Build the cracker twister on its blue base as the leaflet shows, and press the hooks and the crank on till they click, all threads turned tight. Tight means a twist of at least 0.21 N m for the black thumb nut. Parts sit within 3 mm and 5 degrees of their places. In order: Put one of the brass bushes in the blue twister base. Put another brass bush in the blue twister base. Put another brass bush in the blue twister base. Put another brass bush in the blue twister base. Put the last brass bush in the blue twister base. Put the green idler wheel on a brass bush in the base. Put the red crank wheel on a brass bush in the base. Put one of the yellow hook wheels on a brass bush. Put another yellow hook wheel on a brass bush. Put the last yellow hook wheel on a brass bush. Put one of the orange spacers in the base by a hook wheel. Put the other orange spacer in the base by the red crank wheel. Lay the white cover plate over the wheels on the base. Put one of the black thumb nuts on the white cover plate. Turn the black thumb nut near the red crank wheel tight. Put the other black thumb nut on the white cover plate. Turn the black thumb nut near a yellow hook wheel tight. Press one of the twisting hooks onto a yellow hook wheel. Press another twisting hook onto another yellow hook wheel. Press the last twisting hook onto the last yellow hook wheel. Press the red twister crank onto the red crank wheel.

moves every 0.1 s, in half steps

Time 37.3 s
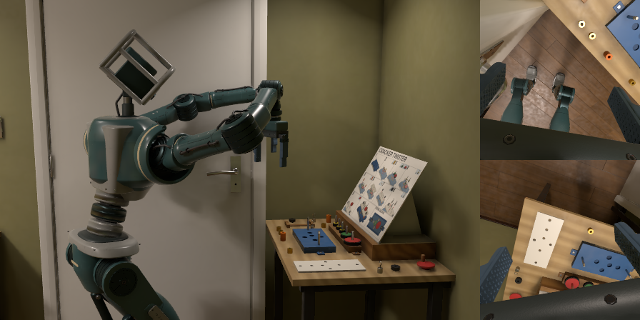C508 R521566636500600499441500581110e501536568 L522570744501600500560500420110e448528739

hold
B500499501
B499495503
B497491506
B496486509
B495481513
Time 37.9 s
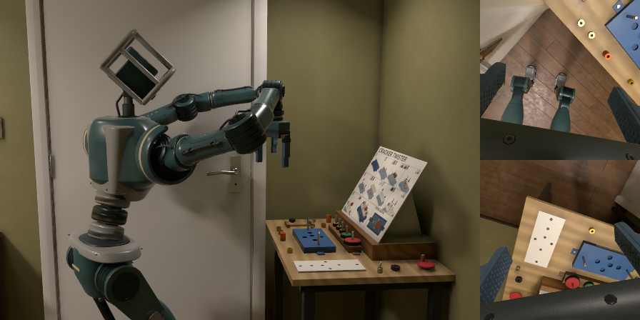C508 R522566634500600499440500580110e503536566 L521570743501600500561500421110e448528737

B494477516
B493474518
B492471519
B491467521
B491465523
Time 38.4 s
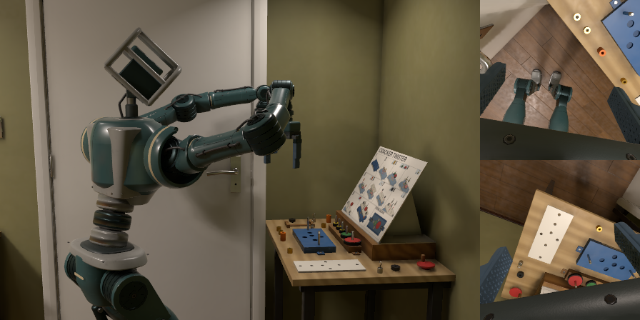C508 R529566629500600499435501576110e516535559 L521570737501600500566500425110e448528725

B491464524
B491463525
B490463526
B490463525
B491463524
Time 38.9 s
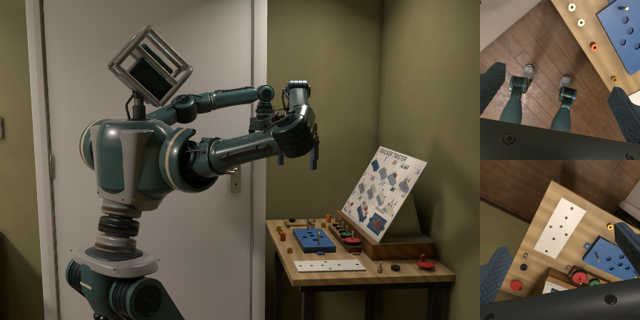C508 R540566621500600499427500569110e533535551 L522570728501600500573500432110e450528710

B491464524
B491467523
B492470521
B493472518
B494476516
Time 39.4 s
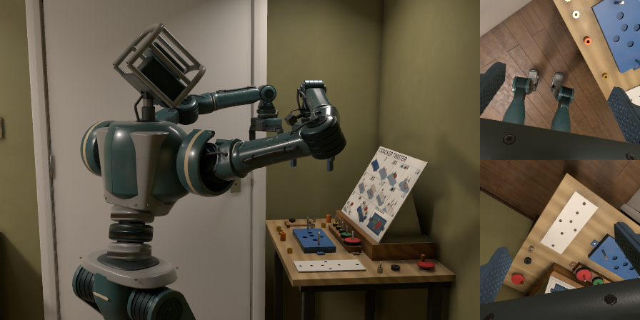C508 R550566616500600499422500562110e549535545 L523570721501600500578500438110e453528697

B495480514
B496484511
B496488508
B498493505
hold
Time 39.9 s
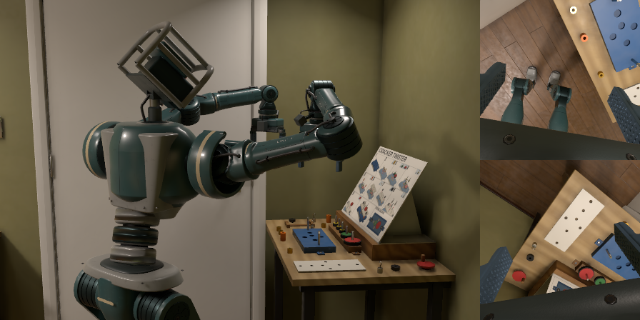C508 R555566614500600499420500559110e556536543 L524570717500600500581500441110e454528691

hold
hold
hold
hold
hold
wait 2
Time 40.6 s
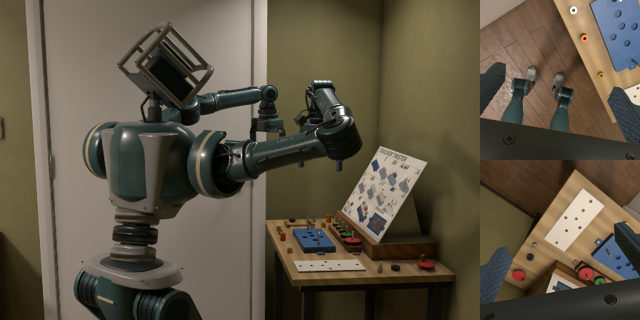C508 R555566614500600499420500559110e556536543 L523570718500600500581500441110e454528691

R501500502500504500500
R503500505499510498500
R504500507499518498500
R504502509499524496500e505498512
R504502514497530495500e508498517
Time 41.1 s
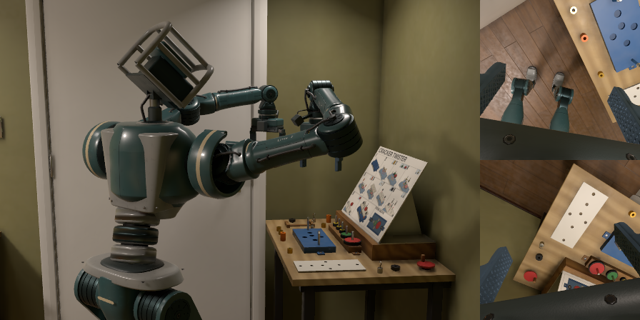C508 R556567616502600498430503571110e556534545 L523570718500600500581500441110e454528691

R505502518497536495500e509494521
R506504523498540493500e508492523
R506506524500544492500e509494527
R504506528500550492500e510494530
R503508532502554492500e513498535
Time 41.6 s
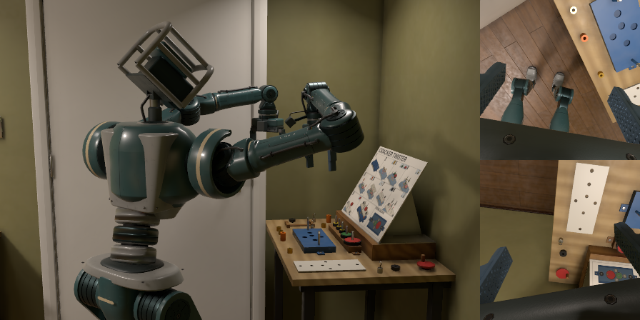C508 R557568622508600494465508593110e559532552 L523570718500600500581500441110e454528691

R502512538502554492500e514502539
R499514539504556493500e513504541
R496516543506558493500e513506543
R494520544508560494500e515514544
R491524545507560496500e514518546
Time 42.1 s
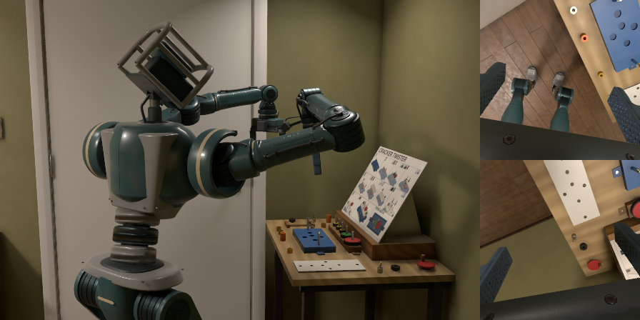C508 R556572633511599494513505599110e563534564 L523570718500600500581500441110e454528691

R489524545509560498500e513524548
R485526544509558498500e513526543
R484528543508556500500e511528543
R482528541510556503500e507528540
R481528538509554505500e507532535
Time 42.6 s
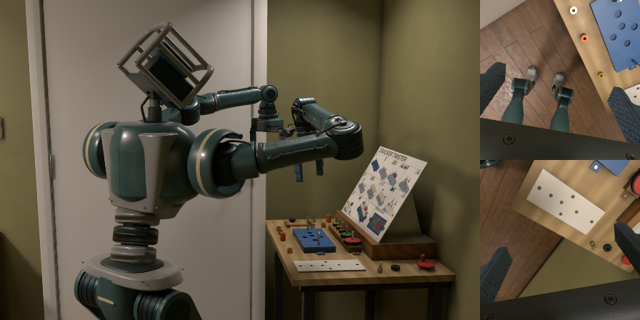C508 R552579644509600496563498578110e566541576 L523570718500600500581500441110e454528691

R482526534507550504500e506532531
R481526530507546506500e504532528
R482524526505540505500e504532524
R485520523505536505500e502530523
R486518519503530505500e501526517
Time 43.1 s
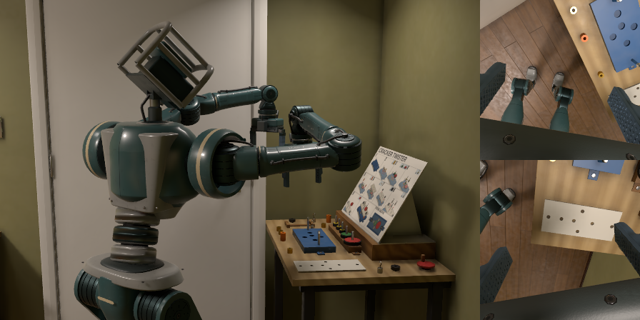C508 R547586653502600499590498543110e567550583 L523570718500600500581500441110e454528691

R490514514503524505500e500520515
R493510510501518502500
R496506507501512502500
R497504503
hold
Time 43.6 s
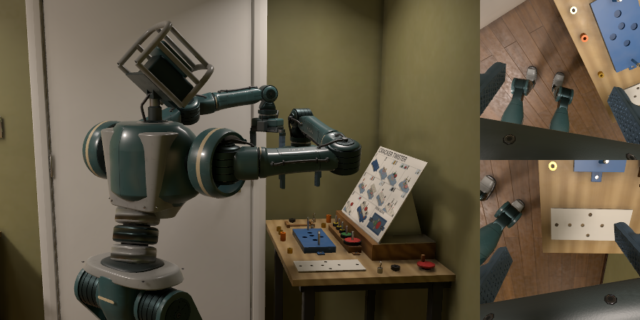C508 R546588655500600500595500532110e567553586 L523570718500600500581500441110e454528691

hold
R500504500500502500500 L496498501
R499520510500518500500 L474492497
R496538520500536500500 L450486494
R493554525500548500460 L427486492
R492568527501556498460 L410492487
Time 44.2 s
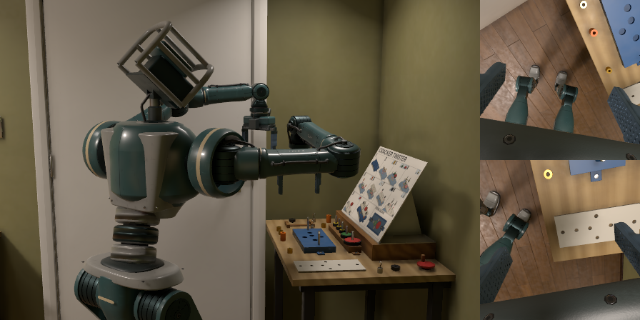C508 R545594658500600500599500514110e567555588 L516568717501600500581500441110e441520700

R494580529500562500460 L399498484e388460541
R493586531500566500460 L390502483e387466532
R494588529500568500460 L388504485499500502500e387476526
R494588529501568498460 L386504484e388484520
R494586529501568498461 L386504484e390492514
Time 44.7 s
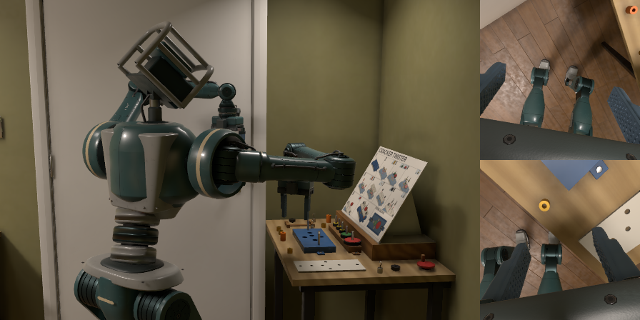C508 R543618667500600499586500450062e565565595 L485568712501600501581500441110e409512709

R494582527502564501500 L388502485e391500509
R495574524502550501500 L388504485e391508502
R498560516501526498500 L386504484e391514496
R499540510501508498500 L386504484
R499520504 L386502484
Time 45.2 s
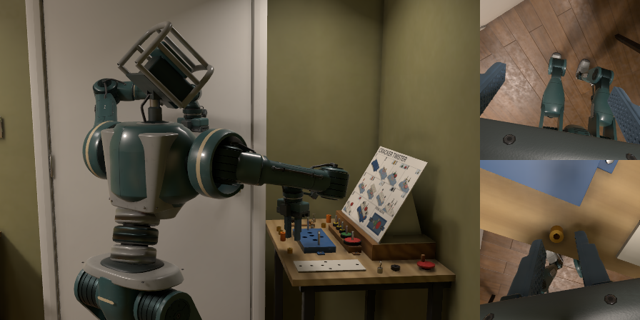C508 R542636672500600499563499422032e562573600 L454569708501600500581499441110e379515709

L388502485
R500500500 L387504487
L389504487499500504500
L396506487
L412510489
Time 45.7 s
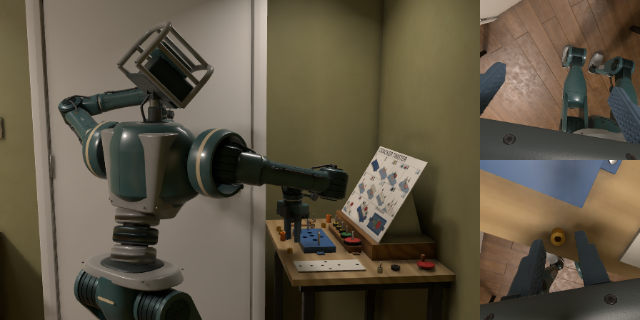C508 R542637672500600500563500422032e562574600 L425570704501600500581499441110e351532703

L434516492
L458516494
L482510499
hold
hold
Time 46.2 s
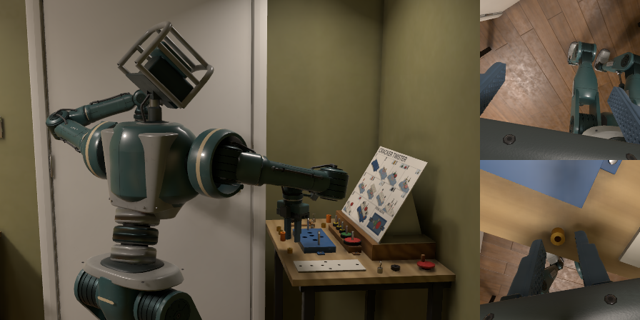C508 R542637672500600500563500422032e562574600 L415573702500600500581500441110e344542700

hold
R492504500 L498500499
R486510498
R488516497
R494522498
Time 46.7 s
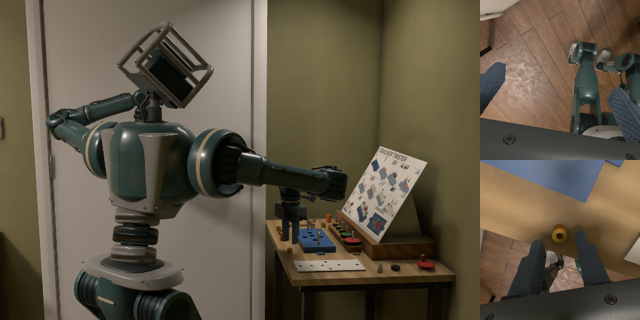C508 R540639672500600500563500422032e562575601 L415573702500600500581500441110e344542700

R498528499
R500530500
R500524500
R500514500
R500506500
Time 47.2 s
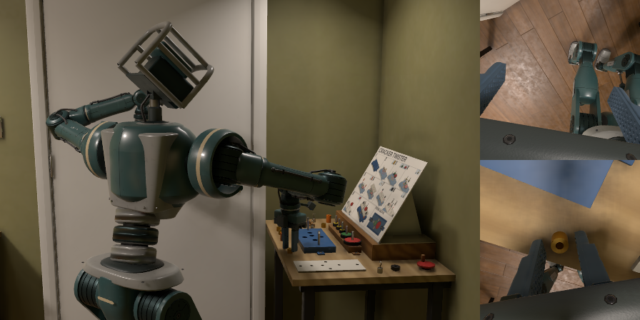C508 R540645672500600500563500422032e561578601 L415573702500600500581500441110e344542700

hold
hold
R500500500500500500468
hold
hold
hold
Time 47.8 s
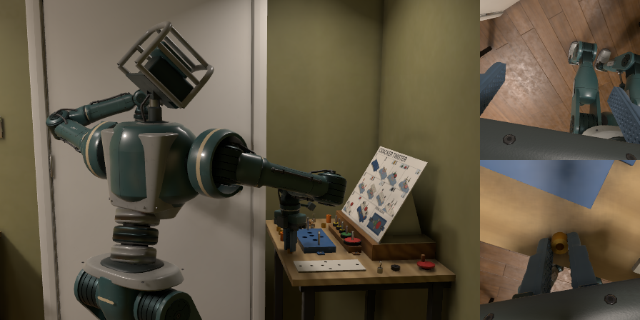C508 R540645672500600500563500422017e561578601 L415573702500600500581500441110e344542700

hold
hold
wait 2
R500488500
R501476502500504500500
R508464509502528501500
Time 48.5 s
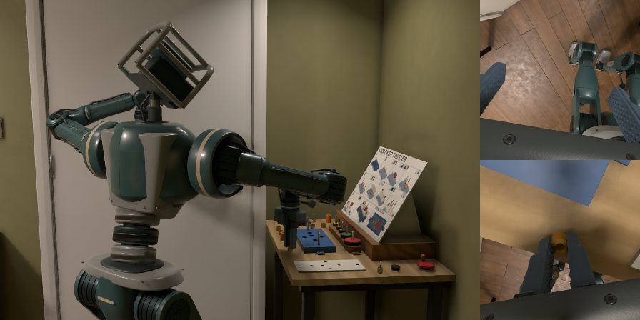C508 R540642672500600500560500420016e561577601 L415573702500600500581500441110e344542700

R517460513499554502500
R529466521499568502500
R537476529500572500500
R541486532501570498500
R543490533501570498500
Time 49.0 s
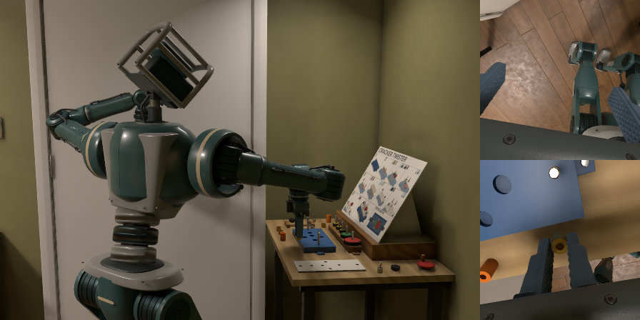C508 R549635679500600500500500400016e560575604 L415573702500600500581500441110e344542700

R543494533500570500500
R543496533500572500500
R543500533501572498500
R543502533501566498500
R538508527502546501500
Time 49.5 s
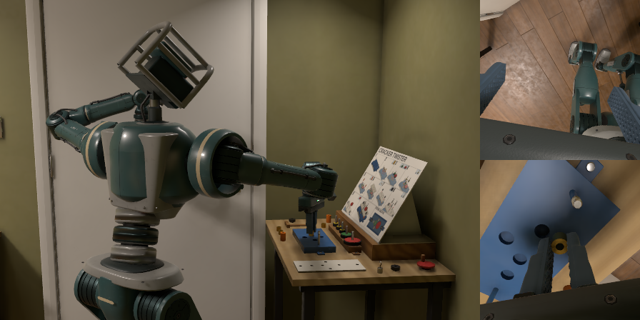C508 R560635688500600499444499417016e557575613 L415573702500600500581500441110e344542700

R529514523502526501500
R517512513501512498500
R505506505
hold
hold
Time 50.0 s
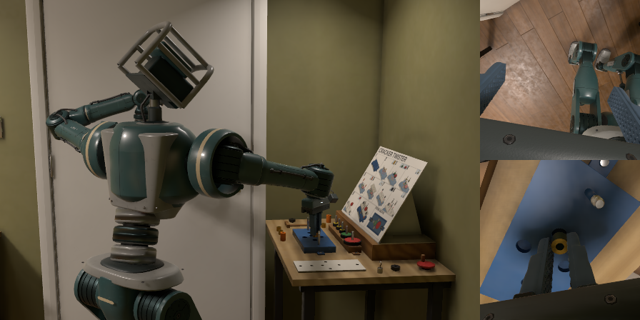C508 R564637691500600500434500425016e554575617 L415573702500600500581500441110e344542700

R499508502
R501514504
R499514502
R499510502
R500510500
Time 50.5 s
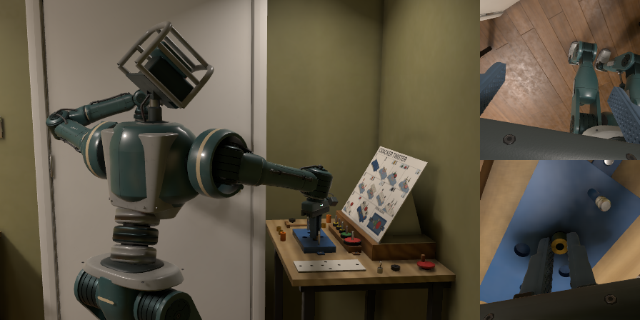C508 R564640691500600500434500425016e554577617 L415573702500600500581500441110e344542700

R500508500
hold
hold
R500508500
R500514500
hold
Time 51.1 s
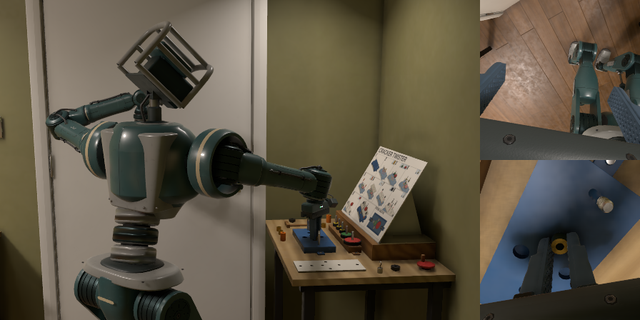C508 R564641691500600500434500425016e553577618 L415573702500600500581500441110e344542700

hold
R501512498499456502500
R501514498499410502500
R501512498498394499500 L501500502
R500506500500400500500
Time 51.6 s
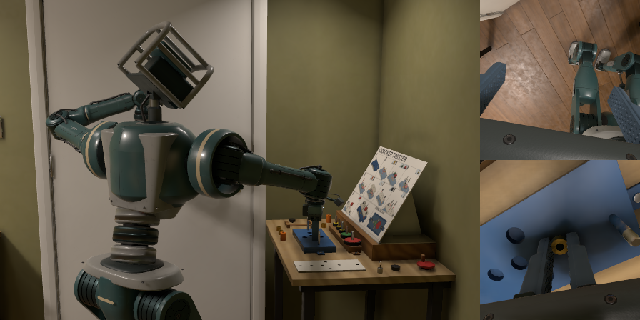C508 R564642691500600500480500402016e553577618 L415573702500600500581500441110e344542700

R500504500500436500500
hold
hold
R501504498500500500500
hold
R500500500
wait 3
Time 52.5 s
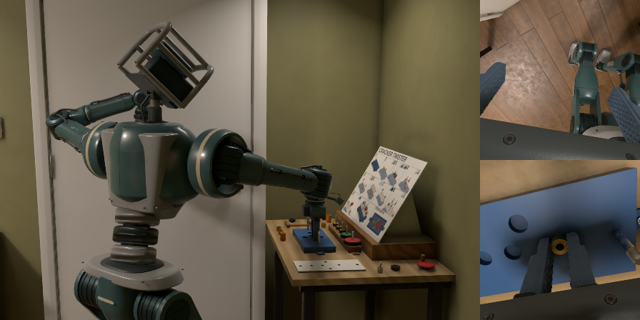C508 R564642691500600500508500400016e554576618 L415573702500600500581500441110e344542700

R500500500500500500510
R500500500500500500508
hold
hold
hold
hold
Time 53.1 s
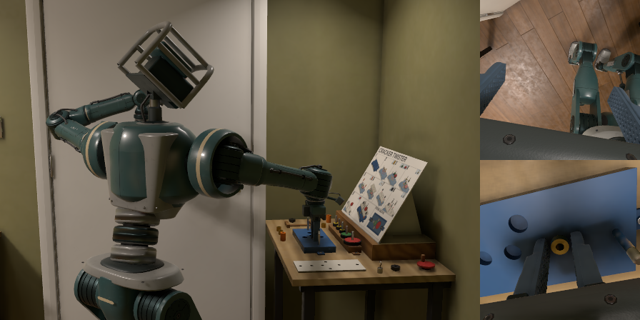C508 R564642691500600500508500400024e554576618 L415573702500600500581500441110e344542700

R500486500
R501468498
R503440488
R505422474
R510422451
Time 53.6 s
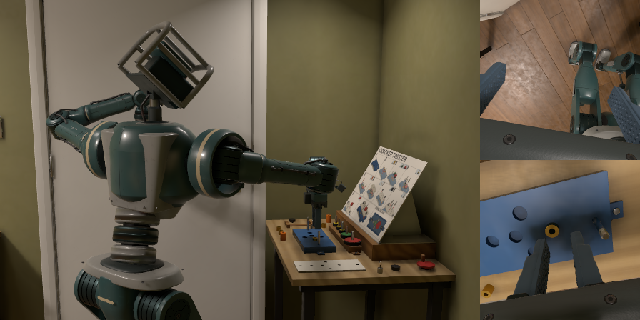C508 R565628687500600500508500400024e557571614 L415573702500600500581500441110e344542700

R513438427
R518458409
R520474402
R521482398
R521486396
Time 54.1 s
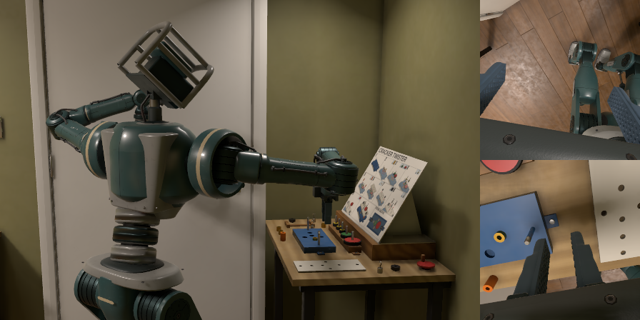C508 R570619662500600501508501400024e566567589 L415573702500600500581500441110e344542700

R519488395
R519486397
R521486398
R521486398
R521486398
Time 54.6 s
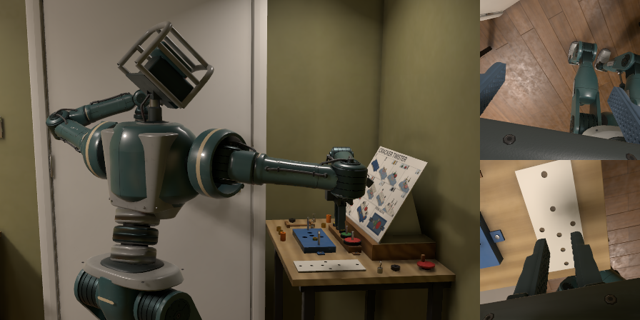C508 R575615634500600500508500400024e565563561 L415573702500600500581500441110e344542700

R521486398
R521486396
R519486395
R519486397
R521486398
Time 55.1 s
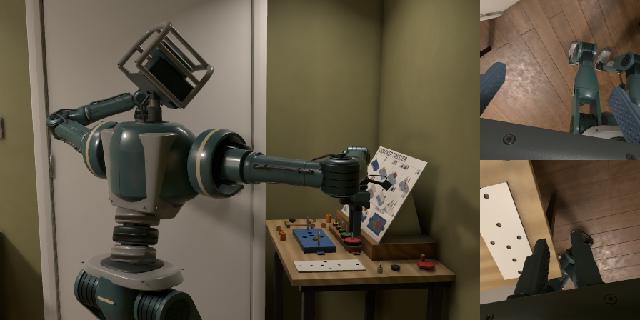C508 R580611605500600500508500400024e556557537 L415573702500600500581500441110e344542700

R521486396
R519486397
R517490405e451486446
R516496415
R514504435
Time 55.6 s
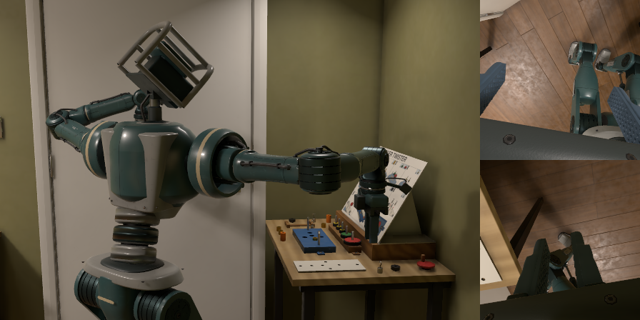C508 R585609580500600501508501400024e542551520 L415573702500600500581500441110e344541700

R509510455
R505510476
hold
hold
hold
B502501504
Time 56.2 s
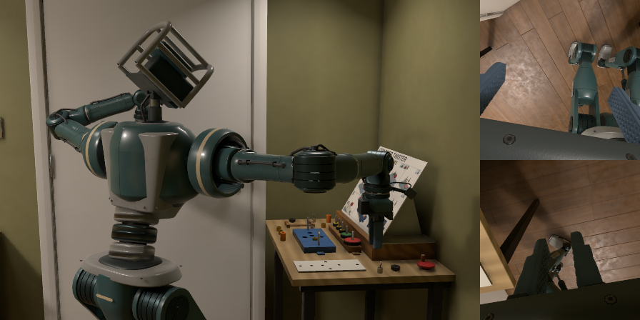C508 R586610576500600500508500400024e538550518 L415573702500600500581500441110e344542700

B507502515
B514504530
B522507544
B528510556
B532511565
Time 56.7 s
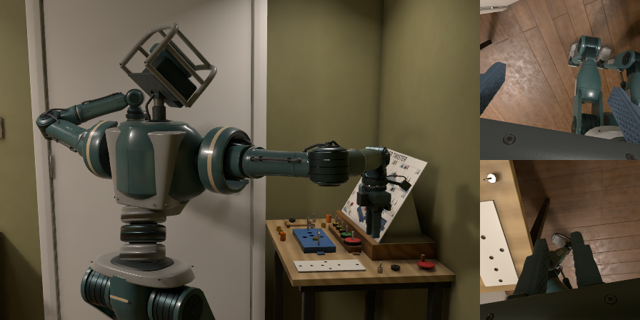C508 R591610604500600500521500402024e551550540 L405573708500600500588500452110e335542697

B533512569
B533512570
B532512566
B528510559
B523508548
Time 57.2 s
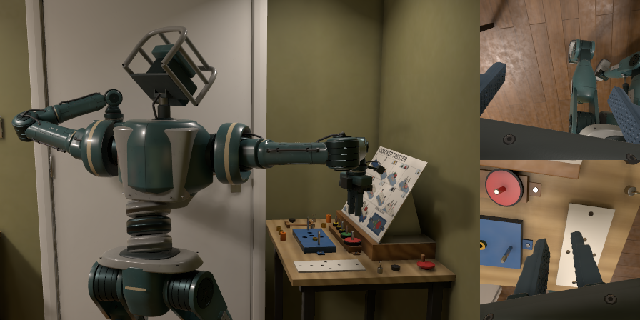C508 R590610656500600500543500410024e567550589 L385573715500600500596500473110e319542686

R501500498 B517506535
B509503520
B504500509
B506499512
B513498527
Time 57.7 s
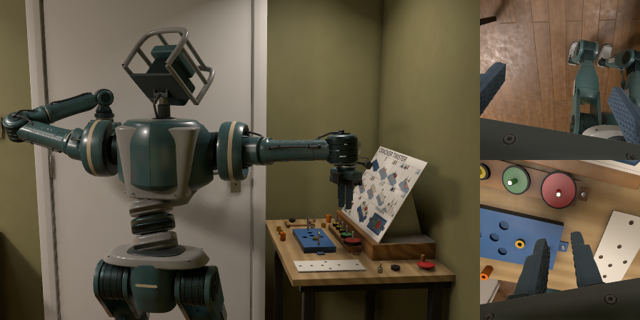C508 R586610679500600500552500415024e570550606 L377573715500600500599500483110e314542682

B522497543
B529496556
B533496564
B535497569
B536497570
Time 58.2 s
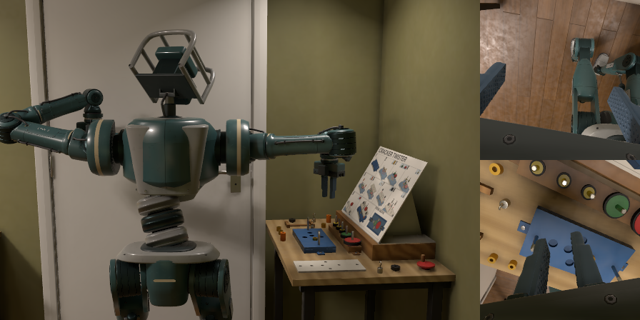C508 R578610724500600500569500427024e577550649 L365573715500600500600500504110e311542669

B534497568
B531497562
B526497552
B519497539
B511498524
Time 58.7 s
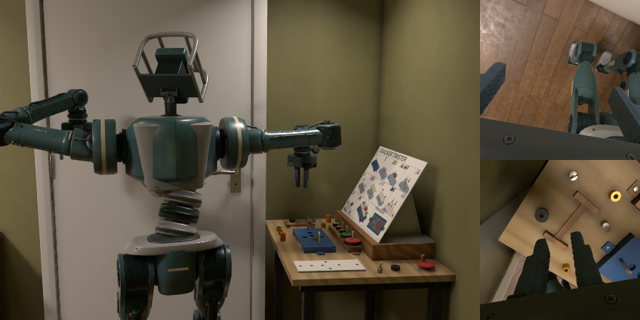C508 R559610766500600500583500444024e574550693 L353574713500600500597500526110e310542656

hold
hold
hold
hold
hold
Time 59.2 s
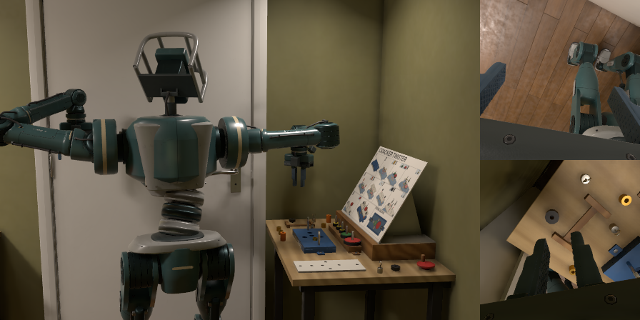C508 R557610768500600500584500445024e574550695 L352573712500600500596500527110e310542655

hold
R502500499500504500500
R517498490502530499500
R535500481503558497500
R544506477503572497500
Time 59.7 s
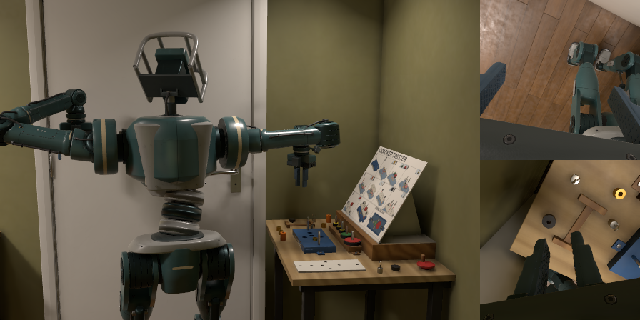C508 R561610767501600501570500428024e574549692 L352573712500600500596500527110e310542655

R546516476503574497508
R546522476503574497500e498500477
R548524478501574496500
R549524483501574496500
R550524485499574496500
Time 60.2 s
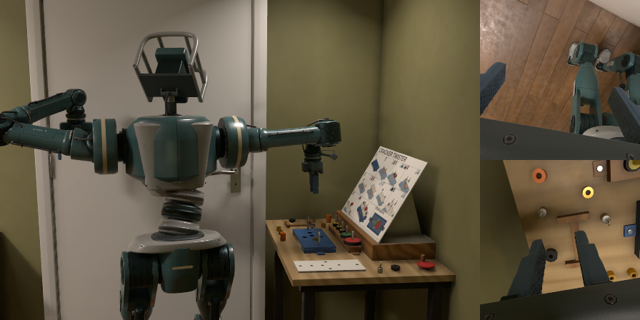C508 R574616761505600500507500400032e573548687 L352573712500600500596500527110e310541655

R550522493499574496500
R548524499499574496500
R548524505499574496500e502510528
R549522512499574496500e503514534
R546520515497574495500e502514538
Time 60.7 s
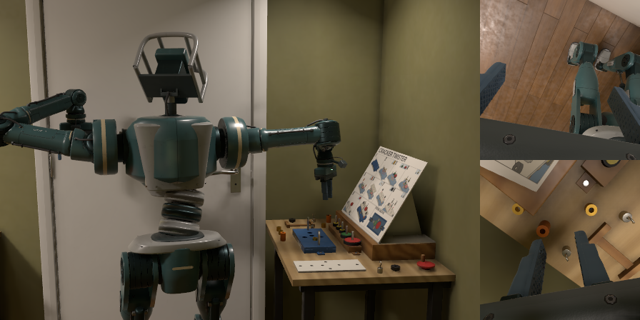C508 R587622761507600494441500420032e574549692 L352573712500600500596500527110e310542655

R543522518497574495500e501512548
R542524520497574497500e498514549
R542524520497574497500e497520553
R538528519496570499500
R534532520498562499500
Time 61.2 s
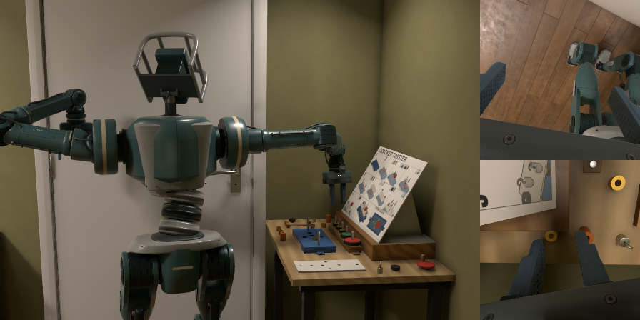C508 R599629767503599486403499476032e573553706 L352573712500600500596500527110e310542655

R525538513499538498500
R518540509
R509526505500502500500
R504510501
hold
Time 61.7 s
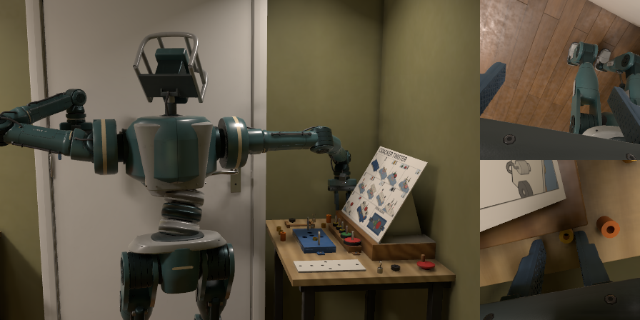C508 R603636769501599485400500494032e572556714 L352573712500600500596500527110e310542655

hold
hold
hold
R494504507
R488510513
R491516510
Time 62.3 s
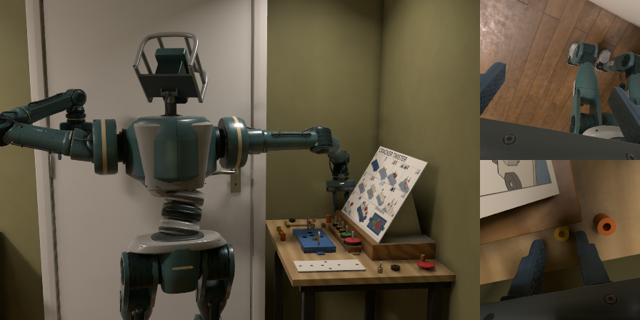C508 R602638770501599485400500494032e571557715 L352573712500600500596500527110e310542655

R498522501
R501528496
R501530496501500498500
R501524498
R499516498
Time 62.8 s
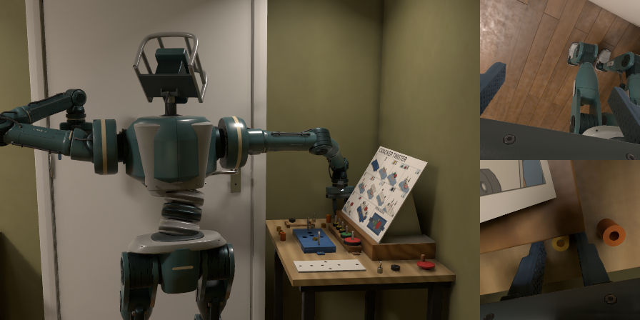C508 R601645770501599485400501494032e571558717 L352573712500600500596500527110e310542655

hold
R500502500
hold
hold
R500500500500500500468
hold
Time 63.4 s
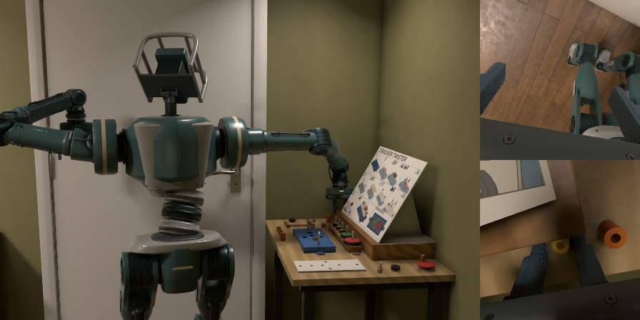C508 R601645770501599485400501494029e571558717 L352573712500600500596500527110e310542655

hold
hold
hold
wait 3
R500488500
R500474500500498500500
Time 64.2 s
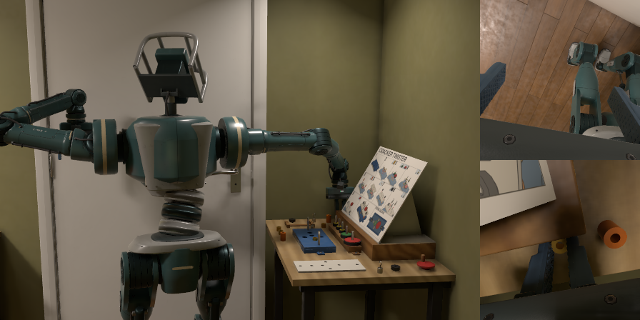C508 R601644770501599485400501494016e571558717 L352573712500600500596500527110e310542655

R498452499500486500500
R497434497500474500500
R485420496499466502500
R471416494498462501500
R455420491498460499500e507484452
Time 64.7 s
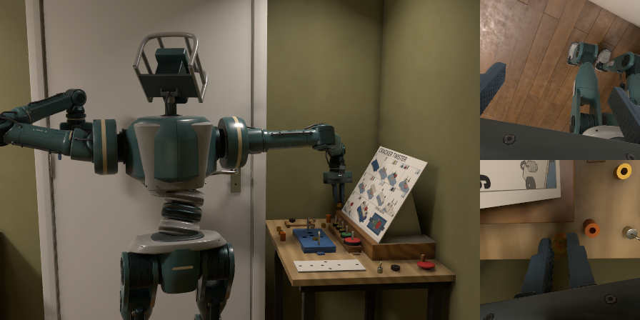C508 R598626769505599486405500469016e573553707 L352573712500600500596500527110e310542655

R439432487500460500500e507490454
R423448484499460502500e504492455
R414460482498460501500
R409470482498460501500
R409476482499462502500
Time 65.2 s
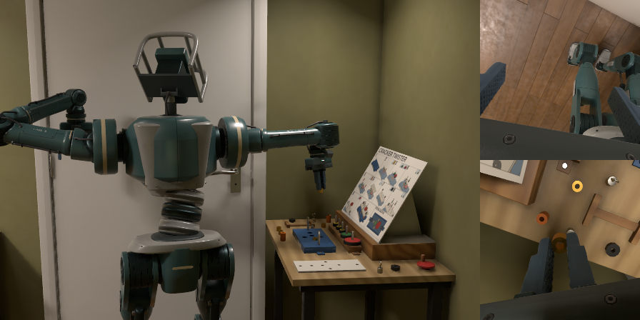C508 R580613765510599488421501439016e574550696 L352573712500600500596500527110e310541655

R416482482499468502500
R426488483499474502500
R443498490499486502500
R460506493
R478508496
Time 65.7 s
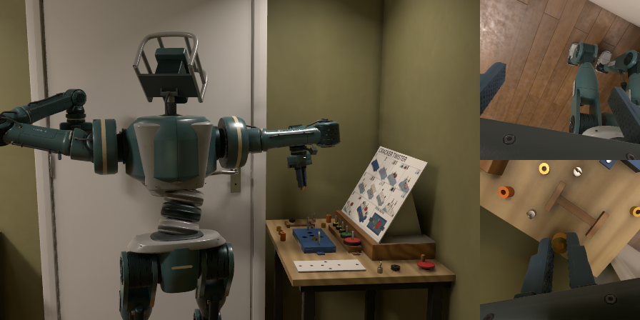C508 R560610761512599491437500422016e574549694 L352573712500600500596500527110e310541655

hold
hold
hold
B496501495
B487503481
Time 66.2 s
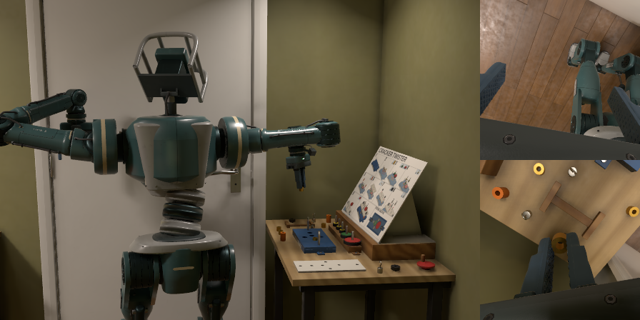C508 R560610758512599490436500423016e574549693 L353574712500600499597500526110e310541655

B475505463
B465508449
B460510442
B461510443
B467508451
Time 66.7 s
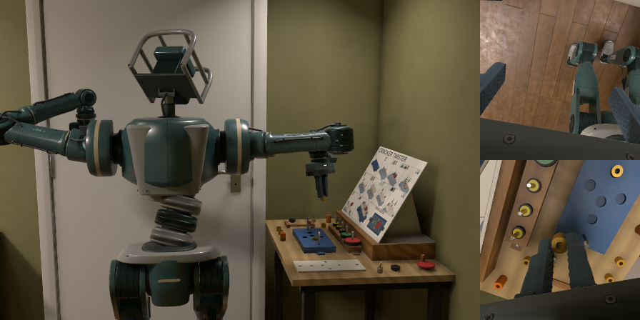C508 R574610719510599489424500436016e576549650 L362573709500600500600500509110e310541661

B478505467
B491502486
hold
hold
hold
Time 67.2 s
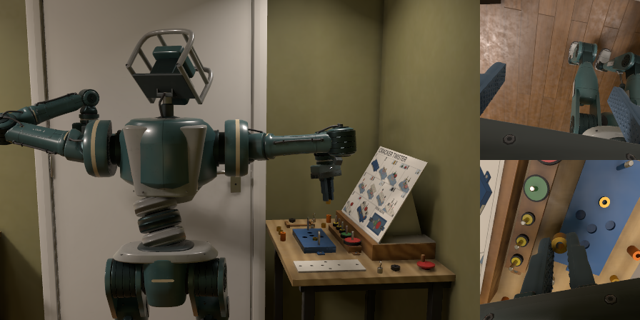C508 R577610705509599488420500440016e575549637 L365573709500600500600500503110e310541663

hold
hold
hold
R485514500500476500500
R471530500500450500500
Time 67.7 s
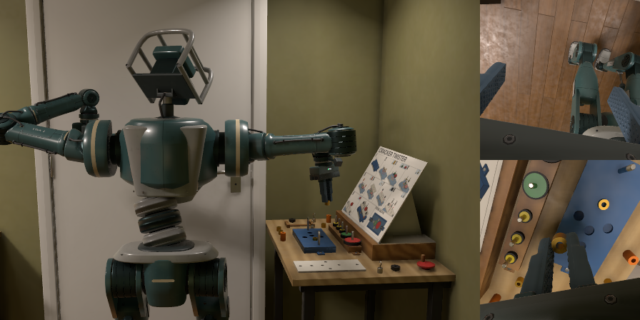C508 R575612705510599489428500431016e575549637 L365573709500600500600500503110e310541663

R466544501500438500500
R467552499500436500500
R469554499500436500500
R468556501500436500500
R468556501500436500500e502504513
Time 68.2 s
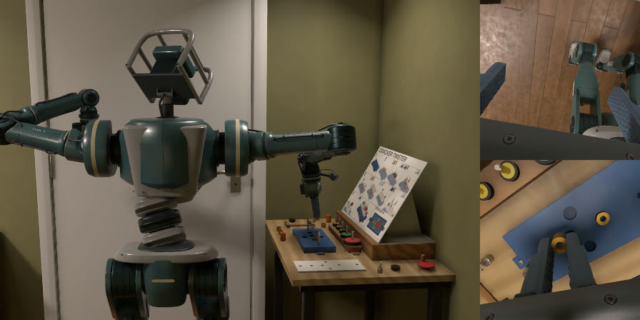C508 R566627705514599497480500402016e575547638 L365573709500600500600500503110e310541663

R470556502498440499500e505508510
R477548502500458500500
R485540500500478500500
R492524498
R498508499
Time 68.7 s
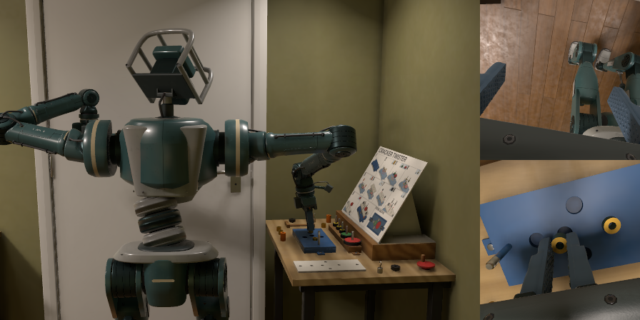C508 R562637705515599501507500400016e576549641 L365573709500600500600500503110e310541663

hold
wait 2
R504504495
R505506491
R504508493
R503508497
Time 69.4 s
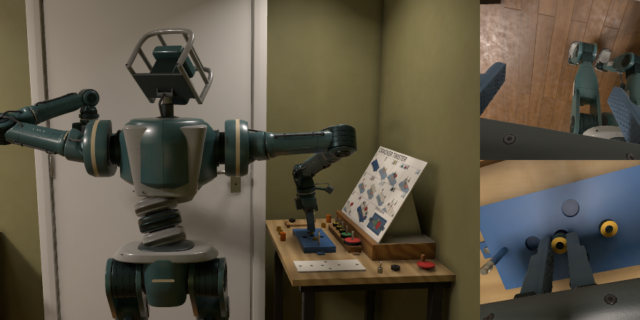C508 R563638704515599501506500400016e576549641 L365573708500600500600500503110e310541663

R500508500
R499508502
R500508500
R500506500
R500504500
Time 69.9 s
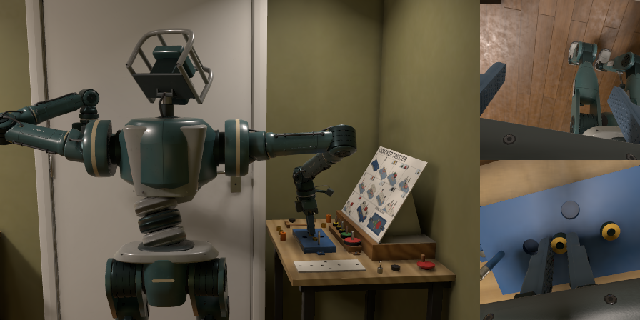C508 R563640704515599501506500400016e576549642 L365573709500600500600500503110e310541663

hold
hold
hold
R500506500
R500510500
R500508500
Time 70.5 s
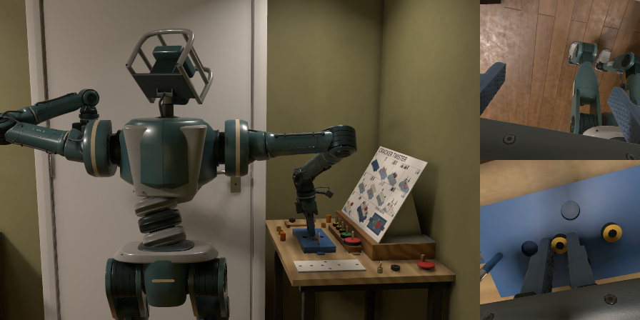C508 R563641704515599501506500400016e577549642 L365573709500600500600500503110e310541663

hold
hold
R500502500500498500500
R500500500500498500510
R500500500500500500508
hold
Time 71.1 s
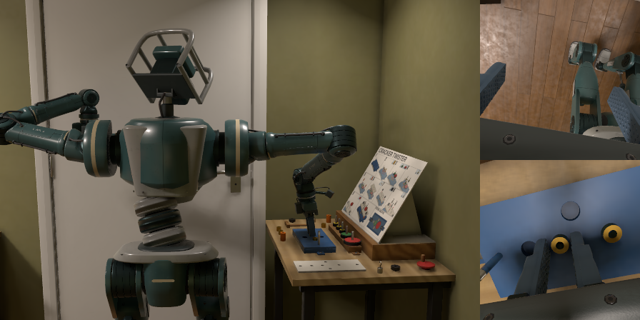C508 R563641704515599501507500400024e577549642 L365573709500600500600500503110e310541663

hold
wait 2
R500484500
R499464502
R505440512499500502500
R509426527500500506508
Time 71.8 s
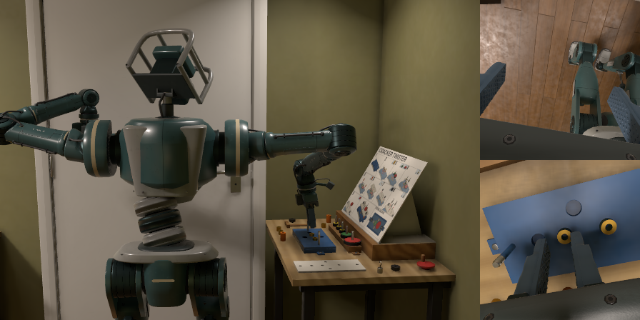C508 R563634705514599501507500400024e576548640 L365573708500600500600500503110e310541663

R521442556500500508500
R531470582499500510500
R536498593499500510500
R537514596500500508500
R538522594500500506500
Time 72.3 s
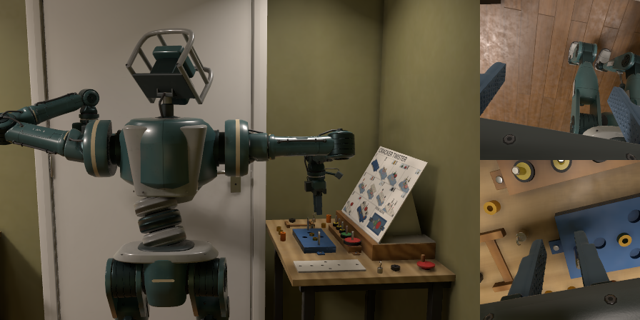C508 R571627726506600500507500400032e578554654 L365573709500600500600500503110e310541663

R538524592500500506500
R536526585500500506500
R531528575500500506500
R523528557
R517526536
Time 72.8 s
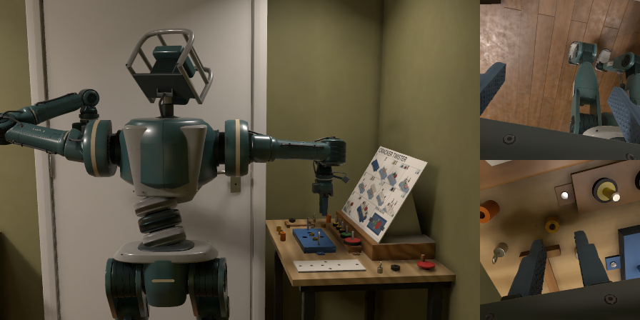C508 R580635748499600500507500400032e576562674 L365573709500600500600500503110e310541663

R512518518
hold
hold
hold
R498516499
R498530499
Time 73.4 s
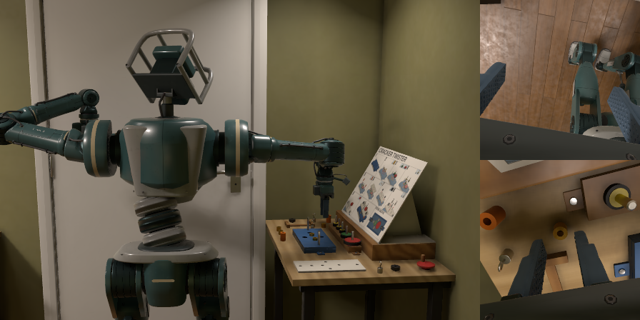C508 R581637750500600500507500400032e575564677 L365573708500600500600500503110e310541663

R498536499
R499532502
R500524500
R500516500e498500506
Re500496506
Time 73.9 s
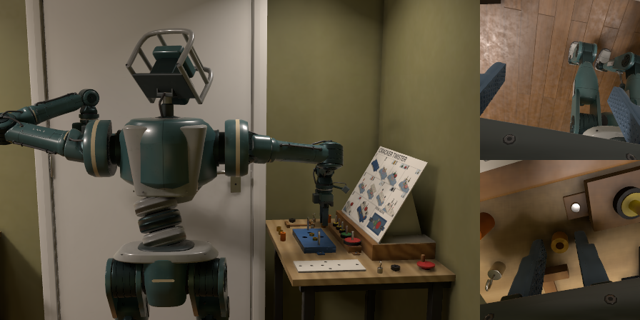C508 R581645749500600500507500400032e574565679 L365573709500600500600500503110e310541663

hold
R500500500
hold
R500500500500500500468
hold
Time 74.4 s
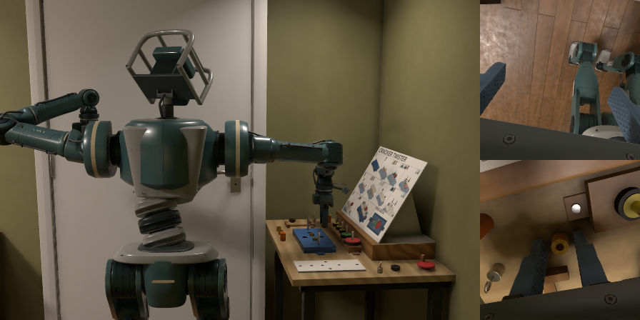C508 R581645749500600500507500400030e574565679 L365573709500600500600500503110e310542663

R500500500
hold
hold
hold
R500488500
R499476496
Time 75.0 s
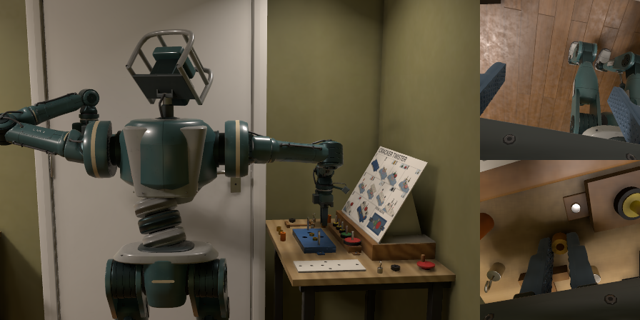C508 R581645749500600500507500400016e574565679 L365573709500600500600500503110e310542663

R494470476
R490472449
R486476425
R482482410
R481488405
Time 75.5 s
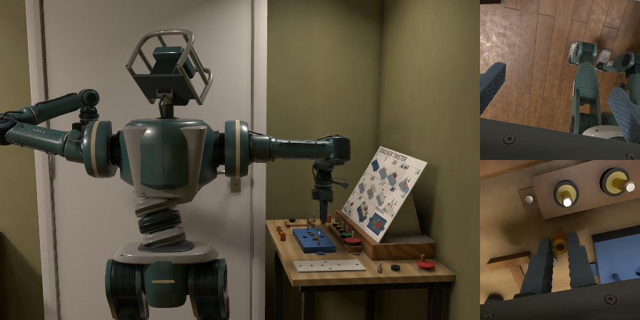C508 R578638737500600501507501400016e578558663 L365573709500600500600500503110e310542663

R481490405
R482490403
R481490405
R483494414498498499500
R484500425
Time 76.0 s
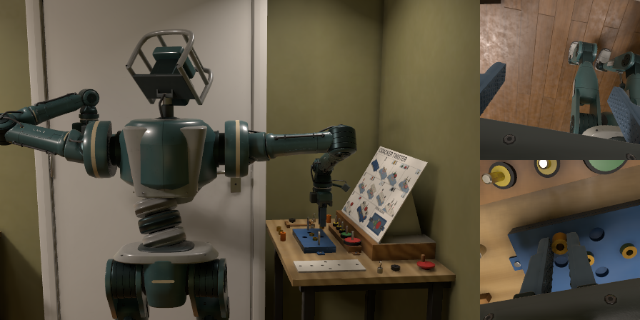C508 R572635709501600500507500400016e576548641 L365573708500600500600500503110e310542663

R489506443
R493512460
R497510480
hold
R500502500
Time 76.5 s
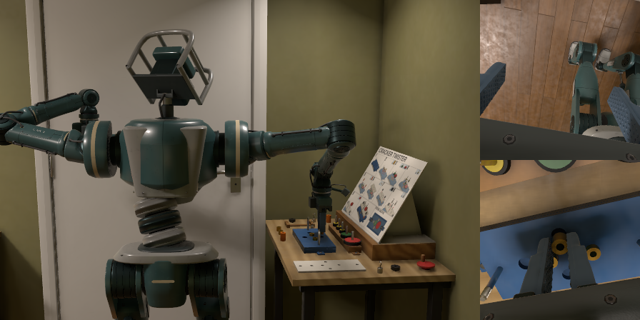C508 R571637700500600500508500400016e574544635 L365573709500600500600500503110e310542663

hold
hold
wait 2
R501506502
R501514504
R499514502
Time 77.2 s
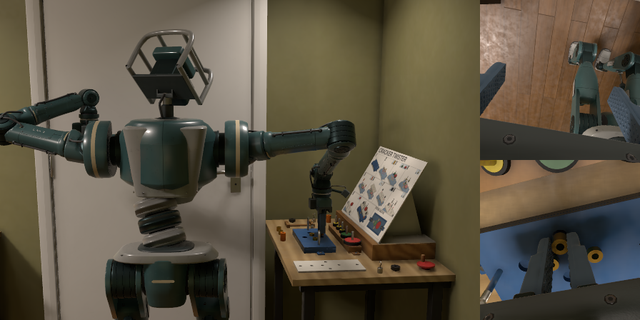C508 R571639700500600500508500400016e575545636 L365573708500600500600500503110e310542663

R500510500
R500508500
R500506500
R500504500
hold
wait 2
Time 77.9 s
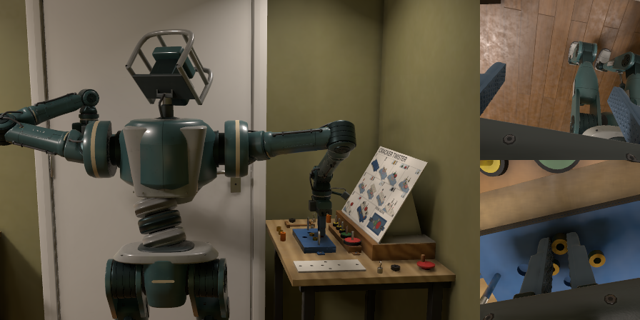C508 R571640700501600500508500400016e575545637 L365573708500600500600500503110e310542663

R498504499500508500500
R498504499502544501500
R498504499502584501500e501506498
R501504498502604501500
R500502500502600501500
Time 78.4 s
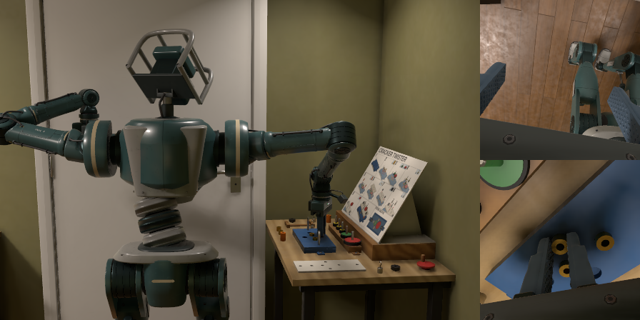C508 R570641700501600500457500410016e575546637 L365573709500600500600500503110e310542663

R500500500500562500500
R500498500500522500500
hold
hold
R500506500
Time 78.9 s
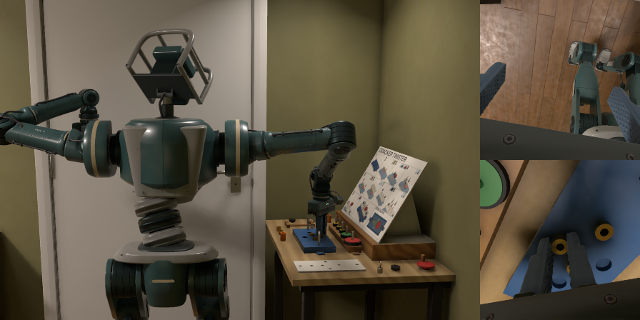C508 R570641700501600500434500425016e575546637 L365573708500600500600500503110e310542663

R500510500
R500508500
R500504500
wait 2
R500502500
R500500500500500500510
R500500500500500500508
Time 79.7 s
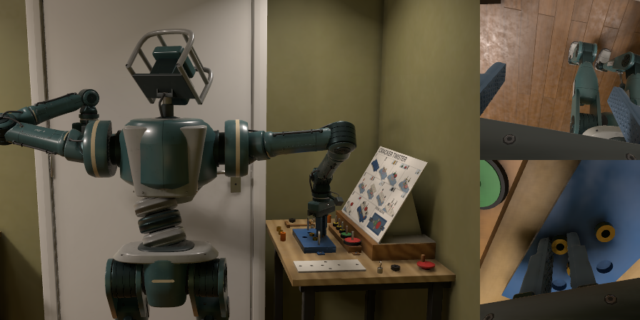C508 R570642700501600500434500425017e575546637 L365573708500600500600500503110e310542663

hold
hold
hold
hold
R500484500
R495468503
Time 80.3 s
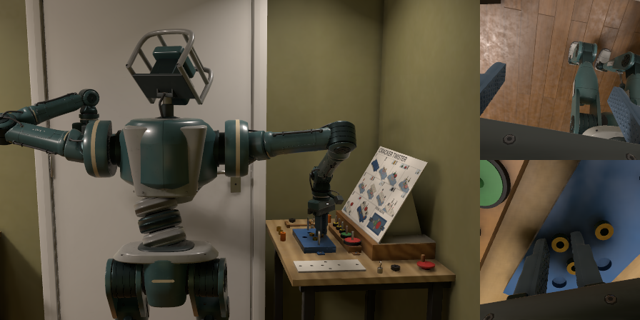C508 R570641700501600500434500425024e575546637 L365573709500600500600500503110e310542663

R471466521500490500500e501508502
R446472543499480502508e509520526
R430484557499476502500e514528546
R423492559500476500500e513530562
R418496560500474500500
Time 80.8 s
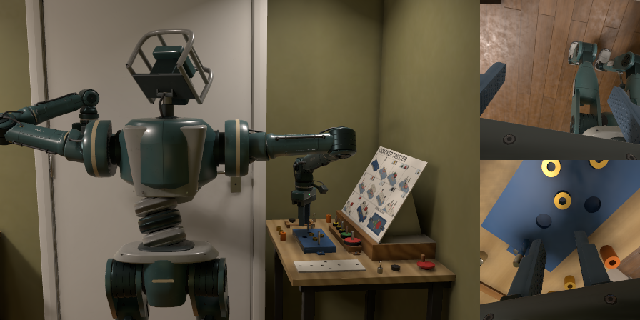C508 R554634713500600500449500414032e577551645 L365573709500600500600500503110e310542663

R420498560500474500500
R426502554500478500500
R436506548500480500500
R452512536
R468514524
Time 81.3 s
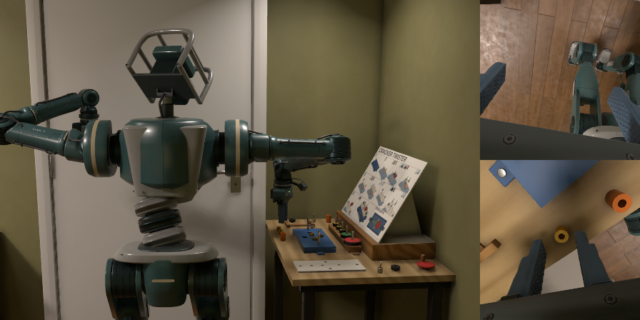C508 R538636725501600499464500407032e578559665 L365573709500600500600500503110e310541663

R486510513502500501500
R497506503
R500502500
hold
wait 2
R501514496
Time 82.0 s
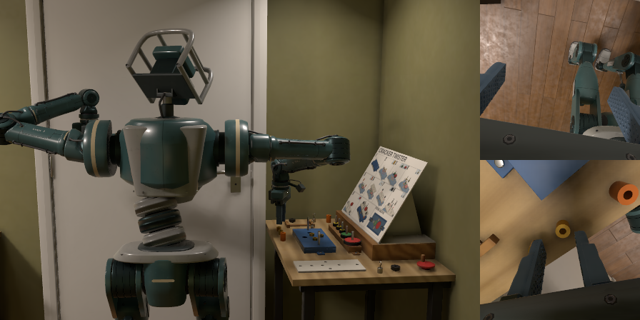C508 R536637726500600500464500407032e577560667 L365573709500600500600500503110e310541663

R500528494
R499534496
R501532498
R500526500
R500516500
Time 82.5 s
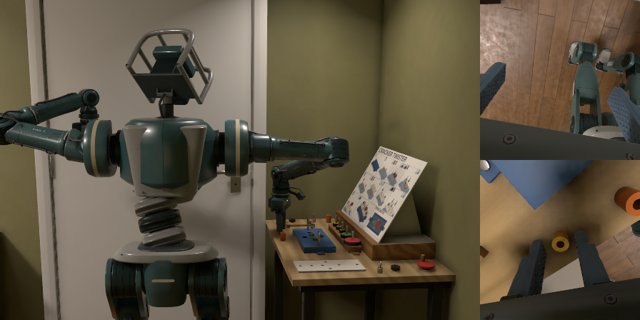C508 R536644725500600500464500407032e577561668 L365573709500600500600500503110e310541663

R500508500
hold
hold
hold
R500500500500500500468
hold
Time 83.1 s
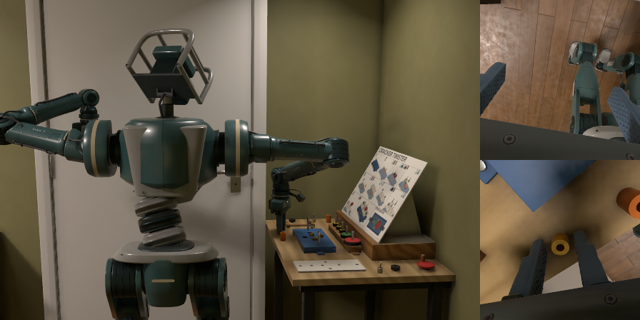C508 R536645725500600500464500407026e577562669 L365573709500600500600500503110e310541663

hold
hold
hold
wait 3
R500488500
R503476497500498500500
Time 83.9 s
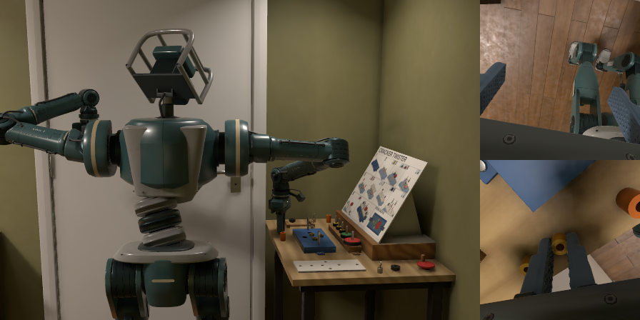C508 R536645725500600500464500407016e577562668 L365573709500600500600500503110e310541663

R517466478500488500500
R534464454500478500500
R548470433500472500500
R558478421498468499500
R558486421498468499500e490458406
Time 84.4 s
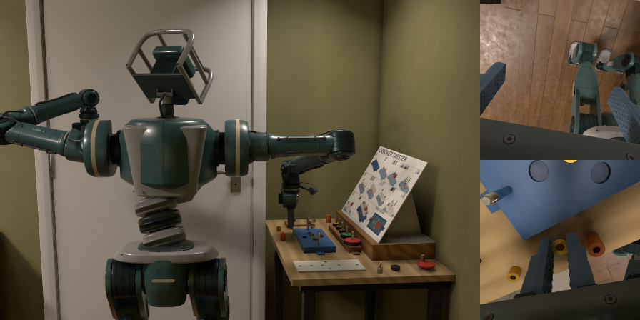C508 R546636712500600501484501401016e578552650 L365573708500600500600500503110e310541663

R551492429498472499500
R540500447500482500500
R527508464500492500500
R514510481
hold
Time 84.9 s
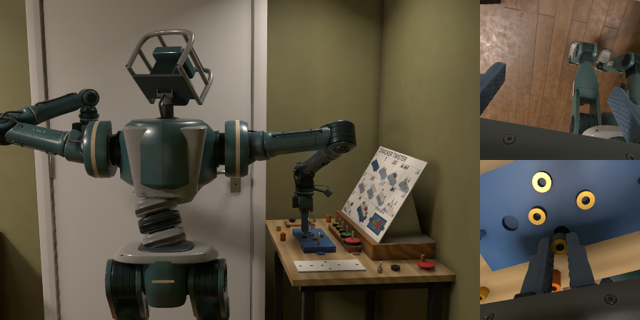C508 R555637699500600501498501400016e575545636 L365573708500600500600500503110e310542663

R502502501498500499500
hold
hold
hold
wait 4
R498506499
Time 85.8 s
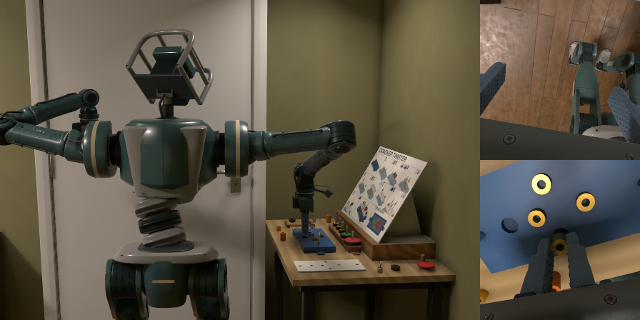C508 R556637699500600500498500400016e575545637 L365573709500600500600500503110e310542663

R498514499
R501514498
R501510498
R500508500
R500508500
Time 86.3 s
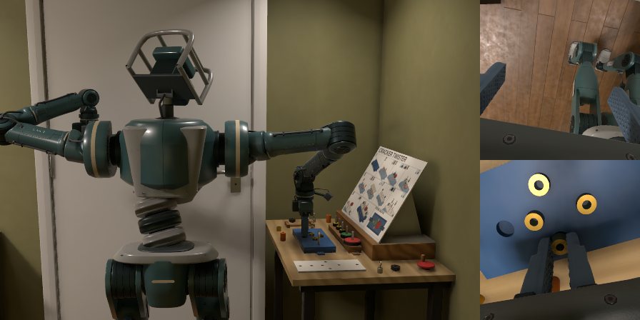C508 R555640699500600500498500400016e575546638 L365573708500600500600500503110e310542663

hold
hold
hold
R502504499500492500500
R502504499500454500500
R502504499498416499500
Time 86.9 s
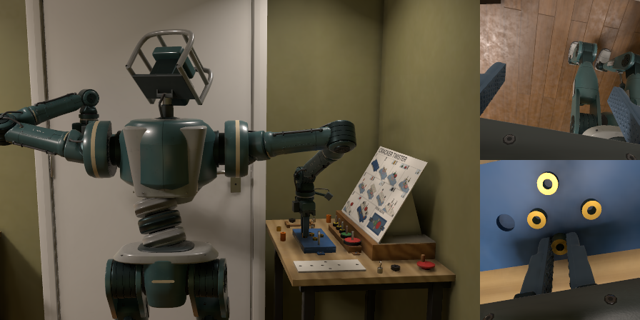C508 R556640699500600500521500402016e575545638 L365573708500600500600500503110e310542663

R500502500498398499500e501500502
R499502502500400500500
R499500502500436500500
R500500500
R500500500500496500500
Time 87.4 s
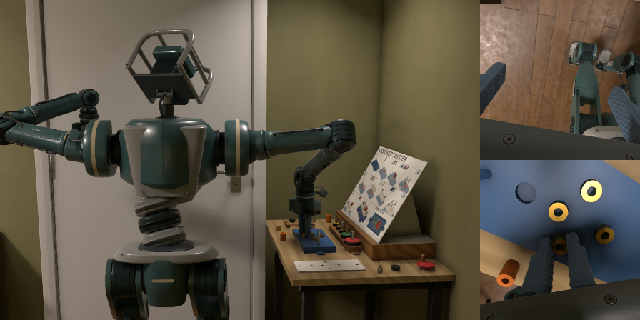C508 R556641699500600500571500429016e575545639 L365573709500600500600500503110e310542663

hold
hold
R500502500500544500500
R500502500500588500500
R500508500502606501500
R500512500502600501500e501510502
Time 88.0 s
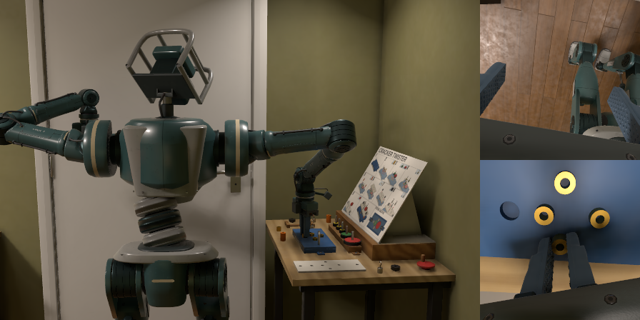C508 R555641699500600500527500404016e575545639 L365573708500600500600500503110e310541663

R500512500500564500500e502512499
Re502510501
hold
hold
R500502500
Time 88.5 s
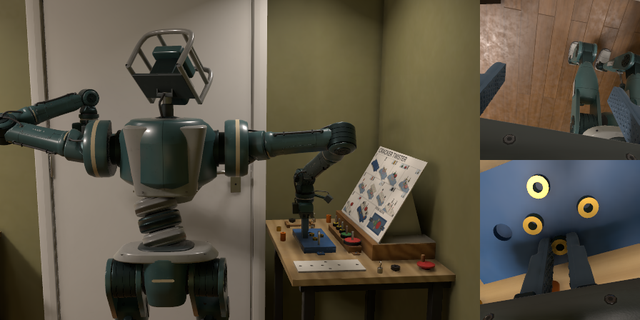C508 R555642699500600500499500400016e576547639 L365573708500600500600500503110e310542663

R500500500500500500510
R500500500500500500508
hold
hold
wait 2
R500484500
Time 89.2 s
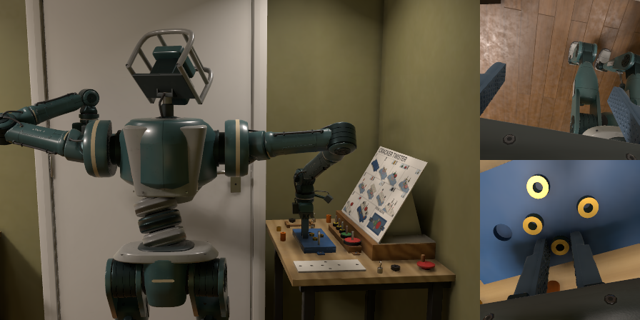C508 R555642699500600500499500400024e576547639 L365573709500600500600500503110e310541663

R498468506
R483466531500494500500
R466472561499486502508
R456482581499482502500
R452490588500482500500
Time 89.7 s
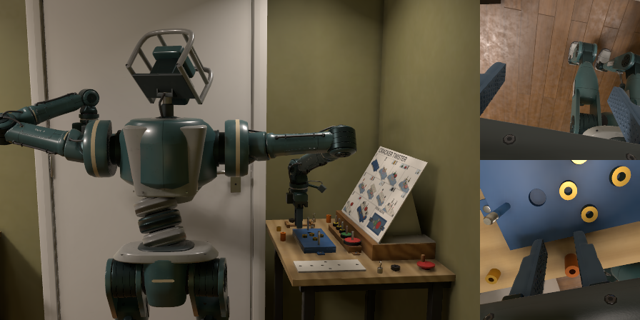C508 R550635710500600500507500400032e577551647 L365573709500600500600500503110e310541663

R451494590500482500500
R452496588500482500500
R456500581502482501500
R461504570502486501500
R473510552500492500500
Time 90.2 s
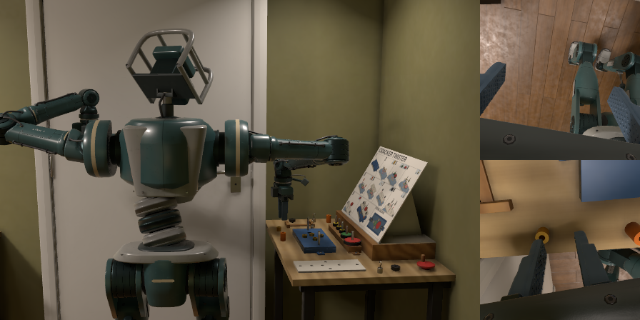C508 R538634732500600500523500403032e577561671 L365573709500600500600500503110e310541663

R481514536
R491510518
R496504505
R500502500
hold
hold
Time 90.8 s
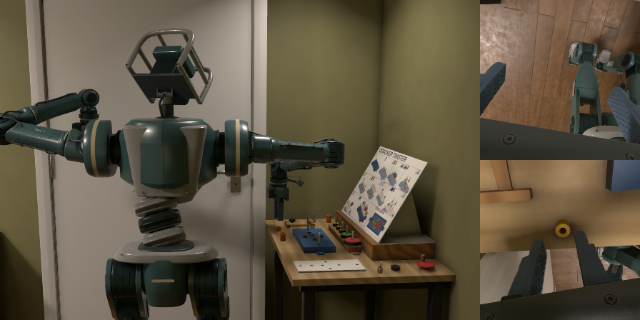C508 R535636738500600500524500403032e575564676 L365573708500600500600500503110e310541663

hold
hold
R501514498
R503530497
R503536497
R501532498
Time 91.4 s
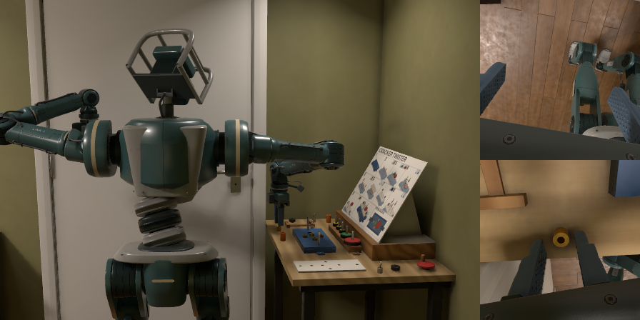C508 R535642737500600500524500403032e575565677 L365573709500600500600500503110e310542663

R498524499
R500516500
hold
R500502500
hold
hold
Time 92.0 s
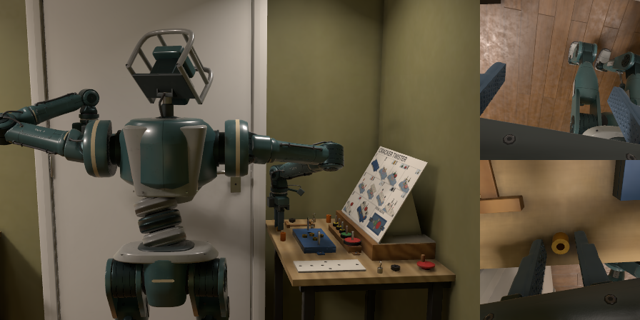C508 R535645737500600500524500403032e575566677 L365573709500600500600500503110e310541663

R500500500501500498468
hold
hold
hold
hold
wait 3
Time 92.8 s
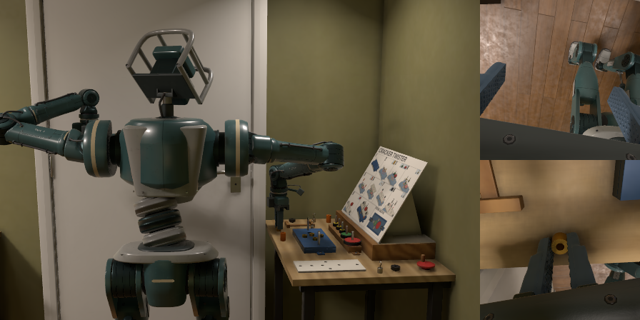C508 R535645737500600500524500403017e574566677 L365573709500600500600500503110e310541663

R500488500
R501476496500496500500
R510470478500482500500
R523468457500464500500
R537474438500450500500
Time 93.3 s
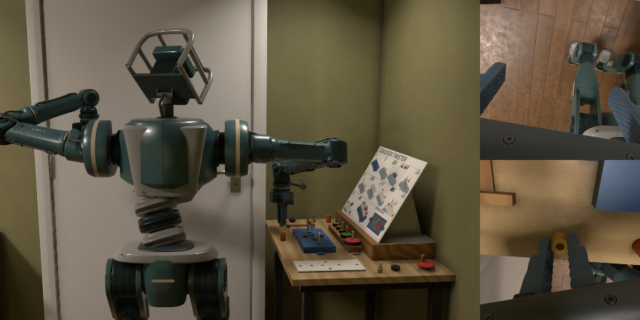C508 R539638730500600501542500409017e576563671 L365573709500600500600500503110e310541663

R548482426498444499500
R560486428498442499500
R568486438498442499500
R569486455498446499500e498472433
R566492471498454499500
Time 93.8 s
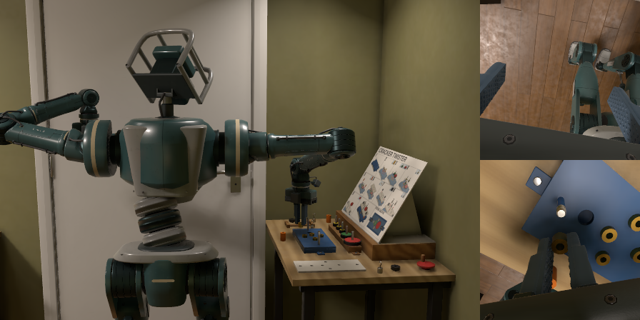C508 R554635715500600500579500439017e578552650 L365573708500600500600500503110e310541663

R553504482500472500500
R537514488
R518510495
R507504498
R500502500
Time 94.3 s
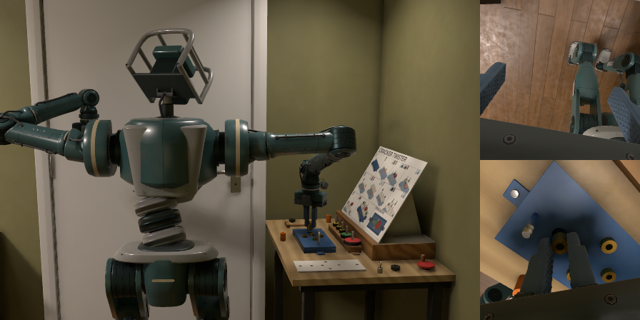C508 R562637712500600500586500449017e577550646 L365573709500600500600500503110e310541663

hold
hold
hold
R498506501
R498514501
R500514500
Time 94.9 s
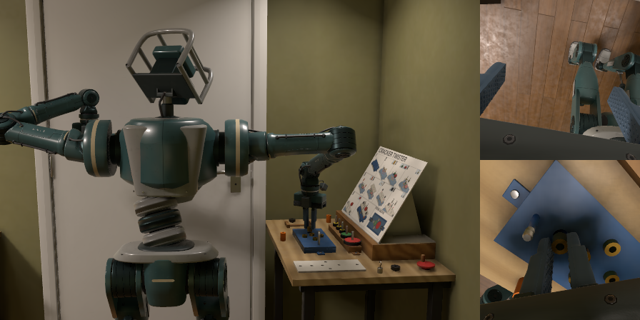C508 R562639713500600500586500449017e577550647 L365573709500600500600500503110e310541663

R500510500
R500508500
R500508500
hold
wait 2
R502504499500492500500
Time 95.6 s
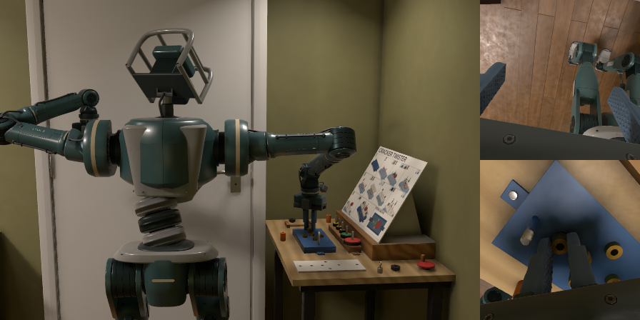C508 R562640713500600500586500449017e577551647 L365573708500600500600500503110e310541663

R502504499500454500500
R502504499498416499500
R499500502498398499500
R499500502498402499500
R500500500500438500500
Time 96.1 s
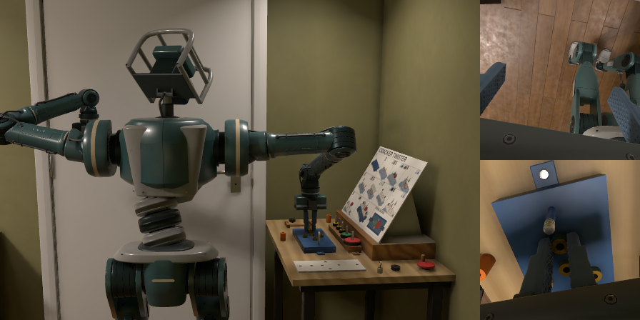C508 R562640713500600500599500516017e578550648 L365573709500600500600500503110e310541663

R501500498500478500500
hold
R500500500500500500500
hold
R500506500
R500510500
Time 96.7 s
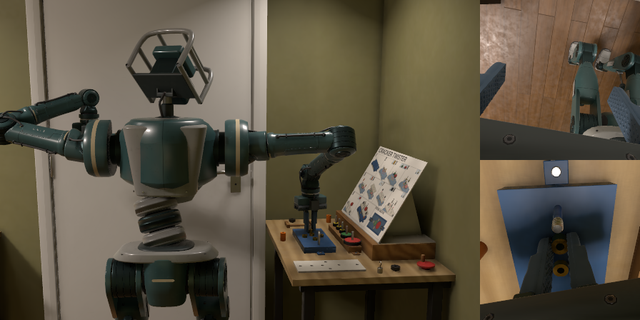C508 R562641712500600500597500526017e577550648 L365573709500600500600500503110e310541663

R500508500
hold
R500502500
hold
R500502500500500500510
R500502500500500500507
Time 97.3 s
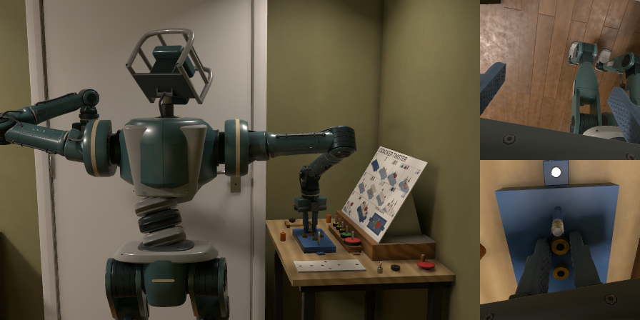C508 R562642713500600500597500526026e578550649 L365573709500600500600500503110e310541663

hold
hold
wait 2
R500484500
R505466497
R531454486500504500500e494488463
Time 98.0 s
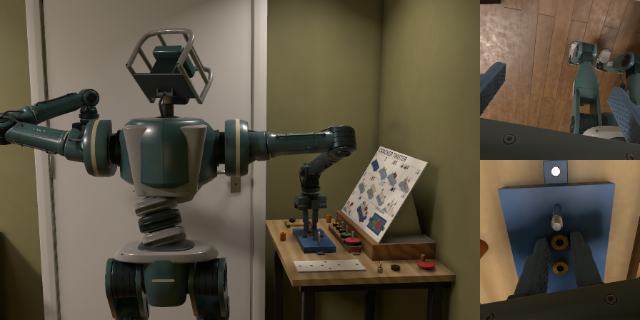C508 R562640712500600500597500526024e577549647 L365573709500600500600500503110e310541663

R561450469500506500500e489480445
R580454458500508500500e485476442
R588460454500510500500e484480446
R585468458500508500500
R577476462500506500500
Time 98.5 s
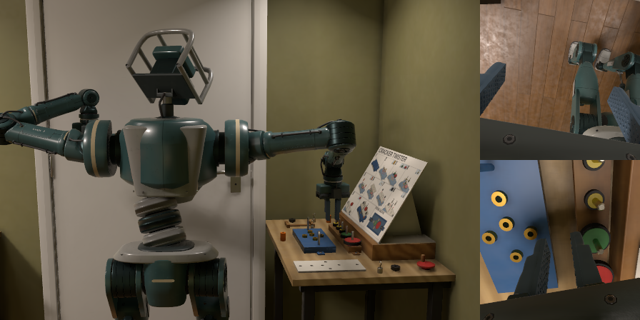C508 R583627702500600501598500519024e574544633 L365573708500600500600500503110e310541663

R561488469498506499500
R544500477
R522506488
R507504496
hold
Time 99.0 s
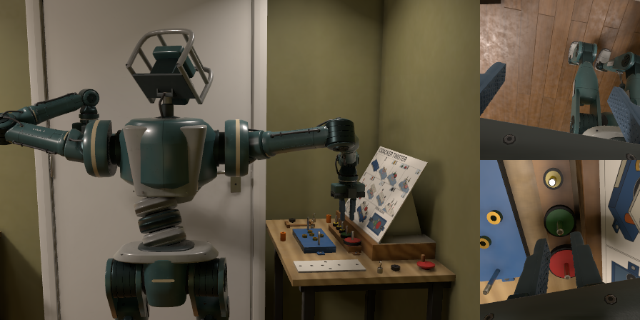C508 R593626697500600500599500516024e573543631 L365573709500600500600500503110e310541663

hold
R499518504
R500536506
R501542504
R499538502
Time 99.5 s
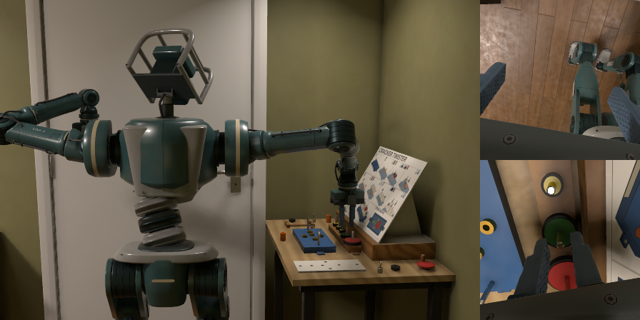C508 R593633698500600500599500516024e574544633 L365573709500600500600500503110e310541663

R500530500
R500520500
hold
R500502500
hold
hold
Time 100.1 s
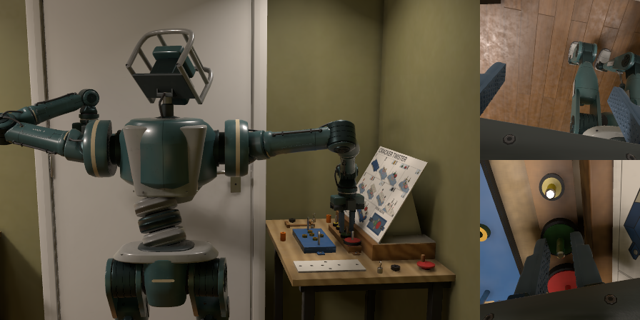C508 R592637698500600500599500516024e574545635 L365573709500600500600500503110e310541663

R500500500500500500476
hold
hold
hold
hold
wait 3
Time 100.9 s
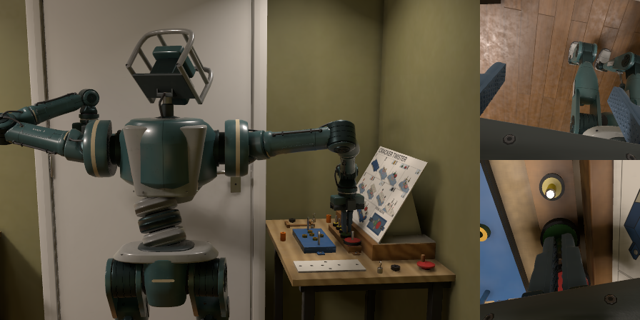C508 R592637698500600500599500516006e574545635 L365573709500600500600500503110e310541663

R500474500
R496452501e493496479
R467450505
R436464513
R416478518
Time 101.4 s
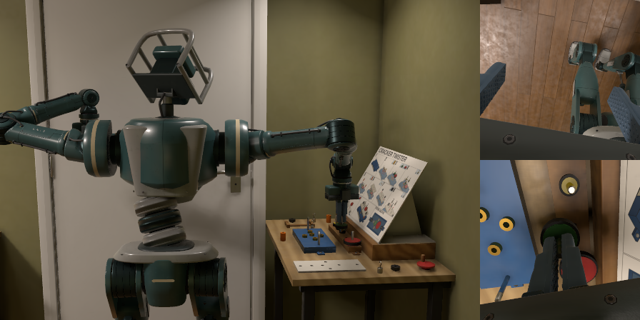C508 R586628699500600500599500516006e573543632 L365573708500600500600500503110e310541663

R409488520
R415496520e505506512
R425502516501500502500e505510512
R443508511e505510512
R462514508
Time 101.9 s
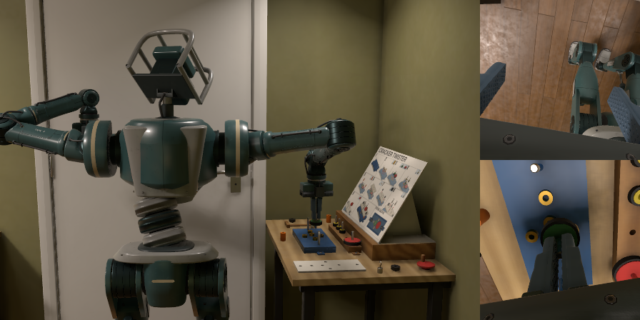C508 R565627704500600500599500516006e574544634 L365573709500600500600500503110e310542663

R482512505500500500500
hold
R500500500
hold
R500500500
hold
R500502500
R501508498
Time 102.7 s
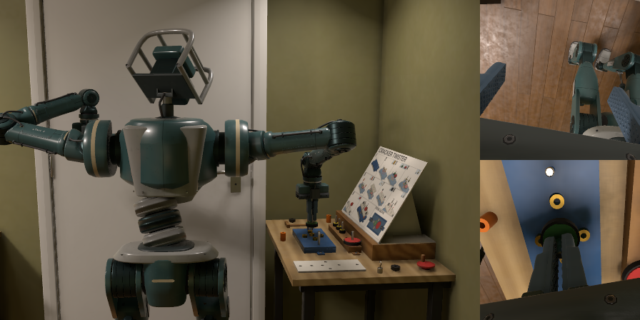C508 R562628704500600500599500516006e575545636 L365573709500600500600500503110e310541663

R499512498
R498512499
R500510500
R502510501
R500510500
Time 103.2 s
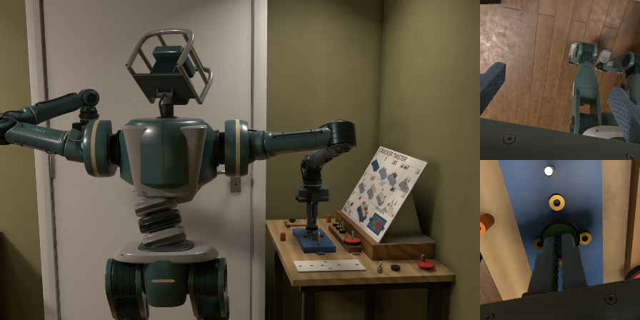C508 R562631704500600500599500516006e575545637 L365573709500600500600500503110e310541663

hold
hold
hold
R500510500
R500520500
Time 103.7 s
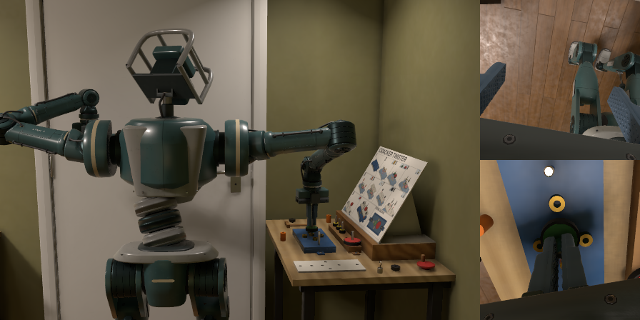C508 R562632704500600500599500516006e575545637 L365573709500600500600500503110e310541663

R500516500
hold
hold
R501502498500500500512
hold
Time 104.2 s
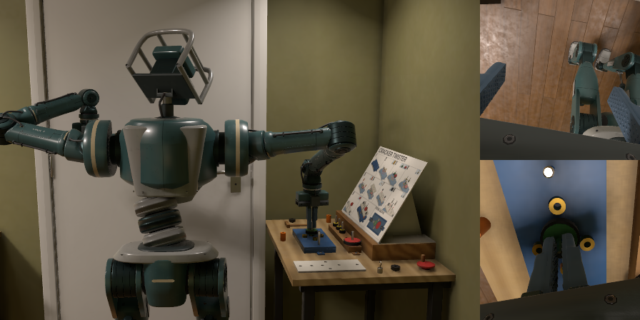C508 R562635704500600500599500516012e575545638 L365573709500600500600500503110e310541663

hold
hold
hold
hold
R500468500
R505440497
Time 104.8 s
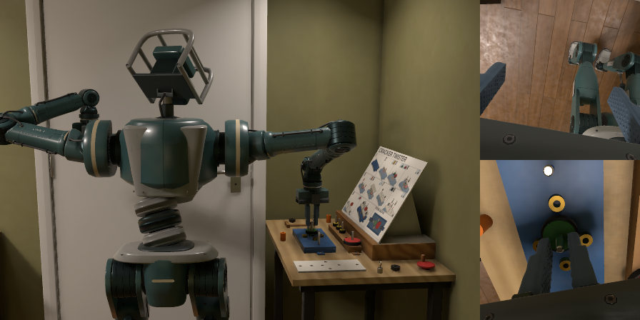C508 R562631704500600500599500516018e575545637 L365573709500600500600500503110e310541663

R524444480
R550466462500500500504
R568482451e477484448
R572492444e477488450
R575498442e479490459
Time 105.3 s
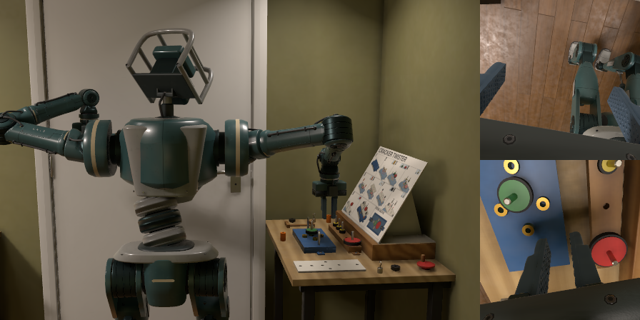C508 R578624692500600501599500516022e570540624 L365573709500600500600500503110e310541663

R573500442e480490467
R567502448498500499500e485496473
R556504456
R542512468
R529514477
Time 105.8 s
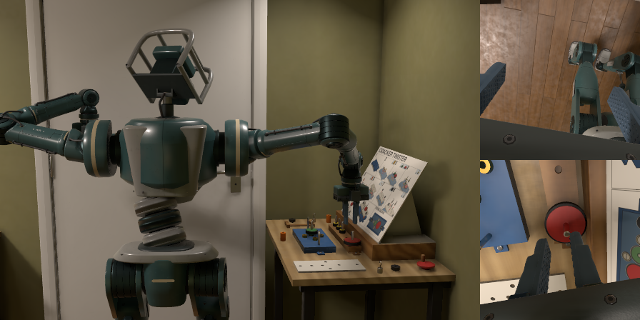C508 R592625681500600500599500516022e566539618 L365573708500600500600500503110e310541663

R513512489
hold
R500502500
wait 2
R501516504
R502534507
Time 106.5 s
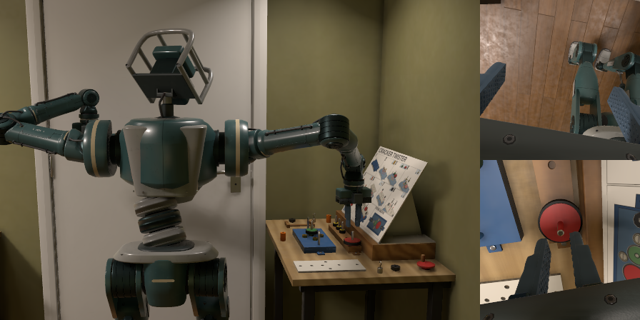C508 R594628680500600500599500516022e566540619 L365573708500600500600500503110e310541663

R503542505
R500540500
R500530500
R500518500
R500508500
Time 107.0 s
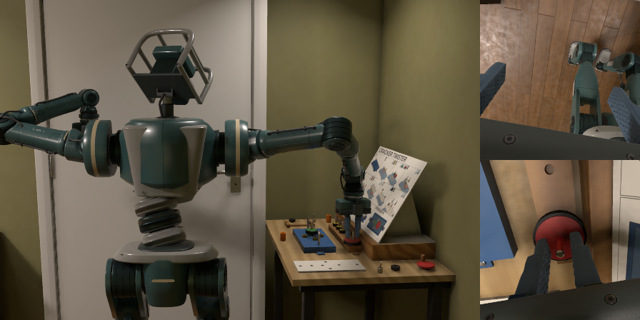C508 R594637681500600500599500516022e569542623 L365573709500600500600500503110e310541663

hold
hold
R500500500500500500478
hold
hold
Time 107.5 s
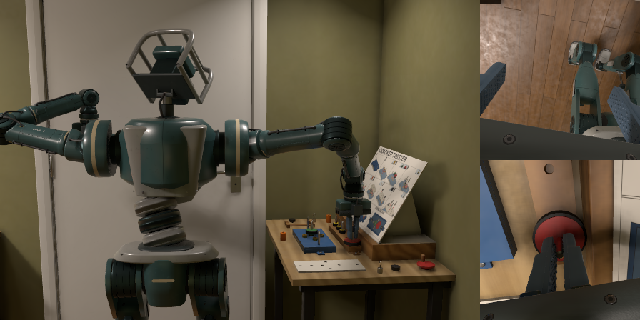C508 R594637681500600500599500516008e569542623 L365573709500600500600500503110e310541663

hold
hold
hold
R500476500
R493452502e486492475
R466450511
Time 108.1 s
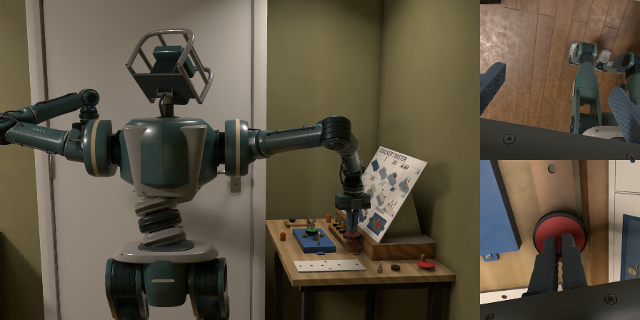C508 R593631681500600500599500516007e568541620 L365573709500600500600500503110e310541663

R438462522
R417478528
R410488531
R413496529e507502512
R424500526e509510511
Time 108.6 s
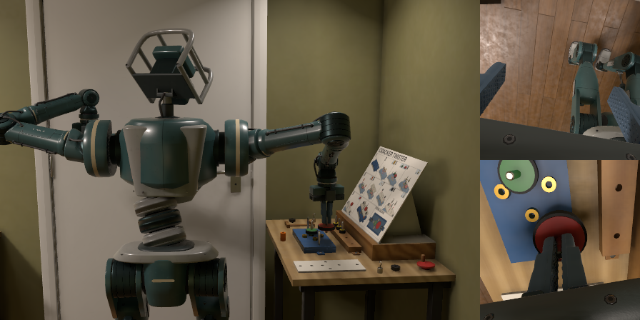C508 R573626688500600500599500516007e567538621 L365573709500600500600500503110e310541663

R442508521
R463514514
R481512507
R493506502
hold
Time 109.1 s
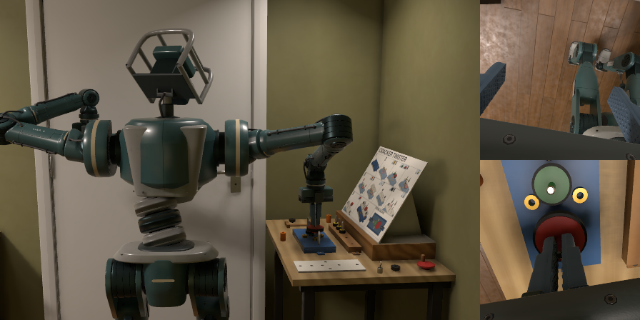C508 R563628691500600500599500516007e569540624 L365573709500600500600500503110e310541663

hold
hold
R501506498
R501512498
R500512500
R500510500
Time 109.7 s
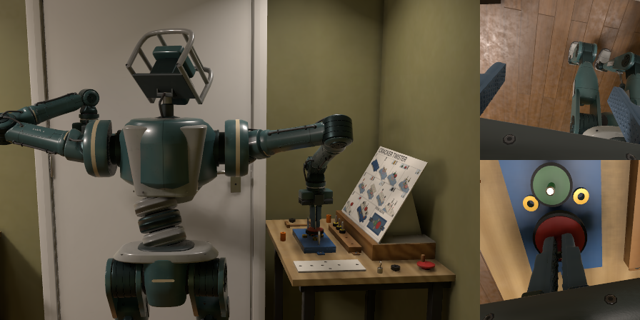C508 R563631691500600500599500516007e570540625 L365573709500600500600500503110e310541663

R501510498
R501508496
R501504498
hold
hold
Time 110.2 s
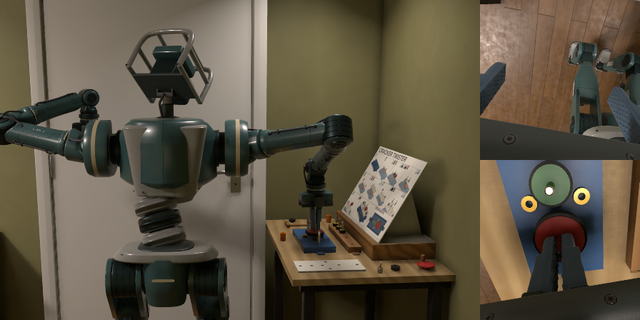C508 R563632690500600500599500516007e570540625 L365573709500600500600500503110e310541663

hold
R500510500
R500520500
R501516498
hold
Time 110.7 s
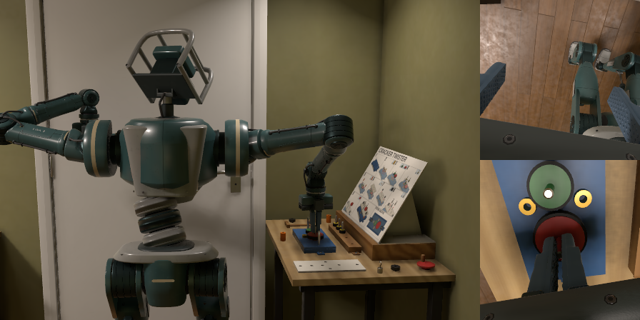C508 R563635690500600500599500516007e571540627 L365573709500600500600500503110e310541663

hold
hold
R499500502
R499500504500500500512
hold
hold
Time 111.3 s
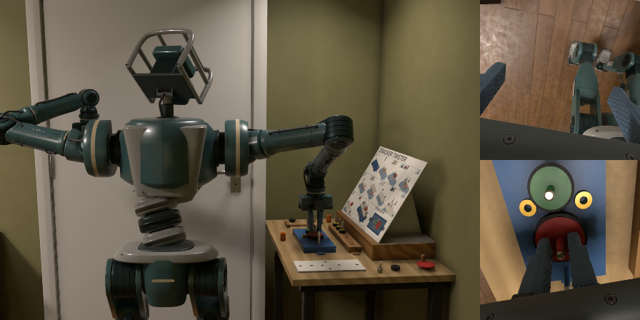C508 R563635691500600500599500516019e571541627 L365573709500600500600500503110e310541663

hold
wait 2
R500468500
R505440504
R526436520e494500486
R549450539500500500504e507514510
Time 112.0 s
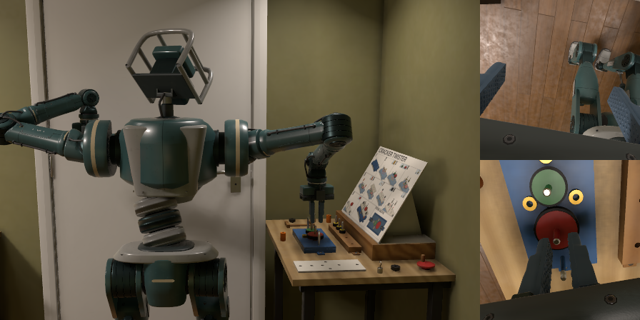C508 R566625693500600500599500516019e569539624 L365574708500600500600500503110e310542663

R572474554e519520535
R582494561e525524551
R581508560
R574514554
R557520539
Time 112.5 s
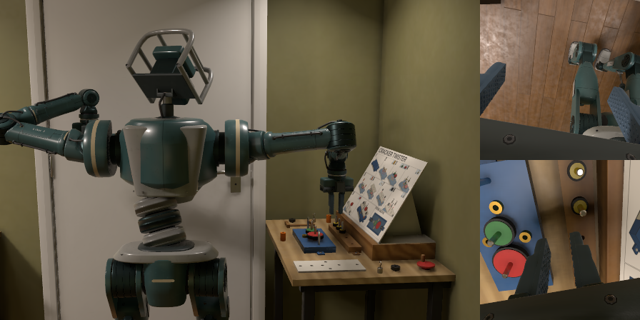C508 R586623708500600500599500516023e575546637 L365573709500600500600500503110e310541663

R538522526
R519516514
hold
hold
hold
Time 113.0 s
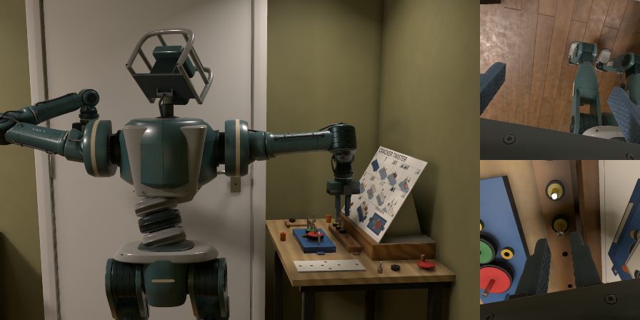C508 R591626712500600500599500516023e576548642 L365573709500600500600500503110e310541663

R500518500
R500534500
R502540501
R502538501
R500530500
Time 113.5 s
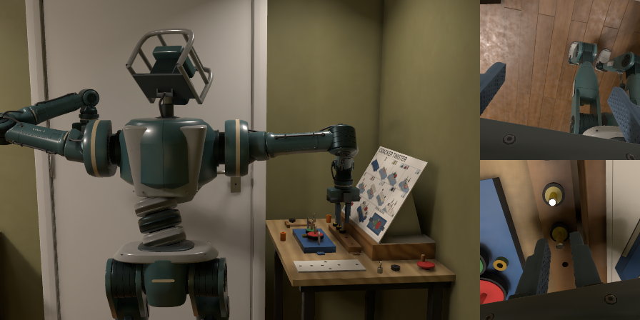C508 R592634712500600500599500516023e577549644 L365573709500600500600500503110e310541663

R500520500
R500510500
hold
hold
R500500500500500500478
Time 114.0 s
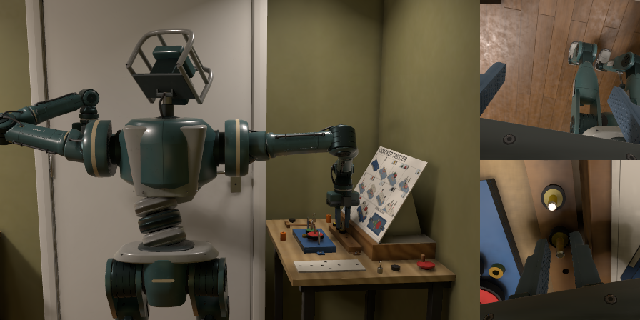C508 R591637712500600500599500516023e577549645 L365573709500600500600500503110e310541663

hold
hold
hold
hold
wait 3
R500474500
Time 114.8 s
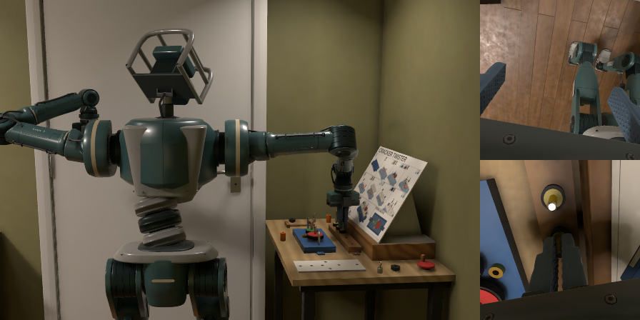C508 R591637712500600500599500516006e577549645 L365573709500600500600500503110e310541663

R494450498
R466448482e492488462
R435462465
R420478459
R422492459
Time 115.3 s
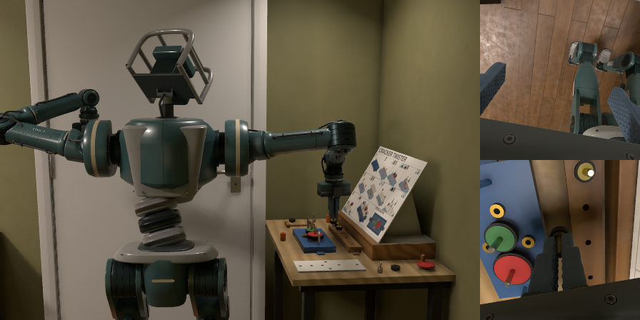C508 R580626706501600501599499516006e574545635 L365573708500600500600500503110e310541663

R438506468
R459516478
R478514490
hold
hold
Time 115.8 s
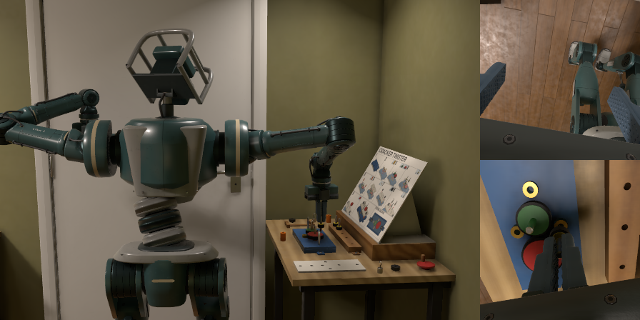C508 R570628700500600500599500516006e573542632 L365573709500600500600500503110e310541663

hold
hold
R502508499
R502514499
R501514498
R501510498
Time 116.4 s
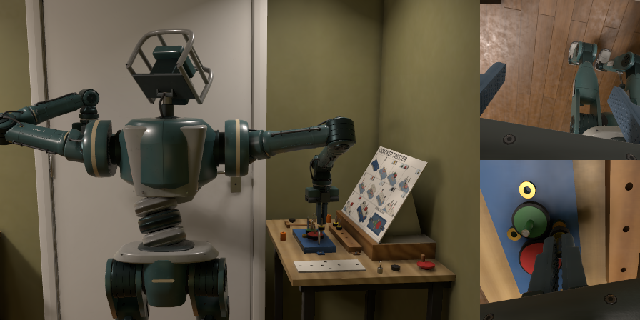C508 R570631700500600500599500516006e573542633 L365573709500600500600500503110e310541663

R501510498
R502510501
hold
hold
hold
R500498500
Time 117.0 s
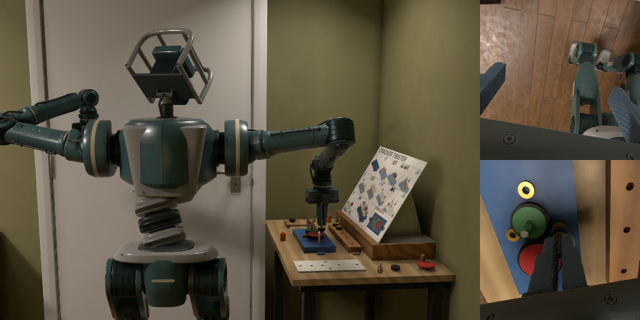C508 R570631700500600500599500516006e573542633 L365574708500600500600500503110e310541663

R500490500
R500484500e498504487
R500484500e498502493
R500490500e499498498
Re499500496
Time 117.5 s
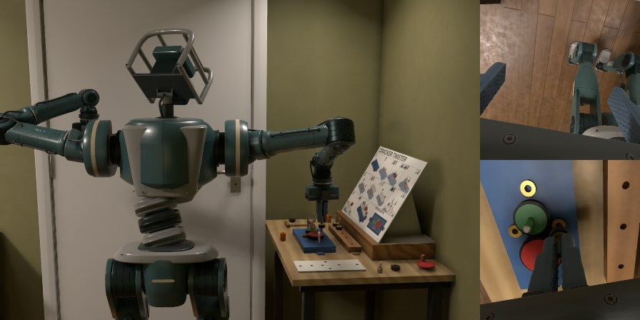C508 R570628700500600500599500516006e573542632 L365573709500600500600500503110e310542663

hold
hold
hold
R500508500
R500514500
R500514500
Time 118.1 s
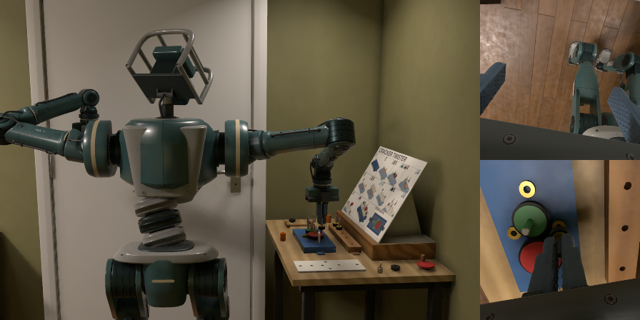C508 R570630700500600500599500516006e573543632 L365573709500600500600500503110e310542663

R500510500
R500510500
R500510500
hold
hold
R500498500
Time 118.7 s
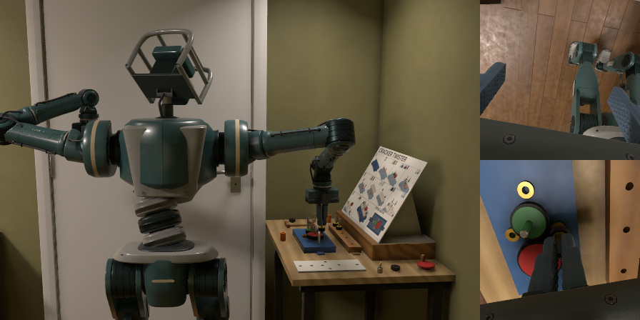C508 R571631700500600500599500516006e573543633 L365573708500600500600500503110e310542663

R500490500
R500484500
R500484500
R500490500
hold
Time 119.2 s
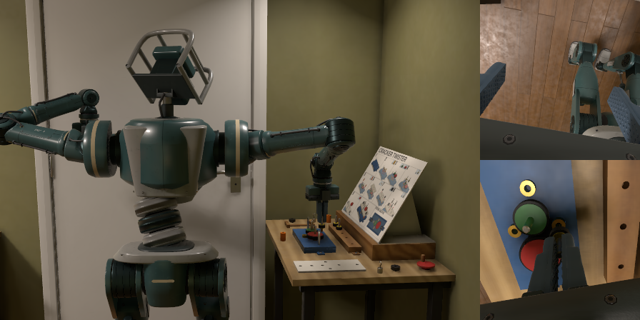C508 R571629700500600500599500516006e573542631 L365573708500600500600500503110e310542663

hold
R500508500
R498514501
R498514501
R500510500
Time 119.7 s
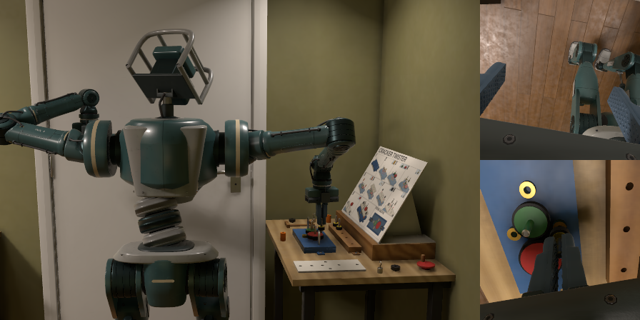C508 R570631700500600500599500516006e573543632 L365573709500600500600500503110e310542663

R502510501
R502510499
hold
hold
hold
R500498500
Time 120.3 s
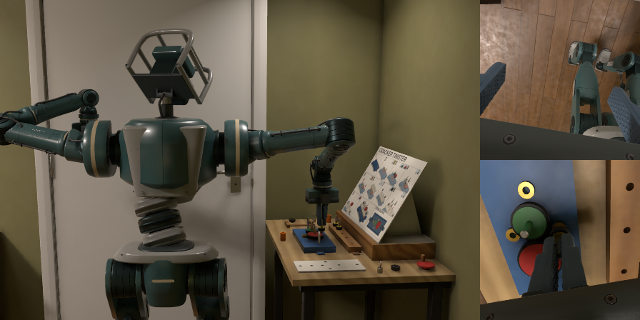C508 R570631700500600500599500516006e573543633 L365574708500600500600500503110e310542663

R500490500
R500484500
R500484500
hold
hold
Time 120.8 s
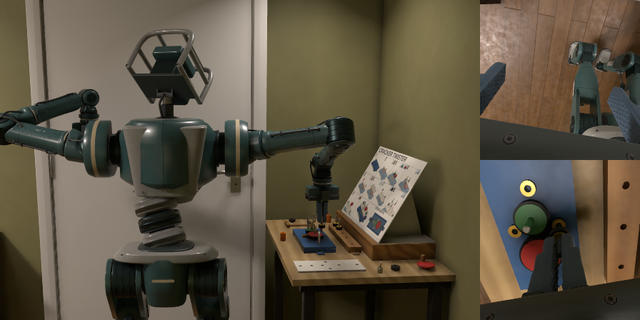C508 R571629700500600500599500516006e573542632 L365573708500600500600500503110e310542663

R500498500
hold
hold
hold
R500508500
R498514501
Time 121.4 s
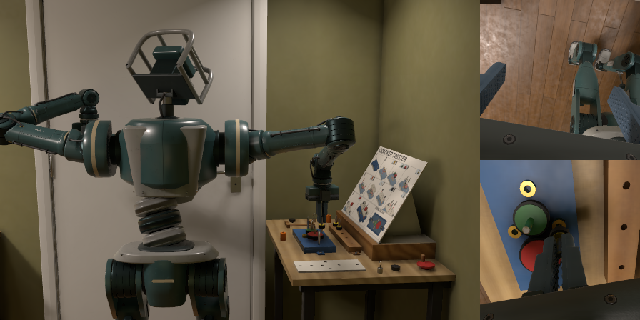C508 R570629700500600500599500516006e573542632 L365573708500600500600500503110e310542663

R498516501
R498512499
R500508500
R500506500
R500504500
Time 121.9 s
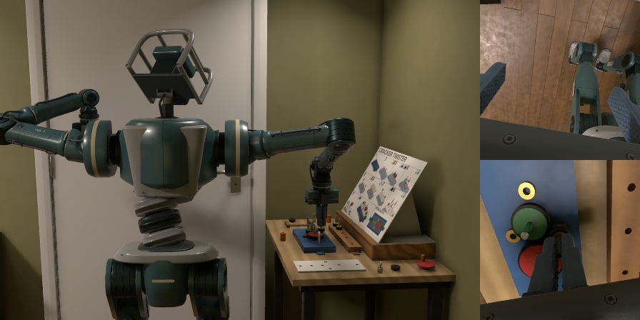C508 R570632700500600500599500516006e573543633 L365573709500600500600500503110e310542663

R500504500
hold
hold
hold
R500510500
R500520500
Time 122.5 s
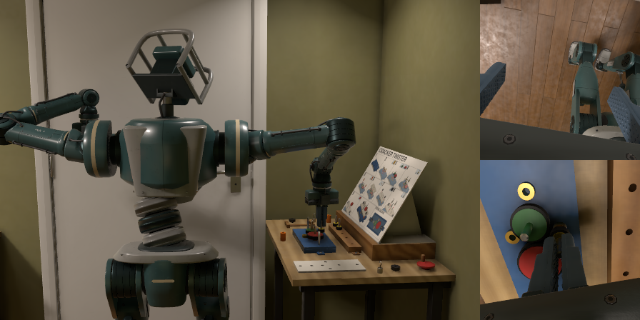C508 R570633700500600500599500516006e574543634 L365573708500600500600500503110e310542663

R500516500
hold
hold
hold
R500502500
R499500502500500500512
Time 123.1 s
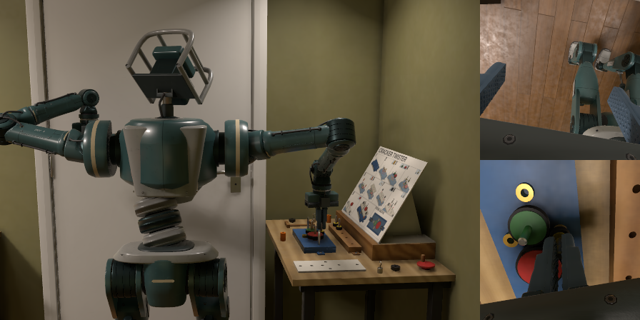C508 R570635700500600500599500516006e574543635 L365573708500600500600500503110e310542663

hold
hold
hold
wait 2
R500468500e496502486
R501440504
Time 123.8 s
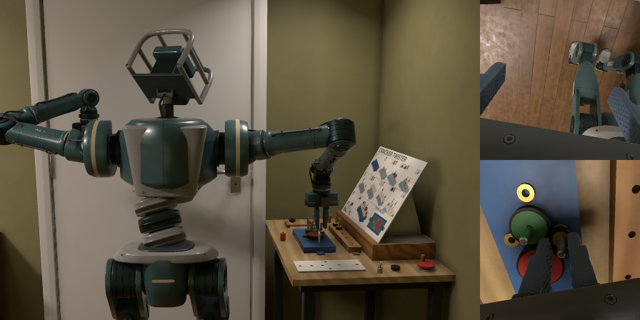C508 R570632701500600500599500516018e574543633 L365573709500600500600500503110e310541663

R516446525
R529468552500500500504
R540484572
R545492577
R546496580
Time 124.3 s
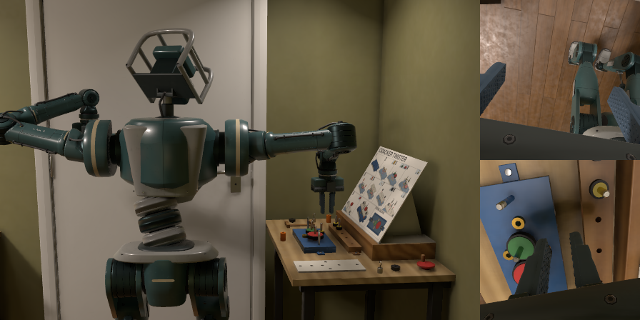C508 R578624714500600500599500516022e576547642 L365573709500600500600500503110e310541663

R545500577500500500500
R540504570
R535506560
R527510545
R518514530
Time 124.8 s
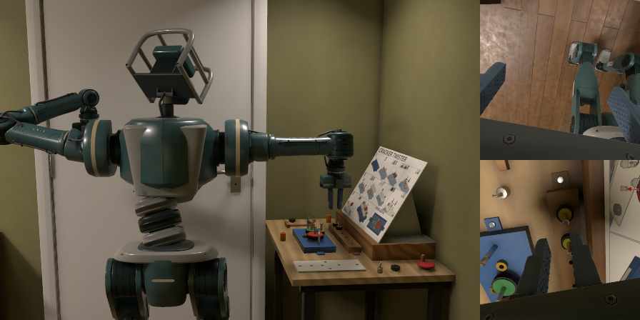C508 R588625732500600500599500516022e578555659 L365573709500600500600500503110e310541663

R508510515
R503506505
R500502500
hold
hold
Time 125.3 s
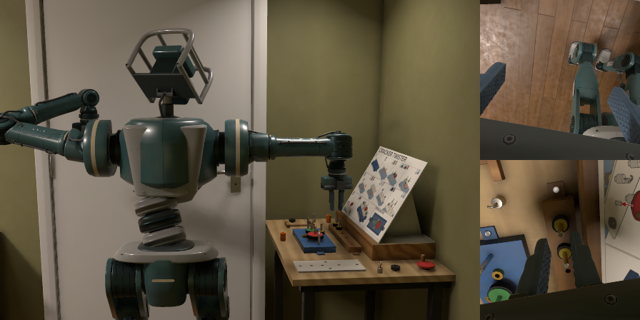C508 R590626734500600500599500516022e578556661 L365573709500600500600500503110e310541663

R502516501
R502534501
R500542500
R500538500
R500530500
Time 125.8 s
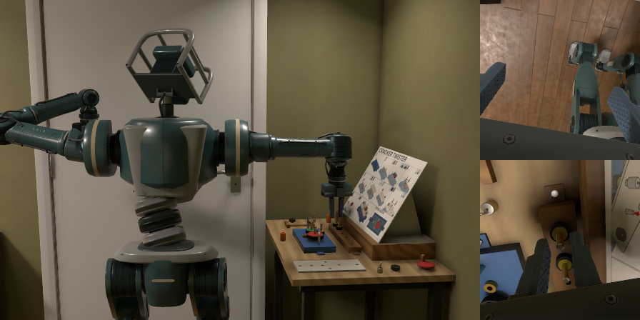C508 R590634734500600500599500516022e578558663 L365573709500600500600500503110e310541663

R500520500
hold
R500502500498500499500
hold
R500500500
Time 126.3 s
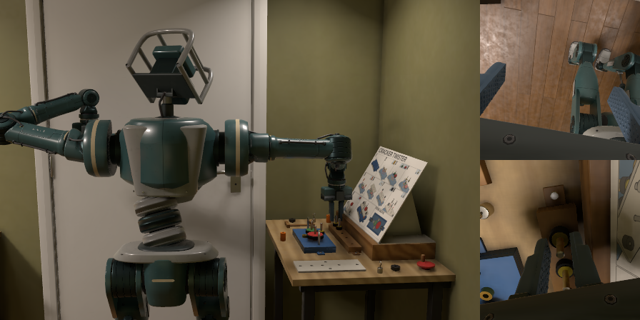C508 R590637734500600500599500516022e578558664 L365573709500600500600500503110e310541663

R501500498500500500478
hold
R500500500
hold
hold
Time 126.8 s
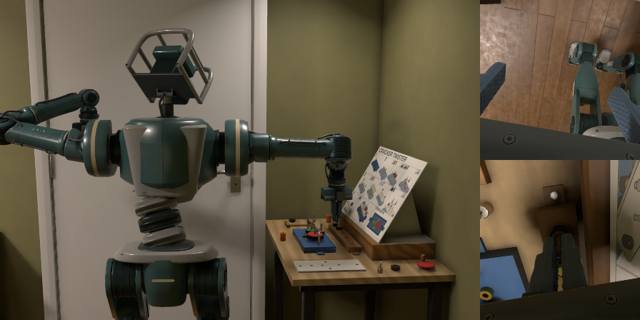C508 R590637734500600500599500516006e578558664 L365573709500600500600500503110e310541663

hold
R500474500
R495452496
R469450477
R442464456
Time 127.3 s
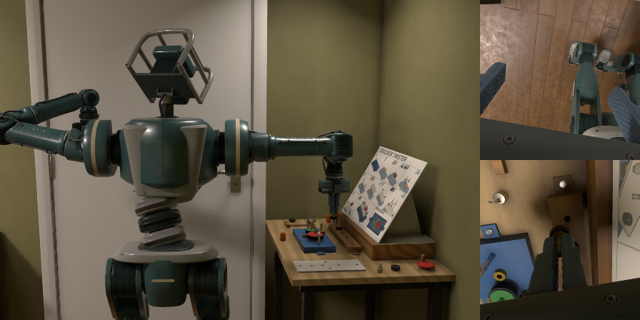C508 R585628731501600500599499516006e578556660 L365573709500600500600500503110e310541663

R425478441
R420488438e497474437
R421496440e495480445
R430502447e494482455
R446510457499500502500e495488474
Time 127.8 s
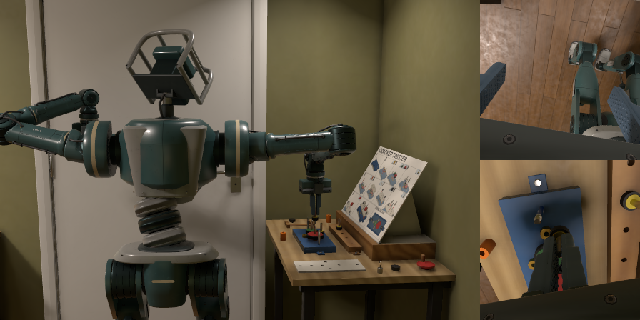C508 R566626715501600500599499516006e577549645 L365573708500600500600500503110e310542663

R462514473
R481512486
hold
R500502500
hold
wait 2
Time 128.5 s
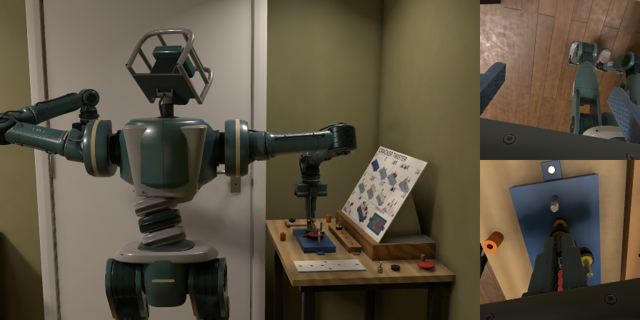C508 R562628712500600500599500516006e577548643 L365573709500600500600500503110e310541663

R500506500
R499514498
R499514498
R500510500
R500508500
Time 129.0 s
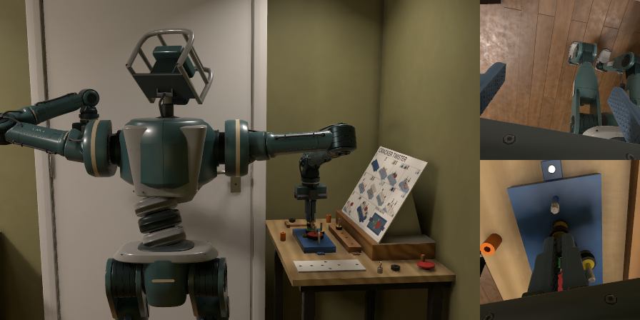C508 R562631712500600500599500516006e577548644 L365573709500600500600500503110e310541663

R500506500
R502504501
R501504502
hold
hold
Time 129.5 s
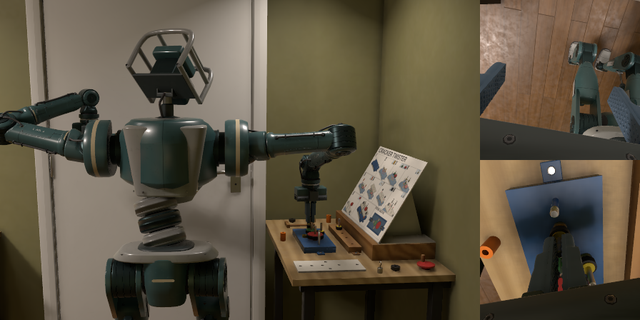C508 R562632712500600500599500516006e577548645 L365573709500600500600500503110e310541663

hold
R500510500
R500520500
R500516500
hold
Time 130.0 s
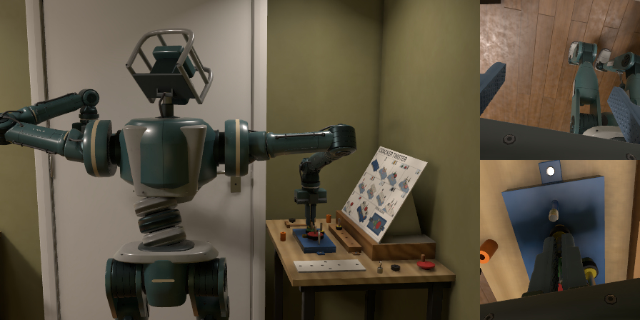C508 R562635712500600500599500516006e577549646 L365573709500600500600500503110e310541663

hold
hold
hold
R499500496500500500512
hold
hold
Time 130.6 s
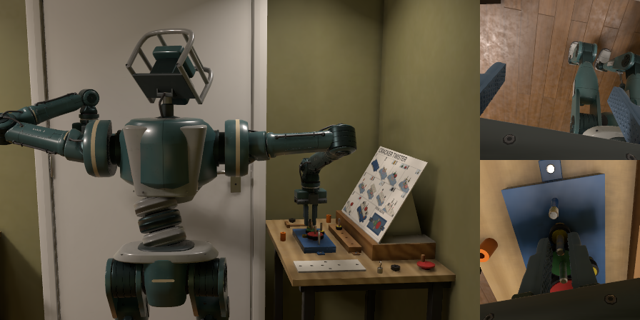C508 R562635712500600500599500516018e577549645 L365573709500600500600500503110e310541663

hold
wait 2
R500468500
R504440501
R526436510
R553450519500500500504
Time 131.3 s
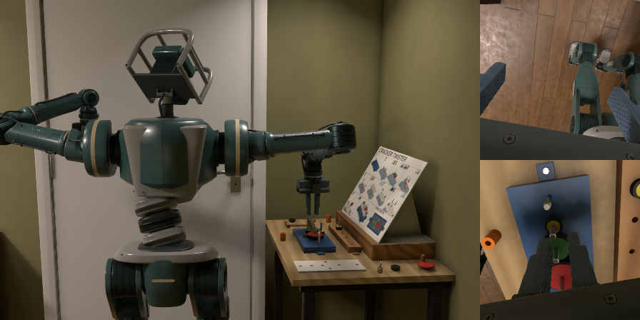C508 R564625713500600500599500516018e576547642 L365573708500600500600500503110e310541663

R578472526
R587494529
R585508529
R574514525
R555520520
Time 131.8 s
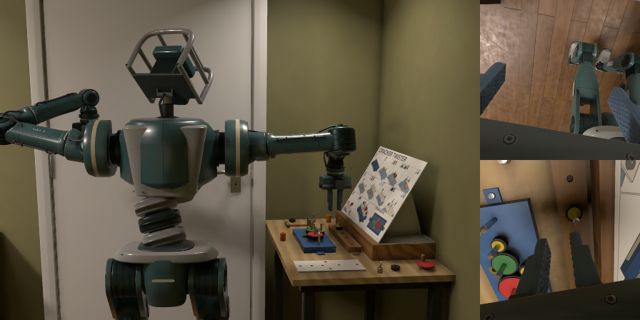C508 R587624721500600500599500516022e577549648 L365573709500600500600500503110e310541663

R538522513
R519514505
R506506502
R500502500
hold
hold
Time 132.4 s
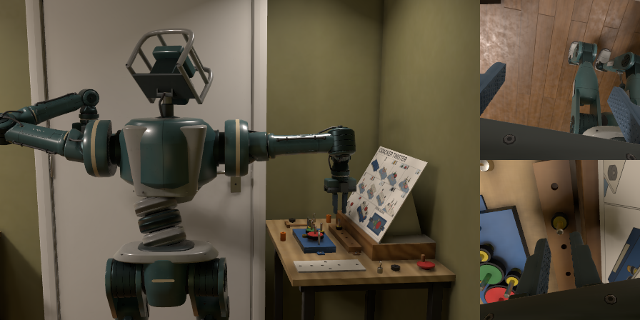C508 R591626722500600500599500516022e578551651 L365573709500600500600500503110e310541663

R499516504
R500534506
R501542504
R499538502
R500528500
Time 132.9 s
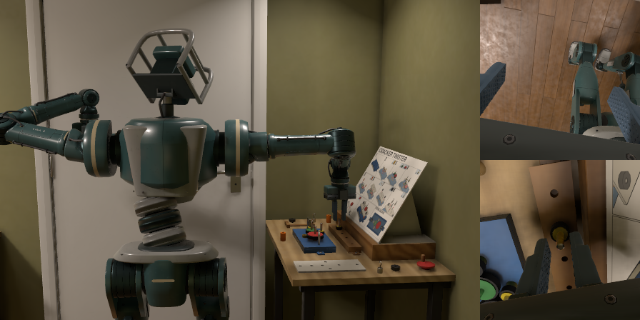C508 R590634723500600500599500516022e578553654 L365573709500600500600500503110e310541663

R500520500
R500510500
hold
hold
R500500500500500500478
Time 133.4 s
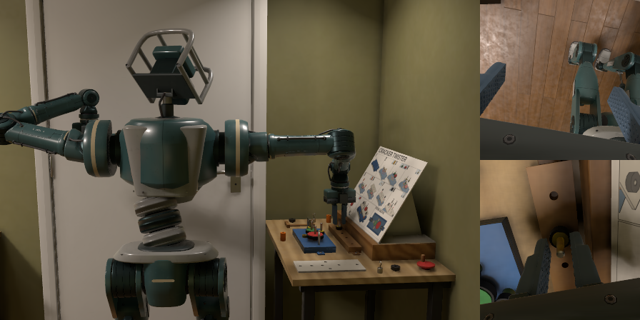C508 R591637723500600500599500516022e578553655 L365573709500600500600500503110e310541663

hold
hold
hold
hold
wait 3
R500474500
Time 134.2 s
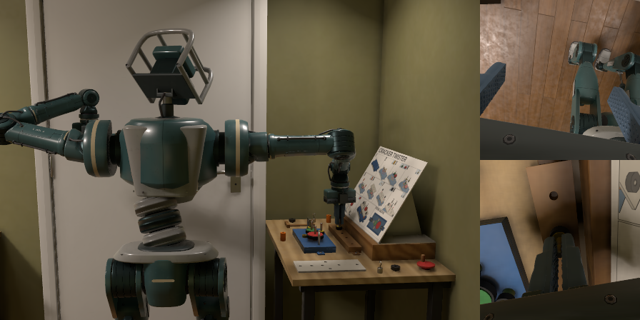C508 R591637723500600500599500516006e578553655 L365573709500600500600500503110e310541663

R494450498500498500500
R472442490500490500500e499490468
R445446480500482500500
R427454471500476500500
R417462462498476501500
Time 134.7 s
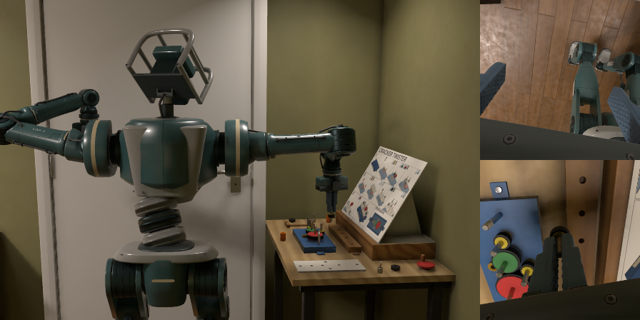C508 R583624720501600501597499525006e577549646 L365573709500600500600500503110e310541663

R418466454498476501500
R422470445499474502500
R426478437499474502500e483480441
R433492437499476502500e482484445
R450522450499478502500e487486465
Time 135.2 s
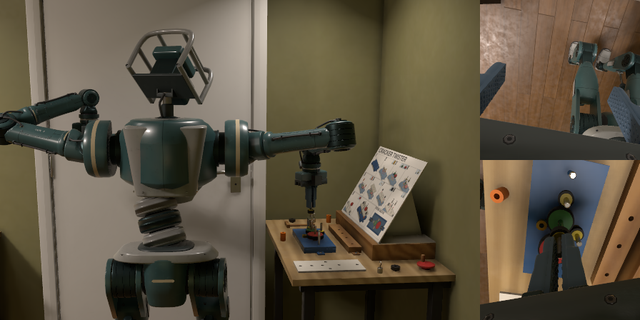C508 R560617704500600500587500549006e573544632 L365573708500600500600500503110e310541663

R468550466500482500500e495492490
R484556483498490499500e504500509
R495546495e507504512
R501526498
R501510498
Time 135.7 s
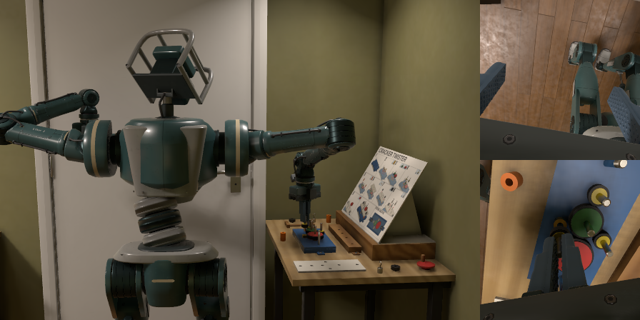C508 R555628699500600500582500557006e573543633 L365573709500600500600500503110e310541663

R500502500
hold
hold
hold
R500506500
R500514500
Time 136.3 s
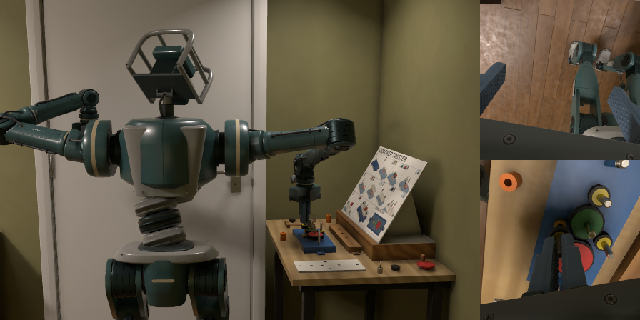C508 R555629699500600500583500556006e573543633 L365573708500600500600500503110e310541663

R501514498
R501510498
R500508500
R500506500
R498504499
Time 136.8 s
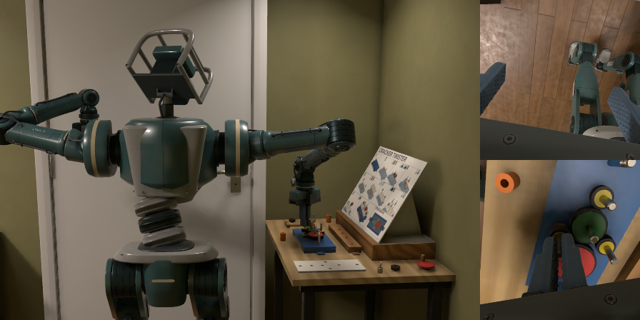C508 R555632699500600500583500556006e574544634 L365573709500600500600500503110e310541663

R497504497
hold
hold
hold
R498512499
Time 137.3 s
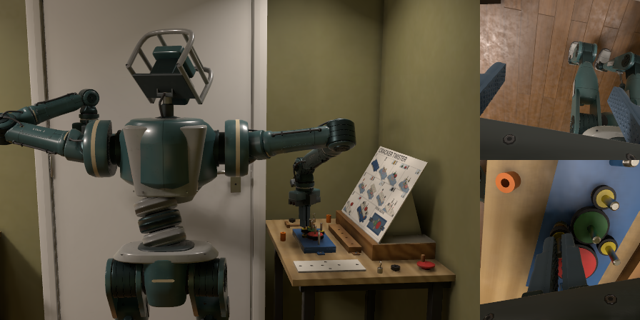C508 R555632698500600500583500556006e574544634 L365573709500600500600500503110e310541663

R498520499
R500516500
hold
hold
R502502501
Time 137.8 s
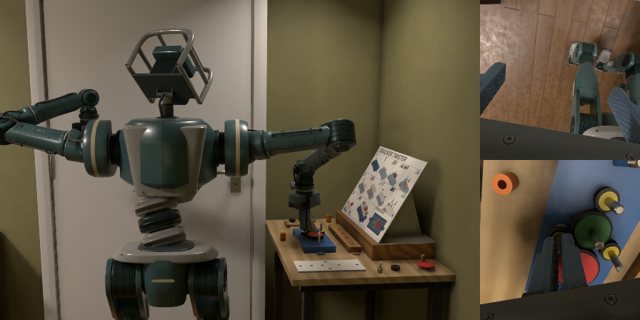C508 R555635699500600500583500556006e574544636 L365573708500600500600500503110e310541663

R504500501500500500512
hold
hold
hold
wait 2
R499468502
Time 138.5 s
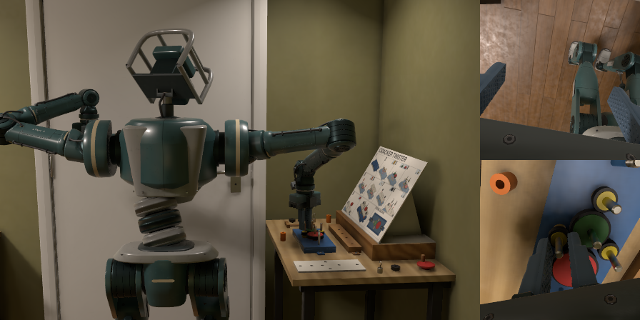C508 R555635699500600500583500556018e574544636 L365573709500600500600500503110e310541663

R502440507
R513450533500498500500
R530474563499494502500
R538494584499492502500
R543504589500494500516
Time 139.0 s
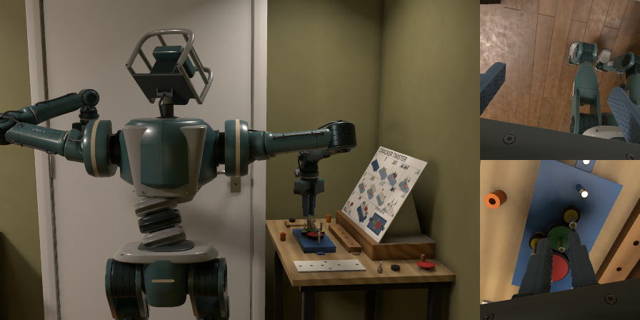C508 R560625708500600500581500559018e576547641 L365573709500600500600500503110e310541663

R543508591500494500500
R543510591501492498500
R543512591501492498500
R545512590501494498500
R545510590500494500500
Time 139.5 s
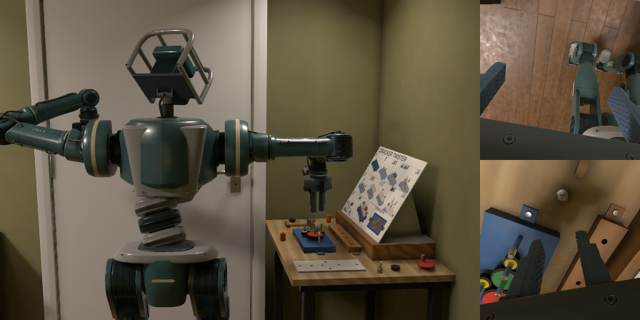C508 R572628733500600499577501564034e578557662 L365573709500600500600500503110e310541663

R543510589502492501500
R543512589502492499500e480528584
R543512589501494498500
R541510582501494498500
R536516571
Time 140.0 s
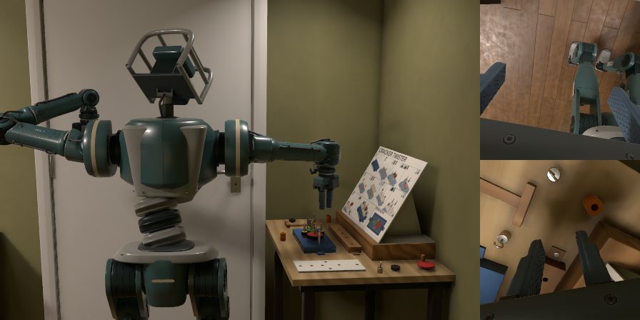C508 R584631759499600499572501569034e571566686 L365573709500600500600500503110e310542663

R527518551
R517520534
R512514518
hold
hold
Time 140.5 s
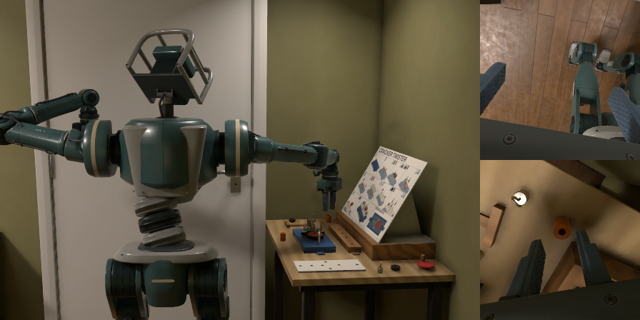C508 R589635768499600500572501570034e565569697 L365573709500600500600500503110e310541663

hold
R501516504
R500532506
R499538504
R500536500
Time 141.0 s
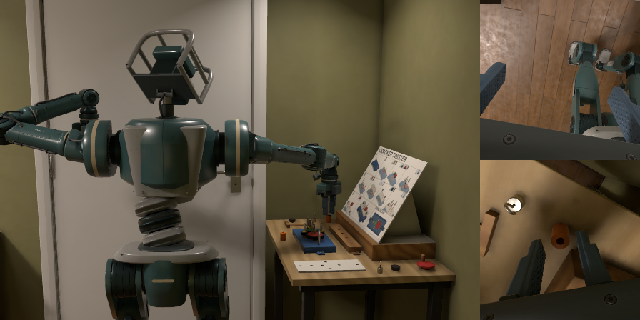C508 R589639769500600500572500569034e563571699 L365573709500600500600500503110e310541663

R500526500
R500516500
R499508502
hold
hold
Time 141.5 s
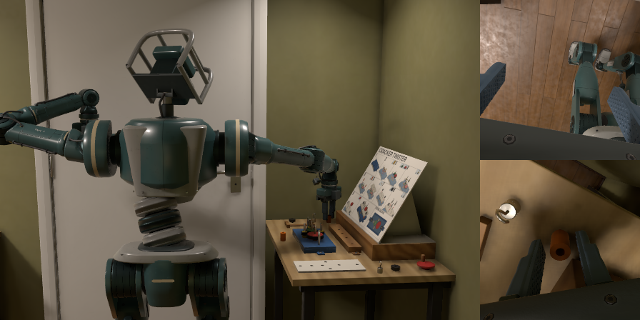C508 R589644769500600500572500569034e562573700 L365573709500600500600500503110e310541663

hold
R500500500500498500466
hold
hold
hold
hold
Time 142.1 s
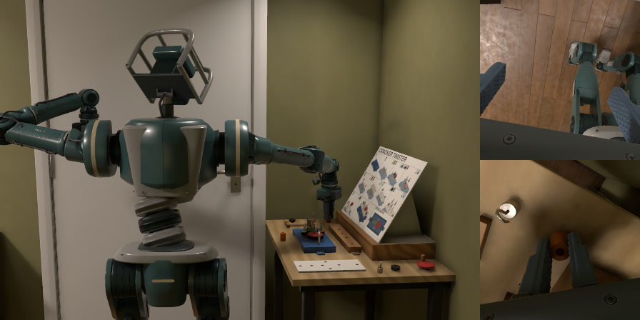C508 R589644769500600500571500570019e562573700 L365573709500600500600500503110e310541663

hold
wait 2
R500468500
R500434500
R500412500
R500408500
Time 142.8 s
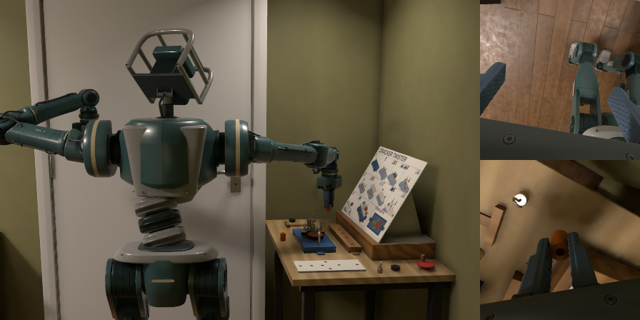C508 R589630769500600500571500570019e565568698 L365573708500600500600500503110e310541663

R500406500
R498408499
R498414499
R500426500
R500442500
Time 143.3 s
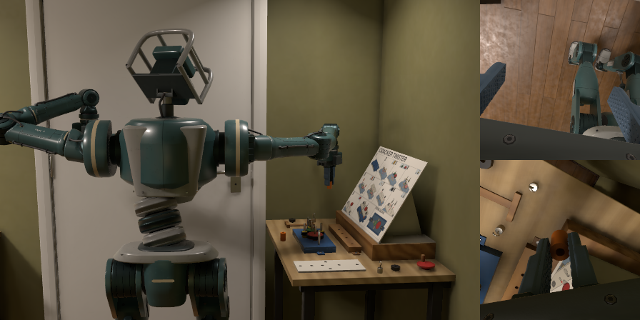C508 R589607769500600500571500570019e566559697 L365573709500600500600500503110e310541663

R500458500
R499478502
hold
R500502500
hold
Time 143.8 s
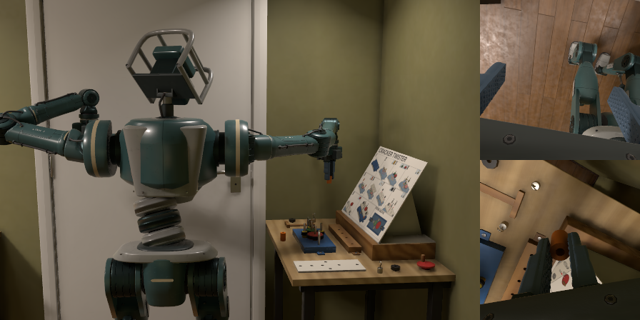C508 R589603769500600500571500570019e566557698 L365573709500600500600500503110e310541663

hold
R500500500 B493500501
B481499504
B467498506
B455497508
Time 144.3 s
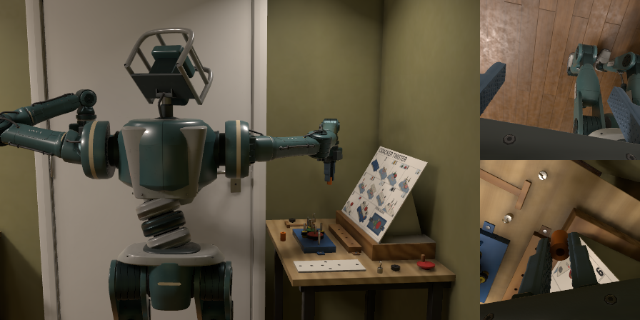C508 R588603763500600500570500571019e566558691 L365574701500600499600500504110e311541655

B446496509
B441496510
B439496510
B440496510
B443496510
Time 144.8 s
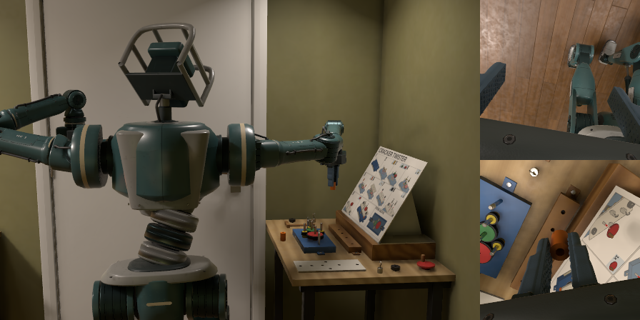C508 R587603736500600500568500573019e567558664 L366573666500600500600500507110e314542618

B451497509
B461498507
B473498505
B486499502
hold
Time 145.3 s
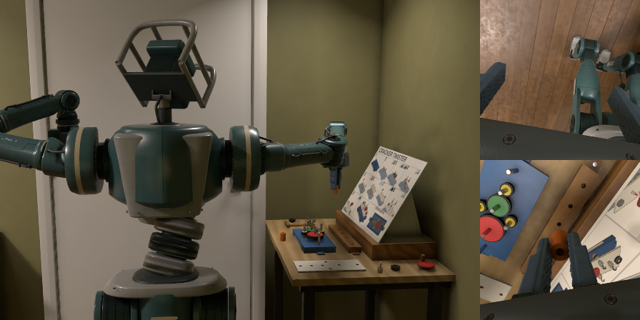C508 R586603720500600500566500575019e569558648 L368573645500600500600500510110e316542596

hold
hold
hold
hold
hold
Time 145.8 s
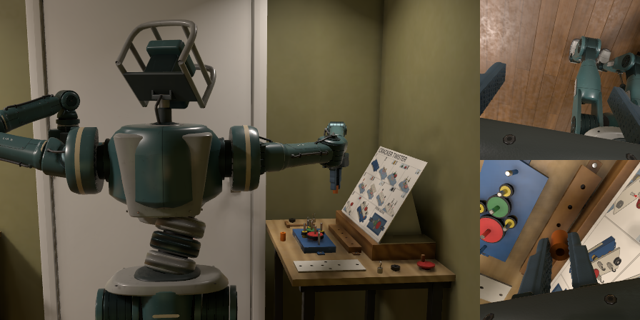C508 R586603721500600500566500575019e569558648 L367573645500600500600500510110e316541597

R496502501500502500500
R473510501500508500500
R448522502500514500500
R429540503500520500500
R422556503500524500500
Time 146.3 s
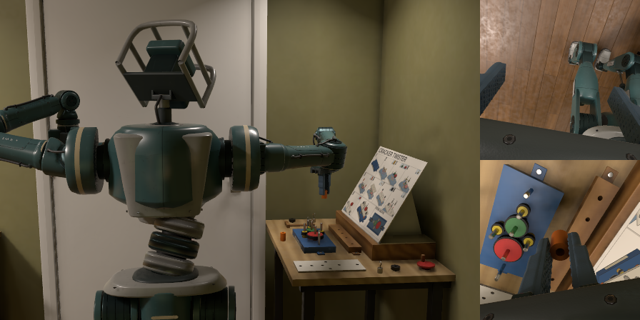C508 R574610721501600500575499566019e570560647 L367573645500600500600500510110e316541596

R429560503500522500500
R439556501499520502500
R456546500499514502500
R471538500
R485522500
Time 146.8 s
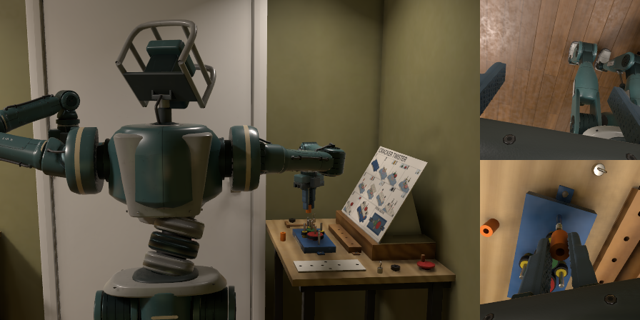C508 R561623721500600499583500556019e569565647 L367573645500600500600500510110e316541596

R496508501
hold
hold
R500508500
R502516499
R502516499
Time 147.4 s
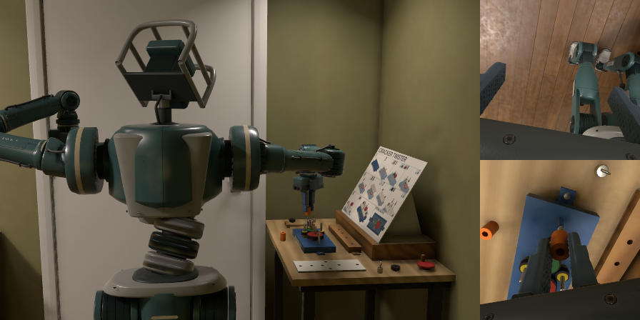C508 R561625721500600500582500557019e569566647 L367573645500600500600500510110e316541596

R500512500
R500512500
R500512500
R500508500
R500504500
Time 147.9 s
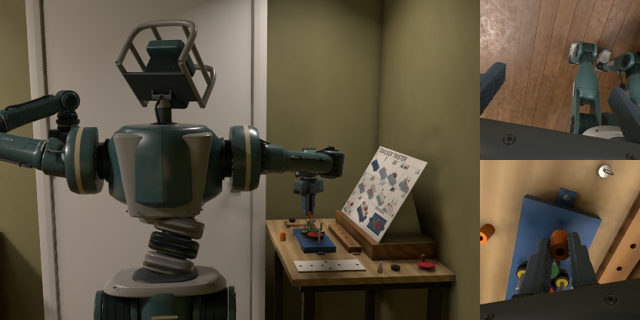C508 R561628721500600500582500557019e569567647 L367573645500600500600500510110e316542596

hold
hold
R500512500
R500526500
R500536500
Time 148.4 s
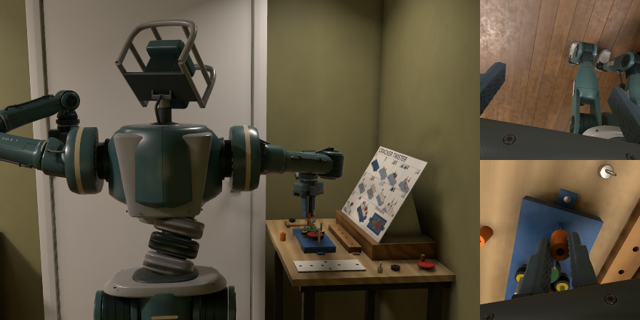C508 R561630721500600500582500557019e568568647 L367573645500600500600500510110e316541596

R500542500
R501552498
R501534498500500500500
R500516500
R500510500
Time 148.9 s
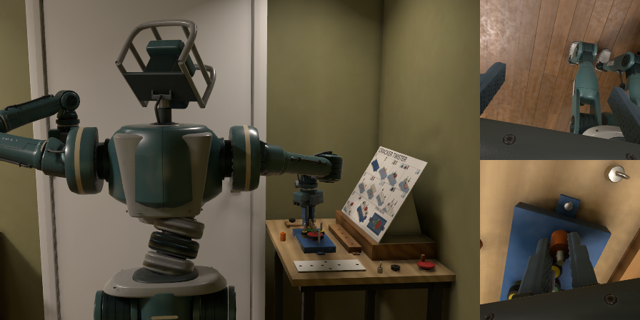C508 R561638721500600500583500556018e568571648 L367573645500600500600500510110e316541596

R500506500
hold
hold
R500504500500500500510
R500504500500500500508
hold
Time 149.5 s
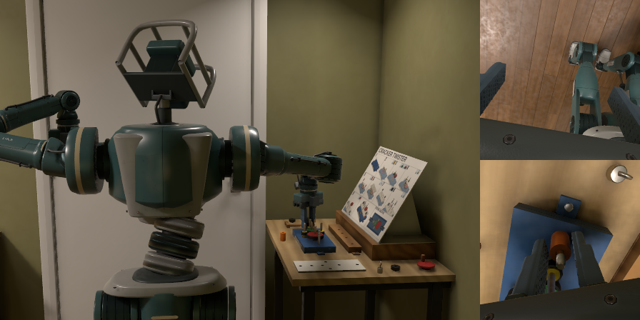C508 R561639721500600500583500556026e567571648 L367573645500600500600500510110e316542596

hold
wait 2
R500474500
R499448498
R493430496
R484428489500500500508
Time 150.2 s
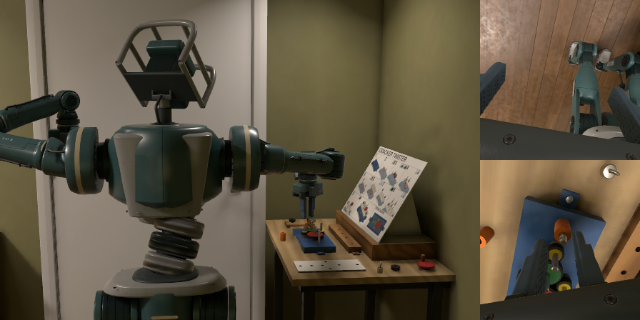C508 R560628721500600500582500557027e569568646 L367573645500600500600500510110e316541596

R461450476
R438480463
R429512459
R432532460
R439538466
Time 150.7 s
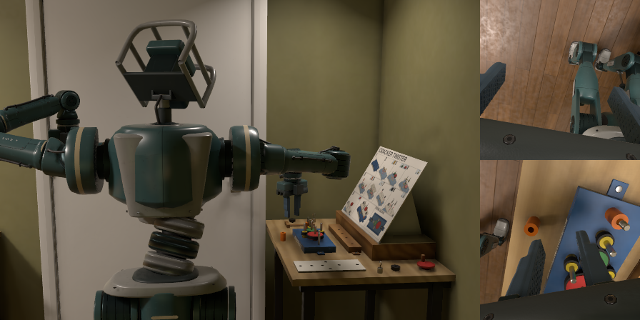C508 R544628711500600500582500557034e572567642 L367573645500600500600500510110e316541596

R450536471
R464534479
R477530487
R489518495
hold
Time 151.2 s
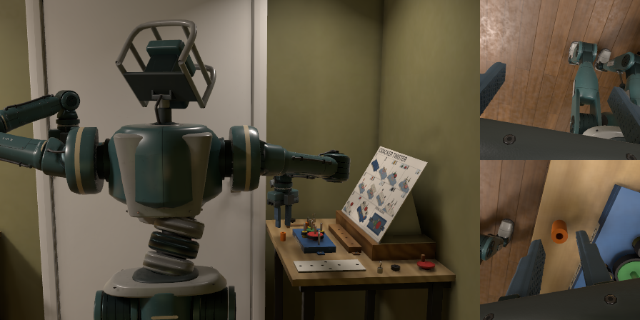C508 R537635707500600500583500556034e572569641 L367573645500600500600500510110e316541596

R500500500
hold
R500500500
hold
R500504500
R501516498e499498502
R502530494e500500500
R501534496
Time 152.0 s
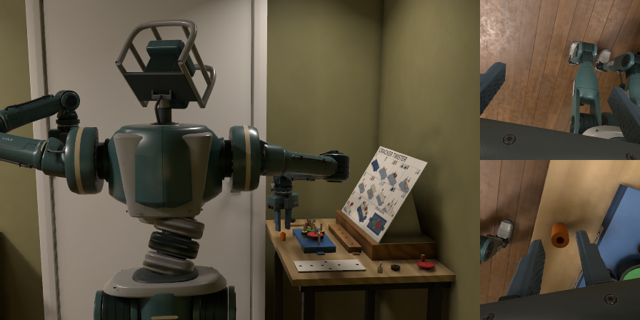C508 R537638706500600500582500557034e572569641 L367573645500600500600500510110e316542596

R501536498
R500528500
R500518500
R500508500
hold
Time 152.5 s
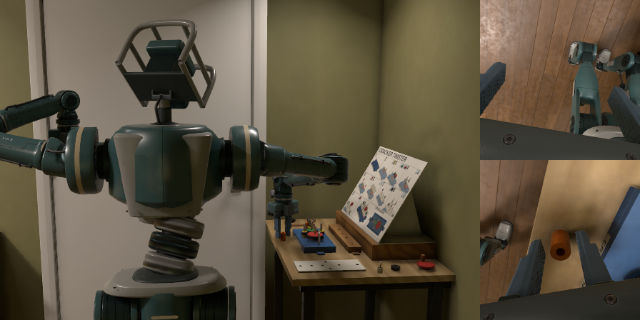C508 R537644706500600500582500557034e571571642 L367573645500600500600500510110e316541596

hold
R500500500500500500466
hold
hold
hold
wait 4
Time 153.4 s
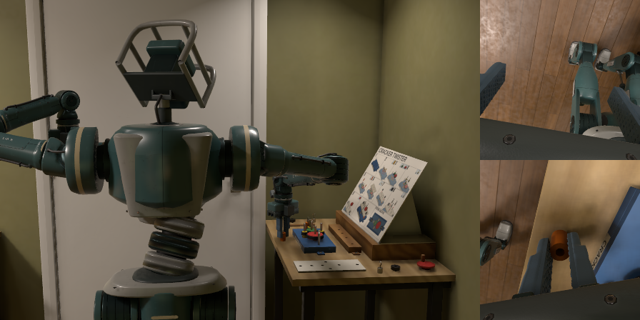C508 R537644706500600500582500557018e571571642 L367573645500600500600500510110e316541596

R500488500
R503474497
R518460482
R535454464
R551452446
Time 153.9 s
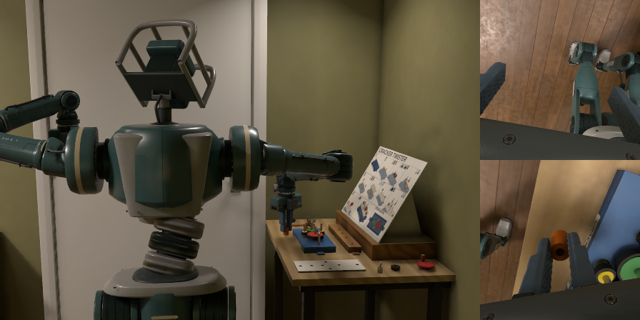C508 R539638703500600500582500557018e575568637 L367573645500600500600500510110e316541596

R560452436500500500500
R565454431
R566456429
R562462435
R556470441
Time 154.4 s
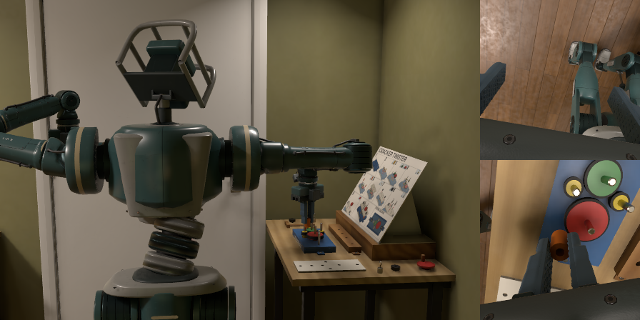C508 R558625684500600501582500557018e583557614 L367573645500600500600500510110e316541596

R544484454
R532496468
R517502484
R505502495
R500502500
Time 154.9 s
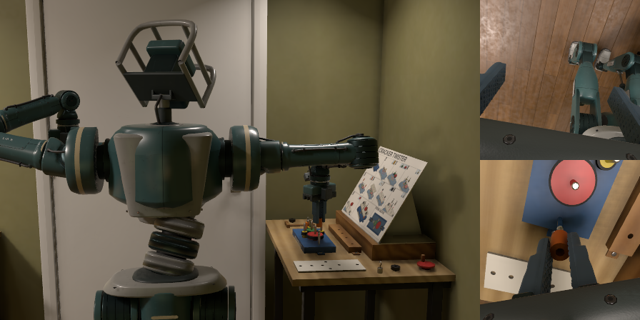C508 R565623677500600500582500557018e584553605 L367573645500600500600500510110e316541596

hold
hold
R501508498
R501516498
R501518498
R500514500
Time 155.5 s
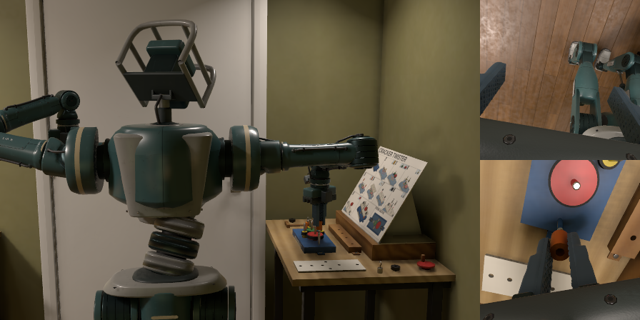C508 R565625676500600500582500557018e584553606 L367573645500600500600500510110e316541596

R500512500
R500512500
R500508500
hold
hold
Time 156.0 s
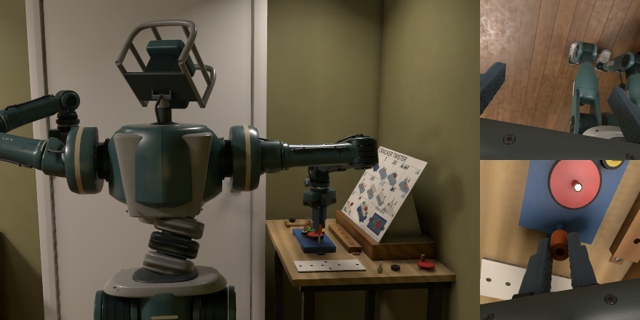C508 R565628676500600500583500556018e584553606 L367573645500600500600500510110e316541596

R500514500
R500528500
R500536500
R500536500
R500532500
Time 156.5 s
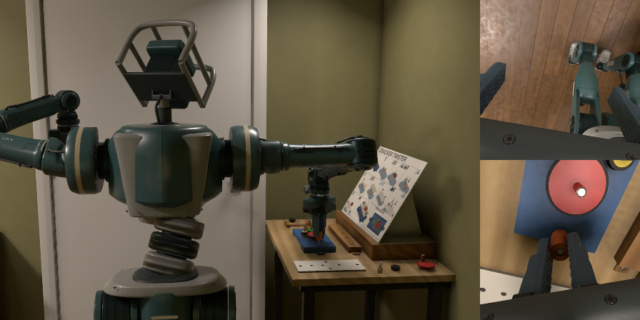C508 R565634676500600500583500556018e583554608 L367573645500600500600500510110e316541596

R500528500
R500520500
R500512500
hold
hold
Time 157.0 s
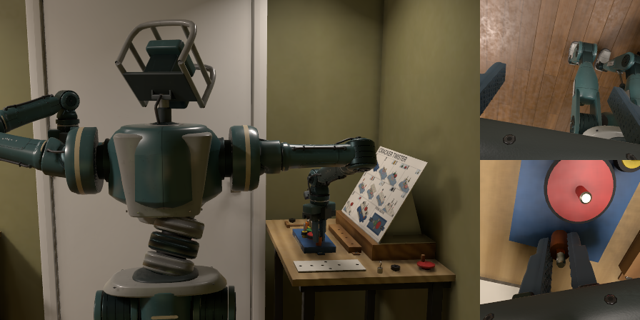C508 R565639676500600500583500556018e583555609 L367573645500600500600500510110e316541596

hold
R500502500
R500500500500500500510
R500500500500500500508
hold
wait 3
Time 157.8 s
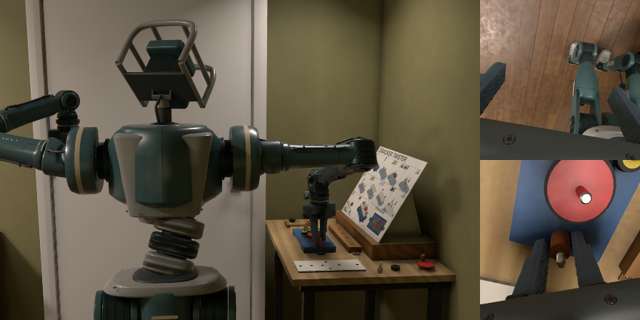C508 R565639676500600500583500556026e583555609 L367573645500600500600500510110e316541596

R500474500
R501448498500496500500
R501432484500472500500
R502432465500446500540e502482449
R505462437500432500540e497472429
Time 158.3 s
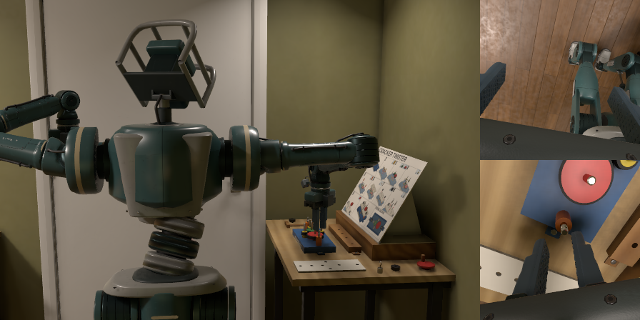C508 R565628674500600500574500568026e584552602 L367573645500600500600500510110e316541596

R506500414500428500540e492464419
R507520402498428499540e486460419
R507522404498430499540e481462422
R505522408498432499540e477464433
R505524418498438499540e478468440
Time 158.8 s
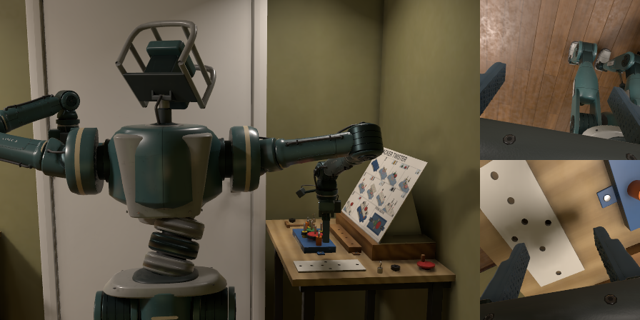C508 R566629648500600500510500599074e579542581 L367573645500600500600500510110e316542596

R505526439500462500536
R503528459500486500500
R502518480498496499500
R502508494
hold
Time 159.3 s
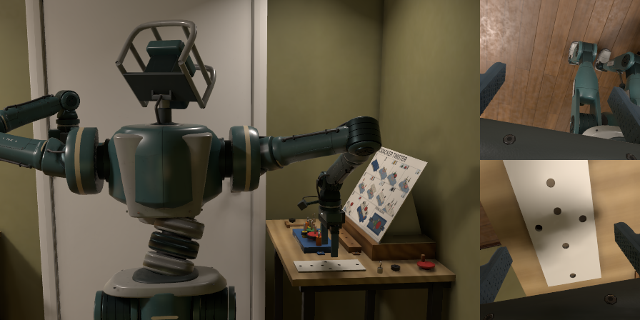C508 R567634638500600500492500600110e577538576 L367573645500600500600500510110e316542596

hold
hold
R499522502
R499544502
R499552502
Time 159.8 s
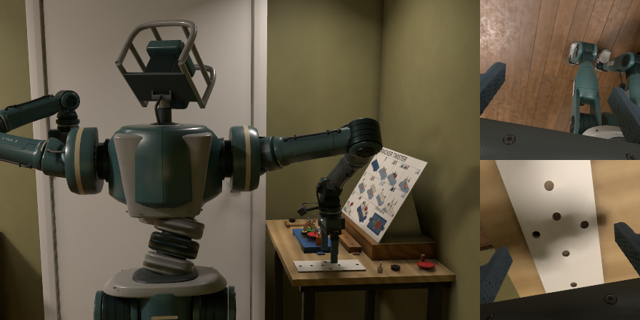C508 R567640639500600500493500600110e578540579 L367573645500600500600500510110e316542596

R500550500
R500538500
R500524500
R500512500
hold
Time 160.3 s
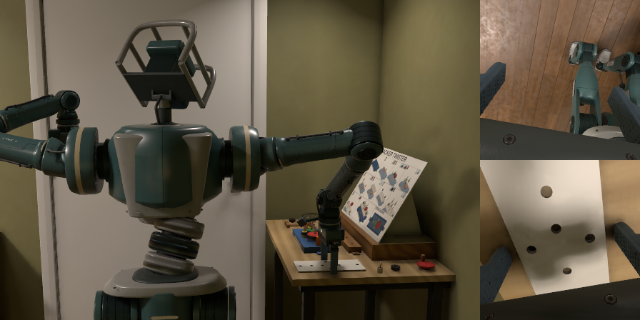C508 R567648638500600500493500600110e580542584 L367573645500600500600500510110e316542596

hold
R500500500502502501460
R500500500502502501460
R499502502500500500460
R499502502500500500460
R500500500500500500460
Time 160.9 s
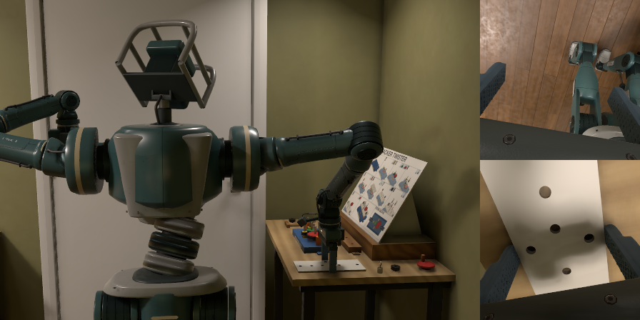C508 R567648639500600500493500600090e580542584 L367573645500600500600500510110e316542596

R500500500500500500490
R500500500500500500490
R500500500500500500490
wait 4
R500490500
R499474502502504501500e494496477
R497448510502526501500e490494468
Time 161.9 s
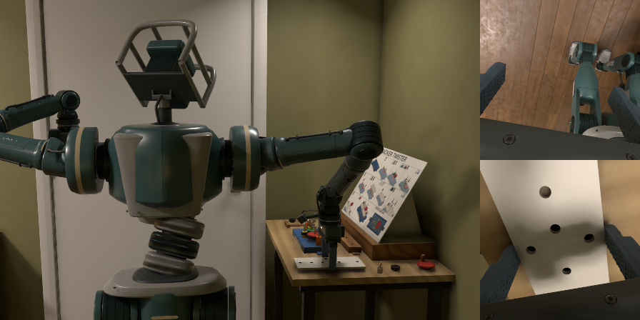C508 R567644639500600500497500600090e580542582 L367573645500600500600500510110e316541596

R492426521500548500500e490494468
R485424546500564500500
R477436573502572501500
R470456591501574502500
R468474599499576502500
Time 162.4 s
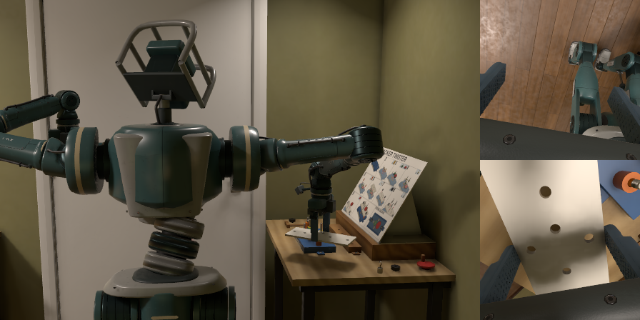C508 R561628656500600500556500583090e581545586 L367573645500600500600500510110e316542596

R467484603500576500500
R464486604502576501500
R466488605502574501500
R467490603502574501500
R468492597502566501500
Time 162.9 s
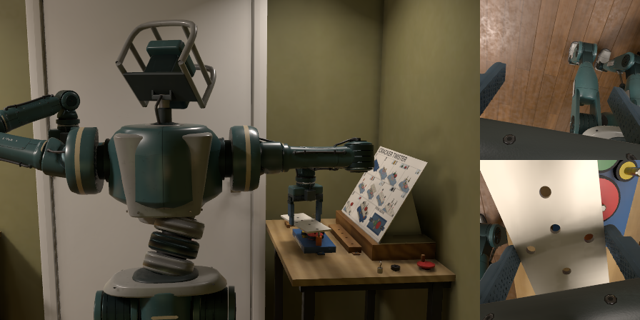C508 R553625681500600500594500533090e583557613 L367573645500600500600500510110e316542596

R470494589502554501500
R476504570501532498500
R484512548501512498500e484512548
R493510523
hold
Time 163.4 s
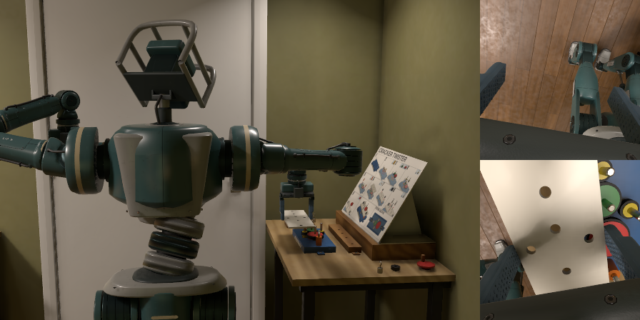C508 R548626698500600500600500507090e579562629 L367573645500600500600500510110e316541596

hold
R500500500
hold
hold
R535500502
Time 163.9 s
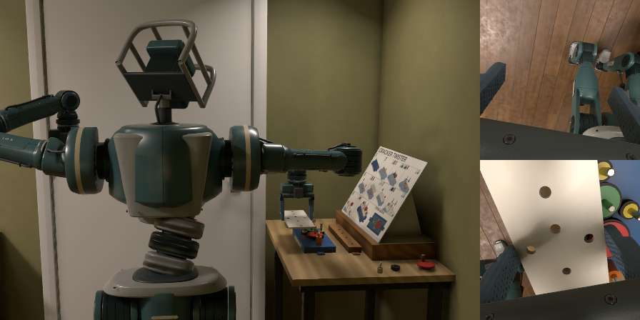C508 R548626698500600500600500507090e579562629 L367573645500600500600500510110e316541596

R568502503
R574504504
R559508504
R532508503
R510508501
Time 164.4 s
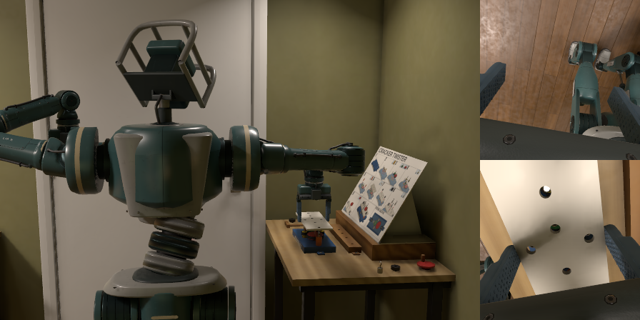C508 R563628699500600500600500507090e580562626 L367573645500600500600500510110e316541596

R500508500
R500508500
R500510500
R500512500
R500508500
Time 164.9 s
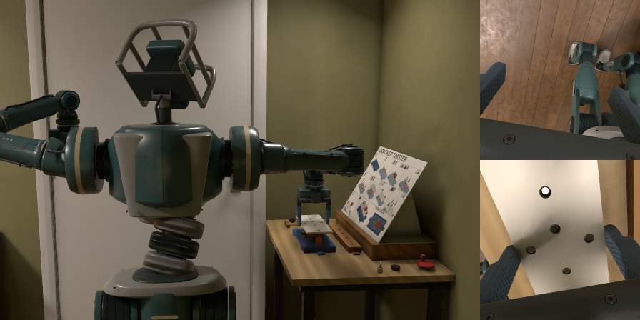C508 R563631699500600500600500507090e580562627 L367573645500600500600500510110e316541596

hold
hold
R501510498
R501520498
R500520500
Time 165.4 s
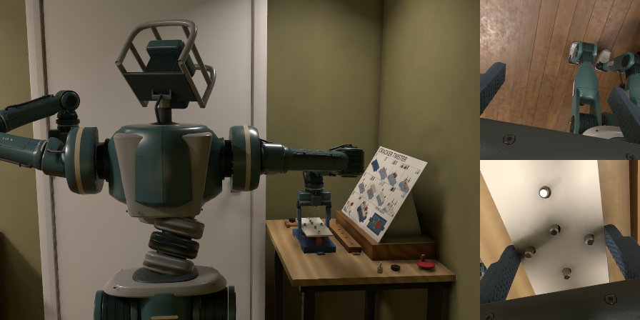C508 R563634699500600500600500507090e579563627 L367573645500600500600500510110e316541596

R499512502
R500506500
hold
hold
R500500500500500500500
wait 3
R500500500500500500512
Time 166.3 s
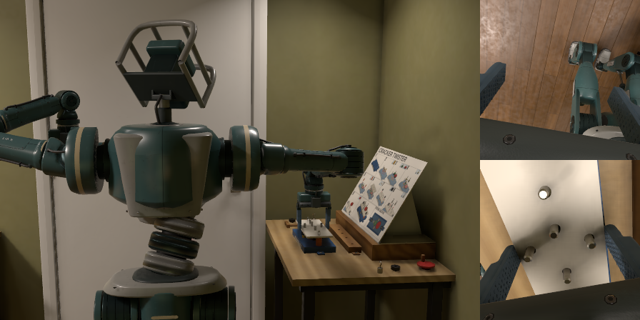C508 R563635699500600500600500507090e579563627 L367573645500600500600500510110e316541596

hold
hold
hold
hold
hold
R500486500502500501500
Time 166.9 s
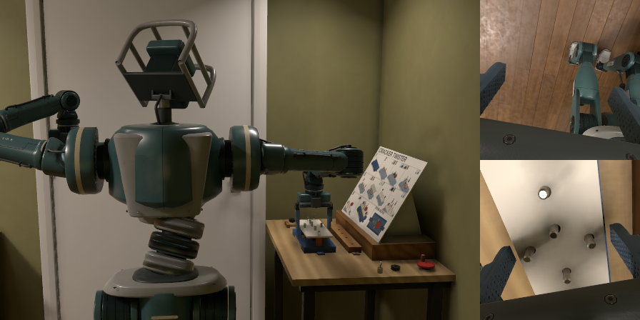C508 R563635699500600500600500507102e579563627 L367573645500600500600500510110e316541596

R501472496502498501500
R511460470500484500500
R521456440500472500500
R530470415500466500500
R534488402500462500460
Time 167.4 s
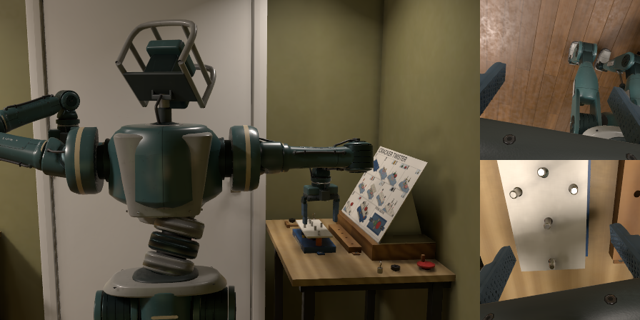C508 R567626687500600501597500525102e583557615 L367573645500600500600500510110e316541596

R536500396498462499460
R536504394498462499460
R540506397498462499460e492460404
R544506398500462500463
R552506405500464500500
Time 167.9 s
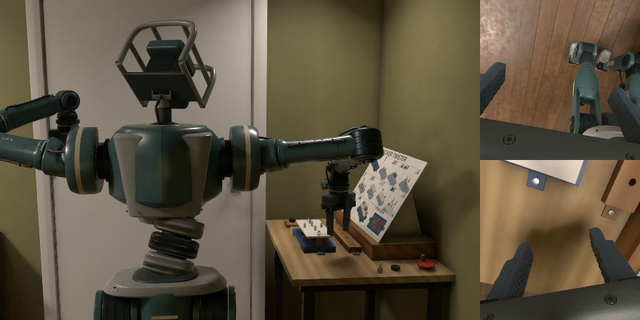C508 R579627656500600501580499560057e582545588 L367573645500600500600500510110e316541596

R565506410498464499500
R577508420498462499500e480482445
R586508431498462499500e485494458
R593508443498462499500e492502477
R597510453498462499500e498508491
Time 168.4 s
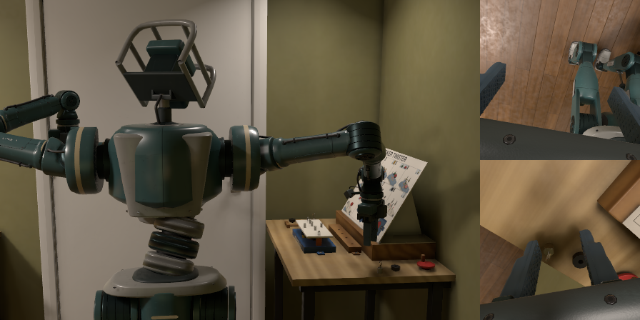C508 R601629638500600500555500584042e577541575 L367573645500600500600500510110e316541596

R591516459498470499500e504516501
R578524466498480499500
R555532476500488500500
R533534487
R514522496
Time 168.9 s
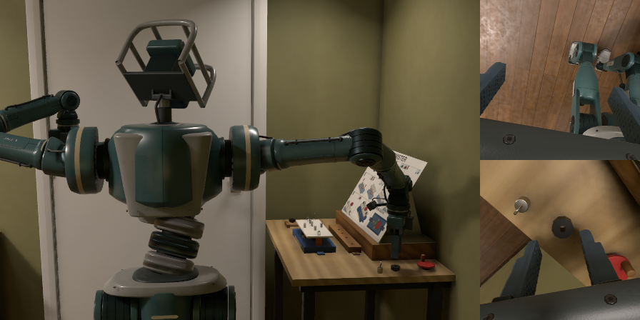C508 R617636631499600500543500590042e579545577 L367573645500600500600500510110e316541596

R504508499
R500502500
hold
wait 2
R499516504
R498534508
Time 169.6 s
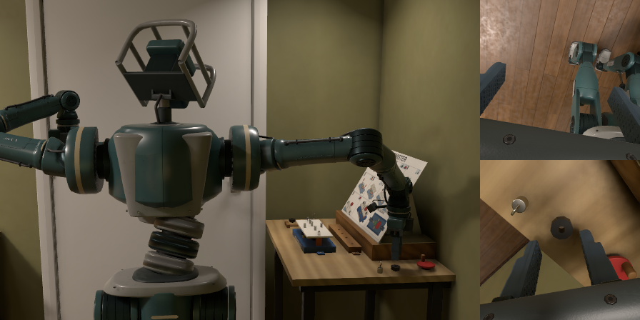C508 R617638631500600500543500590042e579546578 L367573645500600500600500510110e316541596

R500540506
R499538502
R500530500
R500518500
R500508500
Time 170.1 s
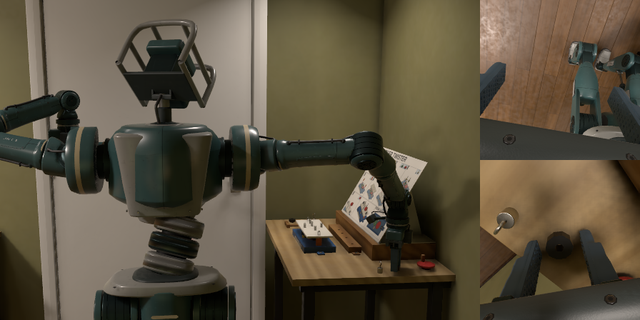C508 R617647632499600500543500590042e581548583 L367573645500600500600500510110e316541596

R501502498499500498500
R500500500
R500500500500500500500
hold
hold
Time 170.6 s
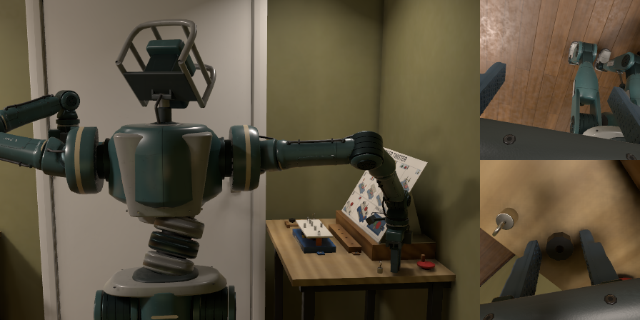C508 R617647632500600500543500590042e581548583 L367573645500600500600500510110e316541596

hold
hold
R500500500500500500460
R500500500500500500460
R500500500500500500461
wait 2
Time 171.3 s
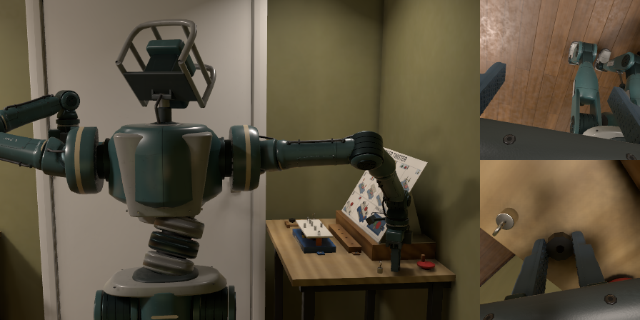C508 R617647632500600500543500590027e581548583 L367573645500600500600500510110e316541596

hold
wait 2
R500488500
R498474501500496500500
R489456503500476500500e491492473
R476442506500454500500
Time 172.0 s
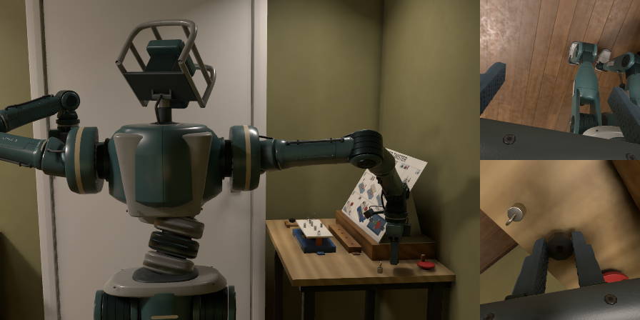C508 R615640633500600500532499595027e580547580 L367573645500600500600500510110e316541596

R453442512500442500500
R433452516498434501500
R423464524498432501500
R418474524499432502500e493492488
R416480530500432500500e497500495
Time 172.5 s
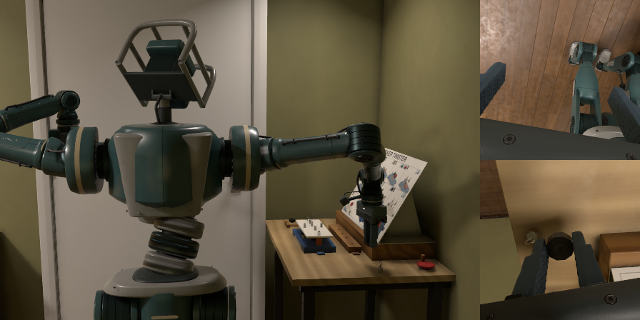C508 R596629638500600500470500595027e576542573 L367573645500600500600500510110e316541596

R419480537500432500500e501502502
R424480547499432502500
R432482557499432502500
R438482565500432500500
R444482571500432500500
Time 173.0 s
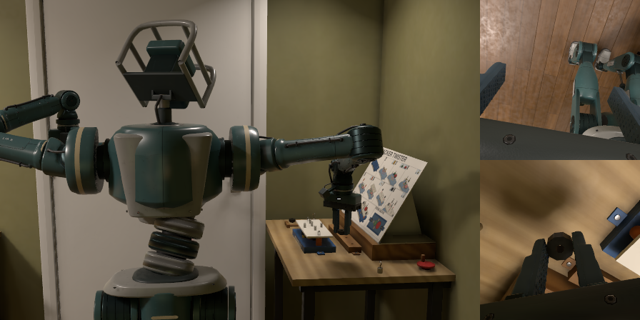C508 R577624652500600500418500558027e579543580 L367573645500600500600500510110e316541596

R453482576500432500500
R459484580500434500500
R461486578500446500500
R465490573500458500500
R473500557500478500500
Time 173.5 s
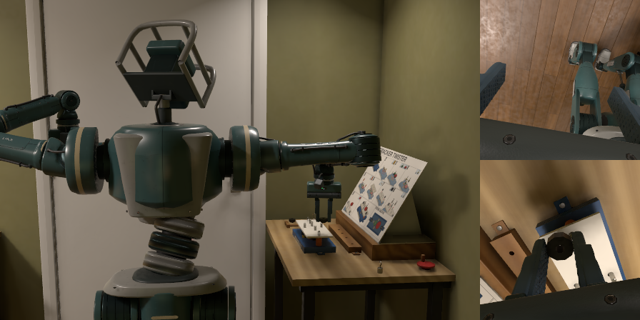C508 R567620672500600500401500511027e583550599 L367573645500600500600500510110e316541596

R480508540500494500500
R490508520
hold
R500502500
hold
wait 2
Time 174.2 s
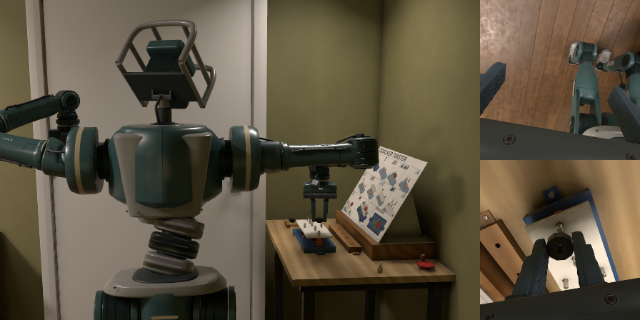C508 R565622676500600500401500510027e584553605 L367573645500600500600500510110e316542596

hold
hold
R502500499
hold
R501500498
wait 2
R500514500
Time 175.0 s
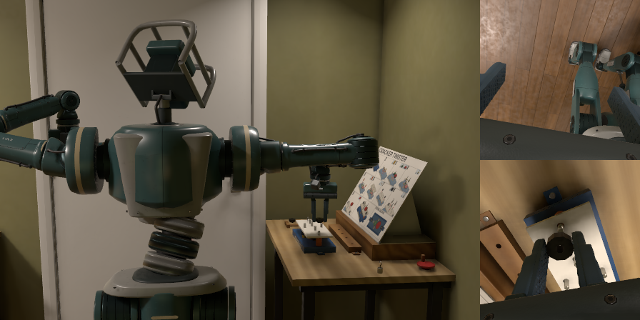C508 R565622676500600500401500510027e584553604 L367573645500600500600500510110e316542596

R500528500
R500532500
R500526500
R500518500
R500512500
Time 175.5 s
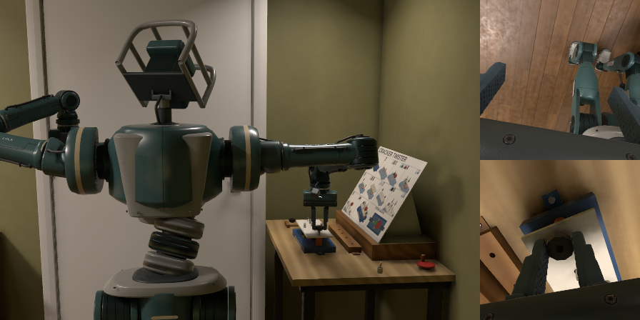C508 R565629676500600500401500510027e584553606 L367573645500600500600500510110e316542596

R499510502
R499510502
R500510500
hold
hold
R500504500
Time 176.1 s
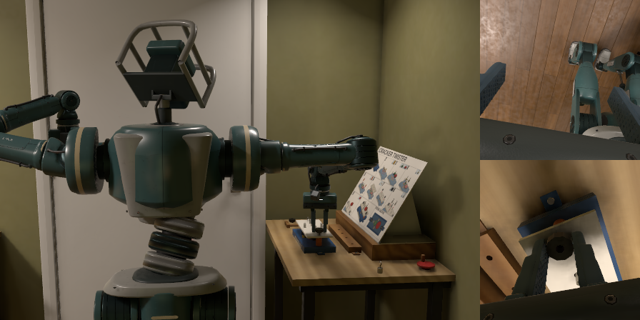C508 R565631676500600500401500510027e583554607 L367573645500600500600500510110e316542596

R502508501
hold
hold
R502502499500544500500
R502504499500588500500
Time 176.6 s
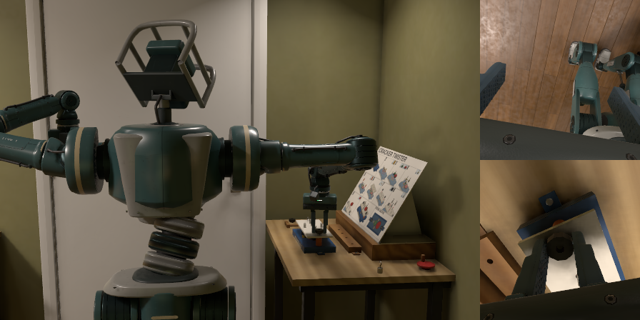C508 R565631676500600500401500514027e583554607 L367573645500600500600500510110e316542596

R502504499500604500500
R502504499500606500500
R502504499502606501500
R502504499502602501500
R502504499502578501500
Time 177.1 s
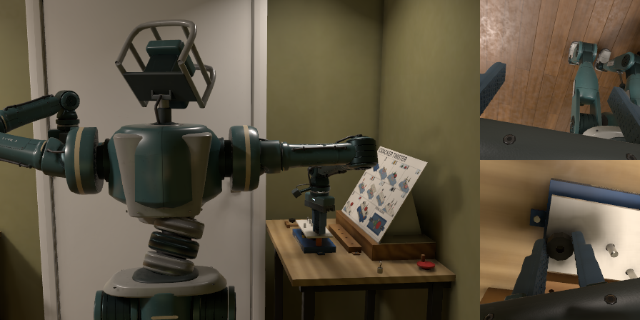C508 R565631676500600500463500593027e583553607 L367573645500600500600500510110e316542596

R502504499500552500500
R502504499500540500500e501506496
R502504499502536501500
R502504499502536501500
R502504499500540500500
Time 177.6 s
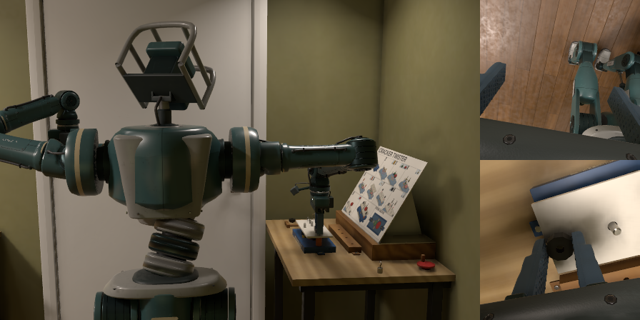C508 R565631676500600500502500600027e583554607 L367573645500600500600500510110e316542597

R502504499502564501500
R502504499502592501500
R502504499502604501500
R502504499502606501500
R502504499502608501500
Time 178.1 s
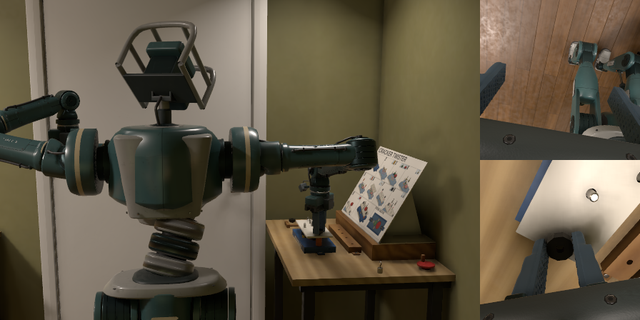C508 R565631676500600500573500568027e583554607 L367573645500600500600500510110e316542597

R502504499500608500500
R502504499500608500500
R502504499501608498500
R502504499500606500500
R501504498502606501500
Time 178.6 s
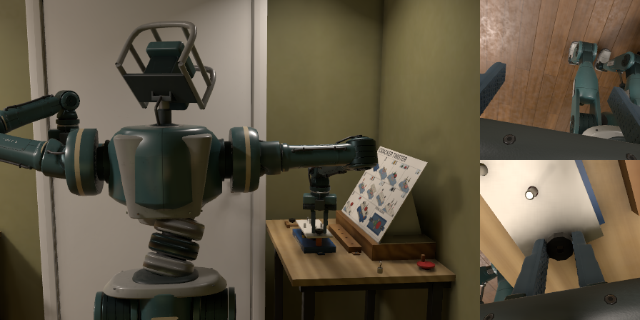C508 R565632676500600500597500475027e583554607 L367573645500600500600500510110e316542597

R501504498502608501500
R501504498500608500500e501506498 Le498500499
R501504498500606500500
R501504498502602501500
R501504498500578500500
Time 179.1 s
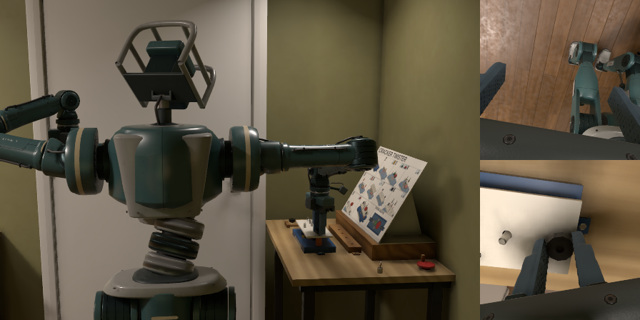C508 R565632676500600500533500406027e583554607 L367573645500600500600500510110e316542597

R501504498500550500500
R501504498502538501500
R501504498502536501500
R501504498502536501500
R501504498501540502500
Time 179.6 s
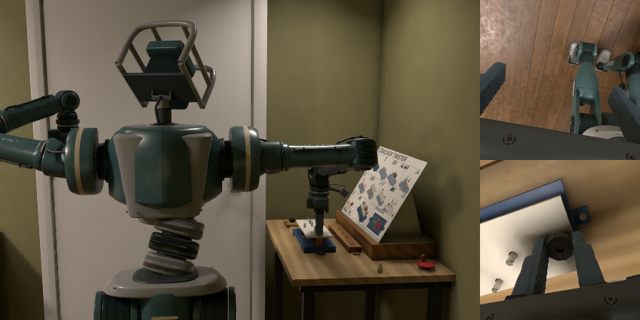C508 R565632676501600500497500400027e583554607 L367573645500600500600500510110e316542597

R501504498501564502500
R501504498502590501500
R501504498502604501500
R501504498502600501500
R501504498500562500500
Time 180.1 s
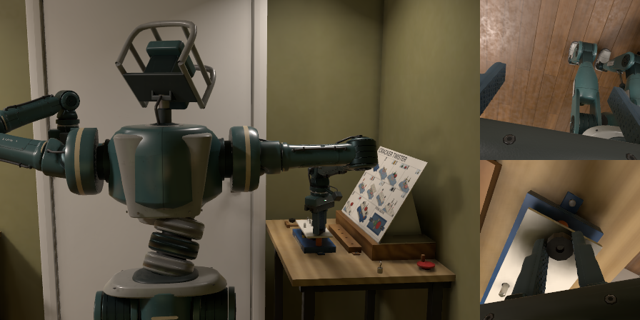C508 R565632676500600500425500434027e583554607 L367573645500600500600500510110e316542597

R502504499500522500500
hold
hold
R500500500
hold
hold
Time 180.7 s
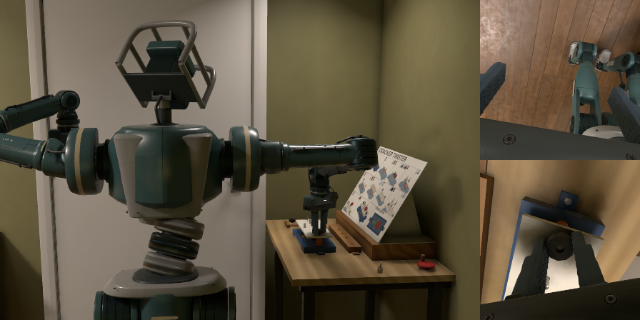C508 R565632676500600500419500442027e583554607 L367573645500600500600500510110e316542597

hold
R500500500500500500510
R500500500500500500506
hold
hold
R500502500500484500500
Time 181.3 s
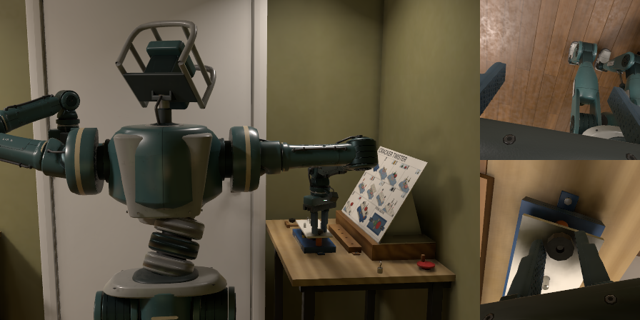C508 R565632676500600500419500442033e583554607 L367573645500600500600500510110e316542597

R500502500500444500500
R500502500500410500500
R500502500501398498500
R502500501501396498500
R500500500498394499500
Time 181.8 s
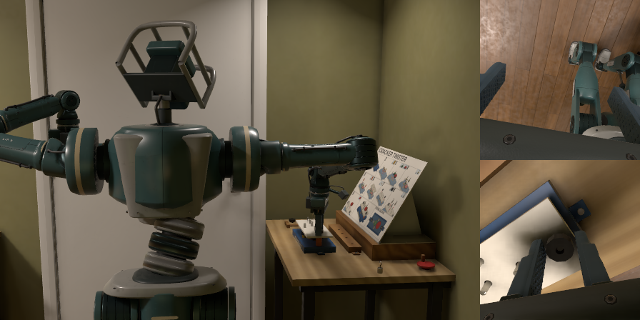C508 R565632676500600501482501402033e583554607 L367573645500600500600500510110e316542597

R501500498498394499500
R500500500500396500500
R500500500500396500500
R500500500498396499500
R500500500499394498500
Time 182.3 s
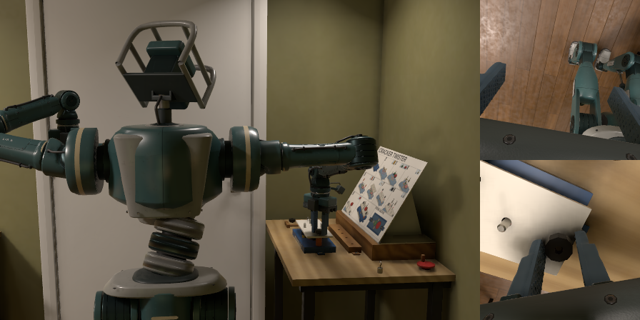C508 R565632676500600500572500430033e583553607 L367573645500600500600500510110e316542597

R500500500500394500500
R500500500500396500500
R500500500500396500500
R500500500498396499500
R500500500498396499500e502504499
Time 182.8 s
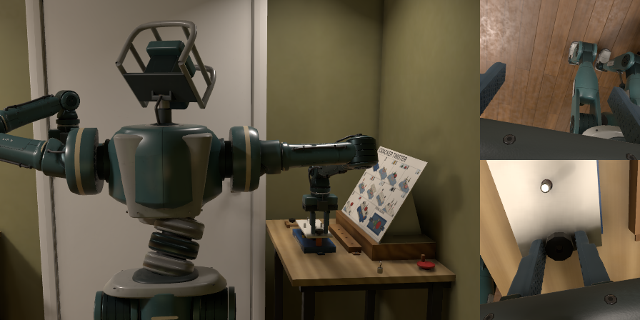C508 R565632676500600500598500521033e583553607 L367573645500600500600500510110e316542597

R500500500500394500500
R500500500500394500500
R500500500500396500500
R500500500500396500500
R500500500499396498500
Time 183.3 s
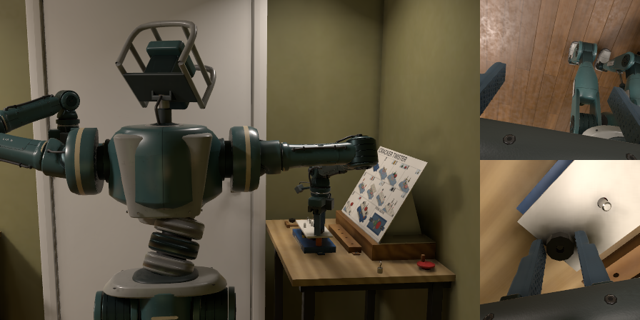C508 R565632676500600500537500593033e583553607 L367573645500600500600500510110e316542597

R500500500499394498500
R500500500498394499500
R500500500500396500500
R500500500500396500500
R500500500498396499500e502506499
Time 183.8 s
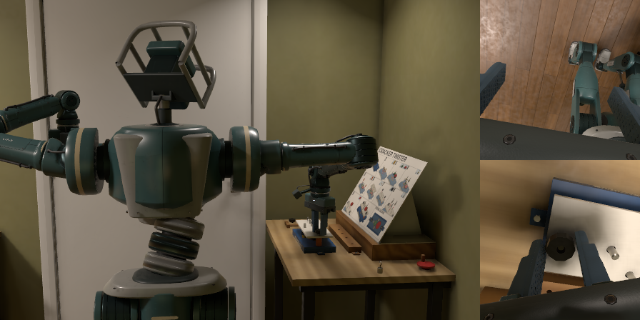C508 R565632676500600500443500582033e583553607 L367573645500600500600500510110e316542597

R500500500498396499500
R499500502500396500500
R501500498498412499500
R501500498498452499500
R500500500500484500500
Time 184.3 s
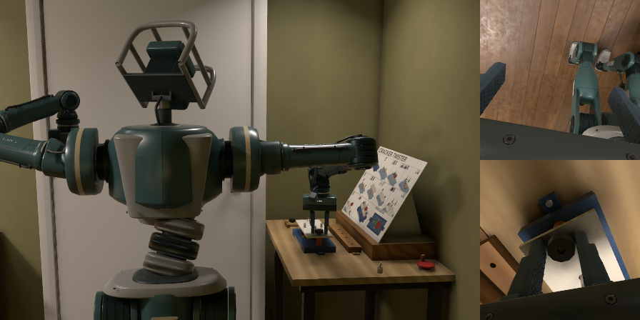C508 R565632676500600500401500517033e583553607 L367573645500600500600500510110e316542597

hold
R500500500500500500467
hold
hold
R502500501
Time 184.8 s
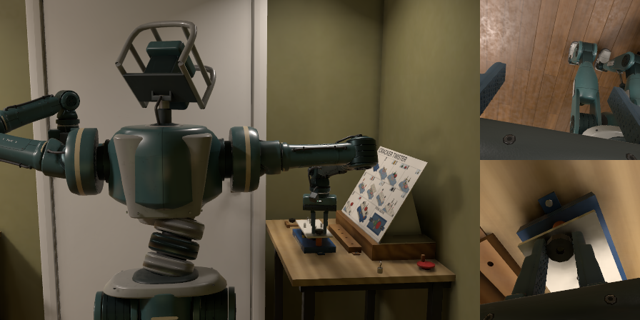C508 R565632676500600500401500516027e583553607 L367573645500600500600500510110e316542597

hold
hold
R502500501500544500500
R502500501500588500500
R502500501502606501500
R502500501502606501500
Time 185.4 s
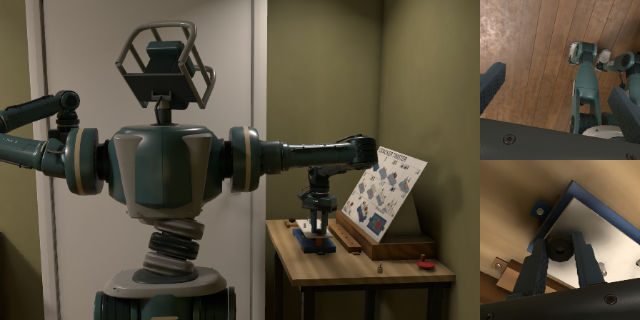C508 R565632676500600500428500569027e583553607 L367573645500600500600500510110e316542597

R502500501502606501500
R502500501502608501500
R504500501502608501500
R504500499502606501500
R504500499502606501500
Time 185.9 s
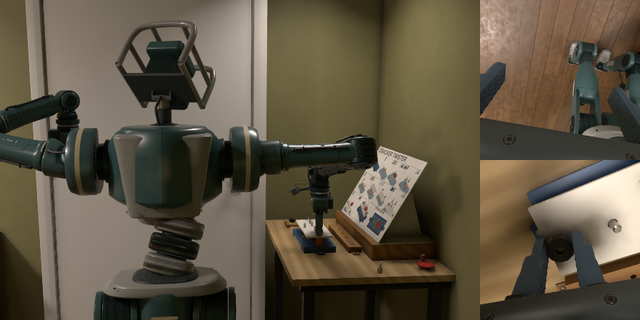C508 R565632676500600499517501599027e583553608 L367573645500600500600500510110e316542597

R504500499502608499500e502504494
R502500499502608499500
R502500499502606499500
R503500497502606499500
R503500497502608499500
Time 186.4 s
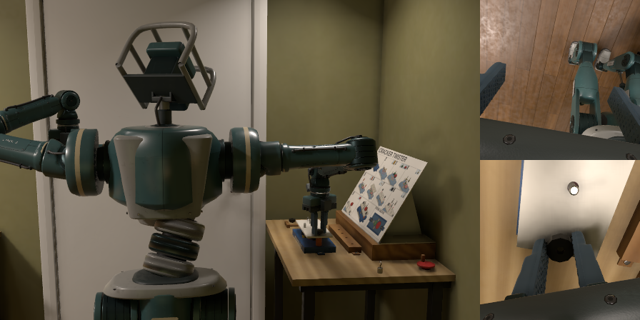C508 R565632676499600500592501540027e583554607 L367573646500600500600500510110e316542597

R503500497502608499500
R503500497501606498500
R501500496500606500500
R501500496500606500500
R501500496500606500500
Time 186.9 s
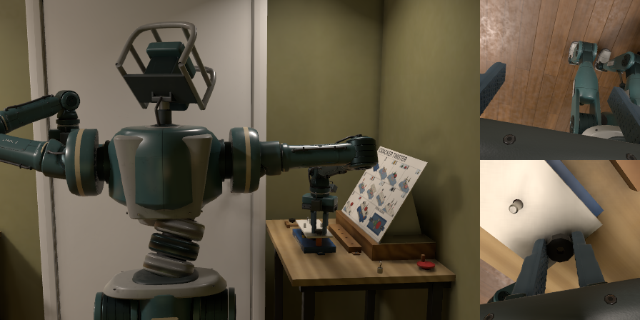C508 R565632676500600500589500455027e583553607 L367573646500600500600500510110e316542597

R501500496500608500500
R501500498500608500500
R501500498502606501500
R501500498502606501500
R501500498502606501500
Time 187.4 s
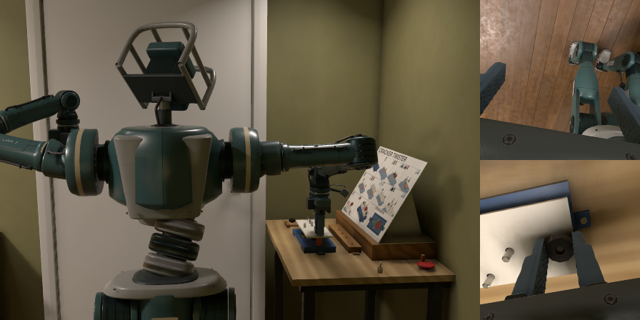C508 R565632676500600500501500400027e583553608 L367573645500600500600500510110e316542597

R501502498502604501500
R500502500502604501500e501506496 Le498500499
R500502500502606501500
R500502500504598501500
R500500500502562501500
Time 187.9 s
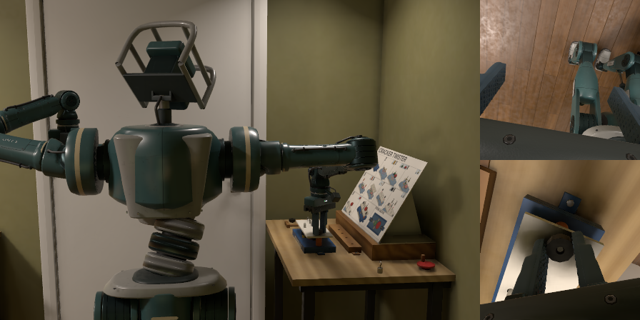C508 R565632676500600500421499439027e583554607 L367573645500600500600500510110e316542597

hold
hold
hold
R500500500502500499510
R500500500502500499506
hold
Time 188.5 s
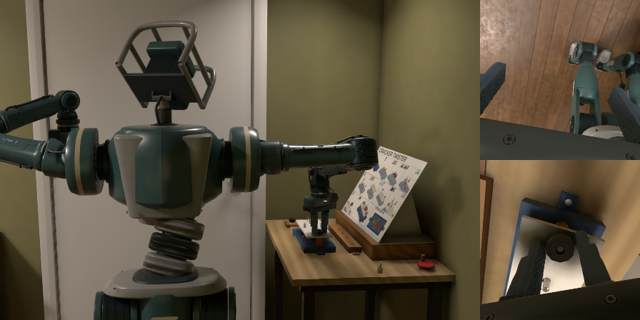C508 R565632676500600500418500442035e583554607 L367573645500600500600500510110e316542597

hold
R500500500498476499500
R500500500498434499500
R500500500500406500500
R500498500500398500500
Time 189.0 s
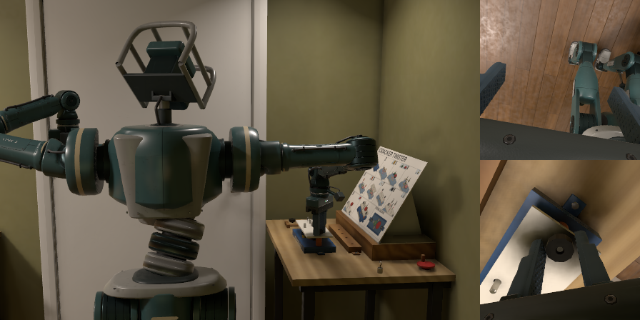C508 R565632676500600500449500414033e583554607 L367573645500600500600500510110e316542597

R500500500498396499500
R500500500498394499500
R500500500500394500500
R500500500500396500500
R500500500501396498500
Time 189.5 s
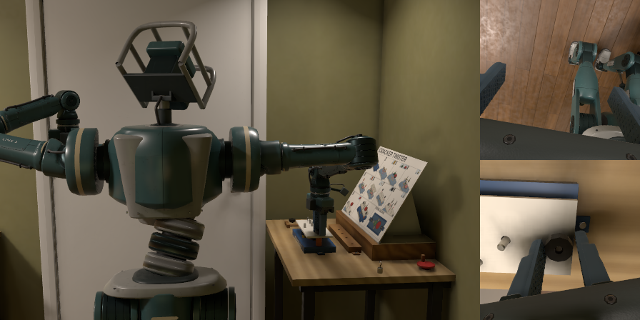C508 R565632676500600500534500406033e583553607 L367573645500600500600500510110e316542597

R500500500499396498500
R500500500498394499500
R499500502500394500500
R500500500500396500500
R500500500498396499500e501506498 Le500498500
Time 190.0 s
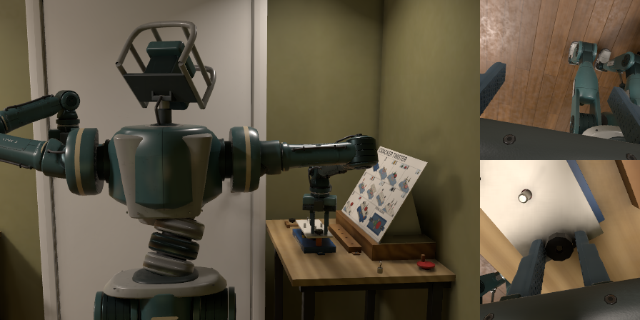C508 R565632676500600500599500485033e583553607 L367573645500600500600500510110e316542597

R500500500498396499500
R500500500500396500500
R501502498500396500500
R500500500500394500500
R500498500498394499500
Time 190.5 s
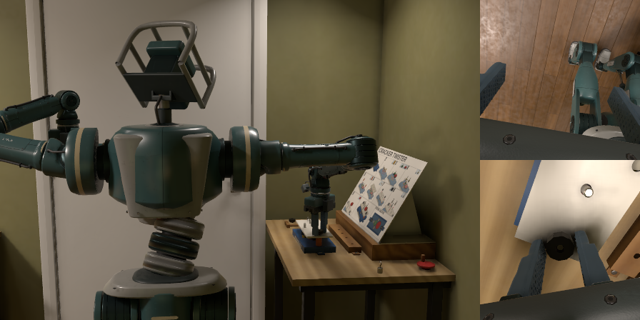C508 R565632676500600500567500574033e583553607 L367573645500600500600500510110e316542597

R500500500499396498500
R500500500500396500500
R500500500500394500500
R502500501498396499500
R500500500498396499500
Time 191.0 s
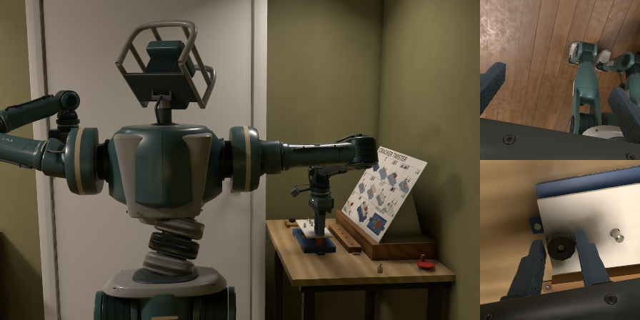C508 R565632676500600500476500597033e583553607 L367573645500600500600500510110e316542597

R500500500500394500500
R500500500500394500500
R500500500498396499500
R500500500499396498500e502506499
R500500500500418500500
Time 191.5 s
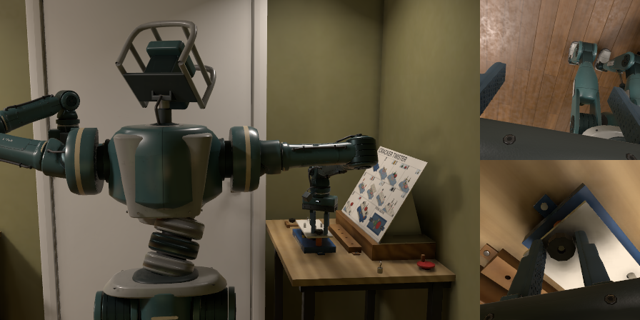C508 R565632676500600500406500534033e583553607 L367573645500600500600500510110e316542597

R500500500500460500500
R500500500
hold
R500500500500500500467
hold
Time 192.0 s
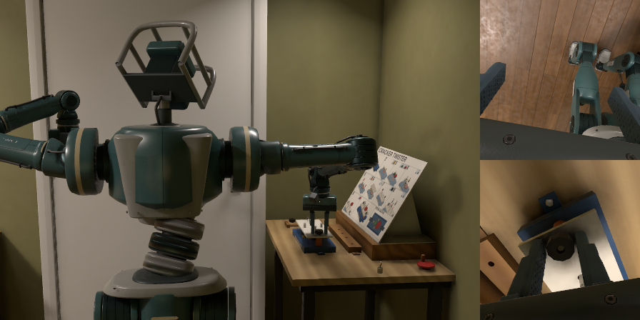C508 R565632676500600500401500516032e583554607 L367573645500600500600500510110e316542597

hold
hold
hold
hold
R502500499500544500500
R502500499500588500500
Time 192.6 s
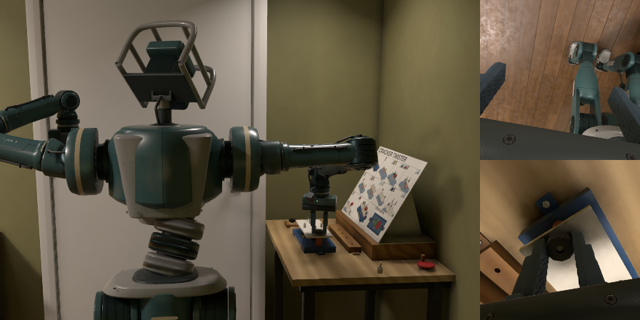C508 R565632676500600500404500528027e583554607 L367573645500600500600500510110e316542597

R502500499500604500500
R502500501502606501500
R502500499502608501500
R502500499502606501500
R502500499502606501500
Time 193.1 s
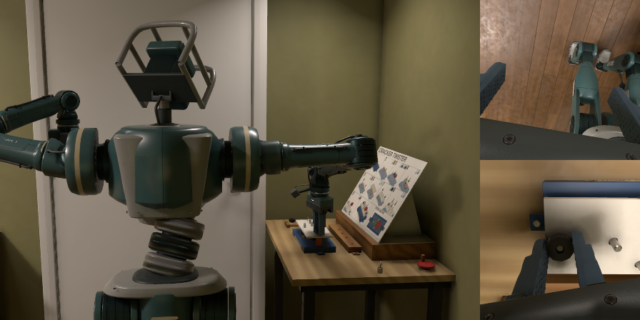C508 R565632676500600499479501598027e583553608 L367573645500600500600500510110e316542597

R502500499502602501500
R502500499502578501500
R502500499502552501500
R502500499502538501500
R502500499502536499500
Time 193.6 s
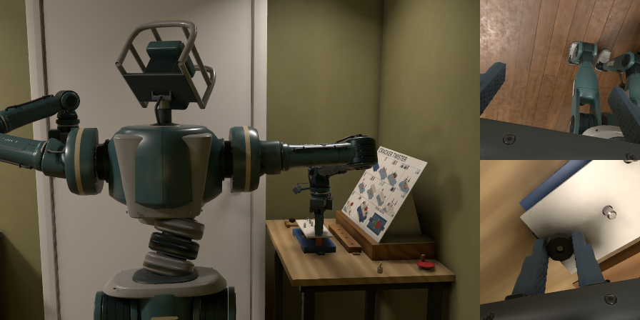C508 R565632676500600499533501595027e583553608 L367573645500600500600500510110e316542597

R502500499502536499500
R502500499502540499500
R502500499502564499500
R502500499502592499500
R502500499502604499500e501504496
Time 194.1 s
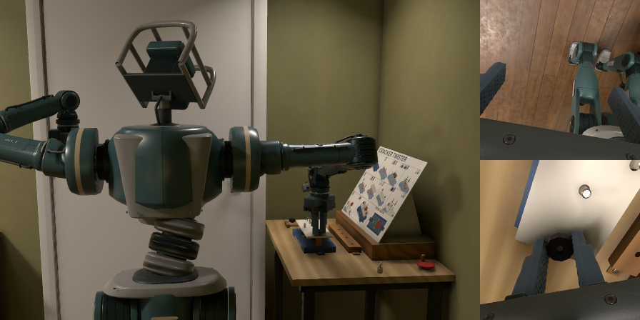C508 R565632676500600499582501557027e583553608 L367573645500600500600500510110e316542597

R502500499502606499500
R502500499502606499500
R502502499502606499500
R502502499500606500500
R502502499500606500500
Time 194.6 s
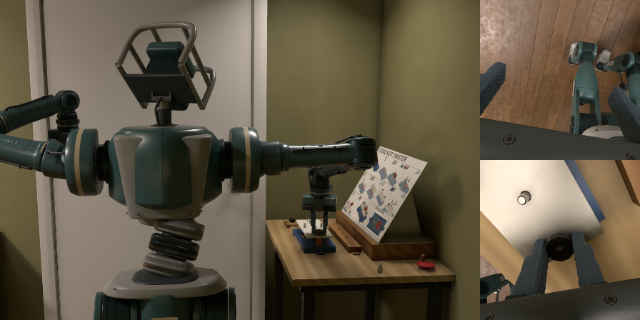C508 R565632676500600500593500463027e583554607 L367573645500600500600500510110e316542597

R501502498500606500500
R501502498502606501500
R501502498502606501500
R501502498502608501500
R501502498502608501500
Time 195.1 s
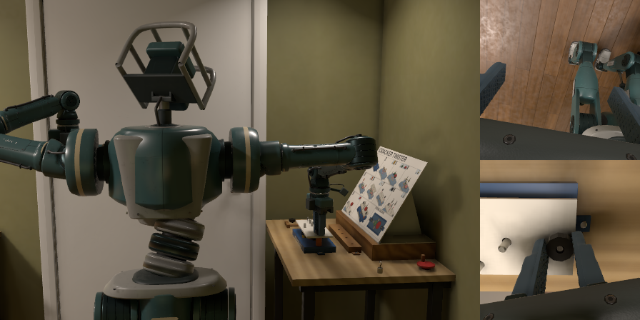C508 R565632676500600500521500402027e583553607 L367573645500600500600500510110e316542597

R501502498502606501500
R501502498502606501500
R501502498502606501500
R501502498502606501500e501504496 Le498500499
R501502498502598501500
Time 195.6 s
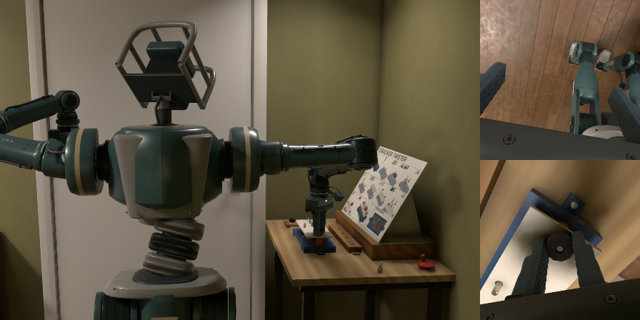C508 R565632676500600499431500428027e583554608 L367573645500600500600500510110e316542597

R502502499502562501500
R502502499502524501500
hold
hold
R500500500500500500500
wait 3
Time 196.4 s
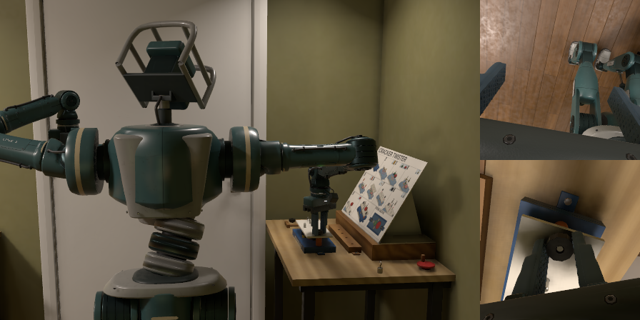C508 R565632676500600500419499442027e583554607 L367573645500600500600500510110e316542597

R500500500500500500510
R500500500500500500506
hold
R500500500
R500500500500498500500
R500500500501466498500
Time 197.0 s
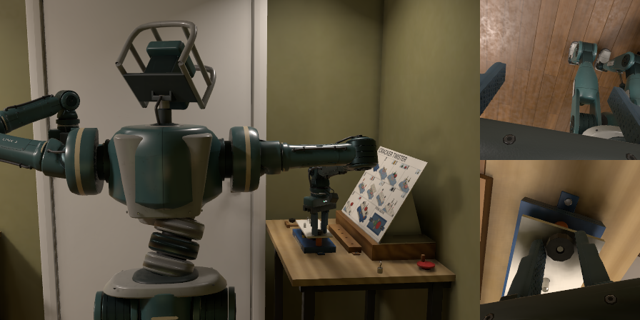C508 R565633676500600500419499441033e583554607 L367573645500600500600500510110e316542597

R500500500501424498500
R500498500500400500500
R500500500498396499500
R502500499498396499500
R500500500500394500500
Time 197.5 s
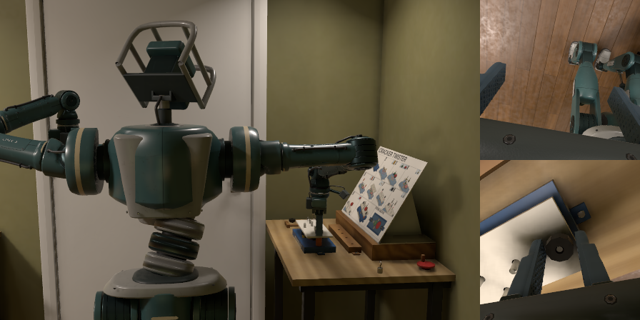C508 R565632676500600500491500400033e583553607 L367573645500600500600500510110e316542597

R500500500500394500500
R500500500500396500500
R500500500500396500500
R500500500501396498500
R500500500499396498500
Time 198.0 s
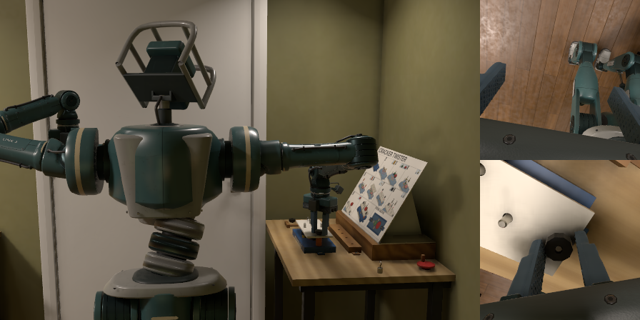C508 R565632676500600500578500437033e583553607 L367573645500600500600500510110e316542597

R500500500498394499500
R500500500498394499500
R500500500500396500500
R500500500500396500500
R500500500500396500500e502506499
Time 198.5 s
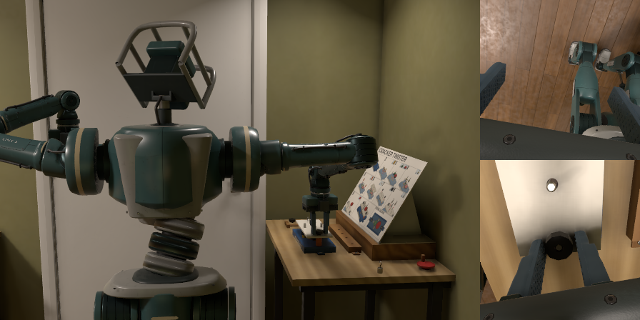C508 R565632676500600500595500530033e583553607 L367573645500600500600500510110e316542597

R500500500498396499500
R499500502498394499500
R500502500498394499500
R500500500500396500500
R500498500500396500500
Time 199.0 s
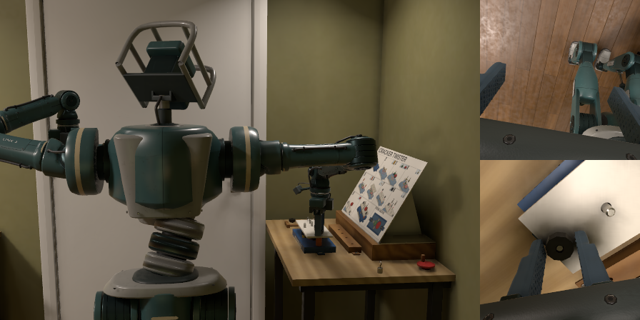C508 R565632676500600500528500596033e583553607 L367573645500600500600500510110e316542597

R501500498500396500500
R500500500498394499500
R500500500498394499500
R500500500500396500500
R500500500500396500500
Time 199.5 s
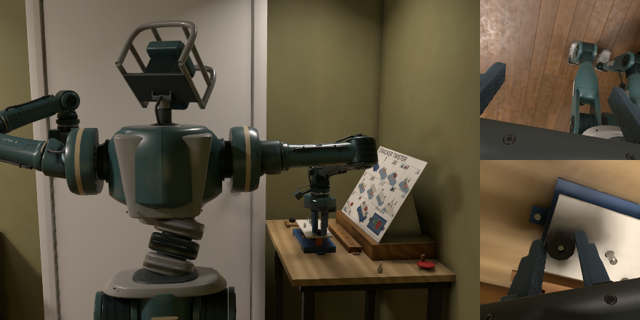C508 R565632676500600500436500576033e583553607 L367573645500600500600500510110e316542597

R500500500501396498500
R500500500499398498500
R500500500498430499500
R500500500500472500500
R500500500
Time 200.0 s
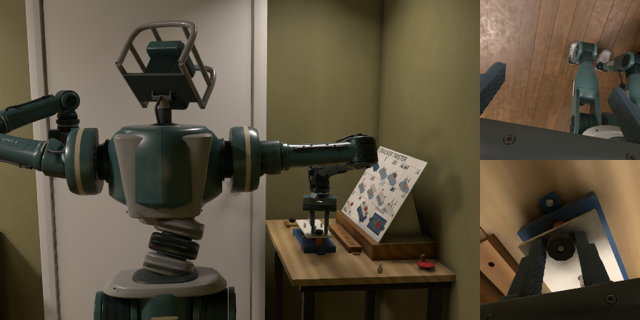C508 R565632676500600500401500517033e583553607 L367573645500600500600500510110e316542597

R500500500500500500467
hold
hold
hold
hold
hold
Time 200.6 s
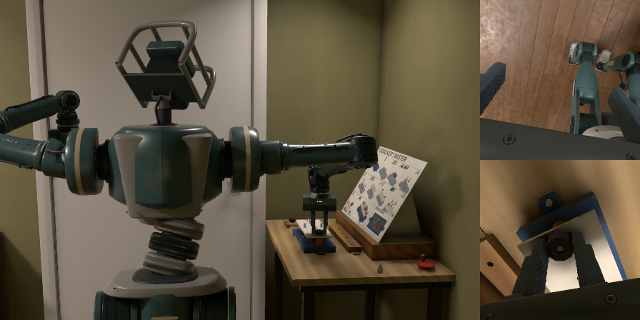C508 R565632676500600500401500516027e583553607 L367573645500600500600500510110e316542597

hold
hold
R502500501500544500500
R502500501500588500500
R502500501502604501500e502506499
R502500501502606501500
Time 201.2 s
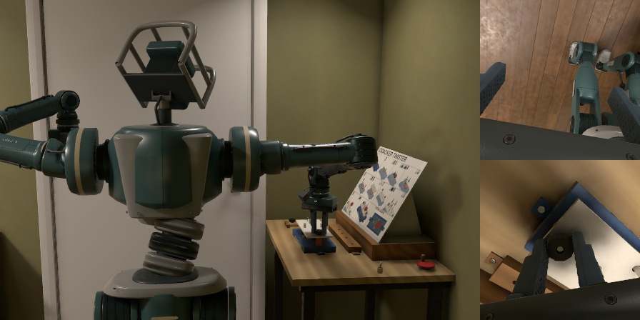C508 R565632676500600500422500562027e583553607 L367573645500600500600500510110e316542597

R502500501502606501500
R502500499502606501500
R502500499502606501500
R502500499502606501500
R502500499504608501500
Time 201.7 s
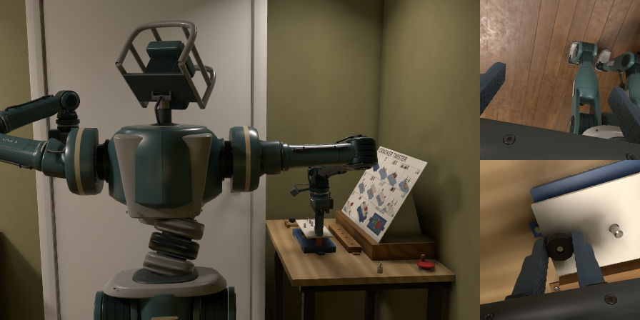C508 R565632676500600499507501600027e583554608 L367573645500600500600500510110e316542597

R502500499504608501500
R502500499502606501500
R502500499502606499500
R502500499502606499500
R502500499502606499500
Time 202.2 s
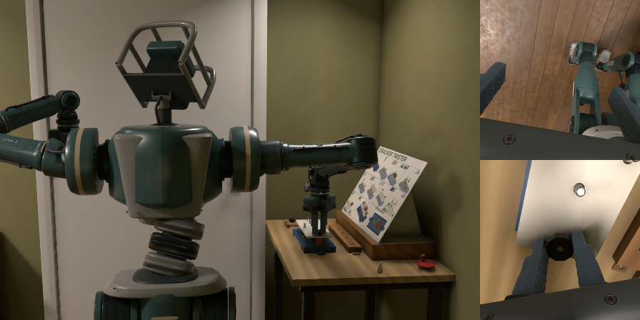C508 R565632676499600500587501549027e583553608 L367573645500600500600500510110e316542597

R502500499500606500500
R502500499500606500500
R502500499500608500500
R501500498502608501500e503506497
R501502498502606501500
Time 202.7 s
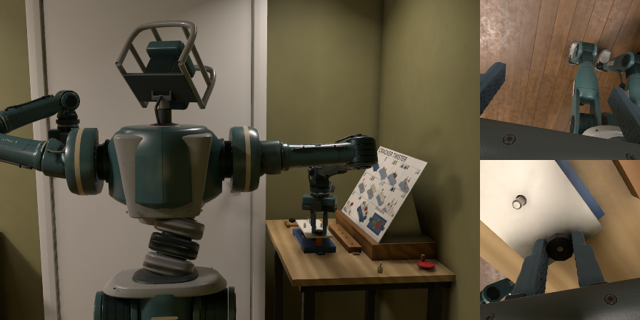C508 R565633676500600500589500454027e583553607 L367573645500600500600500510110e316542597

R501502498500606500500
R501502498500606500500
R501502498502604501500
R501502498502604501500
R501502498502604501500
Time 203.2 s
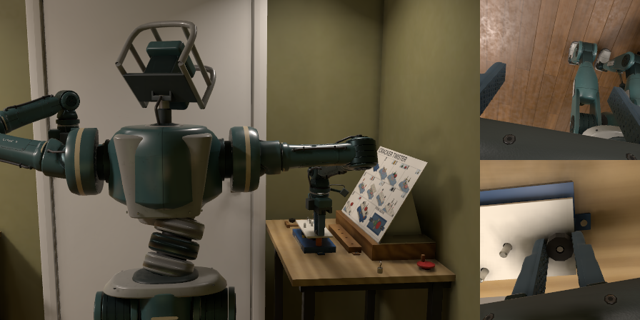C508 R565633676500600500521500402027e583554608 L367573645500600500600500510110e316542597

R501502498502606501500
R501502498502606501500
R500502500502604501500
R500502500504598501500
R500502500502562501500
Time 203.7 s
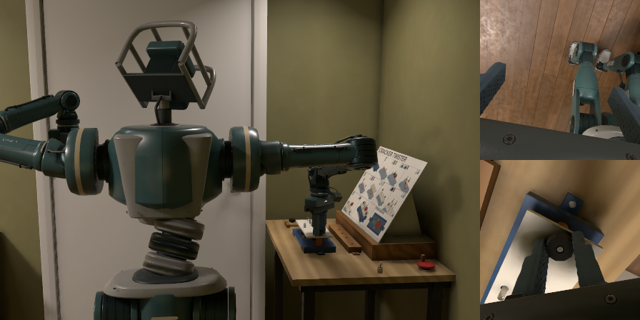C508 R565633676500600499425500434027e583553608 L367573645500600500600500510110e316542597

hold
hold
hold
R502500501501500498510
R502500501502500499506
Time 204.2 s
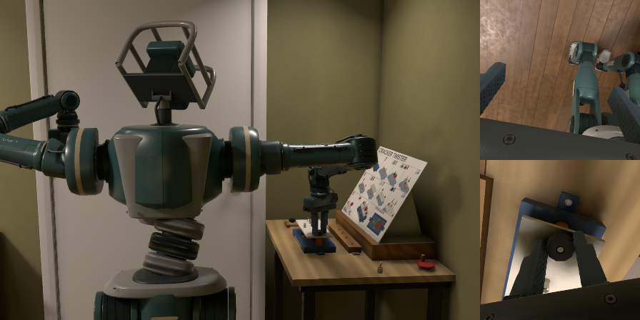C508 R565633676500600500419500442033e583553608 L367573645500600500600500510110e316542597

R500500500
R500500500500500500500
R500500500500476500500
R500500500500434500500
R500500500498406499500
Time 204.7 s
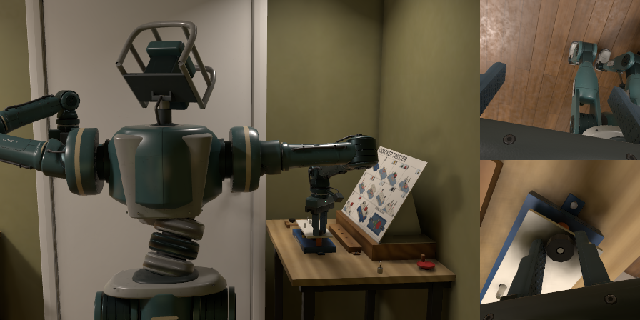C508 R565633676500600500434500425033e583553607 L367573645500600500600500510110e316542597

R500500500498396499500
R500500500500394500500
R500498500500396500500
R498500499498396499500
R498500499499396498500e502506501
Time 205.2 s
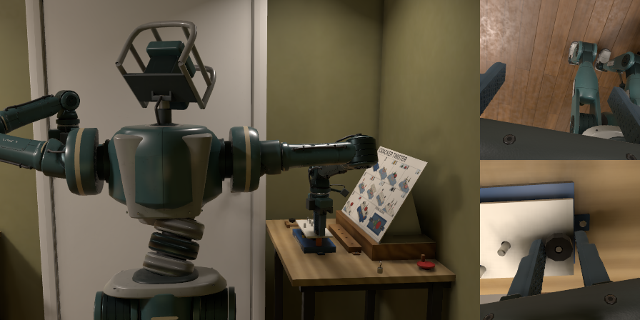C508 R565633676500600500534500406033e583553608 L367573645500600500600500510110e316542597

R500500500500396500500
R501500502500394500500
R502500501500394500500
R500500500500396500500
R500500500499396498500
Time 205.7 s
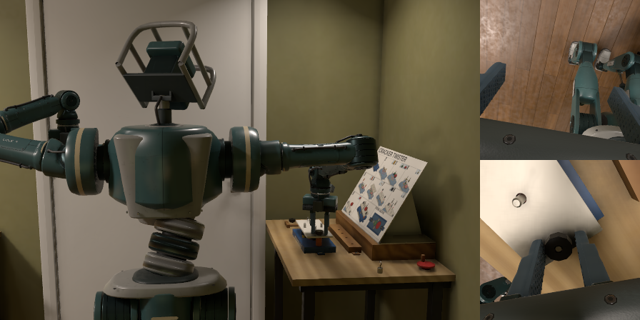C508 R565633676500600500597500476033e583553607 L367573645500600500600500510110e316542597

R500500500499394498500
R500500500500396500500
R500500500500396500500
R500500500498396499500
R500500500498394499500
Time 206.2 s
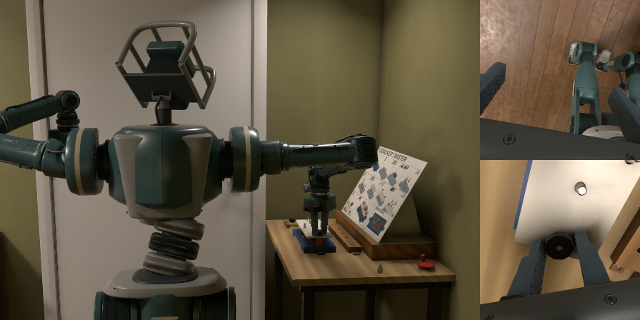C508 R565633676500600500580500560033e583553607 L367573645500600500600500510110e316542597

R500500500500394500500
R500500500500396500500e501506498
R500500500498420499500
R500500500498460499500
hold
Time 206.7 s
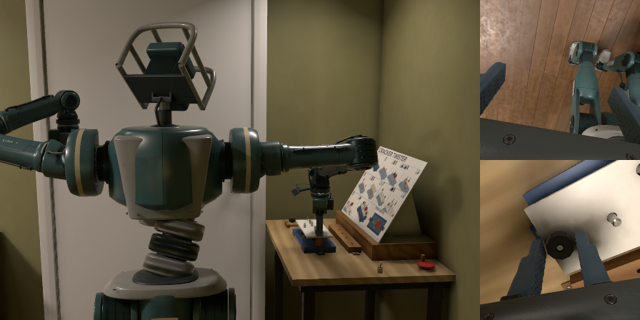C508 R565633676500600500516500599033e583554607 L367573645500600500600500510110e316543597

hold
R500500500500500500467
hold
hold
hold
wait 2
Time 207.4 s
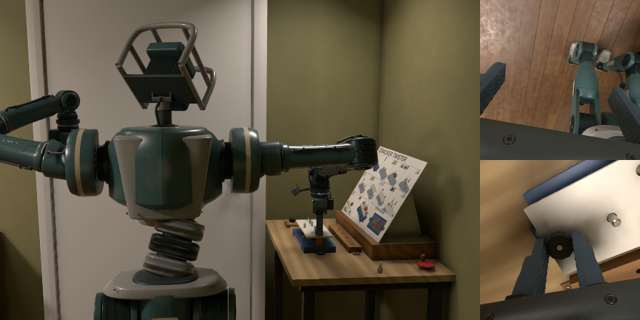C508 R565633676500600500516500599027e583554607 L367573645500600500600500510110e316543597

R498500499500544500500
R498500499502588501500
R498500499502604501500
R500500500502604501500
R500500500502604501500
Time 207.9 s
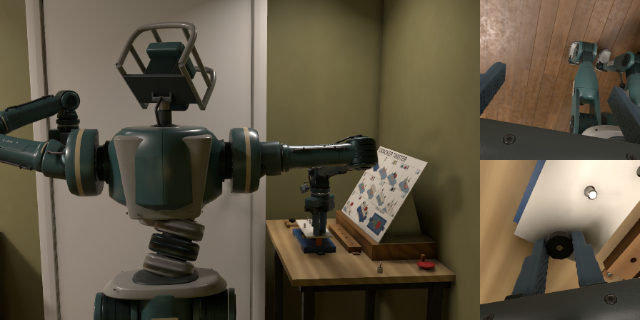C508 R565633676500600499576500565027e583554608 L367573645500600500600500510110e316543597

R500500500502604501500
R499500502502604501500
R501500502502604499500
R501500502502604499500
R502500501502604499500
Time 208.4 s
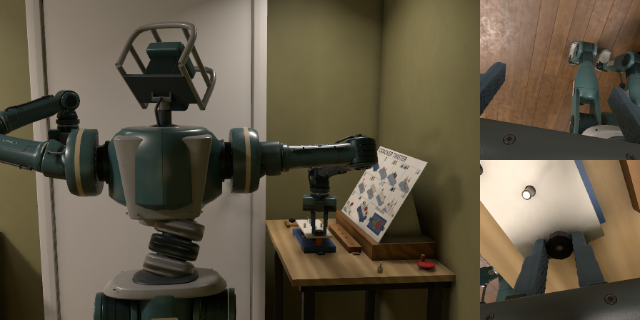C508 R565633676500600499596500474027e583553608 L367573645500600500600500510110e316543597

R502500501502604499500
R504500501502604499500
R504500501502606499500
R504500501502606499500
R504500501502604501500e501504496 Le498500499
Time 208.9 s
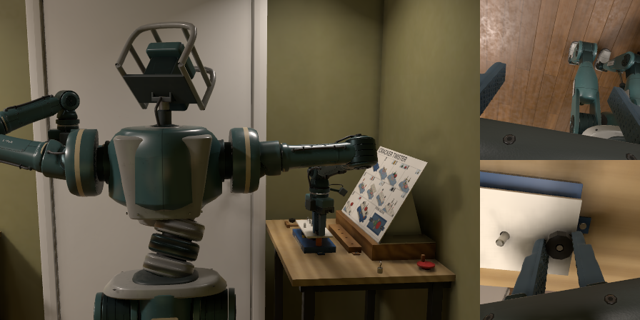C508 R565633676500600499532500405027e583553608 L367573645500600500600500510110e316543597

R504500499502602501500
R504500499502590499500
R501500498500572500500
R500500500500540500500
R500500500500516500500
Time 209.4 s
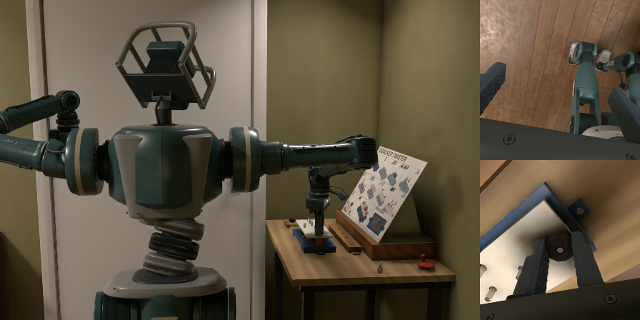C508 R565633676500600500465500406025e583553607 L367573645500600500600500510110e316543597

hold
hold
R500500500500502500510
R500500500500502500508
hold
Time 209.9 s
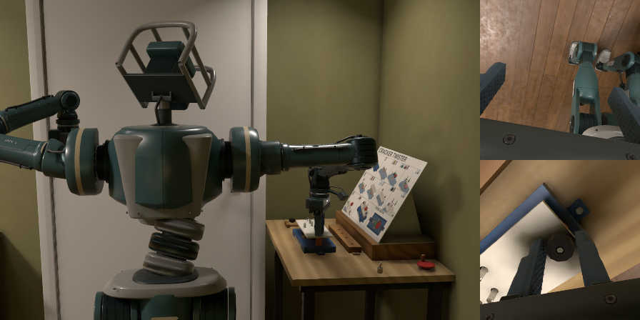C508 R565633676500600500462500408033e583554607 L367573645500600500600500510110e316543597

hold
hold
hold
R500480500
R504460501
R526444510
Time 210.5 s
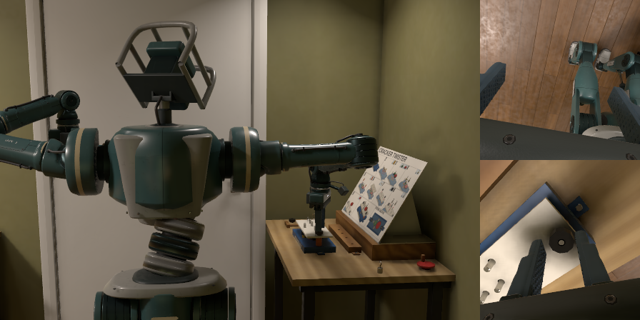C508 R566628676500600500462500408033e583553606 L367573645500600500600500510110e316543597

R550440521
R568440530
R576446534
R574454533
R566462529500500500500
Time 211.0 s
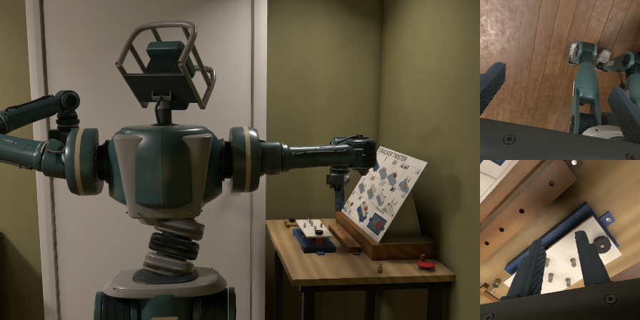C508 R585612685500600500462500408033e583554609 L367573645500600500600500510110e316543597

R554478522
R539494515
R521502508
hold
hold
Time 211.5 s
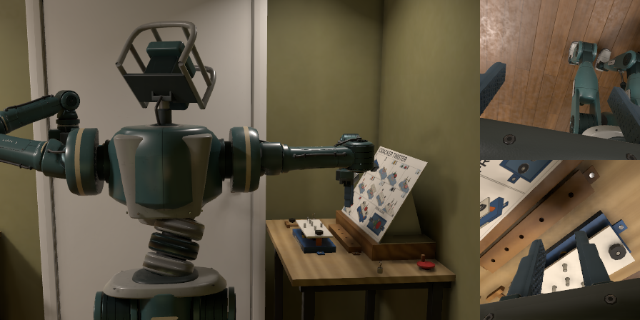C508 R592611688500600500462500408033e583556613 L367573645500600500600500510110e316543597

R500500500
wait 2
B501500501
B508499508
B521497520
B536494535
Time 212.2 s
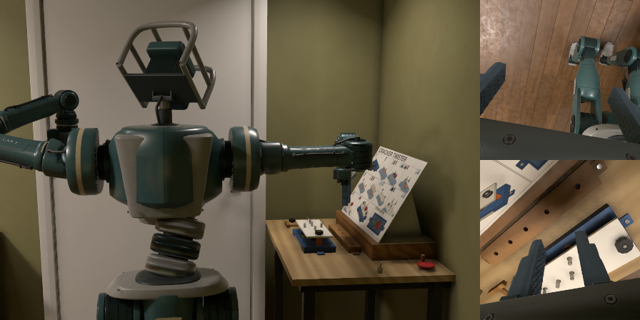C508 R589610695500600501464501407033e582556620 L366573646500600500599500512110e316543597

B548493546
B556493552
B558493554
B554493552
B546494545
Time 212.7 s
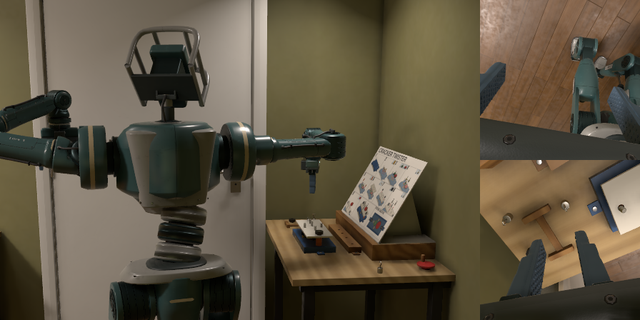C508 R568611744500600500481500402033e573556674 L356573658500600500596500529110e316543601

B535495534
B520497520
hold
hold
hold
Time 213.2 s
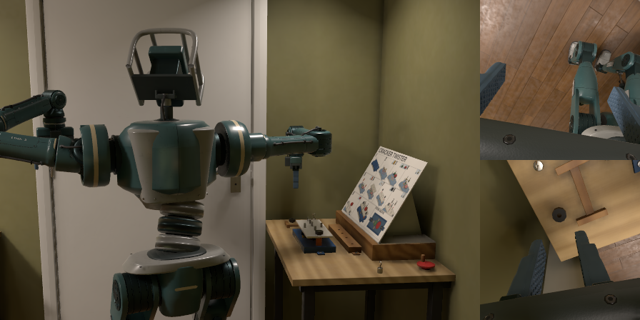C508 R555611766500600500489500401033e567556692 L351573662500600500593500537110e315543602

hold
hold
hold
hold
hold
R496522501500472500500
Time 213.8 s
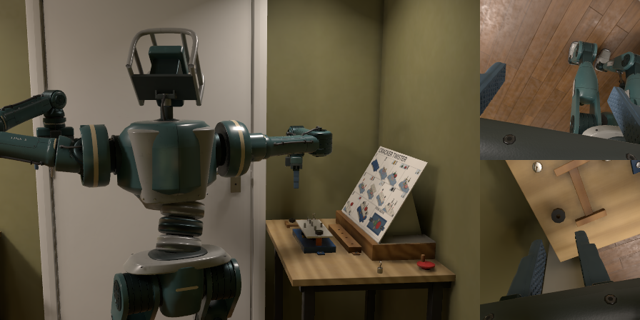C508 R555611766500600500489500401033e567556692 L351573662500600500593500537110e315543601

R491544502500444500509
R491560502500432500500
R493564502500430500500
R493568502500428500500
R493566502501430498500
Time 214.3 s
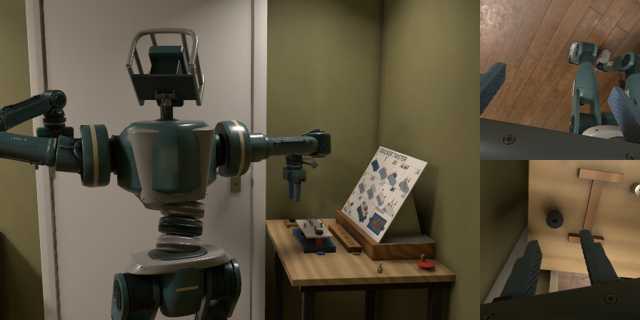C508 R553624766500600500541500409042e566558694 L351573662500600500593500537110e315543601

R494560500501448498500
R496548501500468500500
R498528501500486500500
R500510500
hold
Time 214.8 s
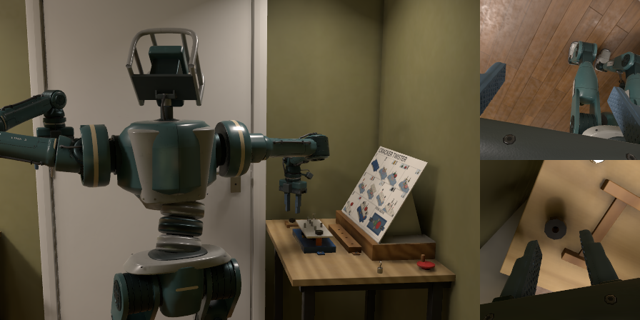C508 R551637767500600500570500428042e565561696 L351573662500600500593500537110e315543601

hold
hold
R498504506
R499510512
R499518510
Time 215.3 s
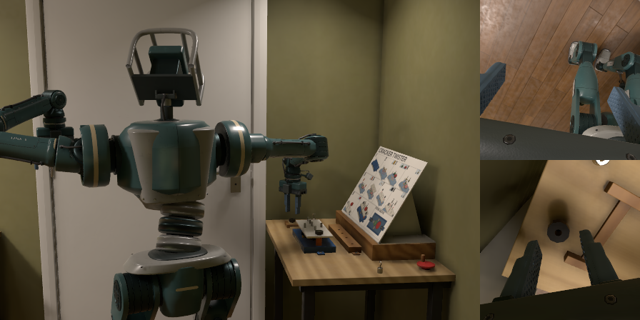C508 R551638768500600500569500428042e565562697 L351573662500600500593500537110e315543601

R499526504
R500532500
R500536500
R500530500
R500520500
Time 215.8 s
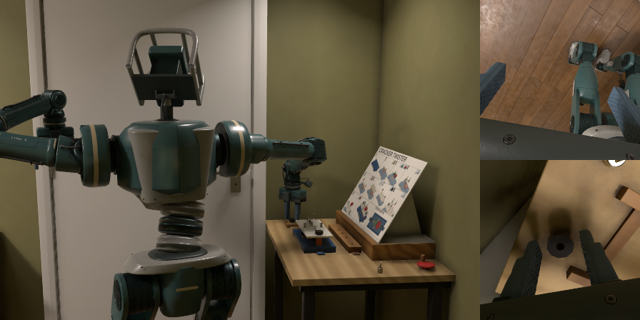C508 R551646768500600500569500428042e563565699 L351573662500600500593500537110e315543601

hold
hold
hold
R500500500500500500460
R500500500500500500460
R500500500500500500463
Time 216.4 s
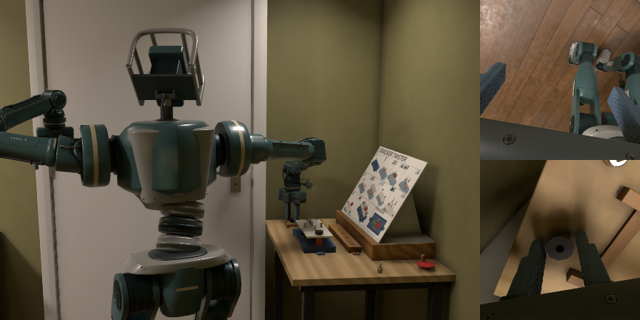C508 R551647768500600500569500428028e563565699 L351573662500600500593500537110e315543601

hold
hold
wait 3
R500488500
R501476498500496500500
R502466484500474500500
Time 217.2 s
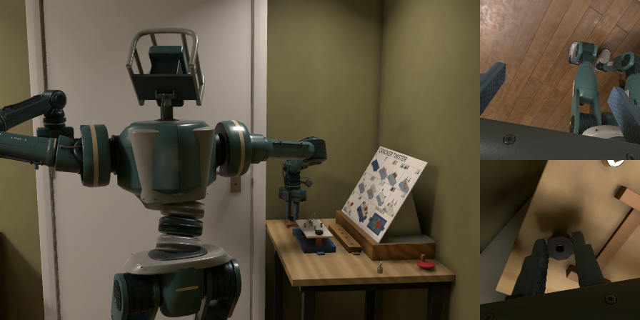C508 R551644768500600500570500429027e564564698 L351573662500600500593500537110e315543601

R507462467498450499500
R511462453498436499500
R511466447500434500500
R512468443499432502500
R513470441498432501500
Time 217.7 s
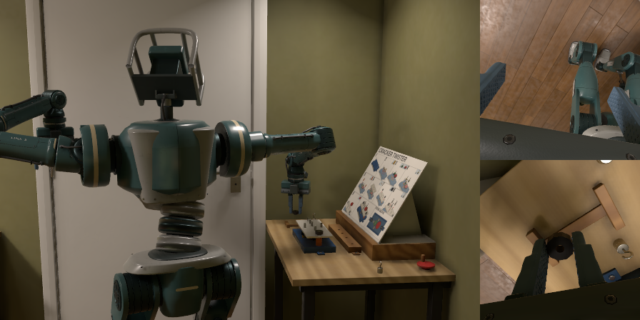C508 R553636757500600500596500471027e569553687 L351573662500600500593500537110e315543601

R513472441498432499500e513458448
R512472443500432500500e511464447
R514472444500432500500
R514472444498432499500
R513472441498432499500
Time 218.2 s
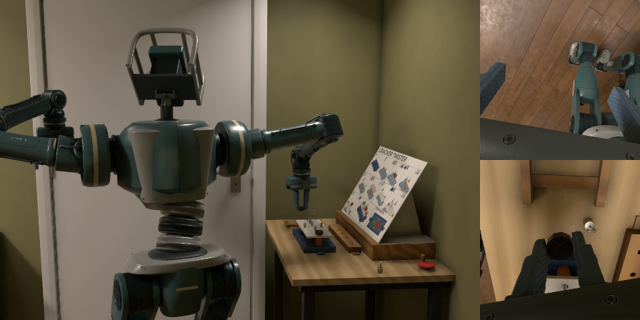C508 R557627740500600500592500540027e571541673 L351573662500600500593500537110e315543601

R513472441500434500500
R513474441500436500500
R512478443498442499500
R512488449498464499500e495484453
R509498461
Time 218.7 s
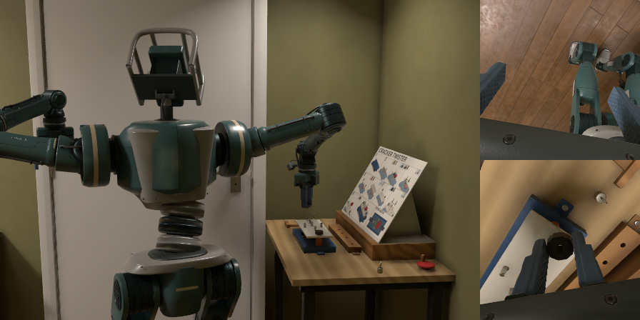C508 R561621724500600500559500580027e570533658 L351573662500600500593500537110e315543601

R504502478
R502502492
hold
hold
hold
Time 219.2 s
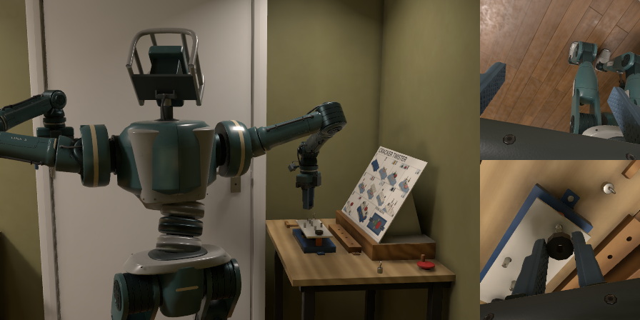C508 R561621721500600500559500581027e570532655 L351573662500600500593500537110e315543601

R499514498500498500500
R499528496
R499532498
R500526500
R500518500
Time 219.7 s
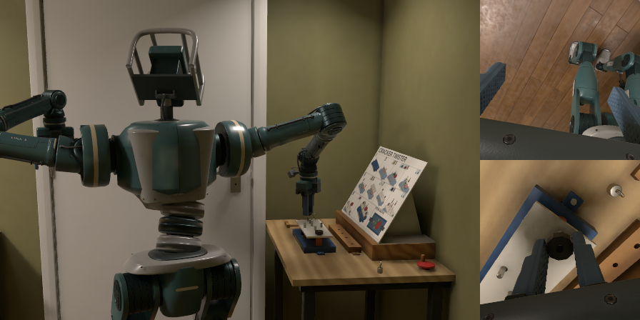C508 R561628721500600500558500581027e570533657 L351573662500600500593500537110e315543601

R500512500
R500510500
R500510500
R500508500
hold
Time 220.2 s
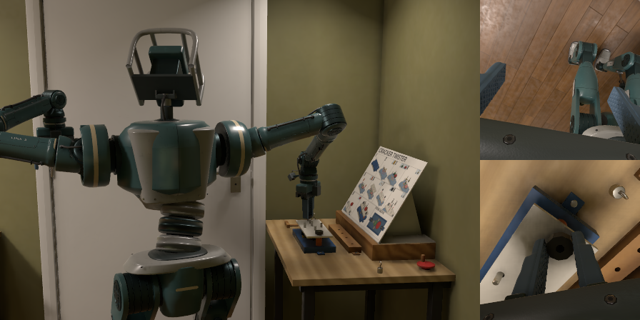C508 R561630721500600500558500581027e570534659 L351573662500600500593500537110e315543601

hold
hold
R500504500
R500508500
hold
hold
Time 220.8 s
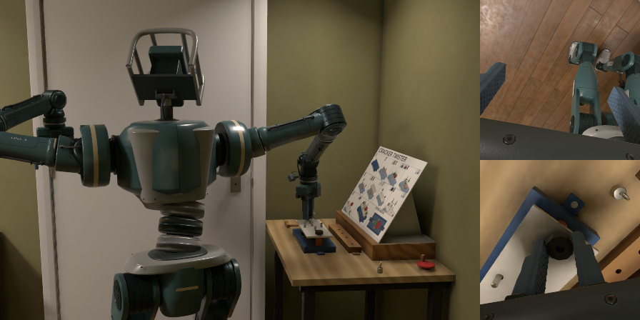C508 R561631721500600500558500581027e571534659 L351573662500600500593500537110e315543601

R500502500500544500500
R500502500500588500500e499498502
R500502500502606501500
R500502500502602501500
R500502500500576500500
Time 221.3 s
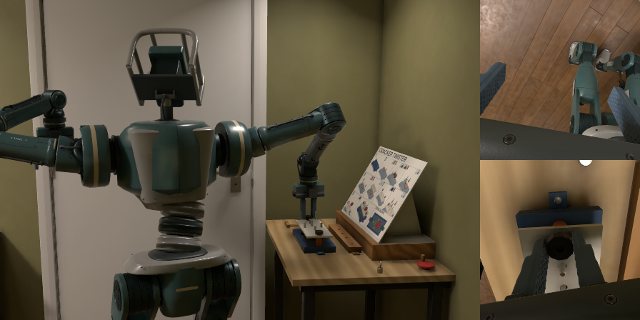C508 R561631721500600500599500517027e570533660 L351573662500600500593500537110e315543601

R498502499500550500500
R498502499502538501500e501502498
R498502499502534501500
R498502499500534500500
R498502499500540500500
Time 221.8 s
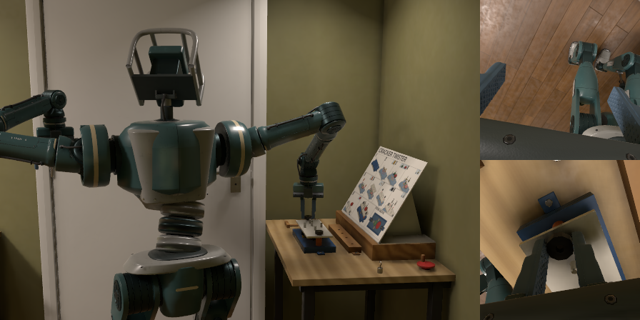C508 R561631721500600500598500481027e570533661 L351573662500600500593500537110e315543601

R498502499502564501500
R498502499502590501500e499498502
R498502499502602501500
R498502499501606502500
R498502499501606502500
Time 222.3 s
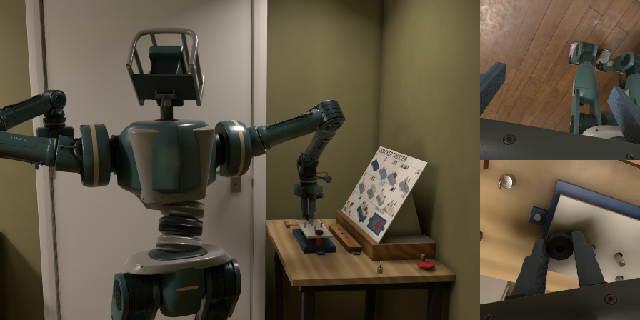C508 R561631721501600500549499413027e570531662 L351573662500600500593500537110e315543601

R498502499501606502500e499498502
R498502499504606501500
R498502501504606501500
R498502501504606501500
R498502501504606501500
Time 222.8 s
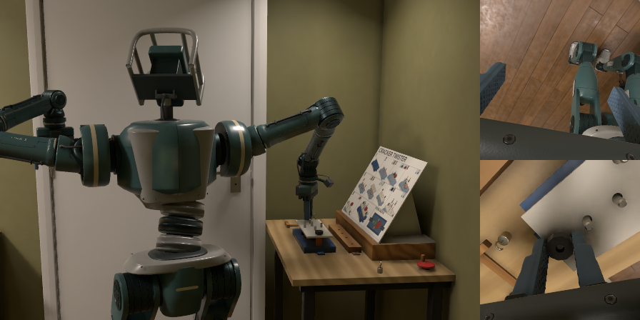C508 R561631721501600499462499407027e569529663 L351573662500600500593500537110e315543601

R498502501504606501500e498496501
R498502501504598501500
R498502501504562501500
R498502501502522501500
hold
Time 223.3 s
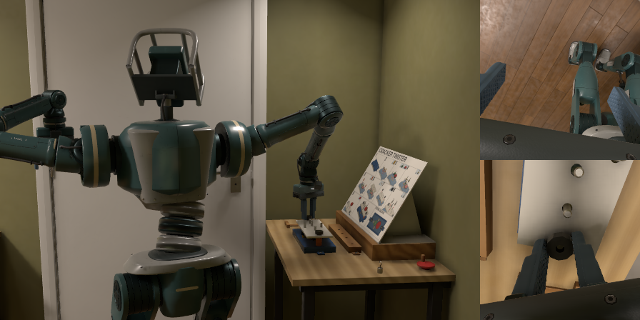C508 R561631721500600499413500451027e568528664 L351573662500600500593500537110e315543601

hold
R500500500500500500500
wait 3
R500500500500500500510
R500500500500500500506
hold
hold
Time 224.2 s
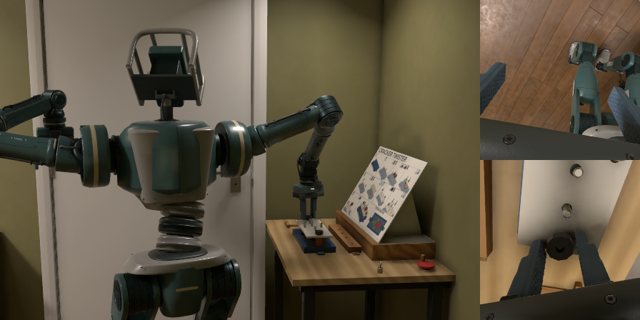C508 R561631721500600499413500452033e568528664 L351573662500600500593500537110e315543601

R500500500500482500500
R499500502500442500500
R499500502500410500500
R500502500500398500500e505510491
R500502500500396500500
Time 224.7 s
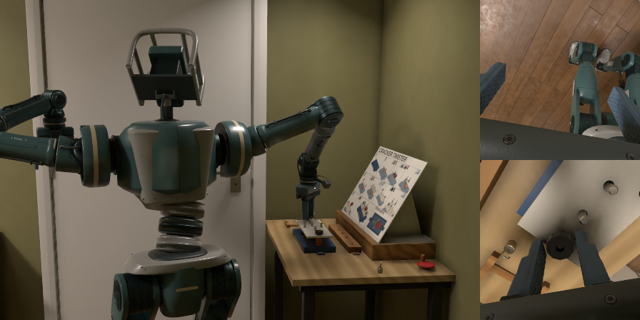C508 R561632721500600500453500412033e569529663 L351573662500600500593500537110e315543601

R498500499499394498500
R500500500499394498500
R500500500500396500500e505512491
R500500500500396500500
R500500500498396499500
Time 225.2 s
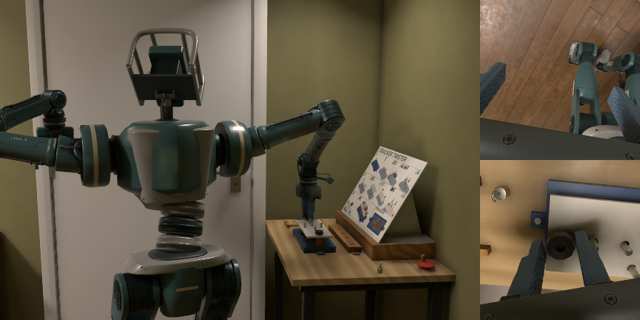C508 R561632721500600500547500412033e570531661 L351573662500600500593500537110e315543601

R501500498498396499500
R500500500500394500500e502508492
R500500500500394500500
R500500500498396499500
R500500500499396498500e504508495
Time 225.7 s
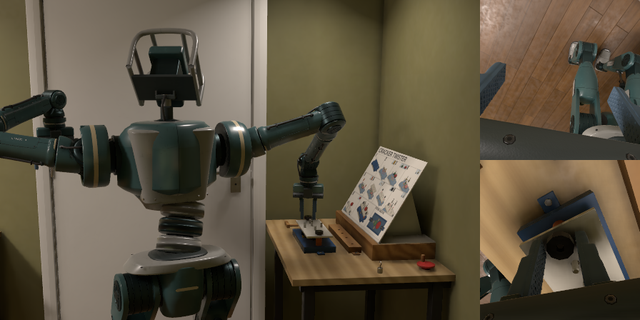C508 R561632721500600500600500491033e570533661 L351573662500600500593500537110e315543601

R500500500500396500500
R500500500500396500500
R500500500498396499500
R500500500498394499500e502506492
R500500500500394500500
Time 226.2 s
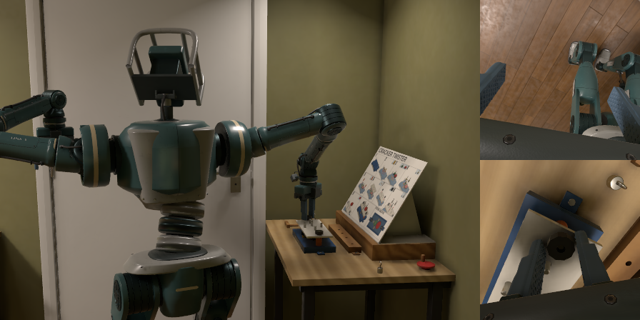C508 R561632721500600500571500571033e571535660 L351573662500600500593500537110e315543601

R500500500500396500500
R500500500498396499500
R500500500498396499500e503508497
R500500500498396499500
R500500500500394500500
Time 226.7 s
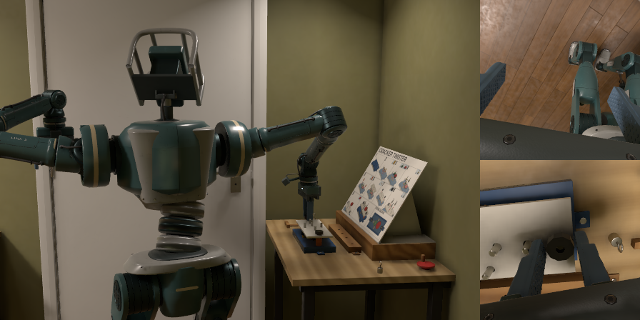C508 R561632721500600500480500598033e571536659 L351573662500600500593500537110e315543601

R500500500500394500500e502506494
R500500500500396500500
R500500500499396498500
R501500498499412498500
R500500500500452500500
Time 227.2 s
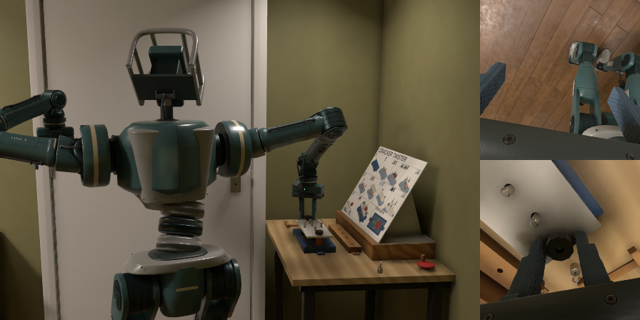C508 R561632721500600500406500533033e571536658 L351573662500600500593500537110e315543601

R500500500500486500500
R500500500500498500500
R500500500500500500467
hold
hold
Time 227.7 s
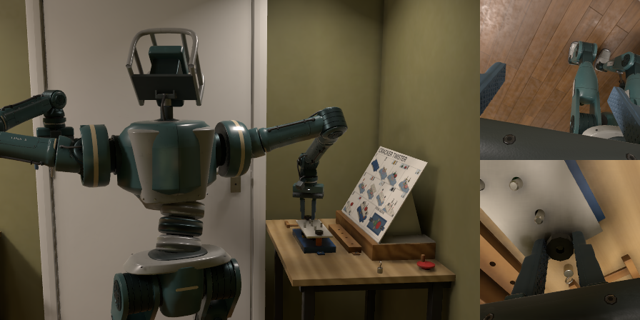C508 R561632721500600500404500527027e571536658 L351573662500600500593500537110e315543601

hold
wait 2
R500500500500544500500e501504498
R500500500500588500500
R500500500502602501500
R500500500502604501500
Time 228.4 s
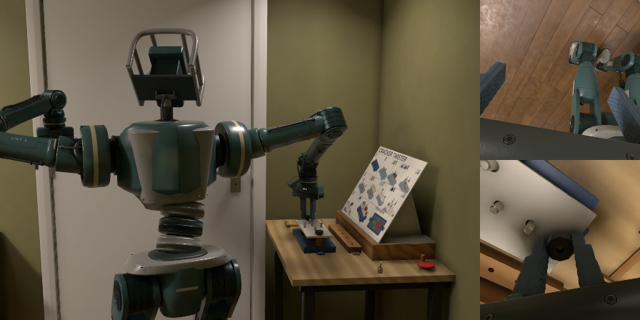C508 R561632721500600500423501563027e571536658 L351573662500600500593500537110e315543601

R500500500502604501500e500500500
R500500500502604501500
R500500500502604501500
R500500500504606501500
R500500500504606501500e499496498
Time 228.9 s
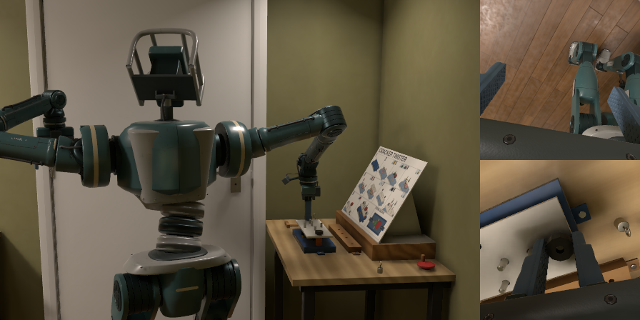C508 R561632721500600499519501598027e571535660 L351573662500600500593500537110e315543601

R501500498504604501500
R501500498502604501500
R501500498502604499500e498494499
R501500498502604499500
R501500498502606501500
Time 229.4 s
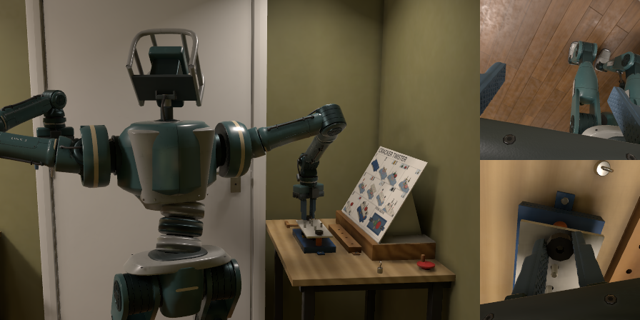C508 R561632721499600500592501539027e570534660 L351573662500600500593500537110e315543602

R501500498500606500500e499494502
R499500498500604500500
R499500498500604500500
R499500498500604500500e498494501
R499500498502604501500
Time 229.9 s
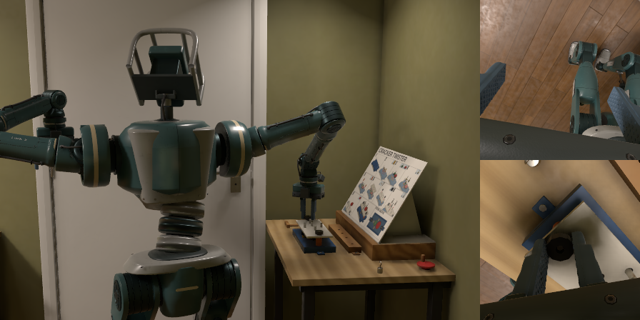C508 R561632721500600500584500446027e570532661 L351574662500600500593500537110e315543601

R499500498502604501500
R499500498502606501500e499496504
R498500499502606501500
R498500499502604501500
R498500499502604501500
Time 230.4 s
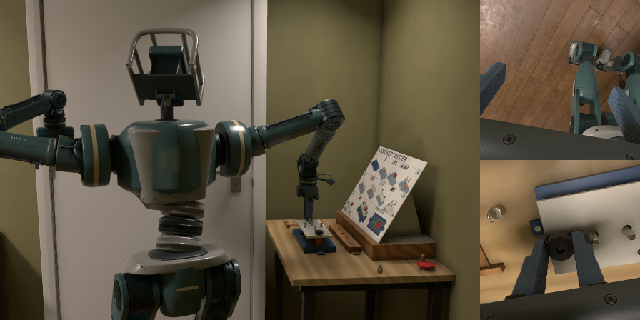C508 R561632721500600499502499400027e569531663 L351573662500600500593500537110e315543601

R498500499504604501500
R498500499504604501500e498496499
R498500501504606501500
R498500501504598501500
R498500501502560501500
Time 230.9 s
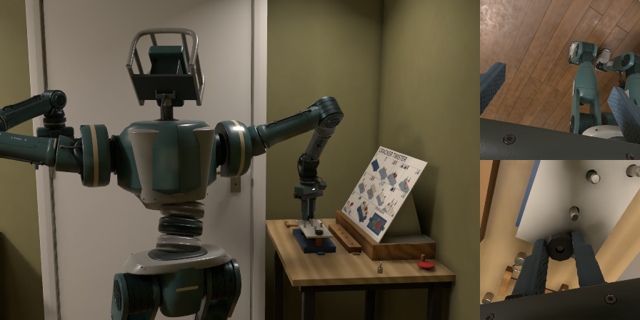C508 R561632721500600499419499442027e568529664 L351573662500600500593500537110e315543601

R498500501502522499500
hold
hold
R500500500500500500500
hold
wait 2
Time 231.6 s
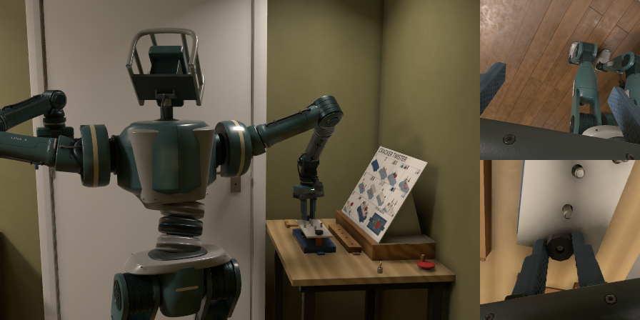C508 R561632721500600499413499450027e568528664 L351573662500600500593500537110e315543601

R500500500500500500510
R500500500500500500506
R500500500500496500500
R499498502501462498500
R499498502501422498500
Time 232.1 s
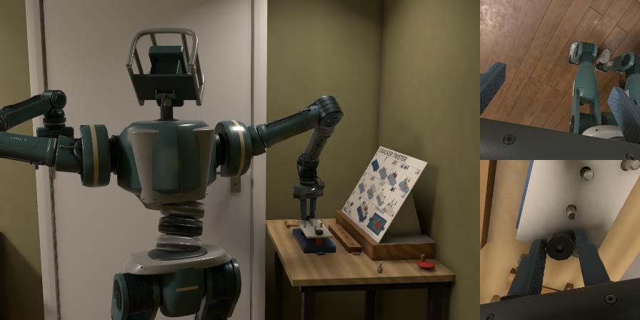C508 R561632721500600500425500434033e568528664 L351573662500600500593500537110e315543601

R500498500500400500500
R498500499498396499500e505512491
R500500500498396499500
R500502500498396499500
R500500500500396500500
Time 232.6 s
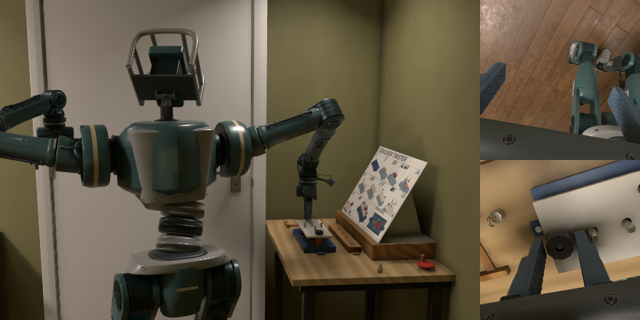C508 R561632721500600500511500401033e569530663 L351573662500600500593500537110e315543601

R500500500500394500500e504508493
R500500500500394500500
R500500500498396499500
R500500500499396498500e502506494
R500500500501396498500
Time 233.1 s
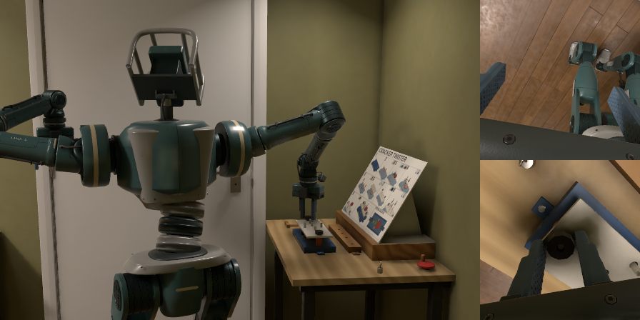C508 R561632721500600500589500455033e570532661 L351574662500600500593500537110e315543601

R501500498500396500500
R500500500498396499500e504508495
R500500500498396499500
R500500500498394499500
R500500500500394500500e502508494
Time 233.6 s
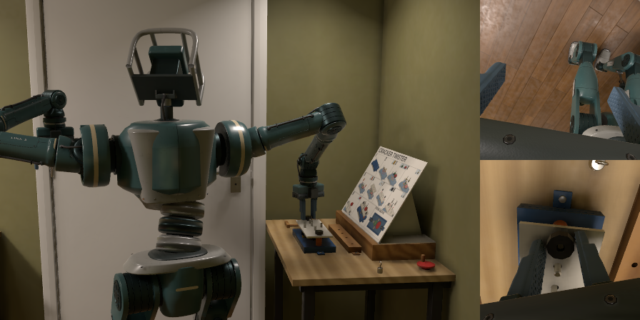C508 R561632721500600500592500540033e570533660 L351573662500600500593500537110e315543601

R499500502500396500500
R500500500498396499500
R500500500498396499500
R500500500498396499500e504508495
R500500500500394500500
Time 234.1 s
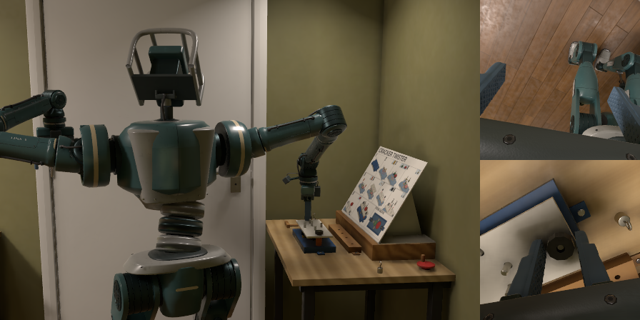C508 R561632721500600500508500600033e571535659 L351573662500600500593500537110e315543601

R500500500500394500500
R500500500498396499500
R500500500498396499500e502506494
R500500500500396500500
R500500500500396500500
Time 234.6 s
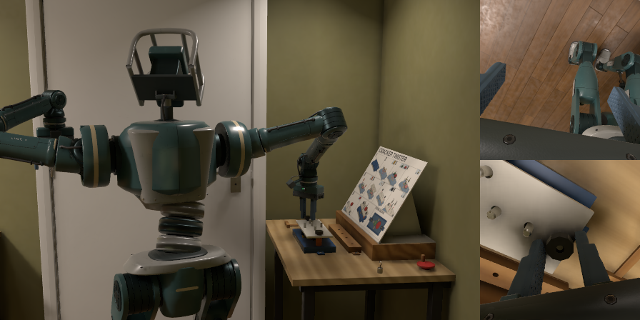C508 R561632721500600500422500562033e571536658 L351573662500600500593500537110e315543601

R500500500498398499500
R500500500498430499500
R500500500500472500500
hold
R500500500500500500467
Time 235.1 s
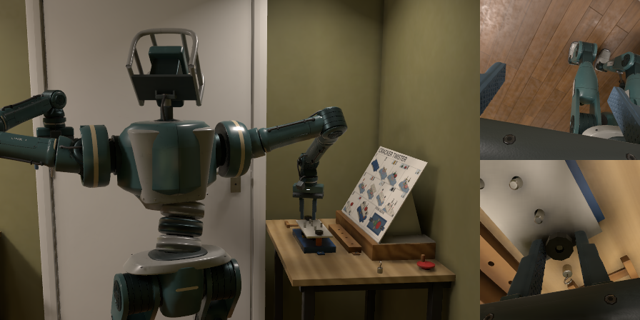C508 R561632721500600500403500525032e571536658 L351573662500600500593500537110e315543601

R500500500
hold
hold
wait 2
R500500500500544500500e502502494
R500500500502588501500
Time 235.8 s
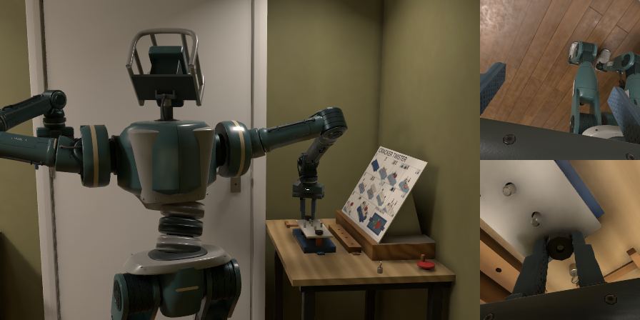C508 R561632721500600500407500537027e571537658 L351573662500600500593500537110e315543601

R500500500502604501500
R500500500502604501500e499498502
R500500500502604501500
R500500500502604501500
R500500500502606501500e499494498
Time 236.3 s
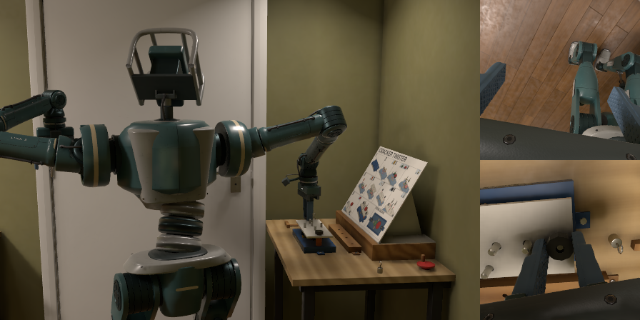C508 R561632721500600499488501599027e571535659 L351573662500600500593500537110e315543601

R500500500502606501500
R500500500502604501500
R500500500502600499500e501498498
R500500500502576499500
R501500498502550499500
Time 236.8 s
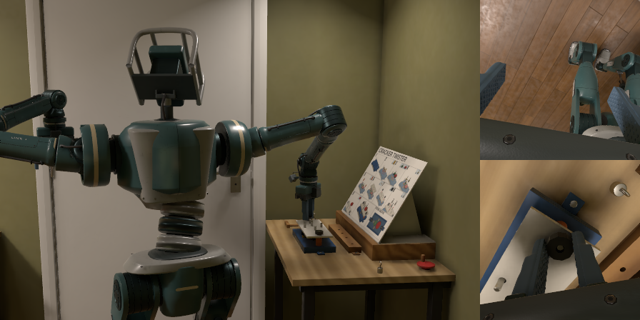C508 R561632721500600499566501575027e571535660 L351573662500600500593500537110e315542601

R501500498502538499500
R501500498502534499500
R501500498502534499500
R501500498502540499500
R501500498502564501500
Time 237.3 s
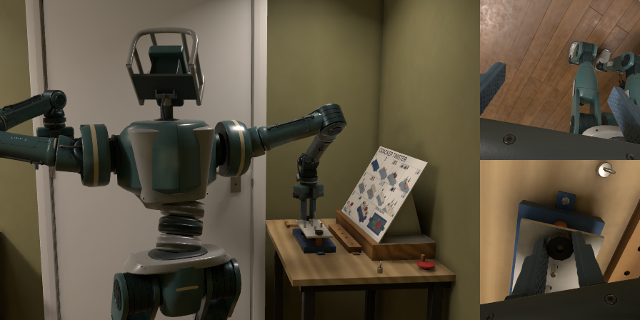C508 R561632721499600500589501546027e571534660 L351573662500600500593500537110e315543601

R501500498500590500500
R499500498500602500500e498494499
R499500498500604500500
R499500498500604500500
R499500498502604501500e499498504
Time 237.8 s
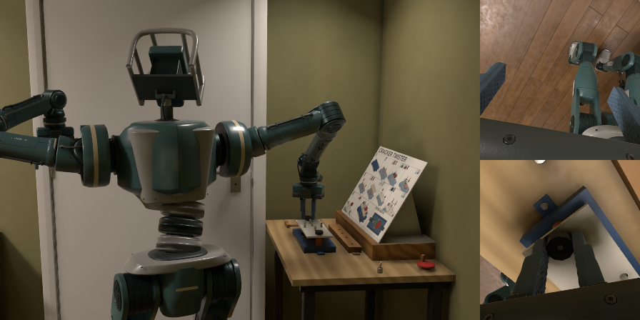C508 R561632721500600500593500463027e570532661 L351573662500600500593500537110e315543601

R499500498502606501500
R498500499502606501500
R498500499501604502500
R498500499501604502500e498496501
R498500499502606501500
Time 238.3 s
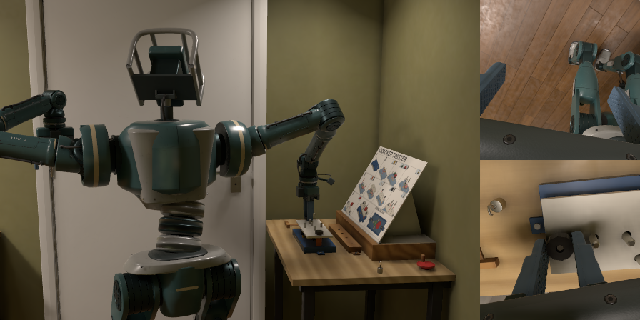C508 R561632721500600499511499401027e569531662 L351574662500600500593500537110e315543601

R498500499502606501500
R498500499504604501500e498494501
R498500499504604501500
R498500501504604501500
R498500501502598501500
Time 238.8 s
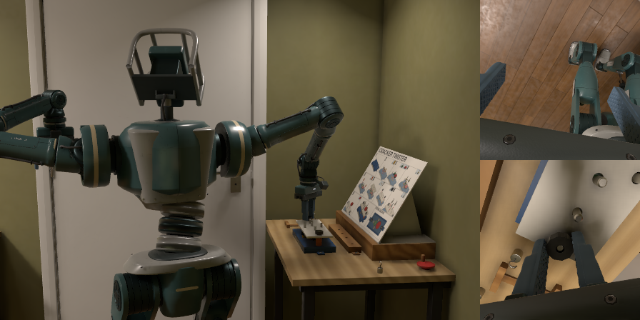C508 R561632721500600499430499428027e568529664 L351573662500600500593500537110e315543601

R498500501502562501500
R498500501502522499500
hold
hold
R500500500500500500500
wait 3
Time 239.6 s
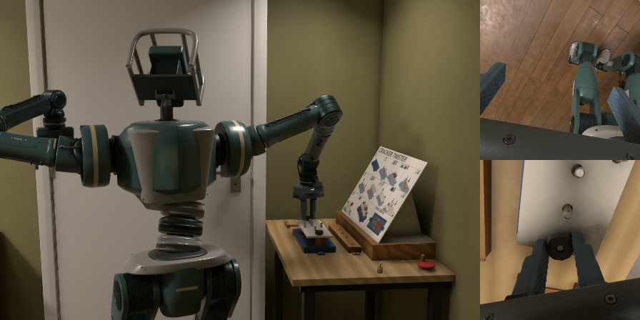C508 R561632721500600499413499451027e568528665 L351573662500600500593500537110e315543601

R500500500500500500510
R500500500500500500506
R500500500500496500500
R500500500502464499500
R499500502501422498500
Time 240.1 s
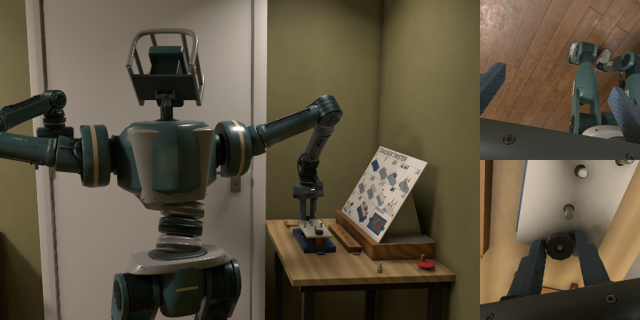C508 R561632721500600499415499447033e568528665 L351573662500600500593500537110e315543601

R499500502500400500500
R499500502498396499500e505510491
R501500498498396499500
R498500499500396500500
R500500500500396500500e505508491
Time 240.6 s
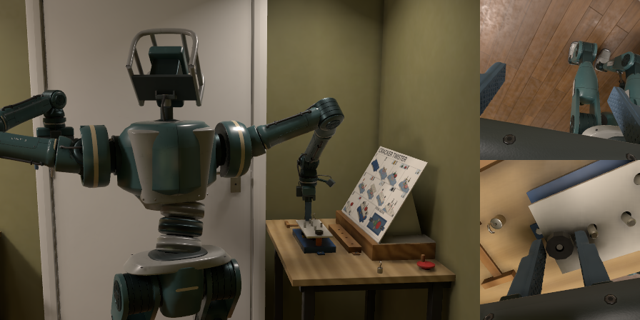C508 R561632721500600500501500400033e569530663 L351573662500600500593500537110e315543601

R500500500498394499500
R500500500499394498500
R500500500501396498500e502508492
R500500500500396500500
R501500498498396499500
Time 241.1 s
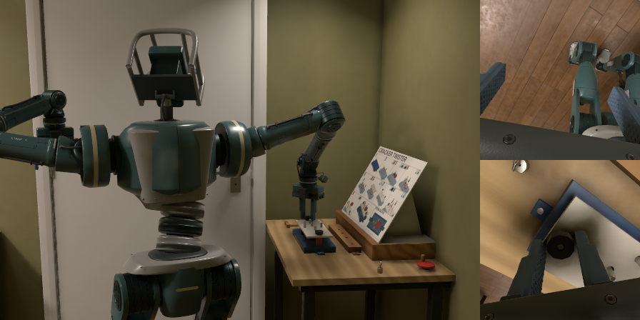C508 R561632721500600500584500446033e570532661 L351573662500600500593500537110e315543601

R500500500498396499500
R500500500498394499500e504510495
R500500500500394500500
R500500500500396500500
R500500500498396499500
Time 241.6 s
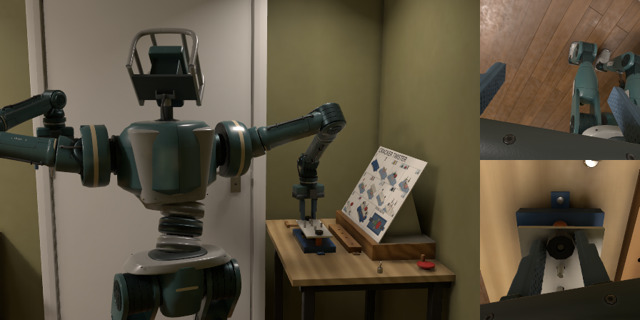C508 R561632721500600500595500531033e570533660 L351573662500600500593500537110e315543601

R500500500498396499500e503510497
R500500500500396500500
R500500500500394500500
R500500500498394499500
R500500500498396499500e502510499
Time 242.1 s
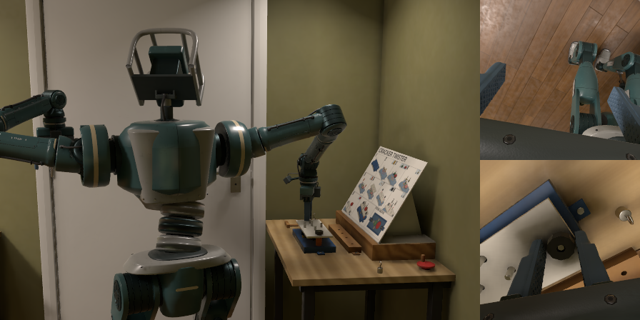C508 R561632721500600500518500598033e571535660 L351573662500600500593500537110e315543601

R500500500500396500500
R500500500500396500500
R500500500500396500500
R500500500498394499500e502506494
R500500500499394498500
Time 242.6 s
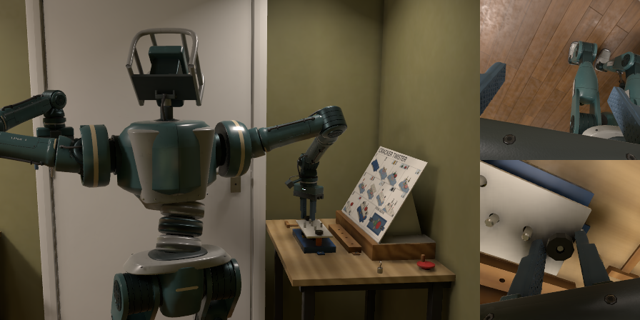C508 R561632721500600500428500570033e571536659 L351574662500600500593500537110e315543601

R500500500501398498500
R500500500500432500500
R500500500498472499500
hold
R500500500500500500467
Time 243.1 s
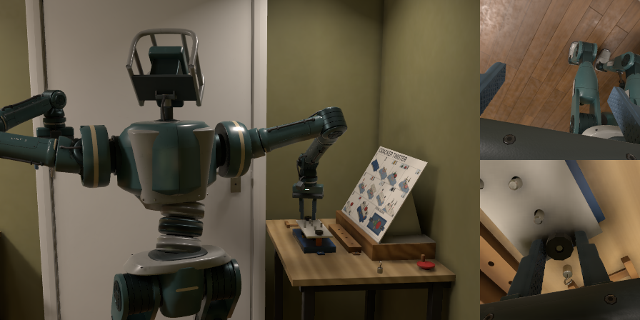C508 R561632721500600500403500525033e571536659 L351573662500600500593500537110e315543602

hold
hold
hold
hold
hold
R500500500500544500500e502506499
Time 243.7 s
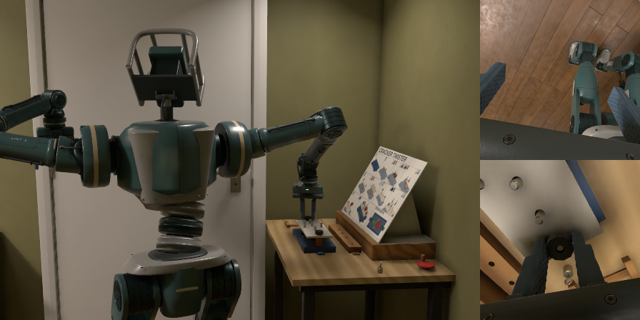C508 R561632721500600500404500529027e571536659 L351573662500600500593500537110e315543602

R500500500502588501500
R500500500502604501500
R500500500502604501500
R500500500501604502500
R500500500502604501500e499496496
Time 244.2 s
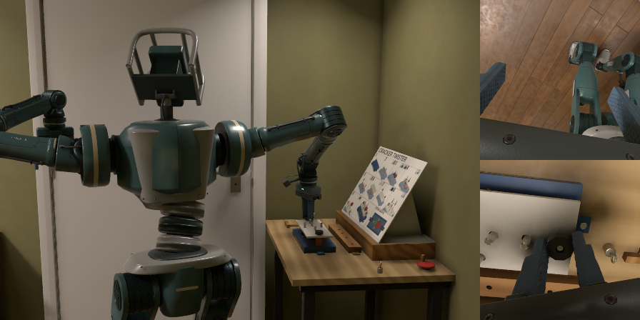C508 R561632721500600499460501592027e571536660 L351573662500600500593500537110e315543601

R500500500504606501500
R500500500504606501500
R500500500502604501500
R500500500502604501500e500498500
R501500498502606499500
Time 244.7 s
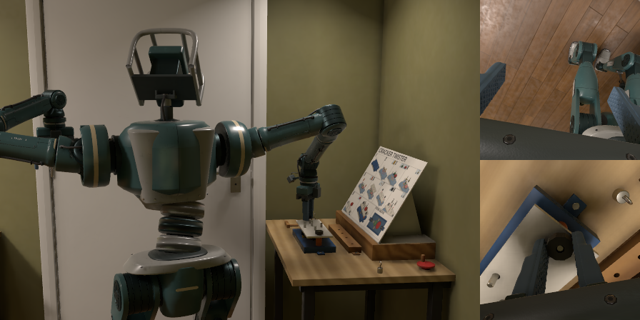C508 R561632721499600499562501578027e571535660 L351573662500600500593500537110e315543601

R501500498502606499500
R501500498502604499500
R501500498502604499500e498496499
R501500498502604501500
R499500498502604501500
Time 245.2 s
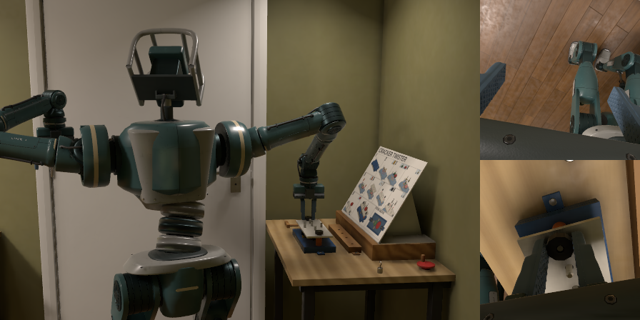C508 R561632721500600500600500492027e570533661 L351573662500600500593500537110e315543601

R499500498500606500500
R499500498500606500500e499496502
R499500498500604500500
R498500499502604501500
R498500499502604501500
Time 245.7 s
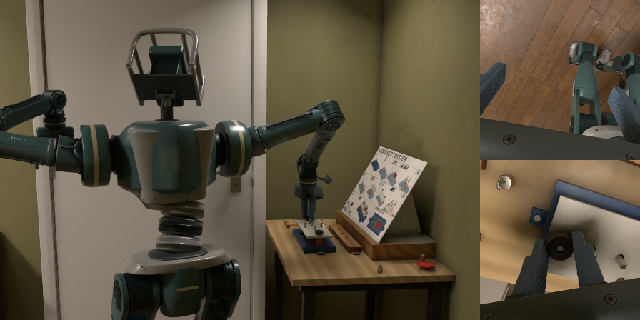C508 R561632721500600500549499413027e570531662 L351573662500600500593500537110e315543601

R498500499501604502500e498496501
R498500499501606502500
R498500499504606501500
R498500499504604501500e497492503
R498500499502604501500
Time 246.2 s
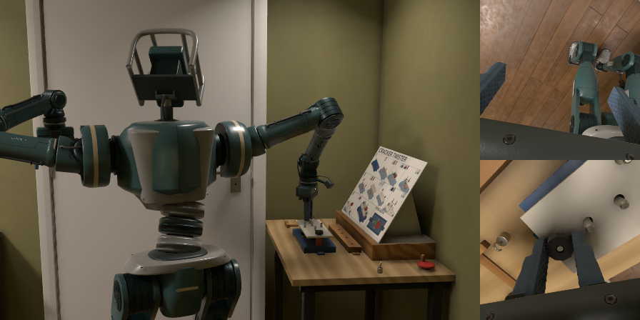C508 R561632721500600499454499411027e569530664 L351573662500600500593500537110e315543602

R498500501502604501500
R498500501502598501500e497492503
R498500501502562501500
R498500501502522499500
hold
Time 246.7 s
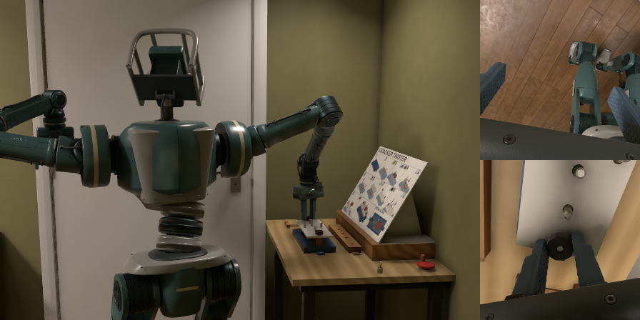C508 R561632721500600499413499450026e568528665 L351573662500600500593500537110e315543601

hold
R500500500500500500500
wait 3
R500500500500500500510
R500500500500500500507
hold
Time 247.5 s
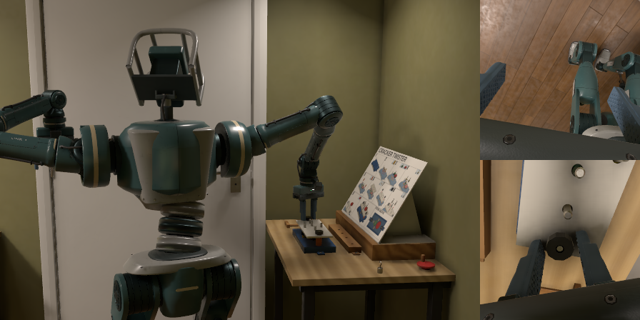C508 R561632721500600499413499450035e568528665 L351573662500600500593500537110e315543601

R500500500
R500500500500496500500
R499500502502464499500
R499498502502422499500
R500498500500400500500
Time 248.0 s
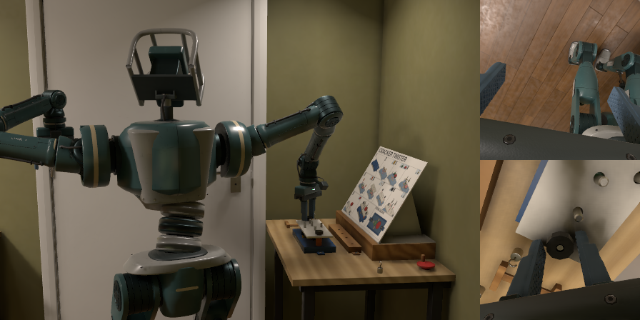C508 R561632721500600500438500421033e568528664 L351573662500600500593500537110e315543601

R498500499498396499500e505512491
R500500500498396499500
R500500500498396499500
R501500498498396499500
R500500500500394500500e504510493
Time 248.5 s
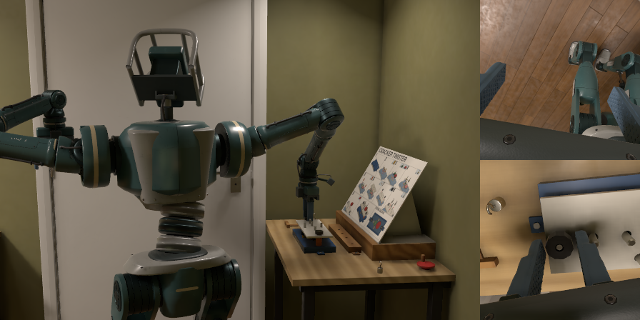C508 R561632721500600499531500405033e569530663 L351573662500600500593500537110e315543602

R500500500500394500500
R500500500501396498500
R500500500499396498500e504508495
R500500500498396499500
R500500500498396499500
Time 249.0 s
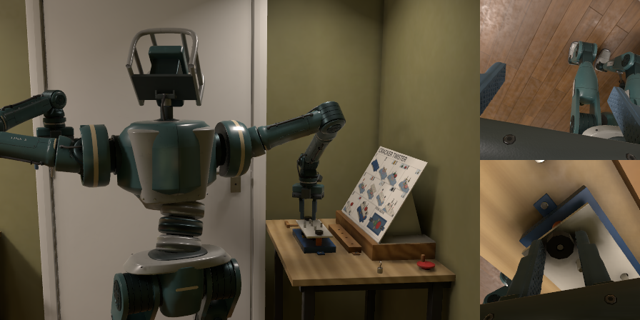C508 R561632721500600500596500473033e570532661 L351573662500600500593500537110e315543601

R500500500500396500500
R500500500500394500500e502510492
R500500500498394499500
R500500500498396499500
R500500500500396500500
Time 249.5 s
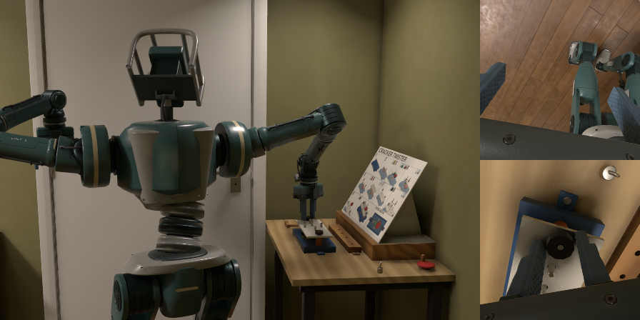C508 R561632721500600500576500565033e570534660 L351573662500600500593500537110e315543602

R500500500500396500500e503510497
R500500500498396499500
R500500500498394499500
R500502500498394499500
R500500500500396500500e502508494
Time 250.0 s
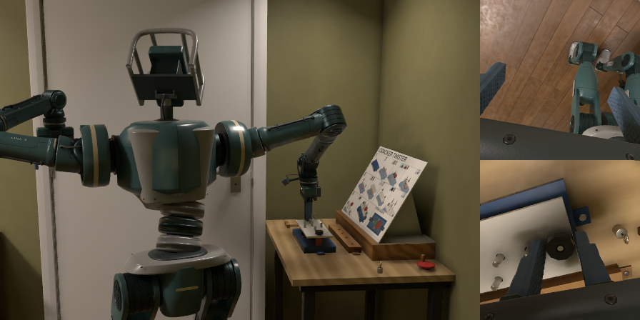C508 R561632721500600500488500599033e571535660 L351573662500600500593500537110e315543601

R500500500500396500500
R500500500498396499500
R500500500499396498500
R500500500500394500500e502506494
R500500500500398500500
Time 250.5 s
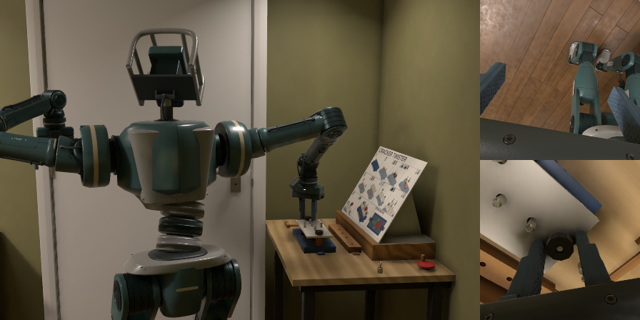C508 R561632721500600500411500545033e571536659 L351573662500600500593500537110e315543601

R500500500500432500500
R500500500498472499500
hold
R500500500500500500467
hold
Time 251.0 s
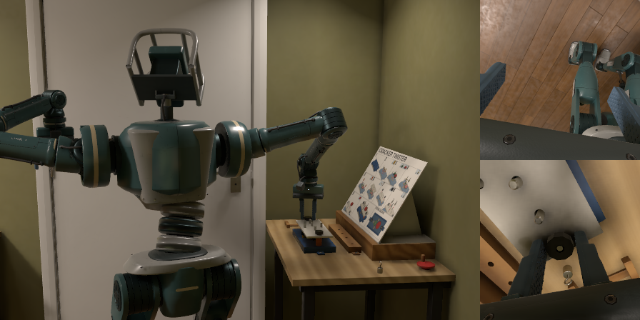C508 R561632721500600500403500525028e571537659 L351573662500600500593500537110e315543601

hold
hold
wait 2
R500500500500544500500
R500500500502588501500e500500500
R500500500502604501500
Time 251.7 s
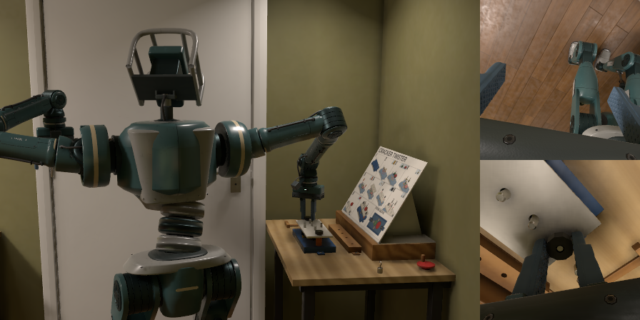C508 R561632721500600500416500555026e571537659 L351573662500600500593500537110e315543601

R500500500502604501500
R500500500502604501500e499496498
R500500500502604501500
R500500500502606501500
R500500500504606501500
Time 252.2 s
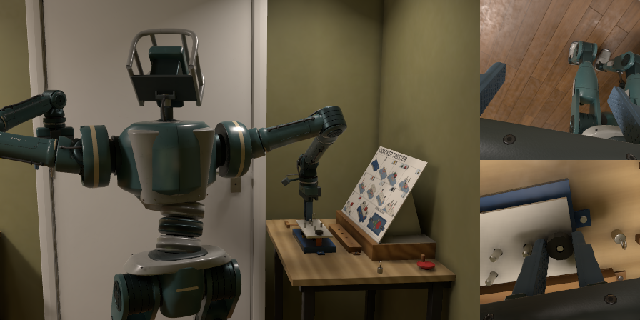C508 R561632721500600499499501600026e571535660 L351573662500600500593500537110e315543602

R500500500504604501500e499496496
R500500500502604499500
R500500500502606499500
R501500498502606499500e499494498
R501500498502604499500
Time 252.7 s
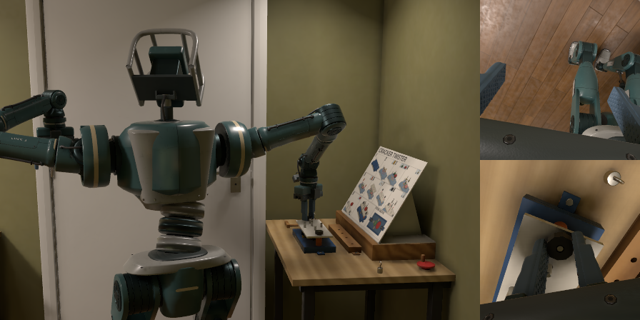C508 R561632721499600499582501557026e570534660 L351573662500600500593500537110e315543602

R501500498502604499500
R499500498502604501500
R499500498500606500500e499496502
R499500498500606500500
R498500499500604500500
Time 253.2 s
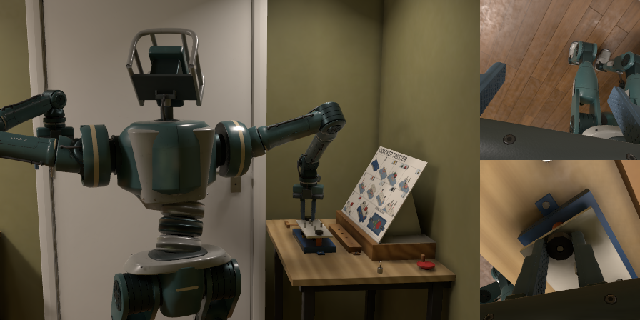C508 R561632721500600500593500463026e570533661 L351573662500600500593500537110e315543601

R498500499502604501500
R498500499502604501500e498496501
R498500499502604501500
R498500499502606501500
R498500499502606501500
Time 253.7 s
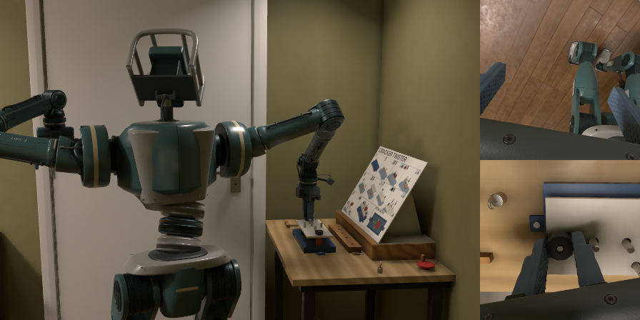C508 R561633721500600499521499402026e569531663 L351573662500600500593500537110e315543602

R498500499504604501500e500498500
R498500499504604501500
R498500499504602501500
R498500501504590501500
R498500499502574501500
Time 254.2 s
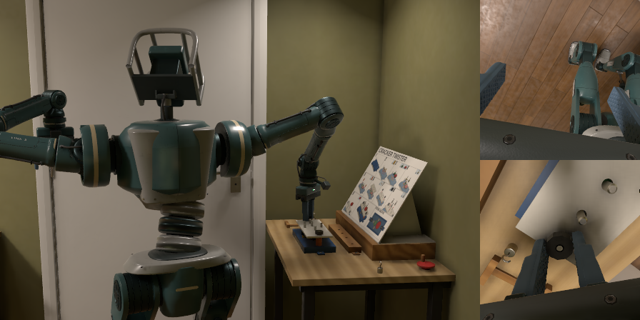C508 R561633721500600500436500424027e568529664 L351573662500600500593500537110e315543601

R501500498500546500500
R501500498
hold
hold
R500500500500500500510
R500500500500500500507
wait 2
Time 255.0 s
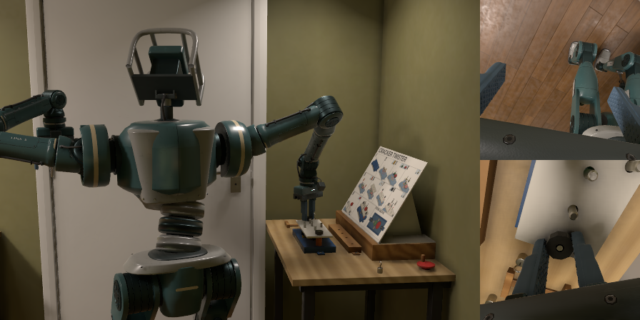C508 R561633721500600500422500438026e568528665 L351573662500600500593500537110e315543601

hold
hold
hold
hold
R500500500500476500500
R500500500500434500500e503508490
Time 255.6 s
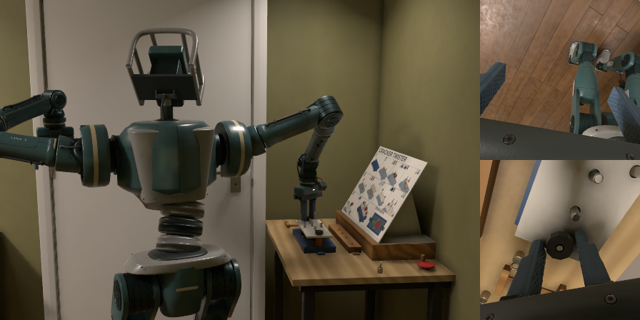C508 R561633721500600500431500428033e568528665 L351573662500600500593500537110e315543601

R500500500500406500500
R501500498498398499500
R501500498498420499500
R500500500500460500500
hold
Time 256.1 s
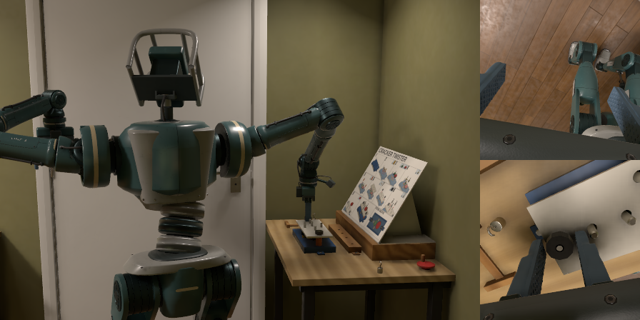C508 R561633721500600500489500401033e569530663 L351573662500600500593500537110e315543602

hold
R500500500500500500467
hold
hold
hold
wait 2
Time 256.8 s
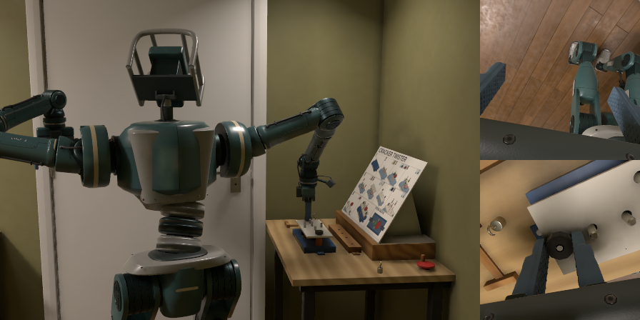C508 R561633721500600500489500401026e569530663 L351573662500600500593500537110e315543602

R500500500500506500500
R500500500500516500500
R500500500500536500500e502504499
R500500500500552500500
R500500500500538500500
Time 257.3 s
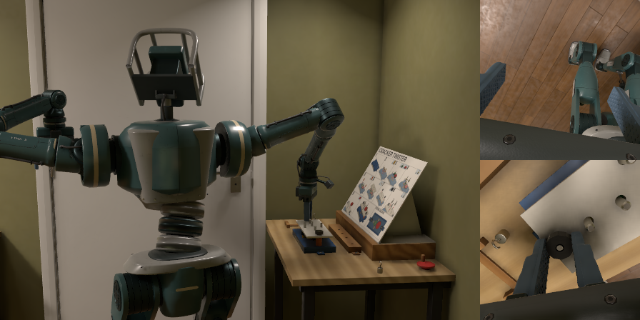C508 R561633721500600500463500407025e569530663 L351573662500600500593500537110e315543601

hold
R500500500500498500500
hold
R500500500500498500500
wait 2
R500500500500498500510
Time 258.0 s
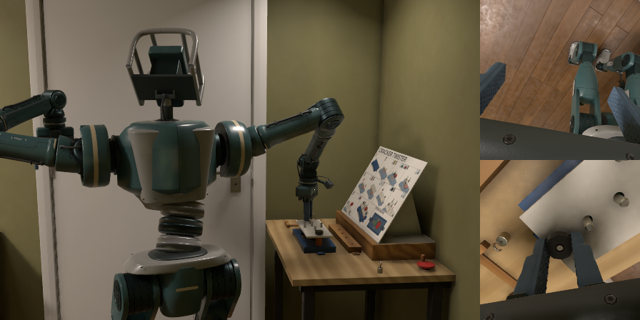C508 R561633721500600500462499407025e569530664 L351573662500600500593500537110e315543601

R500500500500500500508
R500500500500500500500
hold
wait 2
R500480500
R501462502500494500500
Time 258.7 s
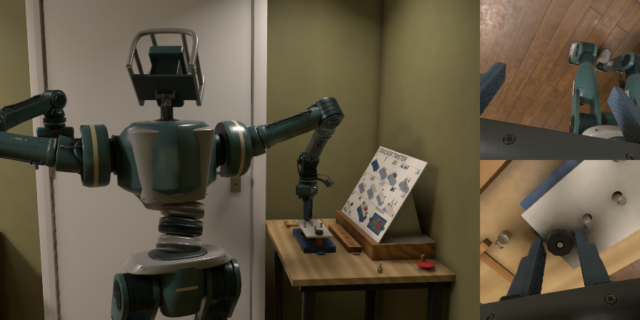C508 R561630721500600499463499407033e569529663 L351573662500600500593500537110e315543601

R504464516500470500500
R510476530500444500497
R513490541500432500500
R515500544500430500500
R516506546501430498500e510538530
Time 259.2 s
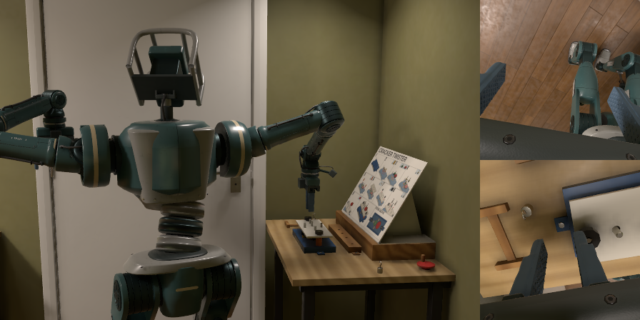C508 R564626729499600500510500400030e570532665 L351573662500600500593500537110e315543601

R516510546501430498500
R515516542501430498500
R512522537498432499500
R509530527498448499500
R506536516501466498500
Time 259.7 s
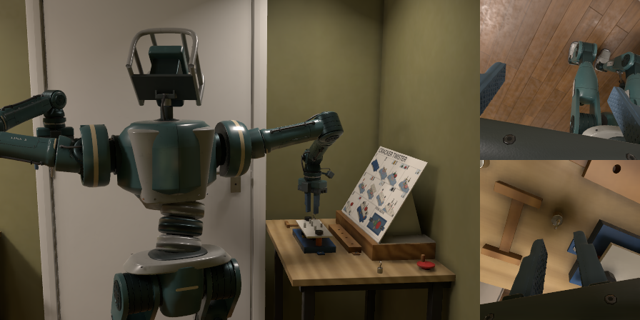C508 R568632740500600499567499425030e571541674 L351573662500600500593500537110e315543601

R504524507502482499500
R502508501
R500500500
R500500500
hold
hold
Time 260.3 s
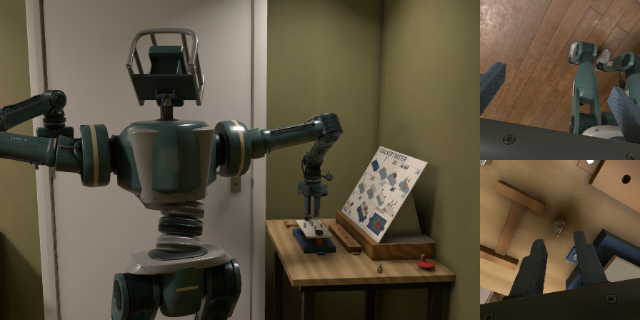C508 R568634741500600500570500429030e571542675 L351573662500600500593500537110e315543601

R501524502
R503546505
R501556502
R502552501
R500540500
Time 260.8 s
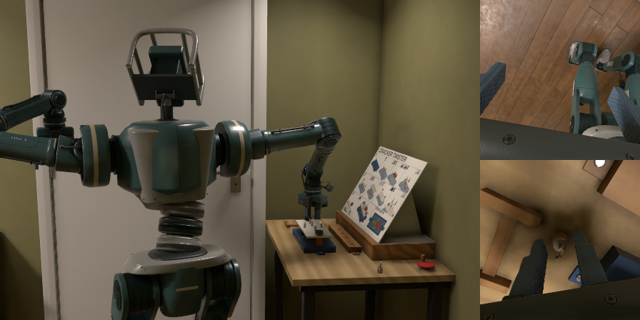C508 R568645741500600500570500429030e571546680 L351573662500600500593500537110e315543601

R500526500
R500512500
R500504500
hold
hold
R500502500498500499470
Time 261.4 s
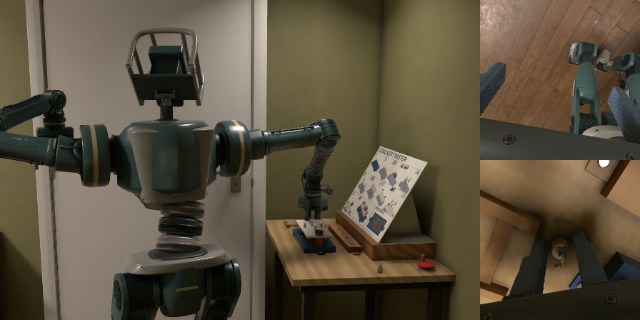C508 R568648741500600500570500429030e570548681 L351573662500600500593500537110e315543601

hold
hold
R501502498500500500500
R501502498
hold
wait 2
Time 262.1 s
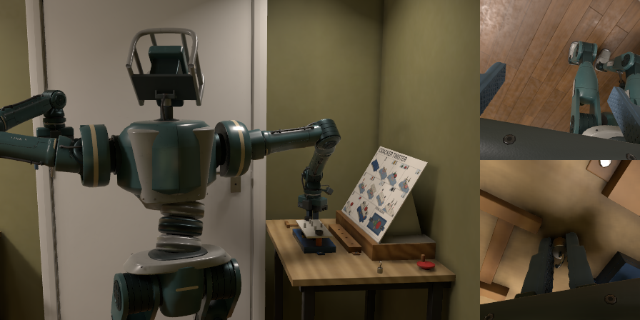C508 R568648741500600500570500429015e570548681 L351573662500600500593500537110e315543601

R501490498
R501476498
R499452496500490500500
R497434489500480500500e505472462
R492424471499474502500e505464447
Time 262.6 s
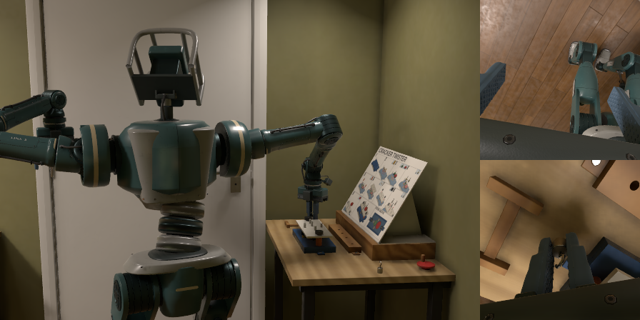C508 R568637739500600500577500436015e571543676 L351573662500600500593500537110e315543601

R489424451499470502500
R484438431500468500500
R482454418498468499500
R482470418498472499500
R483482427499476502500
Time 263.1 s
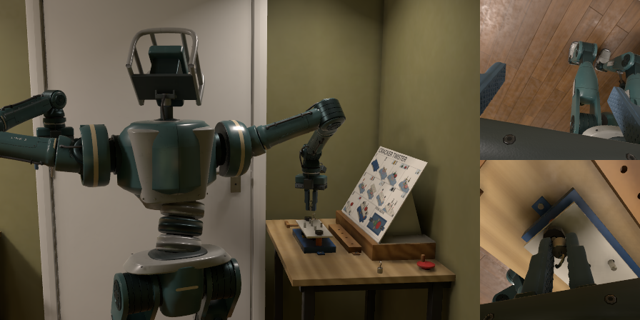C508 R563623719500600500592500460015e569530657 L351573662500600500593500537110e315543601

R487496442499484502500e489482451
R491504460
R495506480
R500504494
hold
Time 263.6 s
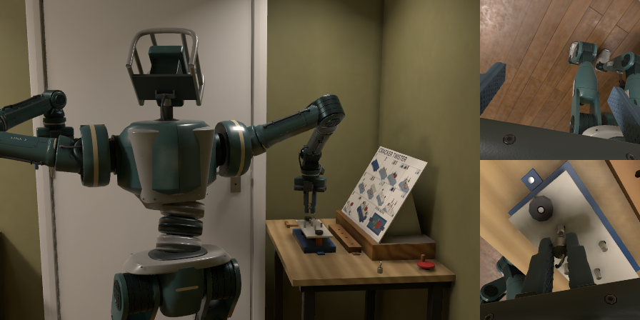C508 R562624712500600500594500465015e567527650 L351573662500600500593500537110e315543601

hold
hold
R500512500
R502522501
R502524501
R500518500
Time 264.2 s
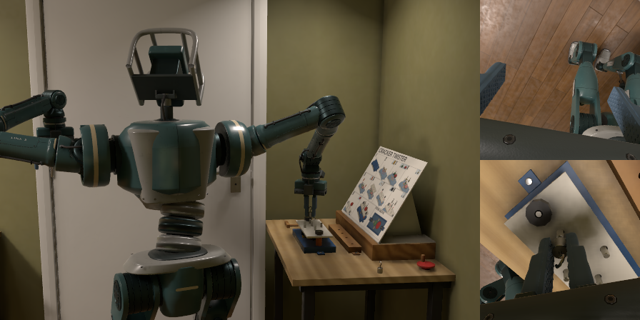C508 R562627712500600500593500464015e568528652 L351573662500600500593500537110e315543601

R500512500
R500510500
R500512500
R500512500
R500508500
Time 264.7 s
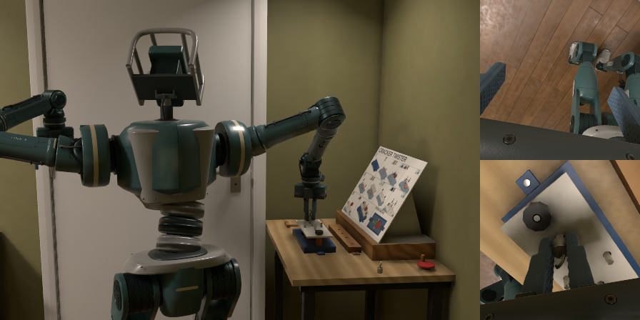C508 R562630712500600500593500464015e568529654 L351573662500600500593500537110e315543601

hold
hold
R500500500
R500502500
R500508500
R500516500
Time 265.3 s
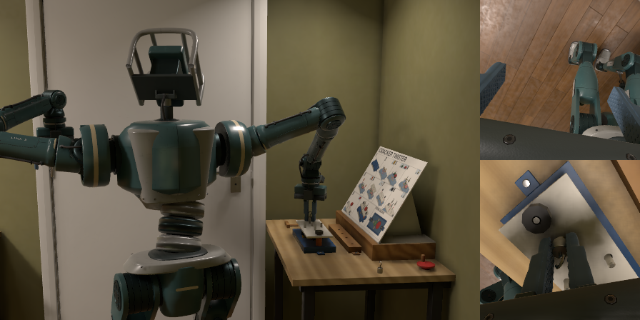C508 R562632712500600500593500464015e569529654 L351573662500600500593500537110e315543601

R500520500
R500524500
R500524500
hold
hold
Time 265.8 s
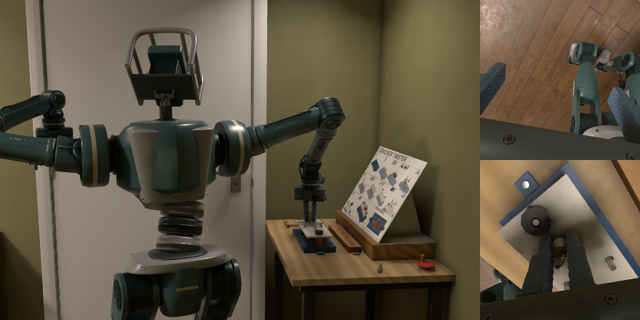C508 R562632712500600501593500464015e569529655 L351574662500600500593500537110e315543601

hold
R501508498
R499496498
R498488499
R500482500
R500488500
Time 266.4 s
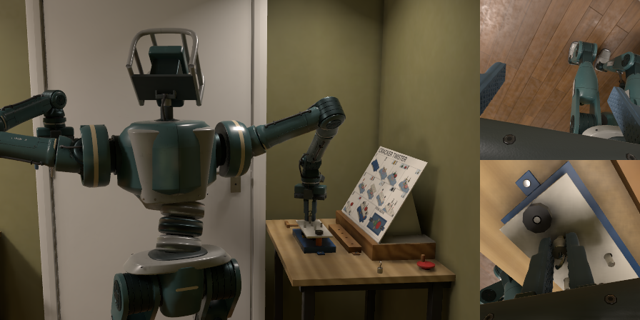C508 R562630712500600500593500464015e568528654 L351573662500600500593500537110e315543601

hold
hold
hold
R500504500
R500512500e503510503
R500512500
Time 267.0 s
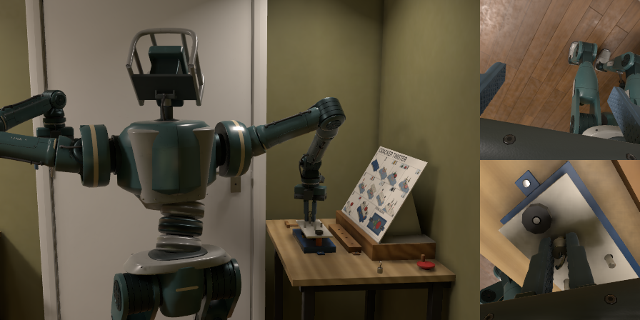C508 R562632712500600500593500464015e568529654 L351573662500600500593500537110e315543601

R500506500500500500510
R500502500500500500508
hold
hold
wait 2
R500466500
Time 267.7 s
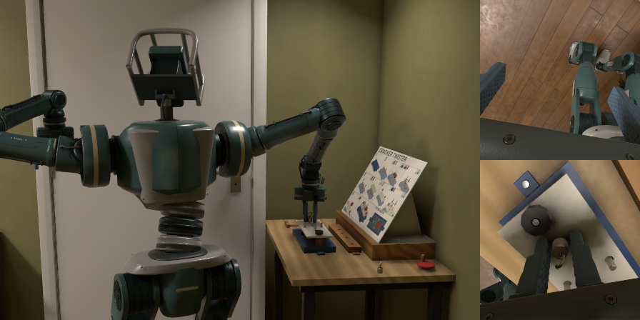C508 R562632712500600500593500464023e569530655 L351573662500600500593500537110e315543601

R499434502
R504424522500502500500
R508436546500504500500
R514462575500504500500e513522541
R517488592500504500507e520542570
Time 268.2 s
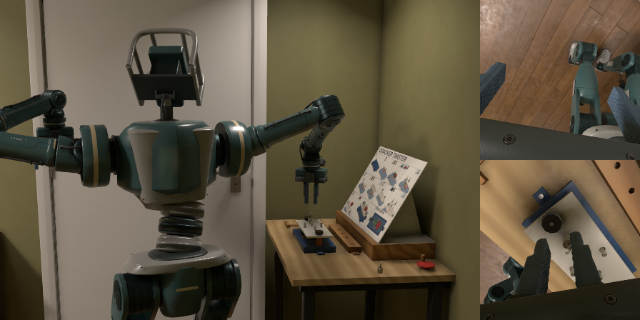C508 R564616722500600500593500463023e568528654 L351573662500600500593500537110e315543601

R519506601500504500500
R520516599500504500500
R520518599500504500500
R521520600501504498500
R521524600501504498500
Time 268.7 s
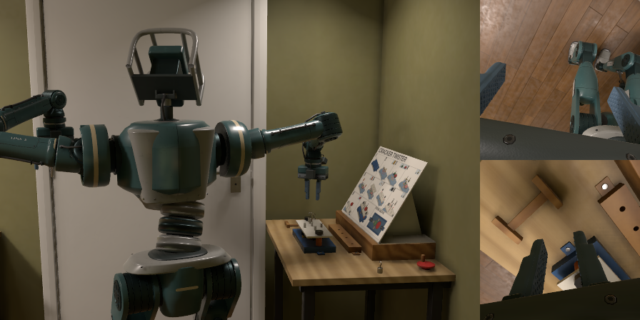C508 R569619746499600499591500460030e571543678 L351573662500600500593500537110e315543601

R521530595501504498500
R517542580501504498500
R513550562
R510548538502502499500
R505542518
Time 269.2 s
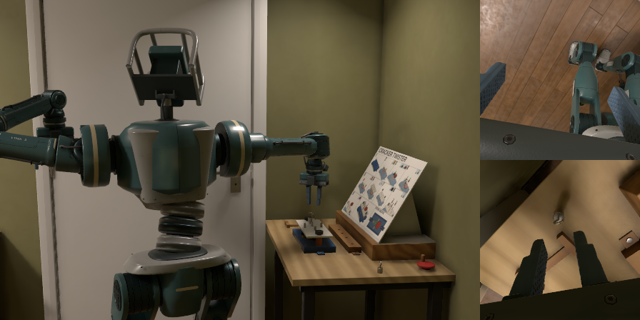C508 R573631768499600499590500456030e565561695 L351573662500600500593500537110e315543601

R505526505501500498500
R501510502
hold
hold
hold
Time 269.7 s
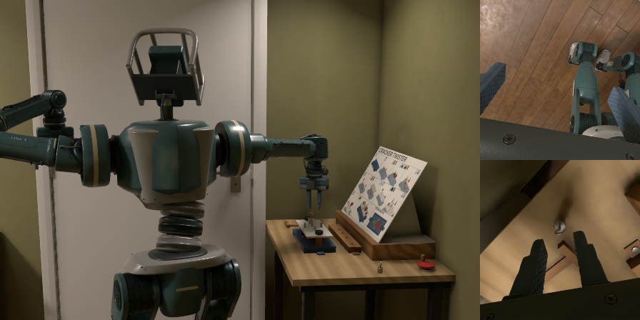C508 R573634769500600500590500456030e565562697 L351573662500600500593500537110e315543601

R501522502
R503546503
R501558502
R500554500
R500540500
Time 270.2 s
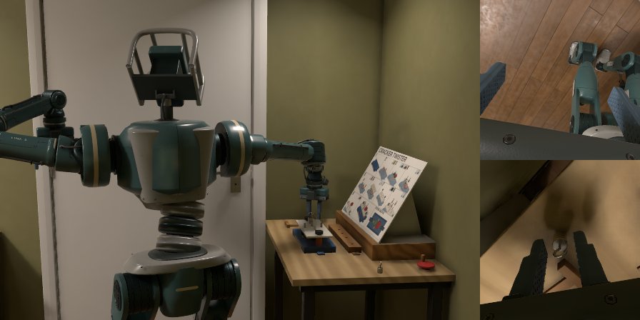C508 R574646770500600499590500456030e563567699 L351573662500600500593500537110e315543601

R500526500
R500512500
hold
hold
R500502500500500500470
hold
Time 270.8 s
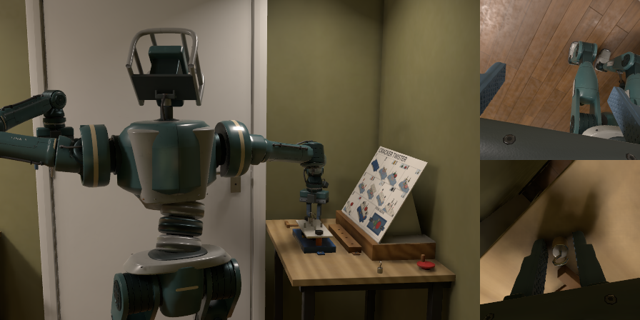C508 R574648770500600500590500456024e562568700 L351573662500600500593500537110e315543601

hold
hold
hold
hold
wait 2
R502468501
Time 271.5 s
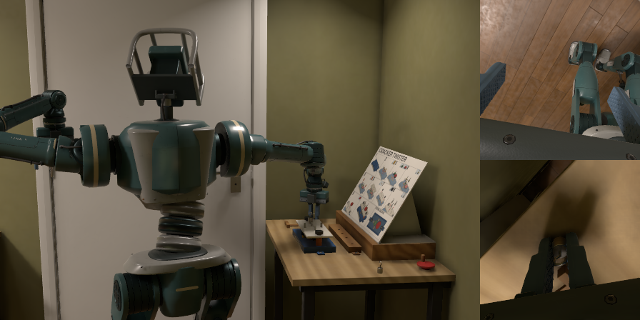C508 R574648770500600500590500456015e562568700 L351573662500600500593500537110e315543601

R500430500
R500406500
R498400499
R498396501
R498398499
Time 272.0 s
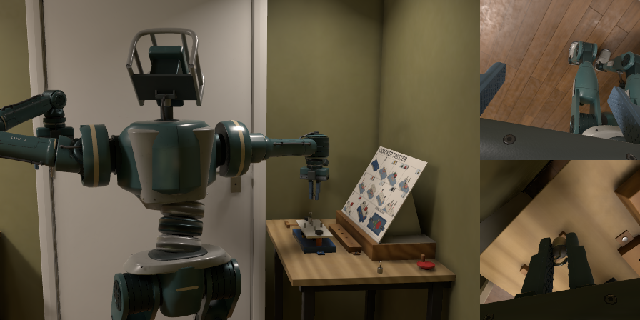C508 R574621770500600500590500456015e565560696 L351573662500600500593500537110e315543601

R501408498
R500420500
R499436502
R498454499
R498476499
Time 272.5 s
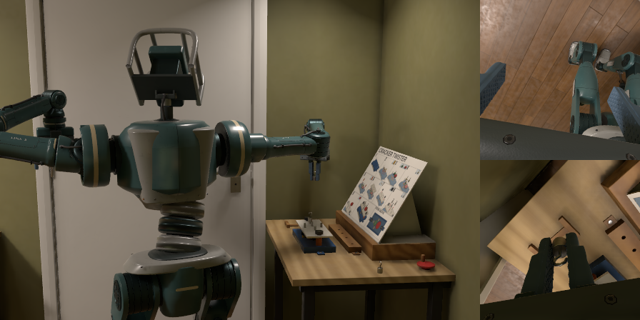C508 R574603770501600500590499457015e565558695 L351573662500600500593500537110e315543601

R500492500499500502500
hold
hold
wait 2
B497500499
B487501494
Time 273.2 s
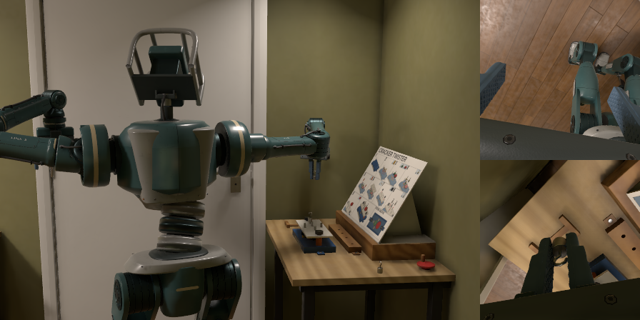C508 R574603769500600500590500456015e565558695 L351573662500600500593500537110e315543601

B474502488
B461504483
B451505479
B443506475
B439506473
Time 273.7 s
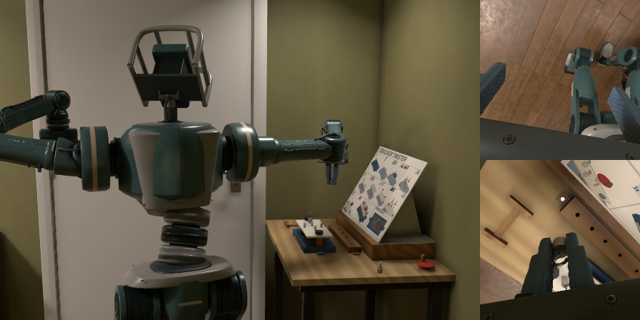C508 R587603744500600500587500451015e575558666 L358573650500600499595500532110e320543589

B439506473
B443506474
B449505477
B458504481
B469503486
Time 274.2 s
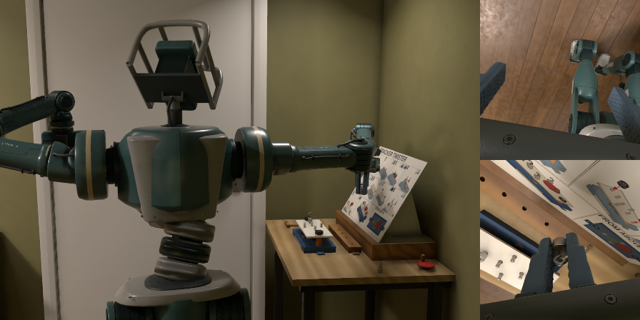C508 R606603697500600500582500443015e586558625 L369573626500600500598500522110e324543572

B482502492
hold
hold
hold
hold
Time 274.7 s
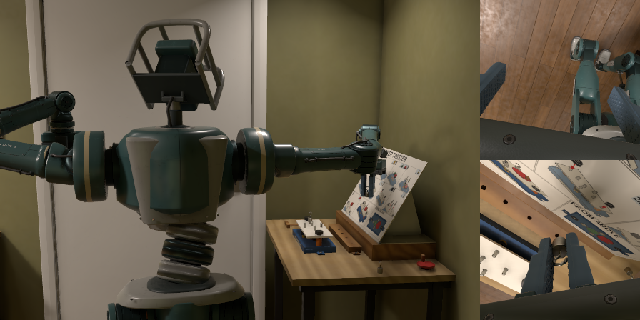C508 R608603691500600500581500442015e587558619 L370573624500600500598500521110e325543570

hold
hold
hold
R467502505
R434506512
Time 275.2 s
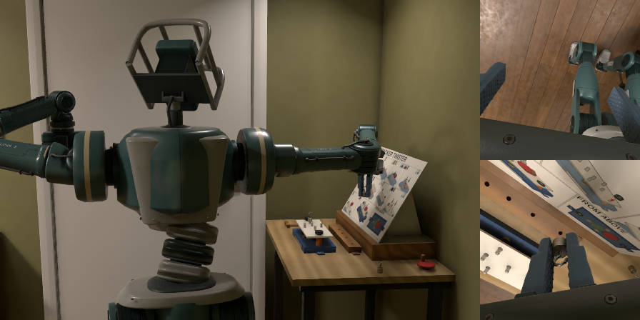C508 R606603691500600500581500441015e587558619 L371573623500600500598500521110e325543570

R412516517
R403528518
R398538517
R398540517
R399538517
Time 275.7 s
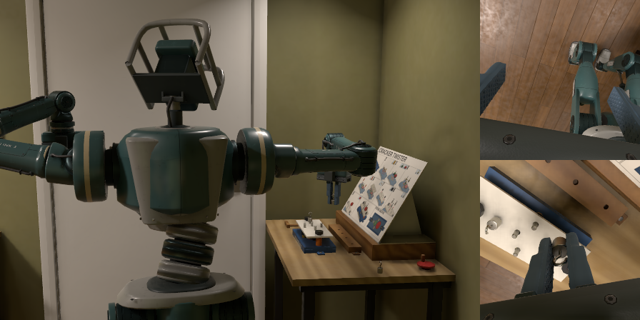C508 R577612695500600500581500441015e587560620 L370573623500600500598500521110e325543570

R401538520
R408538517
R419538514
R441536510
R461530506
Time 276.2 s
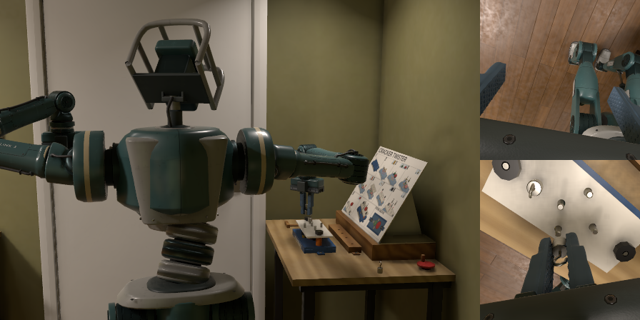C508 R556622699500600500581500441015e583568628 L370573623500600500598500521110e325543570

R480518503
R494508500
R500502500
hold
hold
R505510497
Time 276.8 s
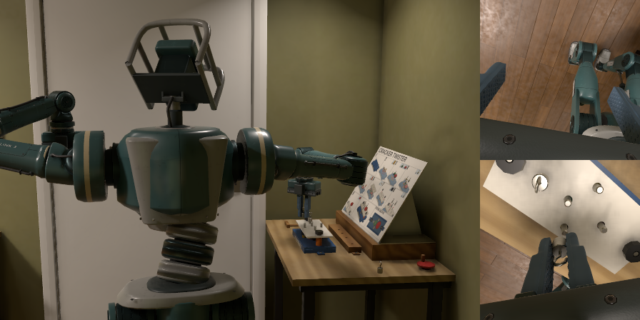C508 R555624699500600500581500441015e582569629 L370573623500600500598500521110e325543570

R510520495
R507522496
R502516499
R500512500501500498500
R500510500
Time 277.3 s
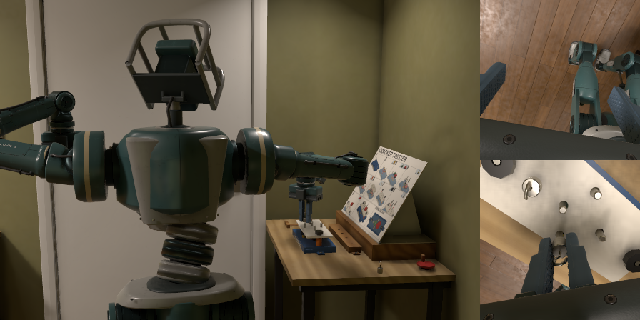C508 R556628699500600500581500441015e582569628 L370573623500600500598500521110e325543570

R500512500
R500512500
R500508500
hold
hold
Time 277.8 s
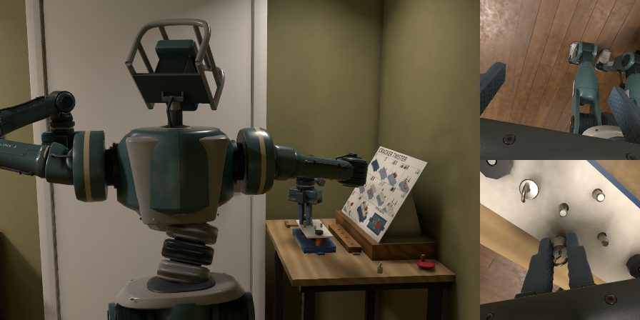C508 R556631699500600500581500441015e582570629 L370573623500600500598500521110e325543570

hold
R500508500
R500516500
R500520500
R500524500
hold
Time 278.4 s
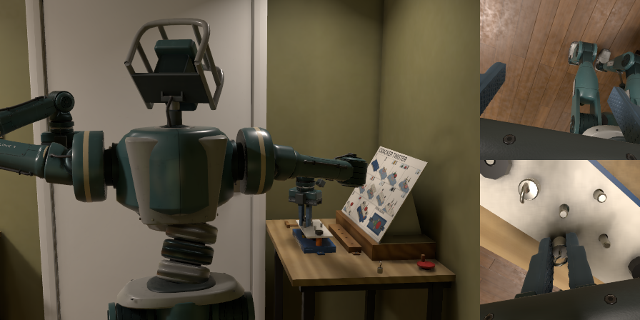C508 R556632699500600500581500441015e582571629 L370573623500600500598500521110e325543570

hold
R500510500
R500496500
R500488500
R500482500
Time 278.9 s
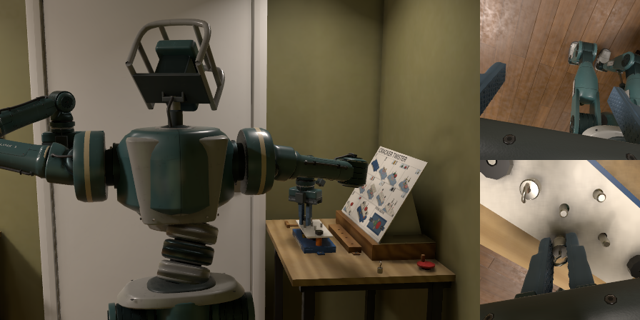C508 R556630699500600500581500441015e582570629 L371573623500600500598500521110e325543570

hold
R500496500
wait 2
R500504500
R500512500
R500514500
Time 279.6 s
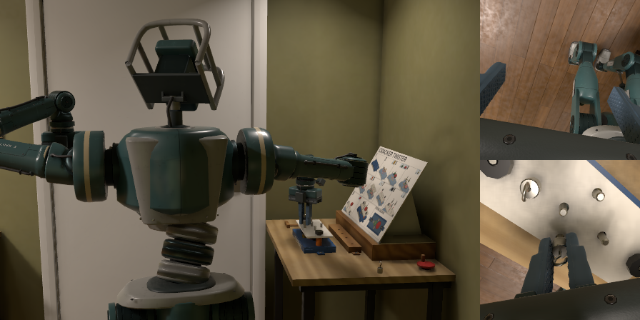C508 R556630699500600500581500441015e582570629 L370573623500600500598500521110e325543570

R500508500500500500510
R501502498500500500508
hold
R500500500
hold
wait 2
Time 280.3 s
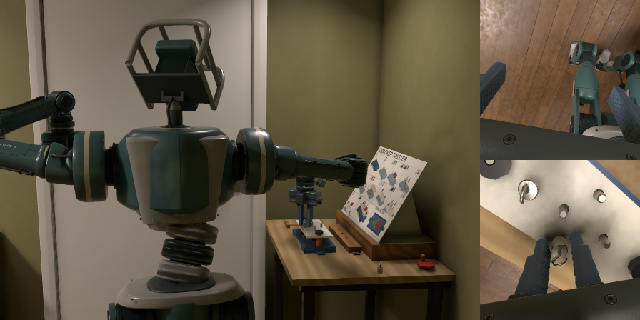C508 R556632699500600500581500441023e582570629 L370573623500600500598500521110e325543570

R500466500
R500432500
R501412496500498500500
R503410488
R519416470499498502500
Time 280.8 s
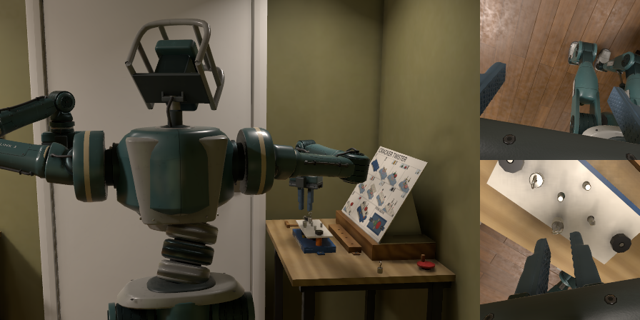C508 R556615698500600500582500442023e583566628 L370573623500600500598500521110e325543570

R536432448500496500507
R549468429
R554504420500498500500
R557524416500496500500e515422402
R557532416e505432410
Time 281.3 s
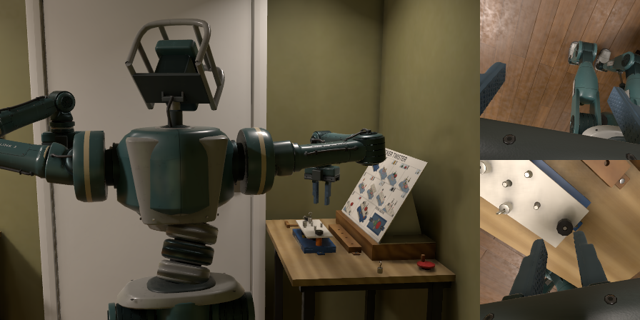C508 R569609679501600500583500445030e589548606 L370573623500600500598500521110e325543570

R557534416500498500500
R559534417500496500500
R557534416
R557536416498496499500
R557536416
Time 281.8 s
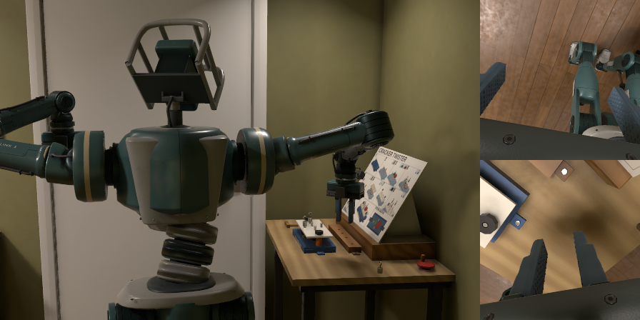C508 R584618656500600500585500447030e587534587 L370573623500600500598500521110e325543570

R557534416500498500500e484480448
R557534416500496500500e485488450
R557536418e487492459
R551536425e489496466
R544534433499498498500e491500473
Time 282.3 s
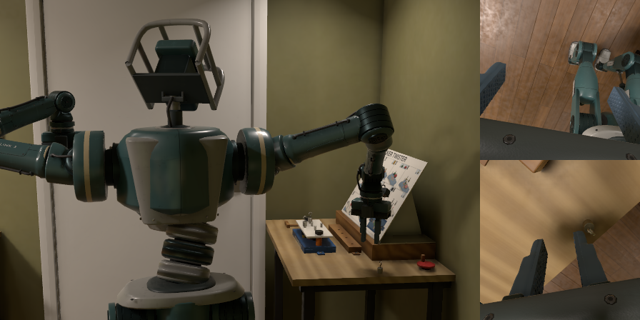C508 R598627636500600501586500449030e583530574 L370573623500600500598500521110e325543570

R533532451
R524528467
R511518484
hold
R499502502
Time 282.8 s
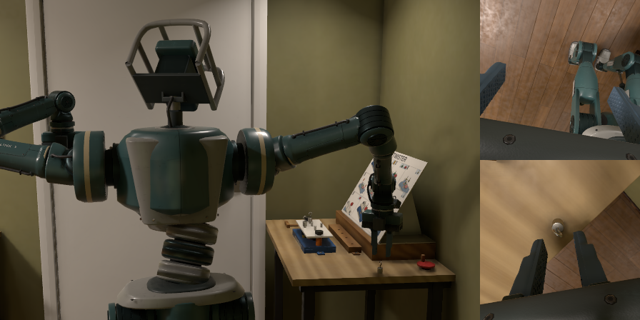C508 R604634626501600500586500450030e582531572 L370573623500600500598500521110e325543570

hold
R500500500
hold
R500502500
R499522502
R499546502
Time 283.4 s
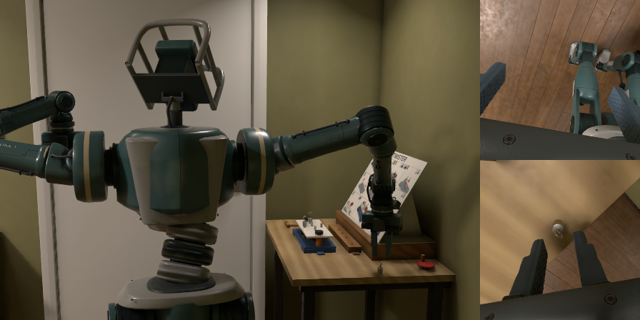C508 R604636626501600500586499450030e583532573 L370573623500600500598500521110e325543570

R499556502
R499552502
R500540500
R500526500
R500512500
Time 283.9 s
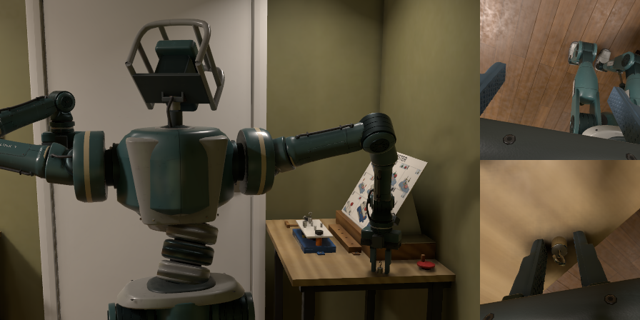C508 R604648627501600500586500449030e586537580 L370573623500600500598500521110e325543570

hold
R498504499499500502500
hold
hold
R498504499500500500470
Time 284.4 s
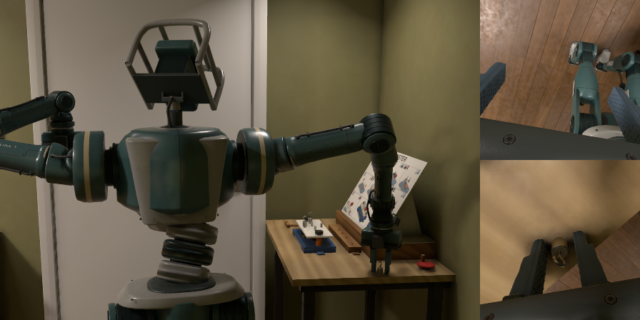C508 R604648627500600500586500449030e586537580 L370573623500600500598500521110e325543570

hold
hold
hold
hold
hold
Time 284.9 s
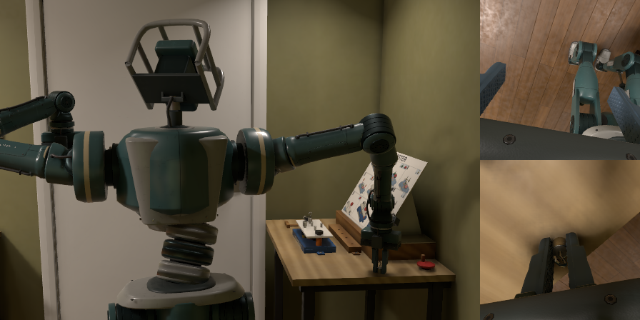C508 R603648627499600501586501449015e586537579 L370573623500600500598500521110e325543570

hold
hold
R502492499e498500491
R501478502e496494486
R488466528e497492495
R474460553500498500500
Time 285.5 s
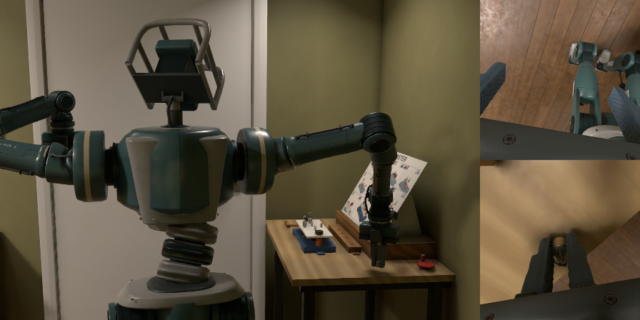C508 R602643631500600500586500450015e586536578 L370573623500600500598500521110e325543570

R465462577500496500500
R457466592
R456468598500498500500
R455470599500496500500e513532548
R456470598
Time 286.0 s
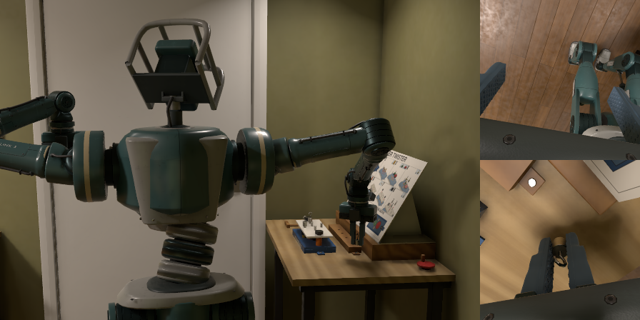C508 R591634656500600500588500453015e589540589 L370573623500600500598500521110e325543570

R455470599502498501500
R456472598500496500500
R454472597500496500500
R456472598
R456472596502496501500
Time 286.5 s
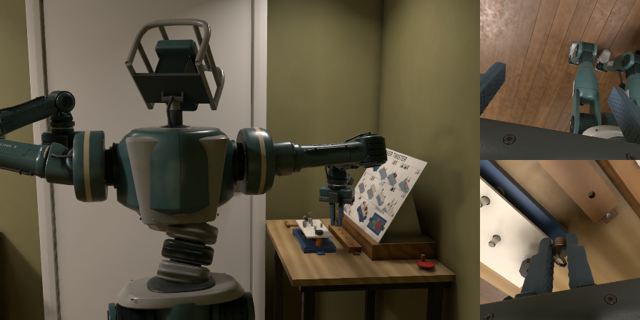C508 R579625682500600500589500455015e590552608 L370573623500600500598500521110e325543570

R458476590
R462482583500498500500
R471494565
R479504544
R490506522
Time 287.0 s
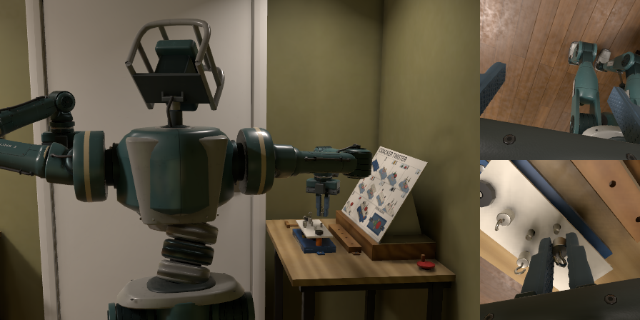C508 R571623699500600500590500457015e585563625 L370573623500600500598500521110e325543570

R498504508
hold
hold
hold
R498512499
R498522499
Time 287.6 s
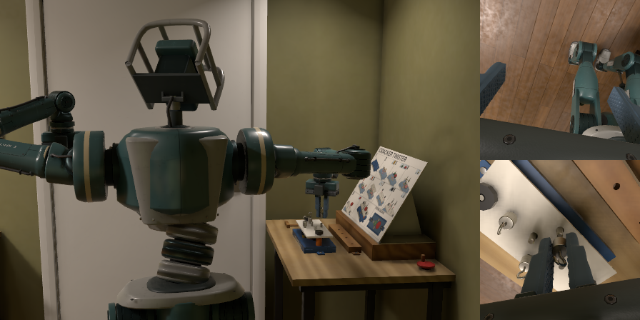C508 R571625700500600500590500457015e584564626 L370573623500600500598500521110e325543570

R498522499
R500518500
R500514500
R500510500
R500510500
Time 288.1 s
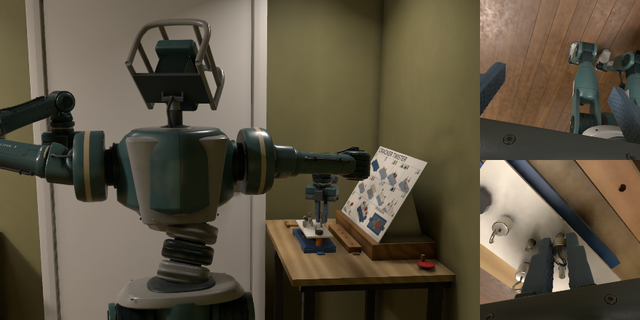C508 R571629700500600500590500457015e584565627 L370573623500600500598500521110e325543570

R500512500
hold
hold
R500500500
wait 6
R499508502
R500518500
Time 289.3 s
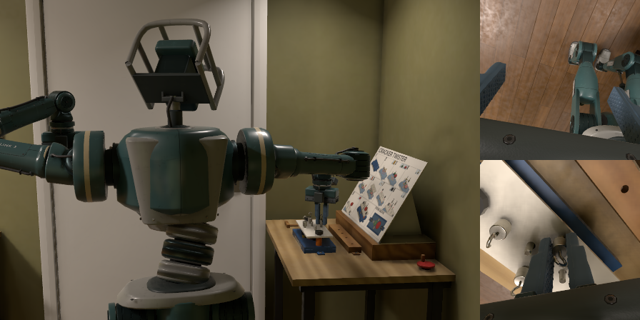C508 R571631700500600500590500457015e584565627 L370573623500600500598500521110e325543570

R500520500
R500524500
hold
R500524500
hold
hold
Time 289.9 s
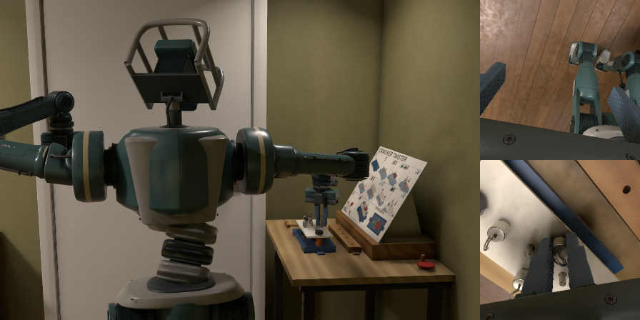C508 R571632700500600501590500457015e584566627 L370574623500600500598500521110e325543570

R500508500
R500496500
R500488500
R500482500
hold
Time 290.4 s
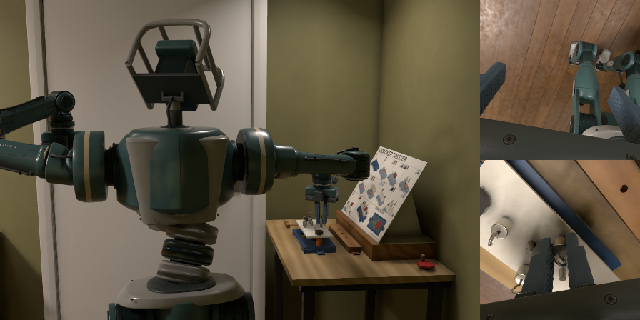C508 R571630700500600500590500457015e584565627 L370573623500600500598500521110e325543570

R500496500
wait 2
R500504500
R500512500
R500512500
R500506500500500500510
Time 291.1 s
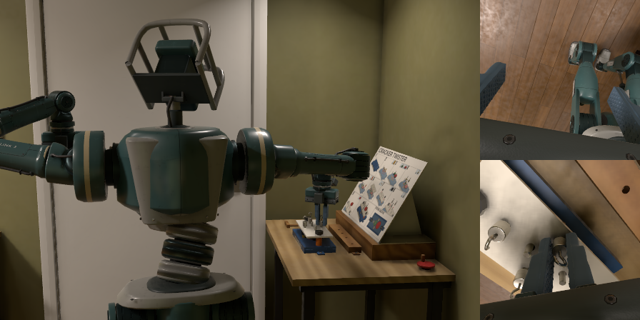C508 R571631700500600500590500457015e584566627 L370573623500600500598500521110e325543570

R500502500500500500508
hold
hold
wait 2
R498468499
R498432499500496500500
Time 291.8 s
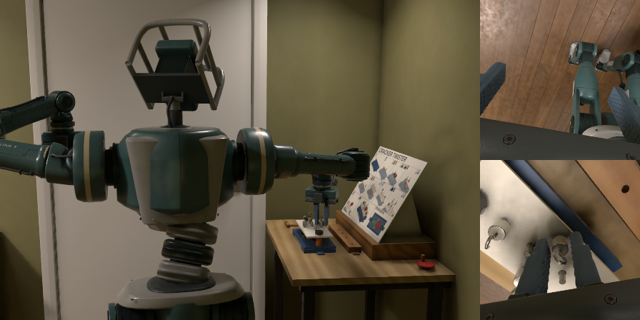C508 R570629700500600500590500457023e584565627 L371573623500600500598500521110e325543570

R501408496500480500500
R507404490500464500500
R521410469500454500500
R537424444500450500540
R549456423498450501540
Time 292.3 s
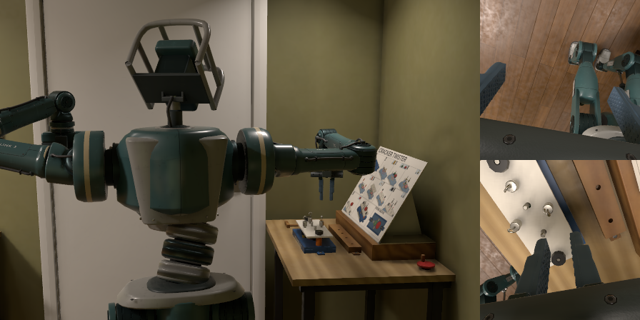C508 R575606693500600501599500488024e587558619 L370573623500600500598500521110e325543570

R557486410498450499540e522456407
R560506407500448500537e515456398
R560514407500448500500e507462404
R560518405498450499500
R560518405498450499500
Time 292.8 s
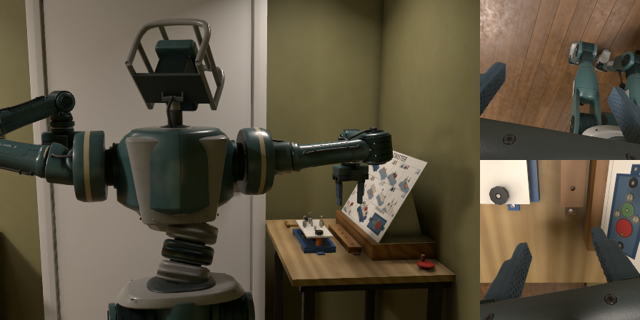C508 R591606668500600500594500535069e590547593 L370573623500600500598500521110e325543570

R560518405498450499500
R560518407500448500500
R562516407500448500500e482488426
R562516405498448499500e480498430
R560518405498450499500e480500438
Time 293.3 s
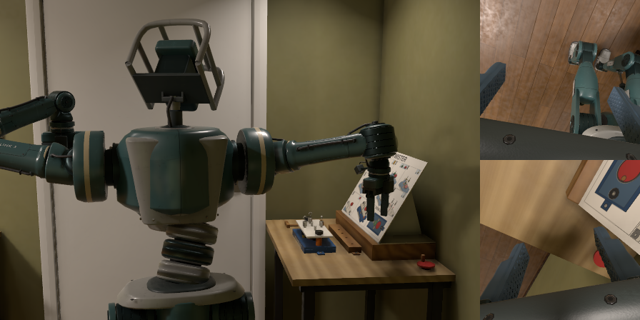C508 R607611643500600500567500574070e585542572 L370573623500600500598500521110e325543570

R562520407498450499500e480500446
R571526420498448499500e488514463
R580536440498448499500e499520489
R583548480498448499500e517532528
R582554517498452499500
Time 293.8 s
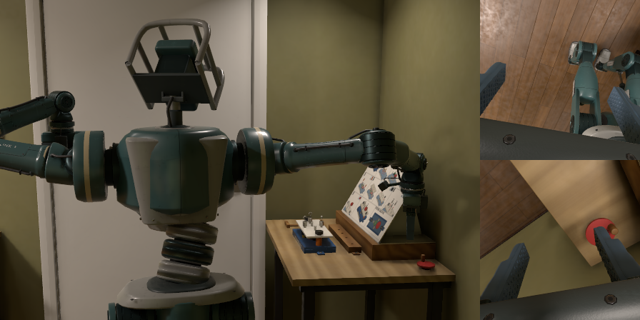C508 R627620625500600500526500597070e584546567 L370573623500600500598500521110e325543570

R573556544500466500500
R560552551501482498500
R544544544
R527538530
R512522516
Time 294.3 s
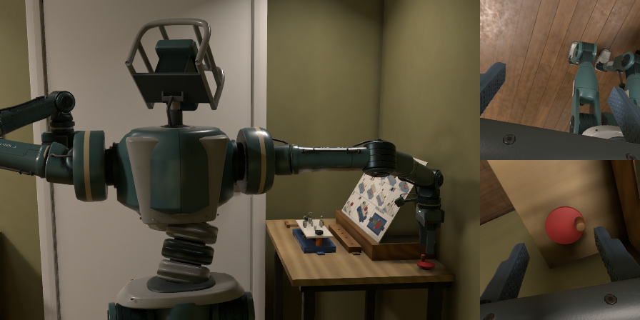C508 R641633635499600500509500600070e590554586 L370573623500600500598500521110e325543570

R505508505
hold
hold
hold
hold
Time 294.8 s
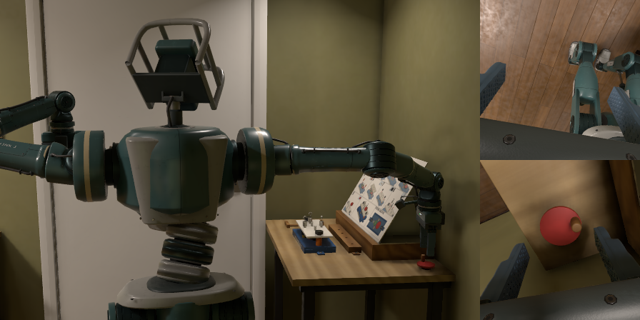C508 R642634636500600500509500600070e590555587 L370573623500600500598500521110e325543570

R499520502
R499540504
R501548504
R502544501
R500532500
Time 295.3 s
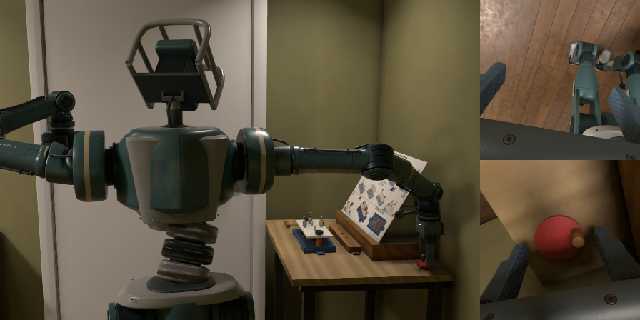C508 R642642636500600500509500600070e591557591 L371573623500600500598500521110e325543570

R500520500
R500510500
hold
hold
R500500500500500500460
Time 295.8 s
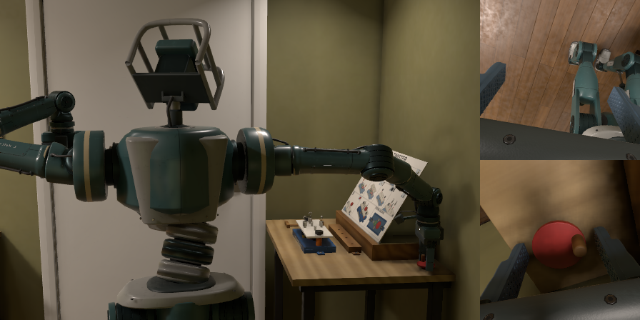C508 R642646636500600500510500600070e591558593 L370573623500600500598500521110e325543570

R500500500500500500460
R500500500500500500460
R500500500500500500460
R500500500500500500490
R500500500500500500490
R500500500500500500490
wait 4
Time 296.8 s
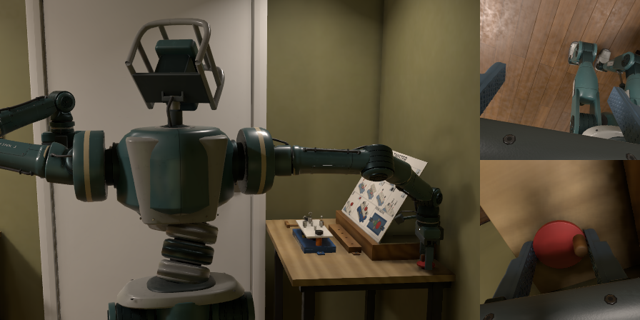C508 R642646636500600500510500600051e591558593 L370573623500600500598500521110e325543570

R500490500
R497476497500502500500
R478464481500512500500e495484451
R458458465500522500500e491478423
R442456448500530500500
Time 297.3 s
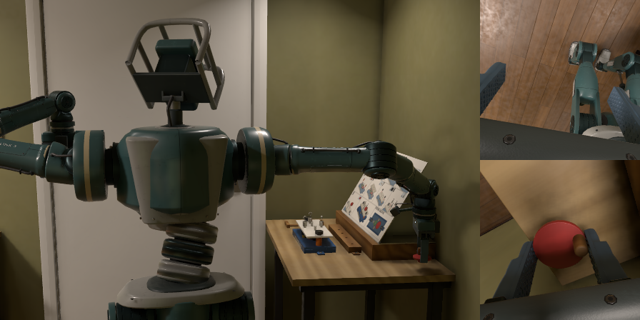C508 R636638631500600500521500598051e590554583 L371573623500600500598500521110e325542570

R426458446500534500500
R413462469499536502500
R406466500501536502500
R409476534501536502500e491478487
R418482562499536502500e504490516
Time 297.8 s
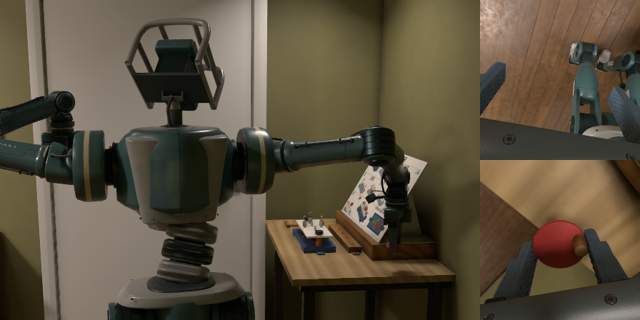C508 R612629630500600500552500585051e584544567 L370574623500600500598500521110e325543570

R425486581499536502500e514498539
R430488586502536501500
R432490587502536501500
R432490587502536501500
R432490587501536502500
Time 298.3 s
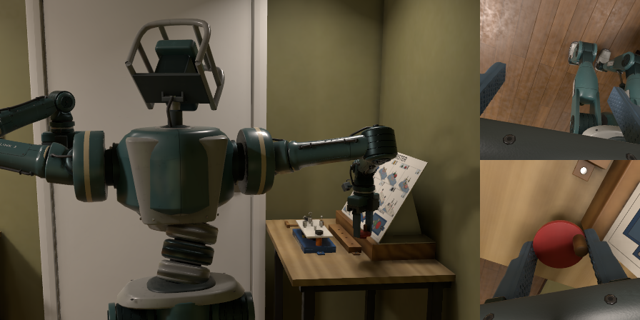C508 R594625653500600500577500564051e588544580 L370573623500600500598500521110e325543570

R432488587499538502500e514530566
R432488585500538500500
R434488585502536501500
R434490585502536501500
R432490585500534500500
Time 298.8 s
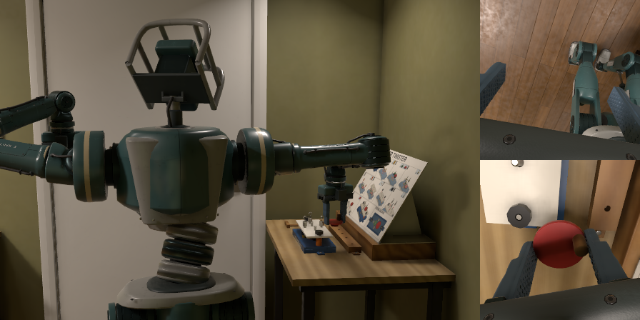C508 R575622676500600500594500534051e590552601 L370573623500600500598500521110e325543570

R436492577500526500500
R445496570500514500500
R457504554502506501500
R471512537
R484510518
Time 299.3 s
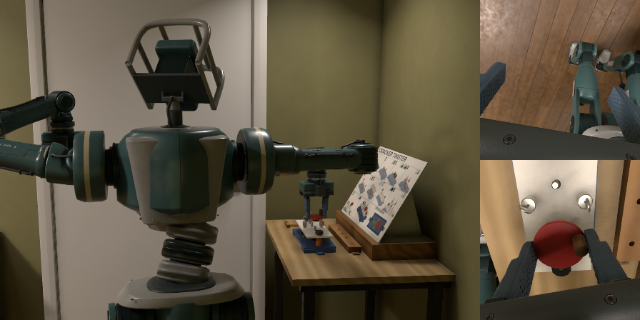C508 R564623691500600500597500525051e587559619 L370573623500600500598500521110e325543570

hold
R502502501
hold
hold
hold
R501506498
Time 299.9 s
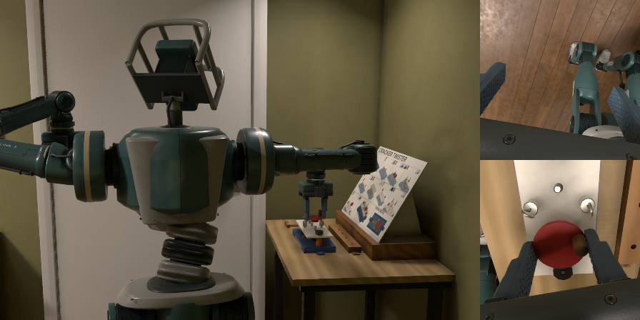C508 R564624691500600501597500525051e587559620 L370573623500600500598500521110e325543570

R501514496
R501516496
R501512498
R500512500
R500514500
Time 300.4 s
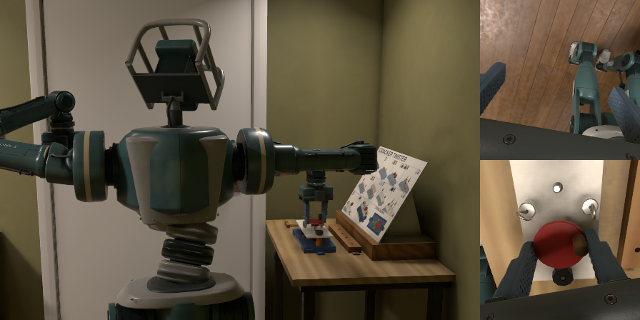C508 R564627690500600500597500525051e587559620 L370573623500600500598500521110e325543570

hold
hold
hold
R500510500
R500520500
R500526500
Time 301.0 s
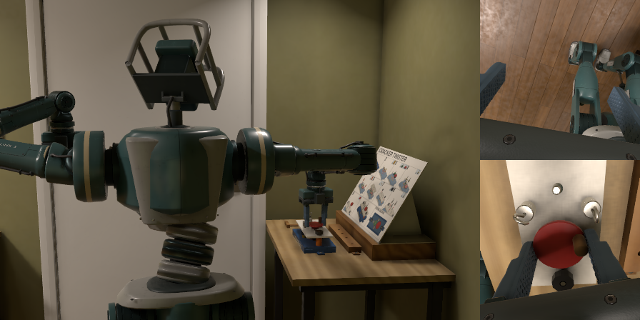C508 R564630690500600500597500525051e587560620 L370573623500600500598500521110e325543570

R500528500
R500530500
hold
hold
R500512500
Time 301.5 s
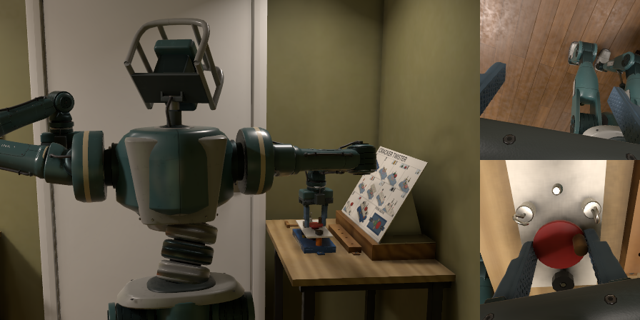C508 R564630690500600501597500525051e587560620 L370574623500600500598500521110e325543570

R500496500
R500486500
R498482499
R499488498
hold
hold
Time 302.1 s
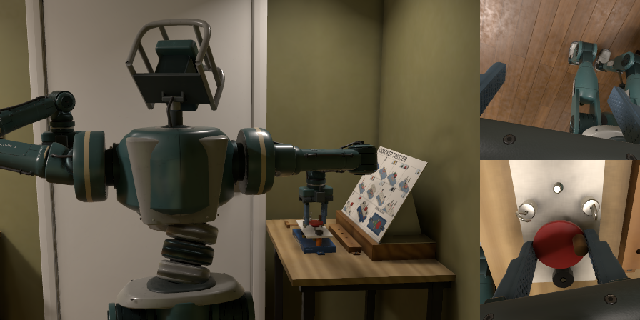C508 R564628690500600501597500525051e587560620 L371573623500600500598500521110e325543570

hold
R500504500
R500512500
R500512500
R500506500498500499510
R500502500498500499509
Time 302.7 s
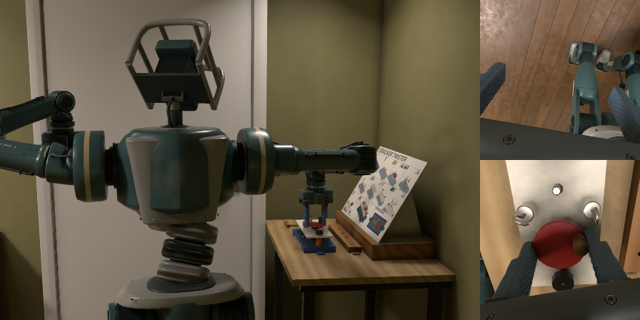C508 R564630690500600500597500525056e587560620 L370573623500600500598500521110e325543570

R500500500500500500500
hold
hold
hold
R498468499
R495434496
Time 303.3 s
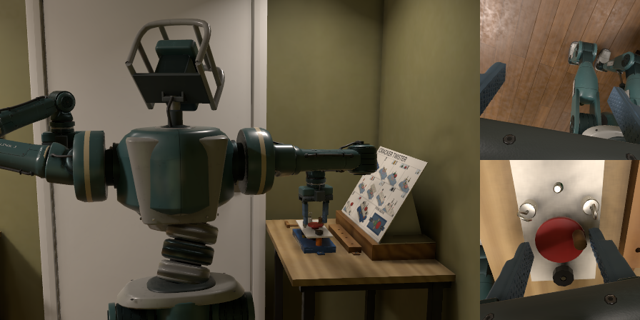C508 R563625690500600500597500525060e587560620 L371573623500600500598500521110e325543570

R479422488
R459430476
R439442466
R427452458
R419460454
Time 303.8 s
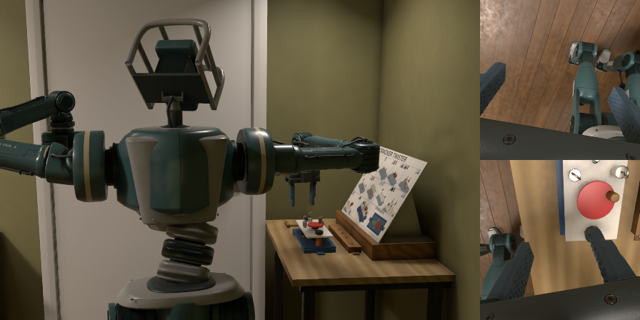C508 R551610683501600500597499525060e588557617 L370573623500600500598500521110e325543570

R416466451
R414468453499500502500
R416468453
R423474455
R432480462
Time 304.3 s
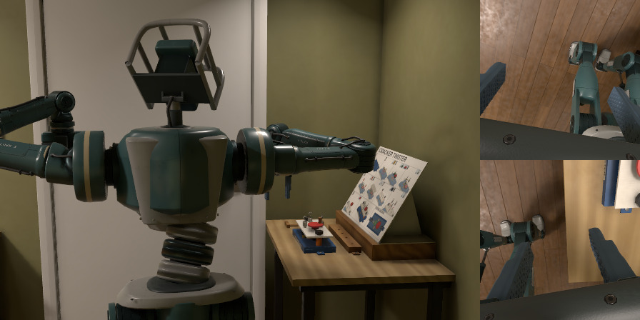C508 R528600669501600501597499525060e586558622 L370573623500600500598500521110e325543570

R446492470498500501500e489500530
R460502478e493496523
R480504488
R495502496
R500502500
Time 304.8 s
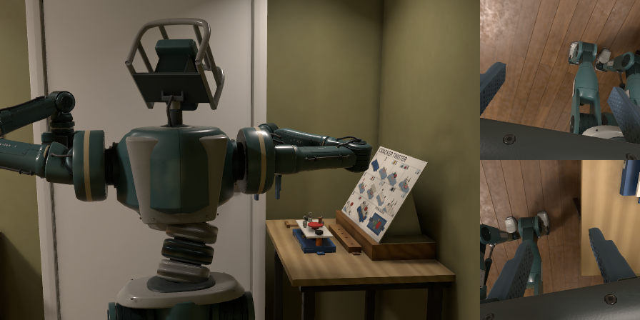C508 R521600665500600500597500525060e584558627 L370573623500600500598500521110e325543570

hold
hold
hold
hold
hold
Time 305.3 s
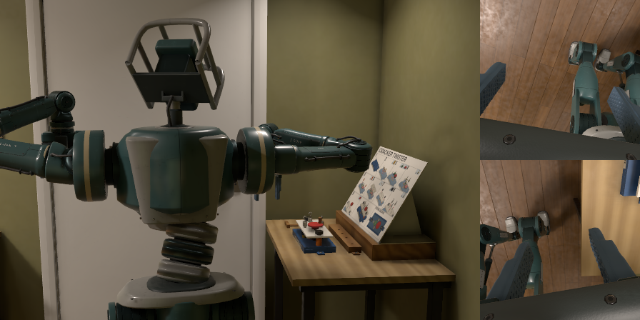C508 R521600665500600500597500525060e584558627 L370573623500600500598500521110e325543570

hold
hold
hold
hold
hold
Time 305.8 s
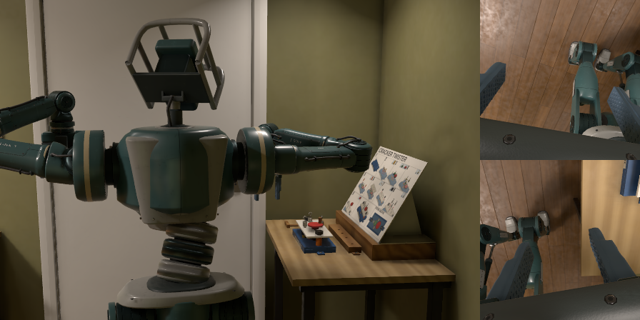C508 R521600665500600500597500525060e584558627 L370573623500600500598500521110e325543570

done
